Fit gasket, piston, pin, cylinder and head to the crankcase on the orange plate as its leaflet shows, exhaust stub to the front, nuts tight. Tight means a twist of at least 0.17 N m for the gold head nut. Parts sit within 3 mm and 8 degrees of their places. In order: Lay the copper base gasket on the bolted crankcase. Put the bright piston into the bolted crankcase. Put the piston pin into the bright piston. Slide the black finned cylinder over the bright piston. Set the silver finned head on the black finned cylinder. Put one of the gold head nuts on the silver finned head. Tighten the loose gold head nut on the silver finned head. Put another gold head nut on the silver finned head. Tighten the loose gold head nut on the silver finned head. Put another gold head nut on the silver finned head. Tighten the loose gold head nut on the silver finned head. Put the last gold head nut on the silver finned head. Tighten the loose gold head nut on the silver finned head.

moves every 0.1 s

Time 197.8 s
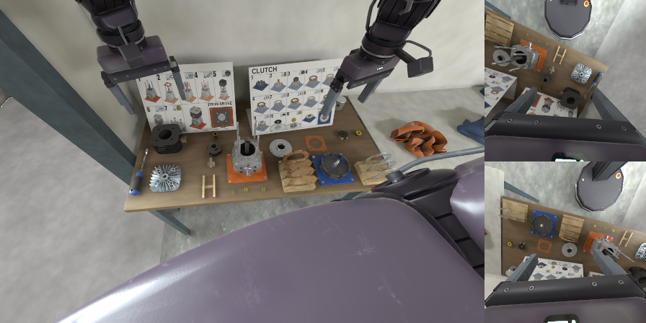C559 R567583342500600500409500459110e600496274 L451576336500600500409500459110e422505267

R499499498 L499499498
B498496499
B492487498
B484474496
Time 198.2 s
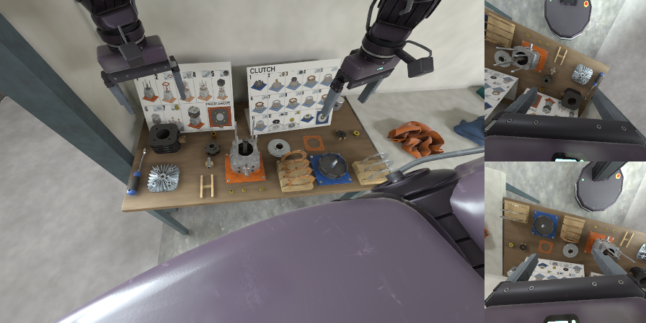C559 R568583341501600499409500459110e601495274 L452577336501600500409500459110e423505267

R506500498 L506498497 B477464494
B473457493
B472455493
B474457493
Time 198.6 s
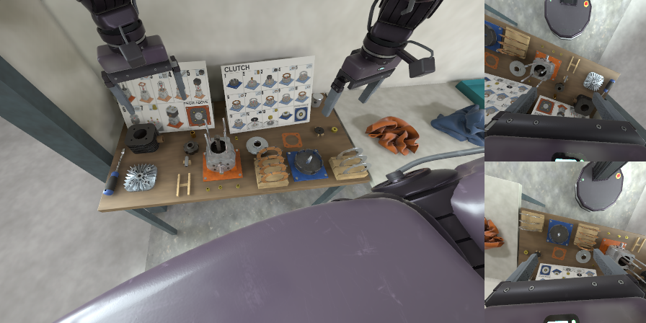C558 R567584342499600500409499459110e596496275 L451576336499600500409499459110e417504267

B478465494
B484475496
B492488498
hold
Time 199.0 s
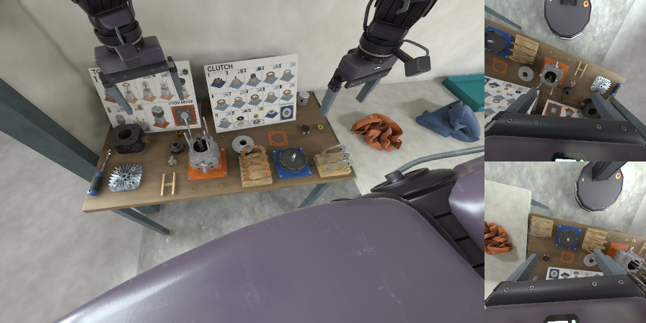C559 R565584342500600500409500459110e597495275 L450576336500600500409499459110e419505267

hold
L499500499
hold
hold
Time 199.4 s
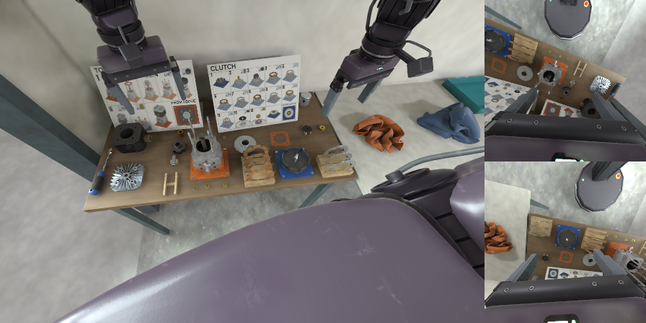C559 R567583342500600499409500459110e601495274 L452577336500600500409500459110e423505267

hold
hold
hold
hold
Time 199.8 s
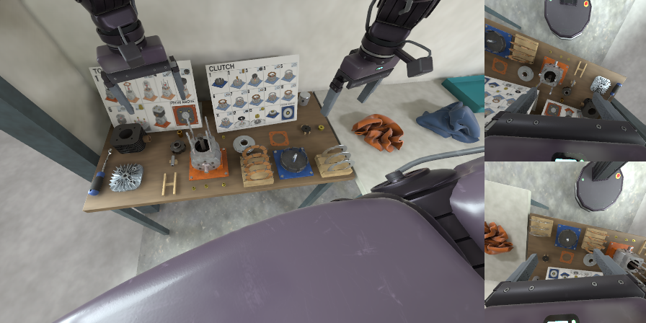C559 R567583342500600500409500459110e600496274 L451576336500600500409500459110e422505267

hold
R501502498 L501502498
R501508498e499509503 L501508498e503510502
R500516498e498517503 L500516498e503518502
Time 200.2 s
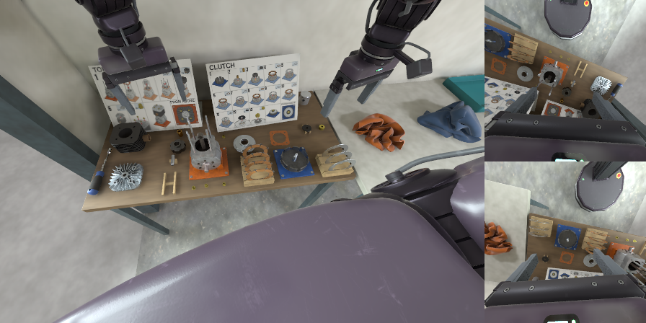C559 R567584342500600500409500459110e600495274 L451577336500600500409500459110e422504267

R499522499e499521504 L499522498e501523502
R499524499e500522505 L499524498e500523503
R499522498e500521504 L499523498e501523502
R499519498e499520503 L500520498e502521502
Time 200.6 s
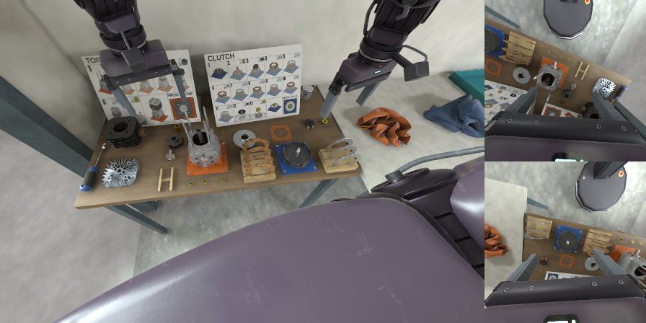C559 R567585342500600499409500459110e600495275 L451578336500600500409500459110e421504267

R500518498e499520503 L500519498e502521502
R500518498e499520503 L500519498e502521502
R500515499e498518501 L499515498e504519501
R499508499e496513500 L499508498e505513500
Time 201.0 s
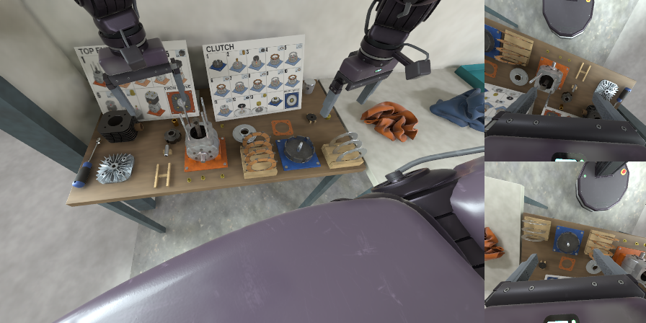C559 R567584342500600500409500459110e600495275 L451577336500600500409500459110e421504267

hold
hold
hold
hold
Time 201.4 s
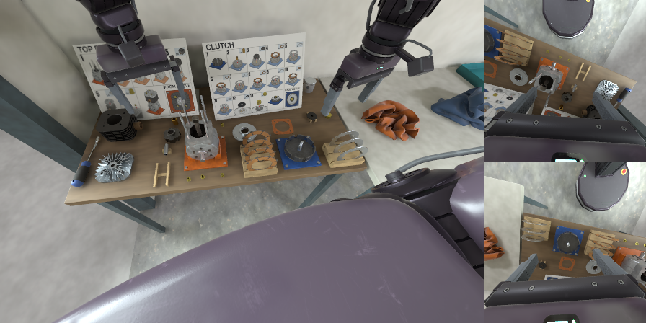C559 R567583342500600500409500459110e600495274 L451576336500600500409500459110e422504267

L499501499500501500460
L494501495501508499460e497495494
L488502491502517497460e490488484
L481507485503527496460e479490478
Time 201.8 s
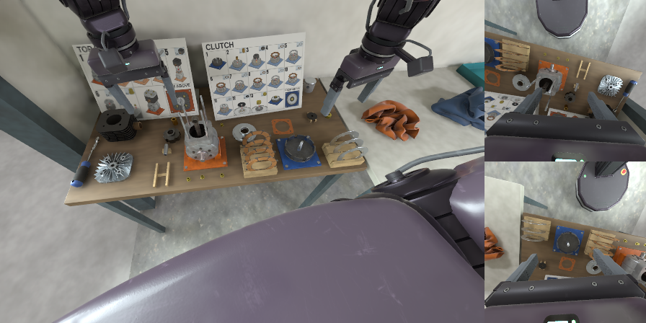C559 R567583342500600500409500459110e599496274 L448577334503600501403503477083e419502263

L475514480504535495460e468498476
L471519479506540495460e461507474
L470521479508542495460e461510472
L470523479510542497460e465510469
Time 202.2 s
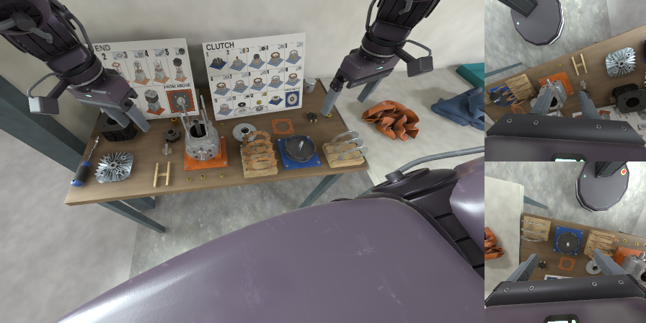C559 R567583342500600500409500459110e600496274 L435586325513599507408509539046e403503250

L470523479512542499460e465515468
L469523478513542501461e464523468
R500499498 L467524478514542503500e464531467
L465525478515541506500e466536465
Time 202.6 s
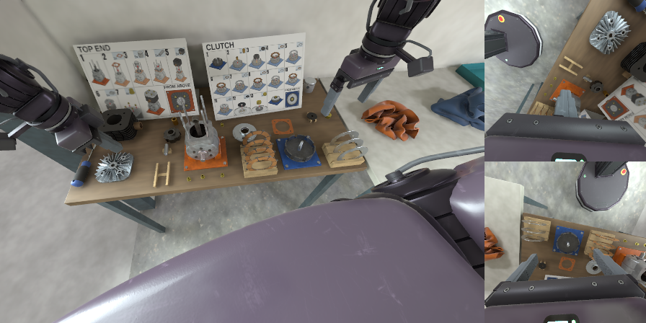C559 R567583342500600500409500459110e600496275 L421597316518597518451493587000e387513235

L465526477516540509500e471540463
L464526477515539512500e476540460
L463526477515539515500e484536460
L463526477513538518500e489533461
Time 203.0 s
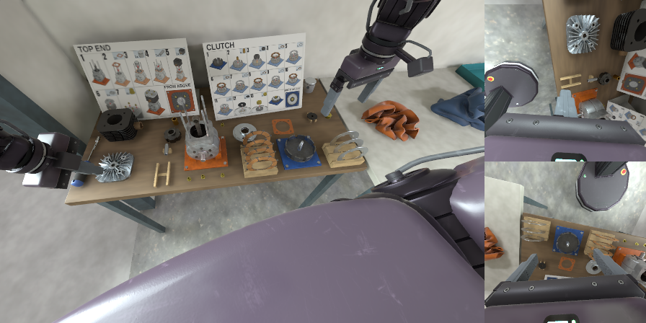C558 R567583342500600500409500459110e600496275 L405609306514594530512468594000e376530217

L463526477511537521500e494532464
L462526476509536524500e498531464
L462525476506535527500e501527467
L464524477502533528500e503520473
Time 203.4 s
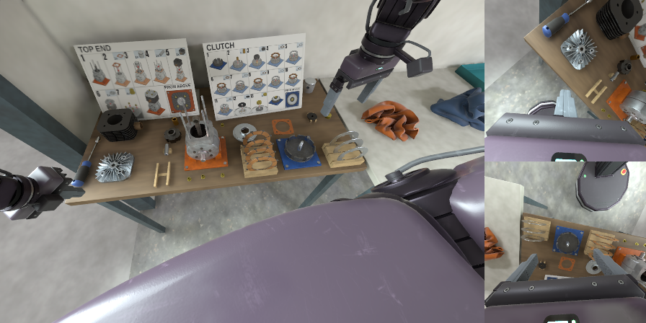C558 R567583342500600500409500459110e600496275 L388621296497593538569475567000e375544200

L466522479500530527500
L474516484498524521500
L482511488497516515500
L491505493498508508500
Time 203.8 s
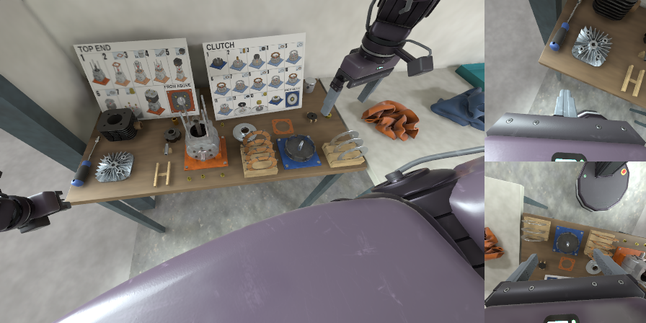C558 R567583342500600500409500459110e600495275 L377628290483591538591499542000e377550192

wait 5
L501499499
hold
hold
hold
hold
R501499500500499501500
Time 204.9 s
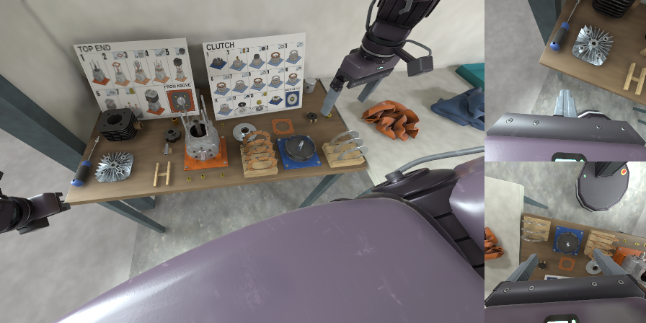C558 R567583342500600500409500459110e600495275 L377628290483591538591500541000e377550191

R502499500500497501500
R503500501501496502500
R503500501501495503500
R504499502501493503500e506505501 L501499499
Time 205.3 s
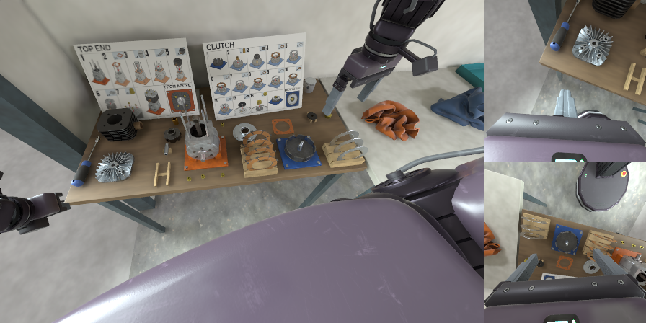C558 R568583343497600500411497454110e601496274 L377628290483591538591500541000e377550191

R504499503501491503500e508507501
R505500503501490504500e508507500
R506500503502489505500e508507498
R506499504503488505500e509509498
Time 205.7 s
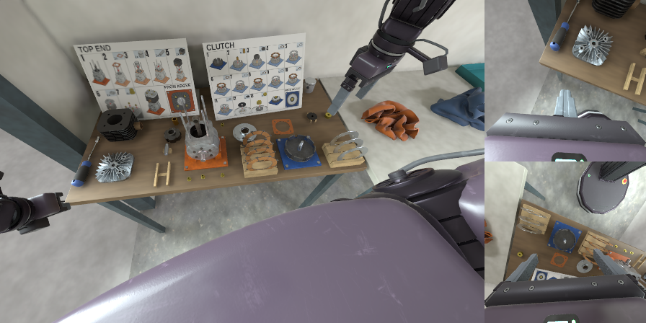C558 R570583345490600501420493440110e605500273 L377628290483591538591500541000e377550191

R506500504503487505500e509510499
R506501504503485506500e510511499
R506502505504483507500e510512499
R507502505505483507500e510513499
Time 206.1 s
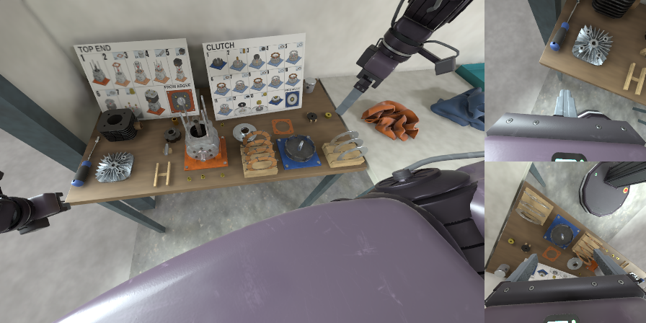C558 R572584347480598503437490423110e610505272 L377628290483591538591500541000e377550192

R506503505506482506500e511515499
R506504506507480506500e511515500
R506505506508479507500e511517501
R505506506509478507500e511518501
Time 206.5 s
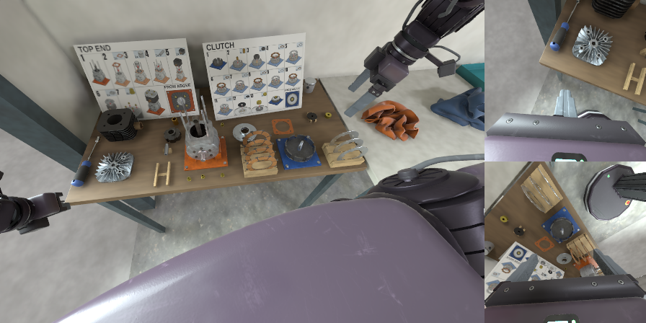C558 R575586350469595506464494407110e614512272 L377628290483591538591500541000e377550192

R504507506510477507500e510518502
R503507506511477507500e510519503
R502508506512476506500e510521503
R501510507514476506500e508521505
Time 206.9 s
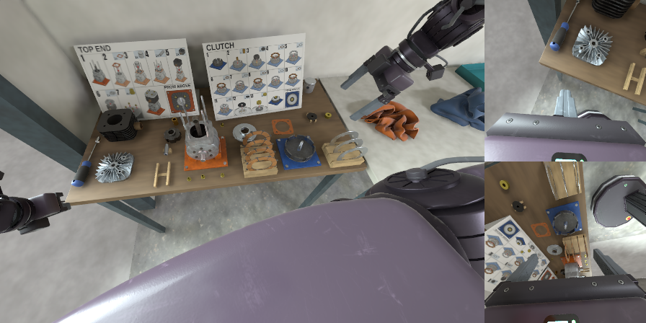C558 R576589353456590507500508400110e619520272 L377628290483591538591500541000e377550192

R500511507515475506500e507521506
R499511507515475506500e506521508
R497511507516474505500e505521509
R495511508518474505500e504521509
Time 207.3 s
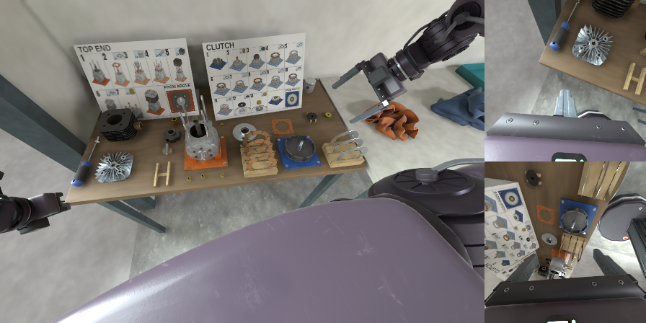C558 R575595357445583508536532412110e622529275 L377628290483591538591500541000e377550192

R494512508518474505500e504521510
R493512507519474505500e502521512
R491512508520474504500e501518512
R490512508521475504500e499516512
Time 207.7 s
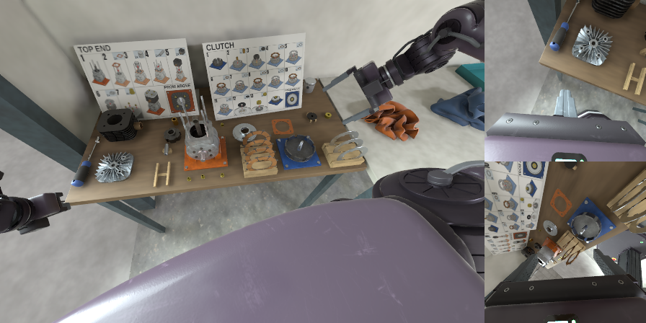C558 R573600361437577507559555441110e623538280 L377628290483591538591500541000e377550191

R489512508521475504500e498517514
R488510508521476503500e498516514
R487510508522476503500e497514514
R487510508522476502500e496514516
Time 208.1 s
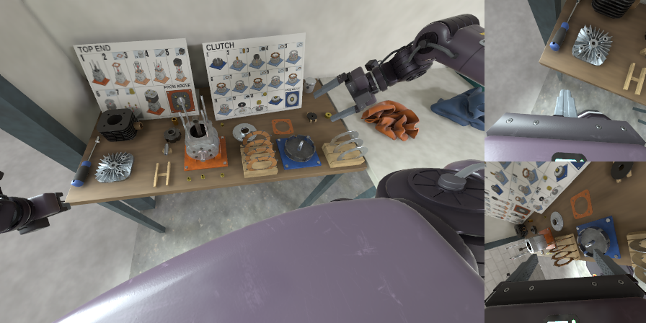C558 R567606365429570505570571493110e622545285 L377628290483591538591500541000e377550191

R487509508522477502500e495513516
R486508508521478502500e495510516
R486507507521478502500e493508516
R487506507521479502500
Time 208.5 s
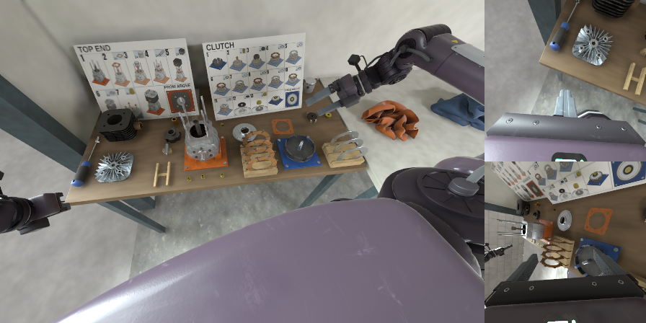C558 R561610369425567502561568541110e619550292 L377628290483591538591500541000e377550191

R487505507521480501500
R487504506520480501500
R488504506519481501500
R489503506518483501500e493502512
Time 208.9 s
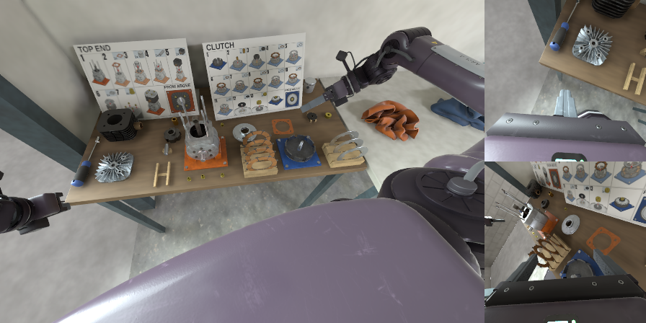C558 R555612373424565499542550576110e616552298 L377628290483591538591500541000e377550191

R490502506517484501500e493500512
R490501506517484501500
R491501505516485500500
R492501504514487500500
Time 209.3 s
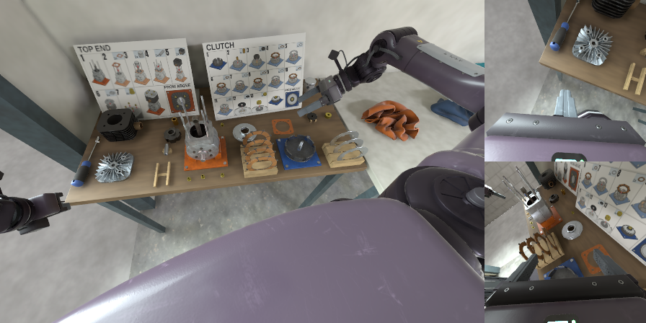C558 R551613376424565497520528594110e613553302 L377628289483591538591500541000e377550191

R494500504513489500500
R494500504512489500500
R495499503510490500500
R495499503508492500500e494496508
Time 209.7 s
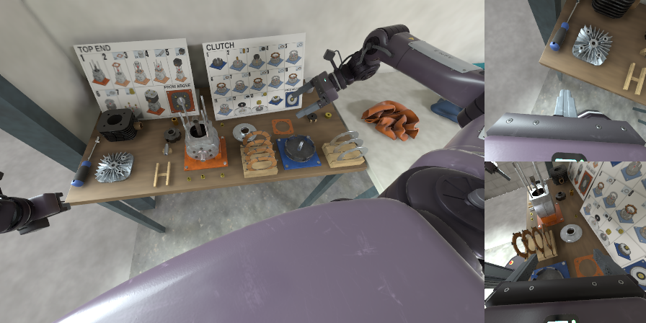C558 R548614378424565496504511599110e611553306 L377628289483591538591500541000e377550191

R496499502507494500500
R497499502506495500500
R498500500505496500500
R499499500503497500500
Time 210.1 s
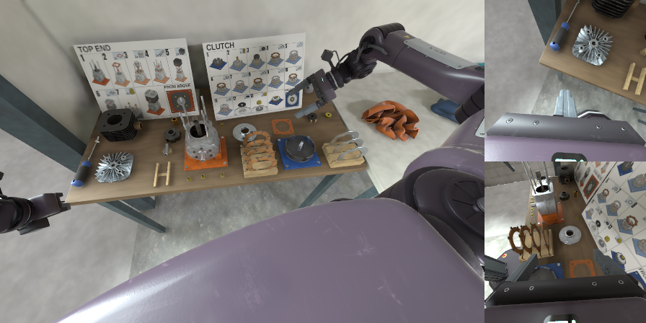C559 R547614379424565495495501600110e610552307 L377628289483591538591500541000e377550191

hold
hold
hold
hold
R500499499501500500500
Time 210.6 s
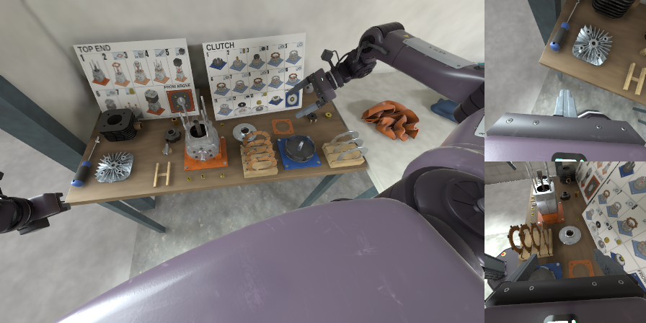C559 R547614380425565495494500600110e610552307 L377628289483591538591500541000e377550191

R500499498
R500498497
hold
hold
hold
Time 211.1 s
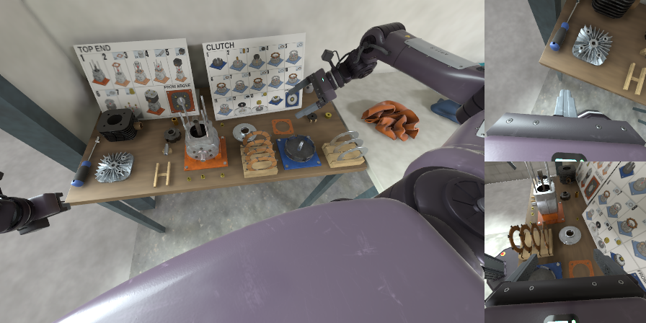C558 R547614379425566495494500600110e610552307 L377628289483591538591500541000e377550191

R499509504500500500494
R499519510
R498531516
R497540521
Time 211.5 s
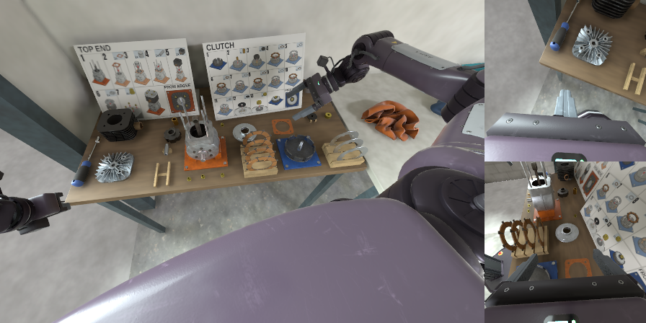C558 R546622384424565495494500600104e605554312 L377628290483591538591500541000e377550191

R497545520
R497544516
R499535509
R500523503e489508507
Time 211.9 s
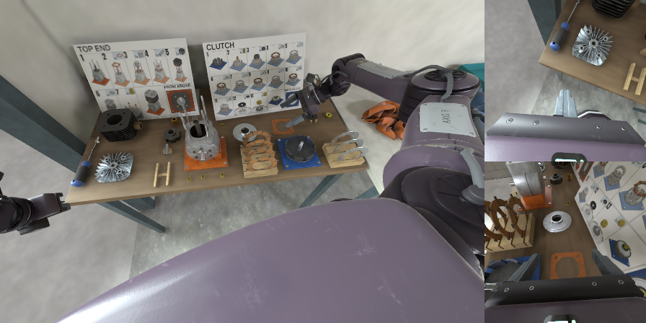C559 R545641391424565495493500600104e594561321 L377628289483591538591500541000e377550191

R501511500
hold
hold
hold
hold
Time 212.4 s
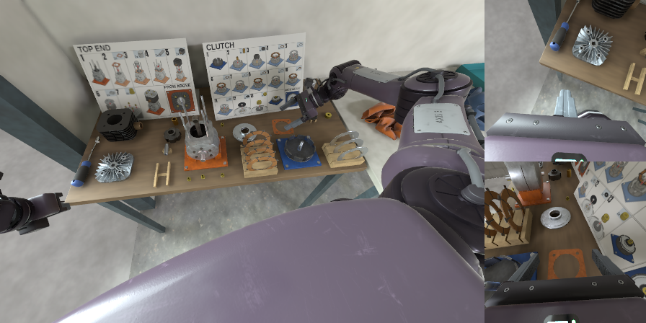C559 R545644391425565495494500600104e593562321 L377628289483591538591500541000e377550191

hold
R500508498
R501517498
R501520499500501500500
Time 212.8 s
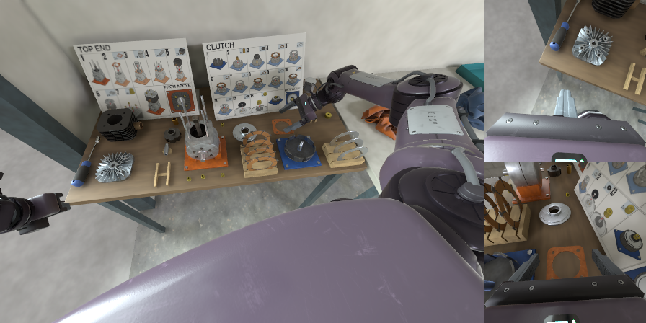C559 R546649391425566495494500600104e592564322 L377628289483591538591500541000e377550191

R501519499
R500514498
R500508498500500499500
R500504498
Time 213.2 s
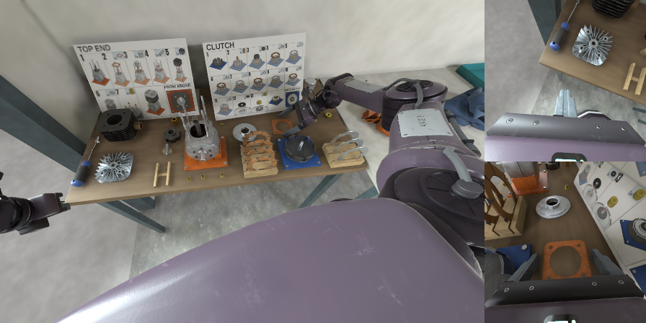C558 R546654391425566496495500600104e590567323 L377628289483591538591500541000e377550191

R500501499500500500474
hold
hold
hold
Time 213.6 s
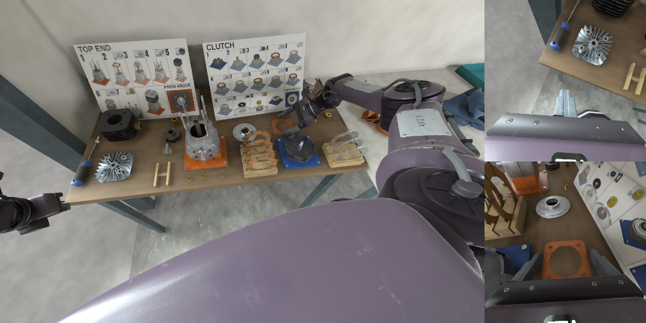C558 R546654392424565496495500600090e589567323 L377628290483591538591500541000e377550191

hold
hold
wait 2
R500491498
R499478498
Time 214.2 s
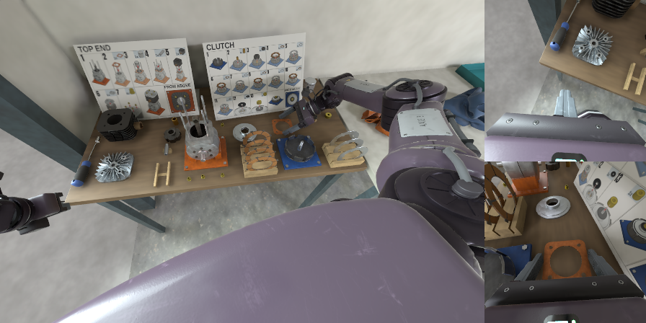C559 R546653391425566496495500600089e590566322 L377628289483591538591500541000e377550191

R499461499
R498449497
R497443496
R495440496
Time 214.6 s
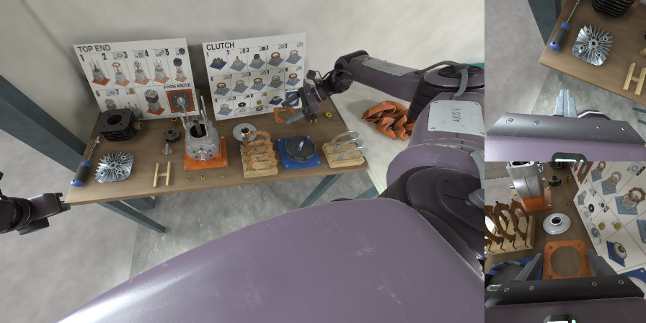C559 R545636391425566496495500600089e598556318 L377628289483591538591500541000e377550191

R493439496
R490440495
R488440494499500500500
R487440493499502500500
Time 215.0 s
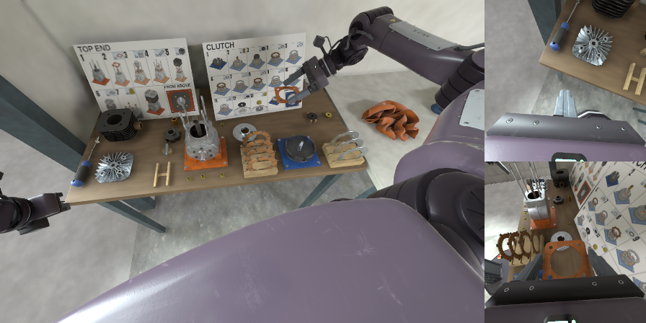C559 R541606389425566496495500600089e602547315 L377628289483591538591500541000e377550191

R485440492500506500500
R483441492500510500500
R480443492500512501500
R478444491500514501500e508493489
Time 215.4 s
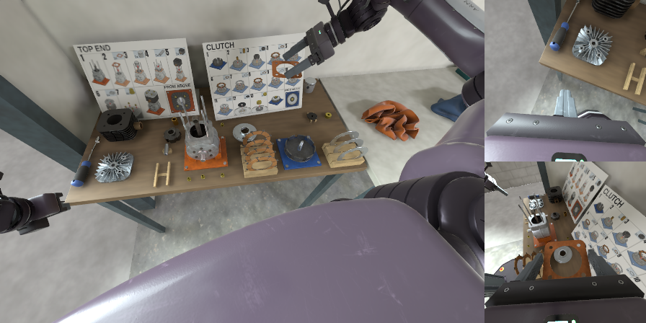C558 R533580386425566507509501600089e608544309 L377628289483591538591500541000e377550191

R475446490500515500500
R472447489500516500500
R470450488500517501500
R467452486500517501500
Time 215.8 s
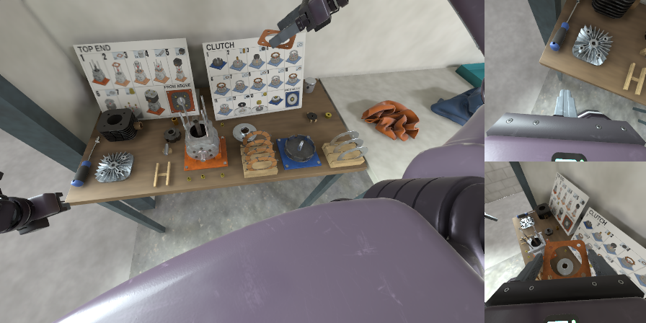C558 R521557382429566525534501594089e609541307 L377628290483591538591500541000e377550191

R464455484500518500500
R461460483500519500500
R458466481500518500500e476472515
R457473480500518500500e472463512
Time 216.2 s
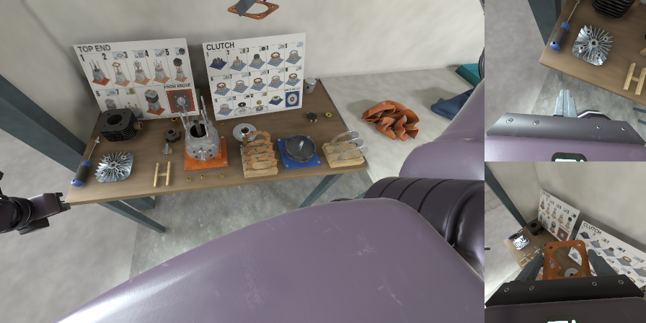C558 R504539375439566544558501581089e601531313 L377628289483591538591500541000e377550191

R456481479501518500500e469457507
R456491478500517500500e465454502
R457502479500516501500e461454498
R460512481500516501500e457456494
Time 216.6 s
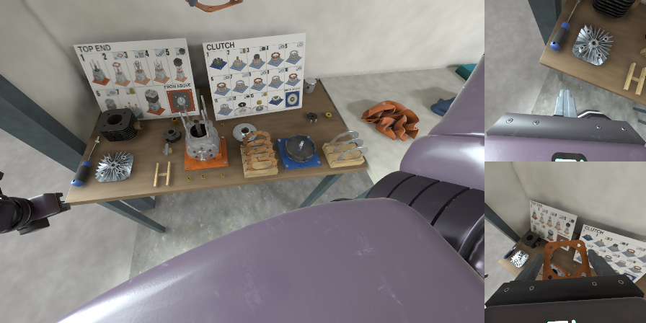C558 R484535366453566558578500563089e586512314 L378628290483591538591500541000e377550191

R465522482500516501500e455461492
R470530485500515500500e452473497
R475537487500514500500e451481499
R480544489500514501500e449486498
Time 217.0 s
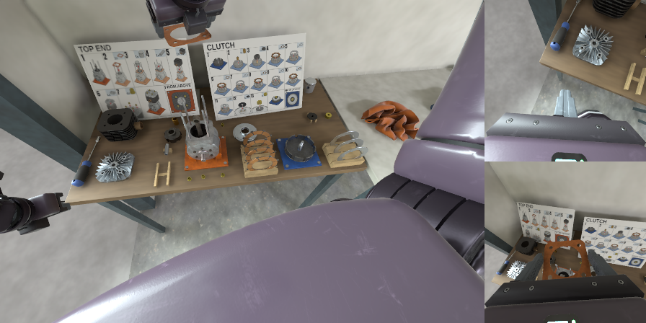C558 R470549360468566568590500543089e565498312 L378628290483591538591500541000e378550191

R486549491500514501500e448488495
R490553493500514500500e446496497
R494554494500513500500e450508504
R498551496500511500500e457515508
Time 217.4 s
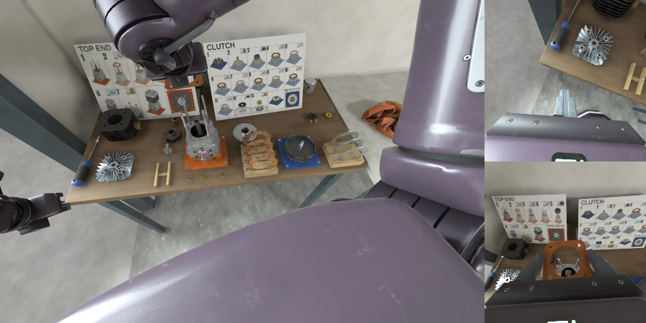C558 R464572357483566574597500522089e543496311 L378628290483591538591500541000e378550192

R501540498500508501500e468515507
R502527499500505501500
R502513499
hold
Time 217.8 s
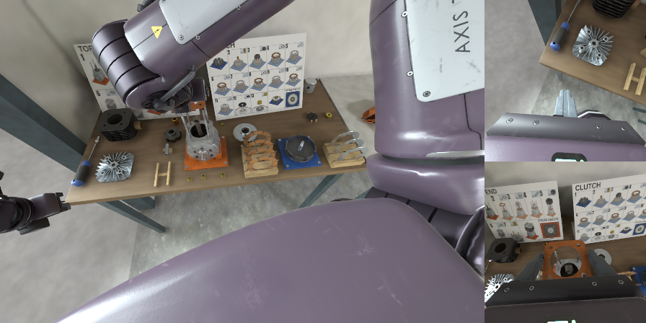C558 R464585356489565575599501514089e534501313 L378628289483591538591500541000e378550191

hold
hold
hold
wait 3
R502499499
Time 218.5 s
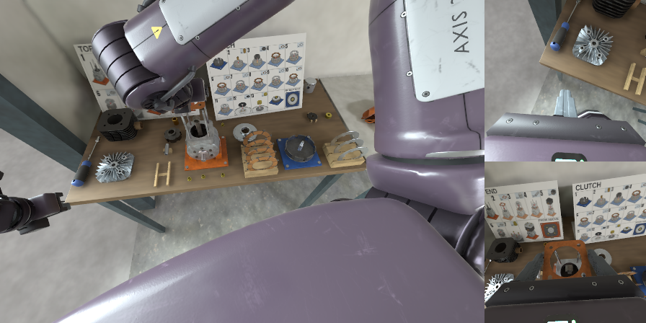C558 R464585356489566575599501514089e533501313 L378628290483591538591500541000e378550191

R503499500500501500500
hold
hold
hold
R503506500
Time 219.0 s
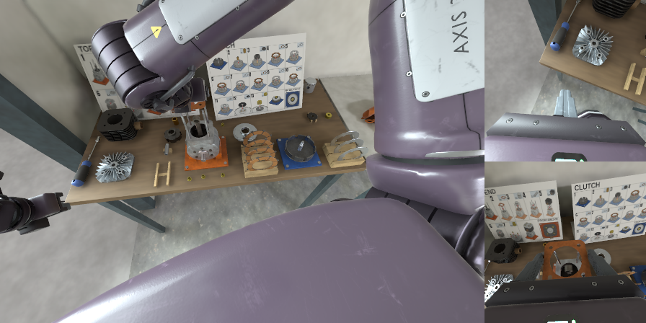C558 R464585356490566575599500513089e533501313 L378628290483591538591500541000e378550191

R505513500501501499500
R504513500
R502509500
R502509499
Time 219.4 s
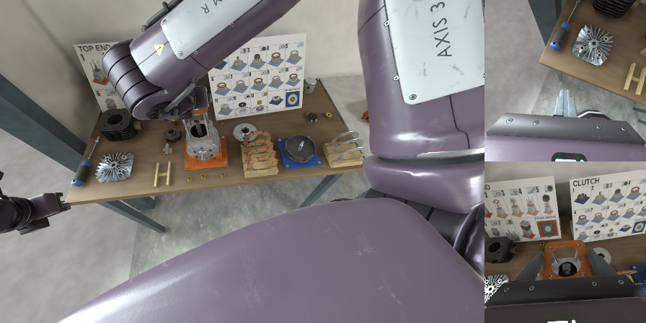C558 R465590357491565575599499512089e531503315 L378628290483591538591500541000e378550191

R502511499
R501517499
R501524499
R502528500e486514505
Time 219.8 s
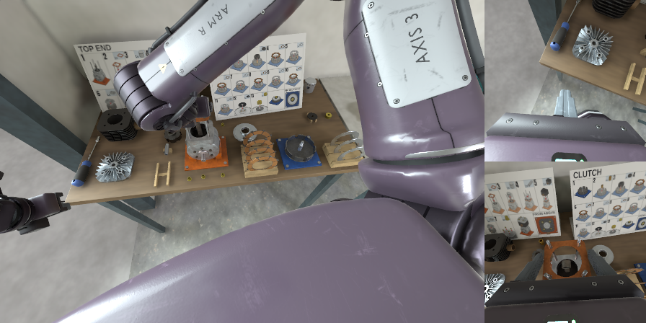C558 R465599357491565575599499512089e528508317 L378628290483591538591500541000e378550191

R502530500e485515504
R502530499
R502529499
R502524499
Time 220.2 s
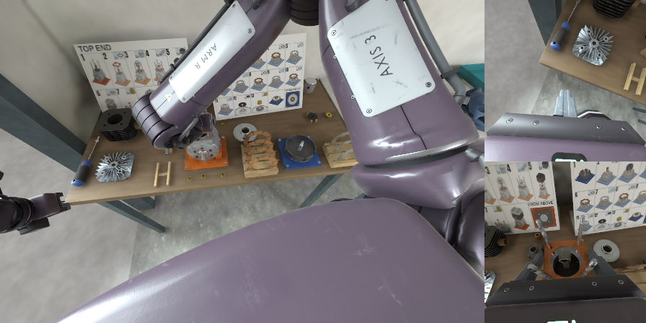C558 R465612357491565575599499513089e522515319 L378628290483591538591500541000e378550191

R502517499
R502512499
R502509499
hold
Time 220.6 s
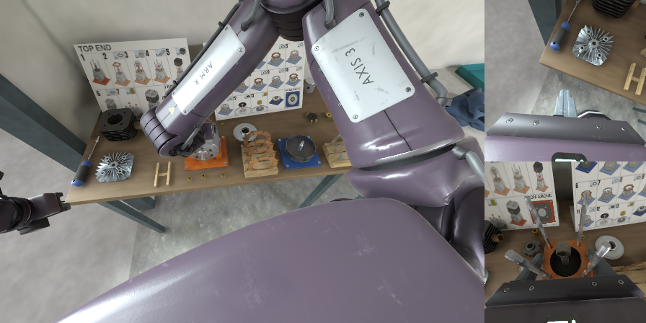C558 R465619357491565575599500513089e519519320 L378628290483591538591500541000e378550191

hold
R502500500500500500500
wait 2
R502500499500500500514
R502500499500500500513
hold
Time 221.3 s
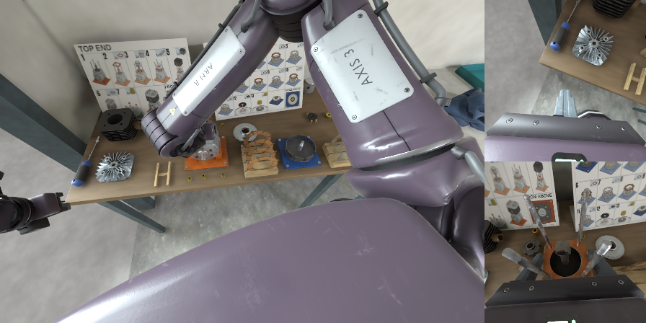C558 R465619357490565576599500513089e519519320 L378628290483591538591500541000e378550191

hold
hold
hold
hold
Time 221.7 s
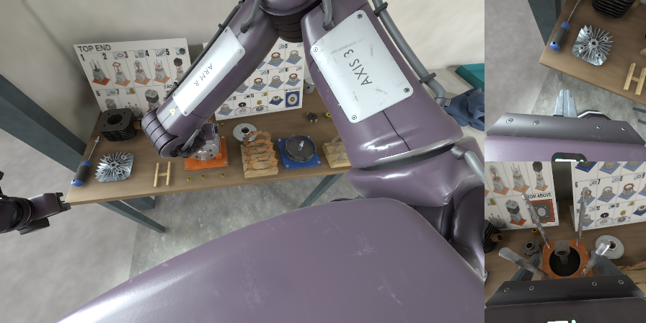C558 R465619356491565575599500513102e519519320 L378628290483591538591500541000e378550191

hold
hold
R502494493
R503488486
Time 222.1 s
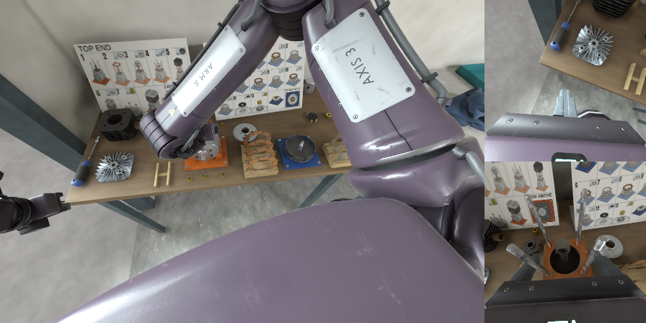C558 R465618354490565575599500513102e519518319 L378628289483591538591500541000e378550191

R504483479
R504481475e494482486
R504484476e490478479
R504489476e488481477
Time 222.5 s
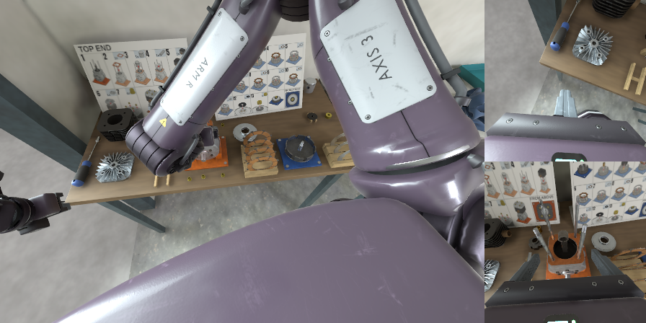C558 R467610344490565576599500513102e517511314 L378628290483591538591500541000e378550191

R505496472e485487478
R506500469e484494483
R505501473e487499488
R504500481e489497488
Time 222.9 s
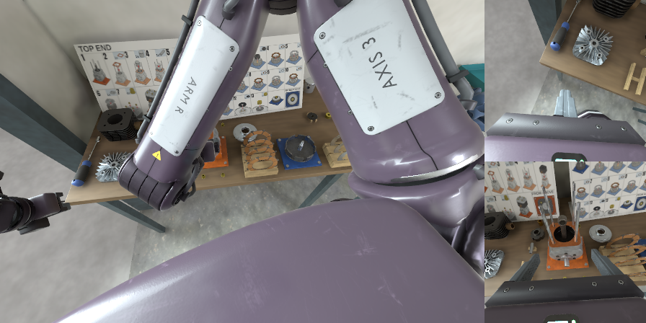C558 R468610332490565576599500513102e511507306 L378628290483591538591500541000e378550192

R503500490e493497491
R501500496
hold
hold
hold
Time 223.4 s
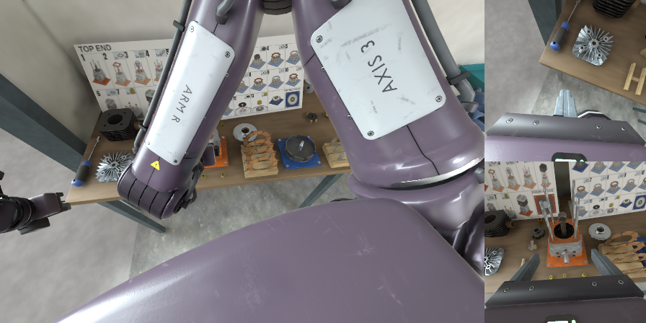C558 R469611331491565575599500513102e510506303 L378628290483591538591500541000e378550192

R502495499e500497500 L501495499e500497500
R502488499e500490500 L501488499e500490500
R501482500e500483500 L502481499e500482501
R501477500e501480501 L502476500e500479501
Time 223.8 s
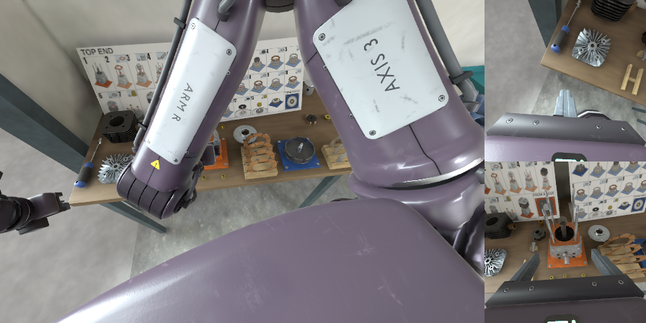C558 R469610331490565575599500513102e510505303 L378627290483591538591500541000e378550191

R502474499e503478501 L501473500e500479501
R502477499e501479500 L501477499e500479500
R502480500e499481500 L501479499e500479501
R501481500e498482501 L501481499e500479501
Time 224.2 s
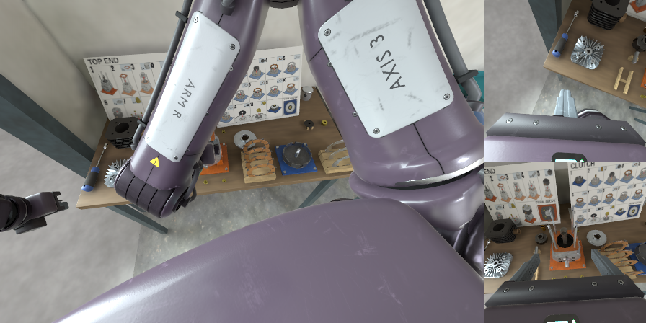C558 R469609331490565575599500513102e511505303 L378626290483591538591500541000e378550191

R501480499e499481501 L502480500e500479501
R502479499e499480500 L502478500e500479501
R502478499e499480500 L502478499e500478501
R502478499e499480500 L501478499e500478501
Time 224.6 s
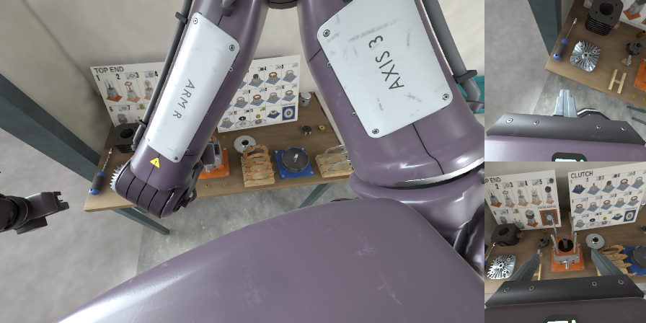C558 R469609331491565575599500513102e511505303 L378627289483591538591500541000e378550191

R501481499e498482500 L501480500e500479501
R501487500e495486501 L502487499e499480502
R501494500 L501493500e499488502
hold
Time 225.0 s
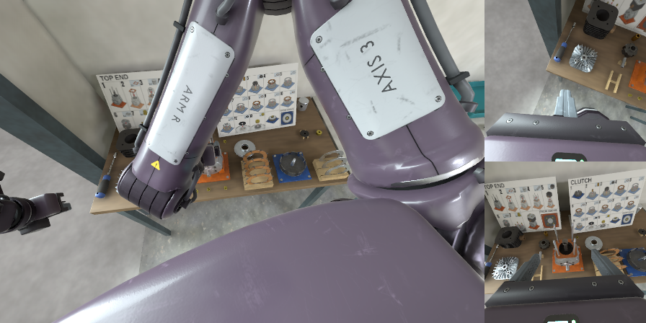C558 R469611331491565575599499513102e509506304 L378628290483591538591500541000e378550192

hold
hold
hold
hold
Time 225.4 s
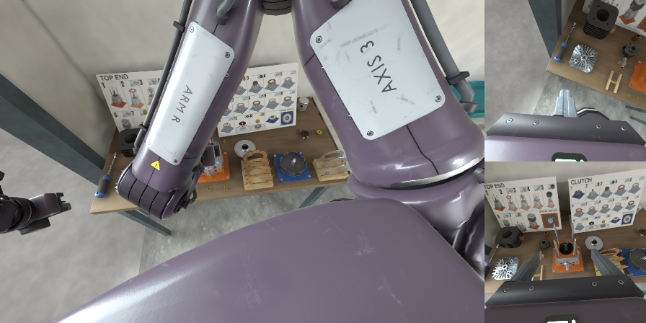C558 R469611331491565575599500513102e510506303 L378628290483591538591500541000e378550191

B501494507
B502483520
B504471535
B506460548
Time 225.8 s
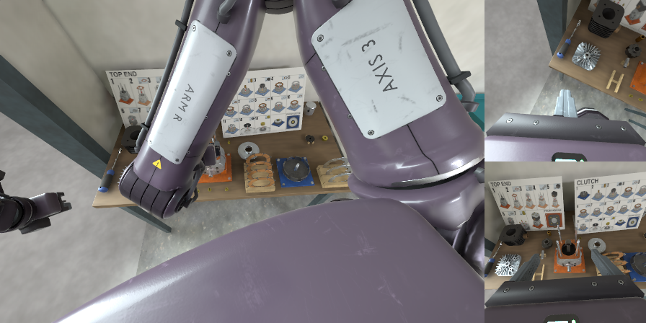C558 R470611331491565576599499513102e511506303 L379629290483591538591499541000e377550194

B509451558
L503498500500500501500 B510446565
R501500500 B510443569
B511443569
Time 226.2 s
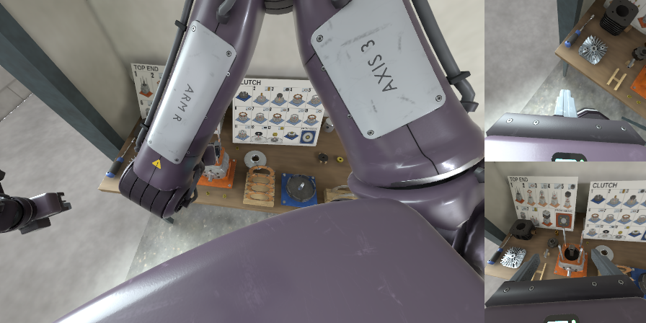C558 R469611331490565575599500513102e509506302 L378628290482591538591500541000e374550194

B510447565
B509453558
B507461548
B505471536
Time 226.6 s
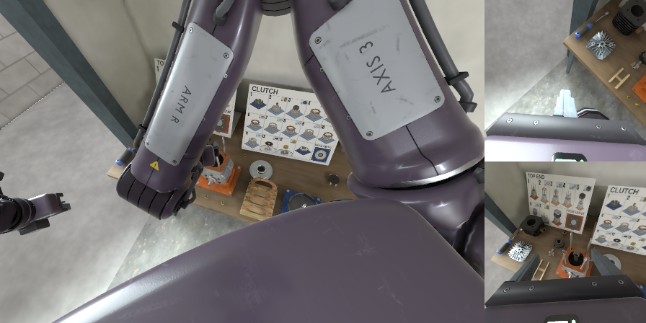C559 R468611331490565575599500513102e508506302 L377628289482591538591500541000e375550192

B502482522
hold
hold
hold
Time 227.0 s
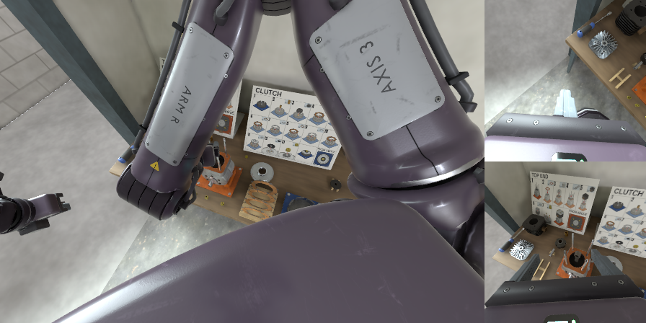C558 R468611330490565575599500513102e509506303 L378628289482591538591500541000e378550191

hold
hold
hold
hold
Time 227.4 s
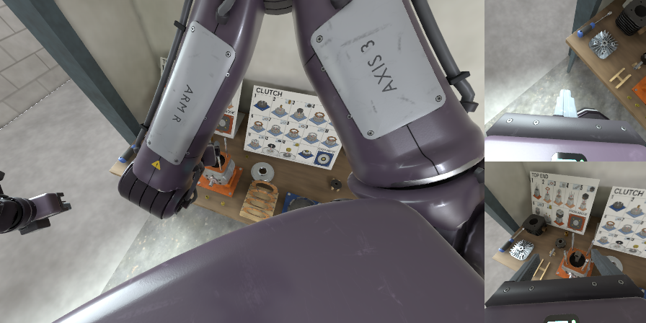C558 R469611331491565575599500513102e510506303 L378628290482591538591500541000e378550191

hold
hold
hold
R504498504494505505474
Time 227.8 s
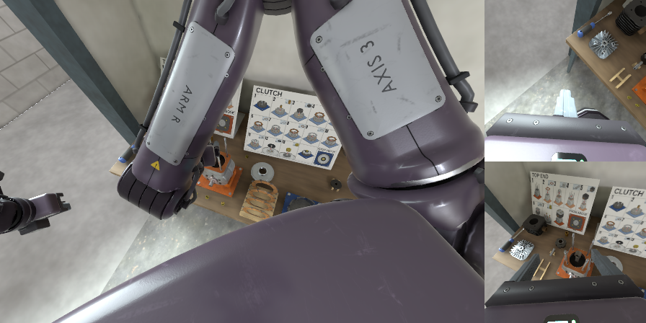C558 R469611331491566575599501512102e510506304 L378628290483591538591500541000e378550191

R508496509488512510500
R514496515481517515500
R516498518475521520500
R518500519472524523500
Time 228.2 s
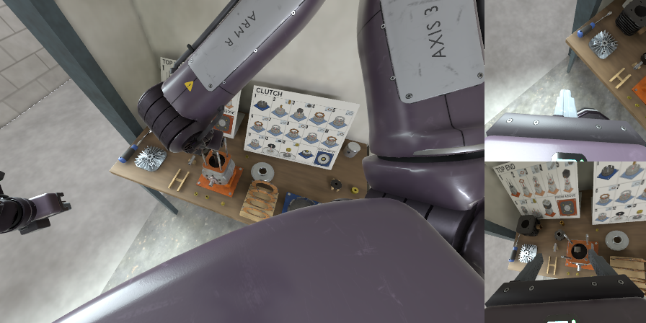C558 R474610338490584553595525479082e533505317 L378628290482591538591500541000e378550191

R519500519471524523500e582518526
R520499518471523524500e583525516
R521499517471523525500e582533508
R527501517471523526500e580542499
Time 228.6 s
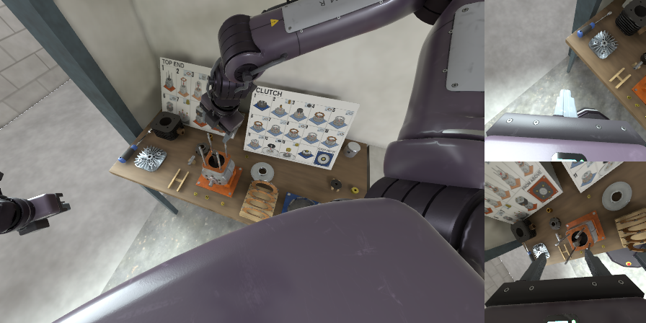C558 R482610346469593519566536434076e569516324 L378628289483591538591500541000e378550191

R533503516473522526500e579545487
R542505514477522525500
R548506510481521523500
R552509505488518519500
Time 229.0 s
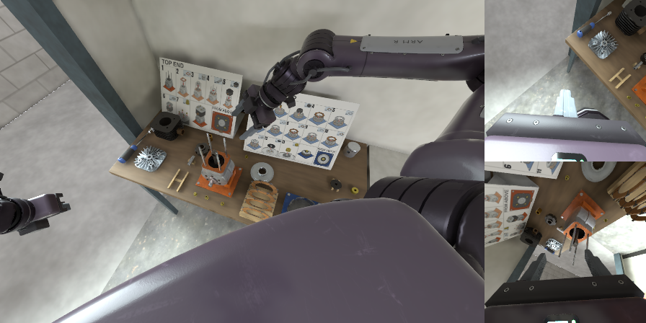C559 R501612351439579505528527408076e603537312 L377628289482591538591500541000e377550190

R555511502494515515500
R556511498498512510500
R557512497502510506500e529533441
R558513496505509502500e520525440
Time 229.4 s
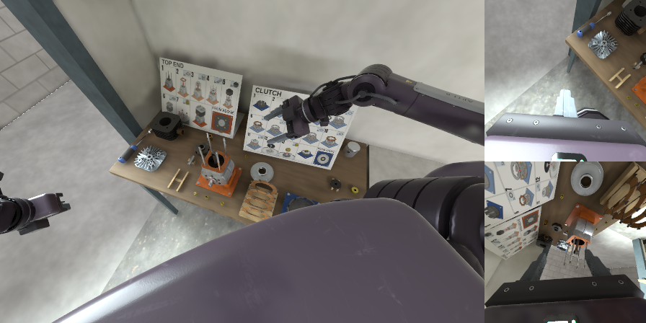C558 R526618351431570516507529404076e621556286 L377628289482591538591500541000e377550191

R559513495506507500500e513520442
R557511495507505498500e506518450
R559512495507504496500
R559511497507503495500
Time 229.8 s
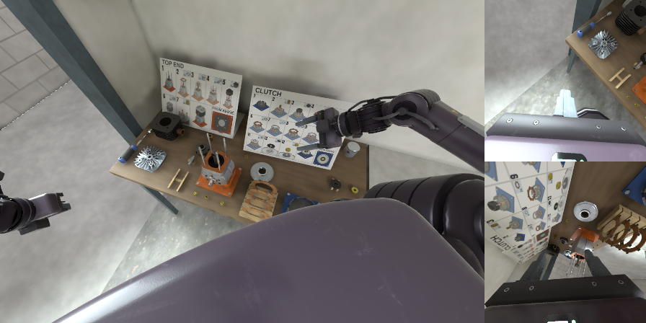C558 R552624350435570529500539408076e625564262 L377628290482591538591500541000e377550191

R559511497507502493500e499500470
R559511499506501492500e499498479
R560511501504500491500e500494489
R560511504502500490500e502489500
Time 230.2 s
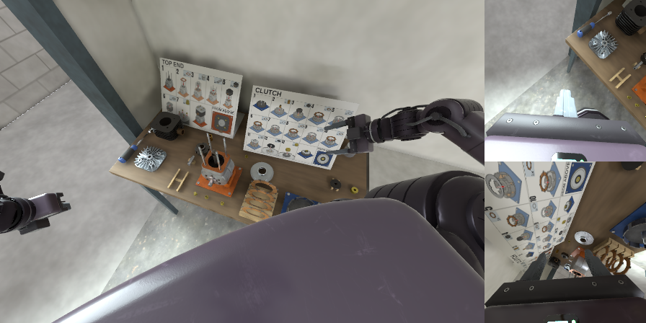C558 R579629350444575535505546411076e625563252 L377628290482591538591500541000e377550192

R560511507501499489500e503488509
R559512509498498488500e504487521
R559513512495498487500e503485531
R556515516491499486500e501485544
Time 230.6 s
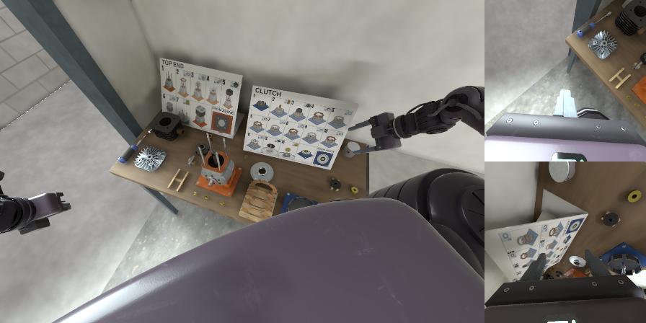C558 R606635355458586530515539409076e626557259 L377628290482591538591500541000e377550192

R554517518489499486500e497487553
R547520519487500486500e492491560
R540523519486502487500
R532527517487504489500
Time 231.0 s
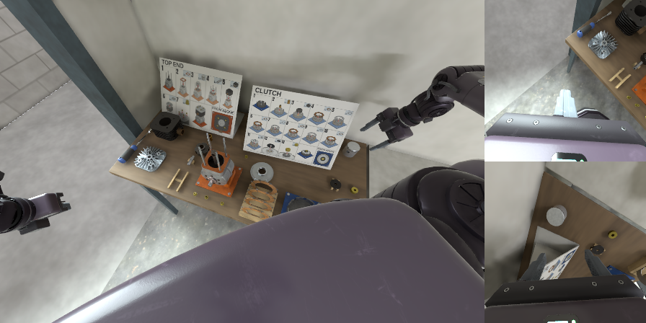C558 R626644363475596512520517403076e622552284 L377628290482591538591501541000e377550191

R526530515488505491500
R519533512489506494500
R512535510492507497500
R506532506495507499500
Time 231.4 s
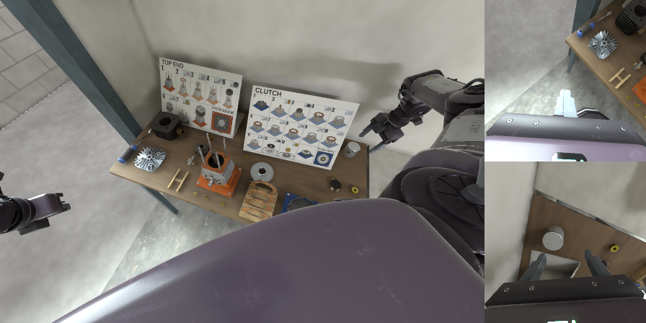C559 R634659368482598499511501401076e608558308 L377628289482591538591500541000e377550191

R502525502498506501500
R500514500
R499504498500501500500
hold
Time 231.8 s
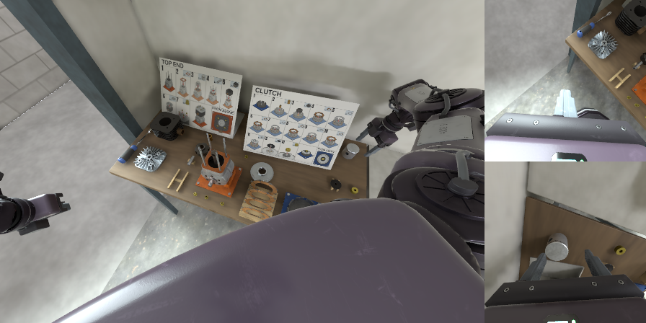C558 R634665369481598499507500400076e602565313 L377628289482591538591500541000e377550191

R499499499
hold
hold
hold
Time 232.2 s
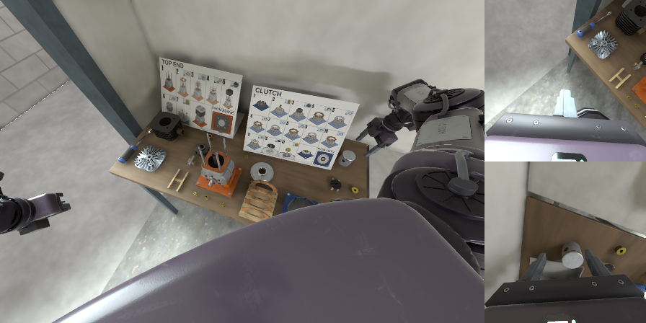C559 R634665369481598499507500400076e602565314 L377628289482591538591500541000e377550191

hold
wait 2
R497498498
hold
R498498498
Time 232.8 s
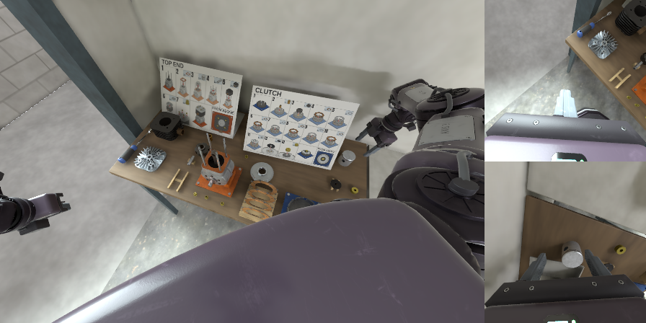C559 R634665369481598499507500400076e602565313 L377628289482591538591500541000e377550191

hold
hold
hold
R495499496500509500500
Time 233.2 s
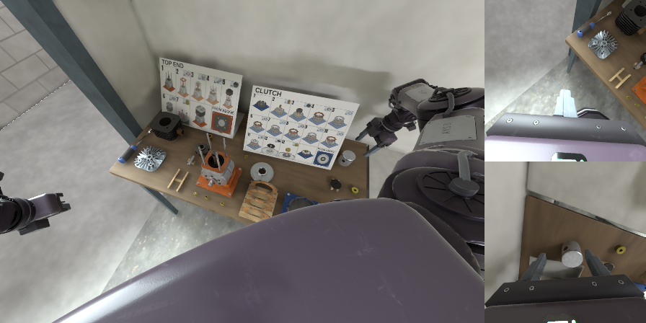C559 R633665368481598499505500400076e603564313 L377628289482591538591500541000e377550191

R490500494500520500500
R487500492500529500500
R483500492500537500500
R481502492500540500500
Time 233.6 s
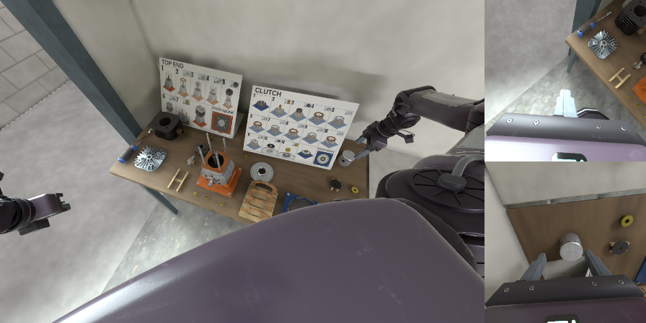C558 R627666366483598508458500409076e613558301 L377628289482591538591500541000e377550191

R481505492500539500500
R487510495500531500500
R494514497501520500500
R498517498500510500500
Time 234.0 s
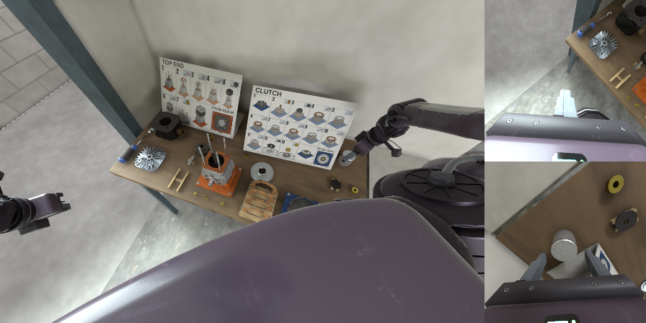C558 R623671364488598514425500434076e617555295 L377628290482591538591500541000e377550191

R500517499
R500515499
R500511498500500500470
R500505498
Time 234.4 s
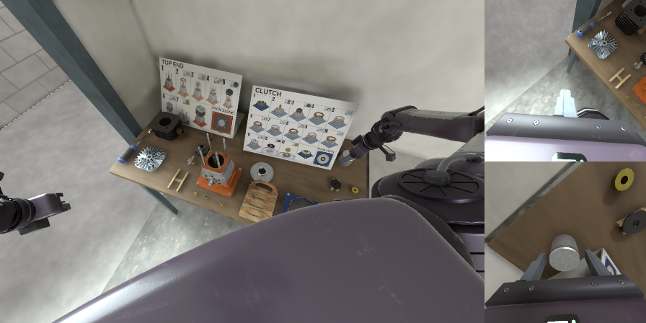C558 R623678364488598514424500435076e615559298 L377628289482591538591500541000e377550191

hold
R499499499501499500500
hold
hold
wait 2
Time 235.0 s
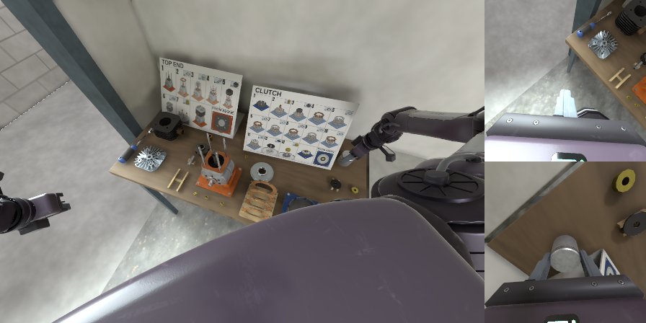C558 R623678364488598514425500434056e615559298 L377628290482591538591500541000e377550191

R500492497
R502485494
R507478485500499500500
R507474475498498501500
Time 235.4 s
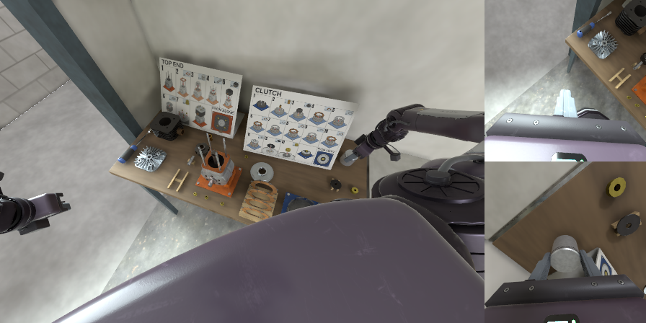C559 R624672361488598514426500433056e618554294 L377628289482591538591501541000e377550191

R499474468497498501500
R487477466496498501500
R471482473494498502500
R457486482492498502500
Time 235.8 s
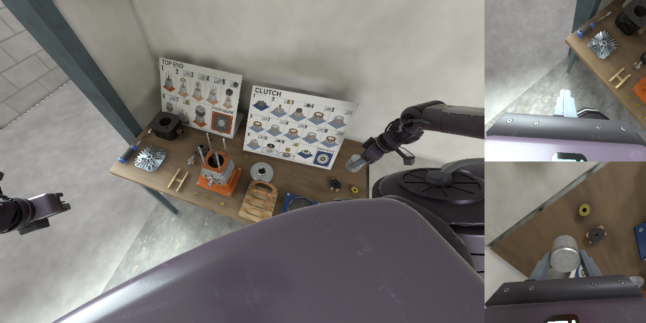C558 R618663348485599507428494431056e622546285 L377628290482591538591500541000e376550192

R448487493490499503500
R445487501489500503500
R444487506489500504500
R445486509490500504500
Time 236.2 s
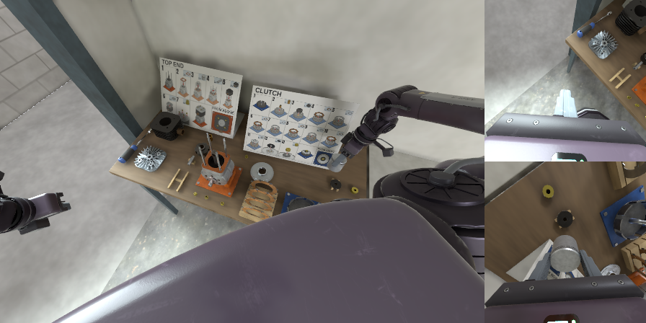C558 R595657347481598492429480433056e620550290 L377628290482591538591500541000e377550191

R446485512491501504500
R447483514492501504500
R447482515494501504500
R448481516497500504500
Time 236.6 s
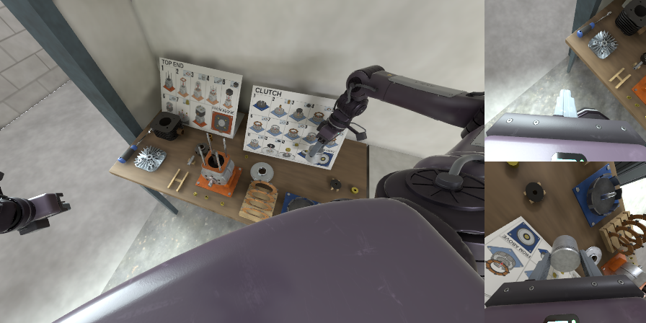C559 R571650353475595480429468437056e613558303 L377628289482591538591500541000e377550191

R449480517499500504500e480508524
R450479516501500503500e480501524
R450477516503498502500e480495521
R451477515505497502500e480491522
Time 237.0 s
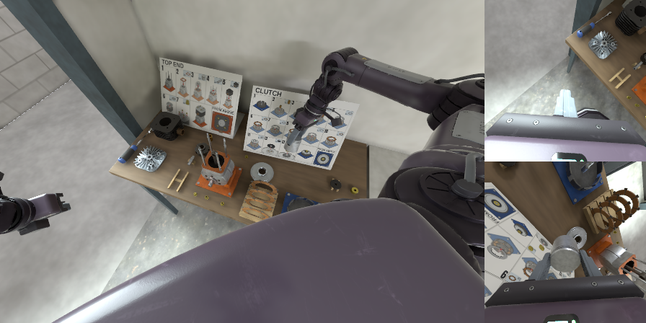C559 R549642361471594481432466436056e604559312 L377628289482591538591500541000e377550191

R451476515507496501500e479489521
R452474514508495501500e479487519
R452473511509494500500e478485520
R453472509509493499500e475481519
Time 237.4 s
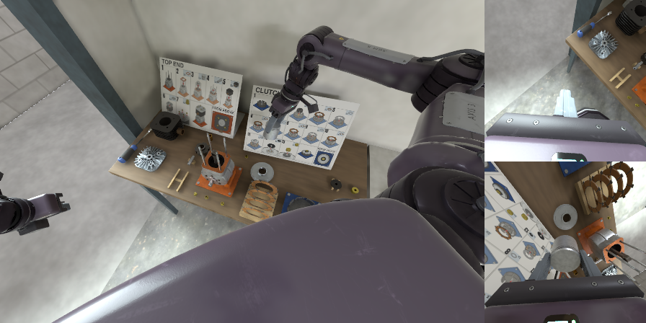C559 R527630368472595490437474427056e596552320 L377628289482591538591500541000e377550190

R453471505509492498500e472479518
R453470502509491498500e468477517
R454470496509490497500e468472514
R455470491508490497500e465471512
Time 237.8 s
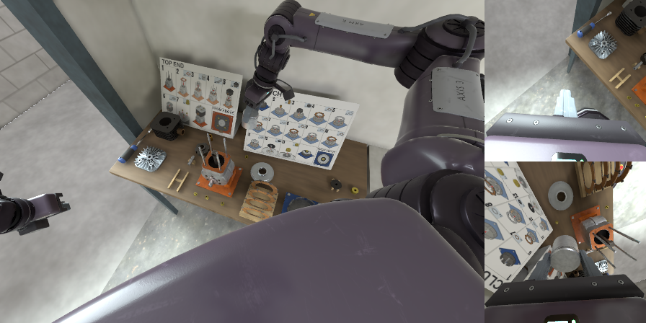C559 R506618369476597499447487416056e583541327 L377628289482591538591500541000e377550190

R457471484507490497500e467472508
R459472476506490498500e468470504
R463478467504490498500e471472501
R467484461503491498500
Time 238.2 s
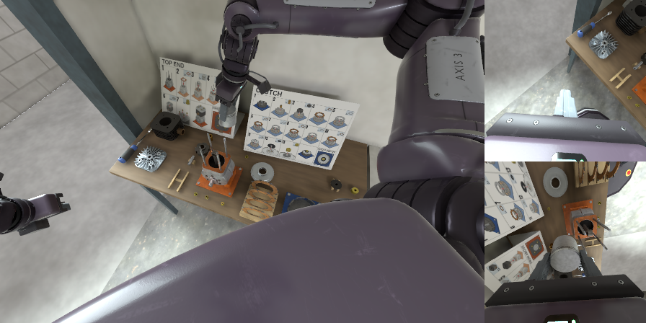C559 R488607359480598505461497408056e570528329 L378628289482591538591500541000e378550190

R473495459502493498500
R479506462501494499500
R486514473501495500500
R493518485
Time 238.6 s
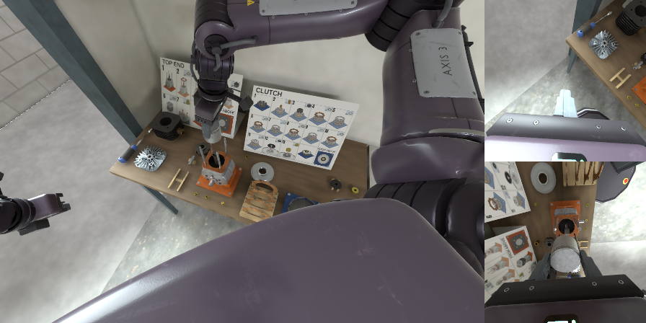C558 R477609344482598506470500405056e563528331 L378628289483591538591500541000e378550191

R499523494
R501527498
R501525500e493509503
R501520500
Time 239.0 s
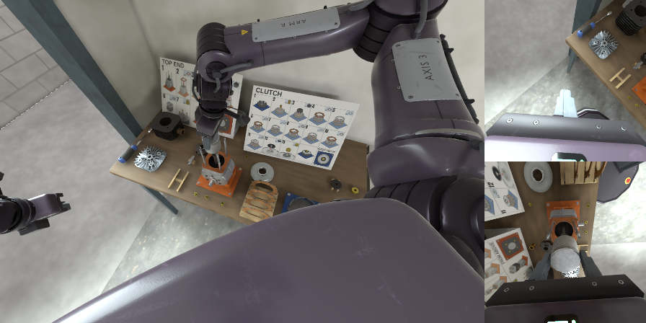C559 R476619342482598506470500405056e560533332 L378628289482591538591500541000e378550191

R502511499
hold
hold
hold
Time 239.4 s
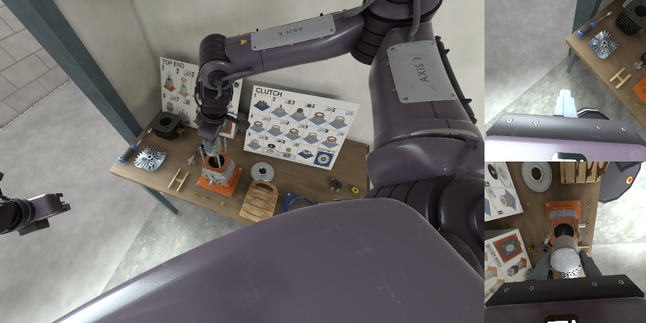C558 R476623342482598506470500405056e560534333 L378628289482591538591500541000e378550191

hold
hold
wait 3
R503499500
hold
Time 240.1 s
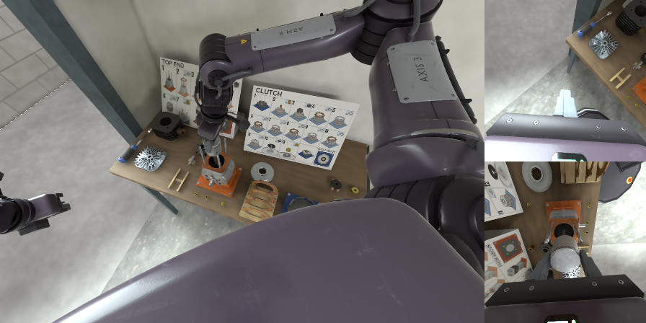C558 R477623342482598506470500405056e560534333 L378628289482591538591500541000e378550191

hold
hold
R502500500
R502502500500499500500
R502503500500499499500
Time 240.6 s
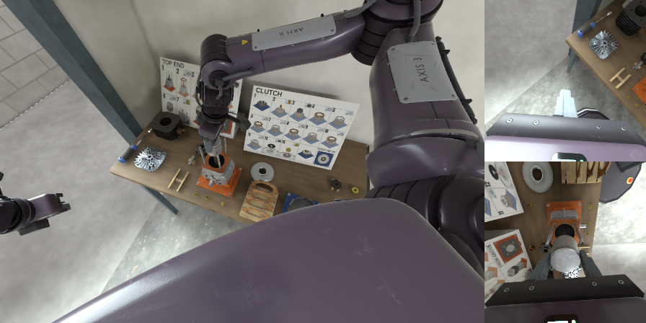C558 R477624343482598506470500404056e561534333 L378628289482591538591500541000e378550191

R501504500
R501504500
R502504499
R502504499
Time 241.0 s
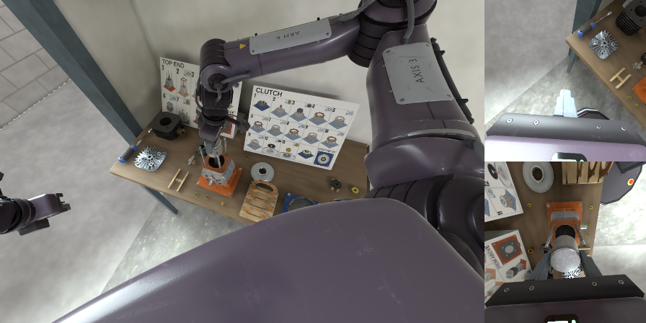C559 R477626343483598506471500404056e560535333 L378628289482591538591500541000e378550190

R502504499
R501504500
R501504500
R502504499
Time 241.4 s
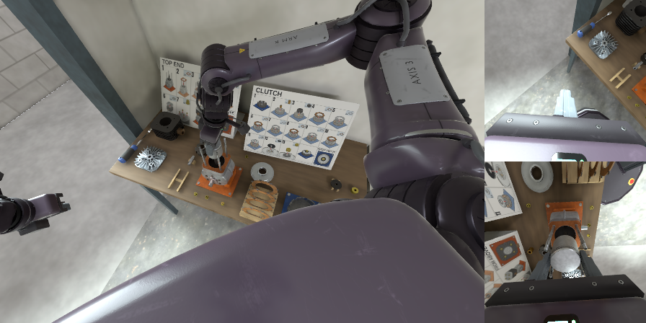C558 R477629343483598506471500404056e559536333 L378628289482591538591500541000e378550191

R502504499
R502504499
R501504499
R501504499
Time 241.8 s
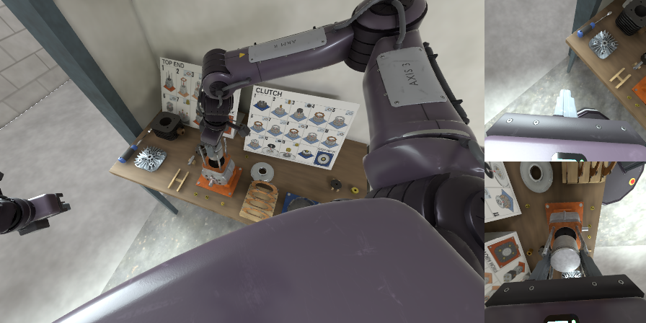C559 R477631343483598506471500404056e559538334 L378628289482591538591500541000e378550191

R501504499
R501504499
R502504499
R501499500
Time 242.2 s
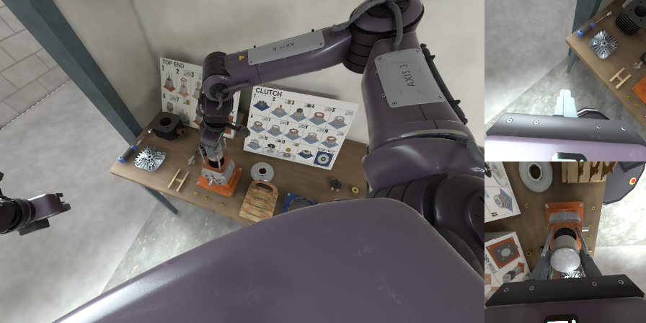C558 R477632343483598506471500404056e559539334 L378628289482591538591500541000e378550191

hold
R501499500
hold
hold
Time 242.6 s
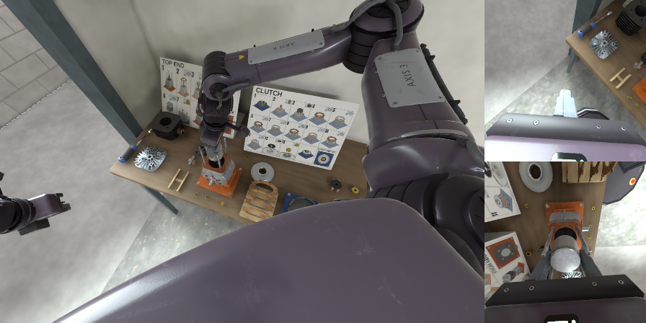C559 R477632343483598505471500404056e559538334 L378628289483591538591500541000e378550191

hold
hold
R501500499
R501501499
R501502499
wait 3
R501503500
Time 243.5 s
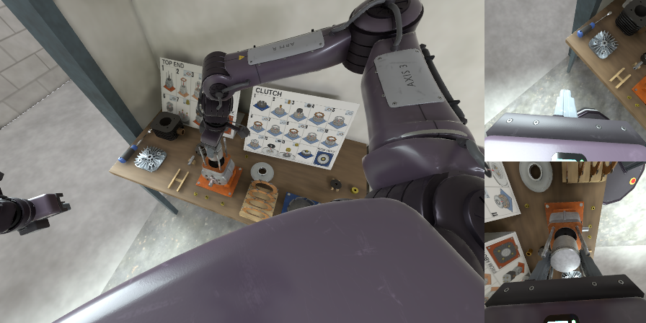C558 R477632343483598506471500404056e558539334 L378628289482591538591500541000e378550191

R502503499
R502502499
R501502498
hold
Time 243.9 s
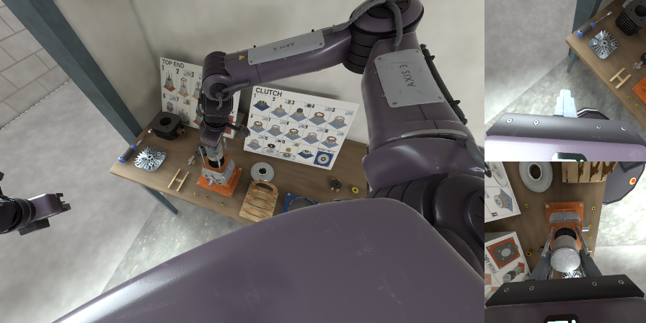C558 R477632343483598506471501404056e559539334 L378628289482591538591500541000e378550191

hold
R500502499
hold
hold
R501502501
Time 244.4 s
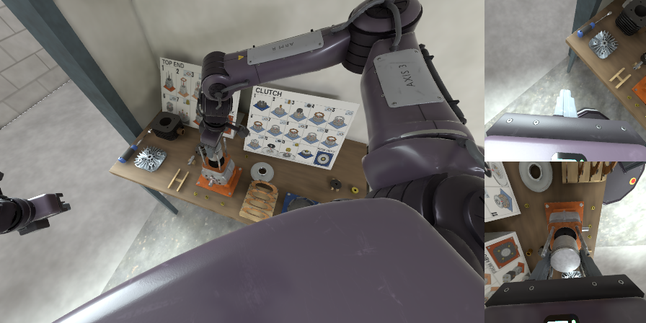C558 R476632343483598506471500404056e558539334 L378628289482591538591500541000e378550191

R502502501
R503502501
R504502500
R505503500
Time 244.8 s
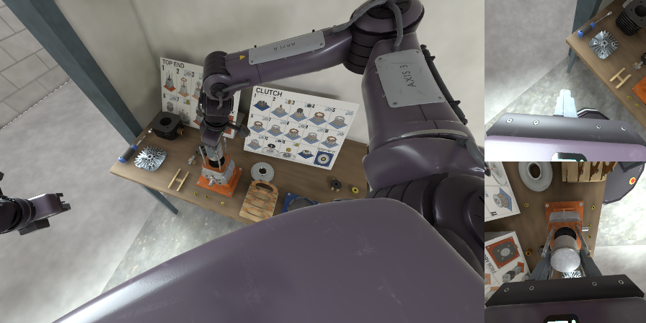C558 R477632343482598505471500404056e559539334 L378628289483591538591500541000e378550191

R506503500
R506503499
R506503498
R505504497
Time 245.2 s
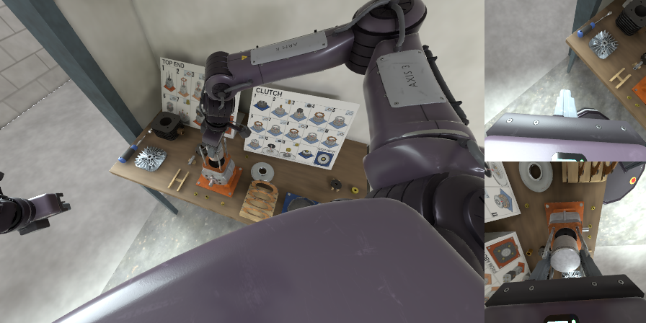C558 R478632343482598506471500404056e560539334 L378628289482591538591500541000e378550191

R503503497
R502503497
R501503496
R500503497
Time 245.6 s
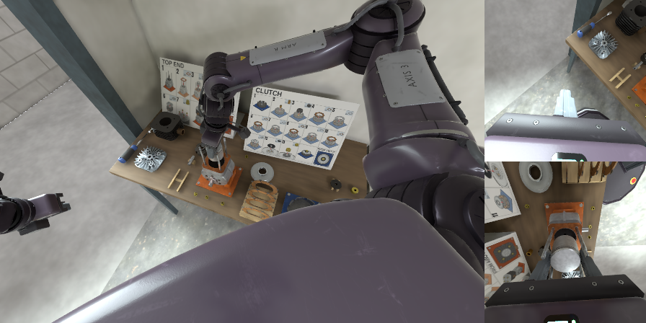C558 R477633342483598506471501404056e559539334 L378628289482591538591500541000e378550191

R499502498
R500499499
R502500498
R502501498
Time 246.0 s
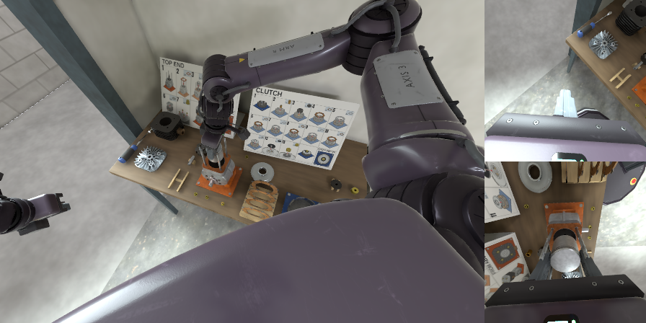C559 R477633342483598506471501404056e559539334 L378628289482591538591500541000e378550190

R502502499
R501503499
R500503499
R500503500
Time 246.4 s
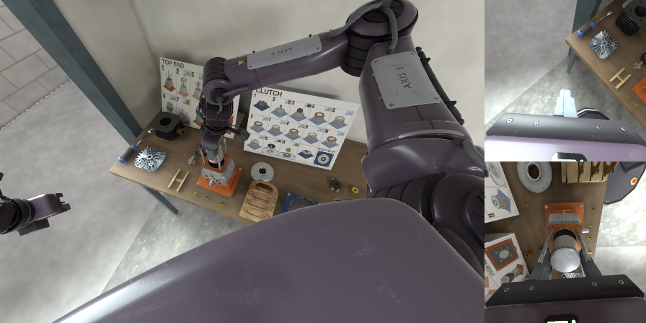C559 R477635342483598506471501404056e558540334 L378628289482591538591500541000e378550190

R501503500501500500500
R501503499
R501502499
R501502500
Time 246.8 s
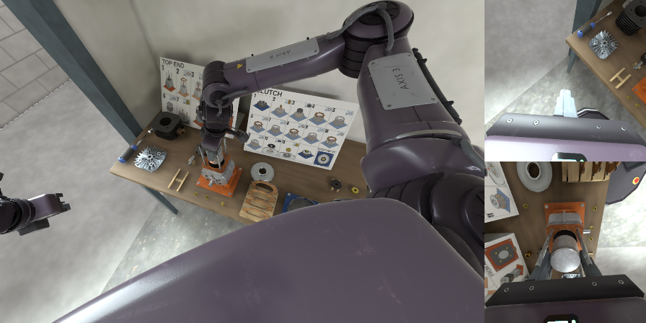C559 R477637342483598507471502404056e558541334 L378628289482591538591500541000e378550190

R501503500
R501503500
R500502500
R501503500
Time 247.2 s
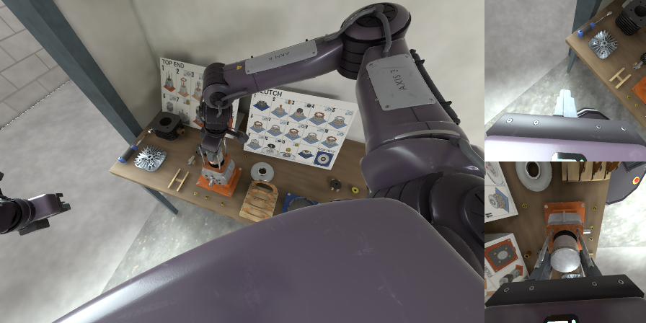C558 R476638343483598507471502404056e557542335 L378628289482591538591500541000e378550191

R501504500
hold
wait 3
R501503499499500500500
R501499500500500500500
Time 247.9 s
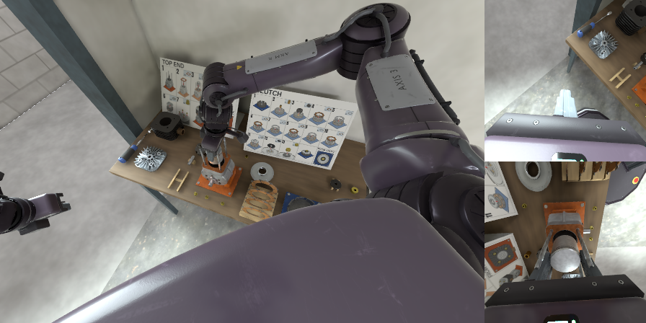C558 R476638343483598506471501404056e557542335 L377628290482591538591500541000e377550191

hold
hold
hold
hold
R501500499500500501514
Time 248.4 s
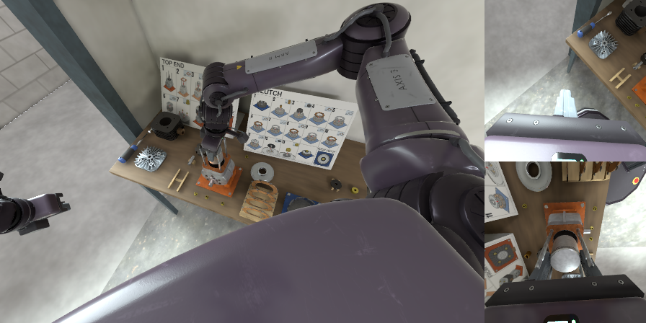C558 R476638343483598506471501404056e557542334 L378628289482591538591500541000e378550191

R501500499500500501512
R501500500500500500500
hold
hold
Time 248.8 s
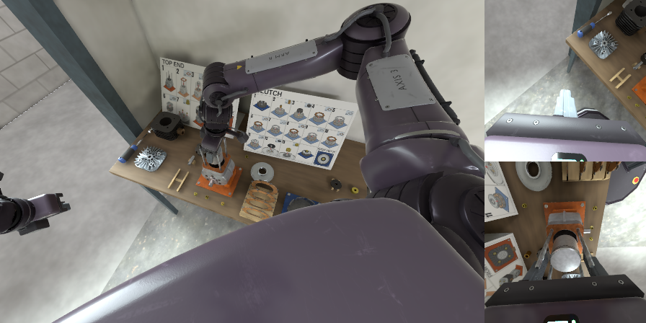C558 R476638343483598506471501404068e557542335 L378628289482591538591500541000e378550191

hold
hold
R502499499
hold
hold
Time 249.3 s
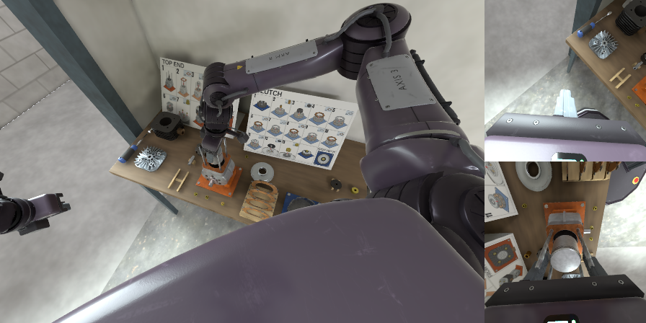C558 R476638343483598506471501404068e557542334 L378628289482591538591500541000e378550191

R501489499 L507499506501502500530
R501477499 L514500514502504501500
R502467500 L523504523503507502500
R502461500500499500460 L530509531504509502500
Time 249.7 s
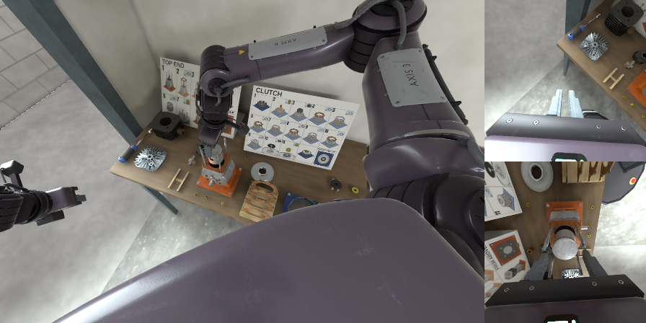C558 R476626343483598507471501404068e559538334 L385630298484589543594501534019e376549197

R504466500500497499460e502482496 L534513536505510501500
R507476501499493498460e501483496 L536516538505511501500
R518488503499483495500e504489497 L537518538505512501500
R529497506499473493500e508493497 L537519538506512501500
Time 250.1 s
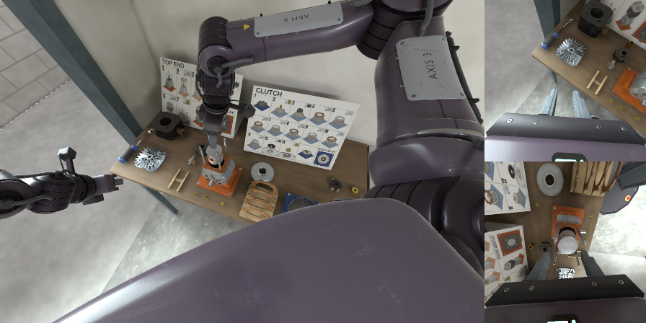C558 R482618344488599503491501400054e562531332 L400638315491586551599500517030e374547215

R538503508500466491460e509493497 L537519538506512501500e505504548
R544506509502462490460e508492496 L537519538506512501500
R545507511503460489468e508491496 L536520537506511500500
R545508511504460490500e510492495 L536522536506511500500
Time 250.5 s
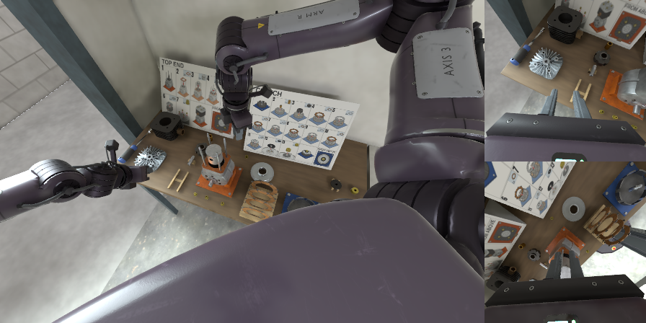C559 R498620348500600502541501409015e566527330 L414646329499582558600500502030e377550235

R544507512506460491500 L535522536506512500500
R543507513508459491500 L535524536506512499500
R542507513509459492500 L534526535506512499500
R541506513510459494500 L533528533506512499500
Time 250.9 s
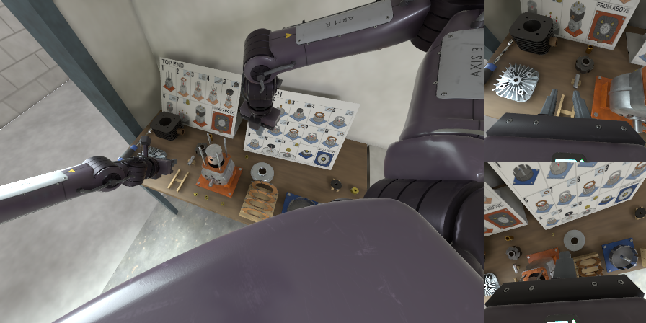C559 R517624354508598516587501450000e577526326 L430657346511576564599500484030e385559252

R540506513511459497500e552520481 L529529529506511499500
R539506513511460498500e563537473 L524529524505509499500
R536505512510463499500e561541464 L515524515504507499500
R533504510510466500500 L507519507503505500500
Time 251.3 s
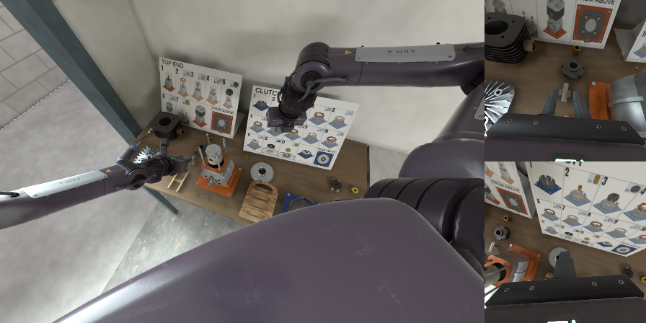C559 R535627361493594534599501515000e602539313 L440671357522571567595500469030e394569261

R525502507508472501500 L501511502502503500500
R517500504506479501500
R509500502504488500500
R503500501502496500500
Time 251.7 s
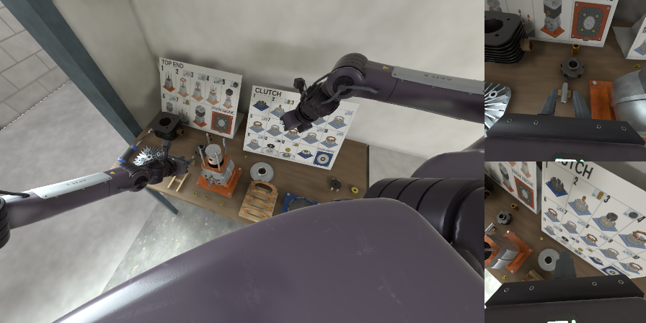C559 R542628363483591539591500541000e616549298 L440673358523571567595500467030e395572263

hold
hold
hold
hold
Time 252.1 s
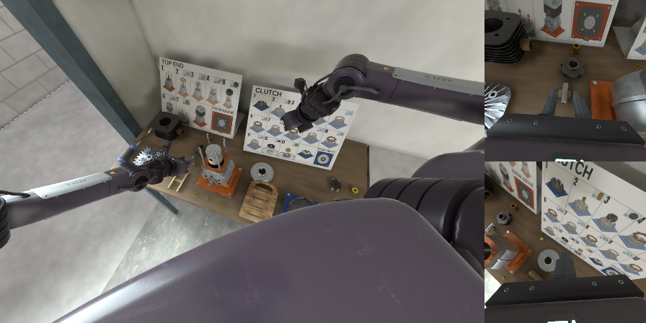C559 R542628363483591539591500541000e616550297 L441673358523571567595500467030e396572263

hold
hold
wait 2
R499499498
R498499497 L499500498
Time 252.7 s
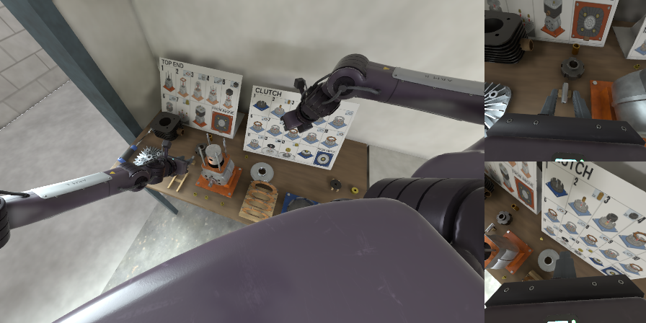C559 R542628363483591539591500541000e616550297 L440673358523571567595500467030e395572263

hold
hold
hold
L498508497500501500500
L498517495
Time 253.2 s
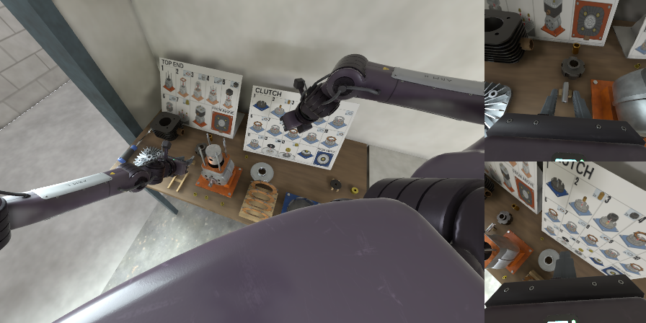C559 R542628363483591539591500541000e616550298 L440675357523571567594500467030e396573263

R499499499 L499518496500501499500
L499514498e506515498
L499510498e505513498
L499508498e505509500
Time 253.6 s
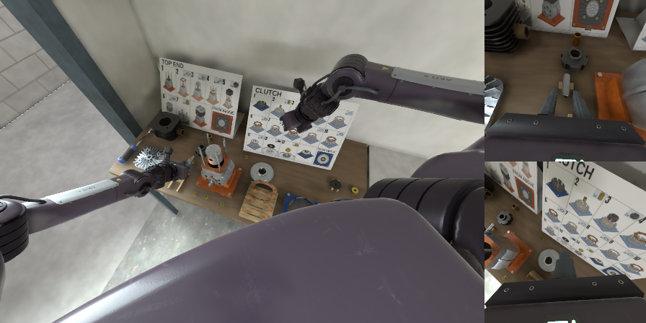C559 R542628363483591539591500541000e616550298 L440682356525571566594499466030e398579262

hold
hold
L500499499500500500477
hold
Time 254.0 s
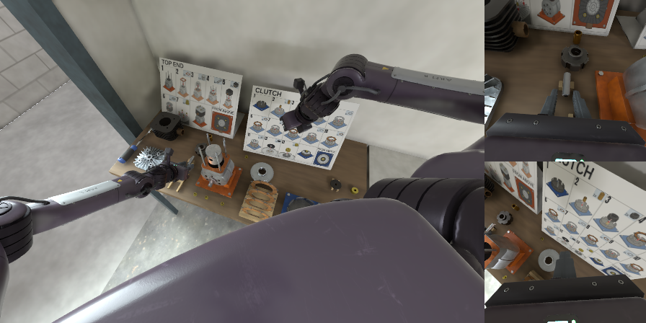C559 R542628363483591539591500541000e616550298 L440683357524571566594499466030e398580262

hold
hold
hold
hold
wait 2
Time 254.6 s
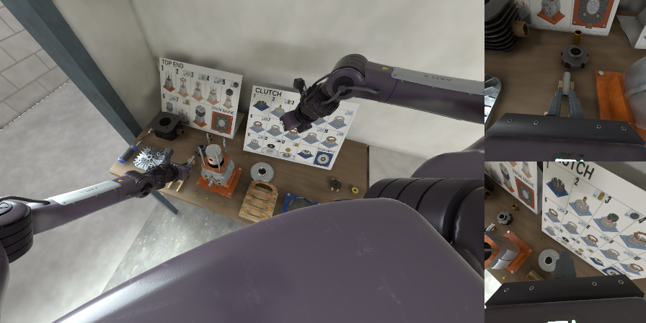C559 R542628363483591539591500541000e616550298 L440683357525571566594499466014e399580262

L499490498
L499479498
L501468496
L503461491
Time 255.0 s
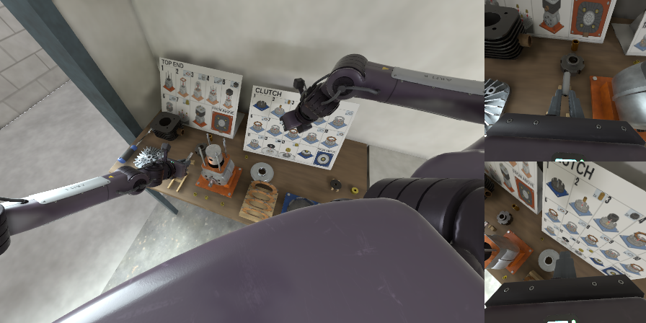C559 R542628363483591539591500541000e616550298 L440672355524571566594500466014e394574260

L506454482
L510451472
L515455463
L519461458e484479479
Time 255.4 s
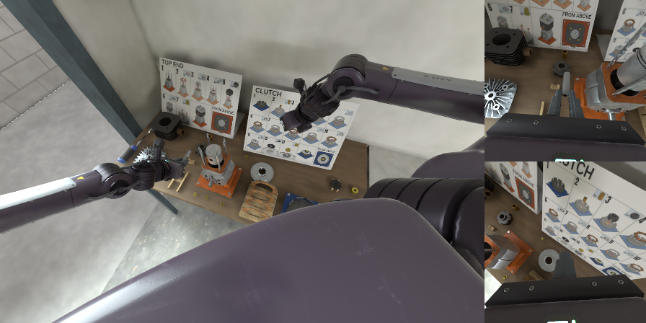C559 R542628363483591539591500541000e616550298 L446652342524571566594500466014e384562251

L524467456e488483482
L530473456e491489486
L535480461e497496496
L538485470
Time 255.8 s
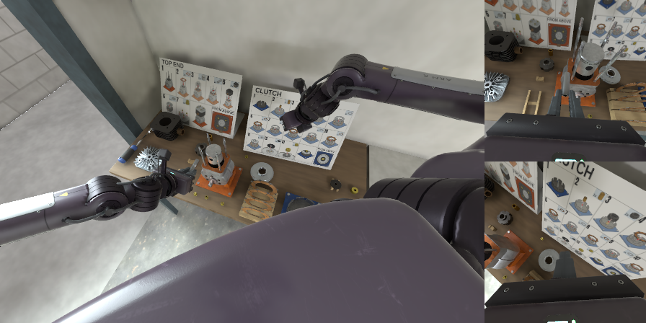C558 R542628363483591539591500541000e616550298 L457642326524571566594499466014e380557246

L534491485
L526496497
L514499500
L504500499
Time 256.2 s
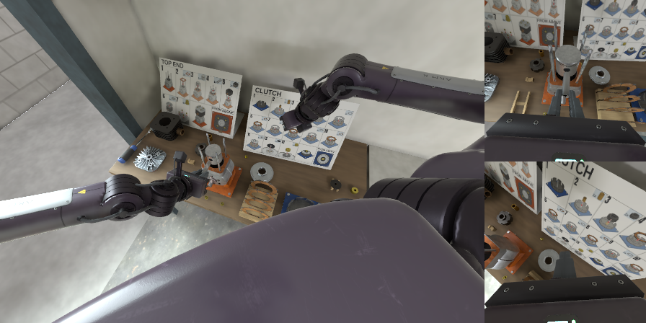C559 R542628363483591539591500541000e615549298 L469640323524571566594500466014e384559251

hold
hold
hold
L500499499
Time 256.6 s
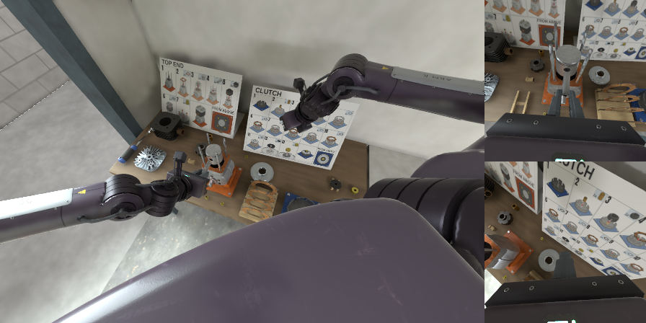C559 R542628363483591539591500541000e616550298 L469640323524571566594499466014e384559252

hold
hold
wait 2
L500499501501499500500
L501500503
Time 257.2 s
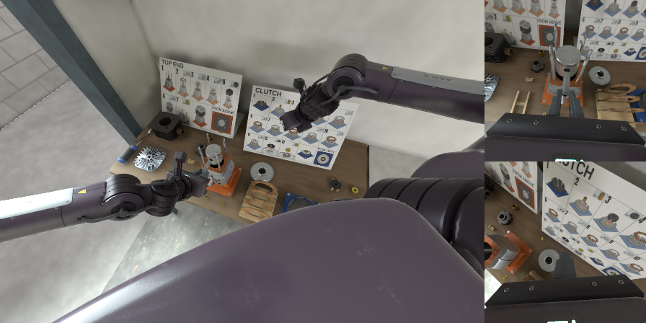C559 R542628363483591539591500541000e616550298 L469640324524571567594500467014e384559252

L502500504500499500500
L502499504
L501499504
L501500503
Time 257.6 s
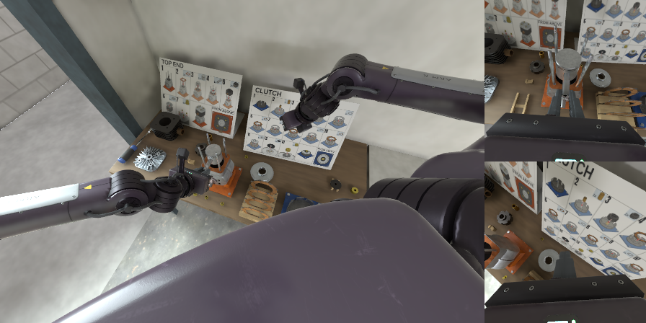C559 R542628363483591539591500541000e616550298 L470640326523571567595500467014e385559254

L501499503
L501499504
L502499504
L502499504
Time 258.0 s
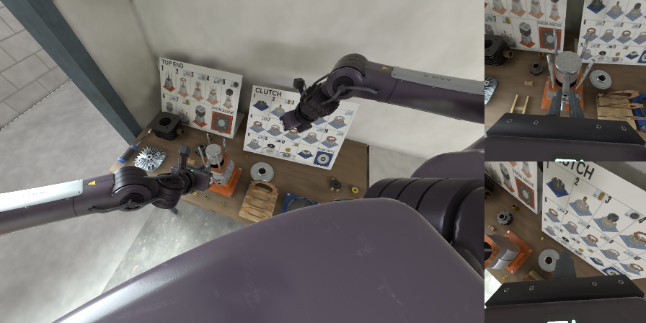C559 R542628363483591539591500541000e616550298 L471640328523571567595500467014e387559256

L501499504
L501499503
L502499503
L502499504
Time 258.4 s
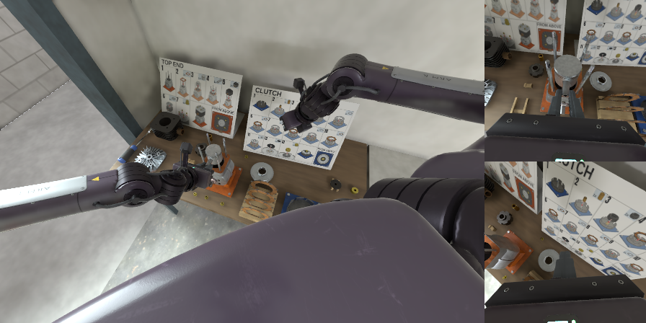C559 R542628363483591539591500541000e616550298 L472640330523571567595500467014e388560257

L501499504
L501499504
L501499504
L501499503
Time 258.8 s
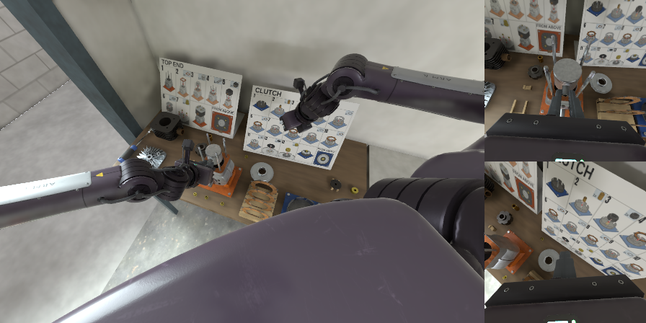C559 R542628363483591539591500541000e616550298 L472640333523571567595500467014e389560259

L500499501
L500500500
hold
hold
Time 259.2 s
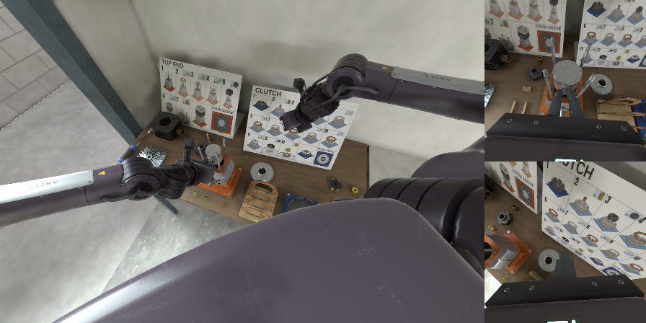C559 R542628363483591539591500541000e616550298 L473640334524571567594500467014e389560259

L499499498500500500514
L499499498500500500507
hold
hold
hold
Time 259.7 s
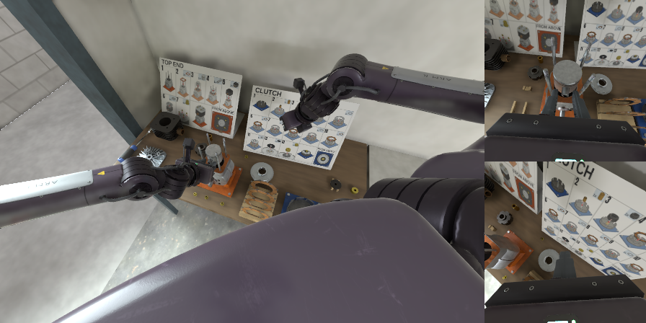C559 R542628363483591539591500541000e616550298 L473640333523571567594500467028e389560259

L498500494
L497500490
L496500489
L496500490
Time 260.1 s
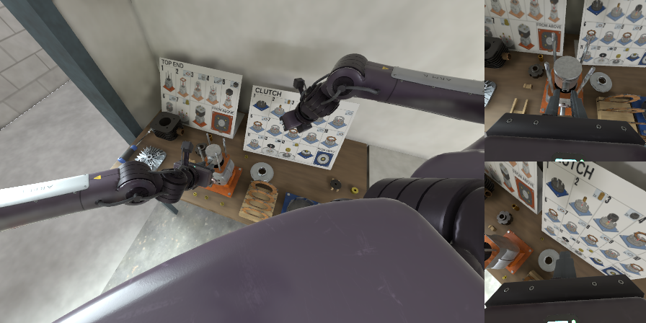C559 R542628363483591539591500541000e616550298 L472640330523571567595500467021e388560257

hold
L499499497
hold
L500499499500500500479
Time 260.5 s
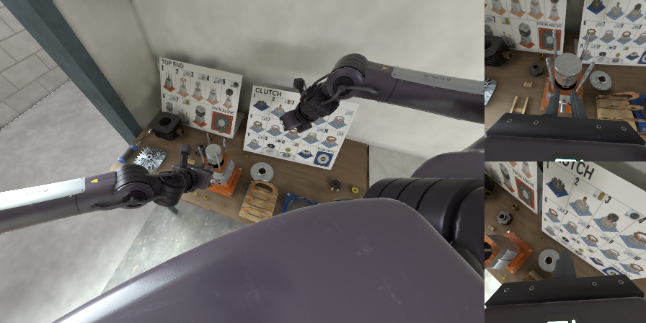C559 R542628363483591539591500541000e616550298 L471640329523571567595500467021e387560256

hold
hold
hold
hold
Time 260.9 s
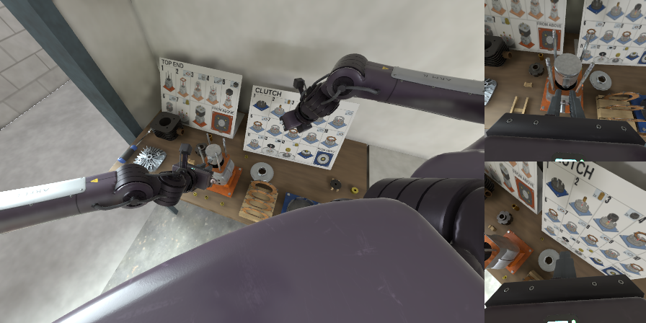C559 R542628363483591539591500541000e616550298 L471640329523571567595500467008e387560256

hold
hold
hold
L500500501
L502500505
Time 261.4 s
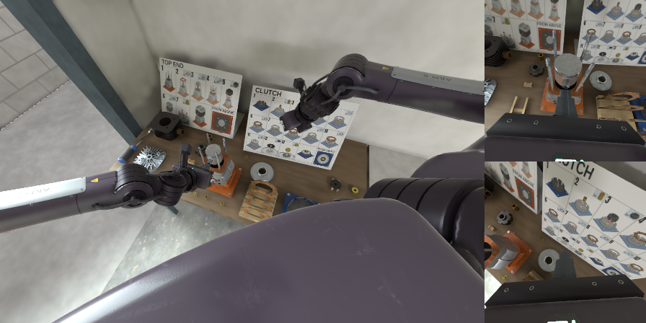C559 R542628363483591539591500541000e616550298 L471640330523571567595500467000e387560257

L503499508e506497509
L503499509
L503499507
L501499505
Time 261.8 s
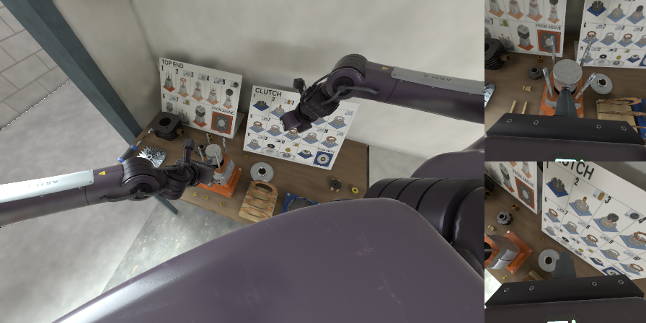C559 R542628363483591539591500541000e616550298 L473640334523571567595500467000e390559260

L501499503
hold
hold
hold
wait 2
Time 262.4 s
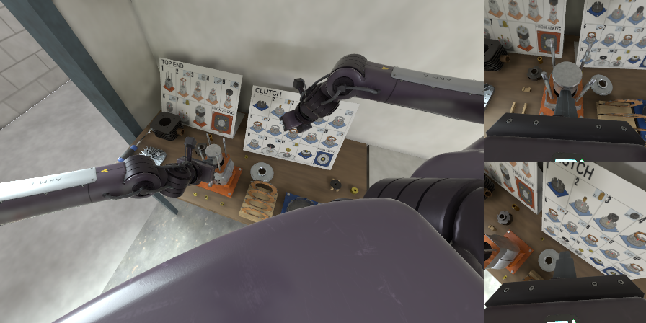C559 R542628363483591539591500541000e616550298 L473640335523571567595500467000e390560261

L496497490
L493495481
L492490479
L492485479
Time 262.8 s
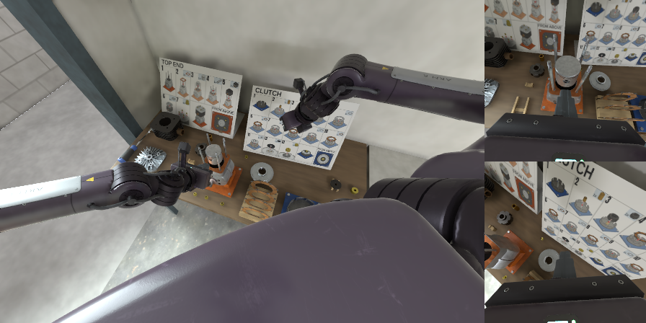C559 R542628363483591539591500541000e616550298 L470637328523571567595499467000e387558256

L492474479
L492464479
L493460479
L493461480e492478484
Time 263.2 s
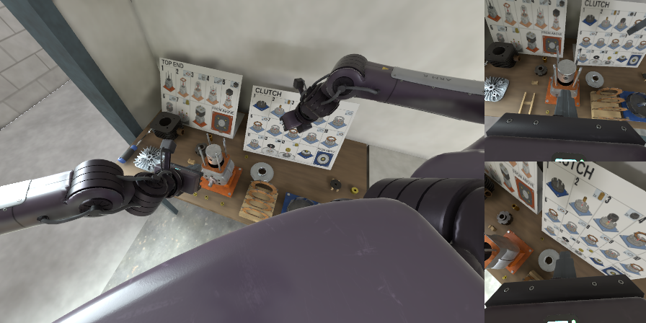C559 R542628363483591539591500541000e616550298 L467621319524570567594499467000e381551248

L494469483e494480489
L496480488e497486493
L498490494
L499496498
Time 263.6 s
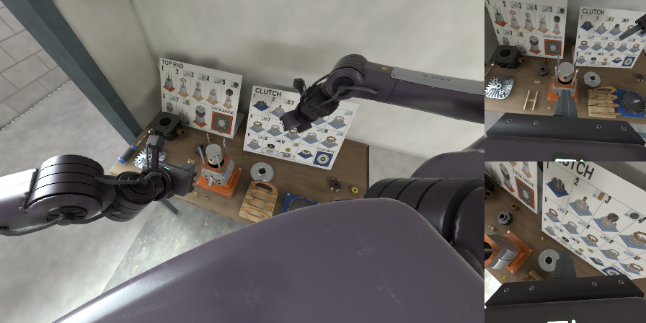C558 R542628364483591539591500541000e616550298 L466614315523571567595499467000e379545244

hold
hold
B500501499
B502505494
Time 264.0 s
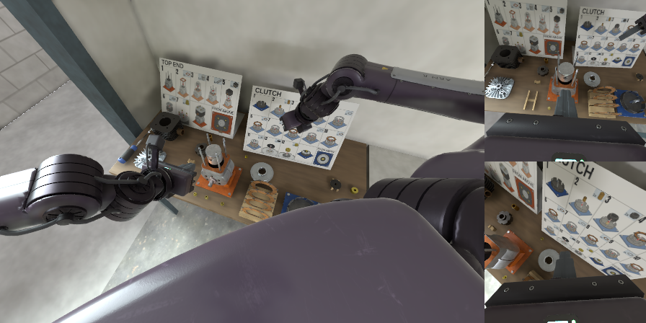C559 R542628363483591539591500541000e616550298 L466614315523571567595500467000e379545243

B505513484
B508522473
B512531462
B515538452
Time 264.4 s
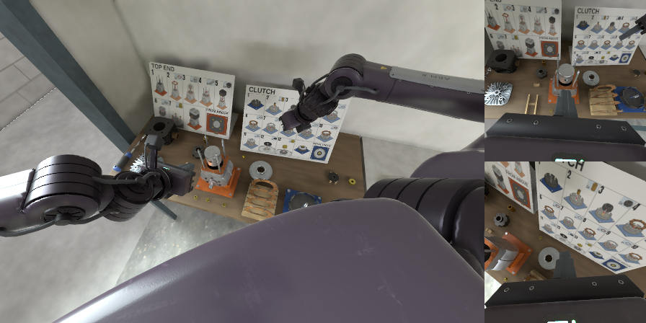C559 R541628363483591539591500541000e614549299 L465614315523571567595500467000e378545243

B518545443
B521550437
B523554431
B524557427
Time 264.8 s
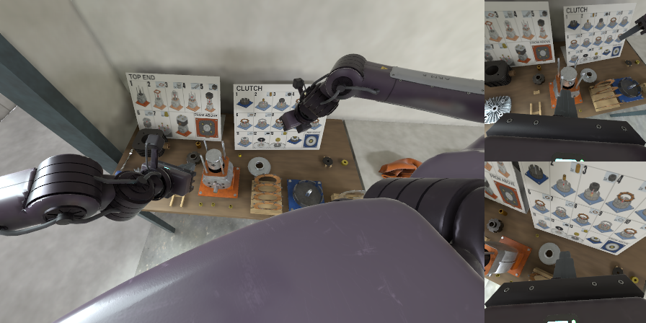C558 R541628364483591539591500541000e616549302 L466614315523571567595499467000e382545240

B525560424
B526560424
B526559425
B524556429
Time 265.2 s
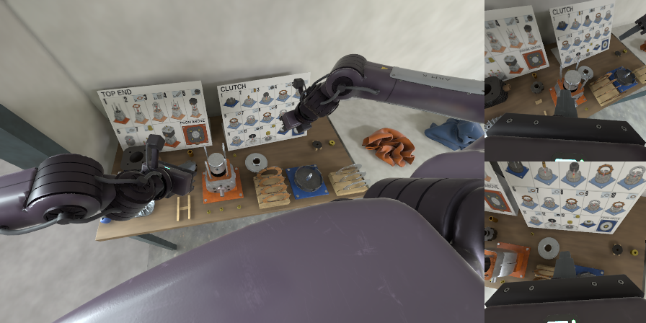C558 R542628364483591539591500541000e617549302 L466614315524571567595499467000e383545241

B522552433
B520548439
B517542447
B514535456
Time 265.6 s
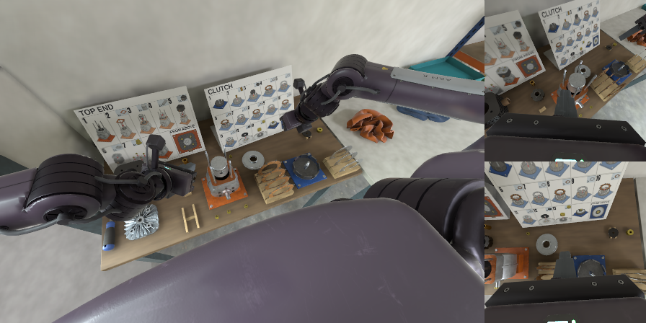C558 R542628363483591539591500541000e617550300 L466614315524571567595499467000e382545242

B510527465
B507519476
B503510488
hold
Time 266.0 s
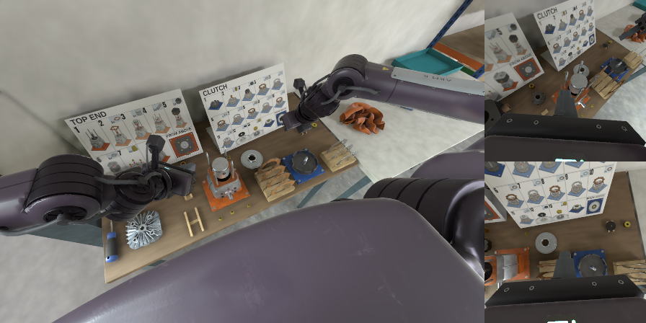C559 R542628363483591539591500541000e617550298 L466614315524571567595499467000e381545244

hold
hold
hold
hold
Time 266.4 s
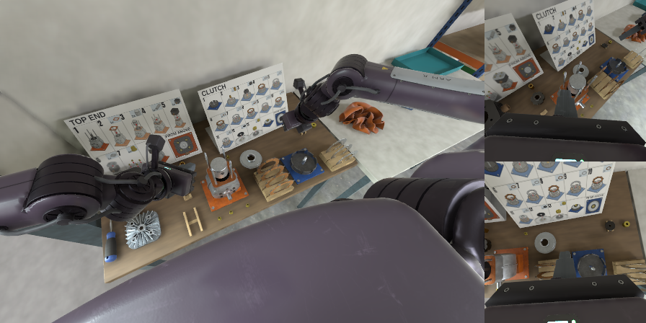C559 R542628363483591539591500541000e615550298 L466614315523571567595500467000e379545244

hold
hold
hold
hold
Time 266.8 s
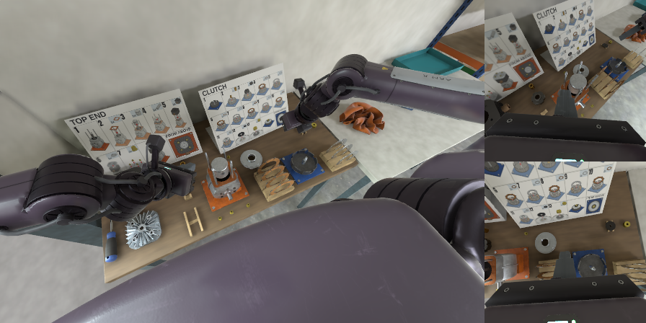C559 R542628363483591539591500541000e616550298 L466614315523571567595499467000e380545244

L489499500498497501524
L476501502495494502500
L462506505491491502500
L451513507488488503500
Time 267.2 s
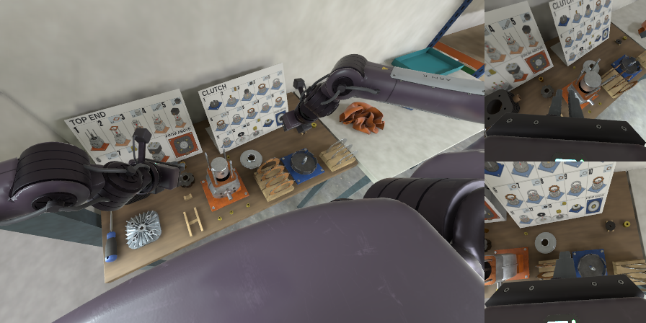C559 R542628363483591539591500541000e616550298 L453616317514578561598499478019e378543241

L444518507486486503500
L442521507485485502500e499496496
L442523507485485501500
L443523507485485501500
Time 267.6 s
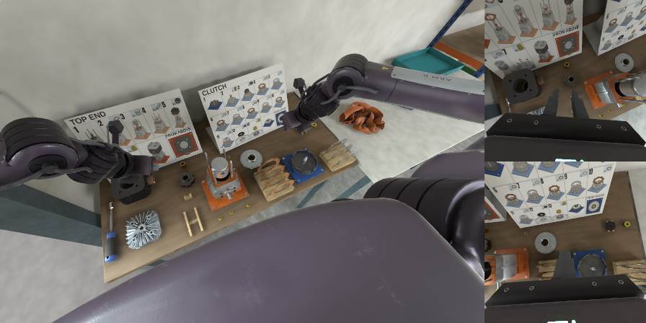C559 R542628363483591539591500541000e616550298 L428626321500590543600499501024e378542239

L444525506484485500500
L446527505485485499500
L447529505485486498500
L449531505485486497500
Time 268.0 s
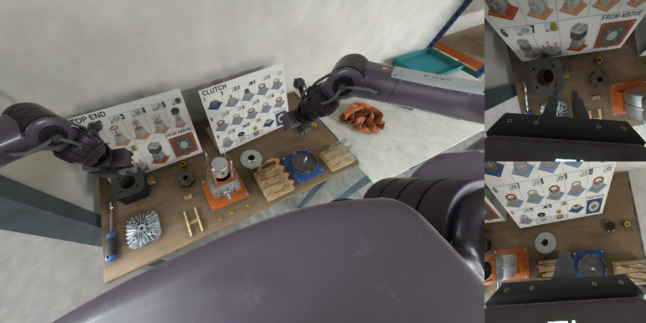C559 R542628363483591539591500541000e616550298 L403639324496598519597499523024e380545244

L455532505487486497500
L462534503488487497500e516513531
L475530501490489497500
L487522500494493498500
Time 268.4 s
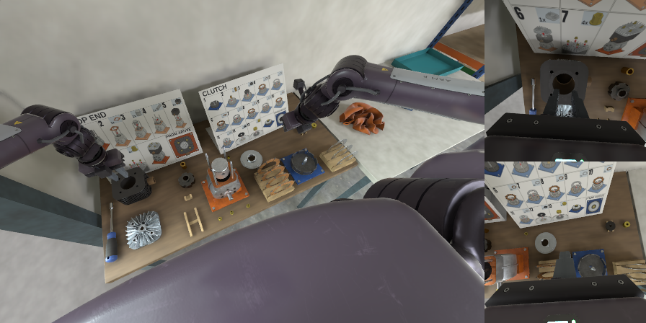C559 R542628363483591539591500541000e616550298 L390654325500600501591500540024e386552255

L495512498497497499500
L499502499500499500500
hold
hold
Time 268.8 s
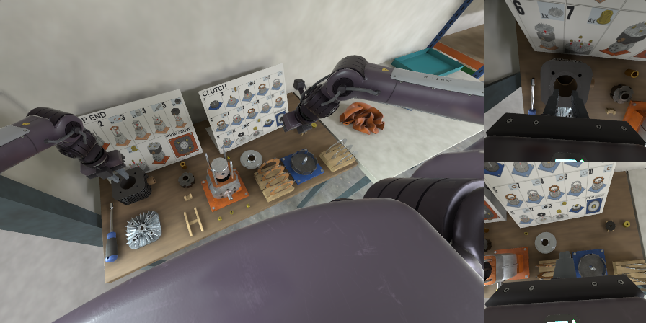C559 R542628363483591539591500541000e616550298 L389655325500600500591500542024e388554258

hold
L499507499
L499515499
L500518498500499500500
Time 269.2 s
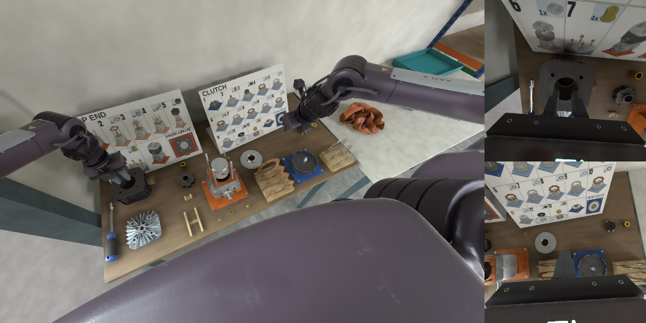C559 R542628363483591539591500541000e616550298 L389660325500600500591500542024e388555258

L501517499
L501514499
L499509499500500501526
L500505498
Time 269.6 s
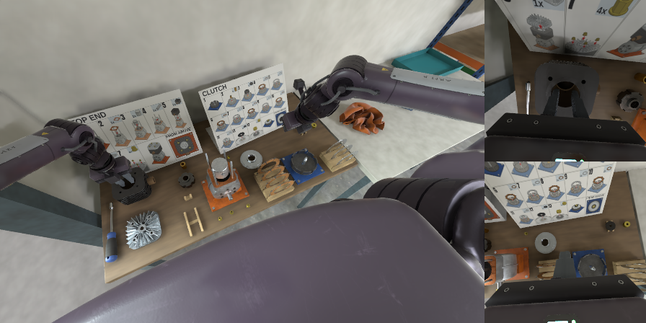C559 R542628363483591539591500541000e616550298 L389665325499600500590501543024e390559260

L500502498
hold
hold
hold
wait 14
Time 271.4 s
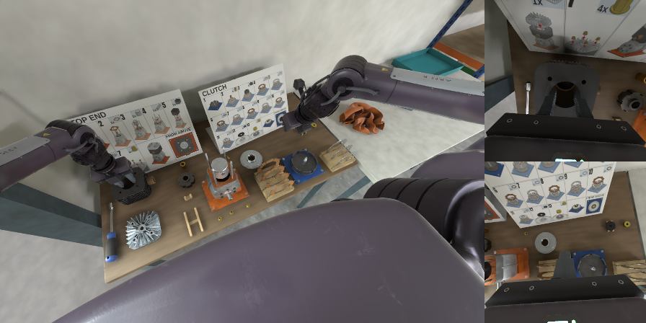C559 R542628363483591539591500541000e616550298 L389666325499600500590501543035e390559260

L500491499
L500483499500501500500
L501472499500503500500
L505460500501506500500
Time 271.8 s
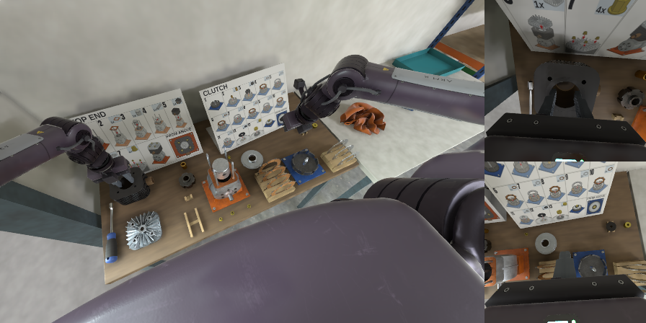C559 R543628362483591539591500541000e618550296 L390662323500600499592501540035e391557257

L512452501502510500500
L519450501501513500500
L523451502500514500500
L526454503501515500500
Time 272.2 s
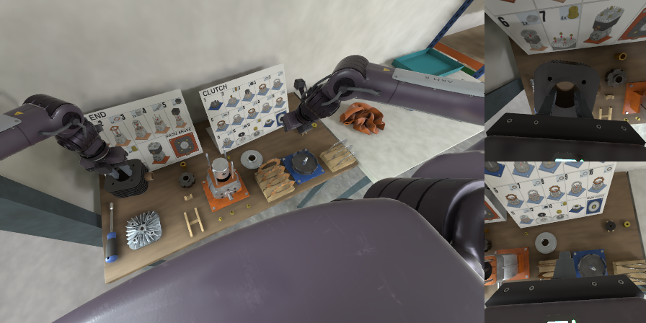C559 R542628363483591539591500541000e617550296 L397645324500600499598501520035e388548256

L528455503501515500500
L529456501501514500500e508473506
L531457500501514500500e511468507
L532458500501515500500e512471507
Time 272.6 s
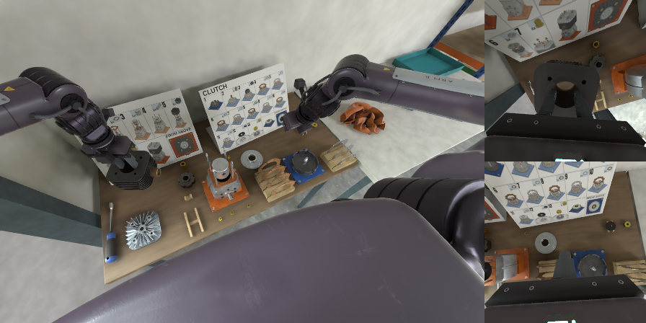C559 R542628362483591539591500541000e617550296 L410631325500600499600500497035e390538257

L533458501501515500500e515470508
L533460502501514500500e516472508
L533461502501514500500e518472508
L533462501501514500500e521471508
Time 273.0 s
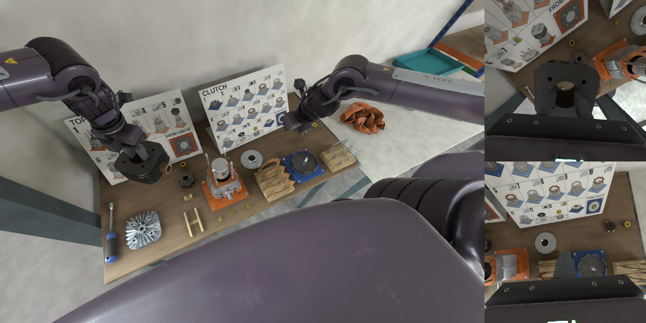C559 R542628362483591539591500541000e617550296 L425618326500600500597500474035e396526260

L534463500501514500500e521474507
L535464500501515500500e521478507
L535464500501515500500e525475507
L535465500501514500500e526475506
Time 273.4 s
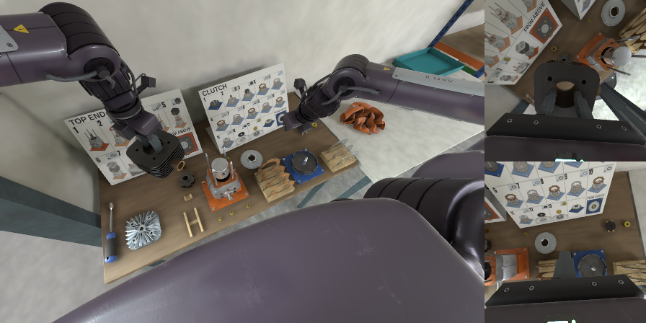C559 R542628362483591539591500541000e617550296 L440607327500600499588500453035e404516262

L536466500501514500500
L536468500501514500500
L537469500501514500500
L538471500501514500500
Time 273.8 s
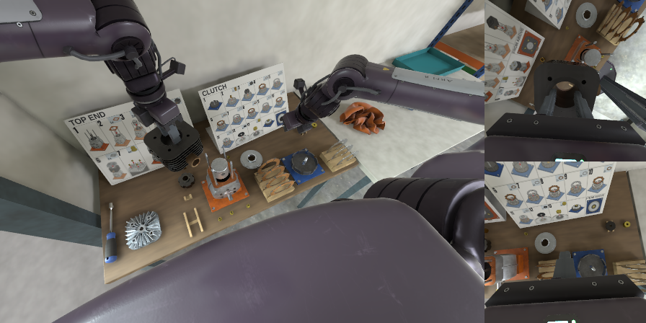C559 R542628362483591539591500541000e616550296 L457597328500600500575500434035e414509265

L539472500501515500500
L539474499501514500500
L539478499501514500500
L537483499500513500500
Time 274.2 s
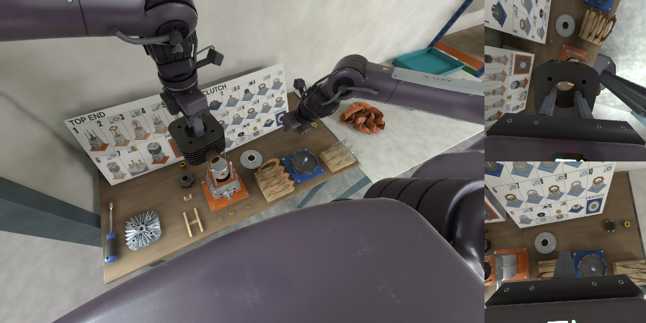C559 R542628362483591539591500541000e616550296 L474591328500600500558500419035e426506269

L531490499500511500500
L525497499501509499500
L517504498501508499500
L510509498500508500500
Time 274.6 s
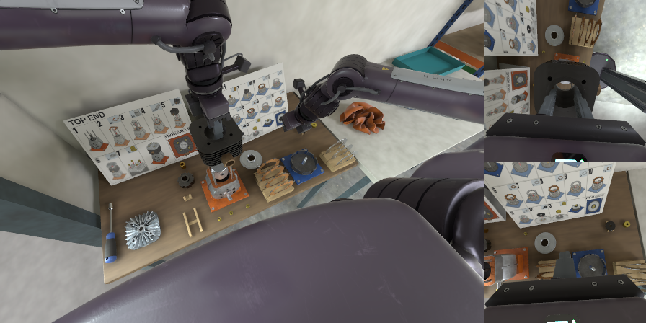C559 R541628362483591539591500541000e615549297 L484595329500600500546500411035e433507272

L504509497500506501500
L501506497
L499499497
hold
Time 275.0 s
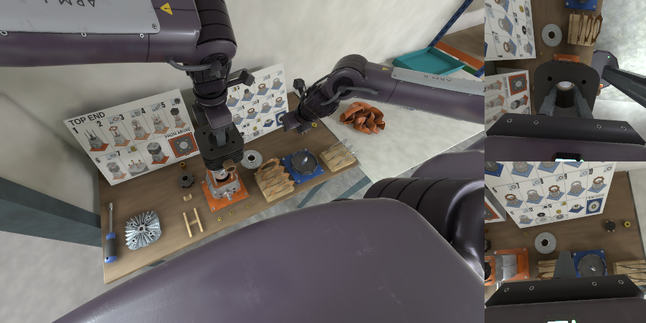C559 R541628362483591539591500541000e616549296 L485601329500600500542500409035e435510274

hold
hold
hold
hold
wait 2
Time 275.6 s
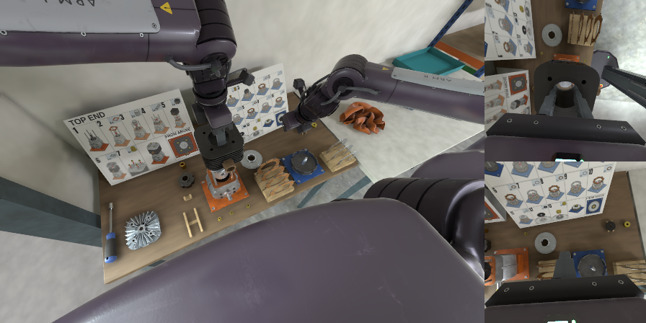C559 R541628362483591539591500541000e616550297 L485601329500600500542500409035e435510274

hold
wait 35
L496492494501500499500
L492493492
L490495491
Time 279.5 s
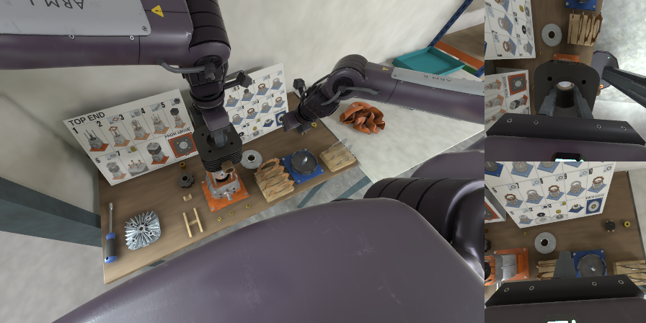C559 R541628362483591539591500541000e615550296 L483601328501600501543500409035e432510274

L493497493501500500500
L497498496
L500497497
L501496498
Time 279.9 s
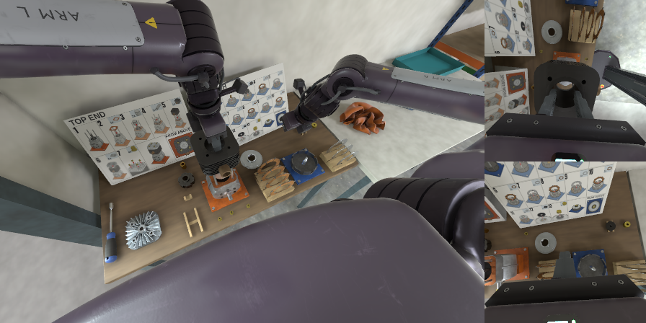C559 R542628362483591539591500541000e616550297 L482605327501600501543501410035e430511274

L500496497
L499494497
hold
hold
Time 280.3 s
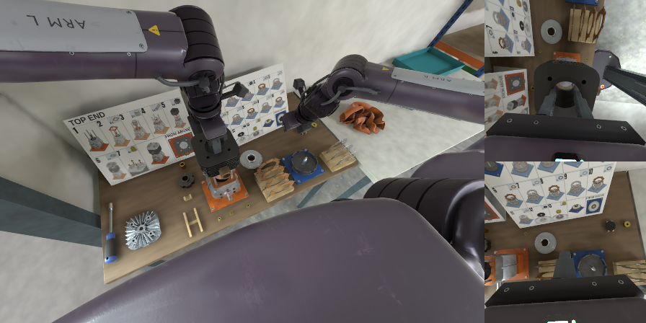C559 R541628362483591539591500541000e616550297 L482607327500600501543501409035e430512275

hold
hold
hold
hold
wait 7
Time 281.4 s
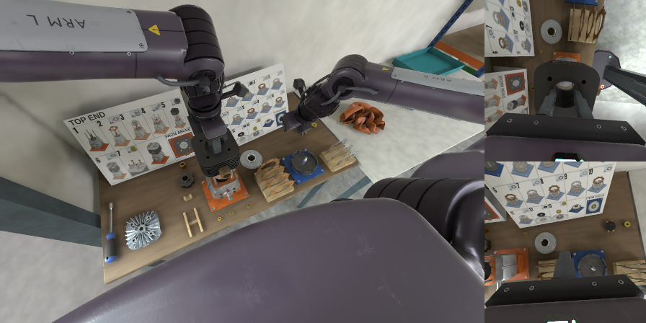C559 R542628362483591539591500541000e616550297 L482607327500600501543501409035e430512275

L499497497
L499505497
L499509497
L500509497
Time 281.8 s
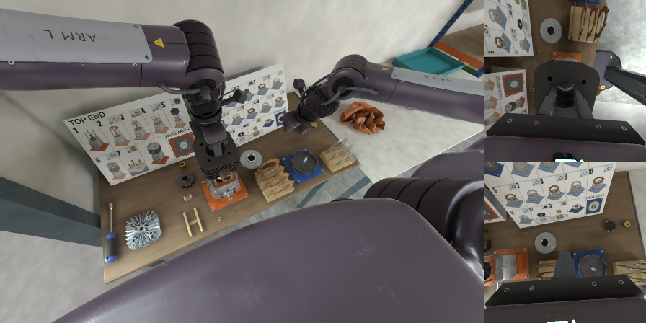C559 R542628362483591539591500541000e616550297 L482612327501600501543501410035e430515276

L500508497
L500508497
L500508497
L500509497e505504503
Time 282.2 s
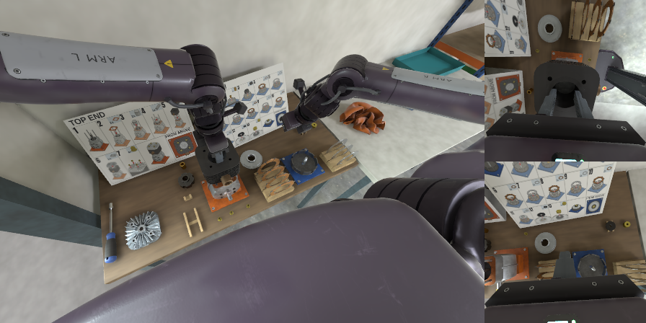C559 R542628362483591539591500541000e616550296 L482621327500600502543501410035e430520279

L500509497
L500508497
L500506497
L499503496
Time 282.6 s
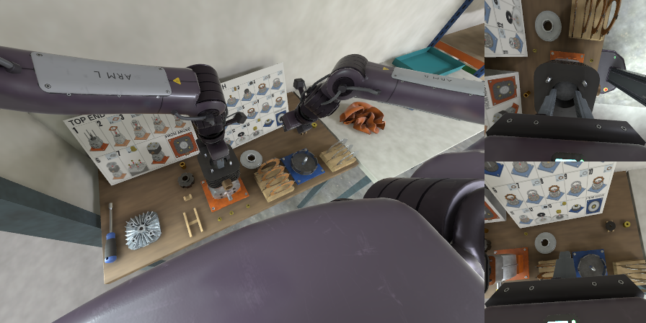C559 R542628362483591539591500541000e616550296 L482629327500600501543501410035e431523280

L499500496
L500498497
L500498497
L500498497
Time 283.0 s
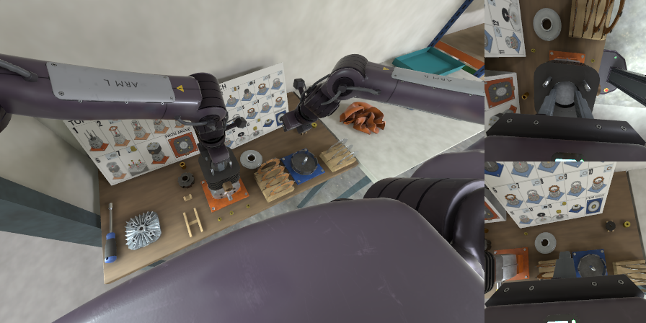C559 R542628362483591539591500541000e616550296 L482632327500600501543501410035e432526282

hold
L499498496
hold
hold
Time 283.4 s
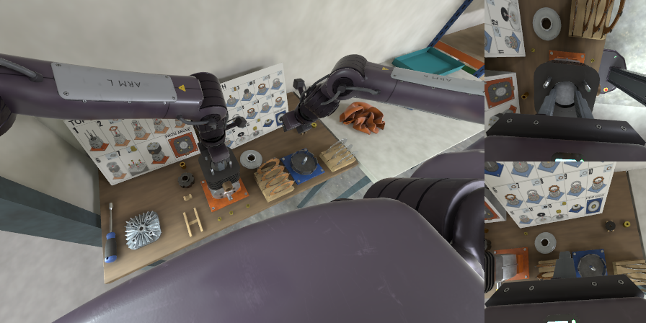C559 R541628363483591539591500541000e615549297 L482632328500600501543500410035e432526282

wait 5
L499498496501500499490
L499498496501500499490
L499498496501500500490
hold
hold
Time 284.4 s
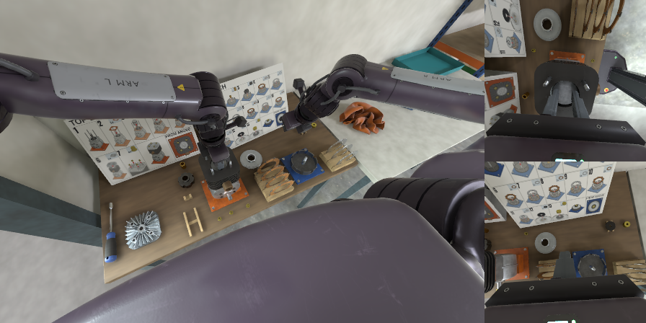C559 R541628363483591539591500541000e615550298 L482632328500600502543501410025e432525282

L499501497500500499497
hold
hold
hold
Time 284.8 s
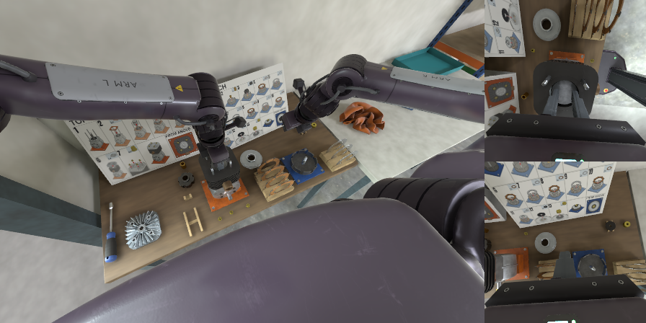C559 R541628363483591539591500541000e615549298 L482632327501600502543501410022e431526282

hold
hold
hold
R494490496499500500500 L499491499
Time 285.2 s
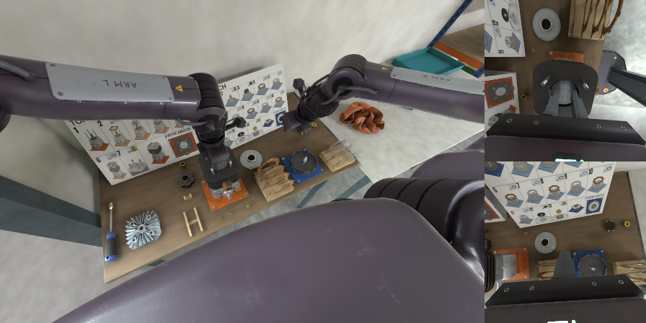C559 R541628363483591539591500541000e615549298 L482632327501600502543501410022e431526282

R487480491498500500500 L499483499500500500478
R474475484497500500500 L498479497499499500500
R463475477496500500500 L494480495499496500500
R455478472496499501500 L486486491499493500500
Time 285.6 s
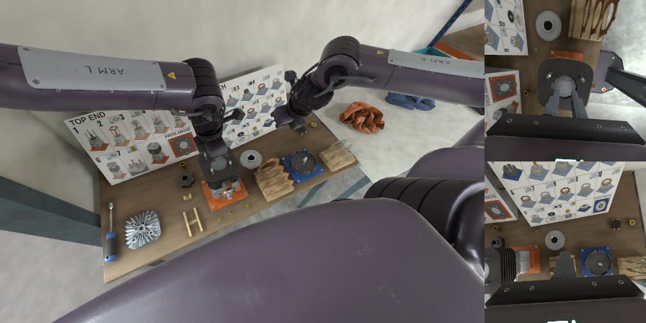C559 R531619357482592535591502541000e610543305 L480624327501600501545500411022e429521280

R451482471495499501500 L477492487499491499500
R449486470495499500500 L468499482498488499500
R448489469495500500500 L462505478497485499500
R449491468495500501500 L461509477497484498500
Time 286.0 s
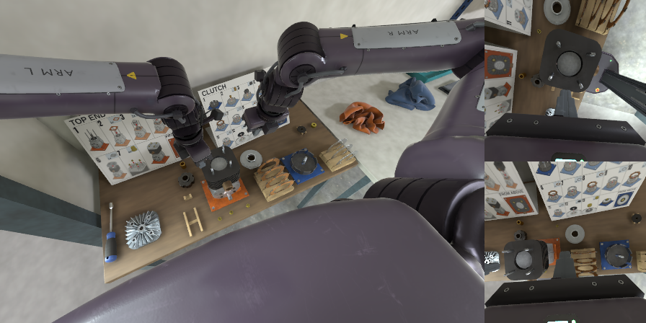C559 R509612344482594528591506541000e593532319 L468624320502600498561497421000e416521275

R449494468495499501500 L461511477498484498500
R449497468495499501500e447485520 L461513477498483498500
R449499469495500501500e445488516 L462515478498483498500
R449502469495500501500e444495513 L462516478498484498500
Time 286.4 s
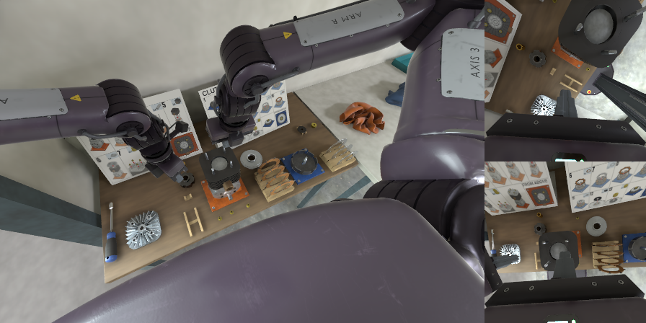C559 R486611331480596520591510541000e570526328 L451630310507600496579492439000e400525265

R449506469495499501500e444499509 L462517478498484498500
R450509469495499501500e444503505 L462518479498484498500
R451512469495499501500e445506501 L463518479499484497500
R452516470495499501500 L464518479499484497500e473522467
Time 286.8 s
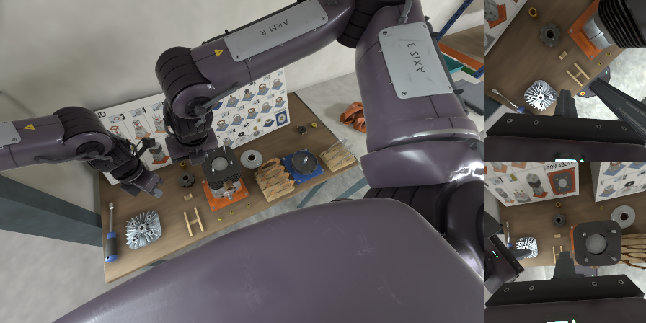C559 R464615317480597513590514541000e545526330 L434638301512599496591488461000e387531252

R453521471495500501500 L464519479499483498500e476523466
R455526473495500502500 L464520480499483498500e481525467
R460529475496499502500 L465520481499484498500e484524467
R464533478496499501500 L466521482499484497500e487522467
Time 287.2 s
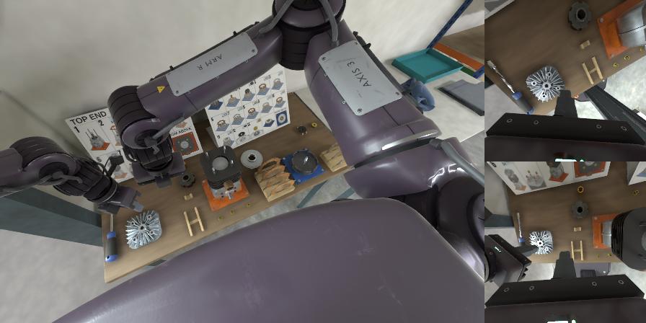C559 R444627305478598505590518541000e524534327 L418647293517599498598483486000e378542236

R469537480496500501500 L467522482500484497500e490521467
R474541483496500501500 L467523482500484498500
R478544486496499502500 L467524482500484498500
R483547489496499502500 L468526483500483498500
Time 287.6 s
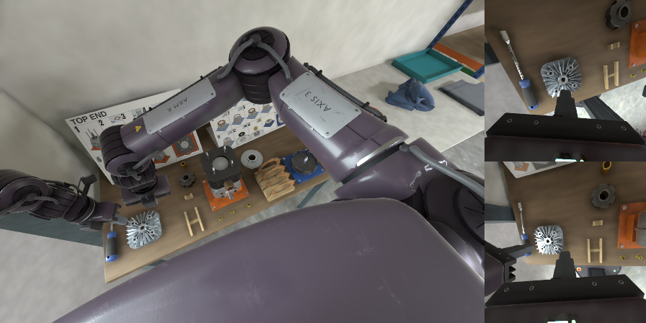C558 R430645297478597498589521540000e510548322 L403658285521598502597479511000e375550222

R487550492496500501500 L470527484501484498500e499516480
R492550495496500501500 L474526486501486498500e500517484
R496547497496500501500 L479524489501487498500e500513493
R499538499497500501500 L488520493501490498500e500508501
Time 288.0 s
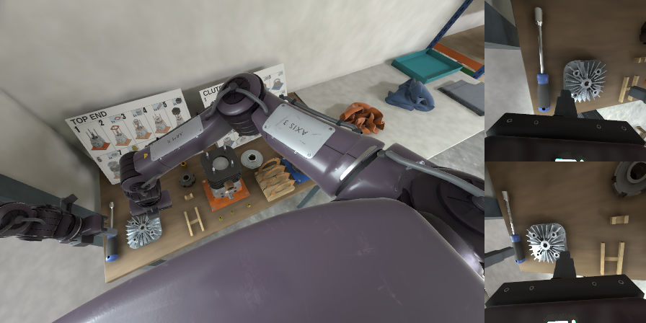C558 R425667294477597491589524538000e505563317 L390670279524597508591475533000e375556215

R502526500 L495515497500494499500
R503512501 L500507499500497500500
R502503500500500501500 L501501499
L501499499
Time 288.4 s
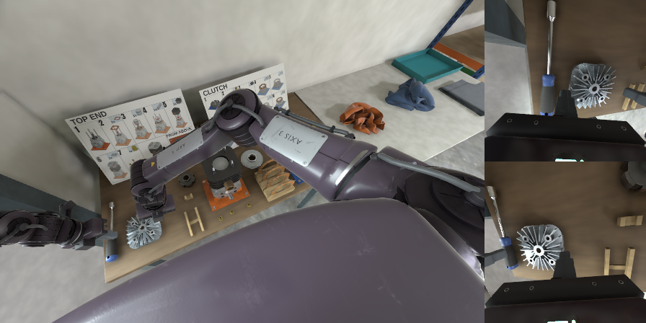C558 R425675293476597490589526538000e504568315 L389675278524597510589474538000e375557215

hold
hold
hold
hold
R503499501 L503498500
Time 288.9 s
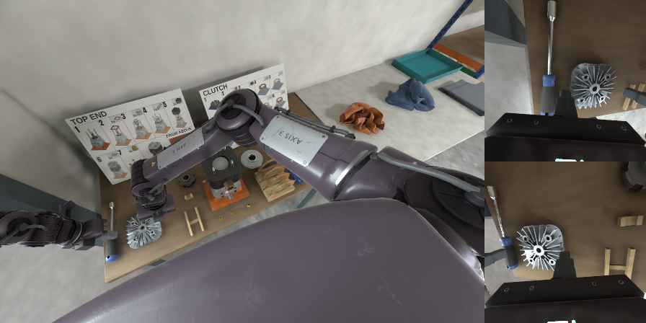C558 R425675294476597490589526538000e504568315 L389675278524597510589474538000e375557215

R503499501 L504498500
hold
R502499500
hold
hold
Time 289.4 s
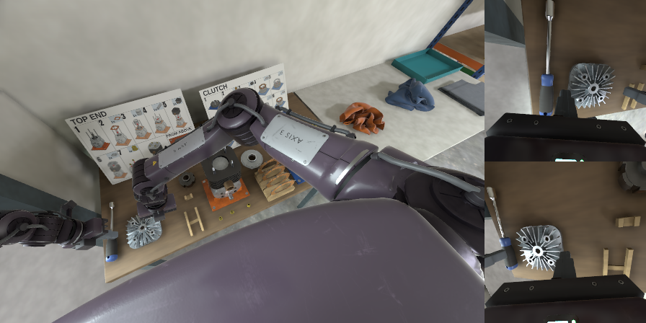C558 R426675294476597490589526538000e504567316 L389675278524597510589474538000e375557215

R500506498500499500500 L503506500500499500500
R499514498 L505514500
R500517498e498521491 L504517500501499501500
R502516499499500500500e502523493 L504516500501499501500
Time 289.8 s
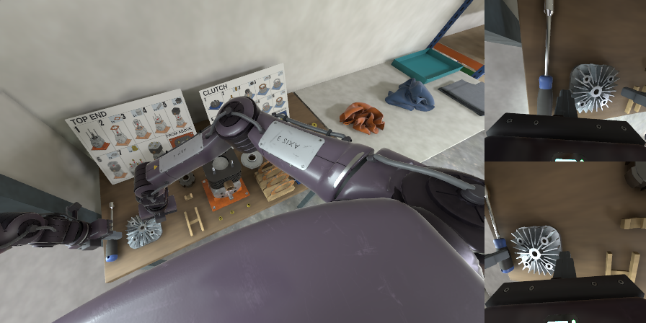C558 R425680294476597490588526539000e504572313 L390680279524597510588474539000e375559217

R501511498e500516493 L505511500
R497504497e496509492 L507505501
R495501496e494507491 L508501503
R494500496e495507491 L509500503
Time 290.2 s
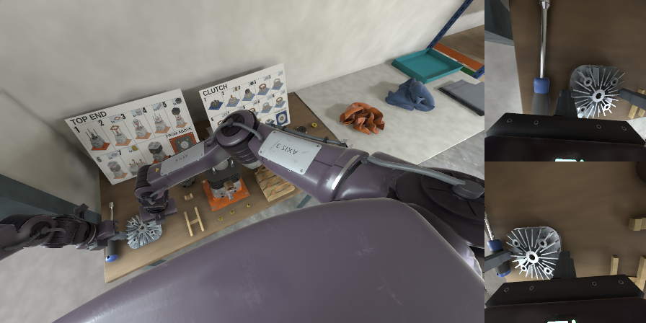C558 R424683293477597489589526539000e503577311 L392683279523597511588474539000e375561220

R492499495e493506490 L510499503
R490499494500499501500e493506489 L513499504
R490499494 L513499505
hold
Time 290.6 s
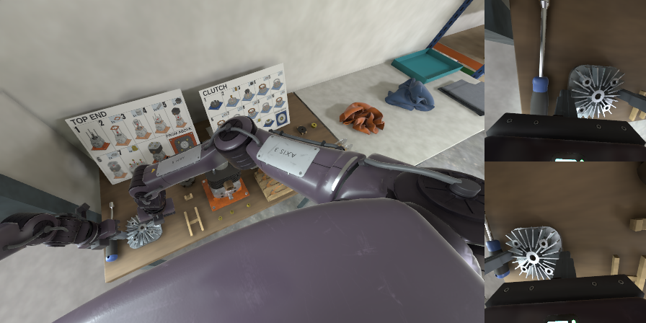C558 R423683293479597490589523540000e502579309 L392683279521597510589477540000e375561221

hold
R491494494 L512494505
R491488494 L512488505
R493480494 L513480506
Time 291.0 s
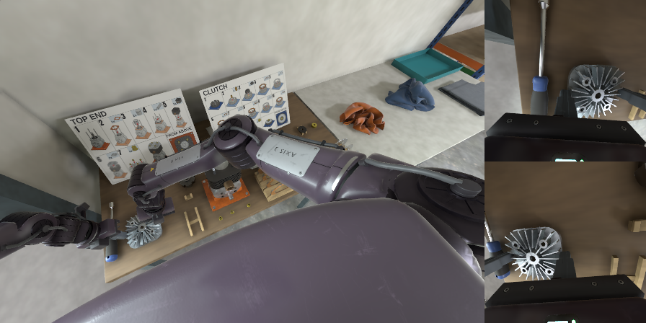C559 R423682293480598491589522540000e502578309 L393682279521597509589477540000e376560219

R496474494 L516475507
R502467496 L522469509
R507462499 L527464512502500497500
R510460503 L530461515
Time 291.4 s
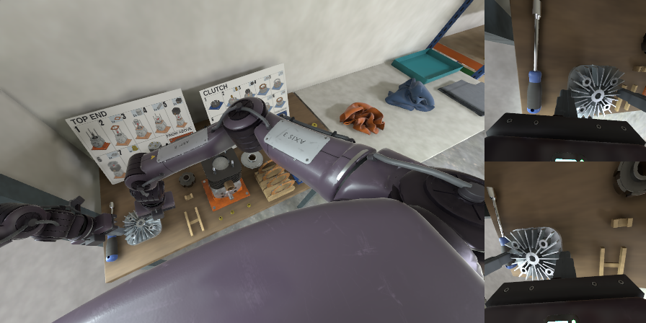C558 R427670296480598491589522540000e508571317 L397670281520597510588478541000e375556215

R512460504 L533461516
R514461505 L534462518e499490509
R515461505 L535463518
R516461506 L536463518
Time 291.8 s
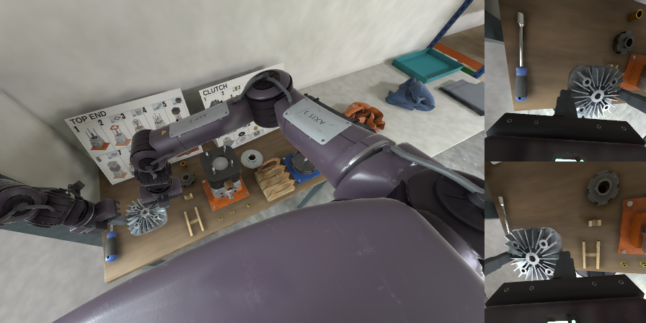C559 R437654301480598492589522540000e519563326 L407654287520597509588478541000e375552217

R516462506 L537464518
R517463507497499504500 L538465518
R518464507e529481511 L538465518
R518465507 L538466519
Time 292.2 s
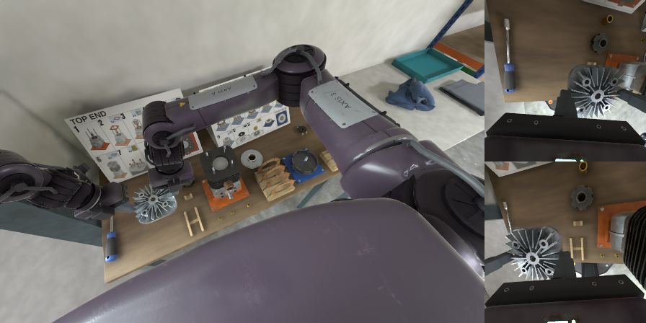C559 R448640307480598491589522540000e532554332 L418640293520597509588478541000e375548223

R518465508 L539466519
R519465509 L540467519
R520466509 L540468519503500496500
R521467509498499504500 L541469520e509488527
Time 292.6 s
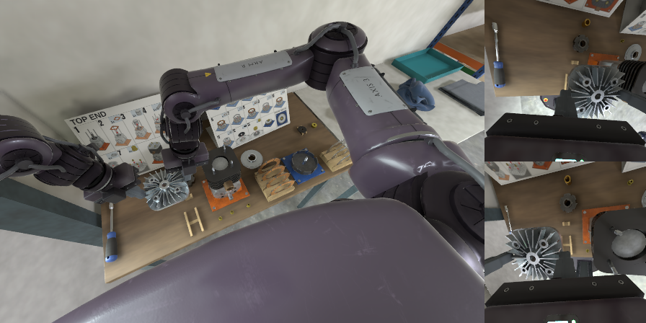C559 R461627314480598491589522540000e546547334 L431627299520597509588478542000e377543233

R521469509e532481499 L541470520e512486530
R522472510e532478497 L542472520e513488529
R522475510e532484495 L542475520e515490530
R518481508 L538481519
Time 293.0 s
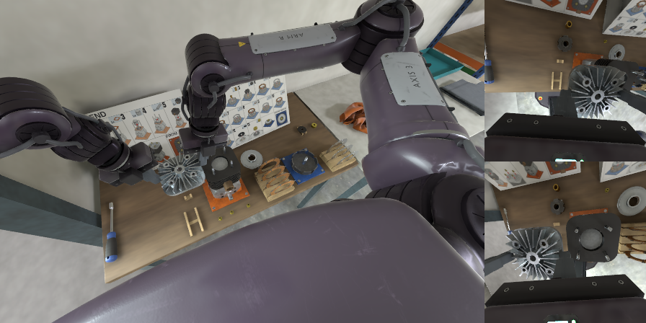C559 R474616321480598491589522540000e561538333 L444617306520597509588478542000e382537245

R513490506 L533489516
R505499502 L526499512
R499505498 L518505509
R493504495498498504500 L513503506
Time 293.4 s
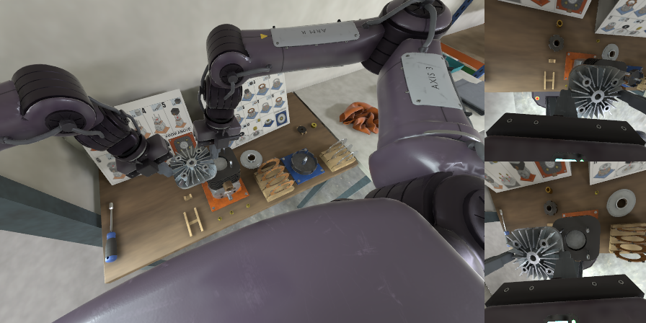C559 R481616324480597491589522540000e567539332 L451617310520598509588478542000e385537252

hold
hold
hold
hold
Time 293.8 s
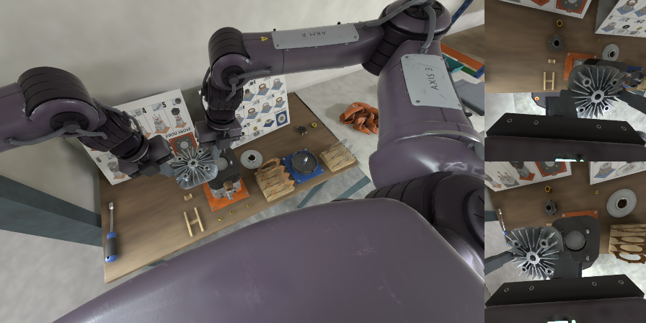C559 R481617324480598490589522540000e568539332 L451617311520597509588478542000e386537252

hold
hold
R497496498 L517496508
R505495503 L525495512
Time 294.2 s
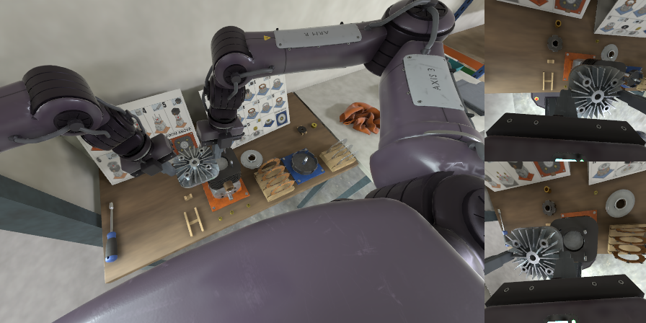C559 R483617326480598490589522540000e570539332 L453617312520597509588478542000e387537253

R511495506 L531495516
R514496507499500504500 L534495518
R515497508 L535496518503501497500
R513498508 L534497517
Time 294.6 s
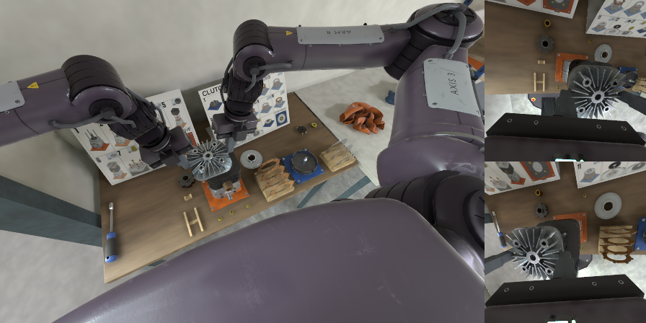C559 R493617331480598491589522540000e578540329 L462617318519598509588479542000e393537262

R509499506499499504500 L530498515
R504500504 L525498512
R497499499 L518498508
R492497495
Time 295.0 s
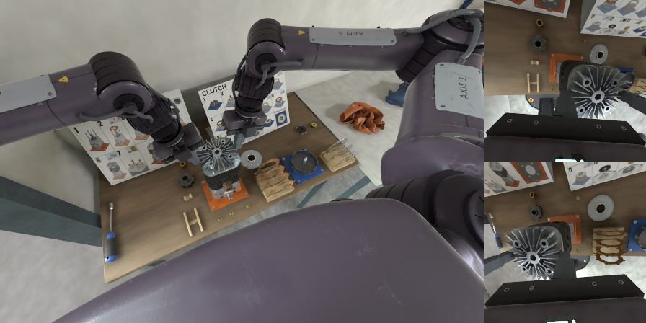C559 R497618335480597491589522540000e583541326 L467618321519598509588479542000e398537267

hold
hold
R490497494 L511495503
hold
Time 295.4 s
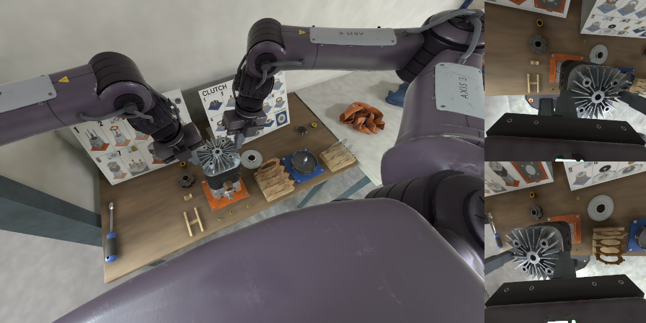C559 R498618335480598491589522540000e584541327 L468618321519598509588479542000e398537268

L511496503
R490500494 L511499503504501496500
R490502494500498505500 L511501503e499503500
R490503494 L510502503e501502501
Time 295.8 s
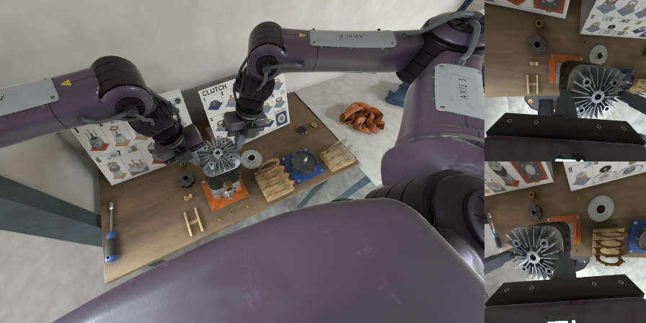C559 R498619335479597492588522541000e584542326 L468619321519598511588478541000e398537268

R490502494499499504500 L510501503
R490501494 L511500503
hold
hold
hold
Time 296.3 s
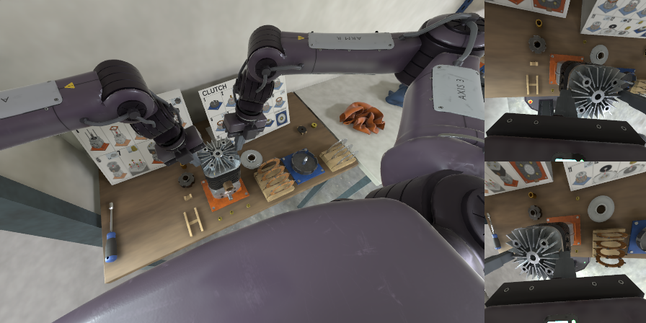C559 R498620335479598492589522541000e584542327 L468621321519598511588478541000e398538268

R490503493e497499501 L511502503
R490510493e497503502 L511509503
R490512494 L511511503
R490511494 L511510504
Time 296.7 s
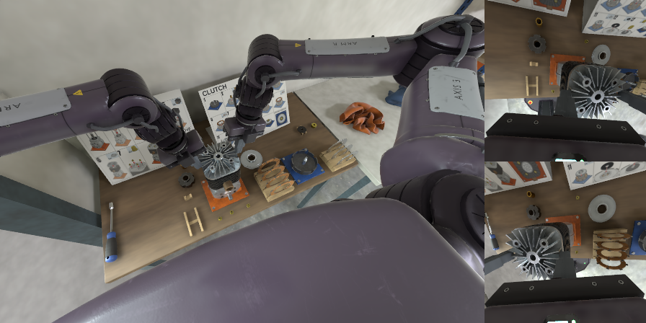C559 R498625335479597492589522541000e583544327 L468625321519598511588478541000e399540269

R491508494 L511507503
R491505494 L511503503
L511500503
hold
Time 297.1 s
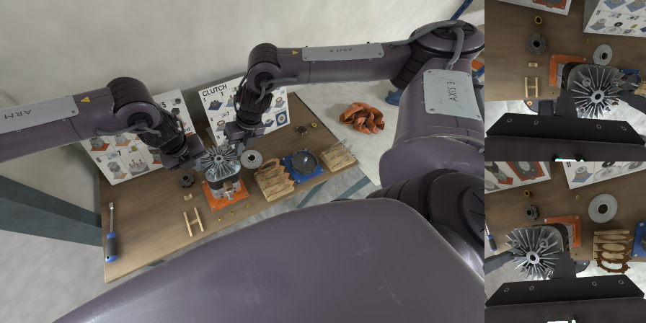C559 R498628335479597492589522541000e583545327 L468628321520597511588478541000e399542269

hold
R496499496 L506498500
R502499499 L500498497
R507499501 L495498495
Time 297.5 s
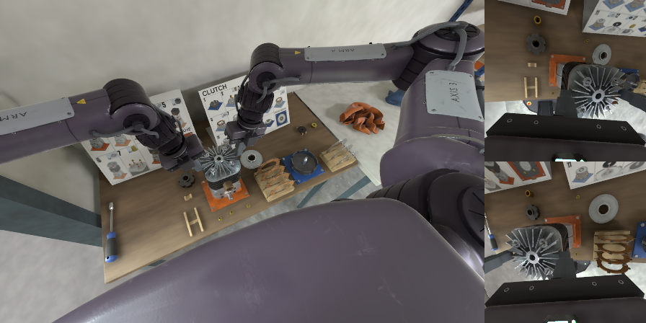C559 R498628335477597491588524541000e585545326 L467628321521597512588476540000e397542267

R511499502 L491498494
R508499501 L492499495
hold
hold
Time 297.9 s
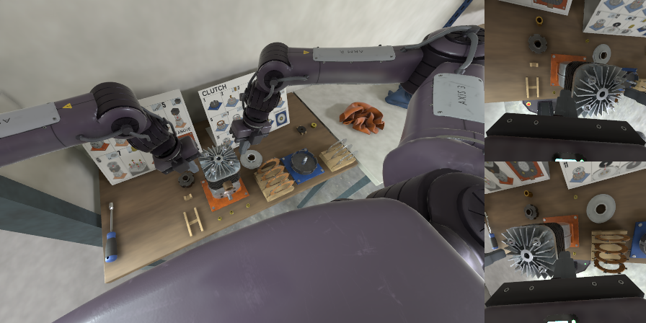C559 R501628337476597490587526541000e588546325 L465628320523597513588474540000e394542265

L499500499
hold
hold
R499498498 L499499498
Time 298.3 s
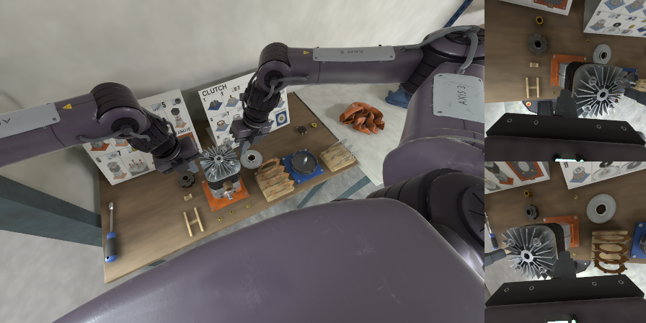C559 R501628337476597490587526541000e588546325 L465628320523597512588474540000e394542264

R498498497 L498499497
hold
L499500498
hold
hold
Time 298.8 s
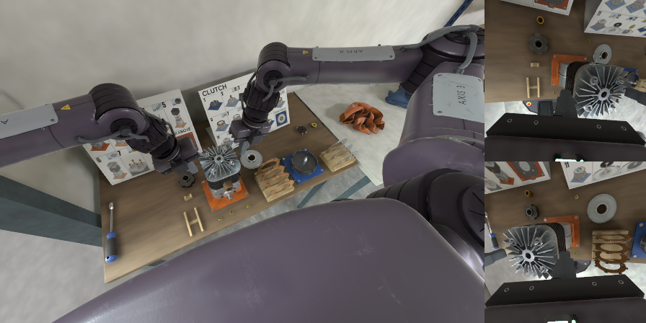C559 R501628336476597490587526541000e588546325 L464628319523597512588474540000e393543264

R505492501500500500526 L495492497
R508484505 L490485493
R501484512501500499500 L484487487
R491489521501500497500 L477493480
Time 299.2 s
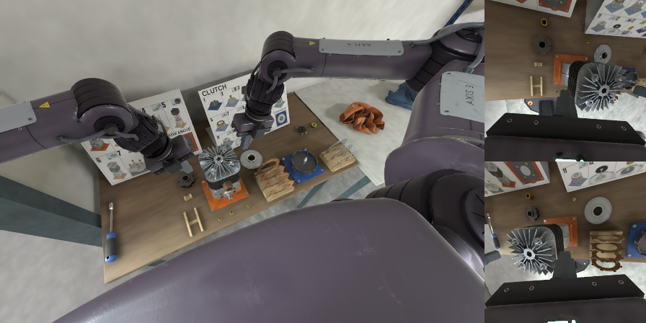C559 R502623340476597491588525541006e588544324 L460624317523597513588474540000e389541260

R480499532501500496500e462493517 L468497472
R472511540502500495500e453494519 L460499466
R473525539503500494500 L457500463
R476537535503500494500 L457500461500499500500e480502446
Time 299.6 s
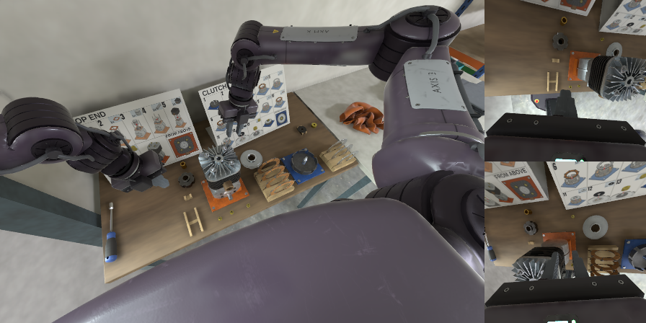C559 R492627356484598493589518542026e570542332 L444623303523596513588474540000e379541240

R482547528503501495500 L458500460500498501500e484502443
R487553521503501495500 L458500460501496503500
R492556515503500495500 L458501461502493504500
R494558511504500495500 L457502462502491505500
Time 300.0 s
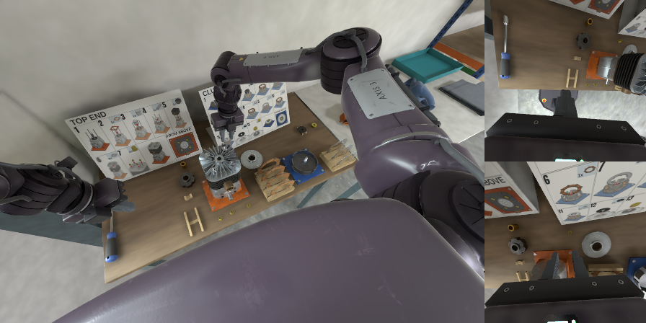C559 R486650367492600496590509542026e551552335 L425624286519597516586476545000e374545211

R497558507503500495500 L456502462502489506500
R499553504503500496500 L456502463503488507500
R501542501503500497500 L456501462503487508500
R503529500502500498500 L456501462502486508500
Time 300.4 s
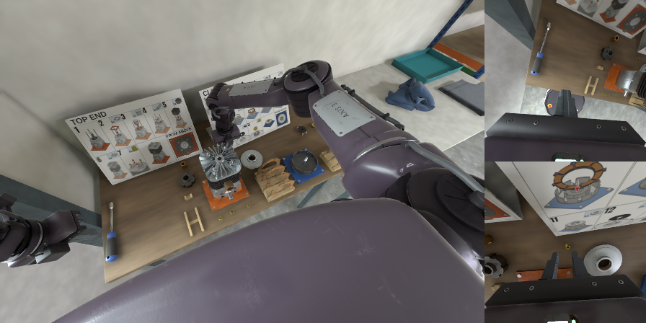C559 R484673369499600499591501542026e538565332 L405625269506597523578481559000e381552182

R503514500 L457502462502485508500
L456502462502485508500e531501456
R502500499 L456502461501486509500e530486463
L455501461500486509500e528484470
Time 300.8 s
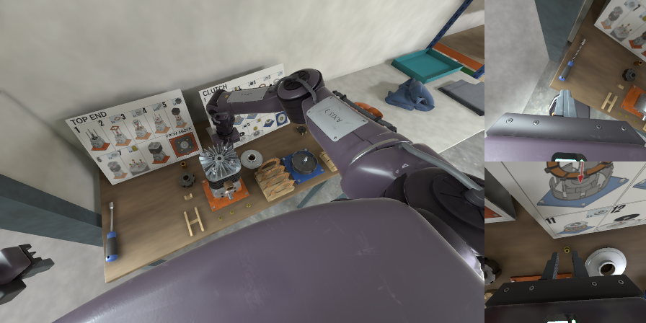C558 R485677370500600500591500542026e536567332 L384626252489596525565488575000e396553162

L455501461500486509500e527491475
L456501461501486509500e527497478
Re495500500 L456501460500487508500e524500483
L457501460499488507500e519501489
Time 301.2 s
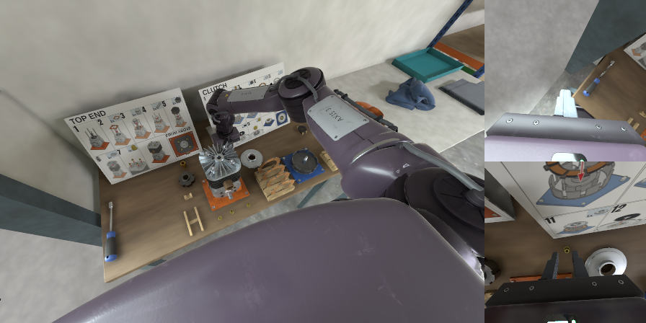C558 R485676370500600500591500542026e536567332 L364626235472594521549495587000e409550151

L459501462499489506500e513500492
L463501465499491506500
L472500474500494505500
L482500482500496503500
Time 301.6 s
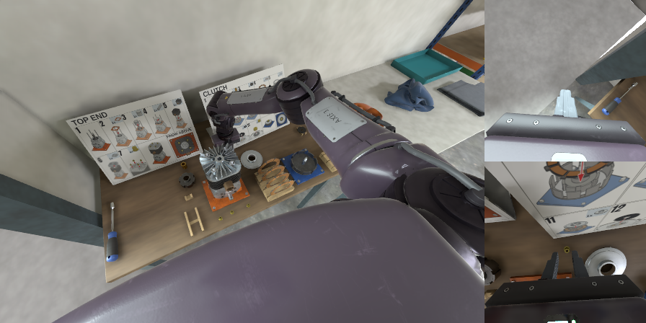C558 R485678370500600500591500542026e535568332 L347629220462591516537499593000e415551148

L492499491
hold
hold
hold
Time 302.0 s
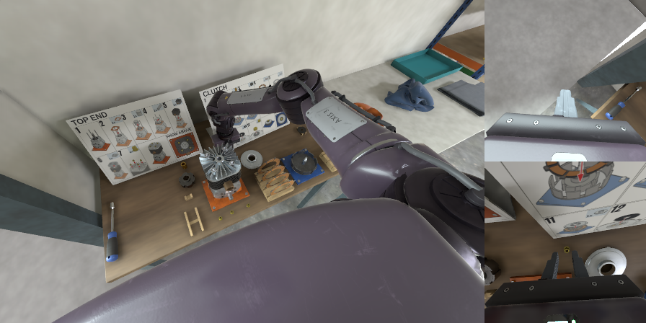C558 R485678370500600500591500542026e535568332 L345628218460591515535500594000e415551147

hold
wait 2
R502500500 L503498501
hold
R502500500 L502499500
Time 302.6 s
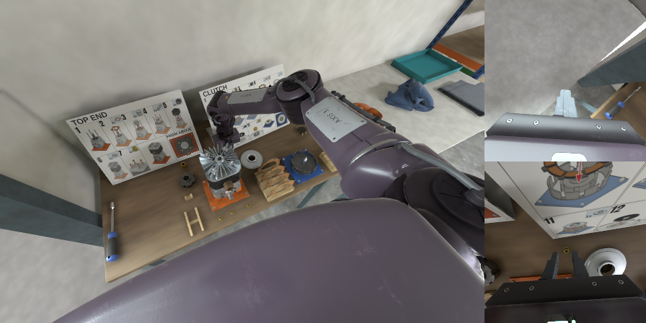C558 R485678370500600500591500542026e535568332 L345628218460591515535500594000e415550148

hold
hold
R503507498500496500500
R504515497500492499500
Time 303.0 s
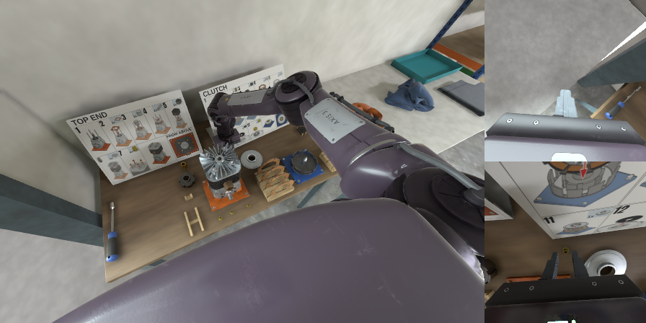C558 R485680370500600500589500546026e535569331 L345628218460591515535500594000e415550148

R504515498500493499500
R502512499500496500500
R502509499
R502507499
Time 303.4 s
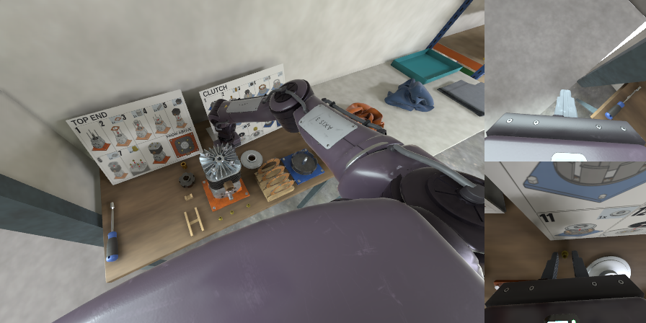C558 R486686370501600500586500551026e532572330 L345628218460591515535500594000e415550148

R501504499
hold
hold
R501499499500499500474
hold
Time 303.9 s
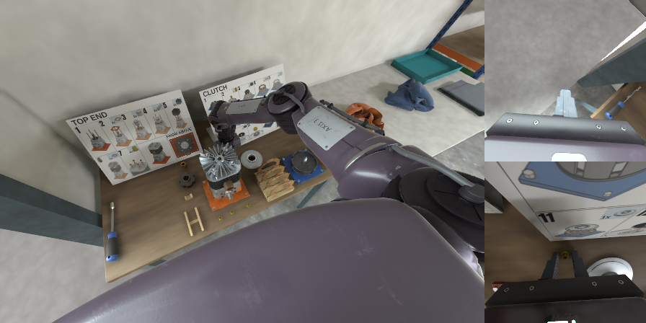C558 R486687370501600500586500551026e531573329 L345628218460591515535500594000e415550148

hold
R502499500
hold
hold
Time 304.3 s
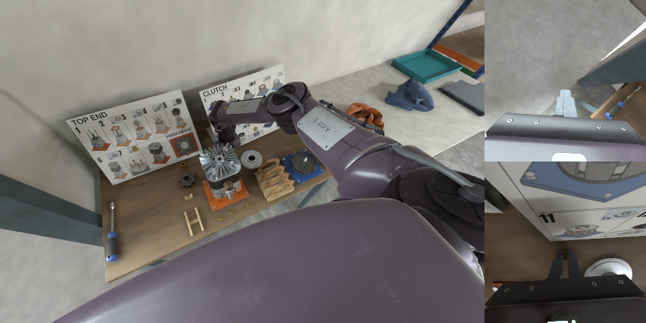C558 R486687370501600500586500551009e531573329 L345628218460591515535500594000e415550148

hold
hold
R501489500
R502478501
R502465503
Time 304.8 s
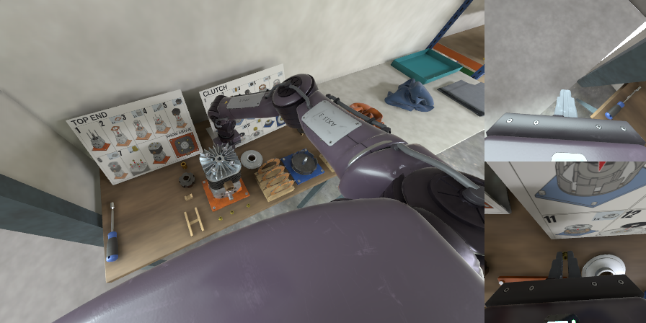C558 R486682370501600500586499551009e534570331 L345628218460591515535500594000e415550147

R502456503
R502447503
R501443501500499500500
R500441498500488500500
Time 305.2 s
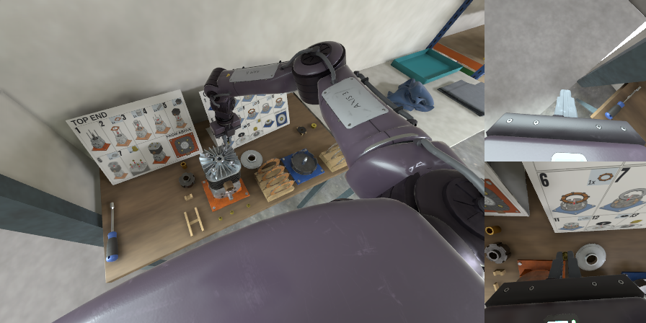C558 R486656372500600501584499554009e541556334 L345628218460591515535500594000e415550147

R500441495499476500500
R500442490499465500500
R499443484499456500500
R499447479500451500500
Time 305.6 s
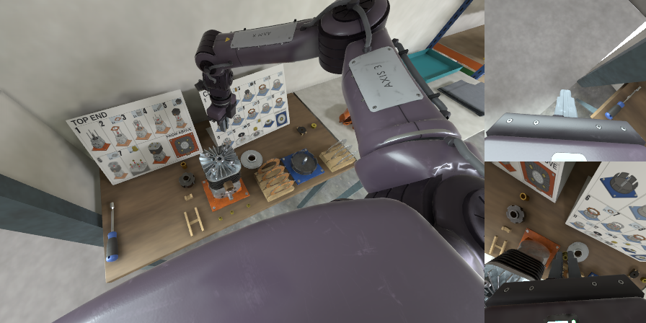C558 R485630367500600501540500592009e547539334 L345628218460591515535500594000e415550147

R499452474500450500500e507461490
R498459468499450500500e504465489
R497464463499449499500e504471489
R496472458499449500500e503475490
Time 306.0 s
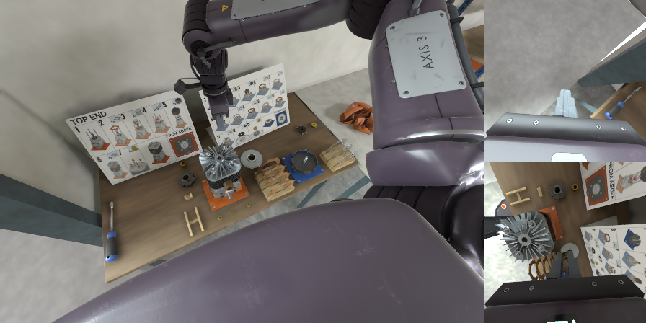C558 R483612352500600501463499593009e551522330 L345627218460591515535500594000e415550148

R495480453499449500500
R495490448500450500500
R495499445500451500500
R496511450499457500500
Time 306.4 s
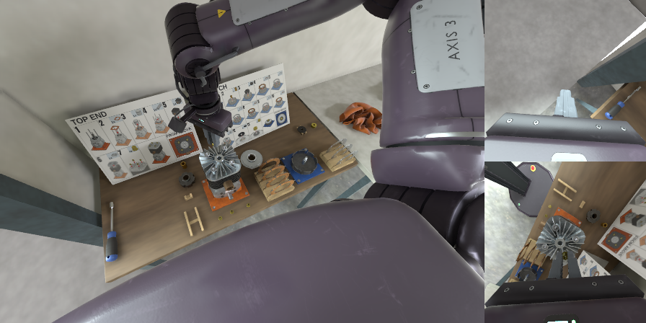C558 R480609329500600500409500542009e552514326 L345628218460591515535500594000e415550148

R496520457499464500500
R498523472499474500500
R500521487499484500500
R501512495500493500500
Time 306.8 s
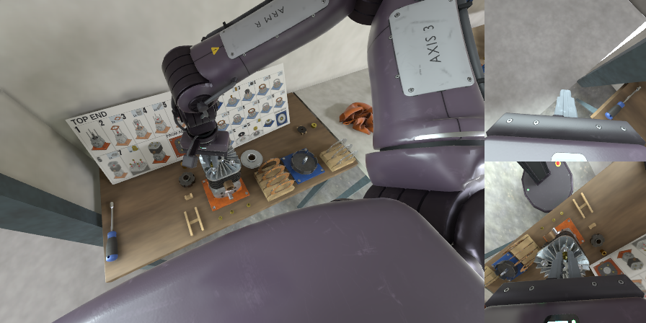C558 R480619319501600499400501508009e547516327 L345628218460591515535500594000e415550148

hold
hold
hold
hold
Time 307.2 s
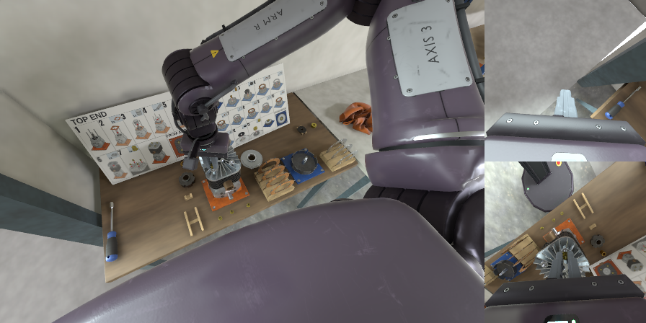C558 R479619319500600500400500508009e546517327 L345628218460591515535500594000e415550148

hold
hold
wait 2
R502501499
R502503500
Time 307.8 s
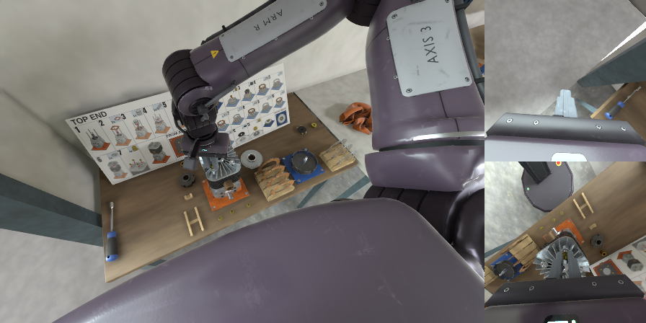C558 R480620319500600500400500508009e546517327 L345628218460591515535500594000e415550148

R501505500
R501505500
R501505500
R502505500
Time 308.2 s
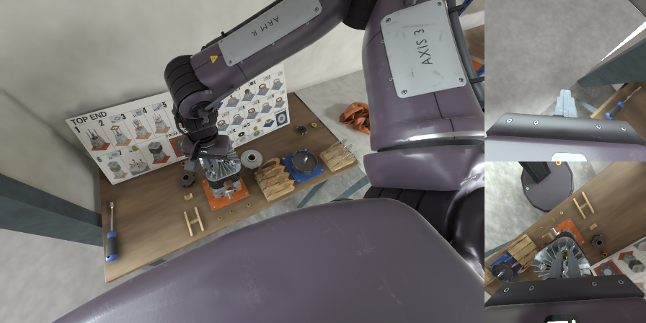C558 R479622319500600500400500508009e545518328 L345628218460591515535500594000e415550148

R502505499
R501505499
R502499499
hold
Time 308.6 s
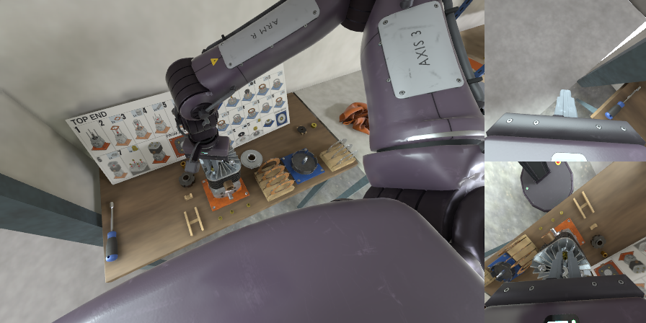C558 R479623319500600500400500508009e545519328 L345628218460591515535500594000e415550148

hold
hold
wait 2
R502499499500503500500
R502499499500524500500
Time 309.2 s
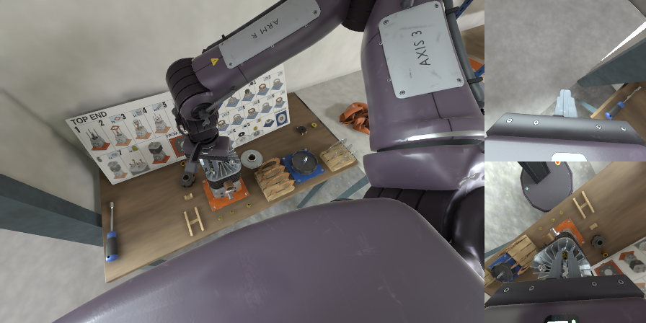C558 R480623319500600500400500510009e545519328 L345628218460591515535500594000e415550148

R502500499500546500500
R502500499500555500500
R502500499500556500500
R502500499500556500500e501510504
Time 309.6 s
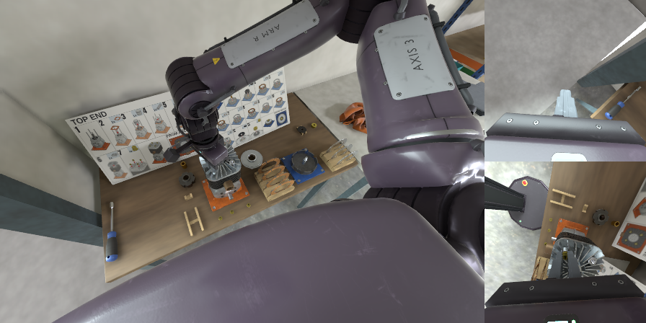C558 R479623319500600500436500577009e547524331 L345628218460591515535500594000e415550148

R502500499500556501500
R502500499500556501500
R502500499500556500500e499504501
R502500500500556500500e497498499
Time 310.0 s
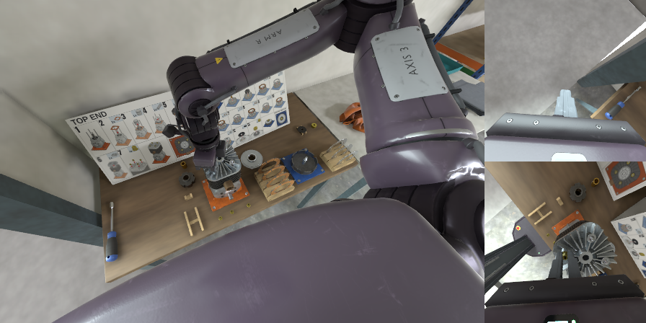C558 R479623319499600500518500598009e548527332 L345628218460591515535500594000e415550148

R502500500500557500500
R502500500500556500500e497498499
R502500500500556500500
R502500499500556500500e497500500
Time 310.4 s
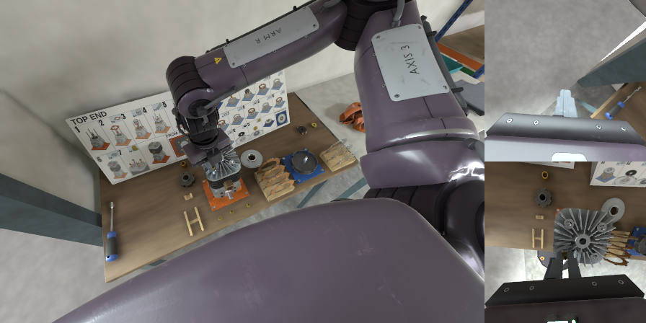C558 R479623319500600500587500549009e548528332 L345627218460591515535500594000e415550148

R502500500500556500500e497496499
R502500500500556500500
R502500500500557500500e497499499
R502500500500557500500e496497499
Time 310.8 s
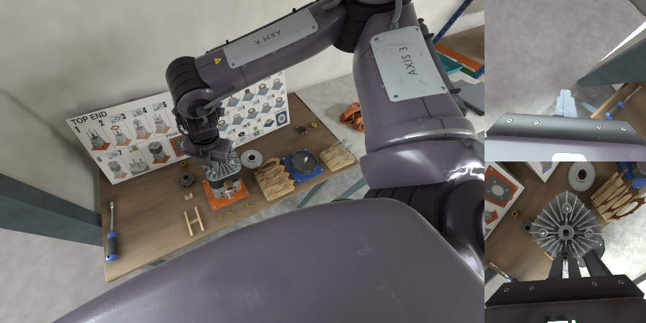C558 R479623319500600500594500465009e548527332 L345628218460591515535500594000e415550148

R502500499500556500500e497501500
R502500500500556500500e497499499
R502500500500557500500
R502500499500557500500e497499500
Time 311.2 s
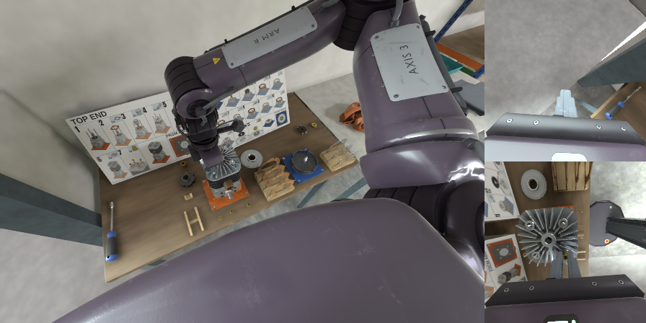C558 R480623319500600501533500406009e547528332 L345627218460591515535500594000e415550148

R502500500500556500500e497496499
R502500499500556500500
R502500499500553500515e501510503
R502500500500532500510
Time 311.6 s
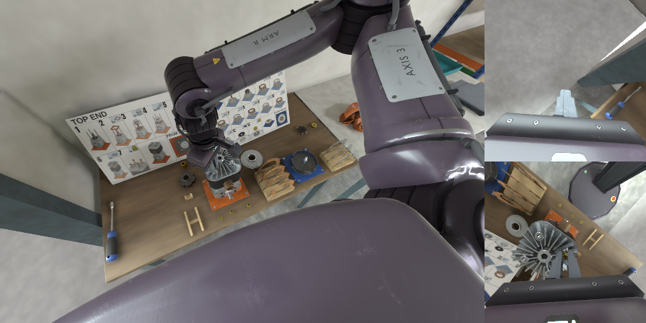C558 R480623319501600500451500413009e548529332 L345628218460591515535500594000e415550148

R502500500500510500500
hold
hold
hold
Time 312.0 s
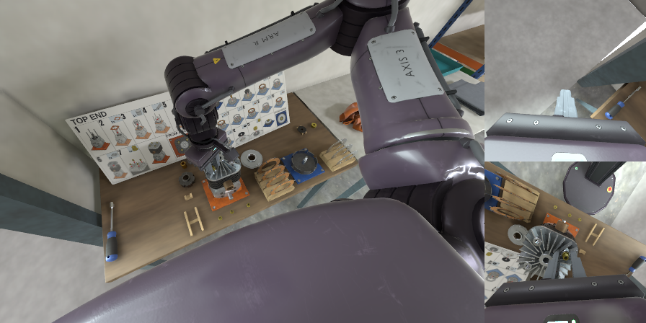C558 R480623319501600500444500417019e547529333 L345627218460591515535500594000e415550148

R501499499500496500500
R501499499500476500500
R501499499500455501500e498490497
R501499499500445501500
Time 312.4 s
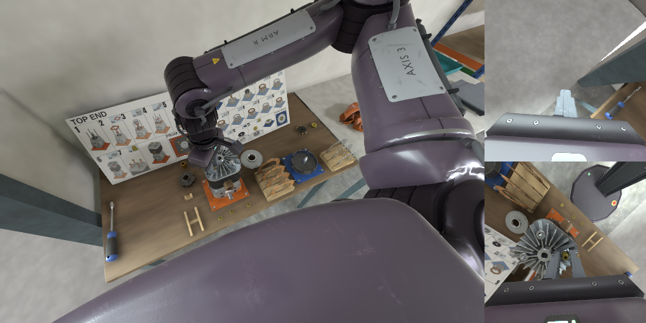C558 R479623319501600500477500403019e547527332 L345628218460591515535500594000e415550148

R501499499500444500500
R502499499500444500500e495488495
R501499500500444500500
R501499500500443500500
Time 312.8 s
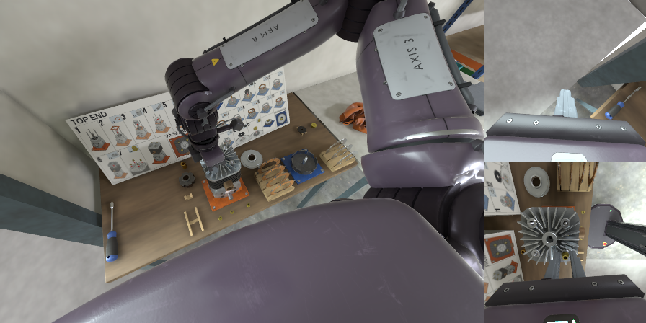C558 R479623319501600500560500420019e546522330 L345628218460591515535500594000e415550148

R502499500500443500500e496487494
R502499499500444501500
R501499499500444501500
R501500499500444500500e495487493
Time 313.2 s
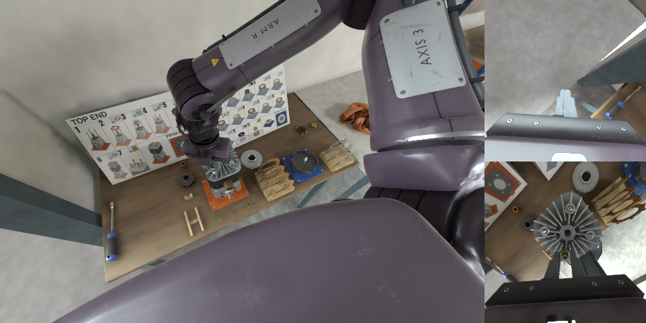C558 R480623319500600500599500483019e545517328 L345628218460591515535500594000e415550148

R502500500500444500500
R501499500500443500500e494486491
R501499499500444501500
R501499499500444501500
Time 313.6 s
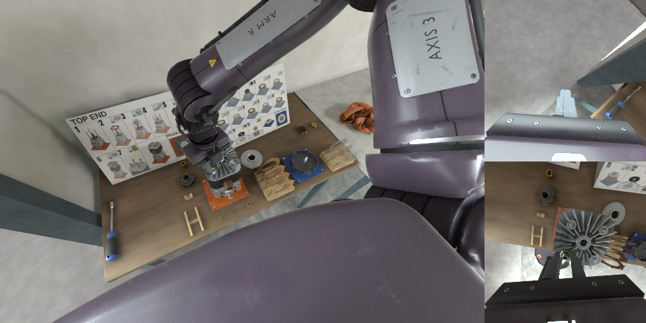C558 R479623319500600500569500573019e543511324 L345627218460591515535500594000e415550148

R502499499500443500500
R502499500500444500500e495494495
R501499500500444501500
R501499499500444501500e498500500
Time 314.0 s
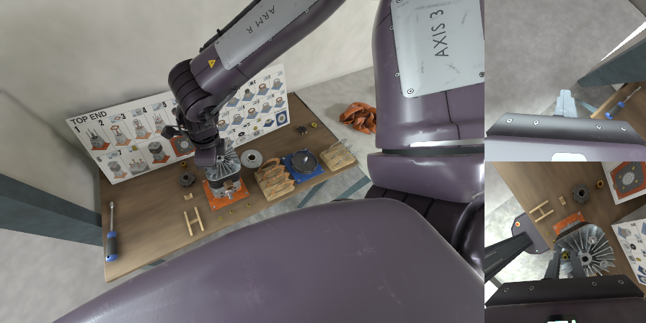C558 R479623319500600499488501599019e541507321 L345627218460591515535500594000e415550148

R502499499500444500500
R502499500500444500500e498501501
R501499500500444500500e499502501
R501499500500444500500e499502501
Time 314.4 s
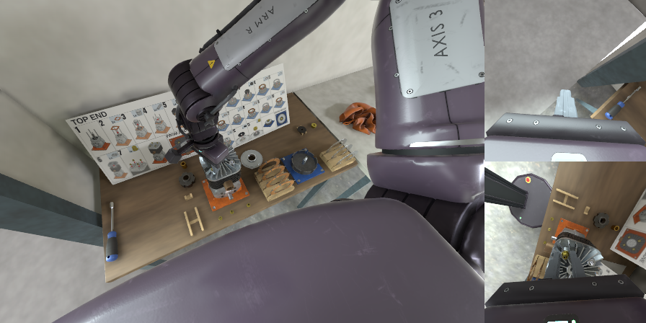C558 R479623319500600499417501555019e541508321 L345628218460591515535500594000e415550148

R502500499500447500481
R502500499500467500500
hold
R501499499500499501500
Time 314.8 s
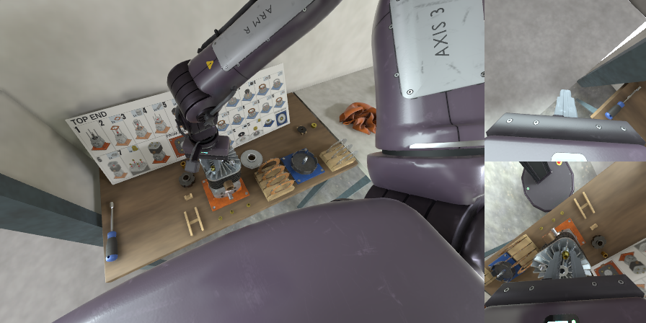C558 R480623319501600499400501507015e540507320 L345628218460591515535500594000e415550148

hold
R502499500500500500500
hold
hold
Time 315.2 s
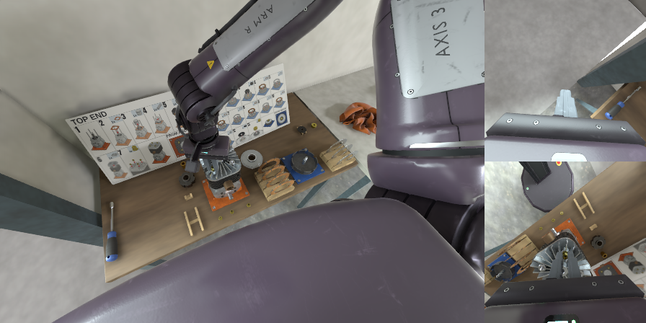C558 R480623319500600499400500507009e540507320 L345628218460591515535500594000e415550148

R502499500500525500500
R502499500500549500500
R502499500500555500500
R502499500500556500500
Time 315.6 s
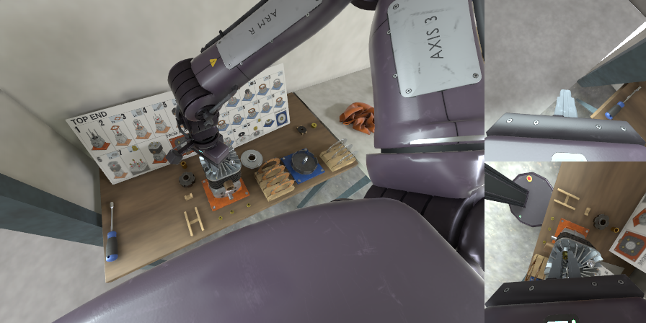C558 R480623319500600499421500561009e543511324 L345628218460591515535500594000e415550148

R502499500500557500500e503512507
R502499500500556500500
R502500500500556500500
R502500500500557500500
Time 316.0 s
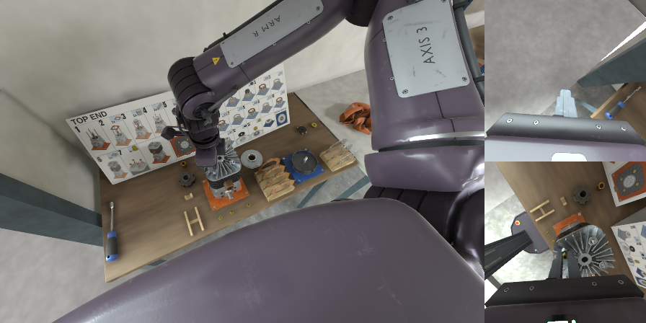C558 R479623319499600500507501600009e546517327 L345628218460591515535500594000e415550148

R502500499500556500500e500511505
R502500499500556500500
R502500499500556500500
R502500499500557500500
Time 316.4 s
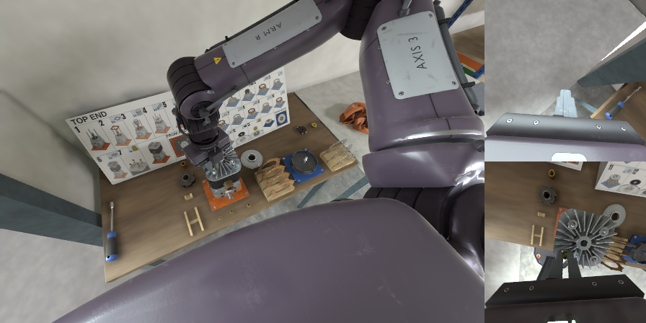C558 R479623319499600500581500559009e547522330 L345628218460591515535500594000e415550148

R502500499500557500500e499510504
R502500499500556500500
R502500499499556500500
R502500499499556500500e498504501
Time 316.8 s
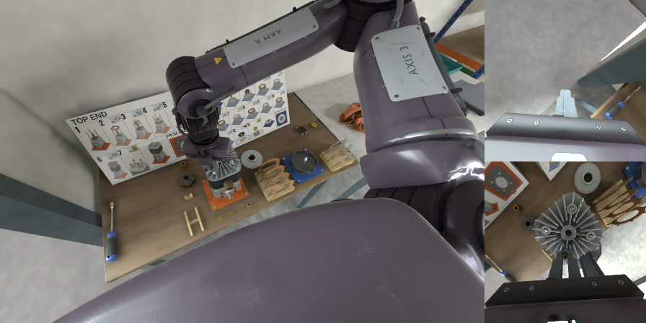C558 R480623319500600500597500476009e548528332 L345628218460591515535500594000e415550148

R502500499500556500500e497497499
R502500499500556500500
R502500499500557500500e497499499
R502500499500557500500e497497499
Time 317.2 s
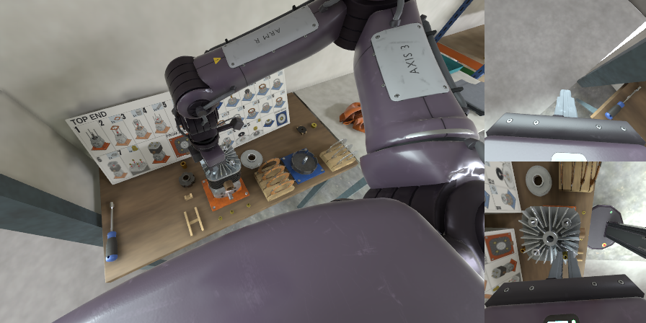C558 R479623319500600501544501410009e547527332 L345628218460591515535500594000e415550148

R501500499500556500500e497500500
R501500499500556500500e497500500
R501500499500556500500e499502501
R501500500500552500515
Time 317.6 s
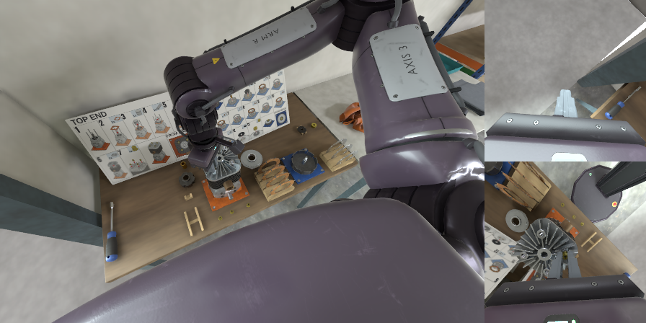C558 R479623319501600500460501408009e547527332 L345628218460591515535500594000e415550148

R502500500500532500510
R502500500500511500500
hold
hold
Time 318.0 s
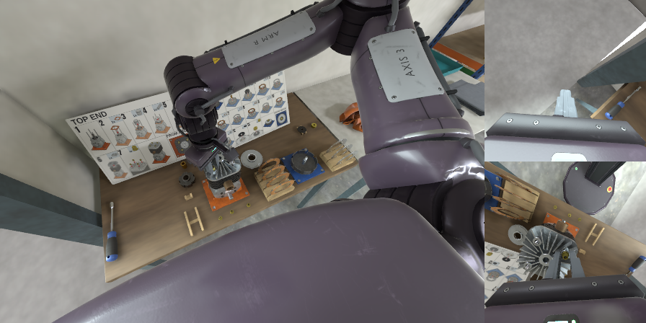C558 R480623319501600500444501417019e547529333 L345628218460591515535500594000e415550148

hold
R501499499500496501500
R501499499500476501500
R501499499500454500500e496489496
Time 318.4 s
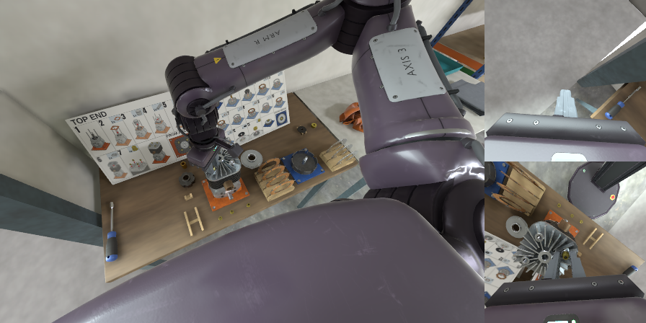C558 R480623319500600500467500406019e548529332 L345628218460591515535500594000e415550148

R501499499500445500500
R501499499500444500500e495487495
R501500500500444500500
R502500500500444500500
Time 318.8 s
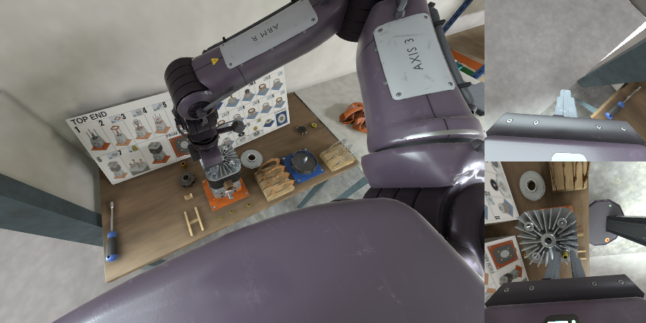C558 R479623319501600500551500414019e546523330 L345628218460591515535500594000e415550148

R502499499500444500500e495487494
R501499499500444500500
R501499500500444501500
R501499500500443501500e496488493
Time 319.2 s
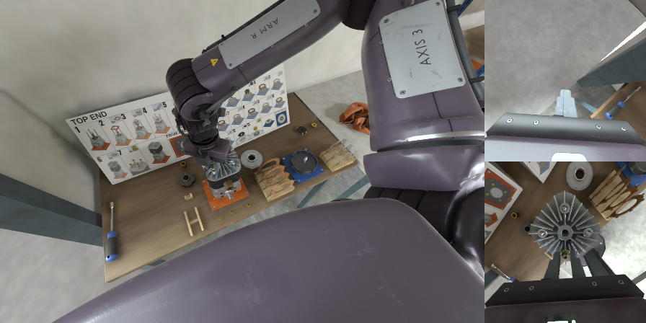C558 R479623319500600500599500483019e545518328 L345628218460591515535500594000e415550148

R501499500500443500500
R502500499500444500500
R501500499500444501500e494487492
R501499499500444501500
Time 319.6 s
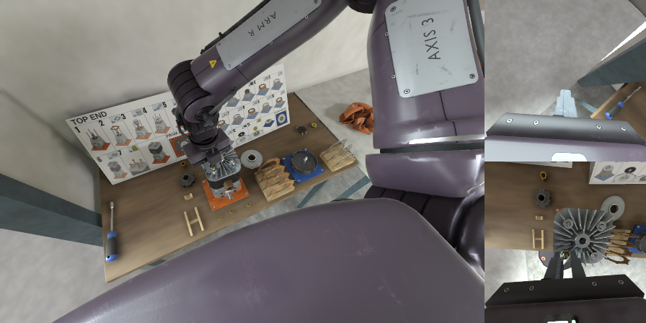C558 R479623319499600500576500565019e543512324 L345628218460591515535500594000e415550148

R502499499500444500500
R502499499500444500500
R501499500500444501500e497496496
R501500500500443501500e498499498
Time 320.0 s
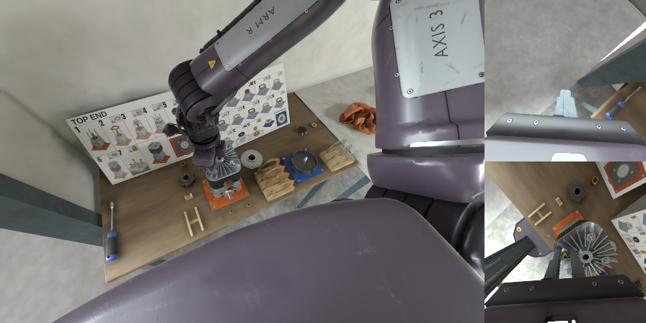C558 R479623319499600500499500600019e541508322 L345628218460591515535500594000e415550148

R502500500500444500500e498501500
R502499499500444500500e499502502
R501499499500444500500e498500500
R501500499500444500500e497500500
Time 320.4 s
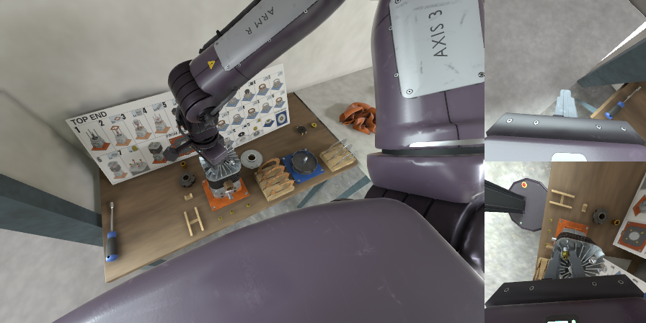C558 R479623319500600499423500564019e541508321 L345628218460591515535500594000e415550148

R501500499500443500500e497499499
R502499500500447500481
R502499500500468500500
hold
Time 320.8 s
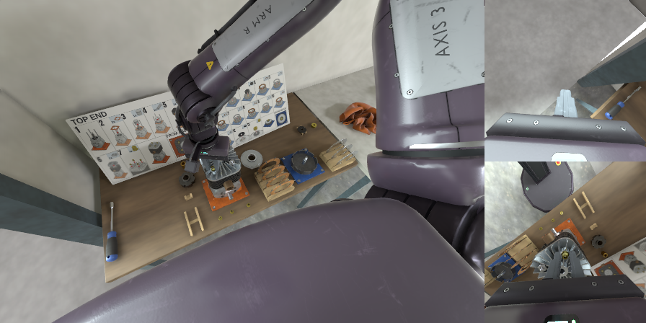C558 R479623319500600499400501508010e540506320 L345628218460591515535500594000e415550148

R502500499500499500500
hold
hold
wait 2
R502500500500524500500
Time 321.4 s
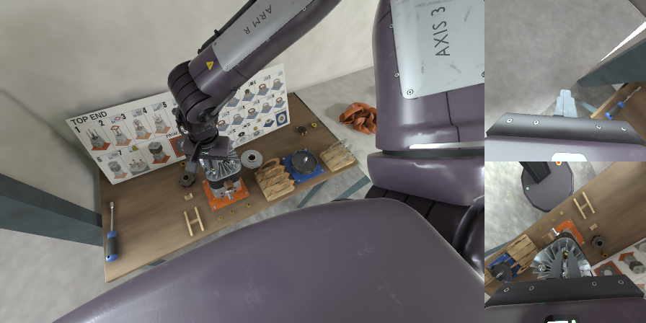C558 R480623319500600499401501513009e540506320 L345628218460591515535500594000e415550148

R502500500500549500500
R502500500500556500500
R502500500500556500500
R502500500500556500500e504512508
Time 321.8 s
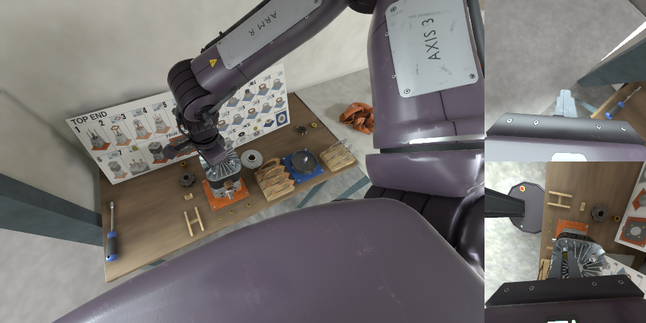C558 R479623319500600499445501583009e543512325 L345628218460591515535500594000e415550148

R502500500500556500500
R502500500500557500500
R502500499500557500500
R502500499500556500500e501511505
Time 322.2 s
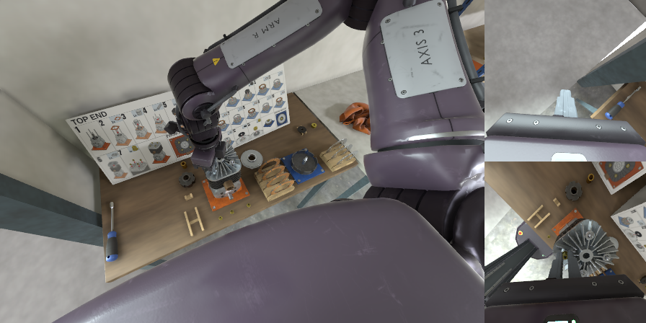C558 R480623319499600500518501598009e546518328 L345628218460591515535500594000e415550148

R502500499500556500500
R502500499500556500500
R502500499500556500500
R502500499500556500500e499510504
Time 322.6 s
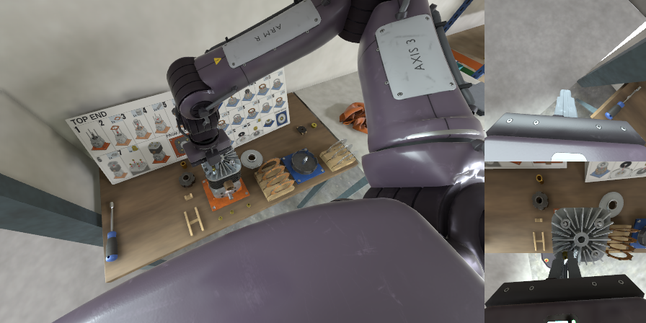C558 R479623319499600500592500540009e547523330 L345628218460591515535500594000e415550148

R502500499500557500500
R502500499500556500500
R502500499500556500500e498507502
R502500499500556500500e496498499
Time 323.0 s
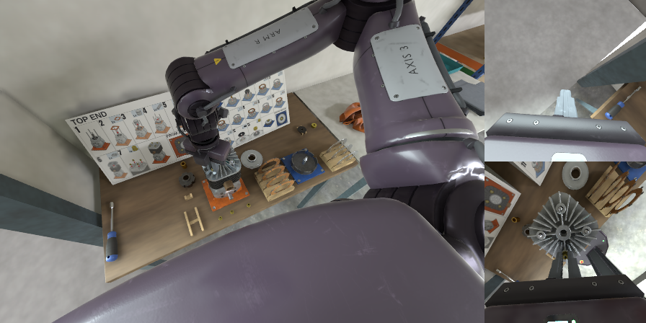C558 R479623319500600501589500455009e548527332 L345628218460591515535500594000e415550148

R502500499500556500500
R502500499500556500500e496499499
R502500499499557500500e498497499
R502500499499556500500e499503501
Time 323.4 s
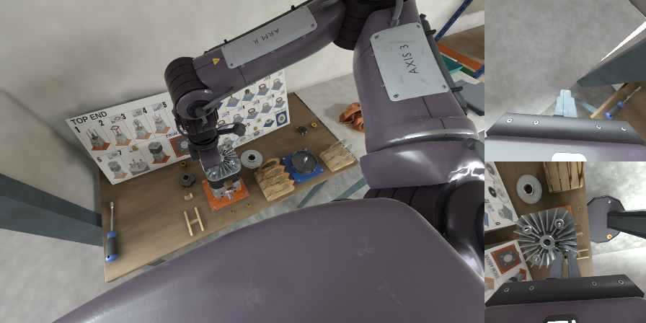C558 R480623319501600500523500403009e547527332 L345628218460591515535500594000e415550148

R502500499500556500500e498499500
R502500499500557500500
R502500500500552500515e500507502
R502500500500532500510
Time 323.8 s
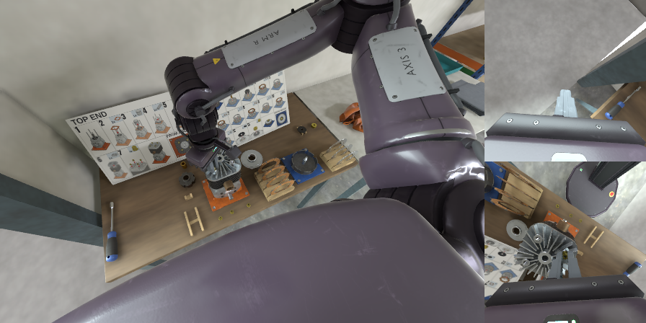C558 R480623319501600500447500415009e547528332 L345628218460591515535500594000e415550148

R502500500500511500500
hold
hold
hold
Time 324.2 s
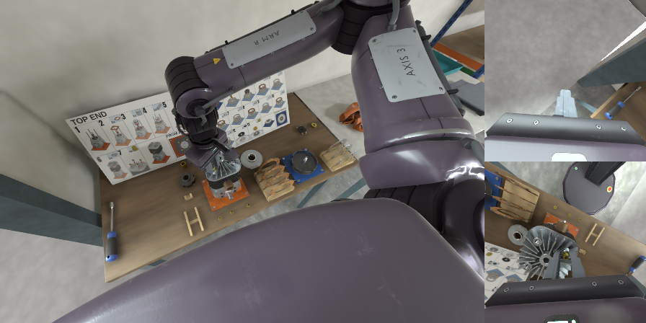C558 R480623319501600500444500417019e547529332 L345628218460591515535500594000e415550148

R500499499500496500500
R500499499500476500500
R501500499500454500500e497490497
R502500499500445501500
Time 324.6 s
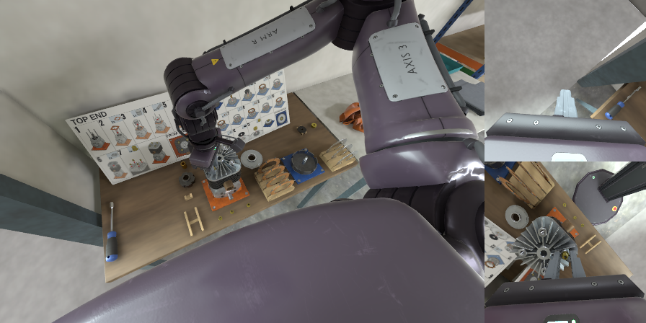C558 R479623319501600500488500401019e547527332 L345628218460591515535500594000e415550148

R502499500500444501500e497488495
R502499500500444500500
R501499499500443500500
R501499499500443500500e495487494
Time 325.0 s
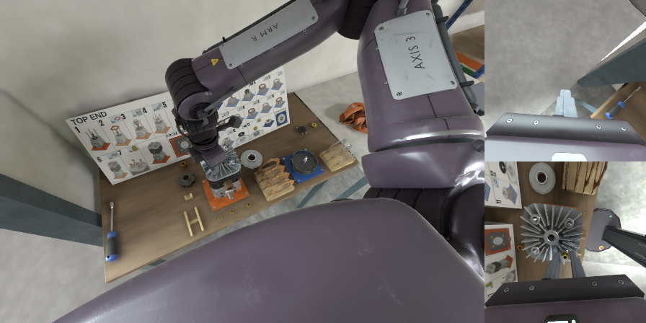C558 R479623319500600500568500427019e546522330 L345628218460591515535500594000e415550148

R501499500500444500500
R501499500500444500500
R502500499500444501500e495487493
R502500499500444501500
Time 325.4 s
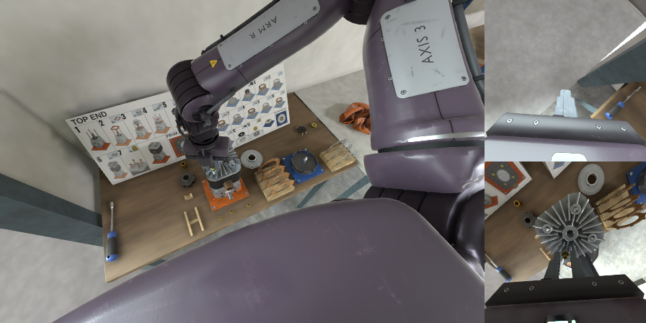C558 R479623319500600500600500505019e544516327 L345628218460591515535500594000e415551148

R501499500500444501500
R501499499500443500500e493487491
R502499499501443500500
R502499499500444500500
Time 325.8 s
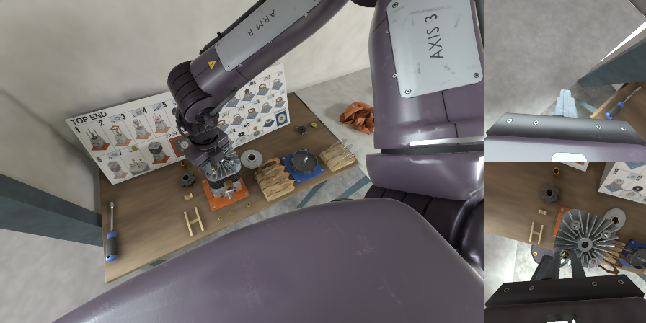C558 R479623319500600500568500573019e542510323 L345628218460591515535500594000e415550148

R501500500500444500500e497495497
R501500500500444501500
R502500500500444500500e499500500
R502499500500444500500
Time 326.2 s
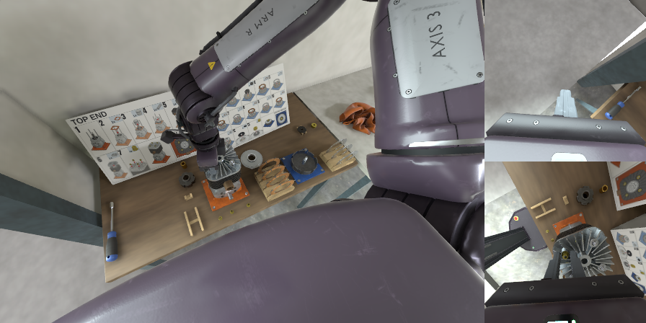C558 R479623319500600500477500597019e541508322 L345628218460591515535500594000e415550148

R501499499500444500500e499501500
R501499499500444500500
R501500499500444500500e499502502
R502499499500444500500
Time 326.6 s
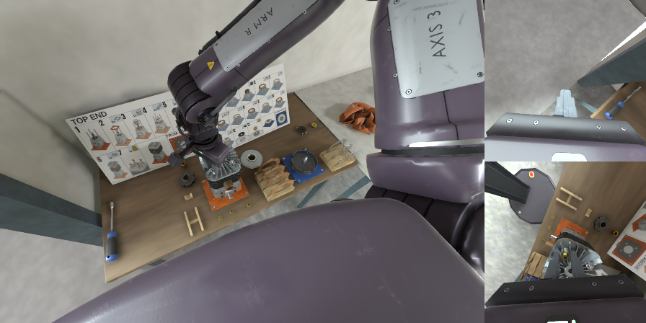C558 R479623319500600500411500546019e541508321 L345628218460591515535500594000e415550148

R502500500500447500481
R502500500500468500500
R501499499500489500500
R501499499
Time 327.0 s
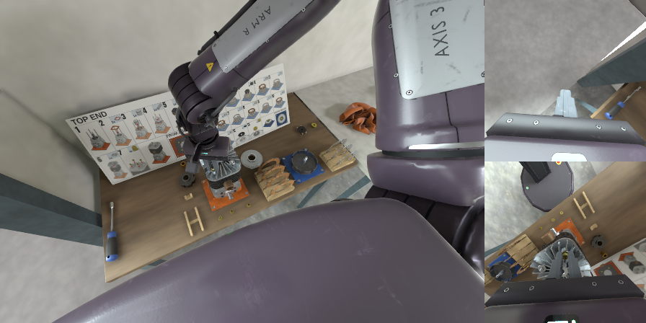C558 R479623319500600500400500507010e539506320 L345628218460591515535500594000e415550148

hold
hold
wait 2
R502499500500525500500
R502499500500549500500
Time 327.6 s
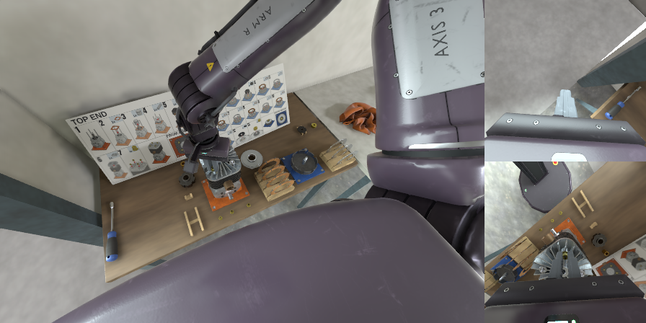C558 R480623319500600500403500523009e540507321 L345628218460591515535500594000e415550148

R502499500500555500500
R502499500500556500500e505512509
R502499500500557500500
R502499500500556500500
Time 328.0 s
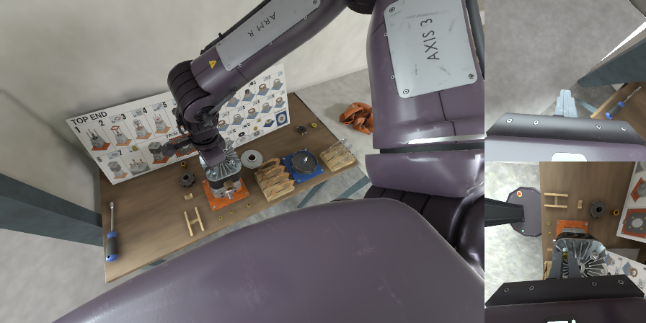C558 R480623319500600500454500589009e543513325 L345628218460591515535500594000e415550148

R502500500500556500500
R502500499500557500500e503511506
R502500499500557500500
R502500499500556500500
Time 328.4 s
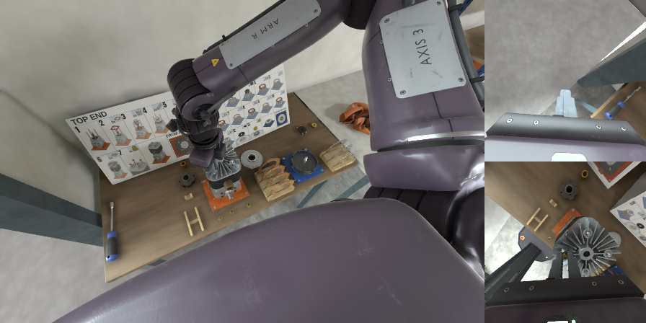C558 R479623319500600500539500592009e546519328 L345628218460591515535500594000e415550148

R502500499500556500500
R502500499500556500500e502510505
R502500499500556500500
R502500499500556500500
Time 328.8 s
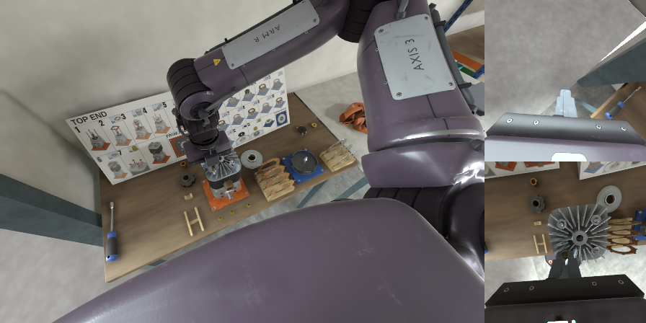C558 R479623319500600500596500530009e547524331 L345628218460591515535500594000e415550148

R502500499500556500500
R502500499500557500500e499509503
R502500499500557500500e496499499
R502500499500556500500e497498499
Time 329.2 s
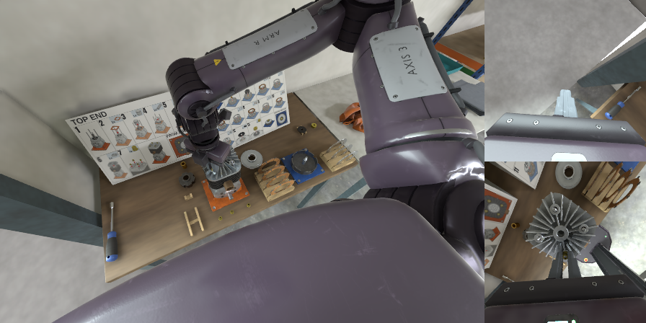C558 R479623319500600501584500445009e547527332 L345628218460591515535500594000e415550148

R502500499500556500500e498503501
R502500499500556500500e498499500
R502500499500556500500
R502500499500556500500e498500500
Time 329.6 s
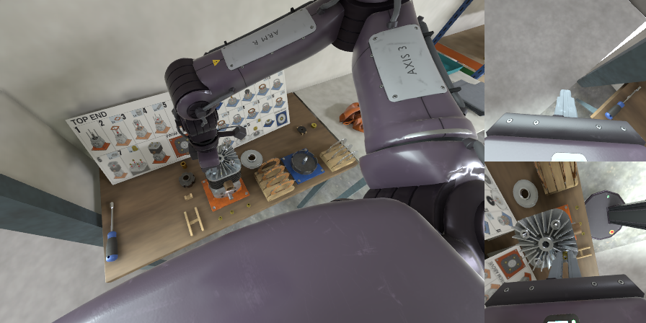C558 R480624319501600501513501401009e547528332 L345628218460591515535500594000e415550148

R502500499500556500500e498497499
R502500500500552500515
R502500500500533500510
hold
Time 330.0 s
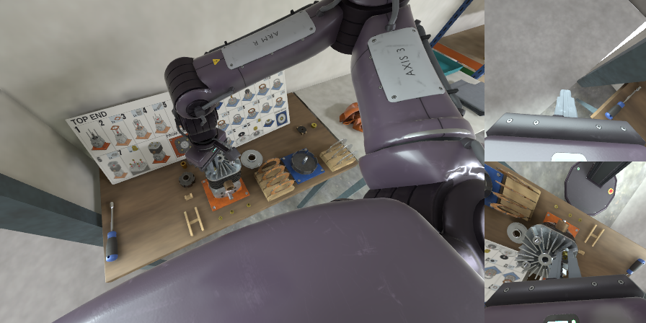C558 R480624319501600500445501417015e547529332 L345628218460591515535500594000e415550148

hold
hold
R500499499
R500499499500496501500
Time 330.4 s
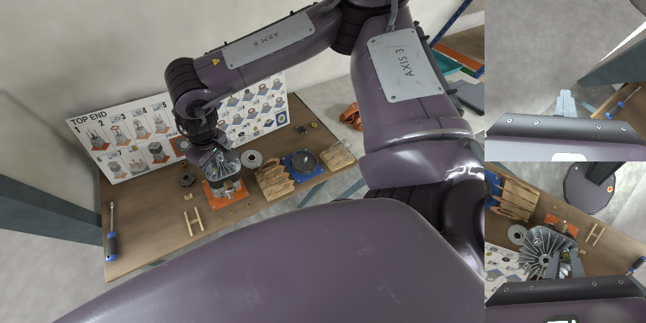C558 R479624319501600500444501417019e547529332 L345628218460591515535500594000e415550148

R501499499500476501500e498492497
R502499500500454500500
R502499499500445500500
R502500499500444500500e495488495
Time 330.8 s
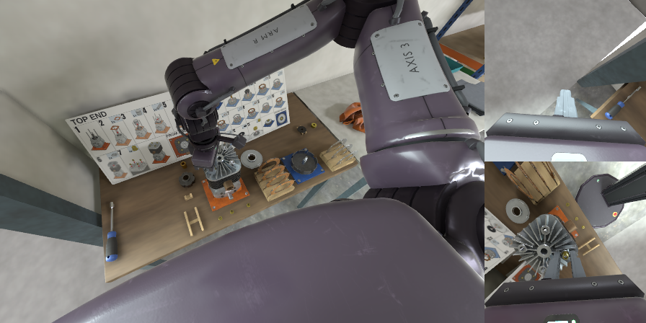C558 R479623319500600500499500400019e547525331 L345628218460591515535500594000e415550148

R501500500500444500500
R501499499500444500500
R501499499500443500500e495487494
R502500500500443500500
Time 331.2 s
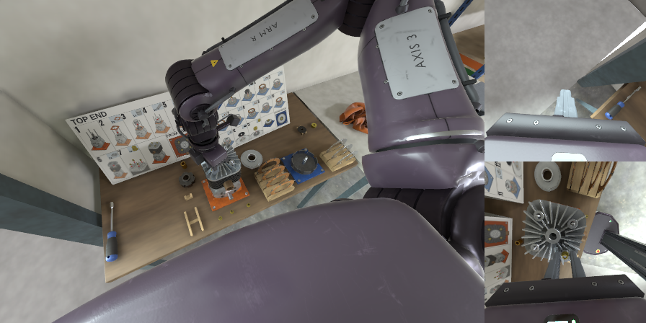C558 R479624319501600500576500435019e545520329 L345628218460591515535500594000e415550148

R501499500500444500500
R501499499500444501500e495487493
R502499499500444501500
R502499499500444500500
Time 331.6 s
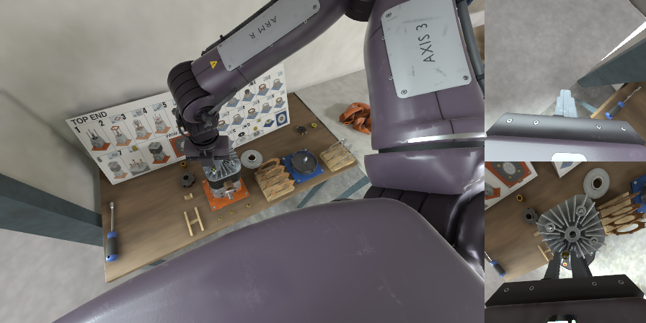C558 R479624319500600500599500516019e543514326 L345628218460591515535500594000e415550148

R501500499500443500500e492487491
R501500500500443501500
R501499500500444500500
R501499499500444500500e497495496
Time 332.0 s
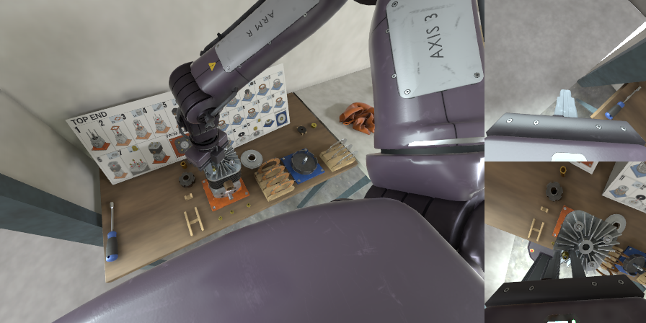C558 R479624319500600500551500586019e541509322 L345628218460591515535500594000e415550148

R502499500500444501500e500501500
R502499500500444501500e500501500
R502500500500444500500e498501500
R501500499500443500500e497501500
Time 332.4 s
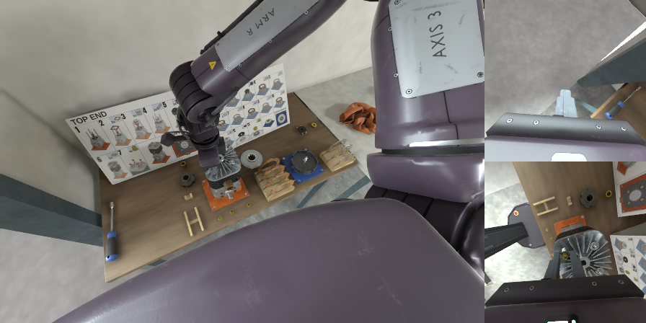C558 R480623319500600500467500594019e541508322 L345627218460591515535500594000e415550148

R501499499500444500500e497500500
R501499499500444500500e497499499
R502500499500444500500e499502501
R502500500500447500481
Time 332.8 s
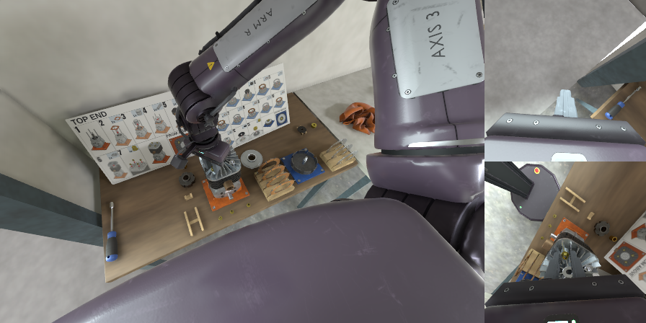C558 R480623319500600499407500536019e541508322 L345628218460591515535500594000e415550148

R502499500500468500500e497499499
R501499499500490500500
hold
hold
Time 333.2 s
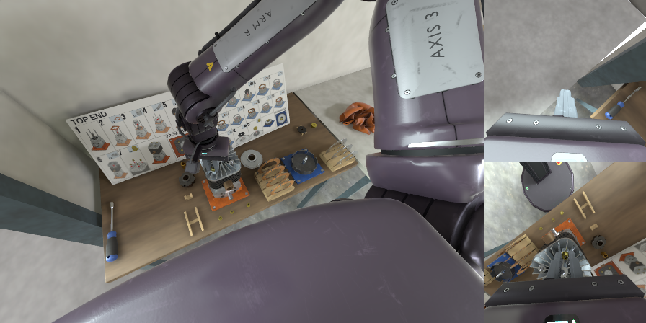C558 R479624319501600499400501508010e540508321 L345628218460591515535500594000e415550148

hold
hold
hold
R502501500500510500500
R502503500500528500500
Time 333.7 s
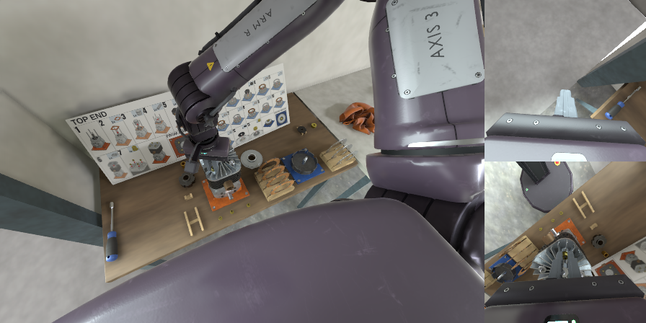C558 R479624319500600499401500514009e540509322 L345628218460591515535500594000e415550148

R502506500500541500500
R502506500500545500500
R502506500500545500500
R502506499500545500500
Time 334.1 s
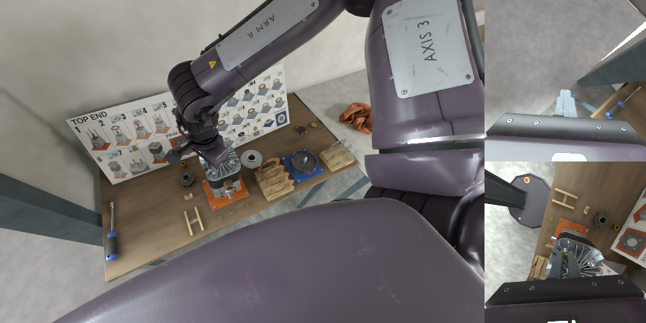C558 R479624319500600500424500565009e543514326 L345628219460591515535500594000e414550149

R502506499500545500500
R502506499500545500500
R502506499499545500500
R502506499499545500500
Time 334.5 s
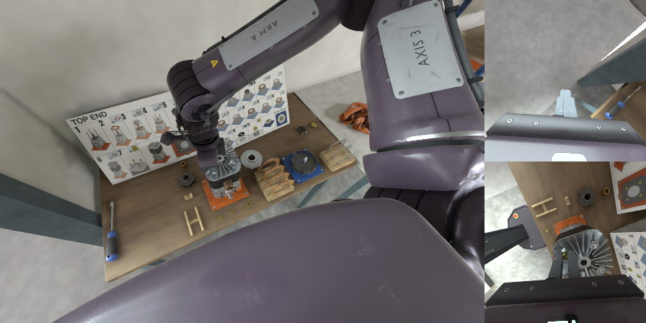C558 R479624319500600500491500600009e545519329 L345628219460591515535500594000e414550148

R502506499500545500500
R502506499500545500500
R502506499500545500500
R502506499499546500500
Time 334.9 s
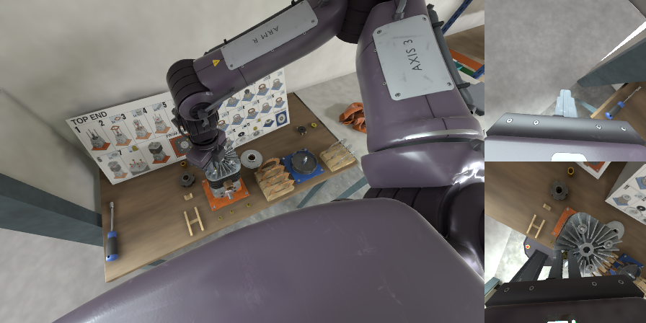C558 R479624319500600501557500582009e546524331 L345628219460591515535500594000e414550148

R502506499499545500500
R502507499500545500500
R502506499500545500500
R502506499500545500500
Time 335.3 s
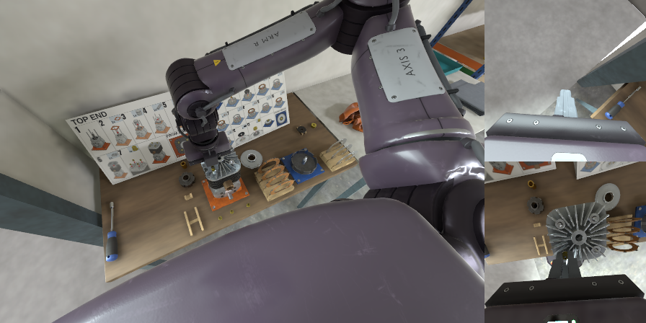C558 R479624319500600501596500527009e547529333 L345628219460591515535500594000e414550148

R502507499500545500500
R502507499500546500500
R502506499499545500500
R502506499499541500500
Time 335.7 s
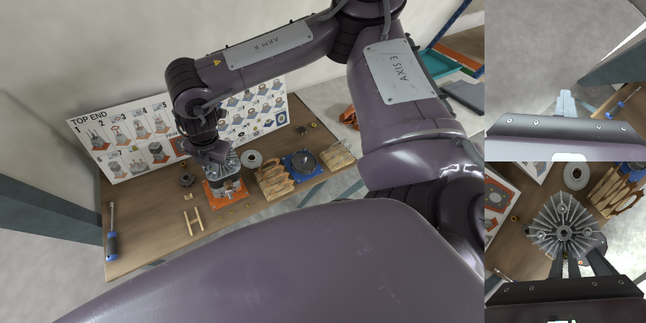C558 R479624319500600501595500467009e548534334 L345628219460591515535500594000e414551148

R502507499500537500500
R502507499500535500500
R502507499500534500500
R502506499500534500500
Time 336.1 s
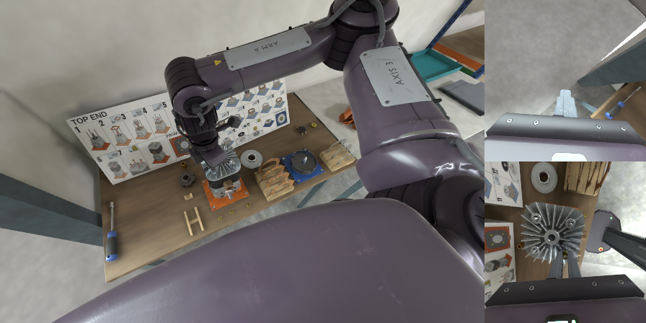C558 R479624319501600501557500418009e548538335 L345628219460591515535500594000e414550148

R502506499500535500500
R502506499500535500500
R502507499500535501500
R502506499500535501500
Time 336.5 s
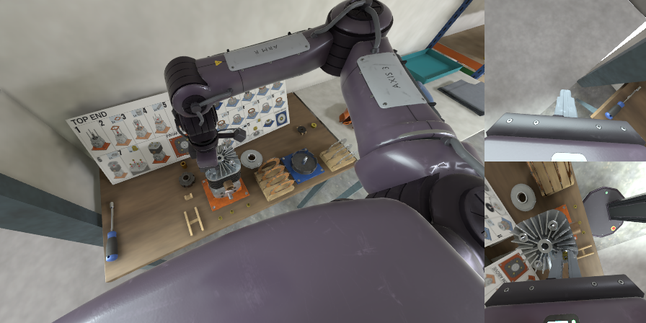C558 R479624319500600501509501400010e549541335 L345628219460591515535500594000e414550148

R502506500499534500500
R502506499499523499500
hold
R502505500500502500500
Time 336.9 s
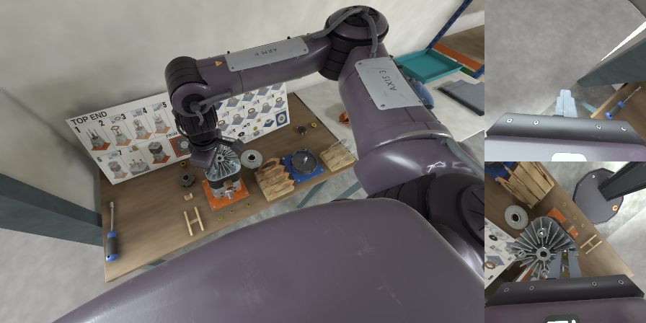C558 R479624319501600500476500403011e548543336 L345628219460591515535500594000e414550148

hold
R501500500500500500500
R501499500
R502498500500501500516e498494499
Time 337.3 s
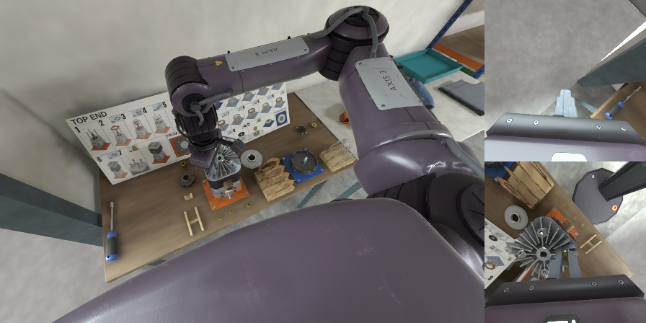C558 R479624319501600500476500403010e549543335 L345628219460591515535500594000e415550148

Re499493499
hold
hold
hold
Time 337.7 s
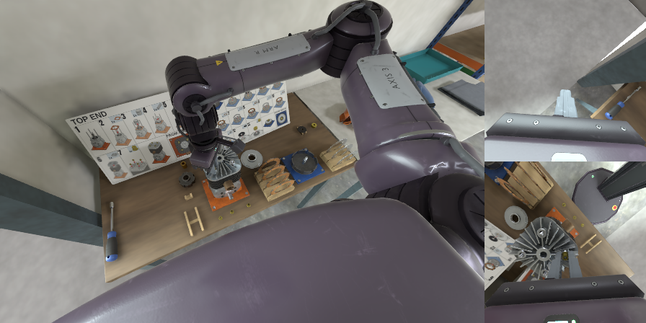C558 R480624319501600500475500403019e549541335 L345627218460591515535500594000e415550148

hold
R501500499
hold
hold
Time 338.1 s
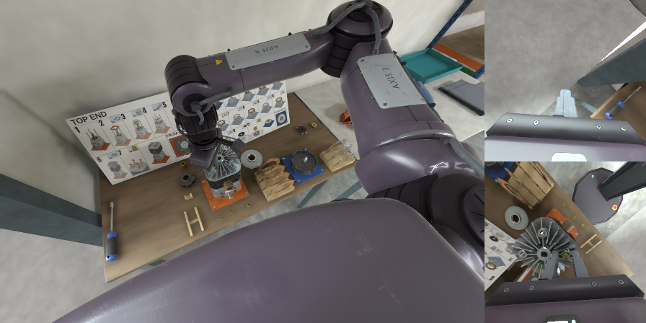C558 R479624319501600500475500403026e549541335 L345628218460591515535500594000e415550148

hold
R502489499500498500500e499488498
R502478499500493500500e502473496
R503471498499480501500e502458490
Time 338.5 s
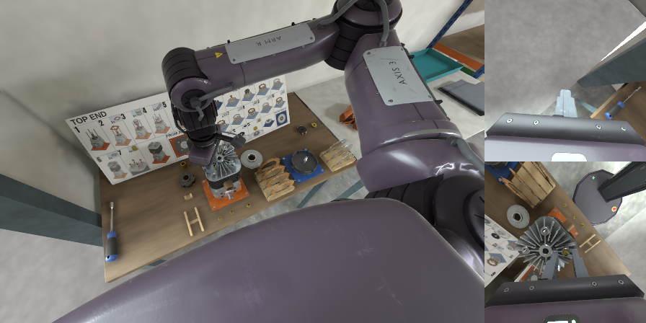C558 R480619319501600500480500402026e549535334 L345628218460591515535500594000e415550148

R504469496498466500500e503448484
R509470495497459500500e505446478
R514475493497456499500e509459481
R519487492498456499500e511478488
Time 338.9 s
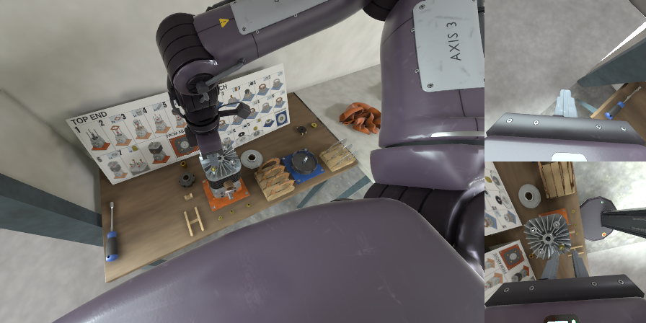C558 R482608318502600497530497405026e553514326 L345628218460591515535500594000e415550148

R523499491497456499500e510490494
R522508491497456498500e505495497
R520514492498456498500e500497498
R517516493499456498500e497501501
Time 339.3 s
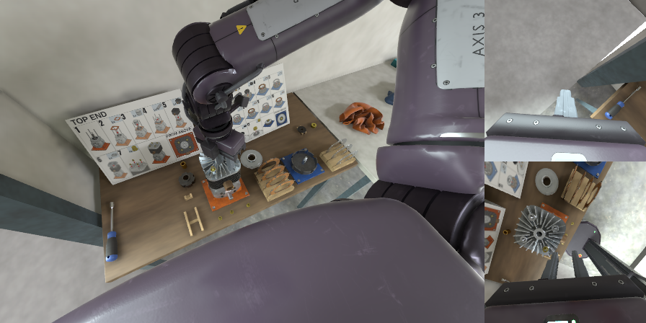C558 R492610313507600496588492453026e555511324 L345628218460591515535500594000e414550148

R515517493500456498500e495503502
R515518494500455497500e492501501
R514518496500455497500e491499500
R514519497501456498500e490499500
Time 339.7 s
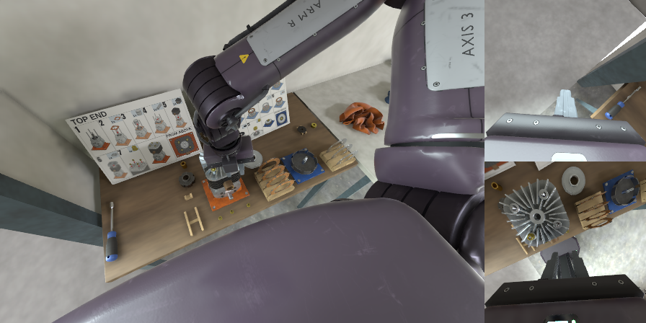C558 R498617311512599502597488520026e553511324 L345628218460591515535500594000e415550148

R513520496501456498500e490499500
R511520496501456498500e489500500
R510520497502456498500e490502501
R510521497502456499500e491505502
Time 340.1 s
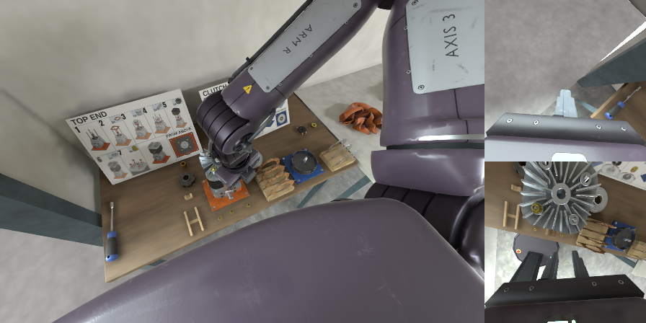C558 R502627310510599512562484577026e548511324 L345628218460591515535500594000e415550148

R510523497502456499500e500518511
R510524497503456499500e511537520
R509526498503455500500e523550522
R509530498502455501500e532555517
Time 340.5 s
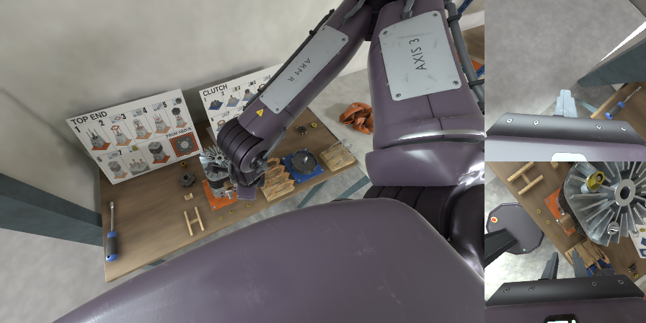C558 R506638309500598520499480598026e553526332 L345628219460591515535500594000e415550148

R509535497502459501500e535555511
R509544497502473501500e532559506
R508552498502488500500e528567499
R505554501e519559495
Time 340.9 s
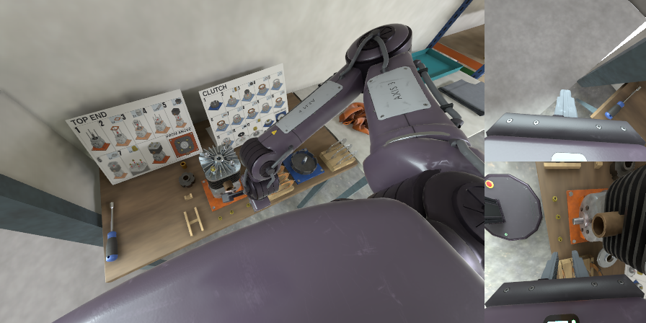C558 R509658308491598520459478589026e567553334 L345628218460591515535500594000e414551148

R501551504e511543494
R497539505e506530495
R496525505e501518496
R497512503
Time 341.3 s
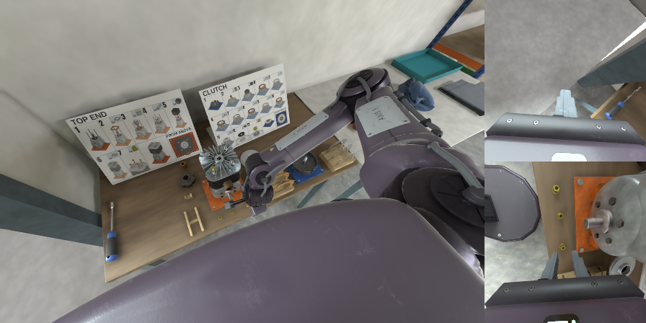C558 R509676310492597521459478588026e569568332 L345628218460591515535500594000e414551148

hold
hold
hold
hold
R501508500500495501500
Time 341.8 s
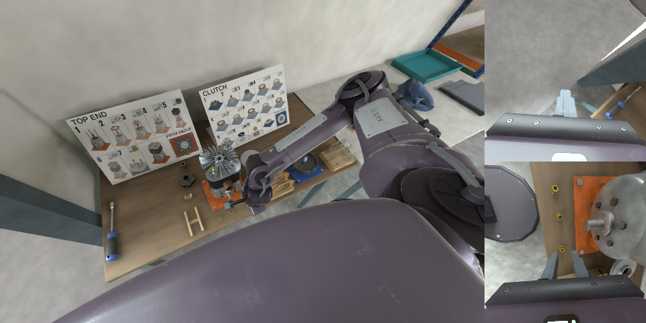C558 R508677310491597521459478588026e569568332 L345628218460591515535500594000e414551148

R501516500499492501500e506507497
R502516499499493501500e507510495
R502512499500496501500e507510495
R501510499
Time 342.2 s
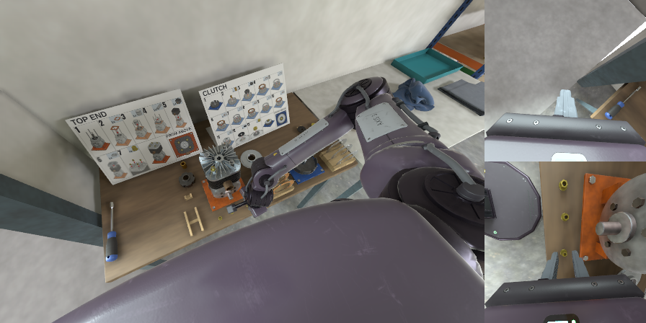C558 R508683310488597519451478584026e572571330 L345628218460591515535500594000e414550148

R501508500
hold
hold
R501500499
R501500499500500500474
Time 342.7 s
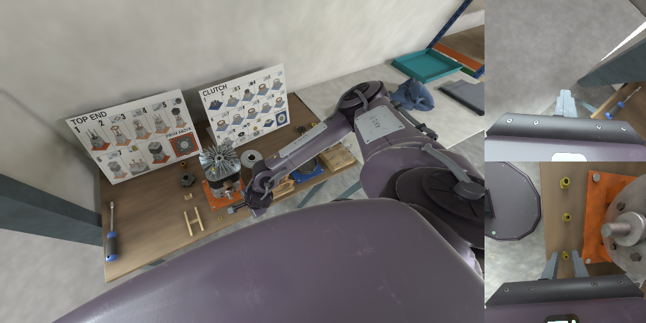C558 R508685310488597519451478584026e572573330 L345628218460591515535500594000e414550148

hold
hold
hold
hold
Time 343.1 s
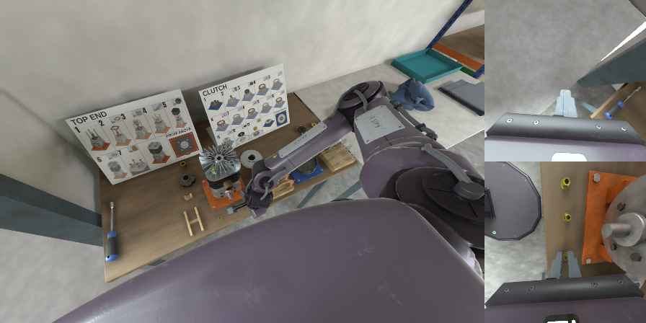C558 R508685310488597519450478584009e571573330 L345628218460591515535500594000e414551148

hold
hold
hold
R503493499500499500500
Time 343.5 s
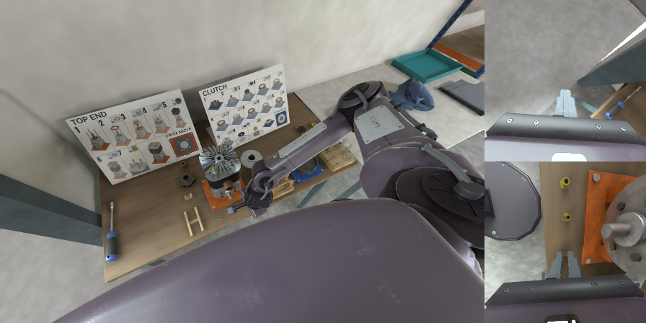C558 R508685310488598519450478584009e571573330 L345628218460591515535500594000e414550148

R505484497500498500500
R509476492499494499500
R515469488497489498500
R517461488496485496500
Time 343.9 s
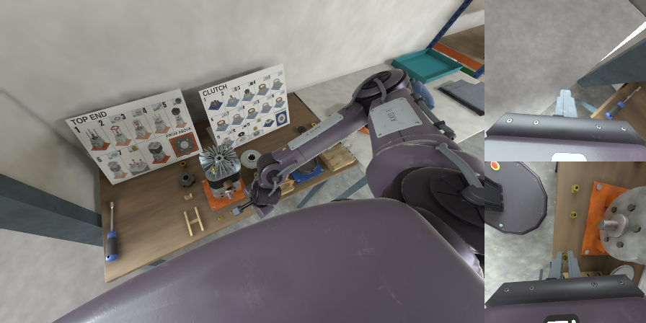C558 R513673306488598514440481577009e577566330 L345628218460591515535500594000e414550148

R516454489495481495500
R512449493495478494500
R507446498495476493500
R503445503495476493500e496463502
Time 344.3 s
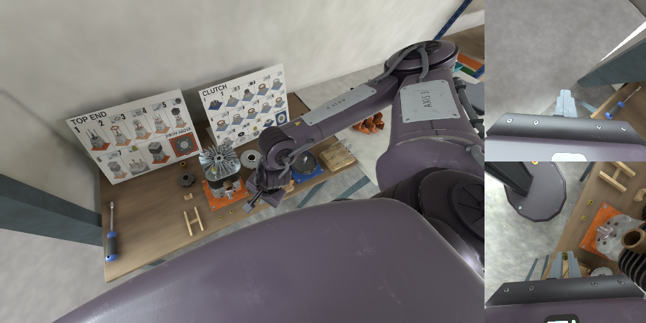C558 R517649304493600504416492553009e583552329 L345628218460591515535500594000e414551148

R498445508496479493500
R492446514498484494500
R488447518499490496500e490457498
R484450522499495498500e488450493
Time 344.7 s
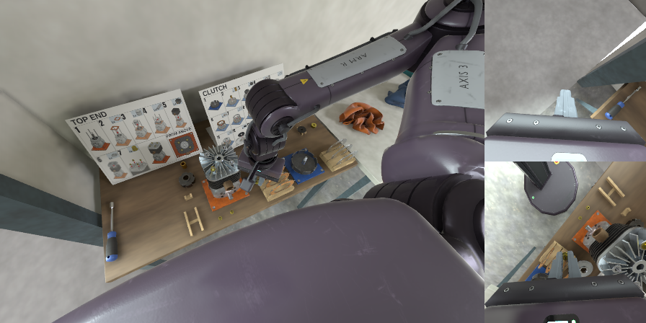C558 R512626311500600501406500534009e580535328 L345628218460591515535500594000e414550148

R479453524e486454491
R475457528e483463492
R473462531e479467492
R471470532e474472494
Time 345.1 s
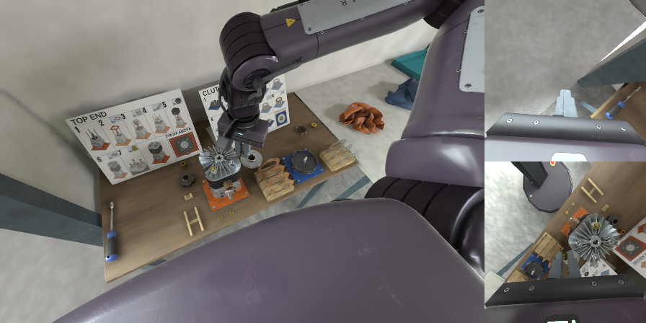C558 R501608324500600500406500534009e573517324 L345628218460591515535500594000e414551148

R471480532e472483499
R474494530e472495504
R478507525e474503507
R484521519e478510509
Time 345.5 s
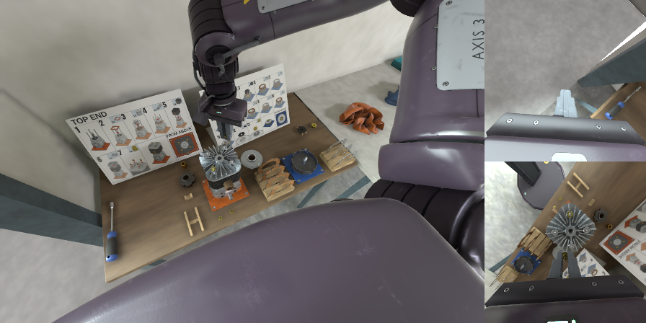C558 R489607337501600500406501534009e561514325 L345628218460591515535500594000e415551148

R490530512
R496529506
R499523502e495516508
R501512499
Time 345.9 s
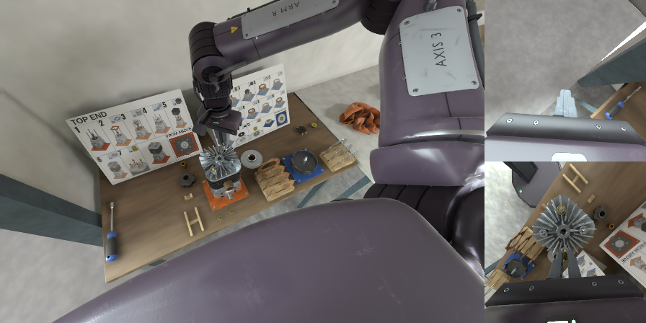C558 R487619339501600500406501534009e555520329 L345628218460591515535500594000e415550148

R501503499
hold
hold
hold
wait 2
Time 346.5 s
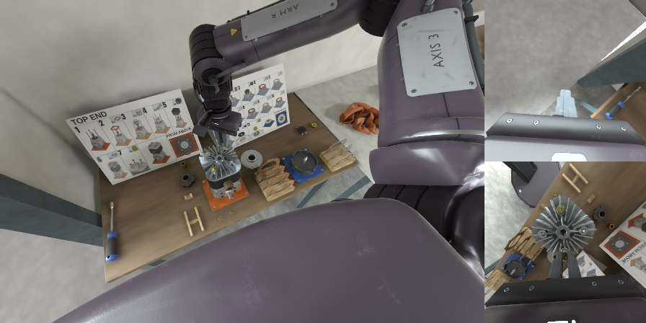C558 R487619339500600500406500534009e555521329 L345628218460591515535500594000e415550148

R502500500
R502502499
R502504499
R502505499
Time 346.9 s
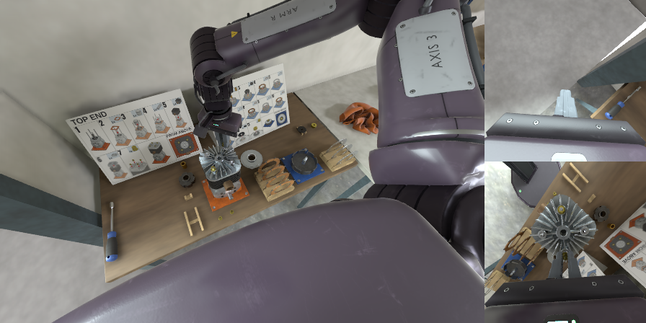C558 R487621339500600500406500534009e555521330 L345628218460591515535500594000e415550148

R502505500
R502505499
R501505499
R502505499
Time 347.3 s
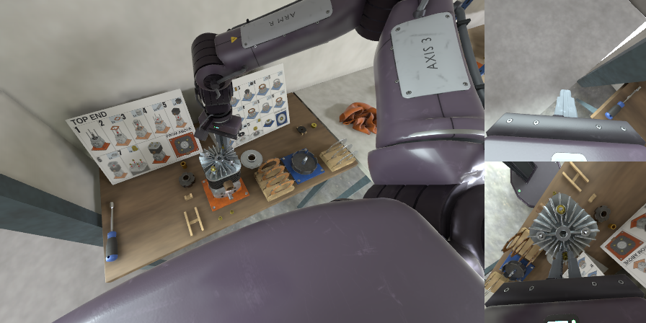C558 R487623339500600500406500534009e554523330 L345628218460591515535500594000e415550148

R502503500
hold
R502499499
hold
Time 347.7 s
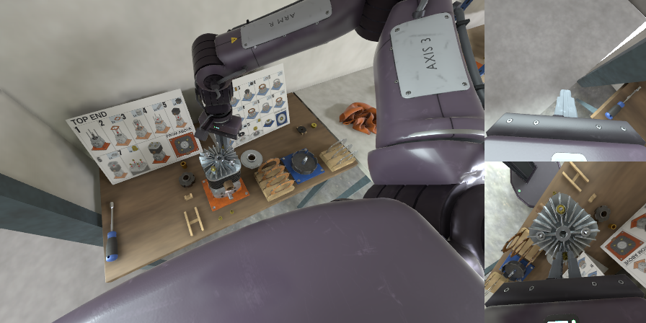C558 R487623339500600500406500534009e554523330 L345628218460591515535500594000e415550148

hold
hold
hold
hold
R502500500500524500500
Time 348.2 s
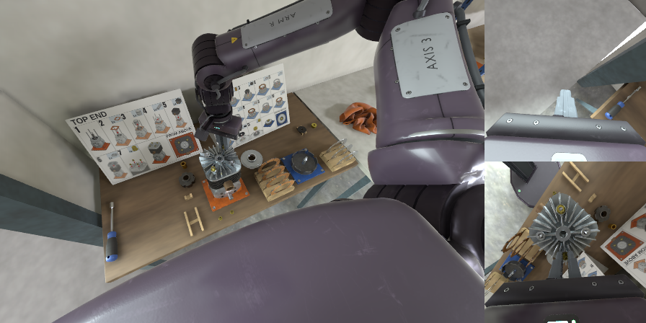C558 R487623339500600500408500539009e555523330 L345628218460591515535500594000e415550148

R502500500500549500500
R502500500500556500500
R502500500500556500500
R502500499500556500500e501509503
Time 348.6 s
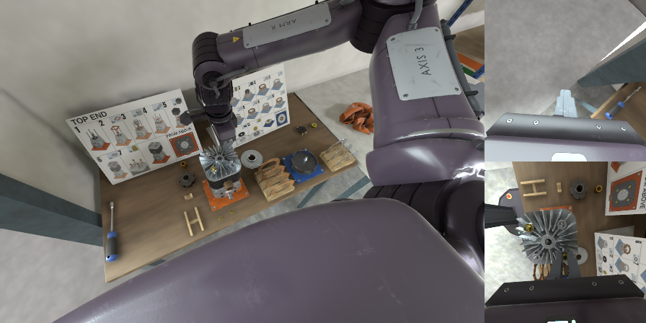C558 R487623339500600500469500595009e556528332 L345628218460591515535500594000e415551148

R503500499500556500500e500503501
R503500499500557500500e498499500
R503500499500557500500e498500500
R503500499500556500500e497498499
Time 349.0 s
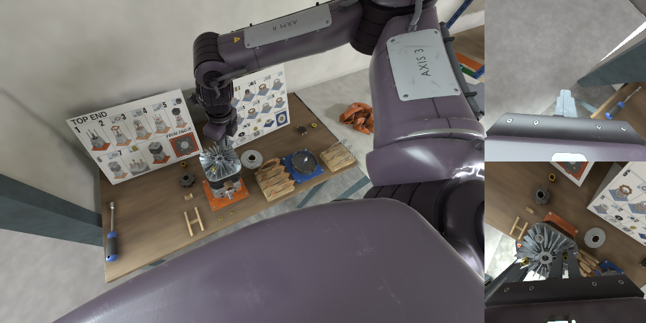C558 R487623339500600500553500585009e557529332 L345628218460591515535500594000e415550148

R503500499500556500500
R503500499500556500500e497500500
R502500498500556500500e496498500
R502500498499556500500
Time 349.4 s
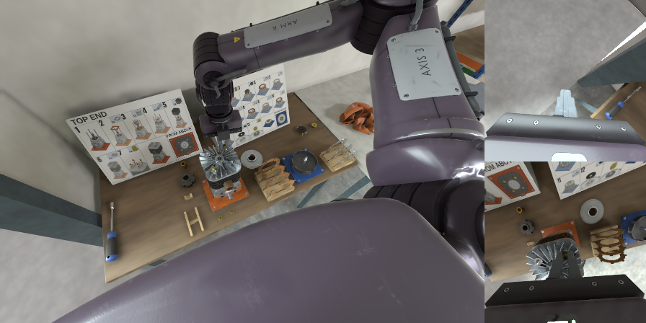C558 R487623340500600501599500514009e557529332 L345628218460591515535500594000e415551148

R502500498499556500500e496500500
R502500498499556500500
R502500499500556500500e496497499
R502500499500557500500
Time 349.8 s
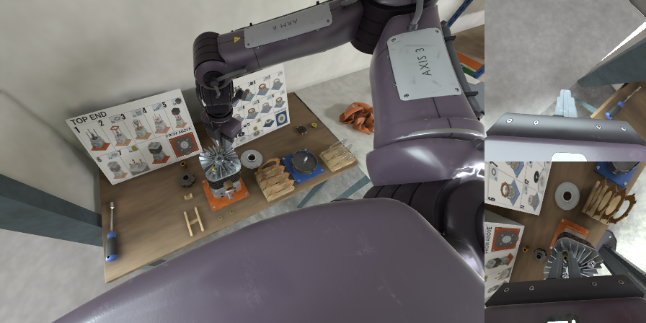C558 R487623340500600501574501433009e557529332 L345628218460591515535500594000e415550148

R501500499500556500500e497502501
R501500499499556500500e496498500
R501500499499556500500
R501500500500557500500e498500500
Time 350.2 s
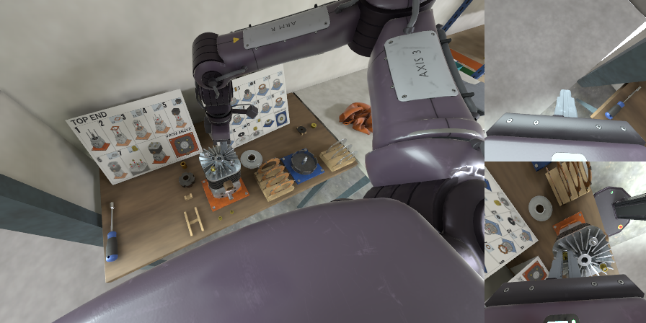C558 R487623339500600500496500400009e556530333 L345628218460591515535500594000e415550148

R501500500500557500500e497497499
R501500500500556500500
R501500500500552501515e499500500
R501500501500532501510
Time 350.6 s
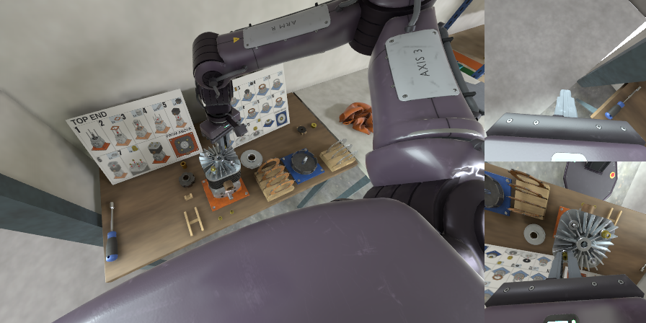C558 R487623339500600500426500432009e556529333 L345628218460591515535500594000e415551148

R501500501500511500500
hold
hold
hold
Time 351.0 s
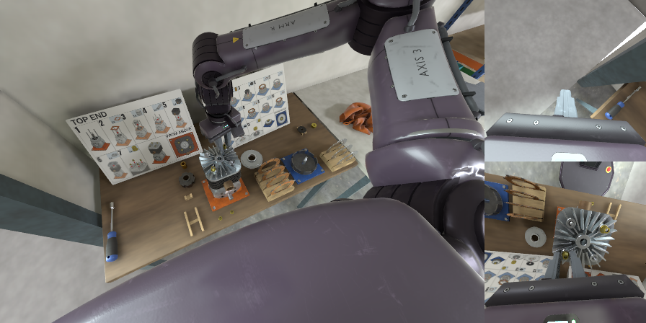C558 R487624340500600499423500436019e556529332 L345628218460591515535500594000e415550148

R502499499501496500500
R502499499501475500500e497493498
R501499499500454500500
R501499499499445500500e494488496
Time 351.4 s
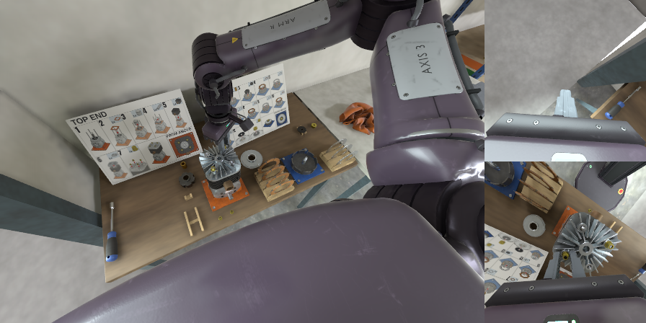C558 R487623339501600500462500408019e555527332 L345628218460591515535500594000e415550148

R501500500500444500500
R501499499500444501500
R502499499500444501500e495488495
R502499500500443500500
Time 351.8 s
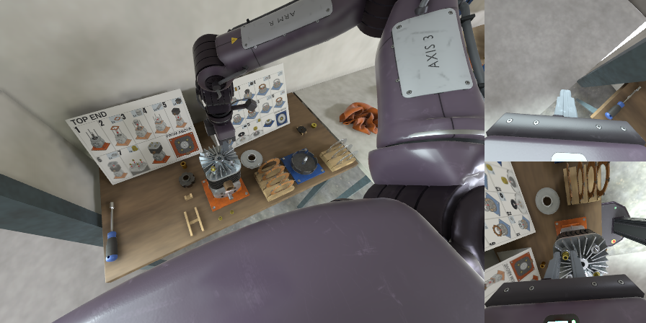C558 R487623339500600500546500411019e554521330 L345628218460591515535500594000e415550148

R501499500500443500500
R501499500500444500500e497495498
R502499499500444500500
R502499499500444500500e499502501
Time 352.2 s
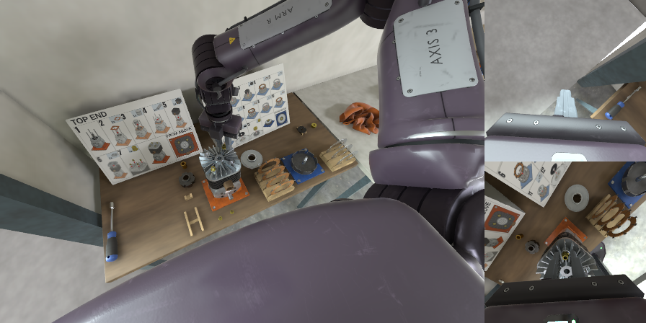C558 R487623340501600500598499478019e552518328 L345628218460591515535500594000e415550148

R501499499500444501500
R502500500500444501500e500501500
R501499500501444500500
R501499499500443500500e498501501
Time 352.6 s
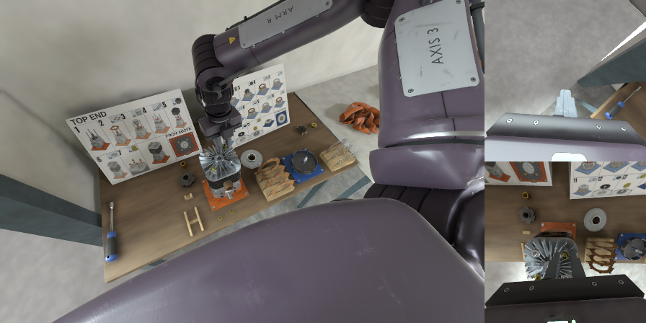C558 R487623340500600500579500561019e552518328 L345627218460591515535500594000e415551148

R501499499500443500500e501503502
R502500500500444500500e501504502
R502499500500444500500
R501499499500444501500e499499500
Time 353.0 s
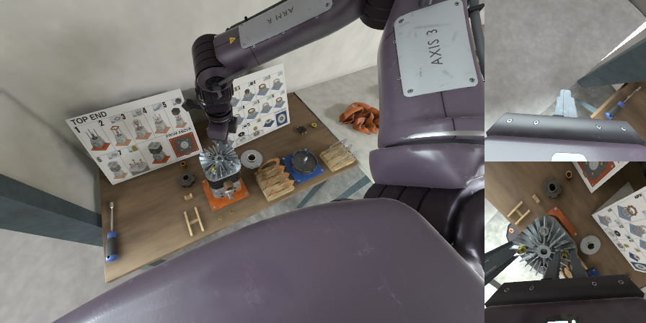C558 R487623340500600500515500599019e552518328 L345628218460591515535500594000e415550148

R501499499500444500500e499502501
R502500499500444500500e499502501
R501499499500443500500e498499499
R502499500500443500500e499500500
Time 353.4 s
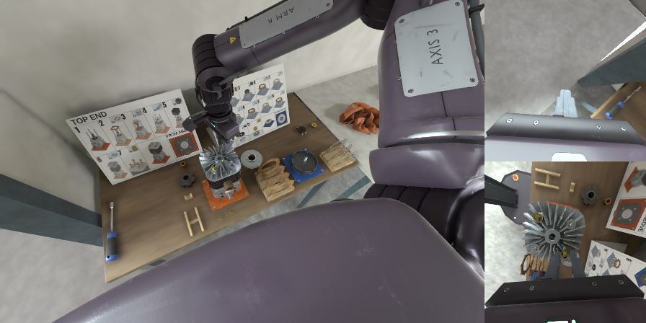C558 R487623340500600500426500567019e553518328 L345628218460591515535500594000e415550148

R502499499500448500481
R501500499500468500500
R501500499500489500500
hold
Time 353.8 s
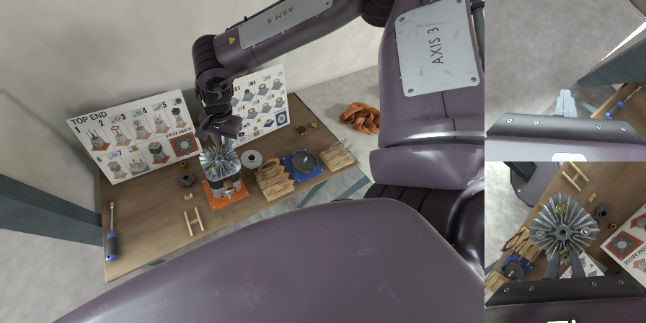C558 R487623339500600500406500534018e552517328 L345628218460591515535500594000e415551148

hold
hold
hold
hold
R502499500500524500500
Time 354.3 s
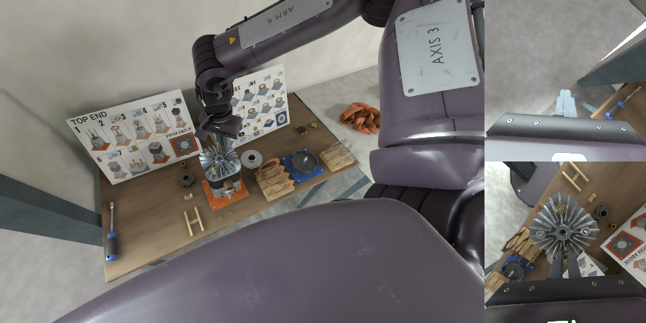C558 R487623339500600500408500539009e552517328 L345628218460591515535500594000e415551148

R502499500500548500500
R502499500500556500500
R502499500500556501500
R502499500500556500500
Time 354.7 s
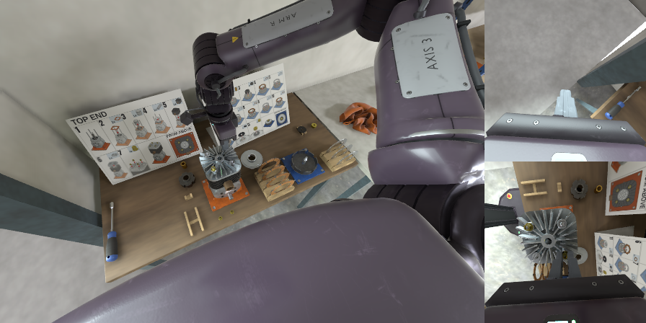C558 R487623339500600500469500595009e555523330 L345628218460591515535500594000e415550148

R501499500500557500500e501508503
R501499500501557500500
R502499500501556500500
R502499500500556500500
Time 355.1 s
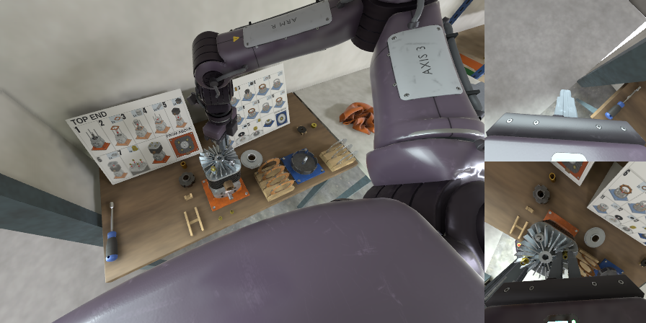C558 R487623339500600500553500585009e556528332 L345628218460591515535500594000e415550148

R502500500500556500500e499503501
R502500500501557500500e498498500
R502500500501557500500e498500500
R502500500500556500500e497497499
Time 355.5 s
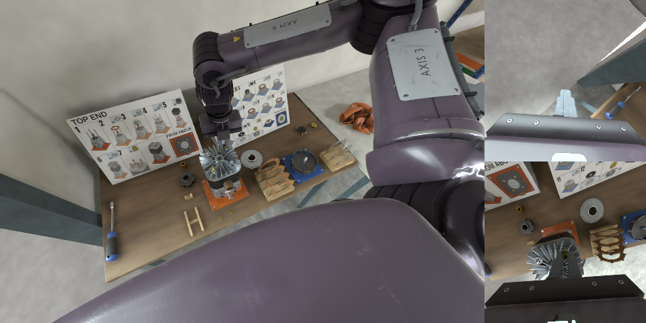C558 R487623340500600500599500514009e557529332 L345628218460591515535500594000e415550148

R502500500500556500500
R502500500500556500500e497500500
R502500500500556500500
R502500500500556500500e497500500
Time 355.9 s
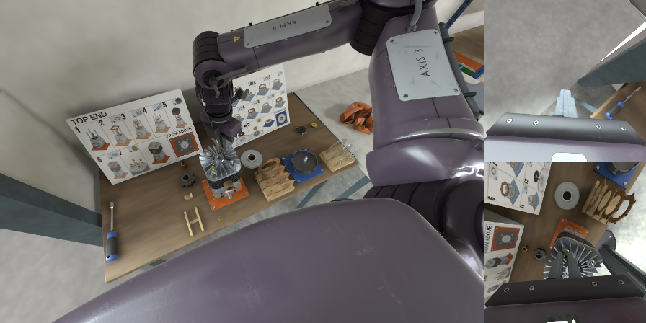C558 R487623340500600500574500433009e557529333 L345628218460591515535500594000e415550148

R502500500500557500500e497496499
R502500500500557500500
R502500500500556500500e497499500
R502500500500556500500
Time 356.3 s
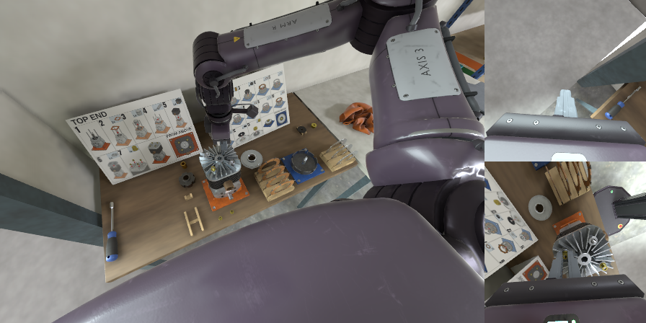C558 R487623340500600500496500400009e557529332 L345628218460591515535500594000e415551148

R502500500500556500500e498503501
R502500500500556500500e497497499
R502500500500553500514
R502500500500532500510
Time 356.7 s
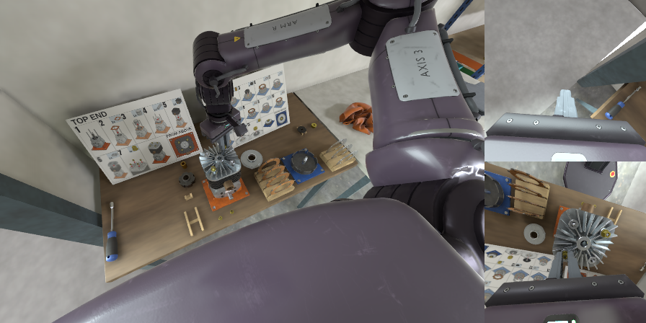C558 R487623340500600500426500433009e557530333 L345628218460591515535500594000e415551148

R502500500500510500500
hold
R501499499500496500500
R501499499500476500500e495492498
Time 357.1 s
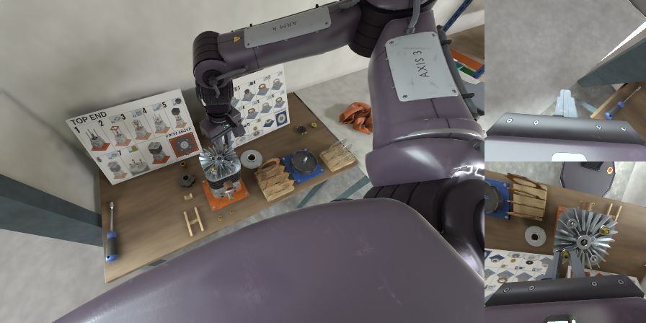C558 R487623340500600500429500430019e557530332 L345628218460591515535500594000e415550148

R501499499500454500500
R501499499500445500500
R501500499500444500500e495488496
R501500499500444500500
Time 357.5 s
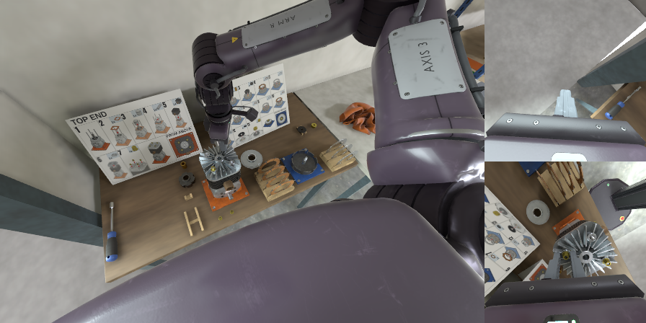C558 R487623340500600500493500400019e555525331 L345628218460591515535500594000e415550148

R501499499500443500500
R502499500500443500500e495487495
R502499499500444500500
R501499499500444501500
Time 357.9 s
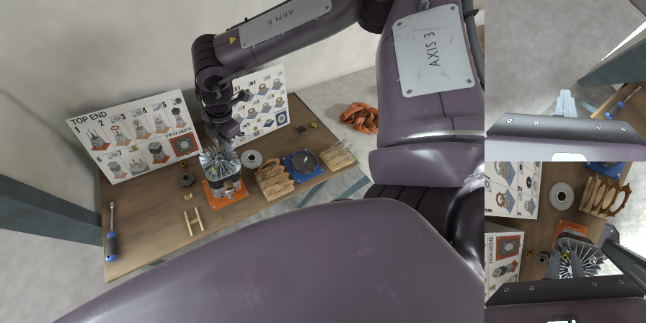C558 R487623339500600500579500439019e553520329 L345628218460591515535500594000e415550148

R501499500500444501500e498495498
R502500500500444500500
R502500499500444500500e498502501
R501499499500444500500
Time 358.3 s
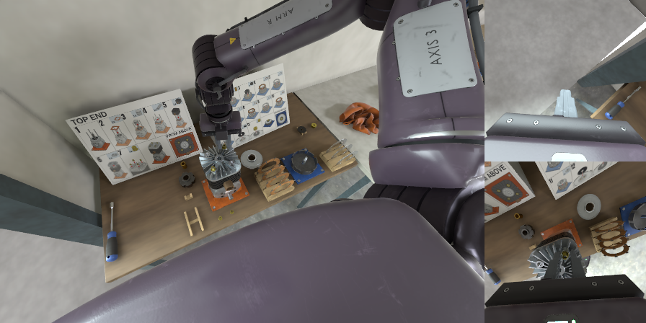C558 R487623339500600500598500521019e553518328 L345628218460591515535500594000e415550148

R501499500500444500500e499502501
R501499500500443501500
R502500499500443501500e500502501
R502499499501443500500
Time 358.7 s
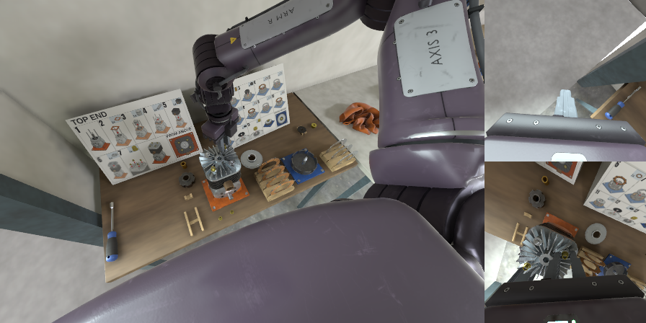C558 R487623339500600500546500589019e553518328 L345628218460591515535500594000e415551148

R502500499500444500500e498502501
R501499499500444500500
R501500500500444500500e499503501
R501499500500444500500
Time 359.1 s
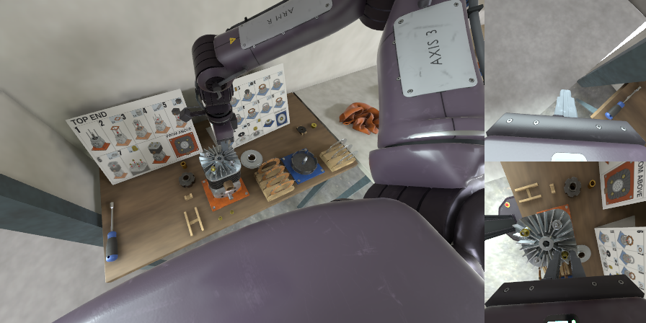C558 R487623340500600500462500592019e553518328 L345628218460591515535500594000e415550148

R502500499500444500500e499501500
R501499499500443500500
R502500499500448500481
R501499500500468500500
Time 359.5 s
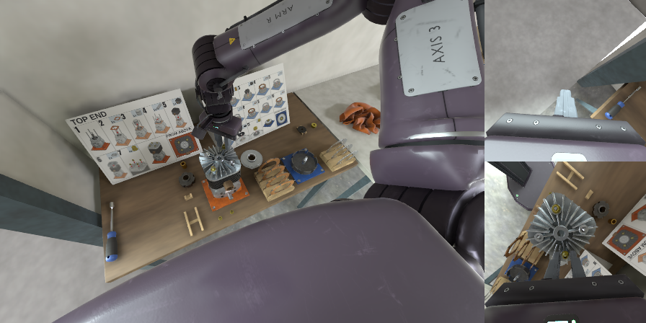C558 R487623339500600500410500543019e552516327 L345627218460591515535500594000e415550148

hold
hold
R501500499500500501500
hold
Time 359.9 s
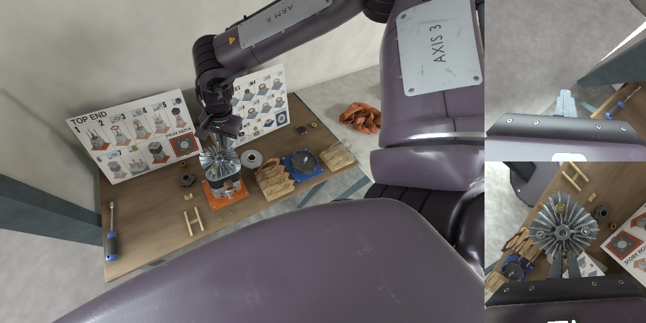C558 R487623340500600500406500534009e551516327 L345628218460591515535500594000e415550148

hold
R502500499500500500500
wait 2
R501500499500524500500
R501500499500549500500
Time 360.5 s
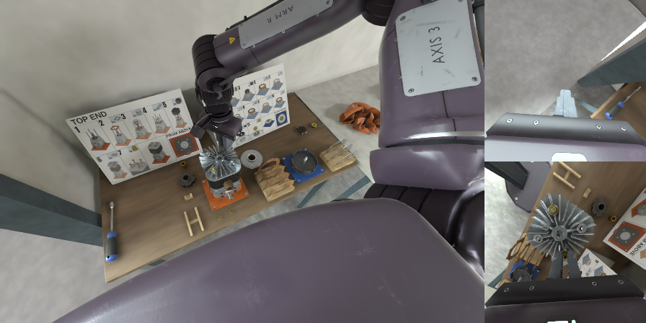C558 R487623340500600500418500557009e552517328 L345628218460591515535500594000e415550148

R501500500500556501500
R501500500500556501500
R501500500500556500500
R501500500500556500500e502510504
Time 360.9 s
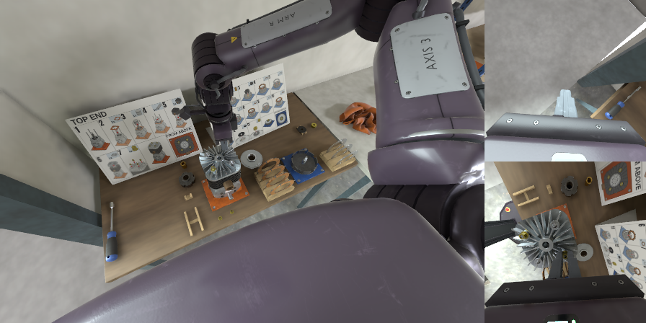C558 R487623340500600500490500600009e554523330 L345628218460591515535500594000e415550148

R501500500500556501500
R501500500500557501500
R501500500500557500500
R501500500500556500500e500509503
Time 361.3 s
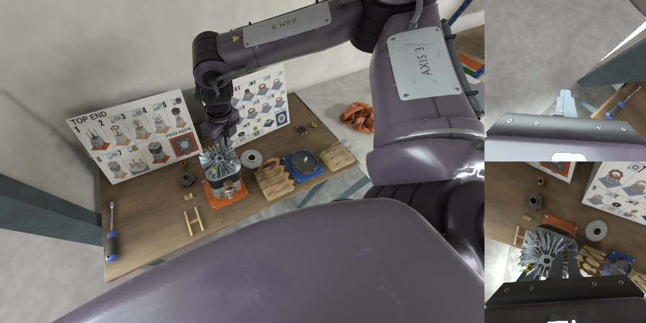C558 R487623339500600500570500571009e556528332 L345627218460591515535500594000e415551148

R501500501501556500500e499501501
R501500501501556500500e498499500
R501500501500556500500e500503501
R502500501500556500500e498500500
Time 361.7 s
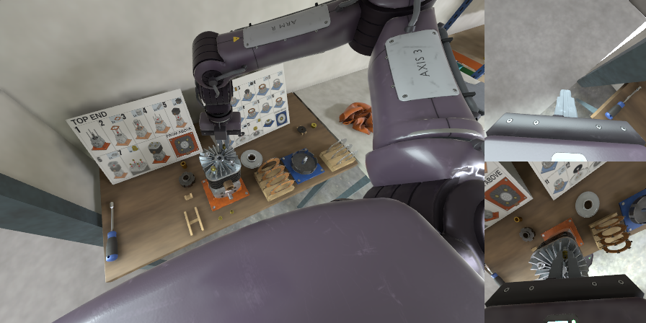C558 R487623340500600499600500493009e556529333 L345628218460591515535500594000e415551148

R502500501501557500500e498500500
R502500501501557500500e497497499
R502500501500556500500e499499500
R502500501500556500500e498502501
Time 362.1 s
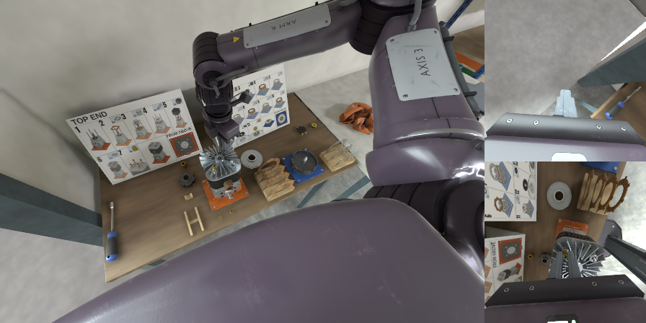C558 R487623340500600500558500419009e557529333 L345628219460591515535500594000e415551148

R502500501500557500500e498499500
R502500500500557500500
R502500500500556500500e498500500
R502500500500556500500e497497499
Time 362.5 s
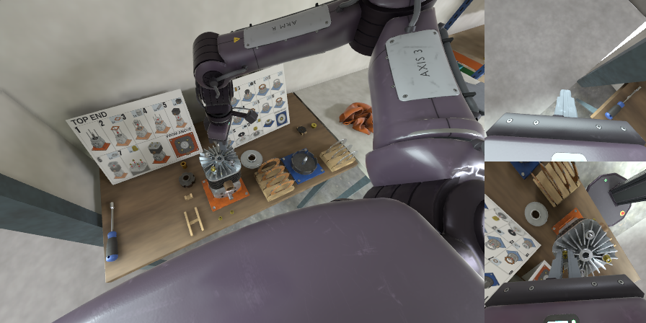C558 R487623339500600500475500403009e557529332 L345628218460591515535500594000e415551148

R502500500500556500500
R502500500500552500514e498500500
R502500500500532500510
R502500500500511500500
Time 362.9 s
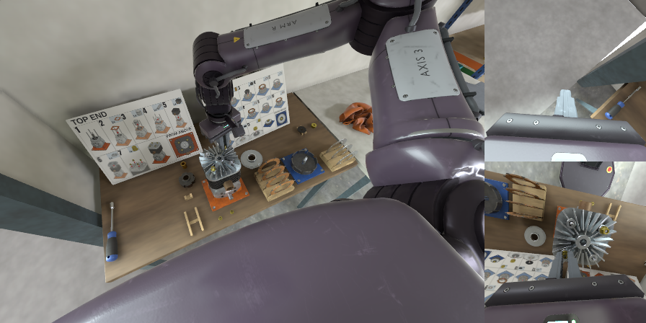C558 R487623340500600500424500435009e557529333 L345628218460591515535500594000e415550148

hold
hold
hold
R501500499500496500500
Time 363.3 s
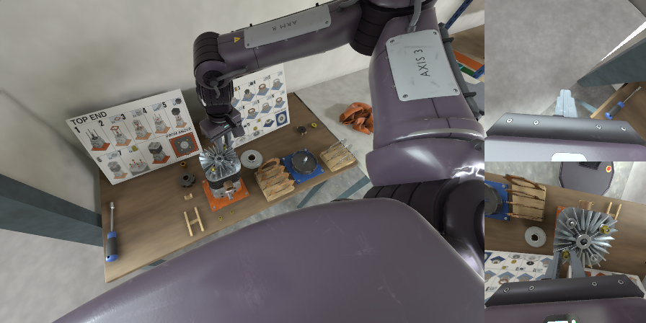C558 R487623340500600500423500436019e557529332 L345628218460591515535500594000e415550148

R501499498500476500500e495492498
R501499499500454500500
R502499499500445500500
R502500499500444500500e494489496
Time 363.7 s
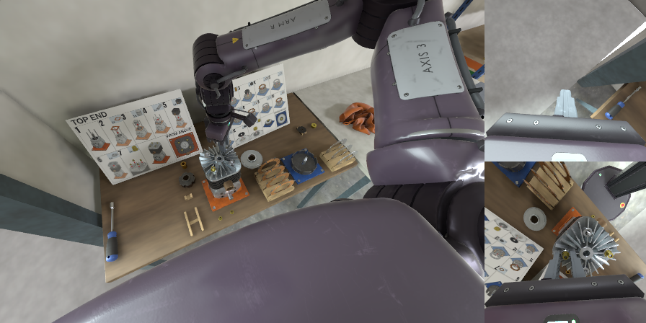C558 R487623340500600500483500402019e556526331 L345628218460591515535500594000e415550148

R501500500500444500500
R501499500500444500500e493487495
R502499499500443500500
R502499499500443501500
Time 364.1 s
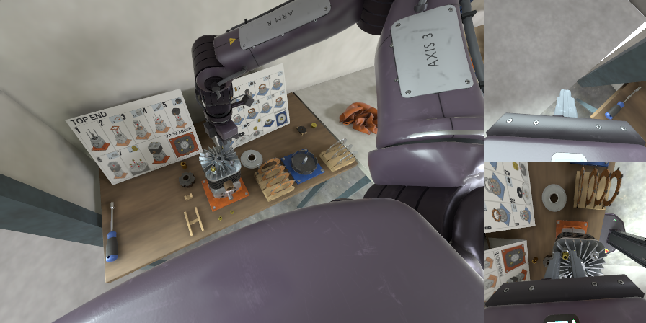C558 R487623339501600500556499417019e553520329 L345628218460591515535500594000e415550148

R501499500500444501500e498496498
R501500500500444500500
R501500500501444500500e498502501
R501499499501444501500
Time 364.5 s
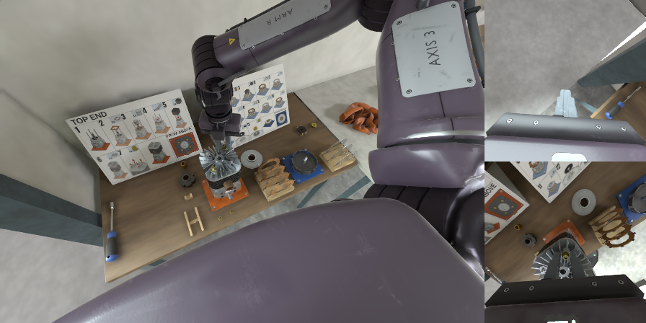C558 R487623340500600500600500500019e552519329 L345628218460591515535500594000e415551148

R502499499500444500500e500502501
R502499499500444500500
R502500499500444500500e499500500
R501499500500443500500
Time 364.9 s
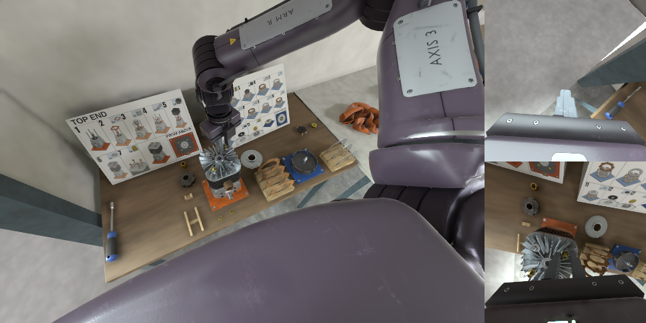C558 R487623339500600500565500576019e553519328 L345628218460591515535500594000e415550148

R501500500500443500500e499501501
R501499499500444500500e500502501
R502500499500444500500e500502501
R502499500500443500500
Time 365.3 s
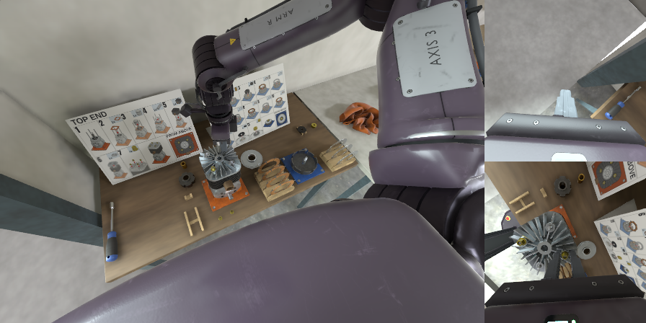C558 R487623340500600500483500598019e553519328 L345628218460591515535500594000e415551148

R502499499500444500500e499501500
R501500499500444500500
R501500499500444500500e499502501
R501499500500447500481
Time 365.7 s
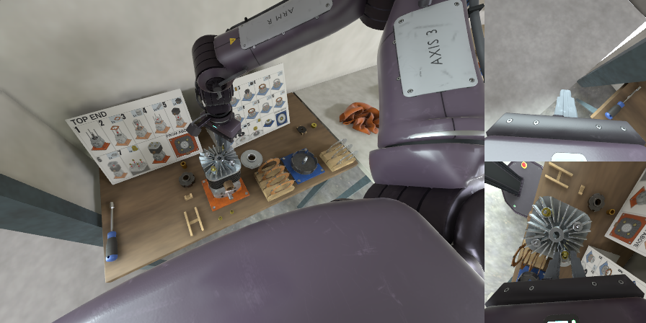C558 R487623339500600500414500551019e553518328 L345628218460591515535500594000e415551148

R502500500499468500500
R502499499500490500500
hold
R501500499500500500500
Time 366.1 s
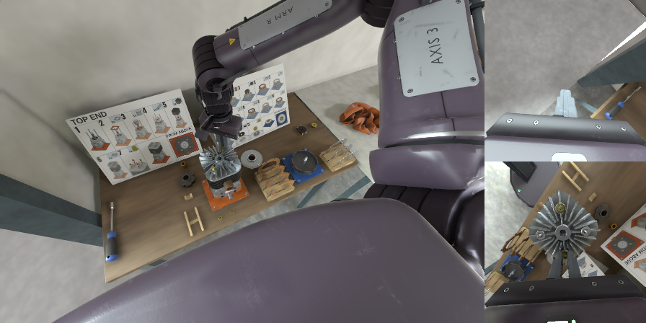C558 R487623340500600500406500534009e552517328 L345628218460591515535500594000e415551148

hold
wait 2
R501500499500524500500
R501500499500548501500
R501500499500556501500
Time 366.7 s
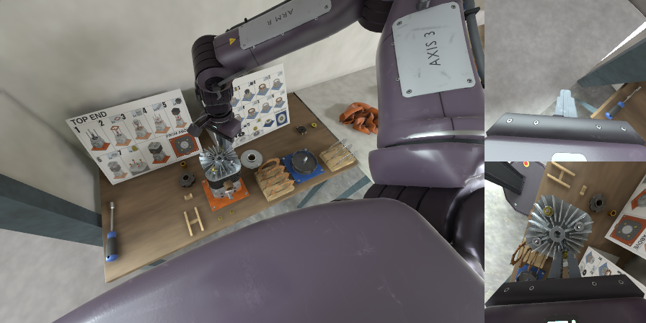C558 R487623339500600500424500565009e553520329 L345628218460591515535500594000e415550148

R501500500500557501500
R501500500500557500500e503512505
R501500500500556500500
R501500500500556501500
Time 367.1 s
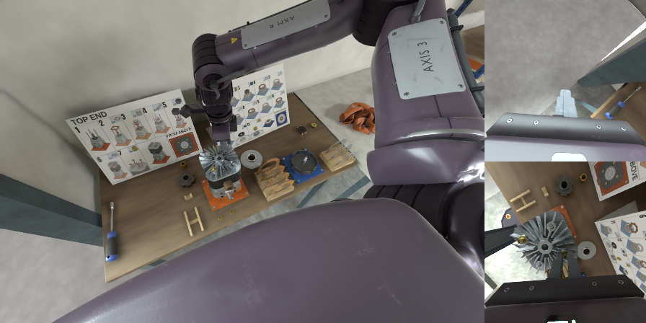C558 R487623340500600500502500600009e555526331 L345628218460591515535500594000e415551148

R501500500500556501500e502510503
R501500500500556500500
R501500500501556500500e499504501
R501500501501556500500e498499500
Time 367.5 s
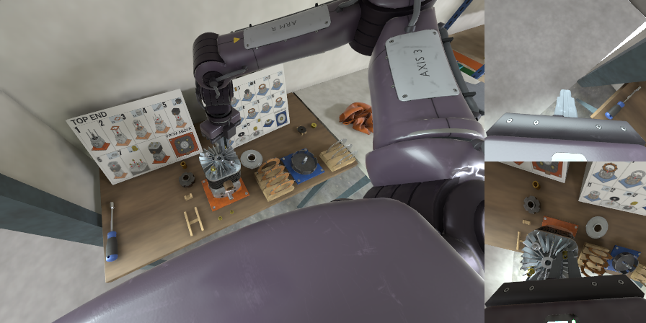C558 R487623339500600500577500563009e556529332 L345628218460591515535500594000e415551148

R501500501500557500500
R501500501500557500500e498499500
R502500501500556500500
R502500501500556500500e497498499
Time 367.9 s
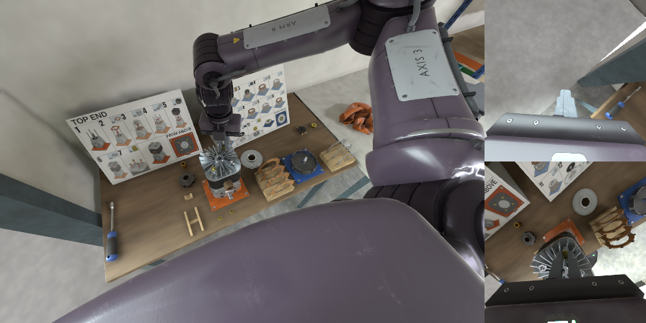C558 R487624340500600500598500482009e557530333 L345628218460591515535500594000e415551148

R502500501500557500500e497497499
R502500501500556499500
R502500501500556499500e497499500
R502500501500557500500
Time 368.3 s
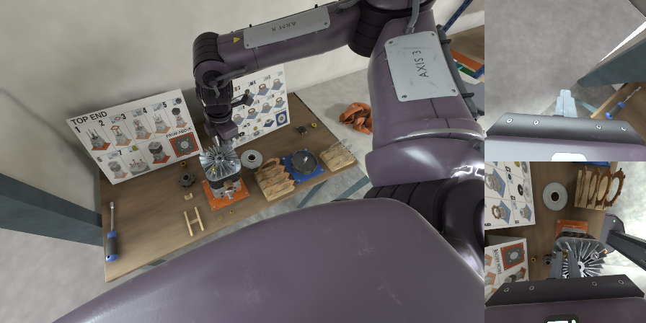C558 R487623339500600499549500413009e556529333 L345628218460591515535500594000e415551148

R502500500501557500500e498499500
R502500500500556499500e497498500
R502500500500556500500e497500500
R502500500500556500500e497497499
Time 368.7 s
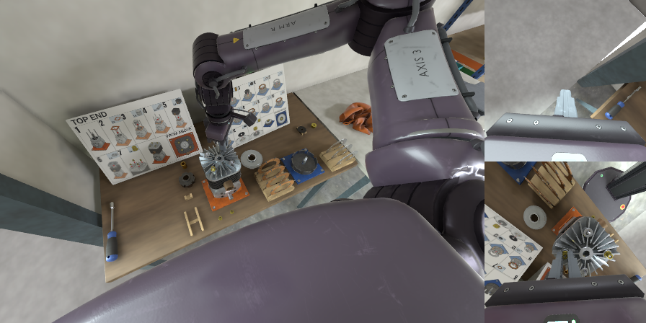C558 R487624340500600500475500403009e556530333 L345628218460591515535500594000e415551148

R502500500500552500515
R502500500500532500510
R502500500500511500500
hold
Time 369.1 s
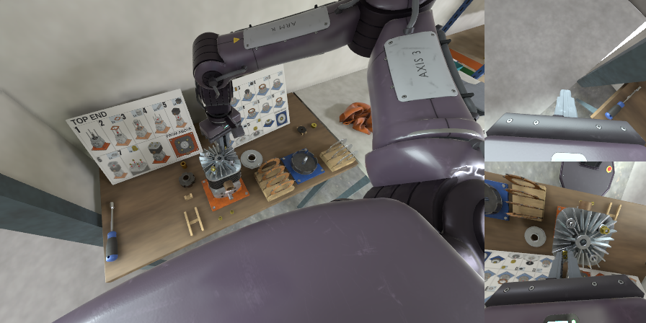C558 R487624340500600500424500436009e557530333 L345628218460591515535500594000e415550148

hold
hold
R501499499500496500500
R501499499500476500500e497495499
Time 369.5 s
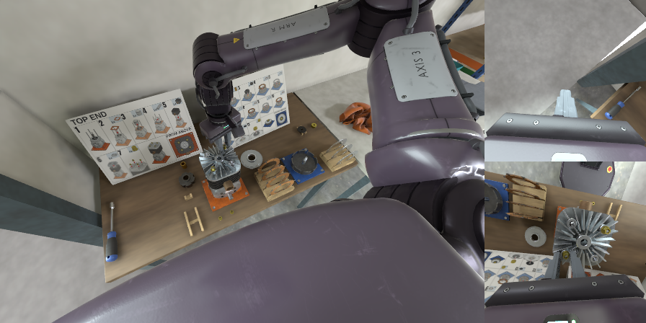C558 R487624340500600500425500434019e556530333 L345628218460591515535500594000e415550148

R501499499500454500500
R501499499500445500500e494487496
R502500499500444500500
R502500499500444500500
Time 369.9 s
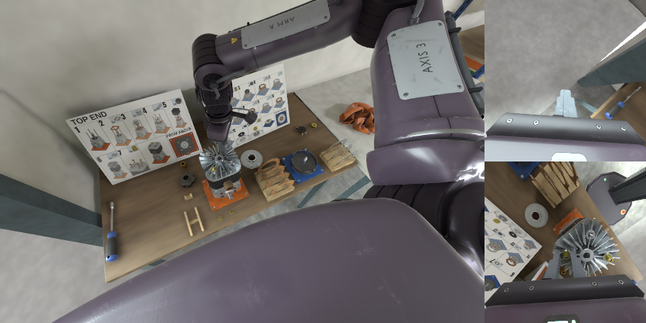C558 R487624340500600500493500400019e555525331 L345628218460591515535500594000e415550148

R502500499500444500500e495488496
R501499500500443500500
R501499499500443500500
R501499499500444500500
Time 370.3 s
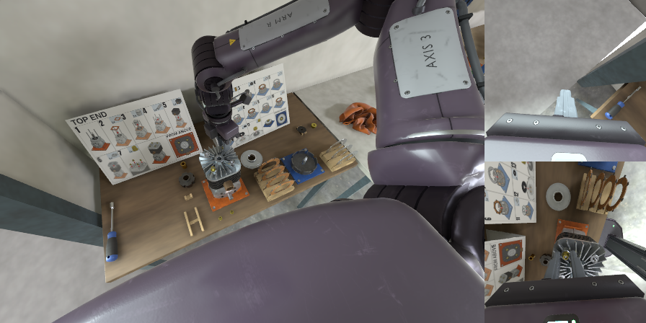C558 R487624339501600500572500431019e553521329 L345628218460591515535500594000e415551148

R502499500500444501500
R502499500500444501500e498496498
R502499499500444500500e499502501
R501500499500444500500
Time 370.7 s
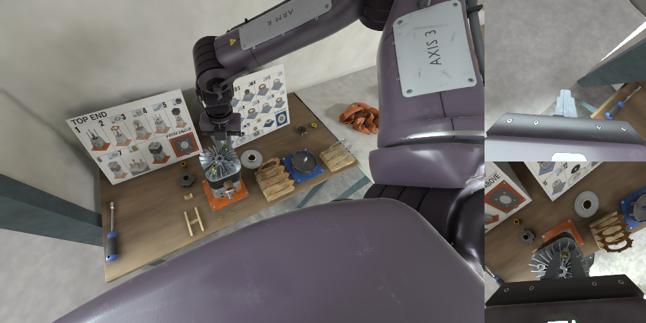C558 R487624340500600500599500511019e553519329 L345628218460591515535500594000e415551148

R501500500500444500500e499503501
R501499500500443500500e499503501
R502500499500443500500e500501501
R502499499500444501500e500501500
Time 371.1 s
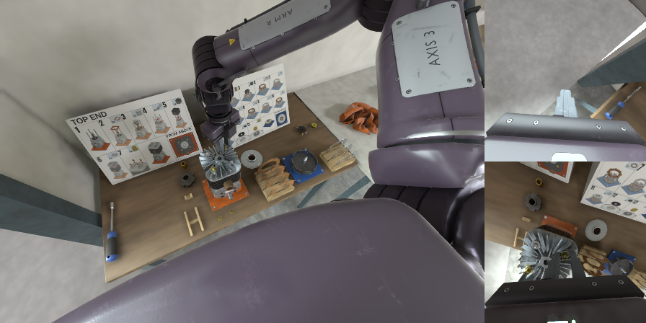C558 R487624340500600500555500583019e553519329 L345628218460591515535500594000e415550148

R502499499500444500500e499501500
R501499500500444500500e498500500
R501500500500444500500e498499500
R501500499500444500500e499500500
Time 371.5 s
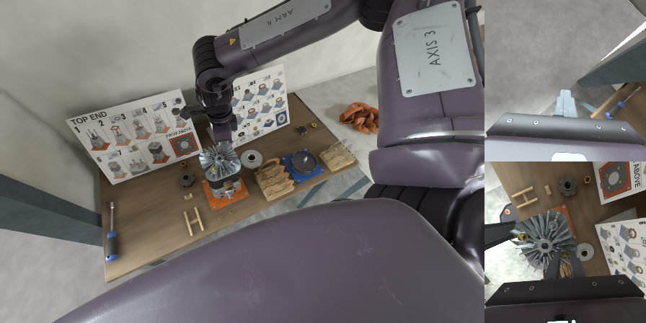C558 R487624340500600500472500596019e552519329 L345628218460591515535500594000e415550148

R501499499500444500500e499502501
R502499499500444500500
R502500500500447500481
R501500500500467500500
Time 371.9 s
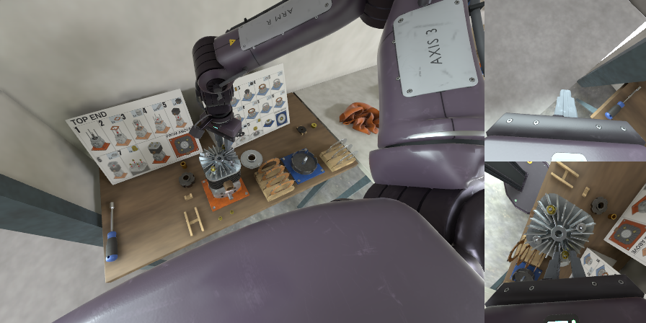C558 R487624340500600500409500543019e552517328 L345628218460591515535500594000e415550148

R501499499
hold
hold
hold
hold
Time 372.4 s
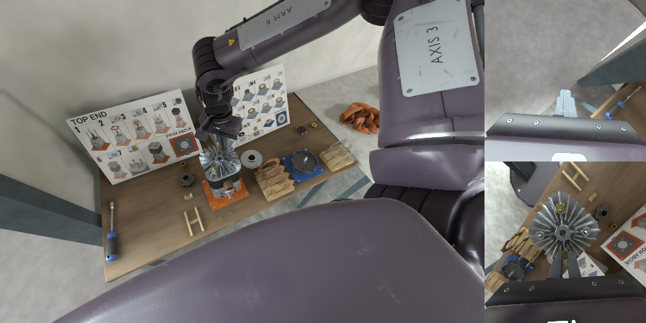C558 R487624340500600500406500534009e551517327 L345628218460591515535500594000e415550148

hold
R502501500500510501500
R502503500500528501500
R502504500500541500500
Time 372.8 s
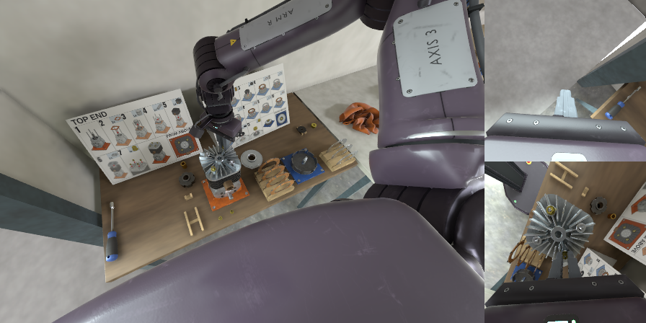C558 R487624340500600500419500559009e552518329 L345628218460591515535500594000e415551148

R501506500500545500500
R501506500500545500500
R501506500500545500500
R501507500500545500500
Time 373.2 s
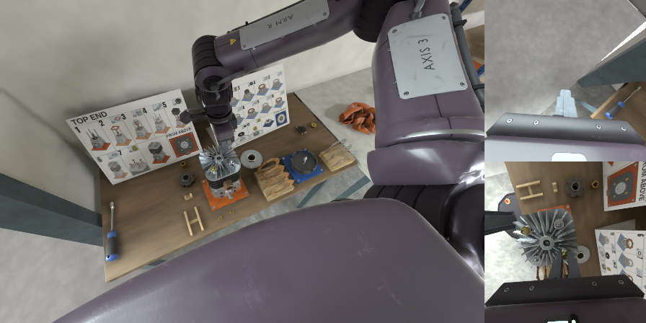C558 R487624340500600500475500597009e553523331 L345628219460591515535500594000e414551149

R501506500500545501500
R501506500500546501500
R501507500500546500500
R501507500500545500500
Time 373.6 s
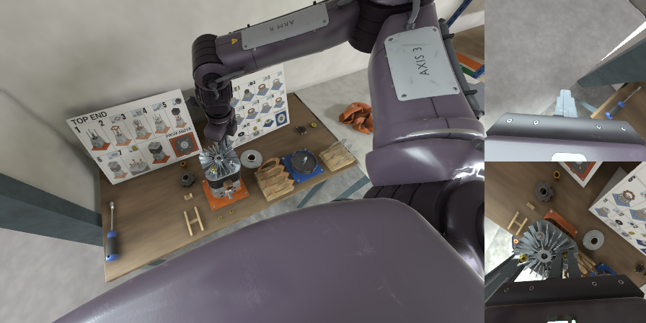C558 R486624340500600500535499594009e555528333 L345628219460591515535500594000e414551149

R501506500500545501500
R501506500500545500500
R501507500500545500500
R501507501500545501500
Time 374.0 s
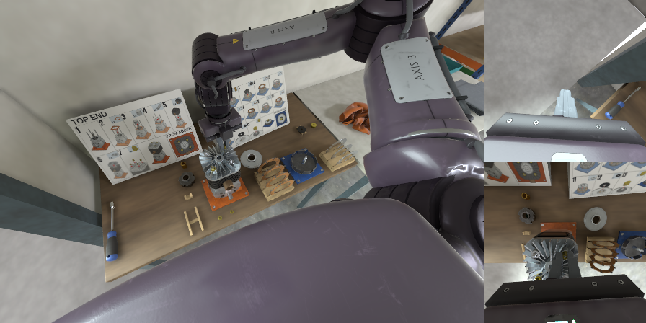C558 R486624340500600500587499550009e556533334 L345628219460591515535500594000e414551149

R502507501500545501500
R502506501500545500500
R502506501500546500500
R502507501500546500500
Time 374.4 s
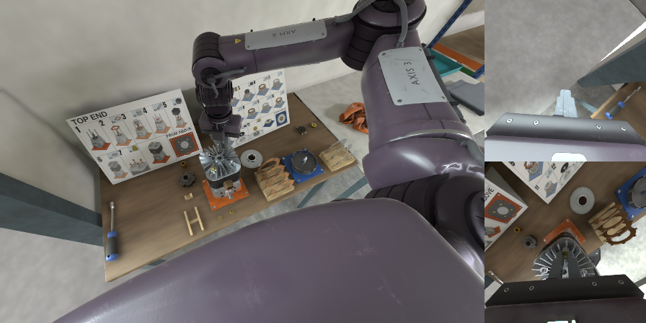C558 R487624340500600500597500474009e558537335 L345628219460591515535500594000e414551149

R502507501500545500500
R502507501500545500500
R502507501500542500500
R502507500500537500500
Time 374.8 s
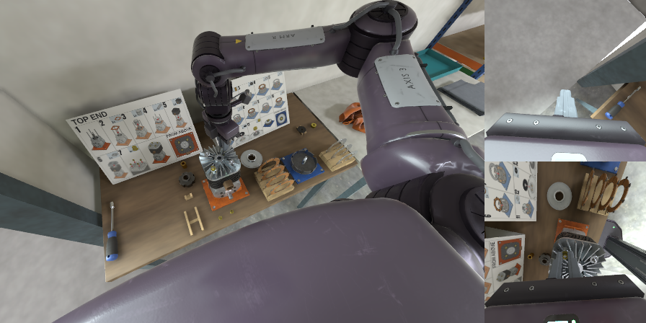C558 R486624340500600500562500421009e558541336 L345628219460591515535500594000e414551149

R502506500500535500500
R502507500500535500500
R502507500500534500500
R502507500500534500500
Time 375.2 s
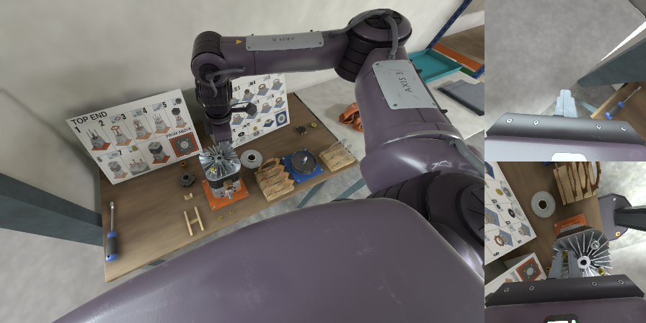C558 R486624340500600500515500401009e558544336 L345628219460591515535500594000e414551149

R502506500500535500500
R502506500500535500500
R502506500500535500500
R502506500500534500500
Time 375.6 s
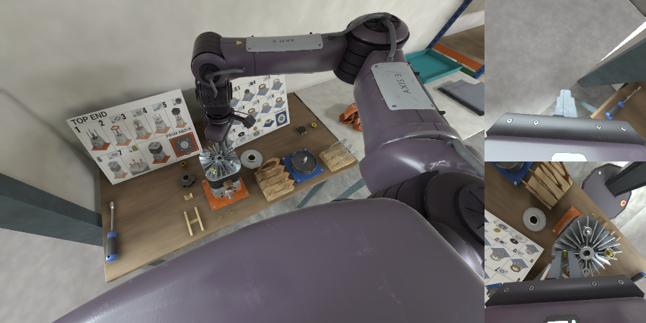C558 R486624340500600500463500407011e558545336 L345628219460591515535500594000e414551148

R503506500500523500500
R503505500500509500500
hold
hold
R502500500
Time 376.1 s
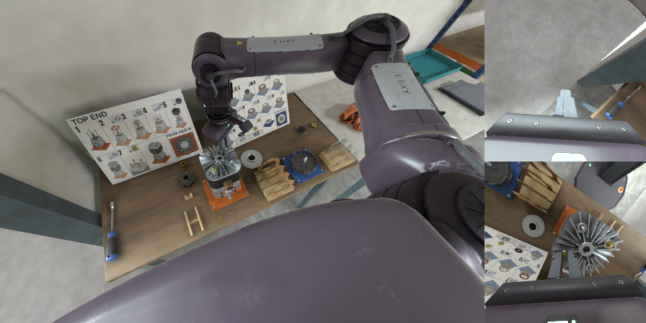C558 R487625340500600500451500413010e559545336 L345628219460591515535500594000e414551148

R503499500500501500516e498493499
Re499493499
R503499500500500500500
hold
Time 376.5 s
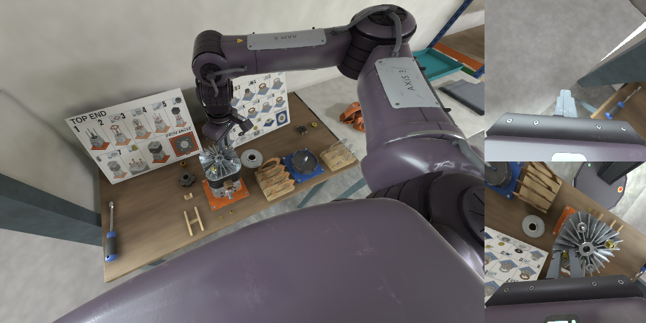C558 R487624340500600500450500413021e559542335 L345627218460591515535500594000e415550148

hold
R501500499
hold
hold
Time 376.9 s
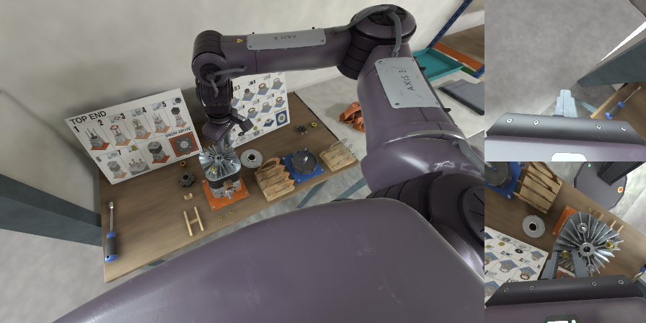C558 R487624340500600500450500413026e559542335 L345627218460591515535500594000e415550148

hold
hold
R502489499500498500500e498491499
R501477499500494500500e500480498
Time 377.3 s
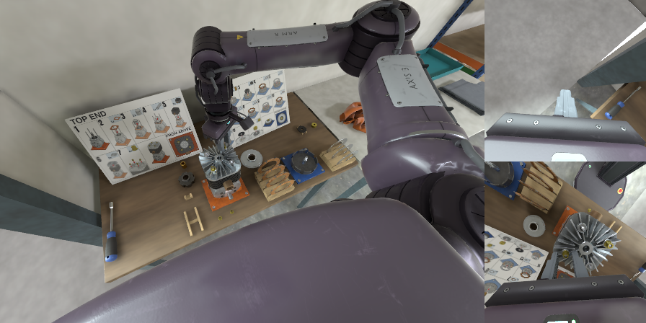C558 R487621339500600500452500412026e559541334 L345627218460591515535500594000e415551147

R500466496499482501500e499462493
R500459491498469501500e498450487
R499460483498465500500e496449483
R498467475497466500500e493454481
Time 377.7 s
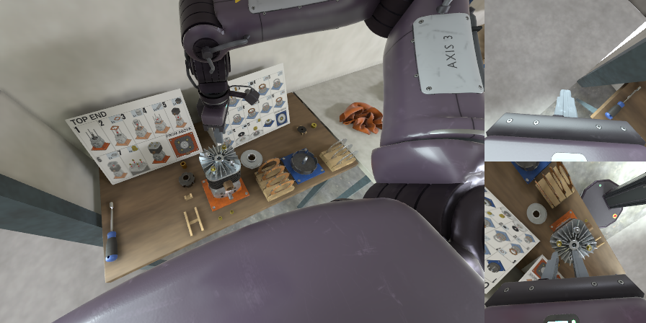C558 R486604334500600497496497400026e558522329 L345628218460591515535500594000e415551148

R497479468497467500500e491460481
R496492462497466500500e488471484
R495507457497463499500e482486492
R495520456498460499500e476500500
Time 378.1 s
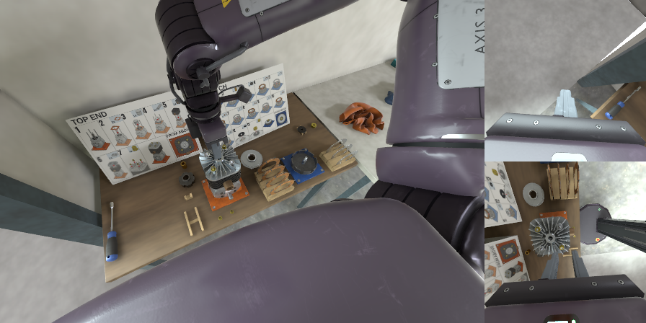C558 R483604317504600494550493413026e553509323 L345628218460591515535500594000e415551148

R495530459498458499500e470508504
R496537463497458498500
R497541468498458498500
R498545472499457498500
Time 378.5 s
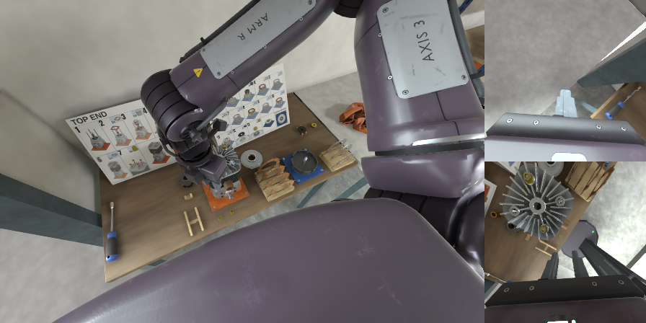C558 R481621301511599496592488463026e538513324 L345628218460591515535500594000e415551148

R498548477499457497500e451515493
R498549482499457497500e452516490
R499550487500457498500e454521488
R500551492501457498500e458526488
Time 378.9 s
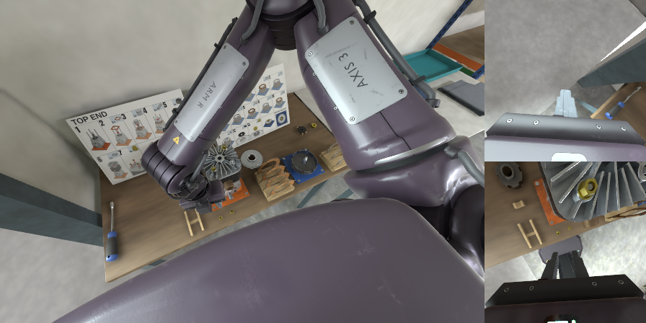C558 R480644294516599505594483528026e517521320 L345628218460591515535500594000e415551148

R500552497501457498500e467539494
R500552500501457499500e480552503
R500550504502458499500e490556506
R501547507503461499500e499554507
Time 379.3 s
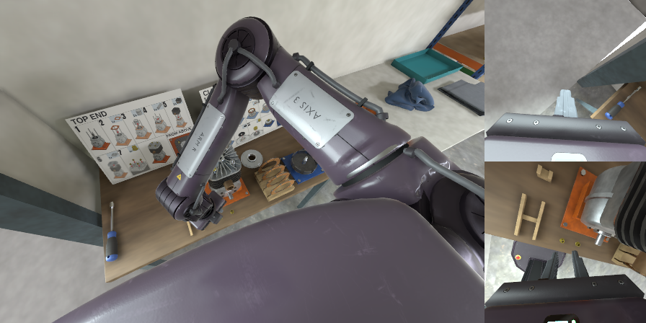C558 R480667295513598516557479579026e507542320 L346627219460591515535500594000e415550148

R502537506502469500500e504544506 Le498498500
R502525505502479500500e507530505
R501512503501489500500e505516503
R501503501e502505501
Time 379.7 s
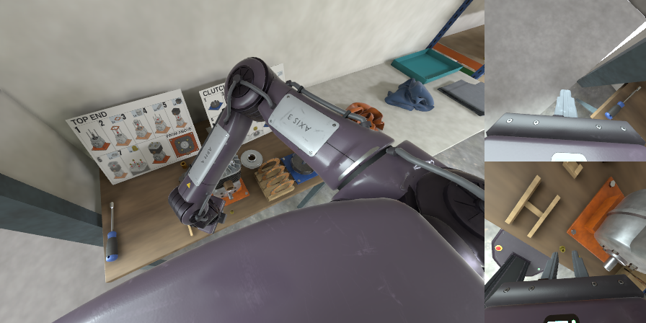C558 R480677297508597521533478592026e508556322 L345628218460591515535500594000e415550148

Re500500500
hold
hold
hold
R502508500500498500500e503511501
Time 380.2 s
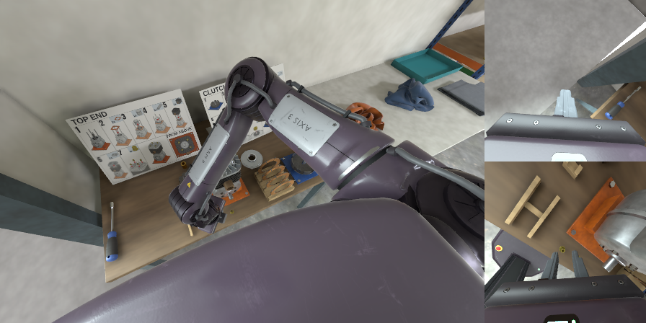C558 R480677297508597521533478592026e509556322 L345628219460591515535500594000e415550148

R503515500501496500500e507522502
R503515500501497501500e507522501
R502512500500498501500e505516500
R501510499e504512500
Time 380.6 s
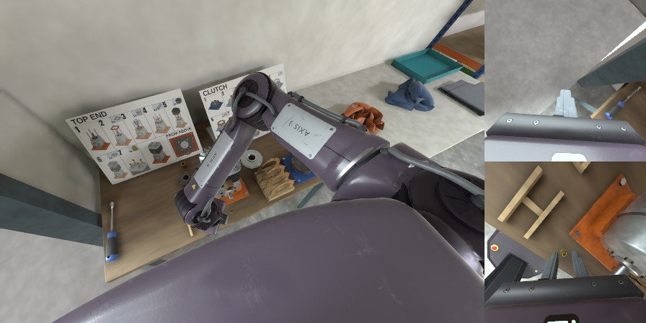C558 R480682297507597522530477593026e512564323 L345628219460591515535500594000e415550148

R501507499e503511499
R501504499e502508499
hold
hold
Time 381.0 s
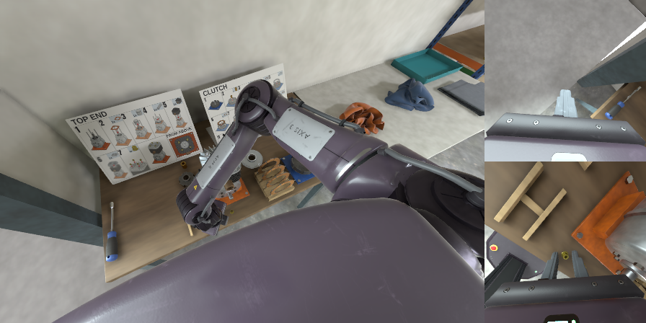C558 R480685297506597522529477593026e513568323 L345628218460591515535500594000e415550148

R502499500500500500474
hold
hold
hold
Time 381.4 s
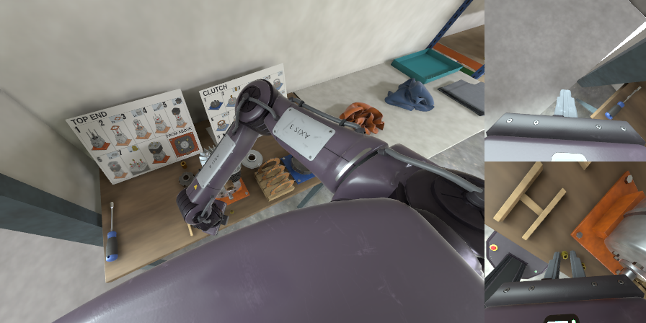C558 R480685297507597522529477593012e513567323 L345628218460591515535500594000e415550148

hold
hold
R501501500
hold
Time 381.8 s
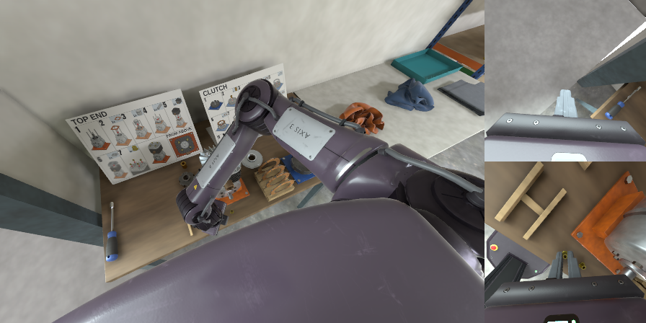C558 R480685297507597522529477593009e513567323 L345628219460591515535500594000e415550148

hold
R501495499500499500500e504502502
R500488496500497500500e508503504
R500481488499492500500
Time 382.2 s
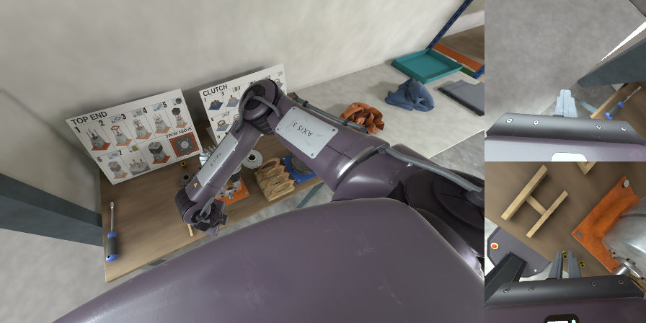C558 R480681295506598521525478594009e515568324 L345628219460591515535500594000e415550148

R499476480498487501500
R499468478498482501500
R500460481498479500500
R502454488497478499500
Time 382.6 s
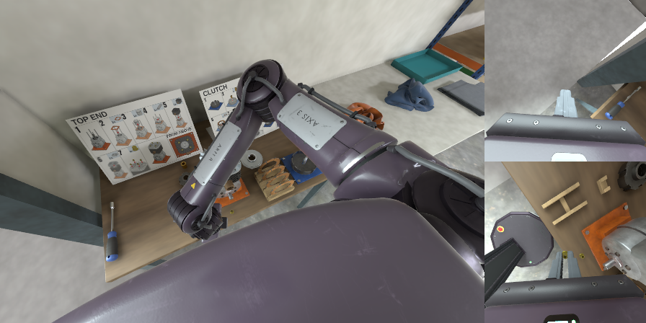C558 R479666287499598519497481598009e514559325 L345628219460591515535500594000e415550148

R504451495496477499500e511457508
R507450504496476499500e520451509
R508449511497475499500
R509450517497474499500
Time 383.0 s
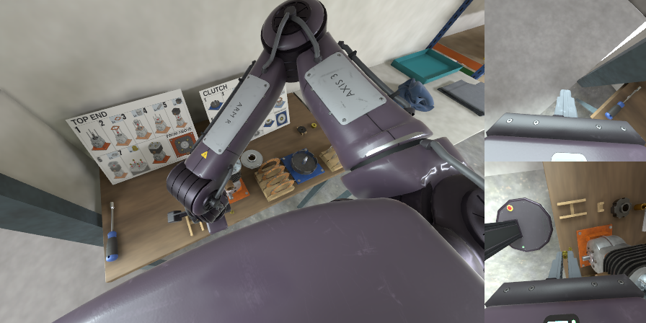C558 R482643290494599513460486591009e524539329 L345628219460591515535500594000e415550148

R510451522496474498500
R511453527496474497500
R512456531497474497500
R512460535498475497500
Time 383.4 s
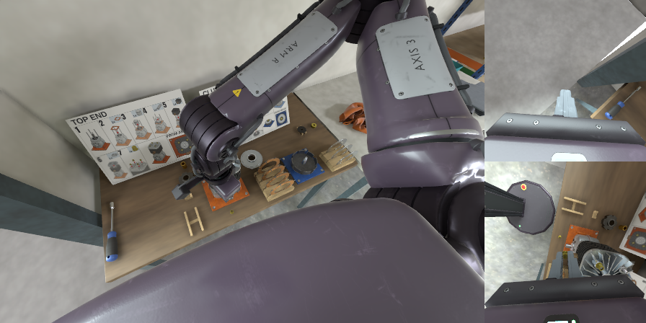C558 R486623302494600505427492568009e547524331 L345628218460591515535500594000e415550148

R513464538498475497500
R513472539498475497500
R513481539498477497500
R511495534499481498500
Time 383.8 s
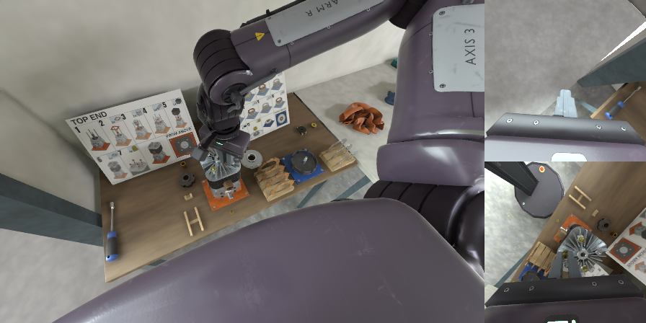C558 R491612320497600500408497538009e562518327 L345628218460591515535500594000e414550148

R509508526500484498500e502500499
R506516515500487498500e494502502
R503518506500490499500
R502512501
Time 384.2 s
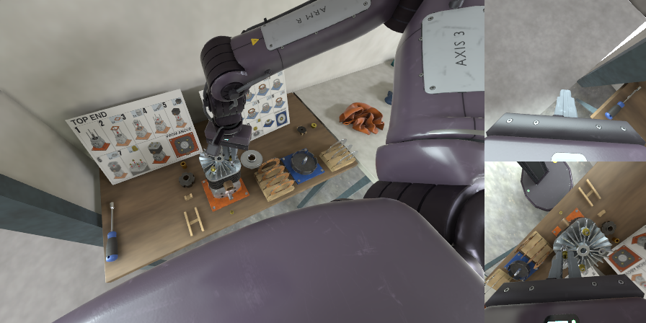C558 R493619326500600499402500521009e562519328 L345628218460591515535500594000e415550148

R502503499501498500500
hold
hold
R501500500
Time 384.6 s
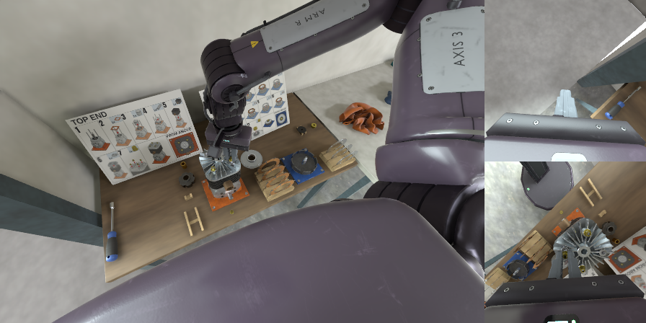C558 R493619326500600500402500520009e561519328 L345628218460591515535500594000e415550148

hold
hold
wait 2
R502500499
R502502499
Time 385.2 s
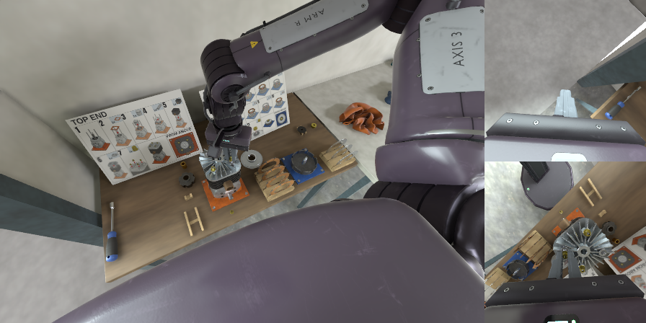C558 R493619326500600500402500520009e561520328 L345628218460591515535500594000e415550148

R502504499
R501504499
R501504499
R501504499
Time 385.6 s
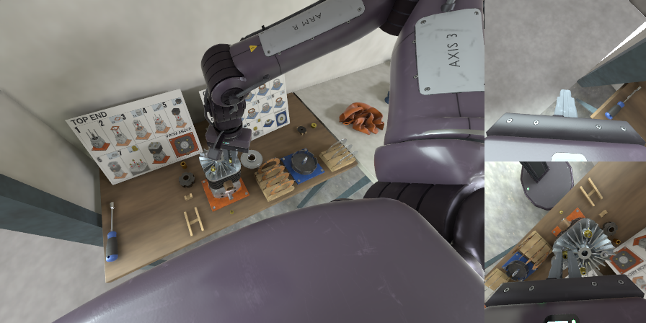C558 R493621325500600500402500520009e561521329 L345628218460591515535500594000e415550148

R502504499
R502504500
R501503499
R501500499
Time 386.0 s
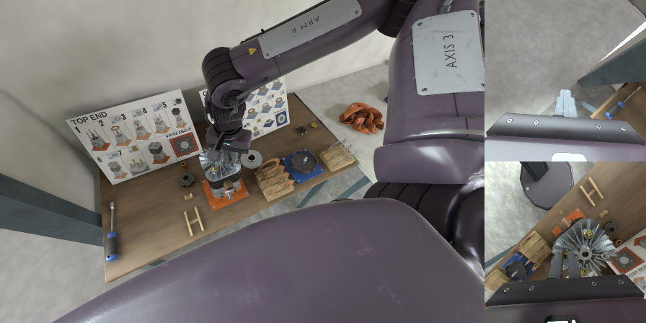C558 R493623326500600500402500520009e560521329 L345628218460591515535500594000e414550148

hold
hold
hold
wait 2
R501500499500524500500
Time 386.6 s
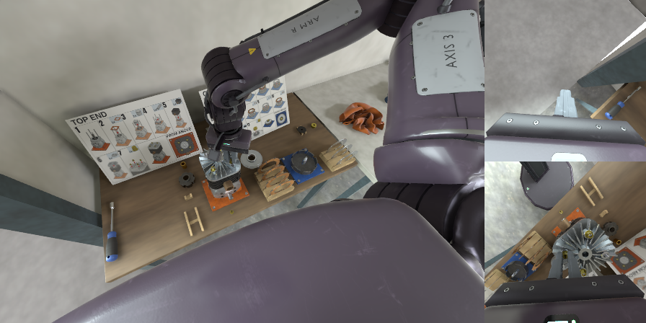C558 R493622325500600500402500520009e560521329 L345628218460591515535500594000e414550148

R501500499500549500500
R501500499500556501500
R501500499500556501500e503508503
R501500499500557501500
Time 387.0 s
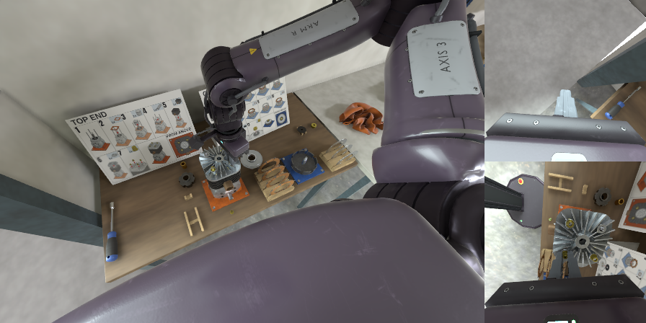C558 R493623325500600500447500585009e561525330 L345628218460591515535500594000e414550148

R501500499500557501500
R501500500500556501500e500504501
R501500500500556500500e498496499
R501500500500556500500
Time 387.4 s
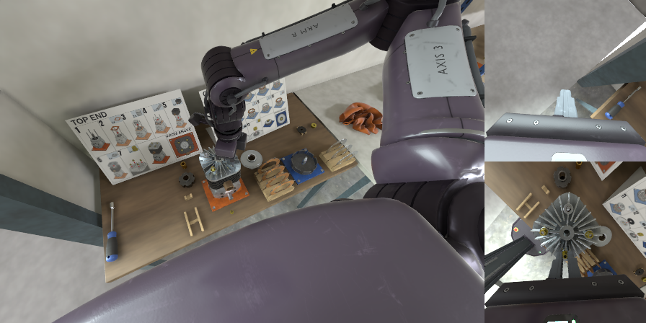C558 R493622325500600500530500595009e562527331 L345628218460591515535500594000e414550148

R501500500500556500500e500503501
R501500500500557500500e497495499
R501500500501557500500
R501500500501556500500e500504502
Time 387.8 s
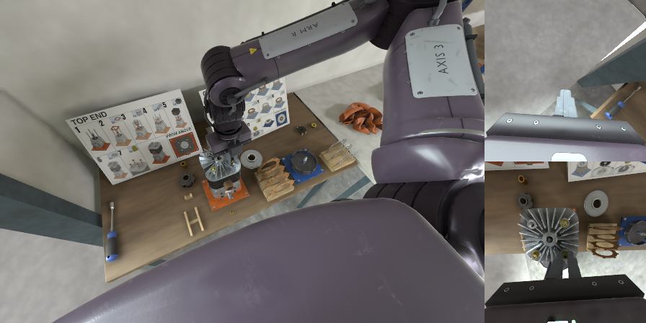C558 R493623325500600500588500547009e562527331 L345628218460591515535500594000e414550148

R501500500500556500500e497496499
R501500500500556500500
R502500500500556500500e501504501
R502500500500556500500e498497499
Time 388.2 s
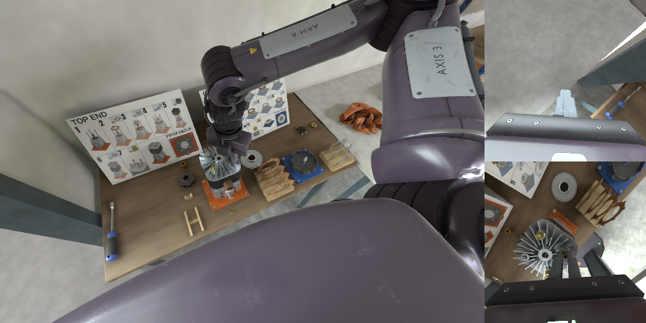C558 R493622326500600500589500454009e562527331 L345628218460591515535500594000e414550148

R502500500500557500500
R502500500500557500500e501506502
R501500500500556500500e498499500
R502500499500556500500e497496499
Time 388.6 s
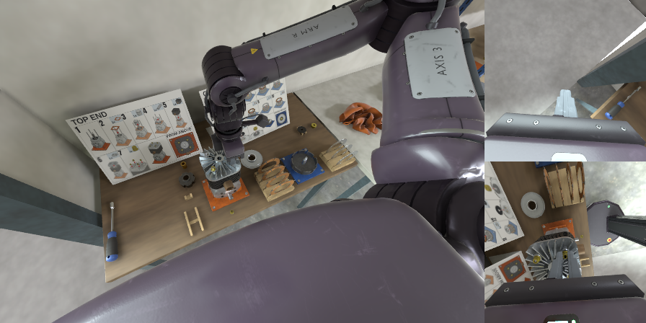C558 R493623325500600500521500402009e562527331 L345628218460591515535500594000e414550148

R502500499500556500500
R501500499500556500500e499501501
R502500499500553500515e497495499
R502500499500532500510
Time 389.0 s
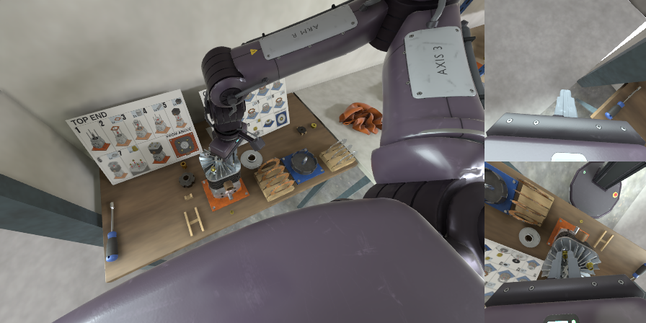C558 R493623325500600500440500420009e562527331 L345628218460591515535500594000e414550148

R502500499500510500500
hold
R501499500500496500500
R501499500500476500500
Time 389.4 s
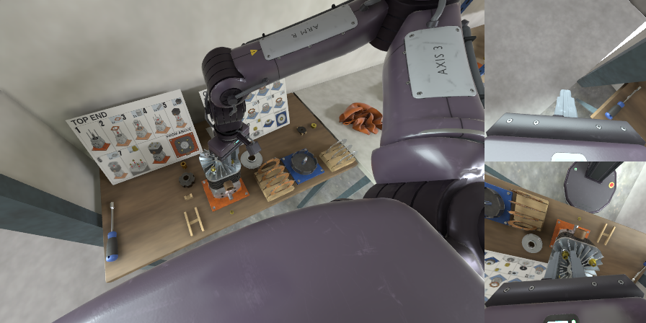C558 R493623325500600500435500424019e562527331 L345628218460591515535500594000e414550148

R501500499500454500500e496491497
R501500499500445500500
R501499500500444500500
R502499499500444500500e496489496
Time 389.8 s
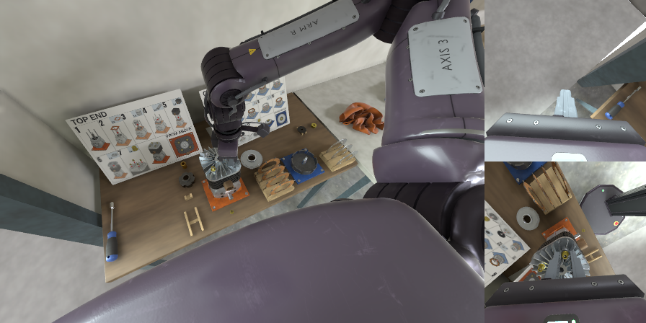C558 R493623325500600500508500400019e561523330 L345628218460591515535500594000e415550148

R502499500500444500500
R501499500500444500500
R501500499500444500500e495489496
R502500499500444500500
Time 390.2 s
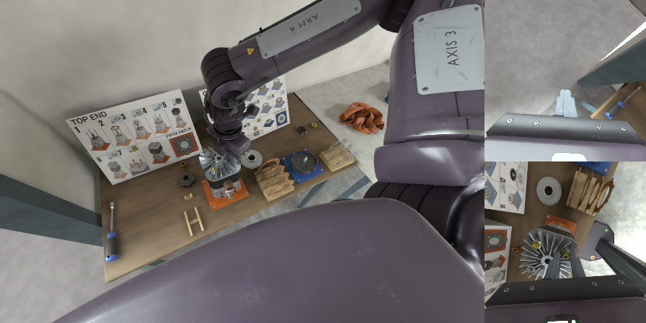C558 R493623325501600500581499441019e559518328 L345628218460591515535500594000e415550148

R501499499500444500500e496489496
R501499500500443501500
R502500500500444500500e499498499
R502500499500444500500
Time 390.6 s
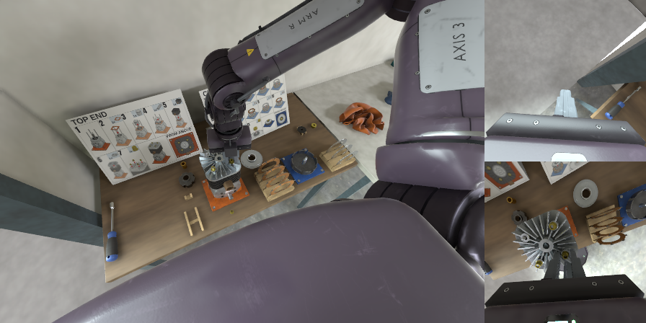C558 R493623326500600500599500514019e558515327 L345628218460591515535500594000e415550148

R501500500500444500500e500500501
R501499500500443500500
R502499499500443500500e499499500
R502499499500444500500e502504502
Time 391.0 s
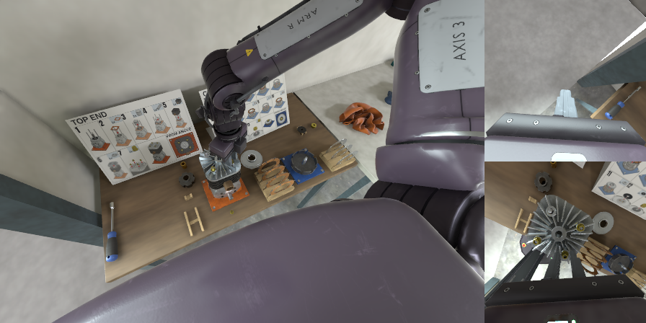C558 R493623325500600500543500590019e558515326 L345628218460591515535500594000e415550148

R501500500500444501500
R501500500500444501500e499501500
R501499499500443500500
R502500499500444500500e497497499
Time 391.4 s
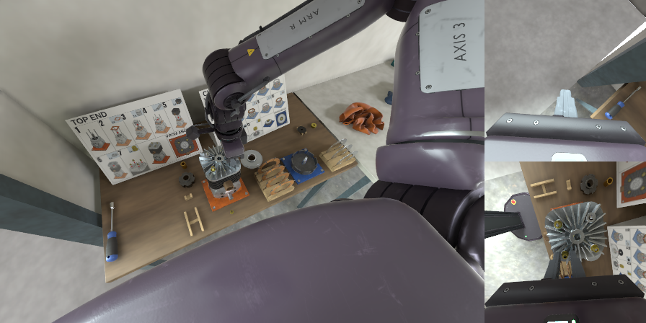C558 R493623325500600500459500591019e558515326 L345628218460591515535500594000e414550148

R501500499500444500500e500503502
R501499499500443500500
R502499500500448500481
R502499500500468500500
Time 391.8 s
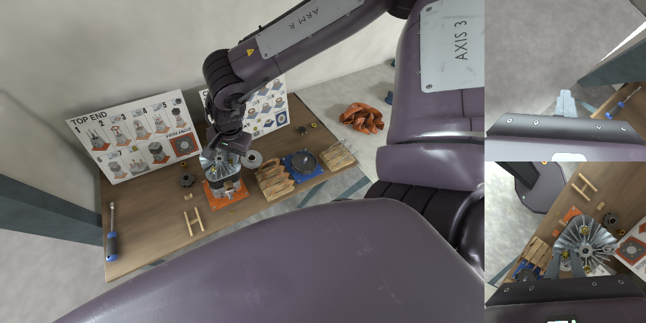C558 R493623325500600500404500529019e558514326 L345628218460591515535500594000e415550148

hold
R501500499500499500500
hold
hold
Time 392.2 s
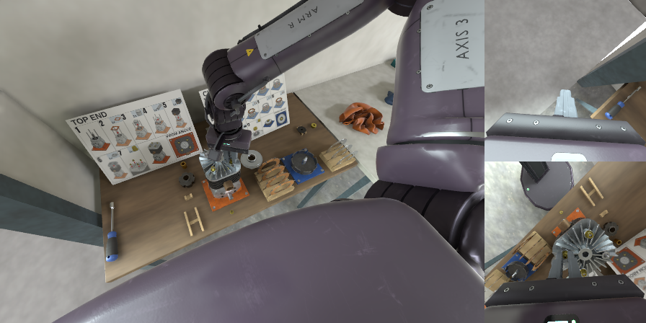C558 R493623325500600500402500521009e557513326 L345628218460591515535500594000e414550148

hold
hold
R501500499500524500500
R501500499500548500500
R501500500500556501500
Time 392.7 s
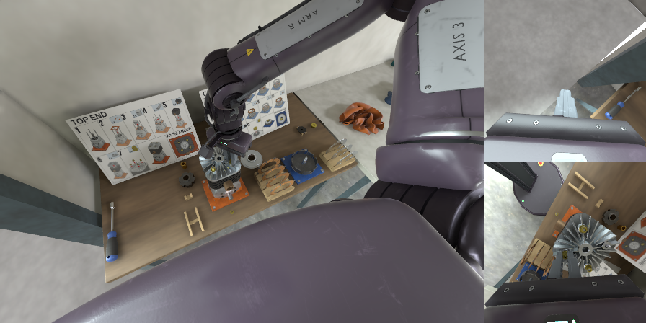C558 R493623325500600500416500554009e558516327 L345628218460591515535500594000e415550148

R501500500500557501500e504509504
R501500500500557500500
R501500500500556500500
R501500500501556500500
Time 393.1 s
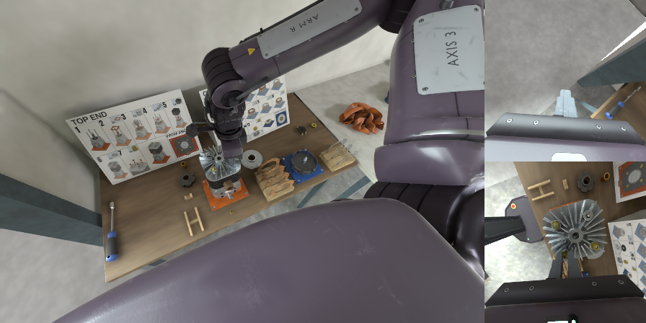C558 R493623326500600500487500599009e560520329 L345628218460591515535500594000e415550148

R501500500501556500500
R501500500500556500500e502510504
R501500500500556500500
R501500500501557500500e501508503
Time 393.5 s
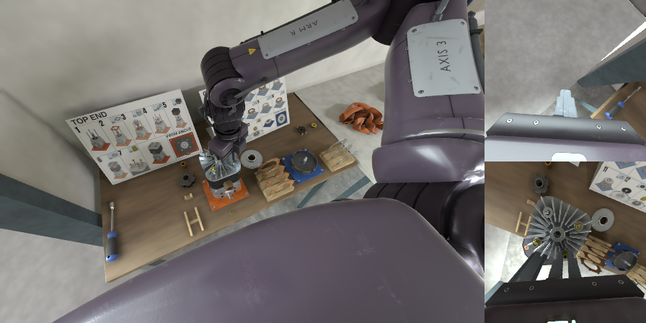C558 R493623325501600500559500581009e561525331 L345628218460591515535500594000e414550148

R501500500501557500500
R501500500500556500500e503508503
R501500500500556501500e500500500
R501500500501556500500e497495499
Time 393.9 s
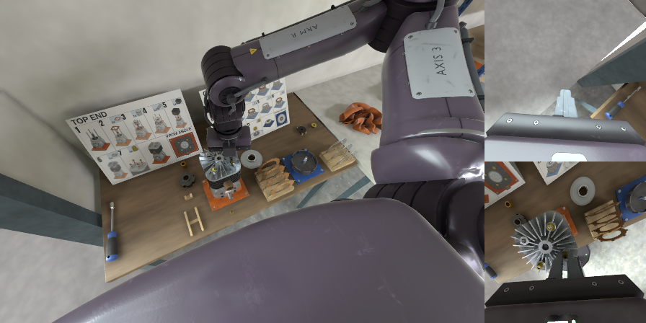C558 R493623325500600500600500495009e562527331 L345628218460591515535500594000e414550148

R502500500501556500500
R501501499500556500500e500502501
R501500500500557500500e496496499
R502501499500557500500
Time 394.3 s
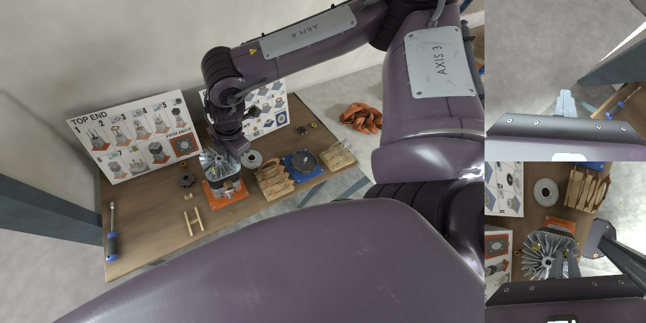C558 R493623325500600500560500420009e562527331 L345628218460591515535500594000e414550148

R502501499500556500500e500503501
R502501499500556500500e498496499
R501501499500556500500
R501501499500556500500e499505502
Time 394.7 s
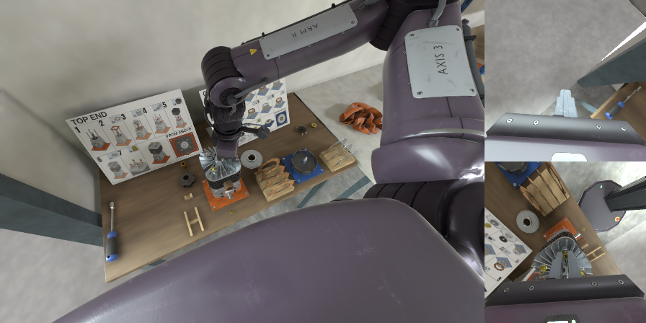C558 R493623326500600500478500402009e562528331 L345628218460591515535500594000e414550148

R501501499500552500514
R501501499500532500510
R502500499500511501500
hold
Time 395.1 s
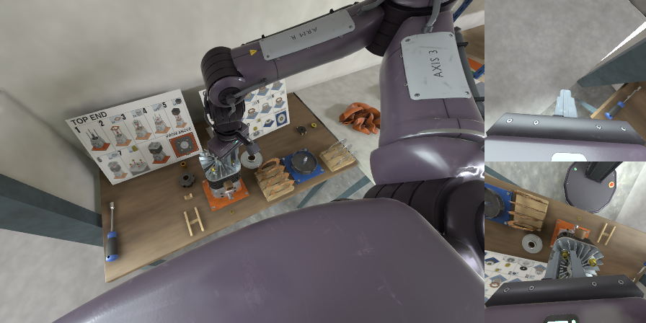C558 R493623325500600500433500426023e563530332 L345628218460591515535500594000e414550148

R501500500500496500500
R501500500500475500500
R501499499500454500500e497492498
R502499499500446500500
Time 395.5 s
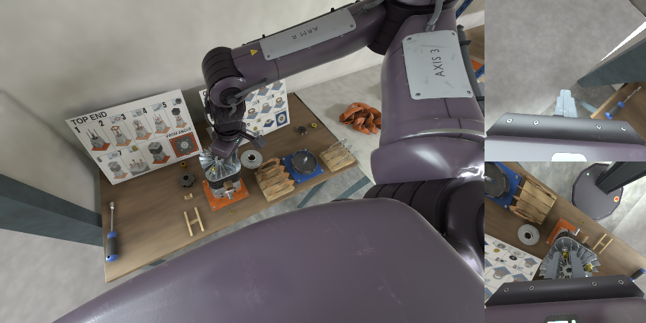C558 R493623325500600500465500406019e562528331 L345628218460591515535500594000e415550148

R502500499500444500500e496490497
R501500499500443500500
R501499499500443500500
R502499499500444500500e495491497
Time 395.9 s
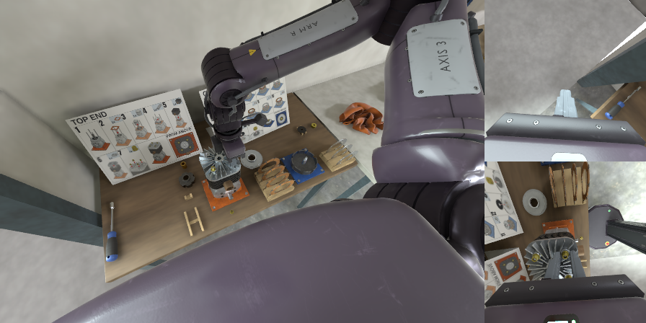C558 R493623325500600500549500413019e561524330 L345628218460591515535500594000e415550148

R502499500500444500500
R501500500500444500500e495489496
R501500500500444500500
R501499499500444500500
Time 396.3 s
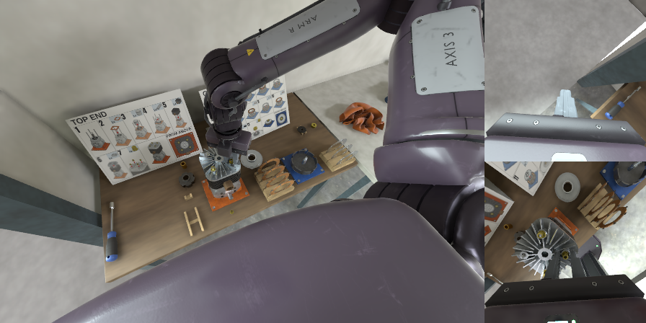C558 R493623326501600500598499481019e559519328 L345628218460591515535500594000e415550148

R502499499500443501500e495488495
R502500499500443501500
R501499500500444501500
R501499500500444500500e499500500
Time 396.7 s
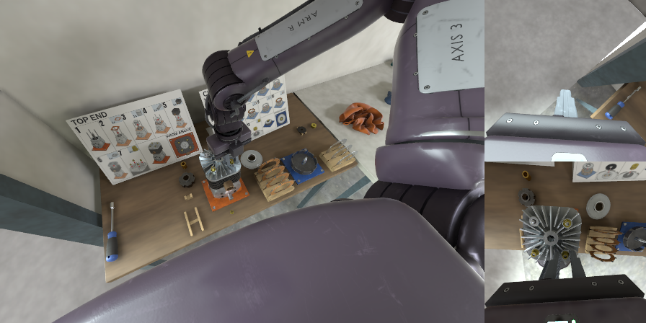C558 R493623325500600500577500563019e558515327 L345628218460591515535500594000e415550148

R502500500500444500500
R502500499500444500500e500503501
R501499499500444500500
R501500499500444500500e499499500
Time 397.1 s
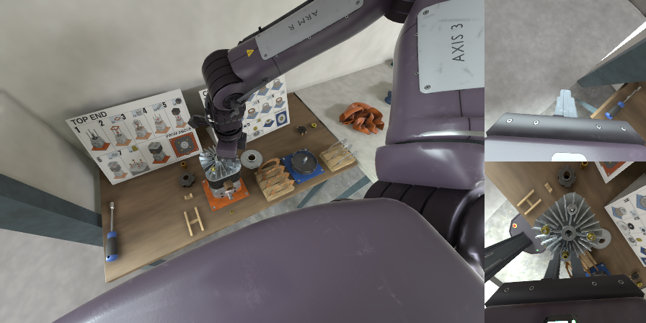C558 R493623325500600500502500600019e558515326 L345628218460591515535500594000e415550148

R501499500500443501500e500501501
R502500499500443500500
R502500500500444500500e499501500
R501499499500444500500
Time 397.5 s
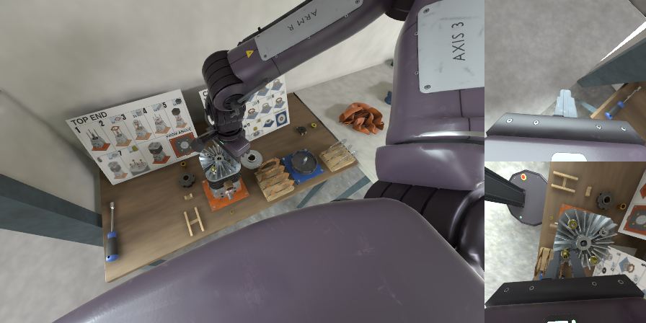C558 R493623325500600500424500565019e558515327 L345628218460591515535500594000e415550148

R501499499500448500481
R501499500500468500500
R501500500500489500500
R502500500
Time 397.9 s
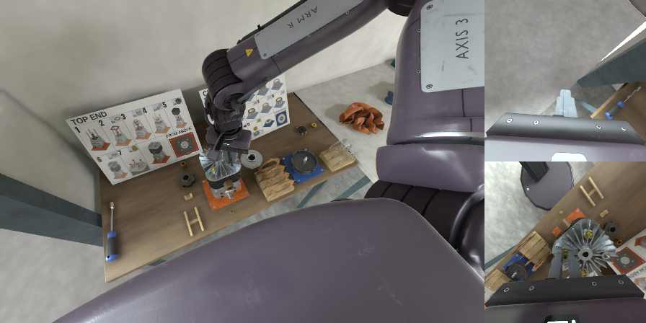C558 R493623326500600500402500520010e557513326 L345628218460591515535500594000e415550148

hold
hold
hold
hold
R501500500500525501500
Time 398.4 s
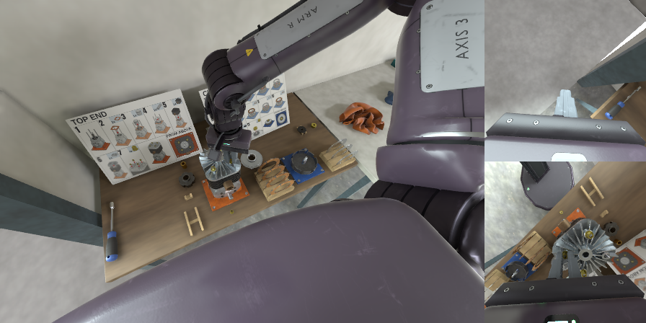C558 R493623326500600500403500526009e557513326 L345628218460591515535500594000e415550148

R501500500500549501500
R501500500500556500500
R501500500500556500500
R501500500500556500500
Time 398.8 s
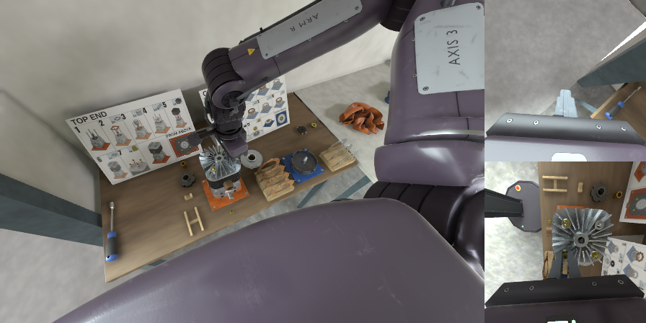C558 R493623326500600500456500590009e559519328 L345628218460591515535500594000e414550148

R501500500501556500500e502508504
R501500500501556500500
R502500500500556500500
R502500500500557501500e502509503
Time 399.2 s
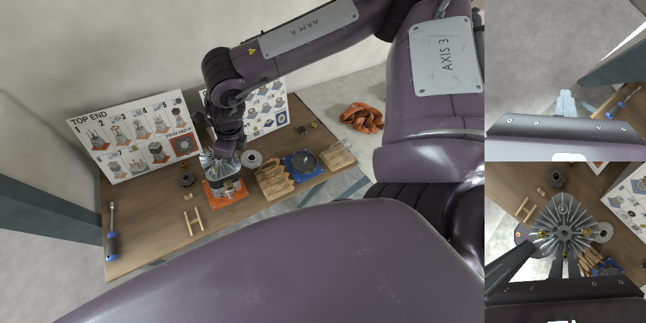C558 R493623326500600500541500591009e561523330 L345628218460591515535500594000e415550148

R502500500501557500500
R502500500501556500500
R501500499500556500500
R501500499500556500500e499506502
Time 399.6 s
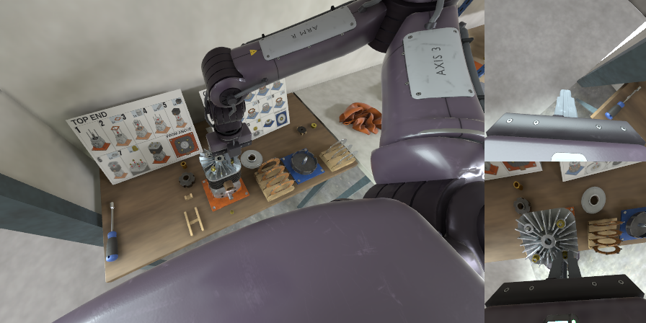C558 R493623325500600500596500527009e562528331 L345628218460591515535500594000e415550148

R501500499500556500500e496496499
R502500499500556500500
R502500499500557500500e500504501
R501500499500556500500e498498500
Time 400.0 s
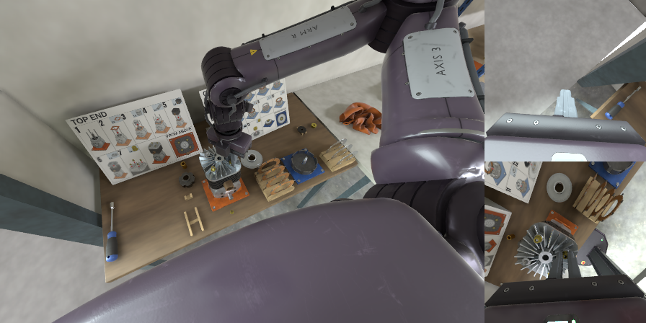C558 R493623325500600500583500444009e562528331 L345628218460591515535500594000e415550148

R501500499500556500500e497498500
R501500499500556500500e499502501
R501500499500557500500e499500500
R501500499500556500500e500498500
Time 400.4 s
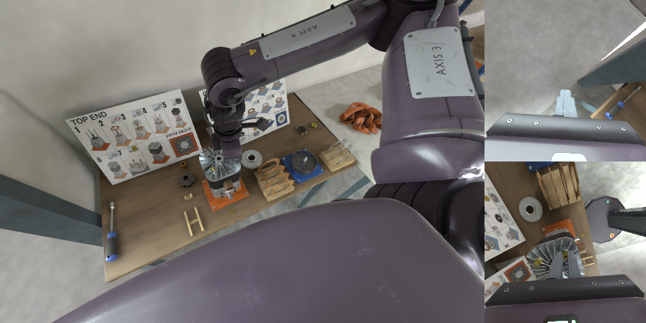C558 R493623325500600500510500401009e562527331 L345628218460591515535500594000e414550148

R501500499500556500500
R501500500500556500500e500506502
R501500500500553501515e500502500
R501500500500533501510
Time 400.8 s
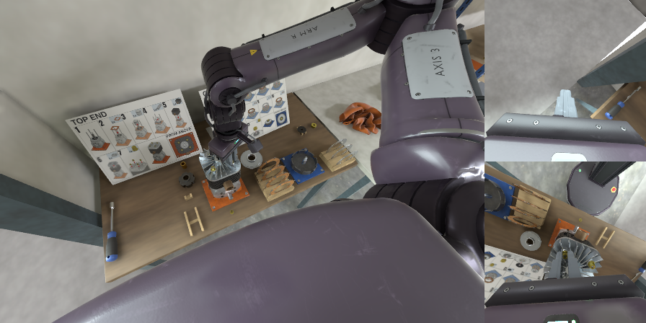C558 R493623325500600500441500420009e562528332 L345628218460591515535500594000e414550148

hold
R501500500500501500500
hold
R502500499
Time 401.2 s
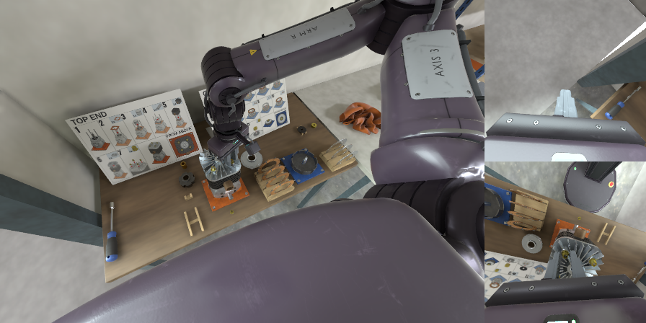C558 R493623326500600500433500425019e562529332 L345628218460591515535500594000e415550148

hold
hold
R502500499500496500500
R501500499500476500500e497494499
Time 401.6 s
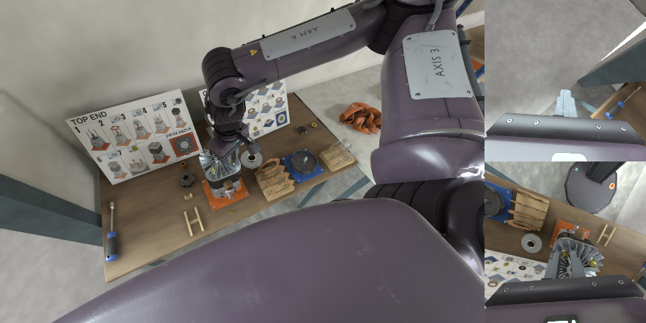C558 R493623325500600500439500420019e562529332 L345628218460591515535500594000e415550148

R501499499500455500500
R501499500500445500500e496490497
R501500500500443500500
R502499500500444500500
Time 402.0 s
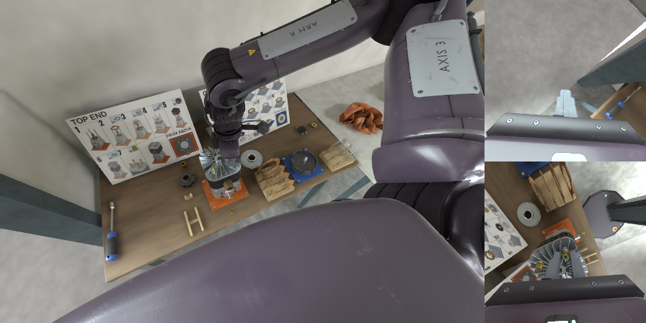C558 R493623326500600500508500400019e561525330 L345628218460591515535500594000e415550148

R502499499500444500500e496489497
R502499499500444500500
R501499499500443500500e495489496
R501500499500444501500
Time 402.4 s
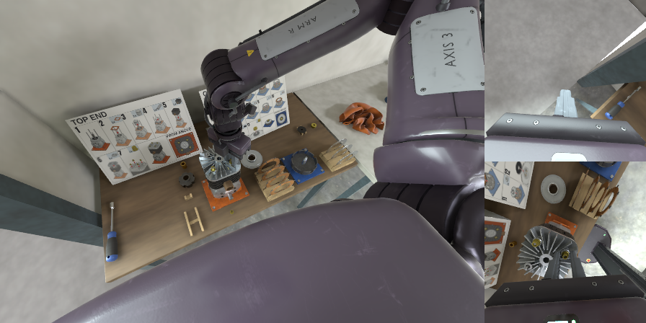C558 R493623325501600500587499451019e559520329 L345628218460591515535500594000e415550148

R501500499500444501500e495489495
R501499500500444500500
R502499500500444500500
R502500500500444500500e498498499
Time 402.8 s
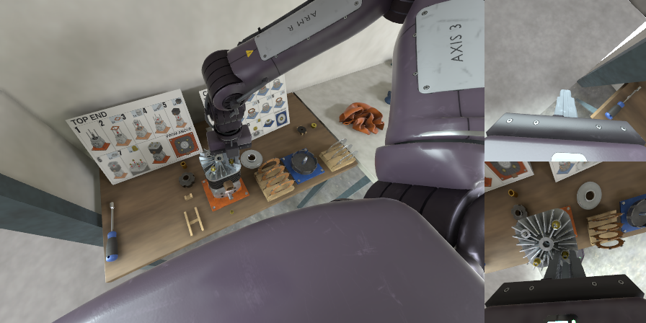C558 R493623325500600500594500535019e558516327 L345628218460591515535500594000e415550148

R501499500500443500500
R501499500500444501500e499500500
R502500499500444501500e502503502
R502500499500444500500
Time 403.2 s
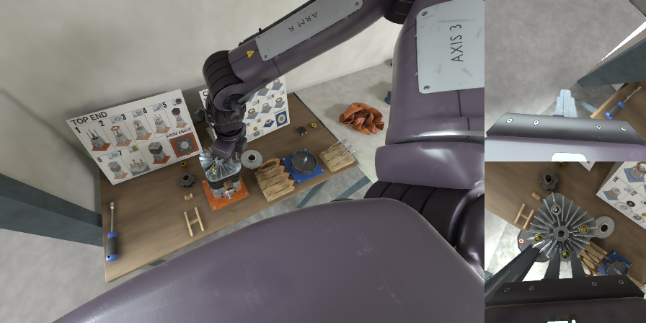C558 R493624325500600500533500594019e558516327 L345628218460591515535500594000e415550148

R501499500500444500500e499501500
R501499499500444500500
R502500499500443500500e500499500
R501500500500443500500e500502502
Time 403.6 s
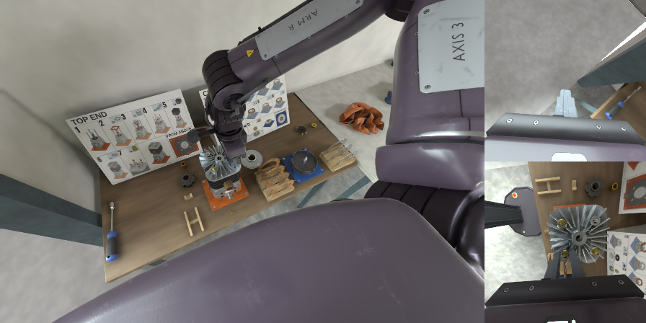C558 R493623325500600500449500586019e558515326 L345628218460591515535500594000e415550148

R501500499500444500500
R502499500500444500500e500502501
R502499499500448500481
R502500499500468500500
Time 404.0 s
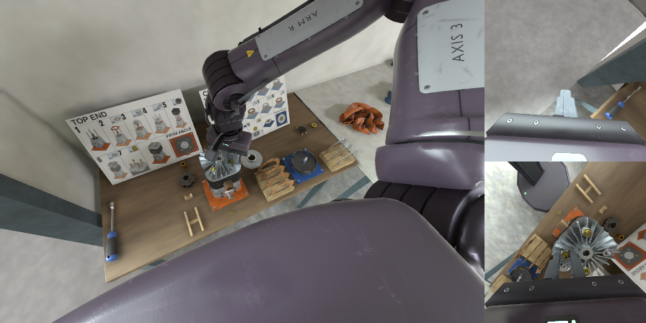C558 R493623325500600500403500524019e558516327 L345628218460591515535500594000e415550148

R501499500500489500500
hold
hold
hold
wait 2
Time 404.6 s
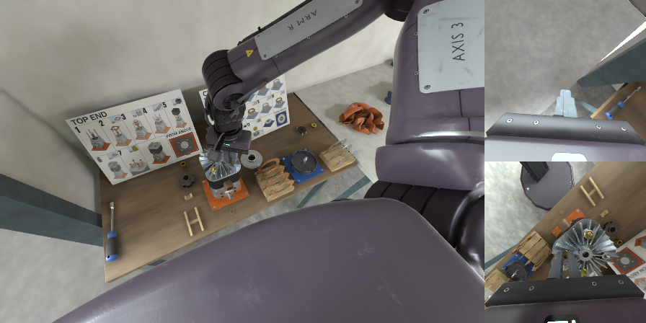C558 R493623325500600500402500520009e558515326 L345628218460591515535500594000e415550148

R501500499500524501500
R501500499500549501500
R501500499500556500500
R501500499500556500500
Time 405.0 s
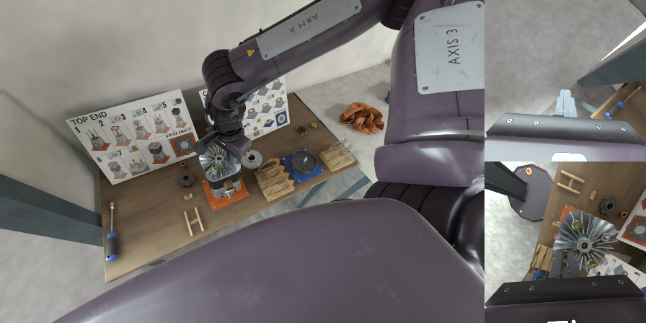C558 R493623325500600500430500571009e559519328 L345628218460591515535500594000e414550148

R501500499500556501500e503510504
R501500499500556501500
R501500500500556500500
R501500500500556500500e501509503
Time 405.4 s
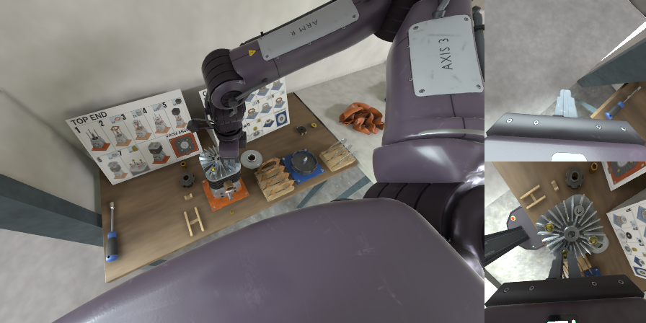C558 R493623325500600500509500600009e561524330 L345628218460591515535500594000e414550148

R501500500500557500500
R501500500500557500500
R501500500501556500500e500507503
R501500500501556500500
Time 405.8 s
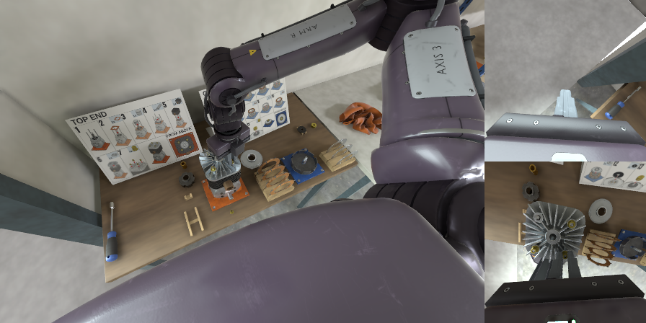C558 R493623325500600500582500557009e562527331 L345628218460591515535500594000e414550148

R501500500500556500500e499499500
R501500500500556500500e498496499
R501500500501556500500
R502500500501557500500e499499500
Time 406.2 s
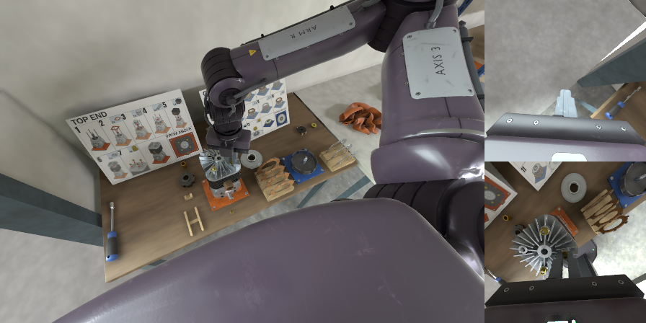C558 R493623326500600500597500474009e562528332 L345628218460591515535500594000e414550148

R502500500500557500500e498497499
R502500500500556500500
R502500500500556500500e499500500
R502500500500556500500e497495499
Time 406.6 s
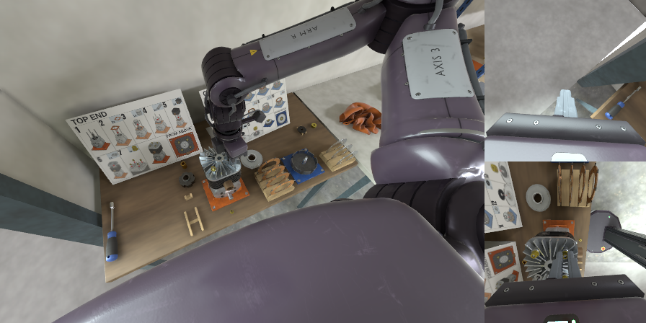C558 R493623325500600500542499409009e562528331 L345628218460591515535500594000e415550148

R502500500500556500500
R502500499500556500500e499504501
R502500499500556500500e497497499
R502501499500553500514
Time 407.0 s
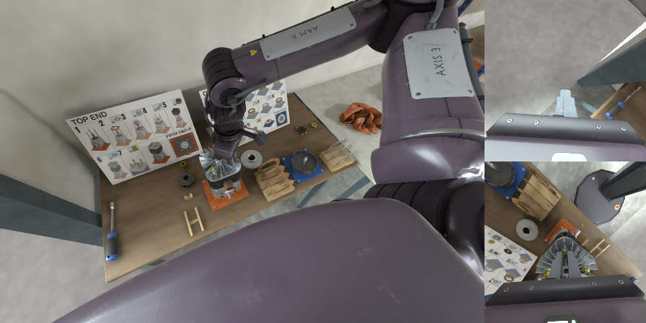C558 R493623325500600500458500409009e562528331 L345628218460591515535500594000e415550148

R502500499500532500510
R502500499500511500500
hold
R501500499
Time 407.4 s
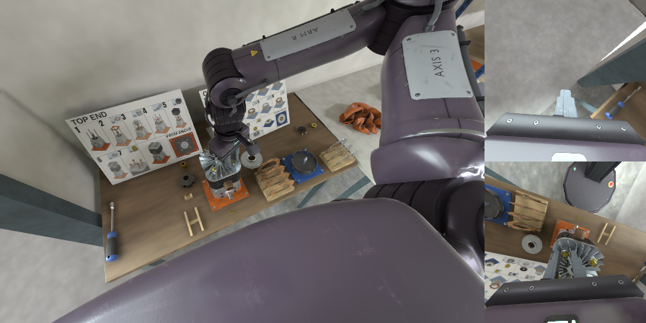C558 R493624325500600500433500426023e563529332 L345628218460591515535500594000e415550148

hold
R501500500500495500500e497496499
R501500500500475500500e496493498
R501499499500455500500
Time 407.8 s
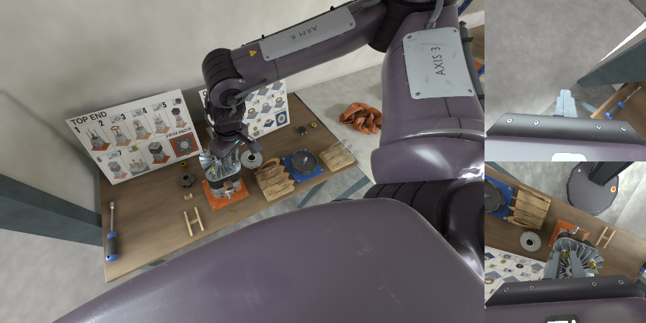C558 R493624325500600500447500415019e562527331 L345628218460591515535500594000e415550148

R501499499500446500500e496491498
R502499500500444500500
R502499500500444500500e496490497
R501500499500443500500
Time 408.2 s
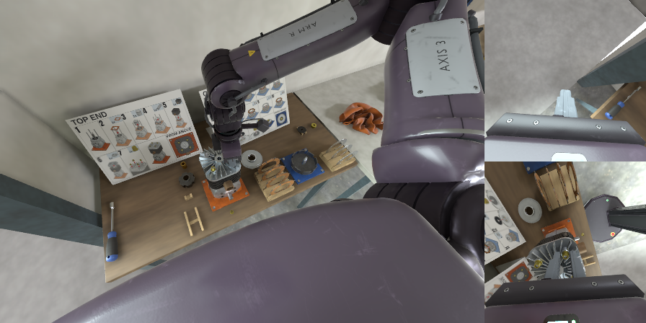C558 R493624325501600500528499404019e561524330 L345628218460591515535500594000e415550148

R501500499500443501500e495489496
R502500499500444500500
R502499500500444500500
R501499499500444500500e495491496
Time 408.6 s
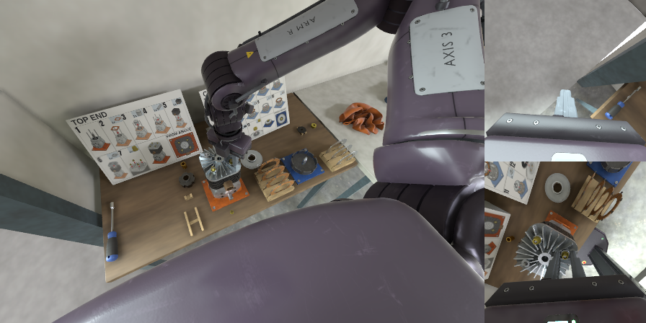C558 R493624325501600500592499461019e559519328 L345628218460591515535500594000e415550148

R501499500500444501500
R501499500500444501500
R502500500500443500500e498497499
R502500499500443500500
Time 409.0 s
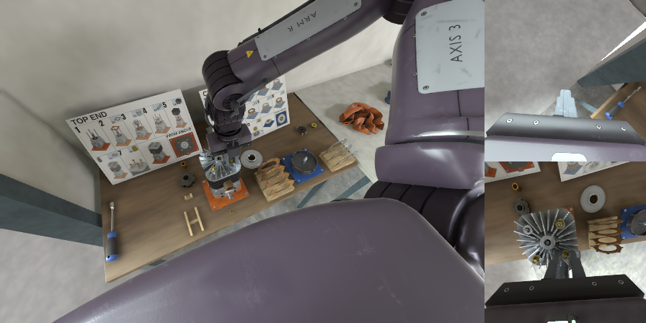C558 R493624326500600500589500545019e558516327 L345628218460591515535500594000e415550148

R501499499500444500500e499500500
R501499499500444500500
R502500500500444501500e499501500
R502499500500444501500e502503502
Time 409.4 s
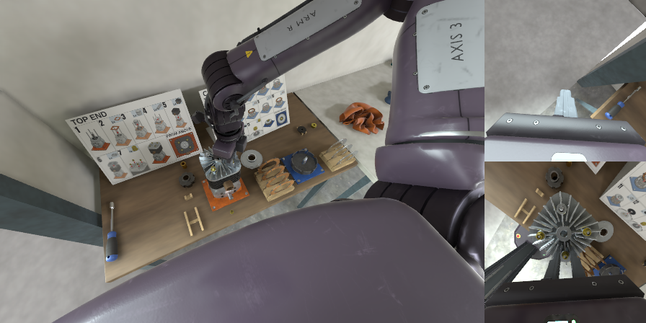C558 R493623325500600500533500594019e558515327 L345628218460591515535500594000e415550148

R502500499500444500500
R501500500500444500500e498501500
R501499500500444500500
R501499499500444500500e499498499
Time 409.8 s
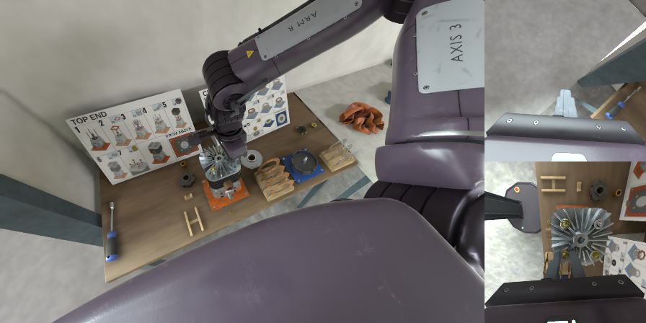C558 R493623326500600500441500580019e558515326 L345628218460591515535500594000e415550148

R501499499500443500500e500502502
R502500499500447500481
R502500500500468500500
R501500500500490500500
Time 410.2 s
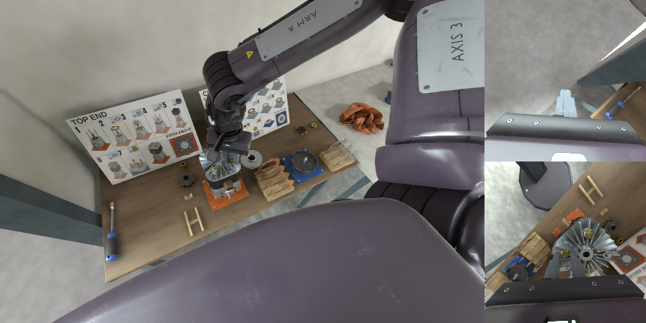C558 R493624325500600500402500522019e557515326 L345628218460591515535500594000e415550148

hold
hold
R501499499
hold
hold
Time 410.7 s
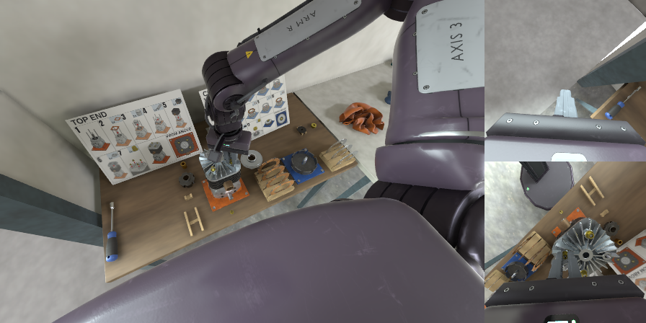C558 R493624325500600500402500521009e557515326 L345628218460591515535500594000e414550148

R501501499500510501500
R501503499500528501500
R501506499500541500500
R501507499500545500500
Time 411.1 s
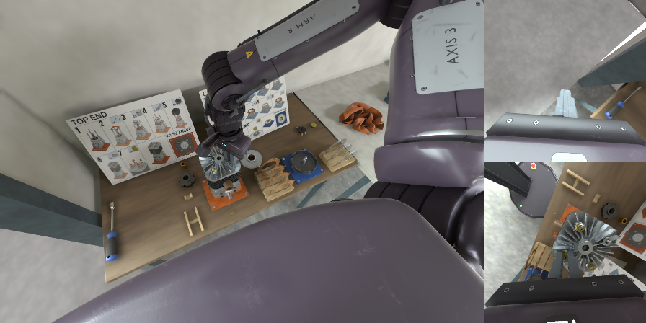C558 R493624326500600501421500562009e558518328 L345628218460591515535500594000e414550148

R501507499500545501500
R501506499499545501500
R501506499499545500500
R501506499500545500500
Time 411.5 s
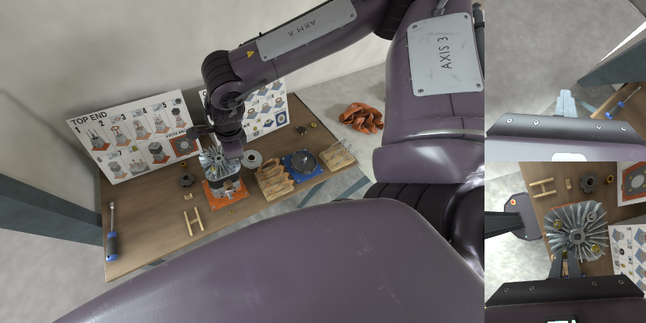C558 R493624326500600500479500598009e559522330 L345628219460591515535500594000e414550148

R501506499500545501500
R501505500500545501500
R501506500500545500500
R501506500500545500500
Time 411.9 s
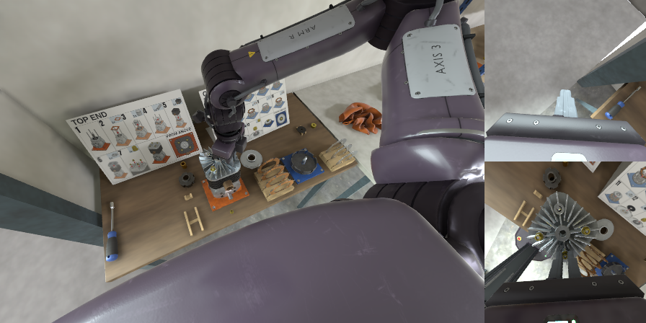C558 R493624326500600500546499589009e561527332 L345628219460591515535500594000e414550149

R501506500500545500500
R501506500500545500500
R501506500500546500500
R501506500500546501500
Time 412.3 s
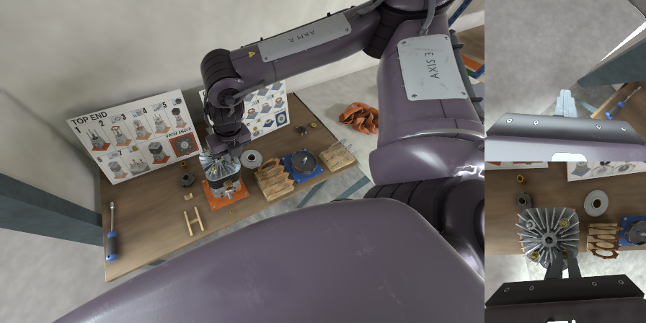C558 R493624326501600500592499539009e562531333 L345628219460591515535500594000e414550149

R501506500500545501500
R501506500500545500500
R501506500500545500500
R502506500500545500500
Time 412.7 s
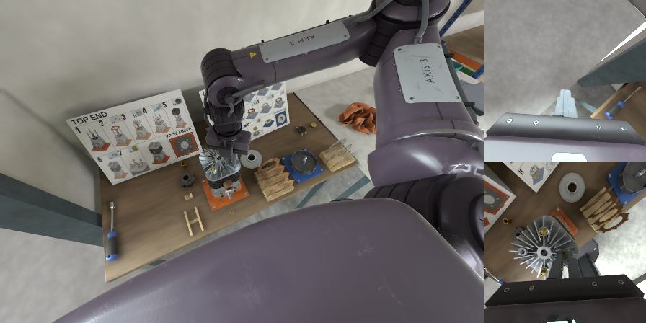C558 R493624326500600500596500472009e563535334 L345628219460591515535500594000e414550149

R502506500500545500500
R502506500500542500500
R502506500500537500500
R502507500500535500500
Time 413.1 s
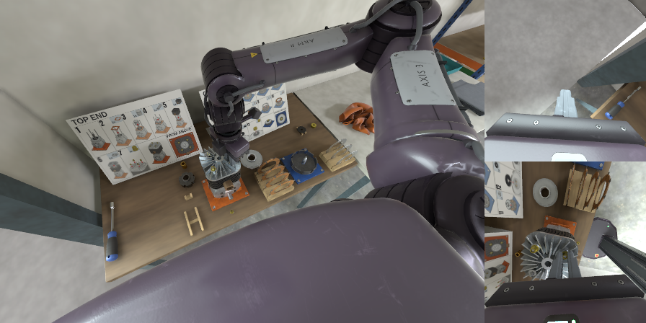C558 R493624326500600500562500422009e563538334 L345628219460591515535500594000e414550149

R502506500500534500500
R502506500500534500500
R502507500499535500500
R502507500499535500500
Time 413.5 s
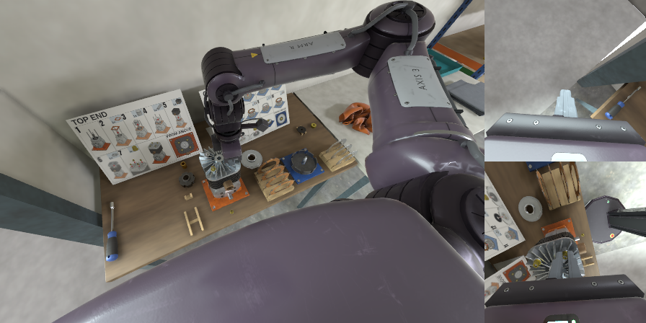C558 R493624326500600500515500401009e564541335 L345628219460591515535500594000e414550149

R502506500500534500500
R502506500500535500500
R502506499500534500500
R502505499500523500500
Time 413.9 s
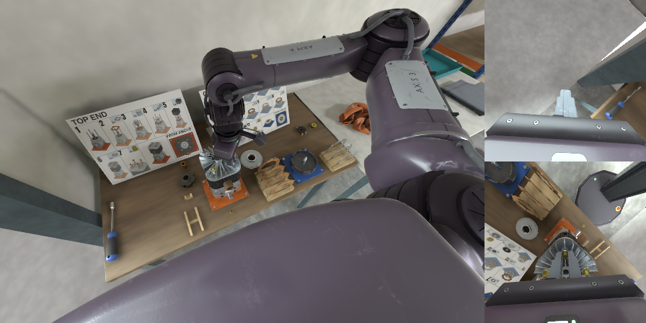C558 R493625326500600500467500406011e564543335 L345628219460591515535500594000e414550148

hold
hold
R502499499
R502499499500501500516e500495500
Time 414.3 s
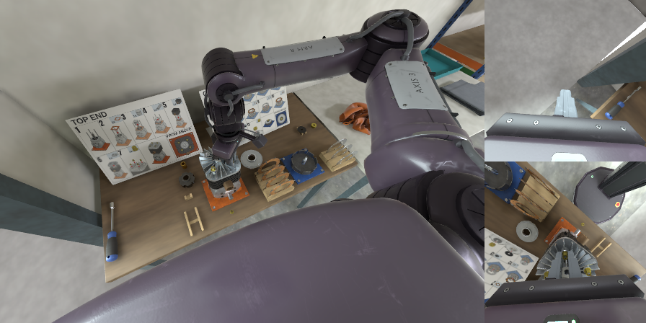C558 R493625325500600500464500407010e564544334 L345628218460591515535500594000e414550148

Re500494500
hold
hold
R502499500
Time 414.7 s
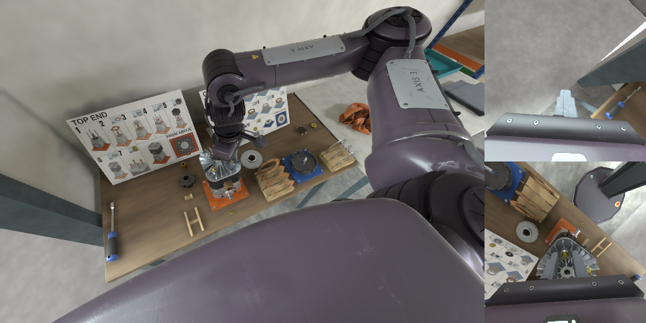C558 R493625325500600500463500407026e564543334 L345628218460591515535500594000e415550148

hold
hold
hold
R501491499e500491499
R502483497e500481497
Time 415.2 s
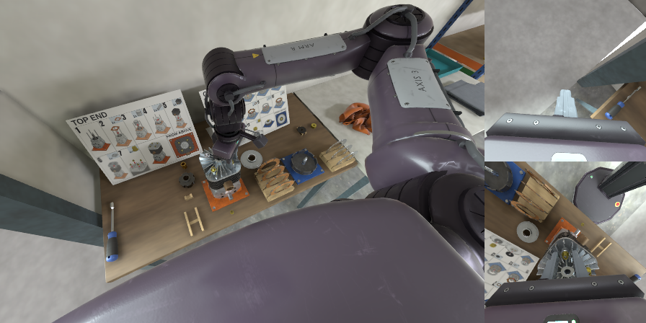C558 R493623325500600500463500407026e565541334 L345628218460591515535500594000e415550148

R503484490501500499500e495476496
R504489481502499497500e490477497
R504497468504497495500e477473496
R505506458507495494500e463466493
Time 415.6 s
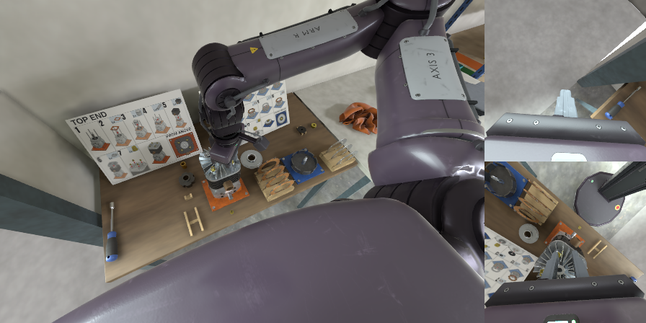C558 R494618317504600504465505406026e559529332 L345628218460591515535500594000e414550148

R506517457509494494500e451469490
R505528460509492495500e439479487
R504537468509490497500e435500488
R502544476510490499500e436520491
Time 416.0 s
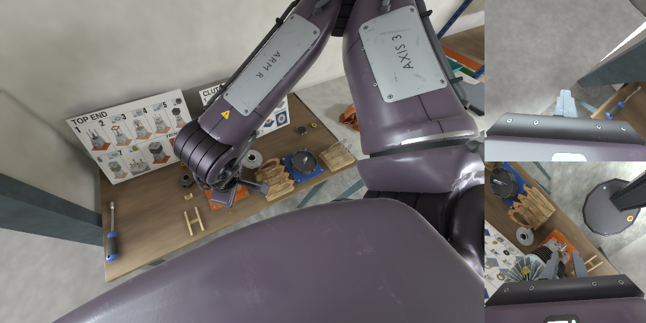C558 R496630301511597520478522405026e534521328 L345628219460591515535500594000e415550148

R501549484509490502500e444532491
R499552491507490503500e455540492
R498553496505492503500e469547496
R498553500e482548498
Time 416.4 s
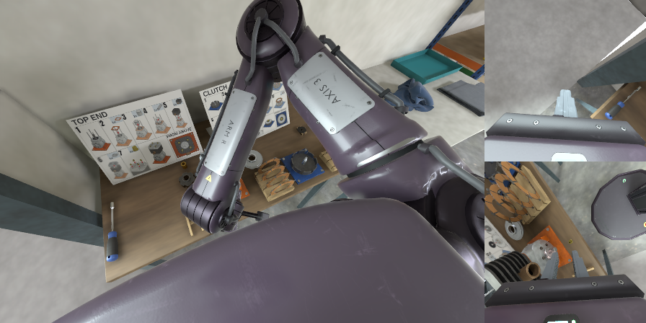C558 R495654296504595532490532406026e514539324 L345628219460591515535500594000e415550148

R498550503e500551505
R498544505500499501500e516554510
R500534505e520545508
R501523505e515530503
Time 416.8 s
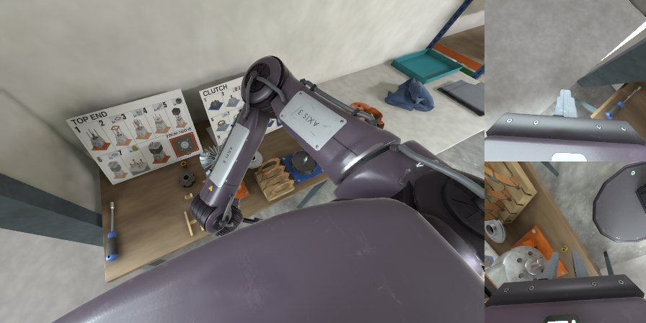C558 R494673297503595532491532406026e517560327 L345628219460591515535500594000e415550148

R501512502e508515501
R500503500
hold
R501499500
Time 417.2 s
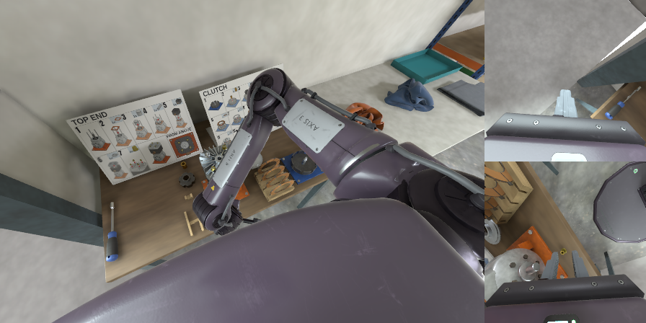C558 R494677298503595532491532406026e519564327 L345628218460591515535500594000e415550148

hold
hold
R500503503500492500500e510507503
R498507506500484500500e522513507
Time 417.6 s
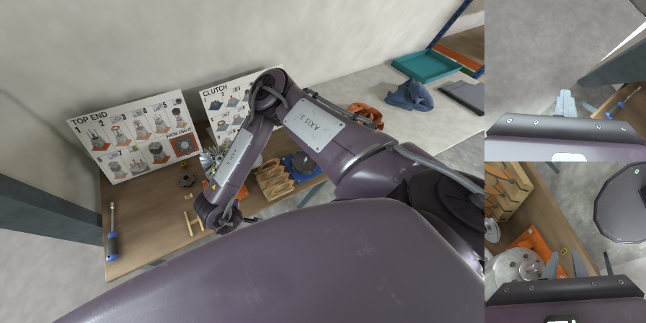C558 R494677299502595532496532405026e521565328 L345628219460591515535500594000e415550148

R497511508500478500500e526513507
R498513508501476500500e524509507
R499512506501483501500e518507504
R499509503500492501500e512506502
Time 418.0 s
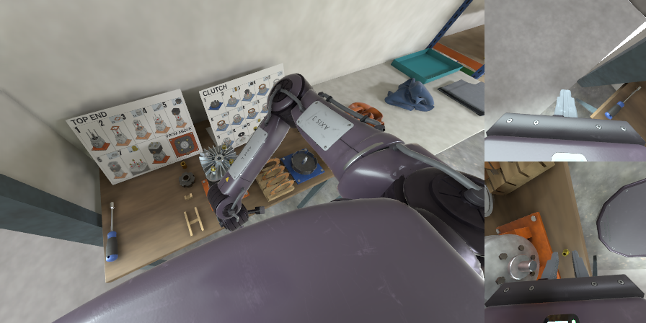C558 R492682302492594532525533409026e531570330 L345628218460591515535500594000e414550148

R499507502e509507500
R500506501500499500474e507508499
R501504501
hold
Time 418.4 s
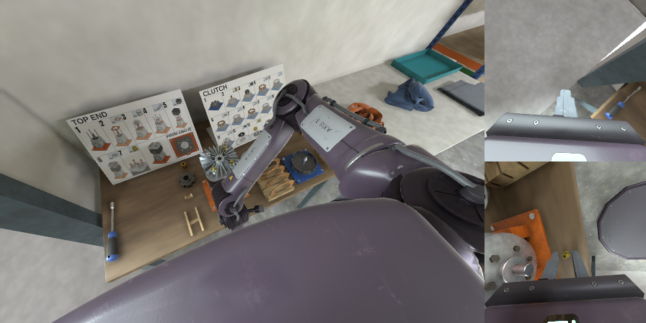C558 R492685303491595531527533410024e534573330 L345628218460591515535500594000e415550148

hold
hold
hold
hold
hold
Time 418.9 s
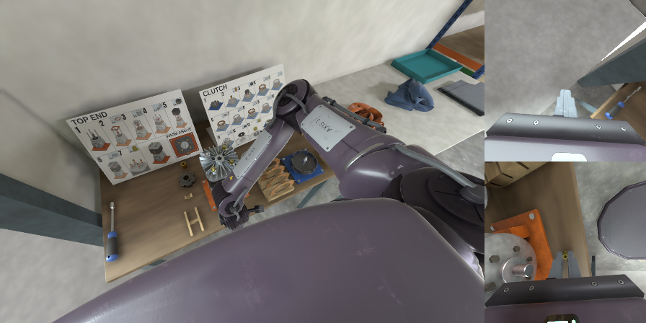C558 R492685303491594531527533410009e534573330 L345628218460591515535500594000e415550148

R502493495500497500500e506501502
R504485491499491500500e517501503
R506477486498480500500e527493507
R507471482498468499500e532487508
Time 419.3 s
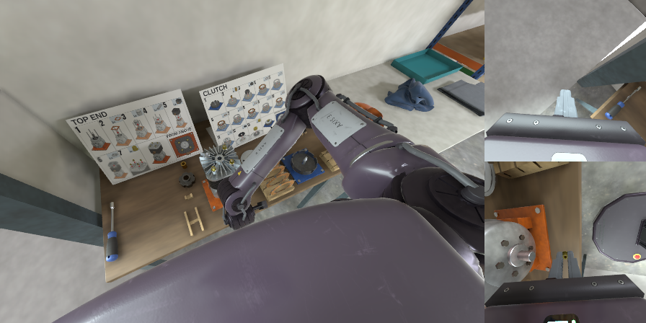C558 R493677298485595526548531418009e542571332 L345628218460591515535500594000e415550148

R507465479498460498500e532479509
R507460478497454498500e530469506
R507457478498452497500e530471504
R507456480498451496500e525470502
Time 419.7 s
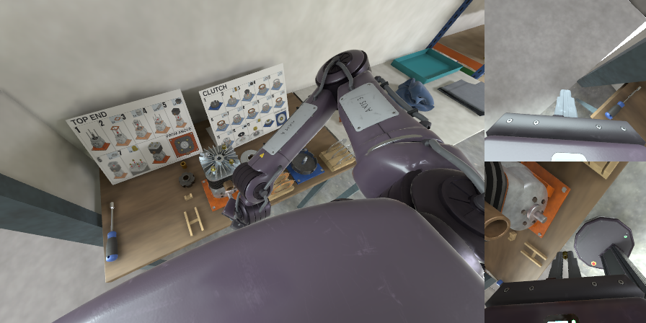C558 R496659289476597509591526468009e555560335 L345628218460591515535500594000e414550148

R506455484499451496500e513460501
R505454488500451496500
R502454494500452496500
R500454501501452496500
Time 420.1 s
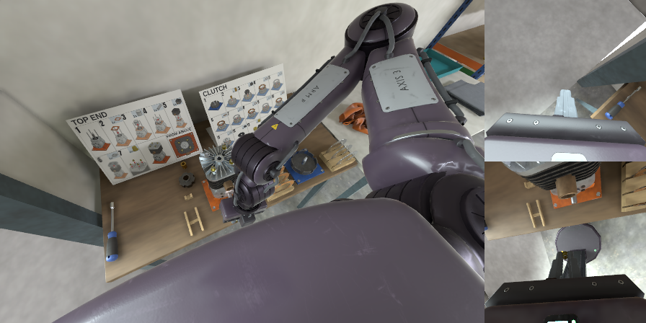C558 R497639285481598492590520540009e560542335 L345628218460591515535500594000e414550148

R497456509502452496500
R493458516503452496500e496461491
R489462524503451497500e493464490
R486468530503452498500e489470490
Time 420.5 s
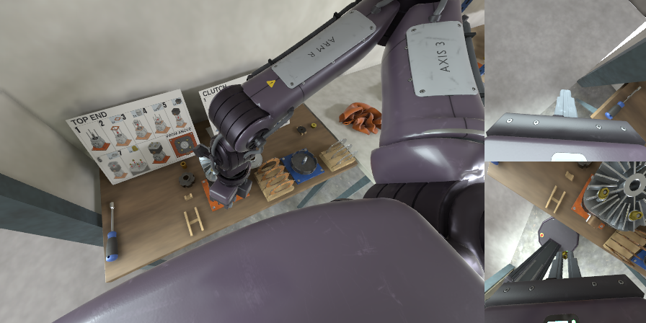C558 R493621294494599488539514591009e560525331 L345628219460591515535500594000e414550148

R484474534503452499500e484474490
R483479538504451499500
R481484540504451500500
R480489542504451502500
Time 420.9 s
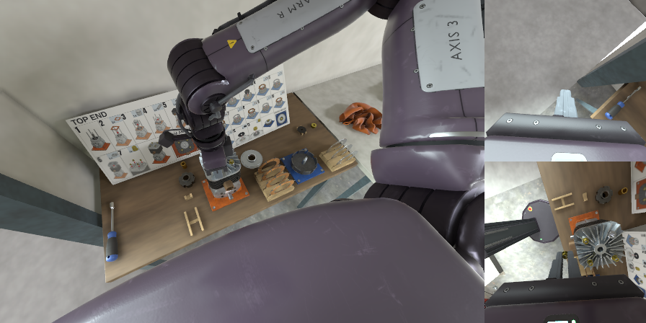C558 R485613308503600491475509596009e552515326 L345628218460591515535500594000e415550148

R480495542504452503500e477486491
R480501542504452503500e476489491
R482508538503455503500e477496494
R485513532502460503500
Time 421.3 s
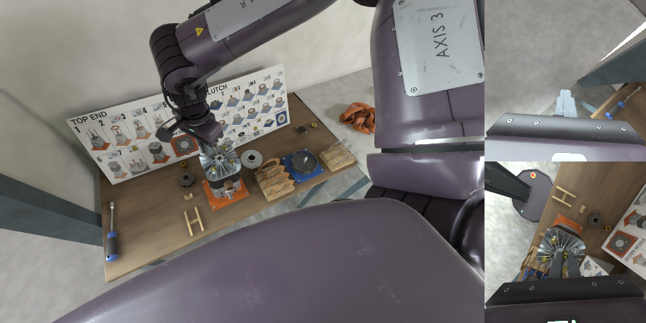C558 R475614329502600498413503549009e543510323 L345628218460591515535500594000e415550148

R491515520502469503500
R496515509501479502500
R499509502501489502500
hold
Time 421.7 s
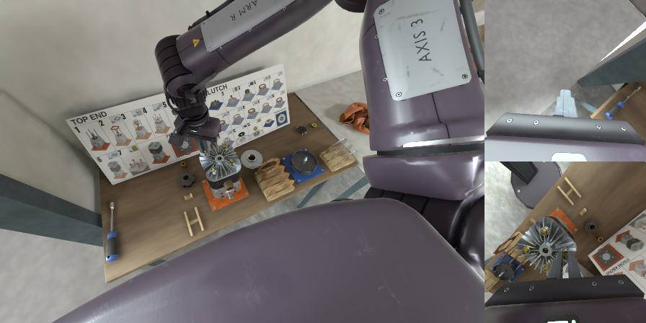C558 R473619333500600500403500524009e539511323 L345628218460591515535500594000e415550148

hold
R502499500500500500500
hold
hold
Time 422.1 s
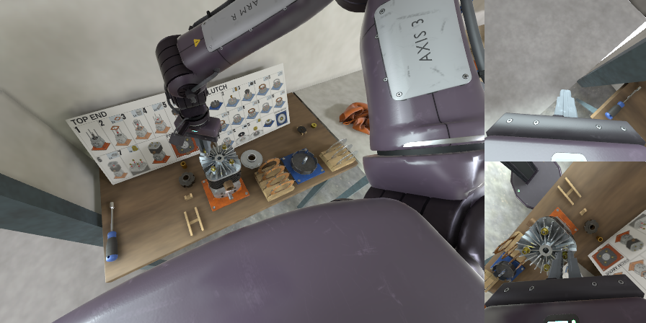C558 R473619333500600500403500524009e539511323 L345628218460591515535500594000e415550148

hold
hold
R501501499
R501503499
R502504500
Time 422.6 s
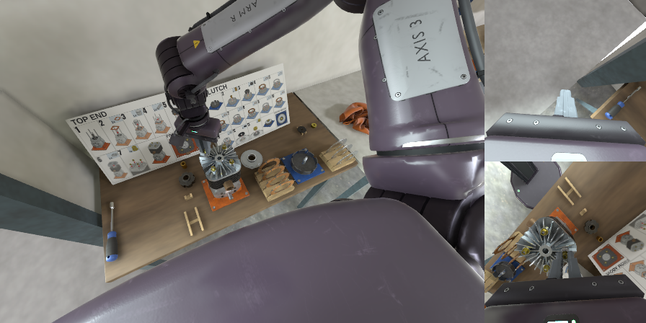C558 R473620333500600500403500524009e538512323 L345628218460591515535500594000e415550148

R502504500
R501505500
R501505499
R502504499
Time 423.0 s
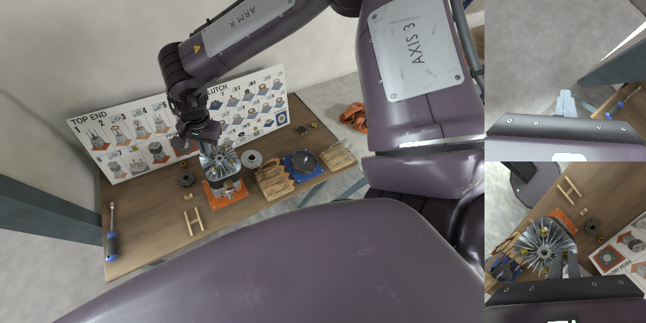C558 R473622333500600500403500524009e538513324 L345628218460591515535500594000e415550148

R502504499
R501503499
R501499499
hold
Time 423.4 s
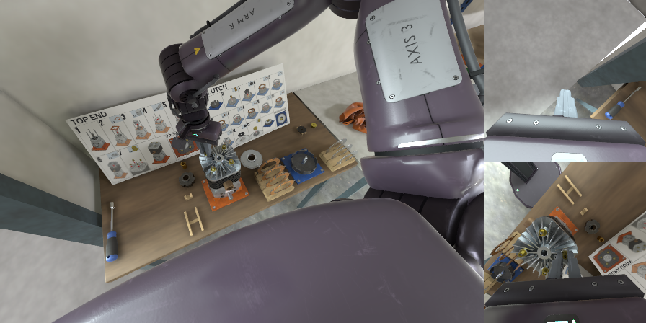C558 R473623333500600500403500524009e537513324 L345628218460591515535500594000e415550148

hold
hold
hold
hold
R501499499500524500500
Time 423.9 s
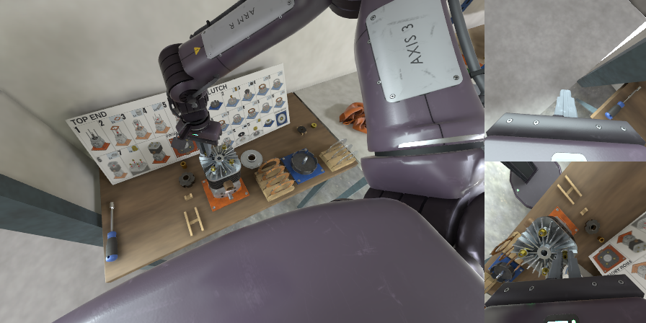C558 R473623333500600500404500529009e538513324 L345628218460591515535500594000e415550148

R501499499500549500500
R501499499500556501500
R501500499500556501500
R501500499500556501500
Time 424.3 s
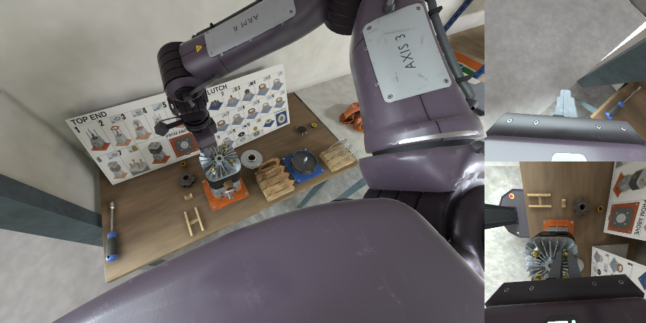C558 R473623333500600500459500591009e540520328 L345628218460591515535500594000e415550148

R501500499500557500500e502513506
R501500499499557500500
R501500499500556501500
R501500499500556501500
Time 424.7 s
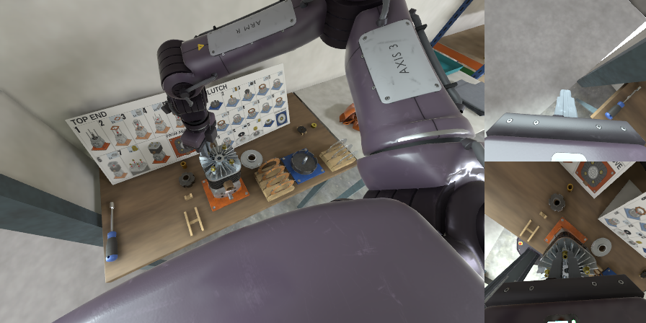C558 R473623333500600500544500590009e542526331 L345628218460591515535500594000e415550148

R501500499500556501500e501511504
R501500499500556500500e498501500
R501500499500556500500
R501500499500557500500e498498499
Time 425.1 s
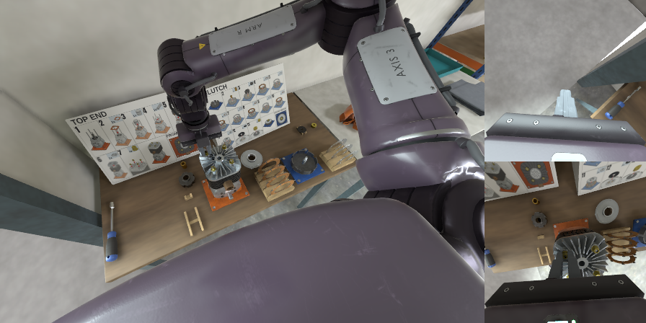C558 R473623333500600500597500524009e543529332 L345628218460591515535500594000e415550148

R501500499500556500500
R501500499500556500500e498501500
R501500499500557500500e498501500
R501500499500556500500e497498499
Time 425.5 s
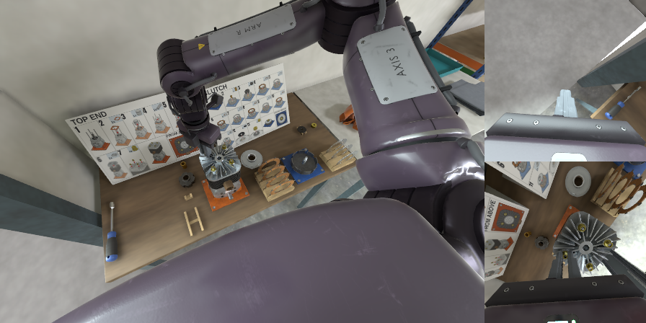C558 R473623333500600500581500441009e543528332 L345628218460591515535500594000e415550148

R501500499500556500500e499500500
R501500499500557500500e499503501
R501500499500556501500e498501500
R501500499500556501500e499500500
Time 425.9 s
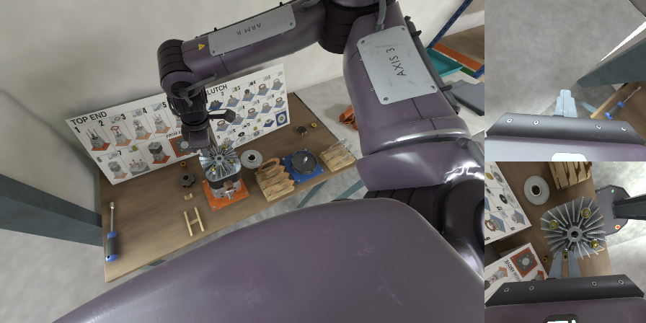C558 R473623333500600500507500400009e542528331 L345628218460591515535500594000e415550148

R501500499500557500500e498501500
R501500498500557500500
R501500498500552500515e499501500
R501500498500531501510
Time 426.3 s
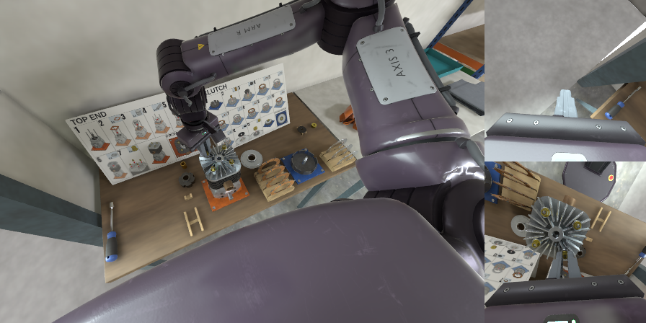C558 R473623333500600500434501425009e542528331 L345628218460591515535500594000e415550147

R501500498500511501500e498497499
hold
R501499500500496500500
R502499500500475500500
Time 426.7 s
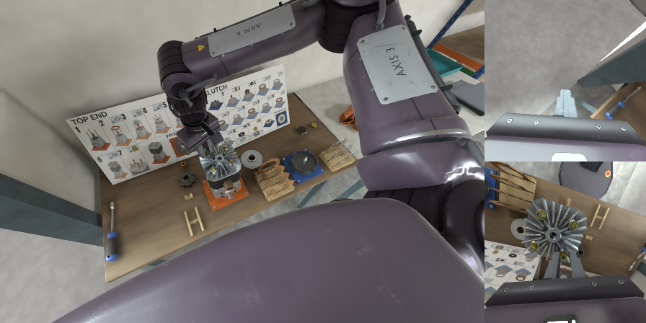C558 R473623333500600500436500423019e542528332 L345628218460591515535500594000e415550148

R502499500500454500500
R502499500500445500500e494487494
R501499500500444500500
R501499499500444500500e493486493
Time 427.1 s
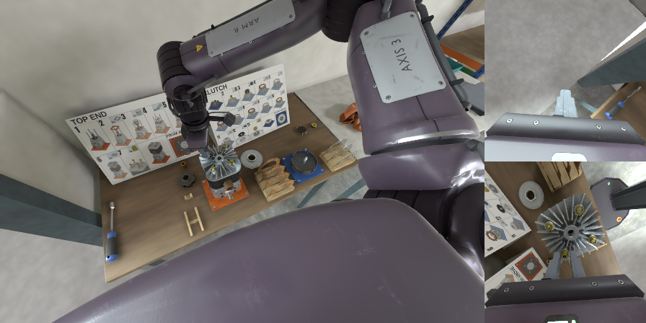C558 R472623333500600500514500401019e541523329 L345628218460591515535500594000e415550148

R501499499500444500500
R502499500500443500500
R502499499500443500500e493485491
R501499499500444501500
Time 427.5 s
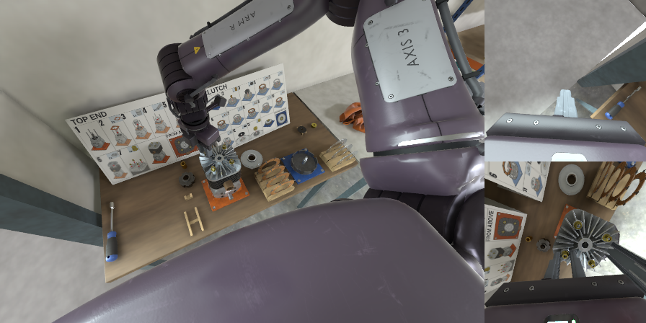C558 R473623332500600500585500448019e539516326 L345628218460591515535500594000e415550148

R501499499500444501500
R502499500500444500500e496495496
R502499500500444500500e498501500
R501499500500444500500e499502502
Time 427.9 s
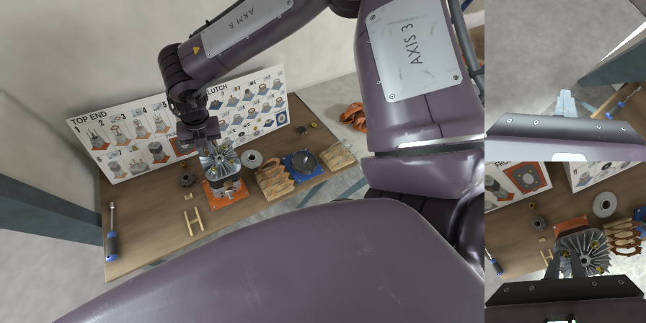C558 R473622333500600500595500531019e538513324 L345628218460591515535500594000e415550148

R501499500500444500500e498500500
R501500499500443500500e499501500
R502499499500443500500
R502499499500444500500e499499500
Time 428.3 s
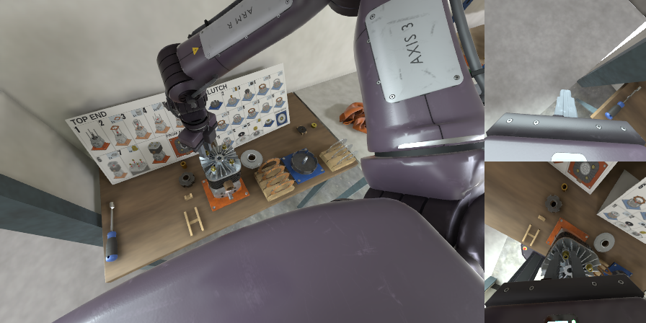C558 R473622333501600500536500593019e537513323 L345628218460591515535500594000e415550148

R501499499500444501500e501503503
R501500500500444501500e499501500
R502500500500444500500e498501500
R502499499500444500500e499502501
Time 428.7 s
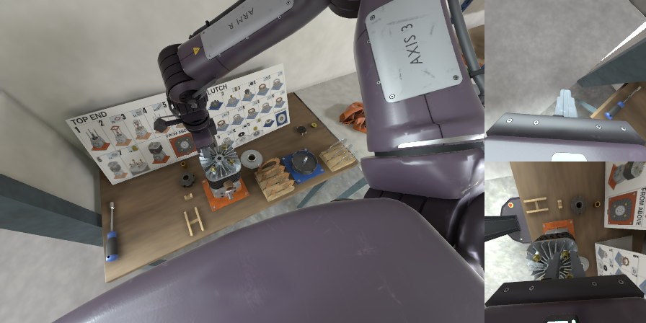C558 R473623333500600500462500593019e537513324 L345628218460591515535500594000e415550148

R501499499500444500500e498500499
R501499499500443500500e498501500
R502499499500447500481
R502499500500468500500
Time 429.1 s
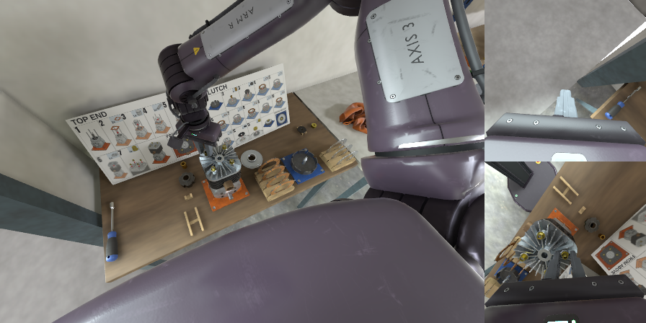C558 R473622333500600500404500527019e537513324 L345628218460591515535500594000e415550148

hold
R501499500500499500500
hold
hold
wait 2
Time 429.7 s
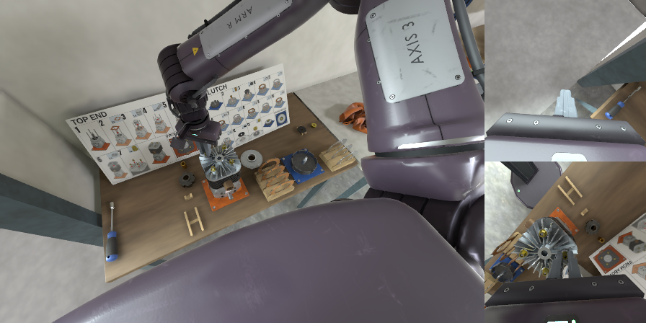C558 R473622333501600500403501524009e536512323 L345628218460591515535500594000e415550148

R501500500500524501500
R501500500500548501500
R501500499500556500500
R501500499500556500500
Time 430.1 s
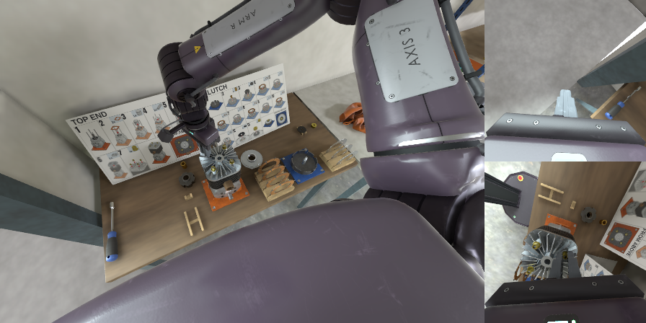C558 R473622333500600500432500574009e539517326 L345628218460591515535500594000e415550148

R501500499500556500500
R502500499500556500500
R502500499500556500500
R502500498500556500500
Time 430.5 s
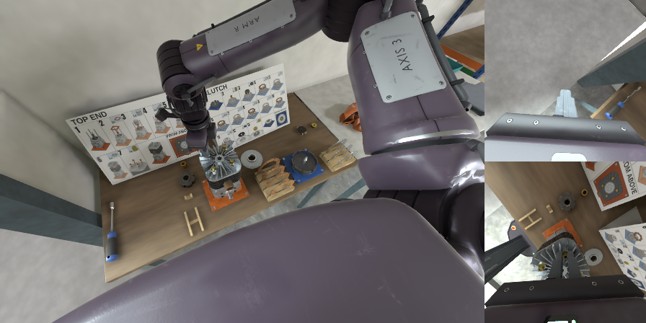C558 R473622333500600500513500599009e542523330 L345628218460591515535500594000e415550148

R502500498500556500500e501511504
R502500498500556500500
R501500498500556500500e500508503
R501500498500557500500e498503501
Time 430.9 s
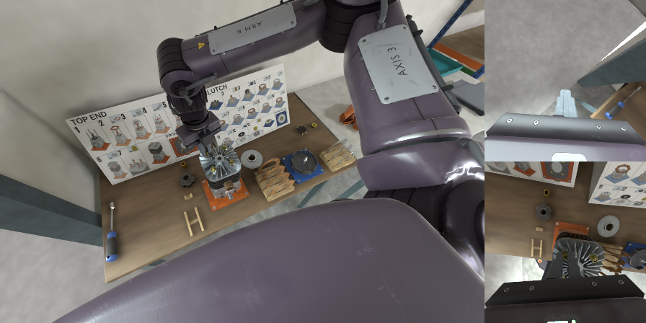C558 R473622333500600500584500554009e543528331 L345628218460591515535500594000e415550147

R501500497500556500500e498500500
R501500497500556500500e498501500
R501500497499556500500e497499499
R501500497499556501500e498499499
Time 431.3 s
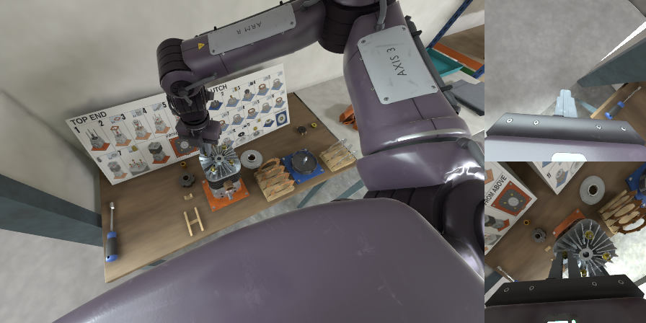C558 R473622333500600500595500470009e542528331 L345628218460591515535500594000e415550147

R500500497500556501500
R500500497500556500500e498501500
R500500498499556500500e496498499
R500500498499556501500e498498499
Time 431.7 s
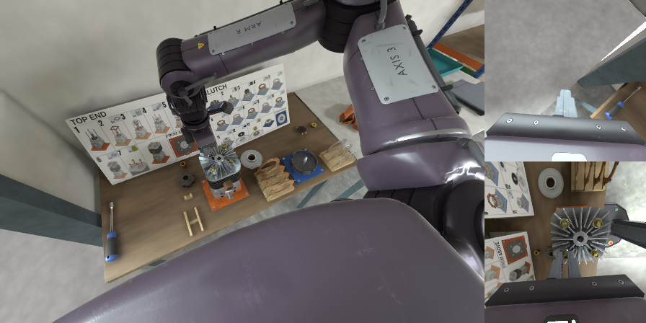C558 R473622333501600500538500408009e542528331 L345628218460591515535500594000e415550148

R500500498500556501500
R499500498500556501500e498501500
R499500498500556501500e498500500
R499500499500552501514
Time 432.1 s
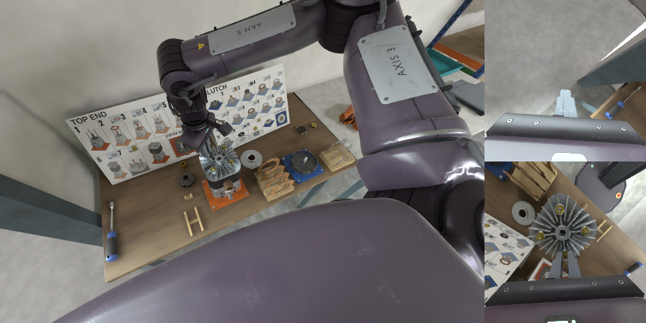C558 R473622333500600500454501411009e542528332 L345628218460591515535500594000e414550148

R500500499500532501510
hold
R501500499499501500500
hold
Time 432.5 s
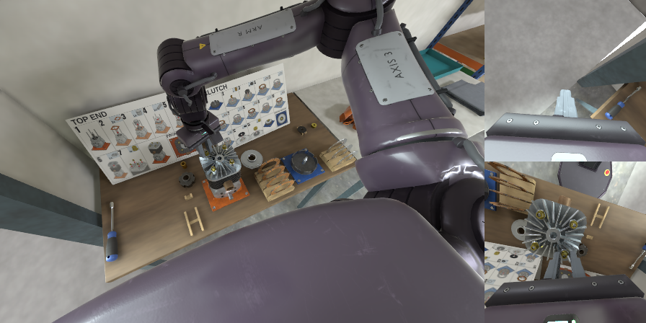C558 R473623333500600500431500428019e543530332 L345628218460591515535500594000e415550148

hold
R501499499501496501500
R501499499501476501500e497492497
R502500499500454500500
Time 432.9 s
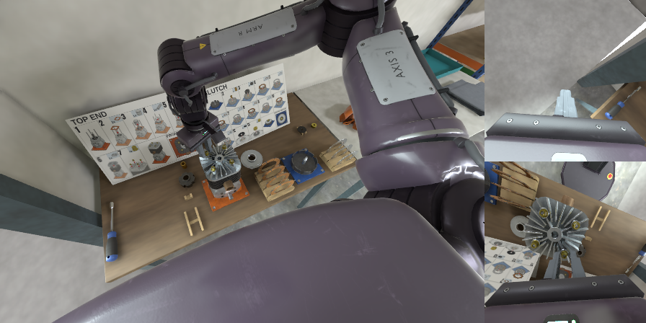C558 R473622333500600500443500418019e543529332 L345628218460591515535500594000e415550148

R501499499500445500500
R501499500500444500500e494487495
R501499500500444500500
R502500499500444500500e493486493
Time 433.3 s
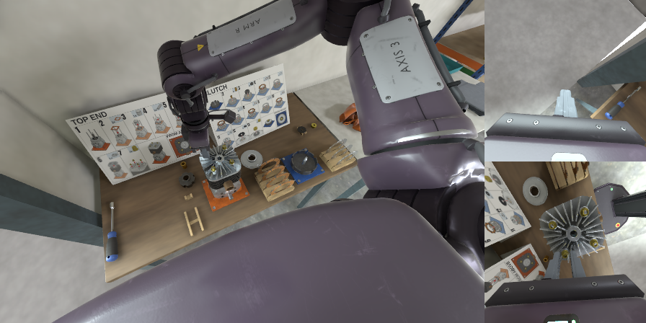C558 R473623333500600500525500403019e542524330 L345628218460591515535500594000e415550148

R502500499500444500500
R501499500500444500500
R501499500500443500500e493486492
R502499499500443501500
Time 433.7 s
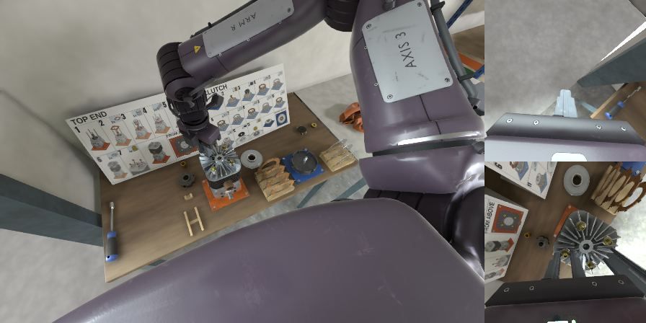C558 R472623333500600500591499458019e539517326 L345628218460591515535500594000e415550148

R502499499500444501500
R502499500500444500500e494493495
R501499500501444500500e496498498
R501500499500444501500e498499499
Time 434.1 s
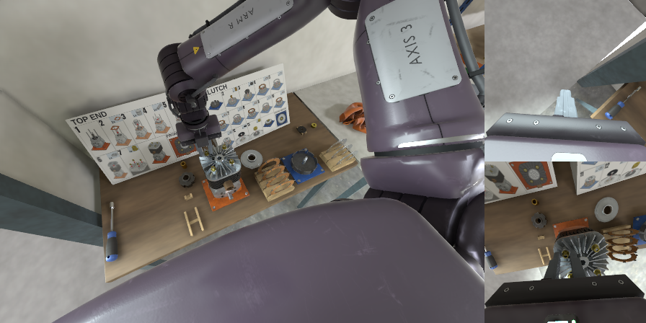C558 R473622333500600500591500542019e537514324 L345628218460591515535500594000e415550148

R502500499500444500500e499500500
R502499500500444500500
R501499499500443500500e498501500
R501499499500443500500e500504503
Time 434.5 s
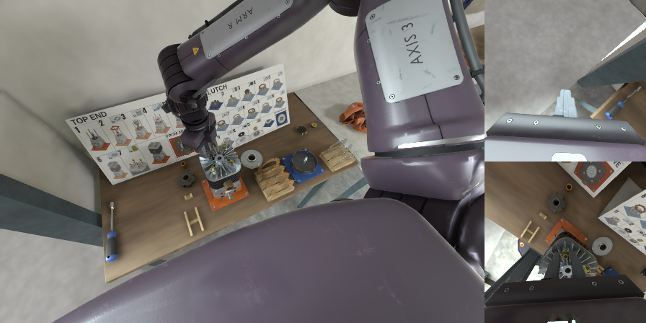C558 R473622333500600500526500597019e537513324 L345628218460591515535500594000e415550148

R502500500500444500500e499500500
R502500500500444500500e499500500
R501499499500444500500
R501499499500444500500e498500499
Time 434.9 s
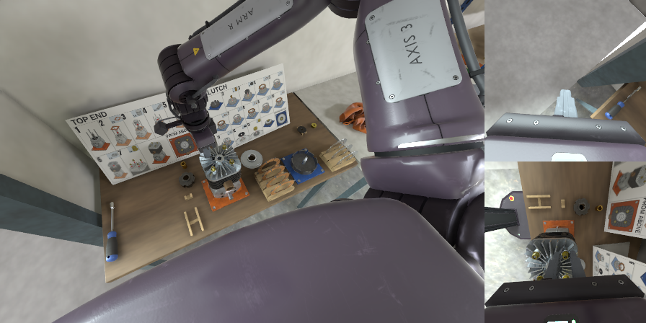C558 R473623333500600500443500582019e537513323 L345628218460591515535500594000e415550148

R501500499500443500500e501505503
R502500500500447500481
R502499500500468500500
hold
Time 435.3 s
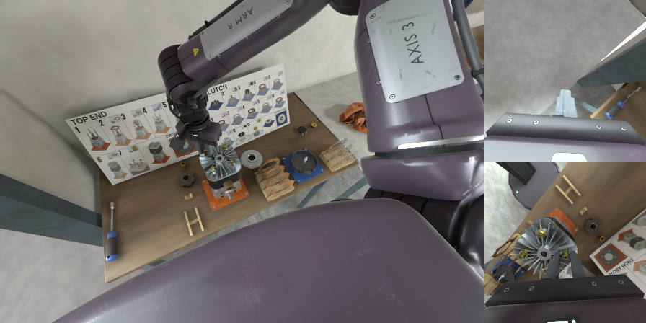C558 R473623333500600500403500525019e537512323 L345628218460591515535500594000e415550148

R501499499500499500500
hold
hold
hold
hold
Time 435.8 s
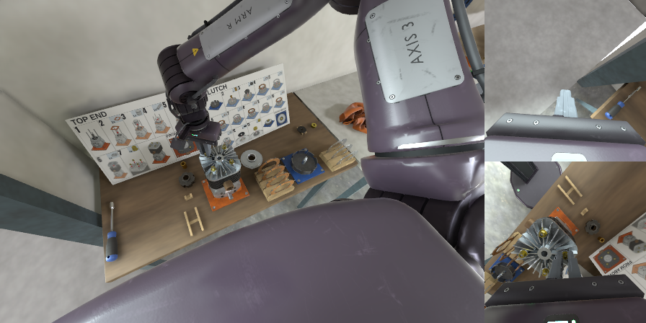C558 R473622333501600500403500524009e536512323 L345628218460591515535500594000e415550148

R501500500500524501500
R501500500500548501500
R501500500500556500500
R501500500500556500500
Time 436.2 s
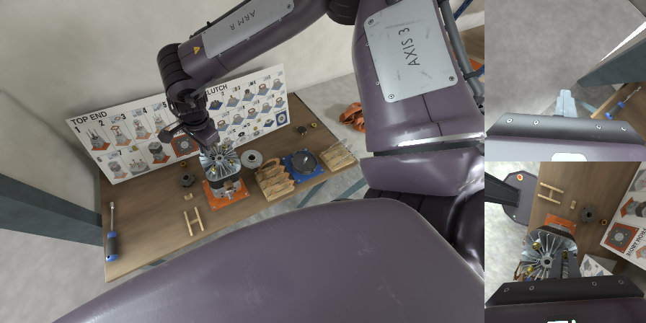C558 R473622333501600500432500574009e539517326 L345628218460591515535500594000e415550148

R502500499500556501500
R502500499500556501500
R502500499500556500500
R502500498500557500500
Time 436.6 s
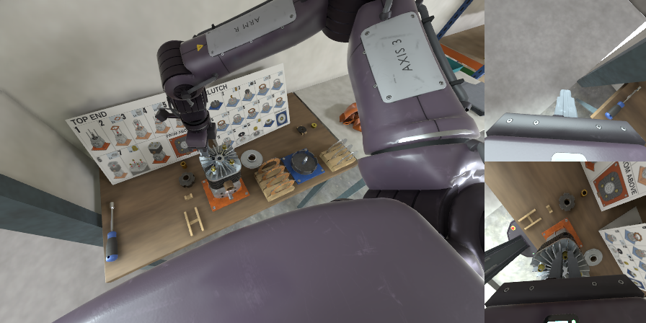C558 R473623333500600500513500599009e542523330 L345628218460591515535500594000e415550148

R502500498500556500500e501513505
R502500498499556500500
R502500498499556500500e500506502
R502500497500556500500e498501500
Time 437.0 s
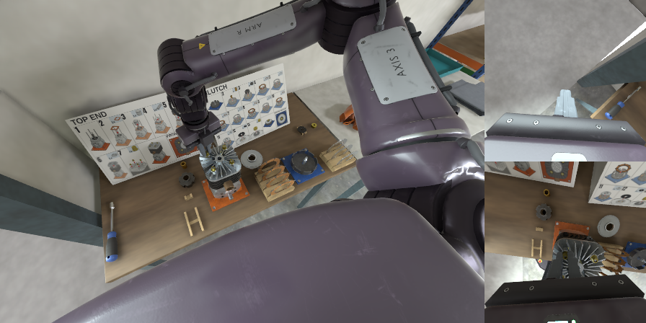C558 R473623333500600500584500554009e543528331 L345628218460591515535500594000e415550147

R501500497500556500500e497501500
R501500497499556500500e497501500
R501500497499556500500e496499499
R501500497500556500500e498498499
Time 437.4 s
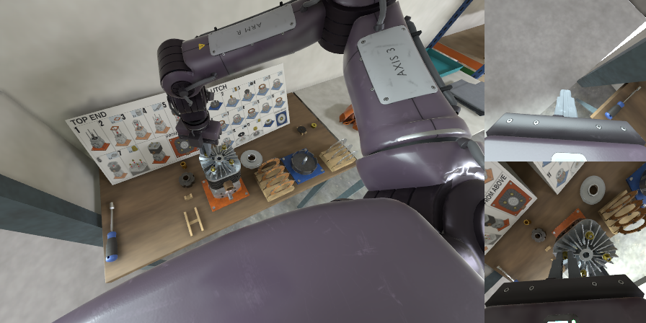C558 R473623333500600500595500470009e542528331 L345628218460591515535500594000e415550147

R500500497500556500500
R500500497499556501500e498502500
R500500497499556501500e499499500
R500500498500556501500e497498499
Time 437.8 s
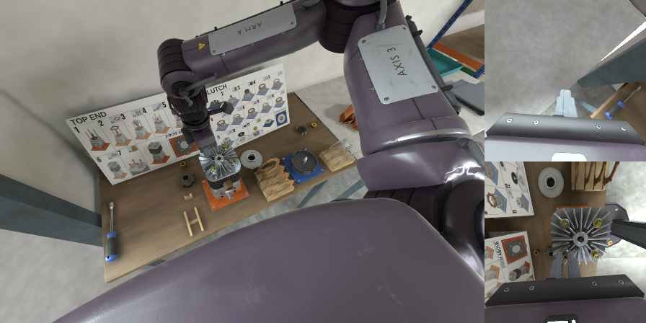C558 R473623333500600500539500408009e542528331 L345628218460591515535500594000e415550148

R499500498500556501500
R499500498500556501500e498502500
R499500498499556501500e498500500
R499500499500552501514
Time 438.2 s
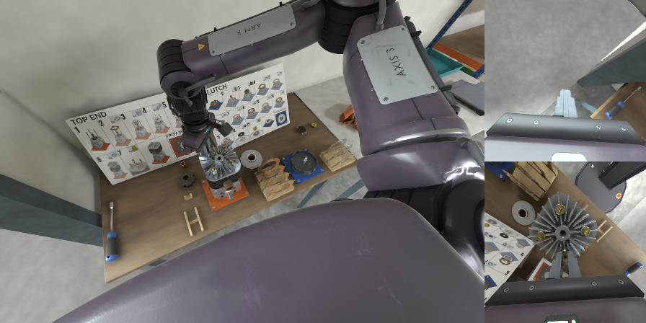C558 R473623333501600500454500411009e542528332 L345628218460591515535500594000e414550148

R499500499500533501510
hold
hold
hold
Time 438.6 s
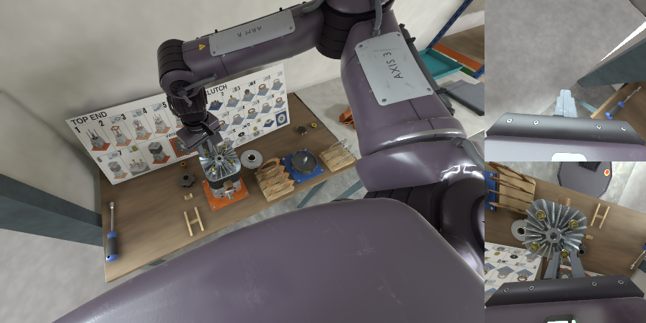C558 R472623333500600500430500428019e543531332 L345628218460591515535500594000e415550148

hold
R502499499500496500500
R502499499500476500500
R502499499500454500500e496489496
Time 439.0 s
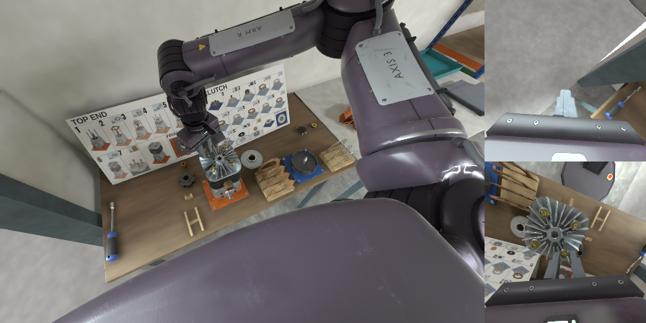C558 R473623333500600500443500418019e543530332 L345628218460591515535500594000e415550148

R501499499500445500500
R501499500500444500500e495486494
R502500500500444500500
R502500499500443500500
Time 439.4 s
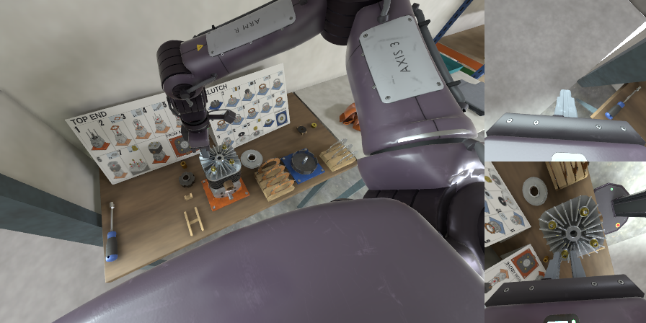C558 R473623333500600500525500403019e541523330 L345628218460591515535500594000e415550148

R501499499500443500500e495486494
R501499500500444501500
R502499500500444500500e493485492
R502500499500444500500
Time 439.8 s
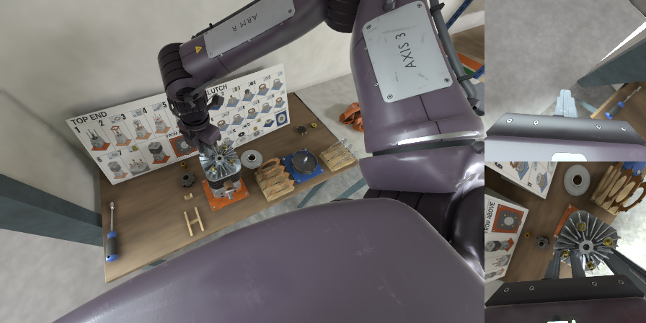C558 R473623333500600500591499458019e539518327 L345628218460591515535500594000e415550148

R501499499500444501500e492486490
R501499499500444500500e495492494
R502499500500444500500e497499499
R502500500500444500500e498500500
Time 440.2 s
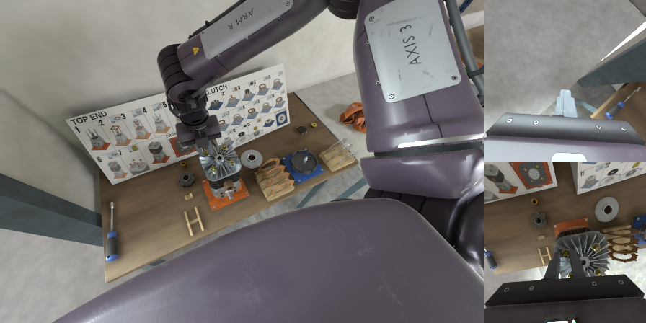C558 R473623333501600500591500542019e537514324 L345628218460591515535500594000e415550148

R501500500500444501500e499501501
R501499499500443501500e498499499
R502499499500443500500e497500499
R502499499500444500500e499503501
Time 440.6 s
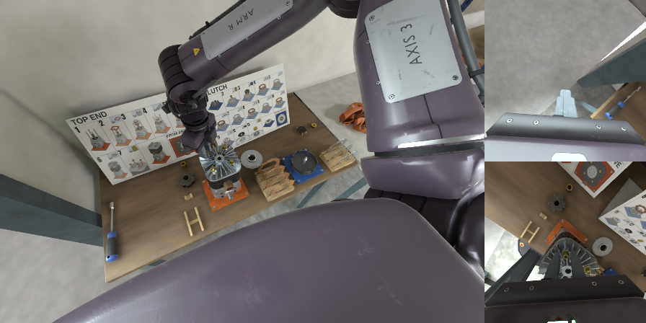C558 R473623333500600500526500596019e537513324 L345628218460591515535500594000e415550148

R501500499500444500500e498501500
R501500500500444500500e498501500
R502499500500443500500e498499499
R502499500500443500500e499499500
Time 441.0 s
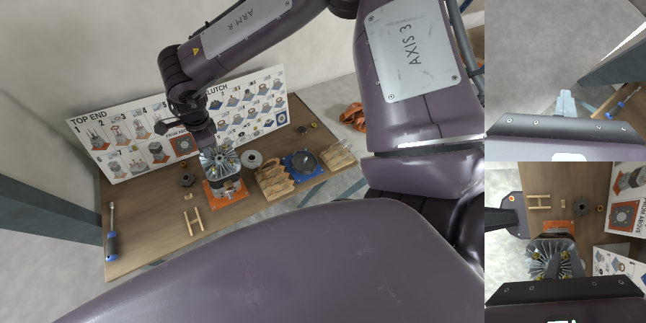C558 R473623333500600500443500582019e537513324 L345628218460591515535500594000e415550148

R501499499500444500500e499502501
R501500499500448500481
R502500500500468500500
hold
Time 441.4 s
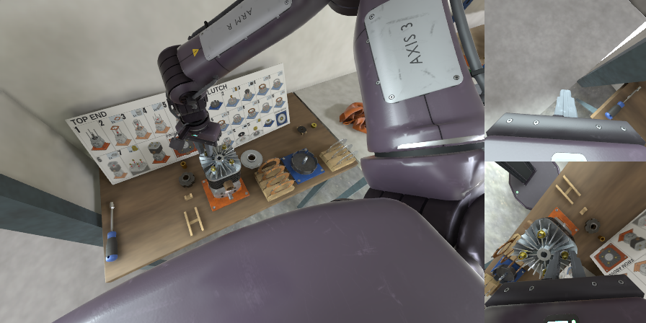C558 R473623333500600500403500525017e537512323 L345628218460591515535500594000e415550148

R501499499500499500500
R501499499500500501500
hold
hold
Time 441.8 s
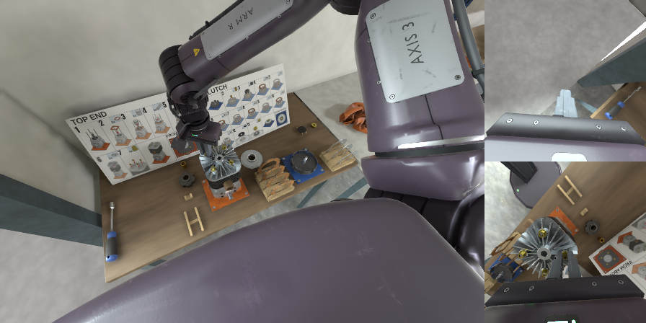C558 R473623333500600500403500524009e537512323 L345628218460591515535500594000e415550148

hold
R501499499500524500500
R501499499500548500500
R501499499500556500500
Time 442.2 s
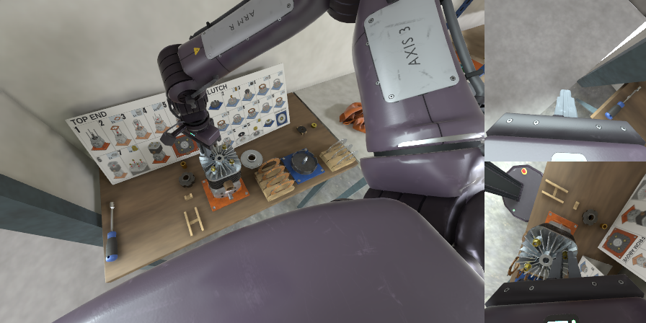C558 R473623333501600500424500565009e538515325 L345628218460591515535500594000e415550148

R501499499500557501500
R501499499500556501500
R501499499500556500500
R501499499500557500500
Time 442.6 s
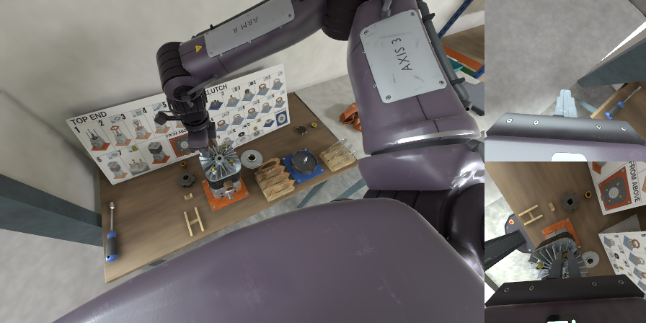C558 R473623333501600500502500600009e540522329 L345628218460591515535500594000e415550147

R501499498500556501500
R501499498500556501500
R501499498500556500500e501511504
R501499498500556500500e499506502
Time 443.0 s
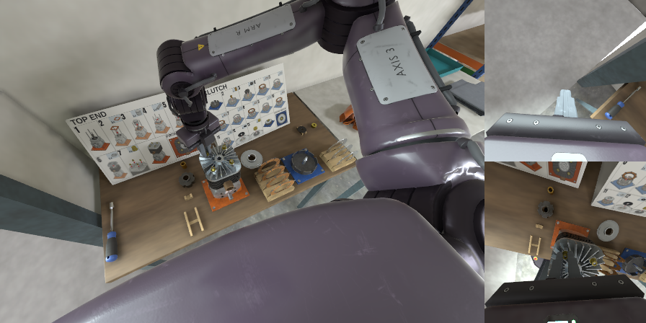C558 R473623333500600500578500563009e542528331 L345628218460591515535500594000e415550147

R501499498500556500500e499500500
R501499498500556500500e499500500
R501499498500556500500e498500500
R501499498500556501500e498498499
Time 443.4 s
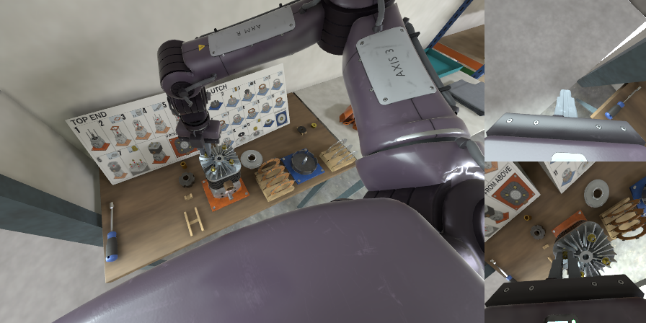C558 R473623333500600500598500481009e542529331 L345628218460591515535500594000e415550147

R500499498500556501500e498499499
R500500498500556500500e499504501
R500500498499556500500e498501500
R500500498499556501500e499500500
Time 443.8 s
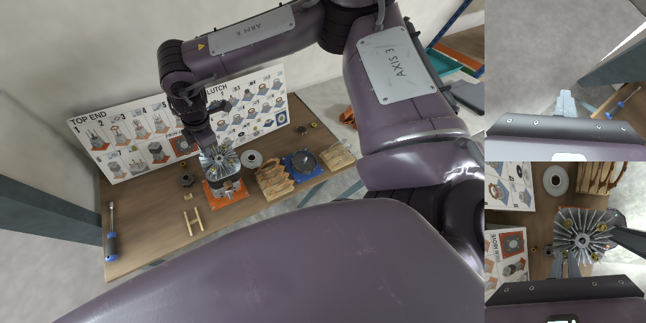C558 R473623333500600500548500412009e542528331 L345627218460591515535500594000e415550148

R500500498500556501500e499500500
R500500498500556500500e499502501
R500500498500556500500e498500500
R500500498500557501500e499501500
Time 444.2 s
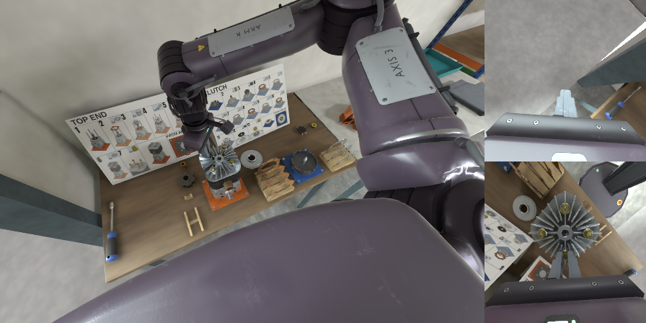C558 R473623333501600500464500407009e542529332 L345628218460591515535500594000e415550148

R500500499500552501514
R500500499500531501510
R500500499500511501500
hold
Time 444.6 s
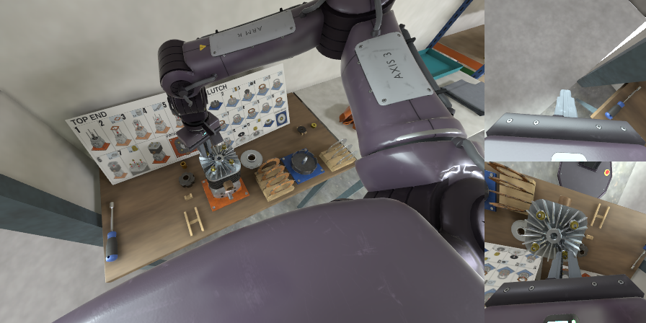C558 R473623333500600500430500428017e543531332 L345628218460591515535500594000e415550148

hold
R501499499500499500500
R502499499500495500500
R502499499500476500500
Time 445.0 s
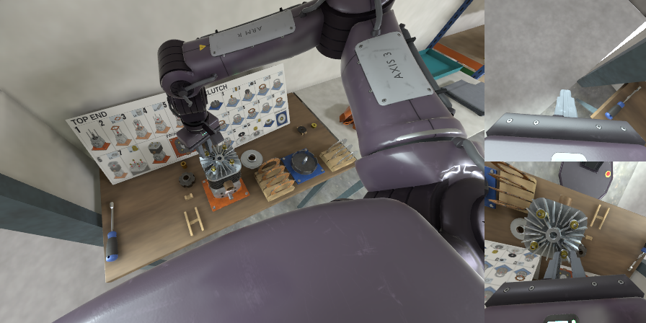C558 R473623333500600500437500423019e543531332 L345628218460591515535500594000e415550148

R502500499500455500500e496489496
R501500499500445500500
R501499500500443500500e495486495
R502499500500444500500
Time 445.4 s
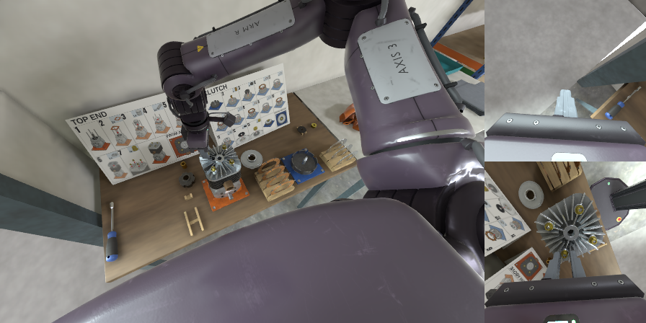C558 R473623333500600500515500401019e542526331 L345628218460591515535500594000e415550148

R502499499500444500500
R502499499500443500500e494486493
R501499500500444501500
R501499500500444501500e493486492
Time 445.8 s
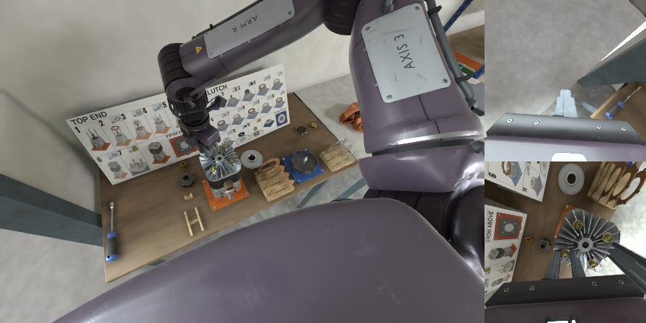C558 R472623333500600500585500448019e540520328 L345628218460591515535500594000e415550148

R502500499500443500500
R502499499500444500500
R501499500500444500500e495493495
R501500500500444501500e497498498
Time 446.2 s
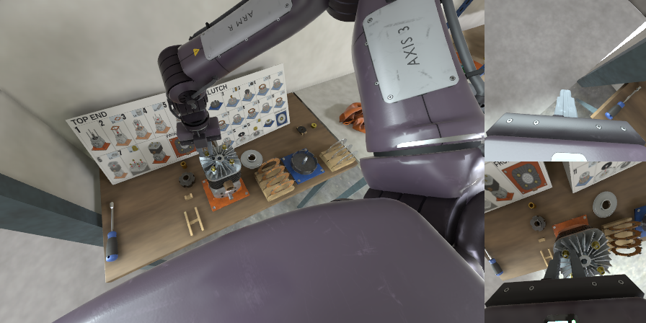C558 R473623333500600500595500532019e537514325 L345628218460591515535500594000e415550148

R501500500500444501500e498499499
R502499500500444500500e499501500
R502499499500444500500
R501499499500444500500e498500500
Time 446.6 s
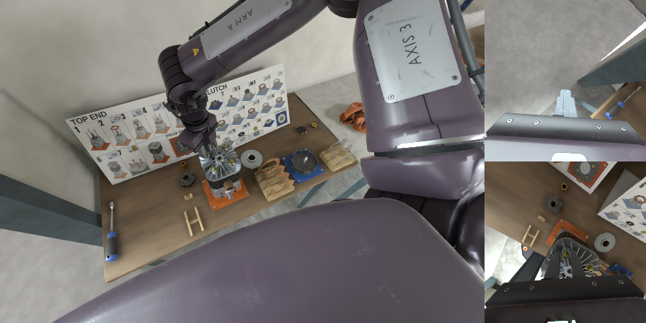C558 R473623333501600500537500593019e537513324 L345628218460591515535500594000e415550148

R501499499500443501500e500504503
R502500500500444501500e499501500
R502500500500444500500e498501500
R502499499500444500500
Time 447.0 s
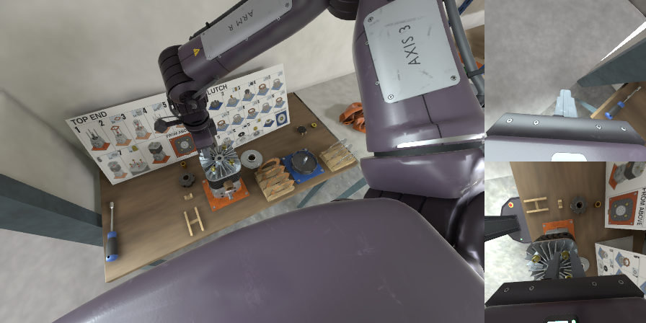C558 R473623333500600500452500588019e537514324 L345628218460591515535500594000e415550148

R501499499500444500500e498499499
R501499499500443500500e500504502
R501500499500448500481
R502500500500468500500e497499499
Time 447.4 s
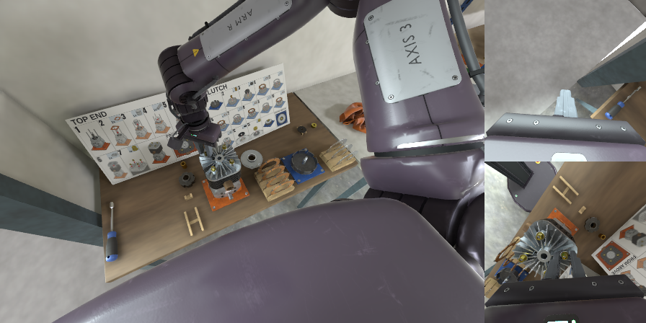C558 R473623333500600500404500528019e537513324 L345628218460591515535500594000e415550148

hold
hold
hold
hold
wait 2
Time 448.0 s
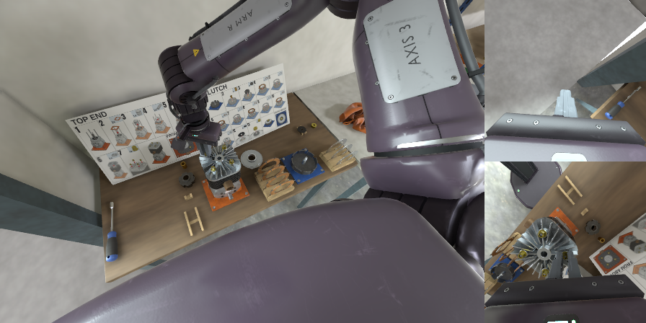C558 R473623333501600500403501524009e537513324 L345628218460591515535500594000e415550148

R501501500500510501500
R501504500500528501500
R501506500500541500500
R501507499500545500500
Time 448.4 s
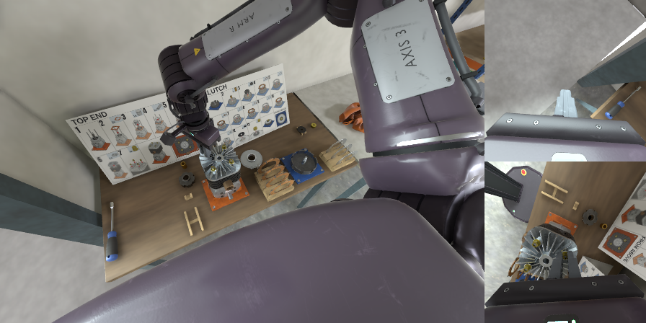C558 R472623333500600500424500565009e538517327 L345628219460591515535500594000e414550148

R501507499500545500500
R501506499500545500500
R502506499500545500500
R502506499500545501500
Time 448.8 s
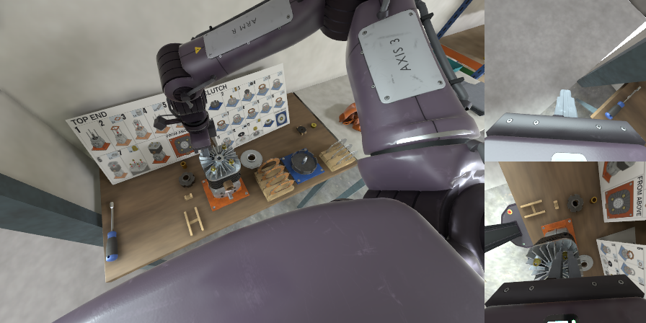C558 R472623333500600501482499598009e540522329 L345628219460591515535500594000e414550148

R502506499499545501500
R502506498499545500500
R502506498500545500500
R502507498500545500500
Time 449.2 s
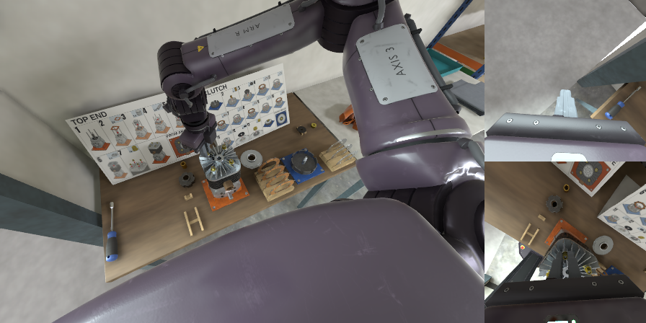C558 R472623333500600501549499587009e542527331 L345628219460591515535500594000e414550148

R502507498499545500500
R502506498499545500500
R501506498499545500500
R501507497499545500500
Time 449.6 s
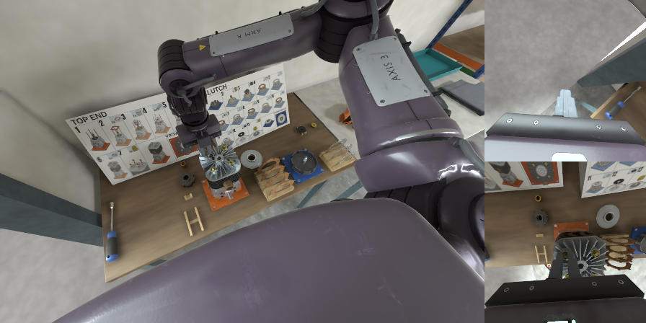C558 R472623333500600500593500536009e543533333 L345628218460591515535500594000e414550148

R501507497499545500500
R501506497499545500500
R501506497500545500500
R501507497500545501500
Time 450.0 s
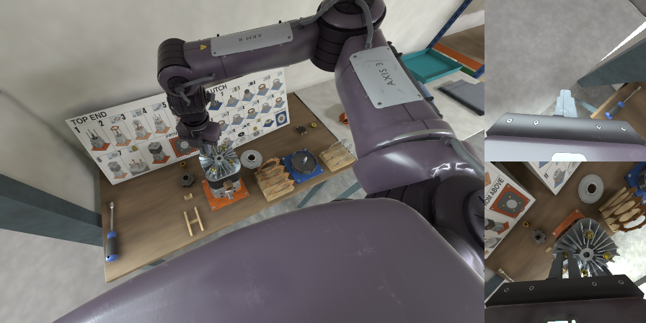C558 R472623333500600501595500468009e543537334 L345628218460591515535500594000e414550148

R500507497499545501500
R500506497499542500500
R500506497499537500500
R500507498499534501500
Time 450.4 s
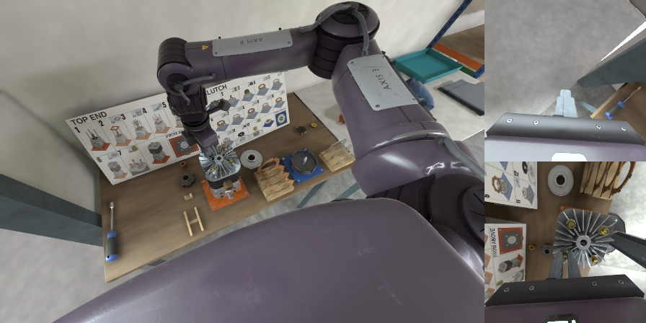C558 R472623333500600501559500419009e544541335 L345628218460591515535500594000e414550148

R500507498499534501500
R500506498499534500500
R500506498499534500500
R500506498500535501500
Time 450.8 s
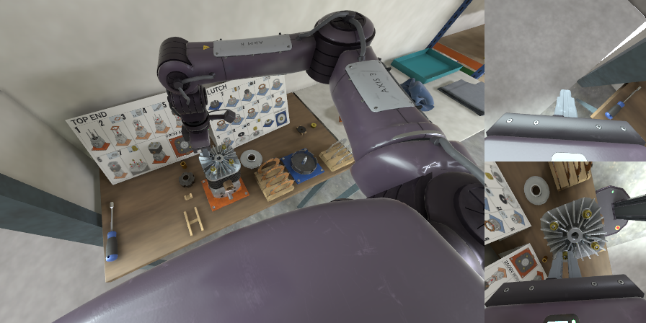C558 R473624333500600500512500401010e544544335 L345628219460591515535500594000e414550148

R500506498500535501500
R500506498499535500500
R500506498499534500500
R501506498500523500500
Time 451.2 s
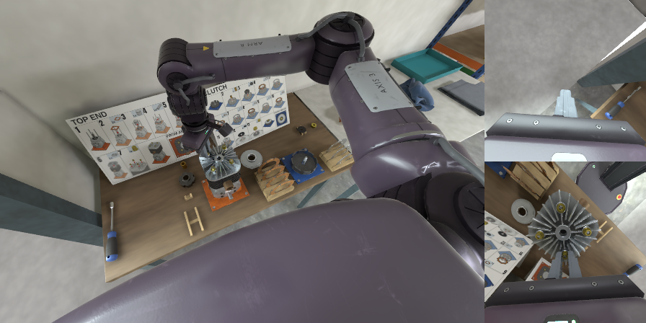C558 R472624333500600500463501407011e544545335 L345628218460591515535500594000e414550148

R501505498
hold
hold
R501499499
R501498498499500501516e499493499
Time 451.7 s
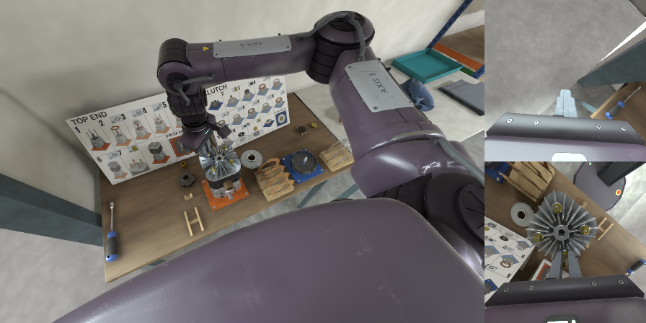C558 R472624333500600500460501409010e544544335 L345628218460591515535500594000e414550148

hold
hold
R501498498500500500500
hold
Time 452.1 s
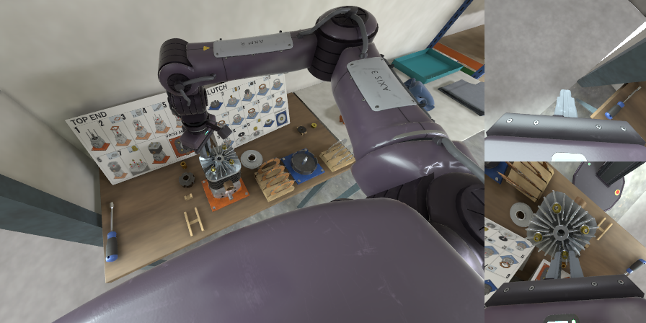C558 R472624332500600500459500409022e544543335 L345628218460591515535500594000e415550147

R502499499
hold
hold
hold
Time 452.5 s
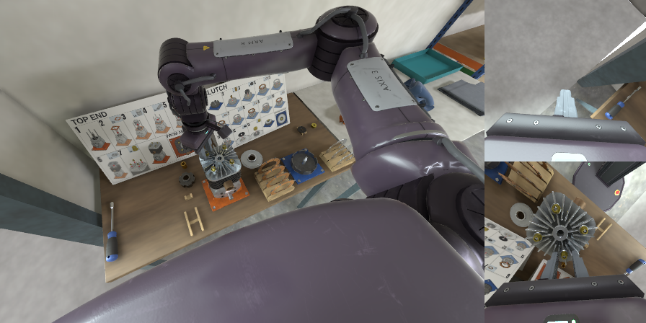C558 R473624333500600500459500409026e545543335 L345628218460591515535500594000e415550148

hold
hold
R501491499500500500524e500490499
R503482500500499500500e500480497
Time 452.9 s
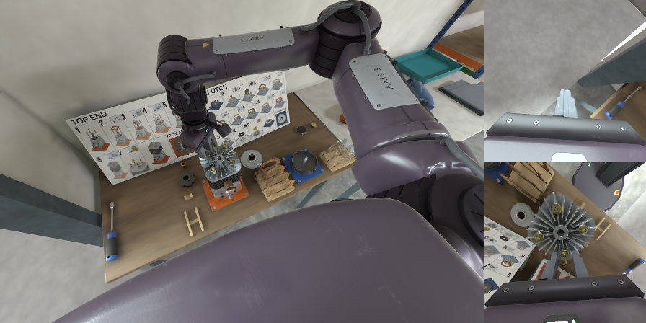C558 R473621333500600500460500409026e545541335 L345628218460591515535500594000e415550148

R510482504500497500500e508478497
R520487509500494500500e518479497
R533491516500491500500e527473494
R544494521500488500500e535471491
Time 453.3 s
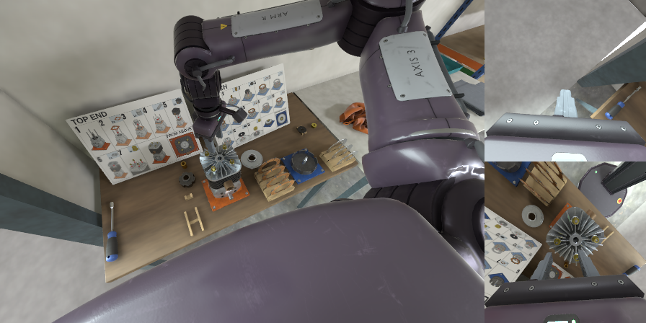C558 R484616338500600500470500405050e553530333 L345628218460591515535500594000e415550148

R549496524500486501500e538474488
R551498525500486501500e539485489
R552501525500486500500e538497491
R552504524500486499500e536503491
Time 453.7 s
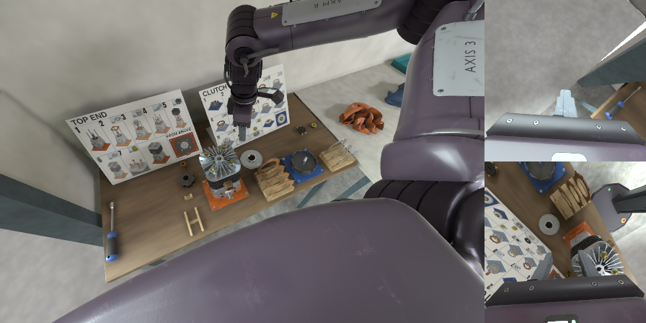C558 R506616350499600500492500400050e571523328 L345628218460591515535500594000e414550148

R548506523500486500500e532504490
R543506521501487500500e528509492
R534506516501491499500
R524506511500494500500
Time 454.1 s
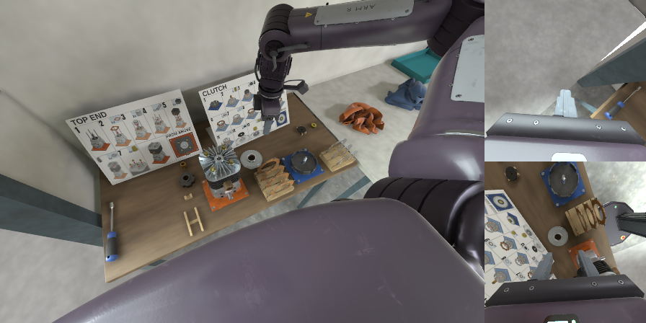C558 R522619358499600500509500400050e583527324 L345628218460591515535500594000e414550148

R512503505500497500500
R504500501
hold
hold
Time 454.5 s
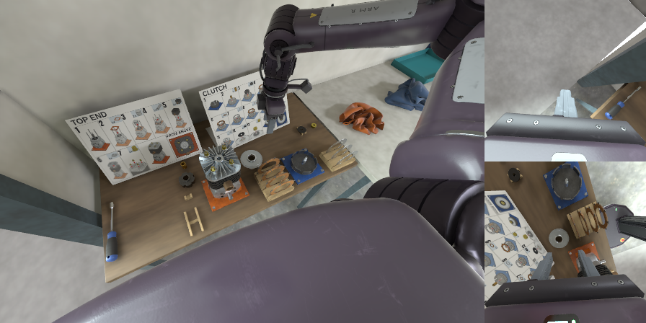C558 R524619359500600500510500401050e585527323 L345628218460591515535500594000e414550148

hold
hold
hold
hold
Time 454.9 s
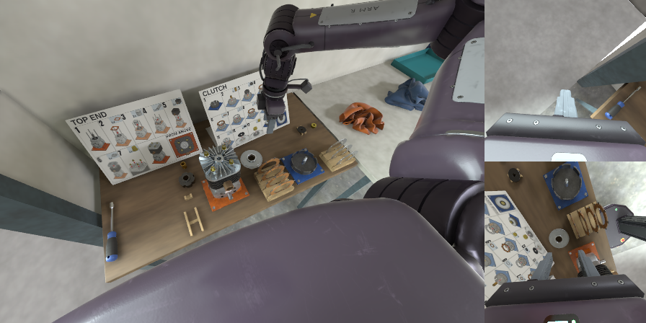C558 R524619359500600500510500401050e585527323 L345628218460591515535500594000e414550148

hold
hold
hold
hold
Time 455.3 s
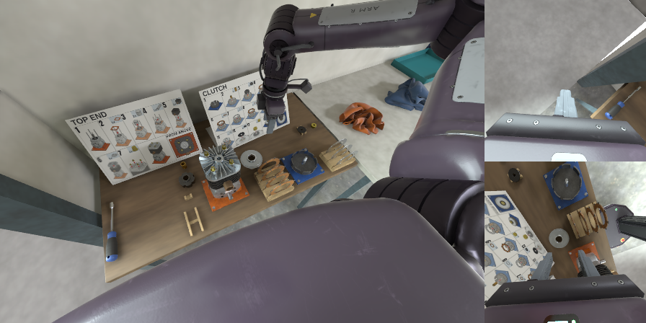C558 R524619359500600500510500401050e585527323 L345628218460591515535500594000e414550148

done
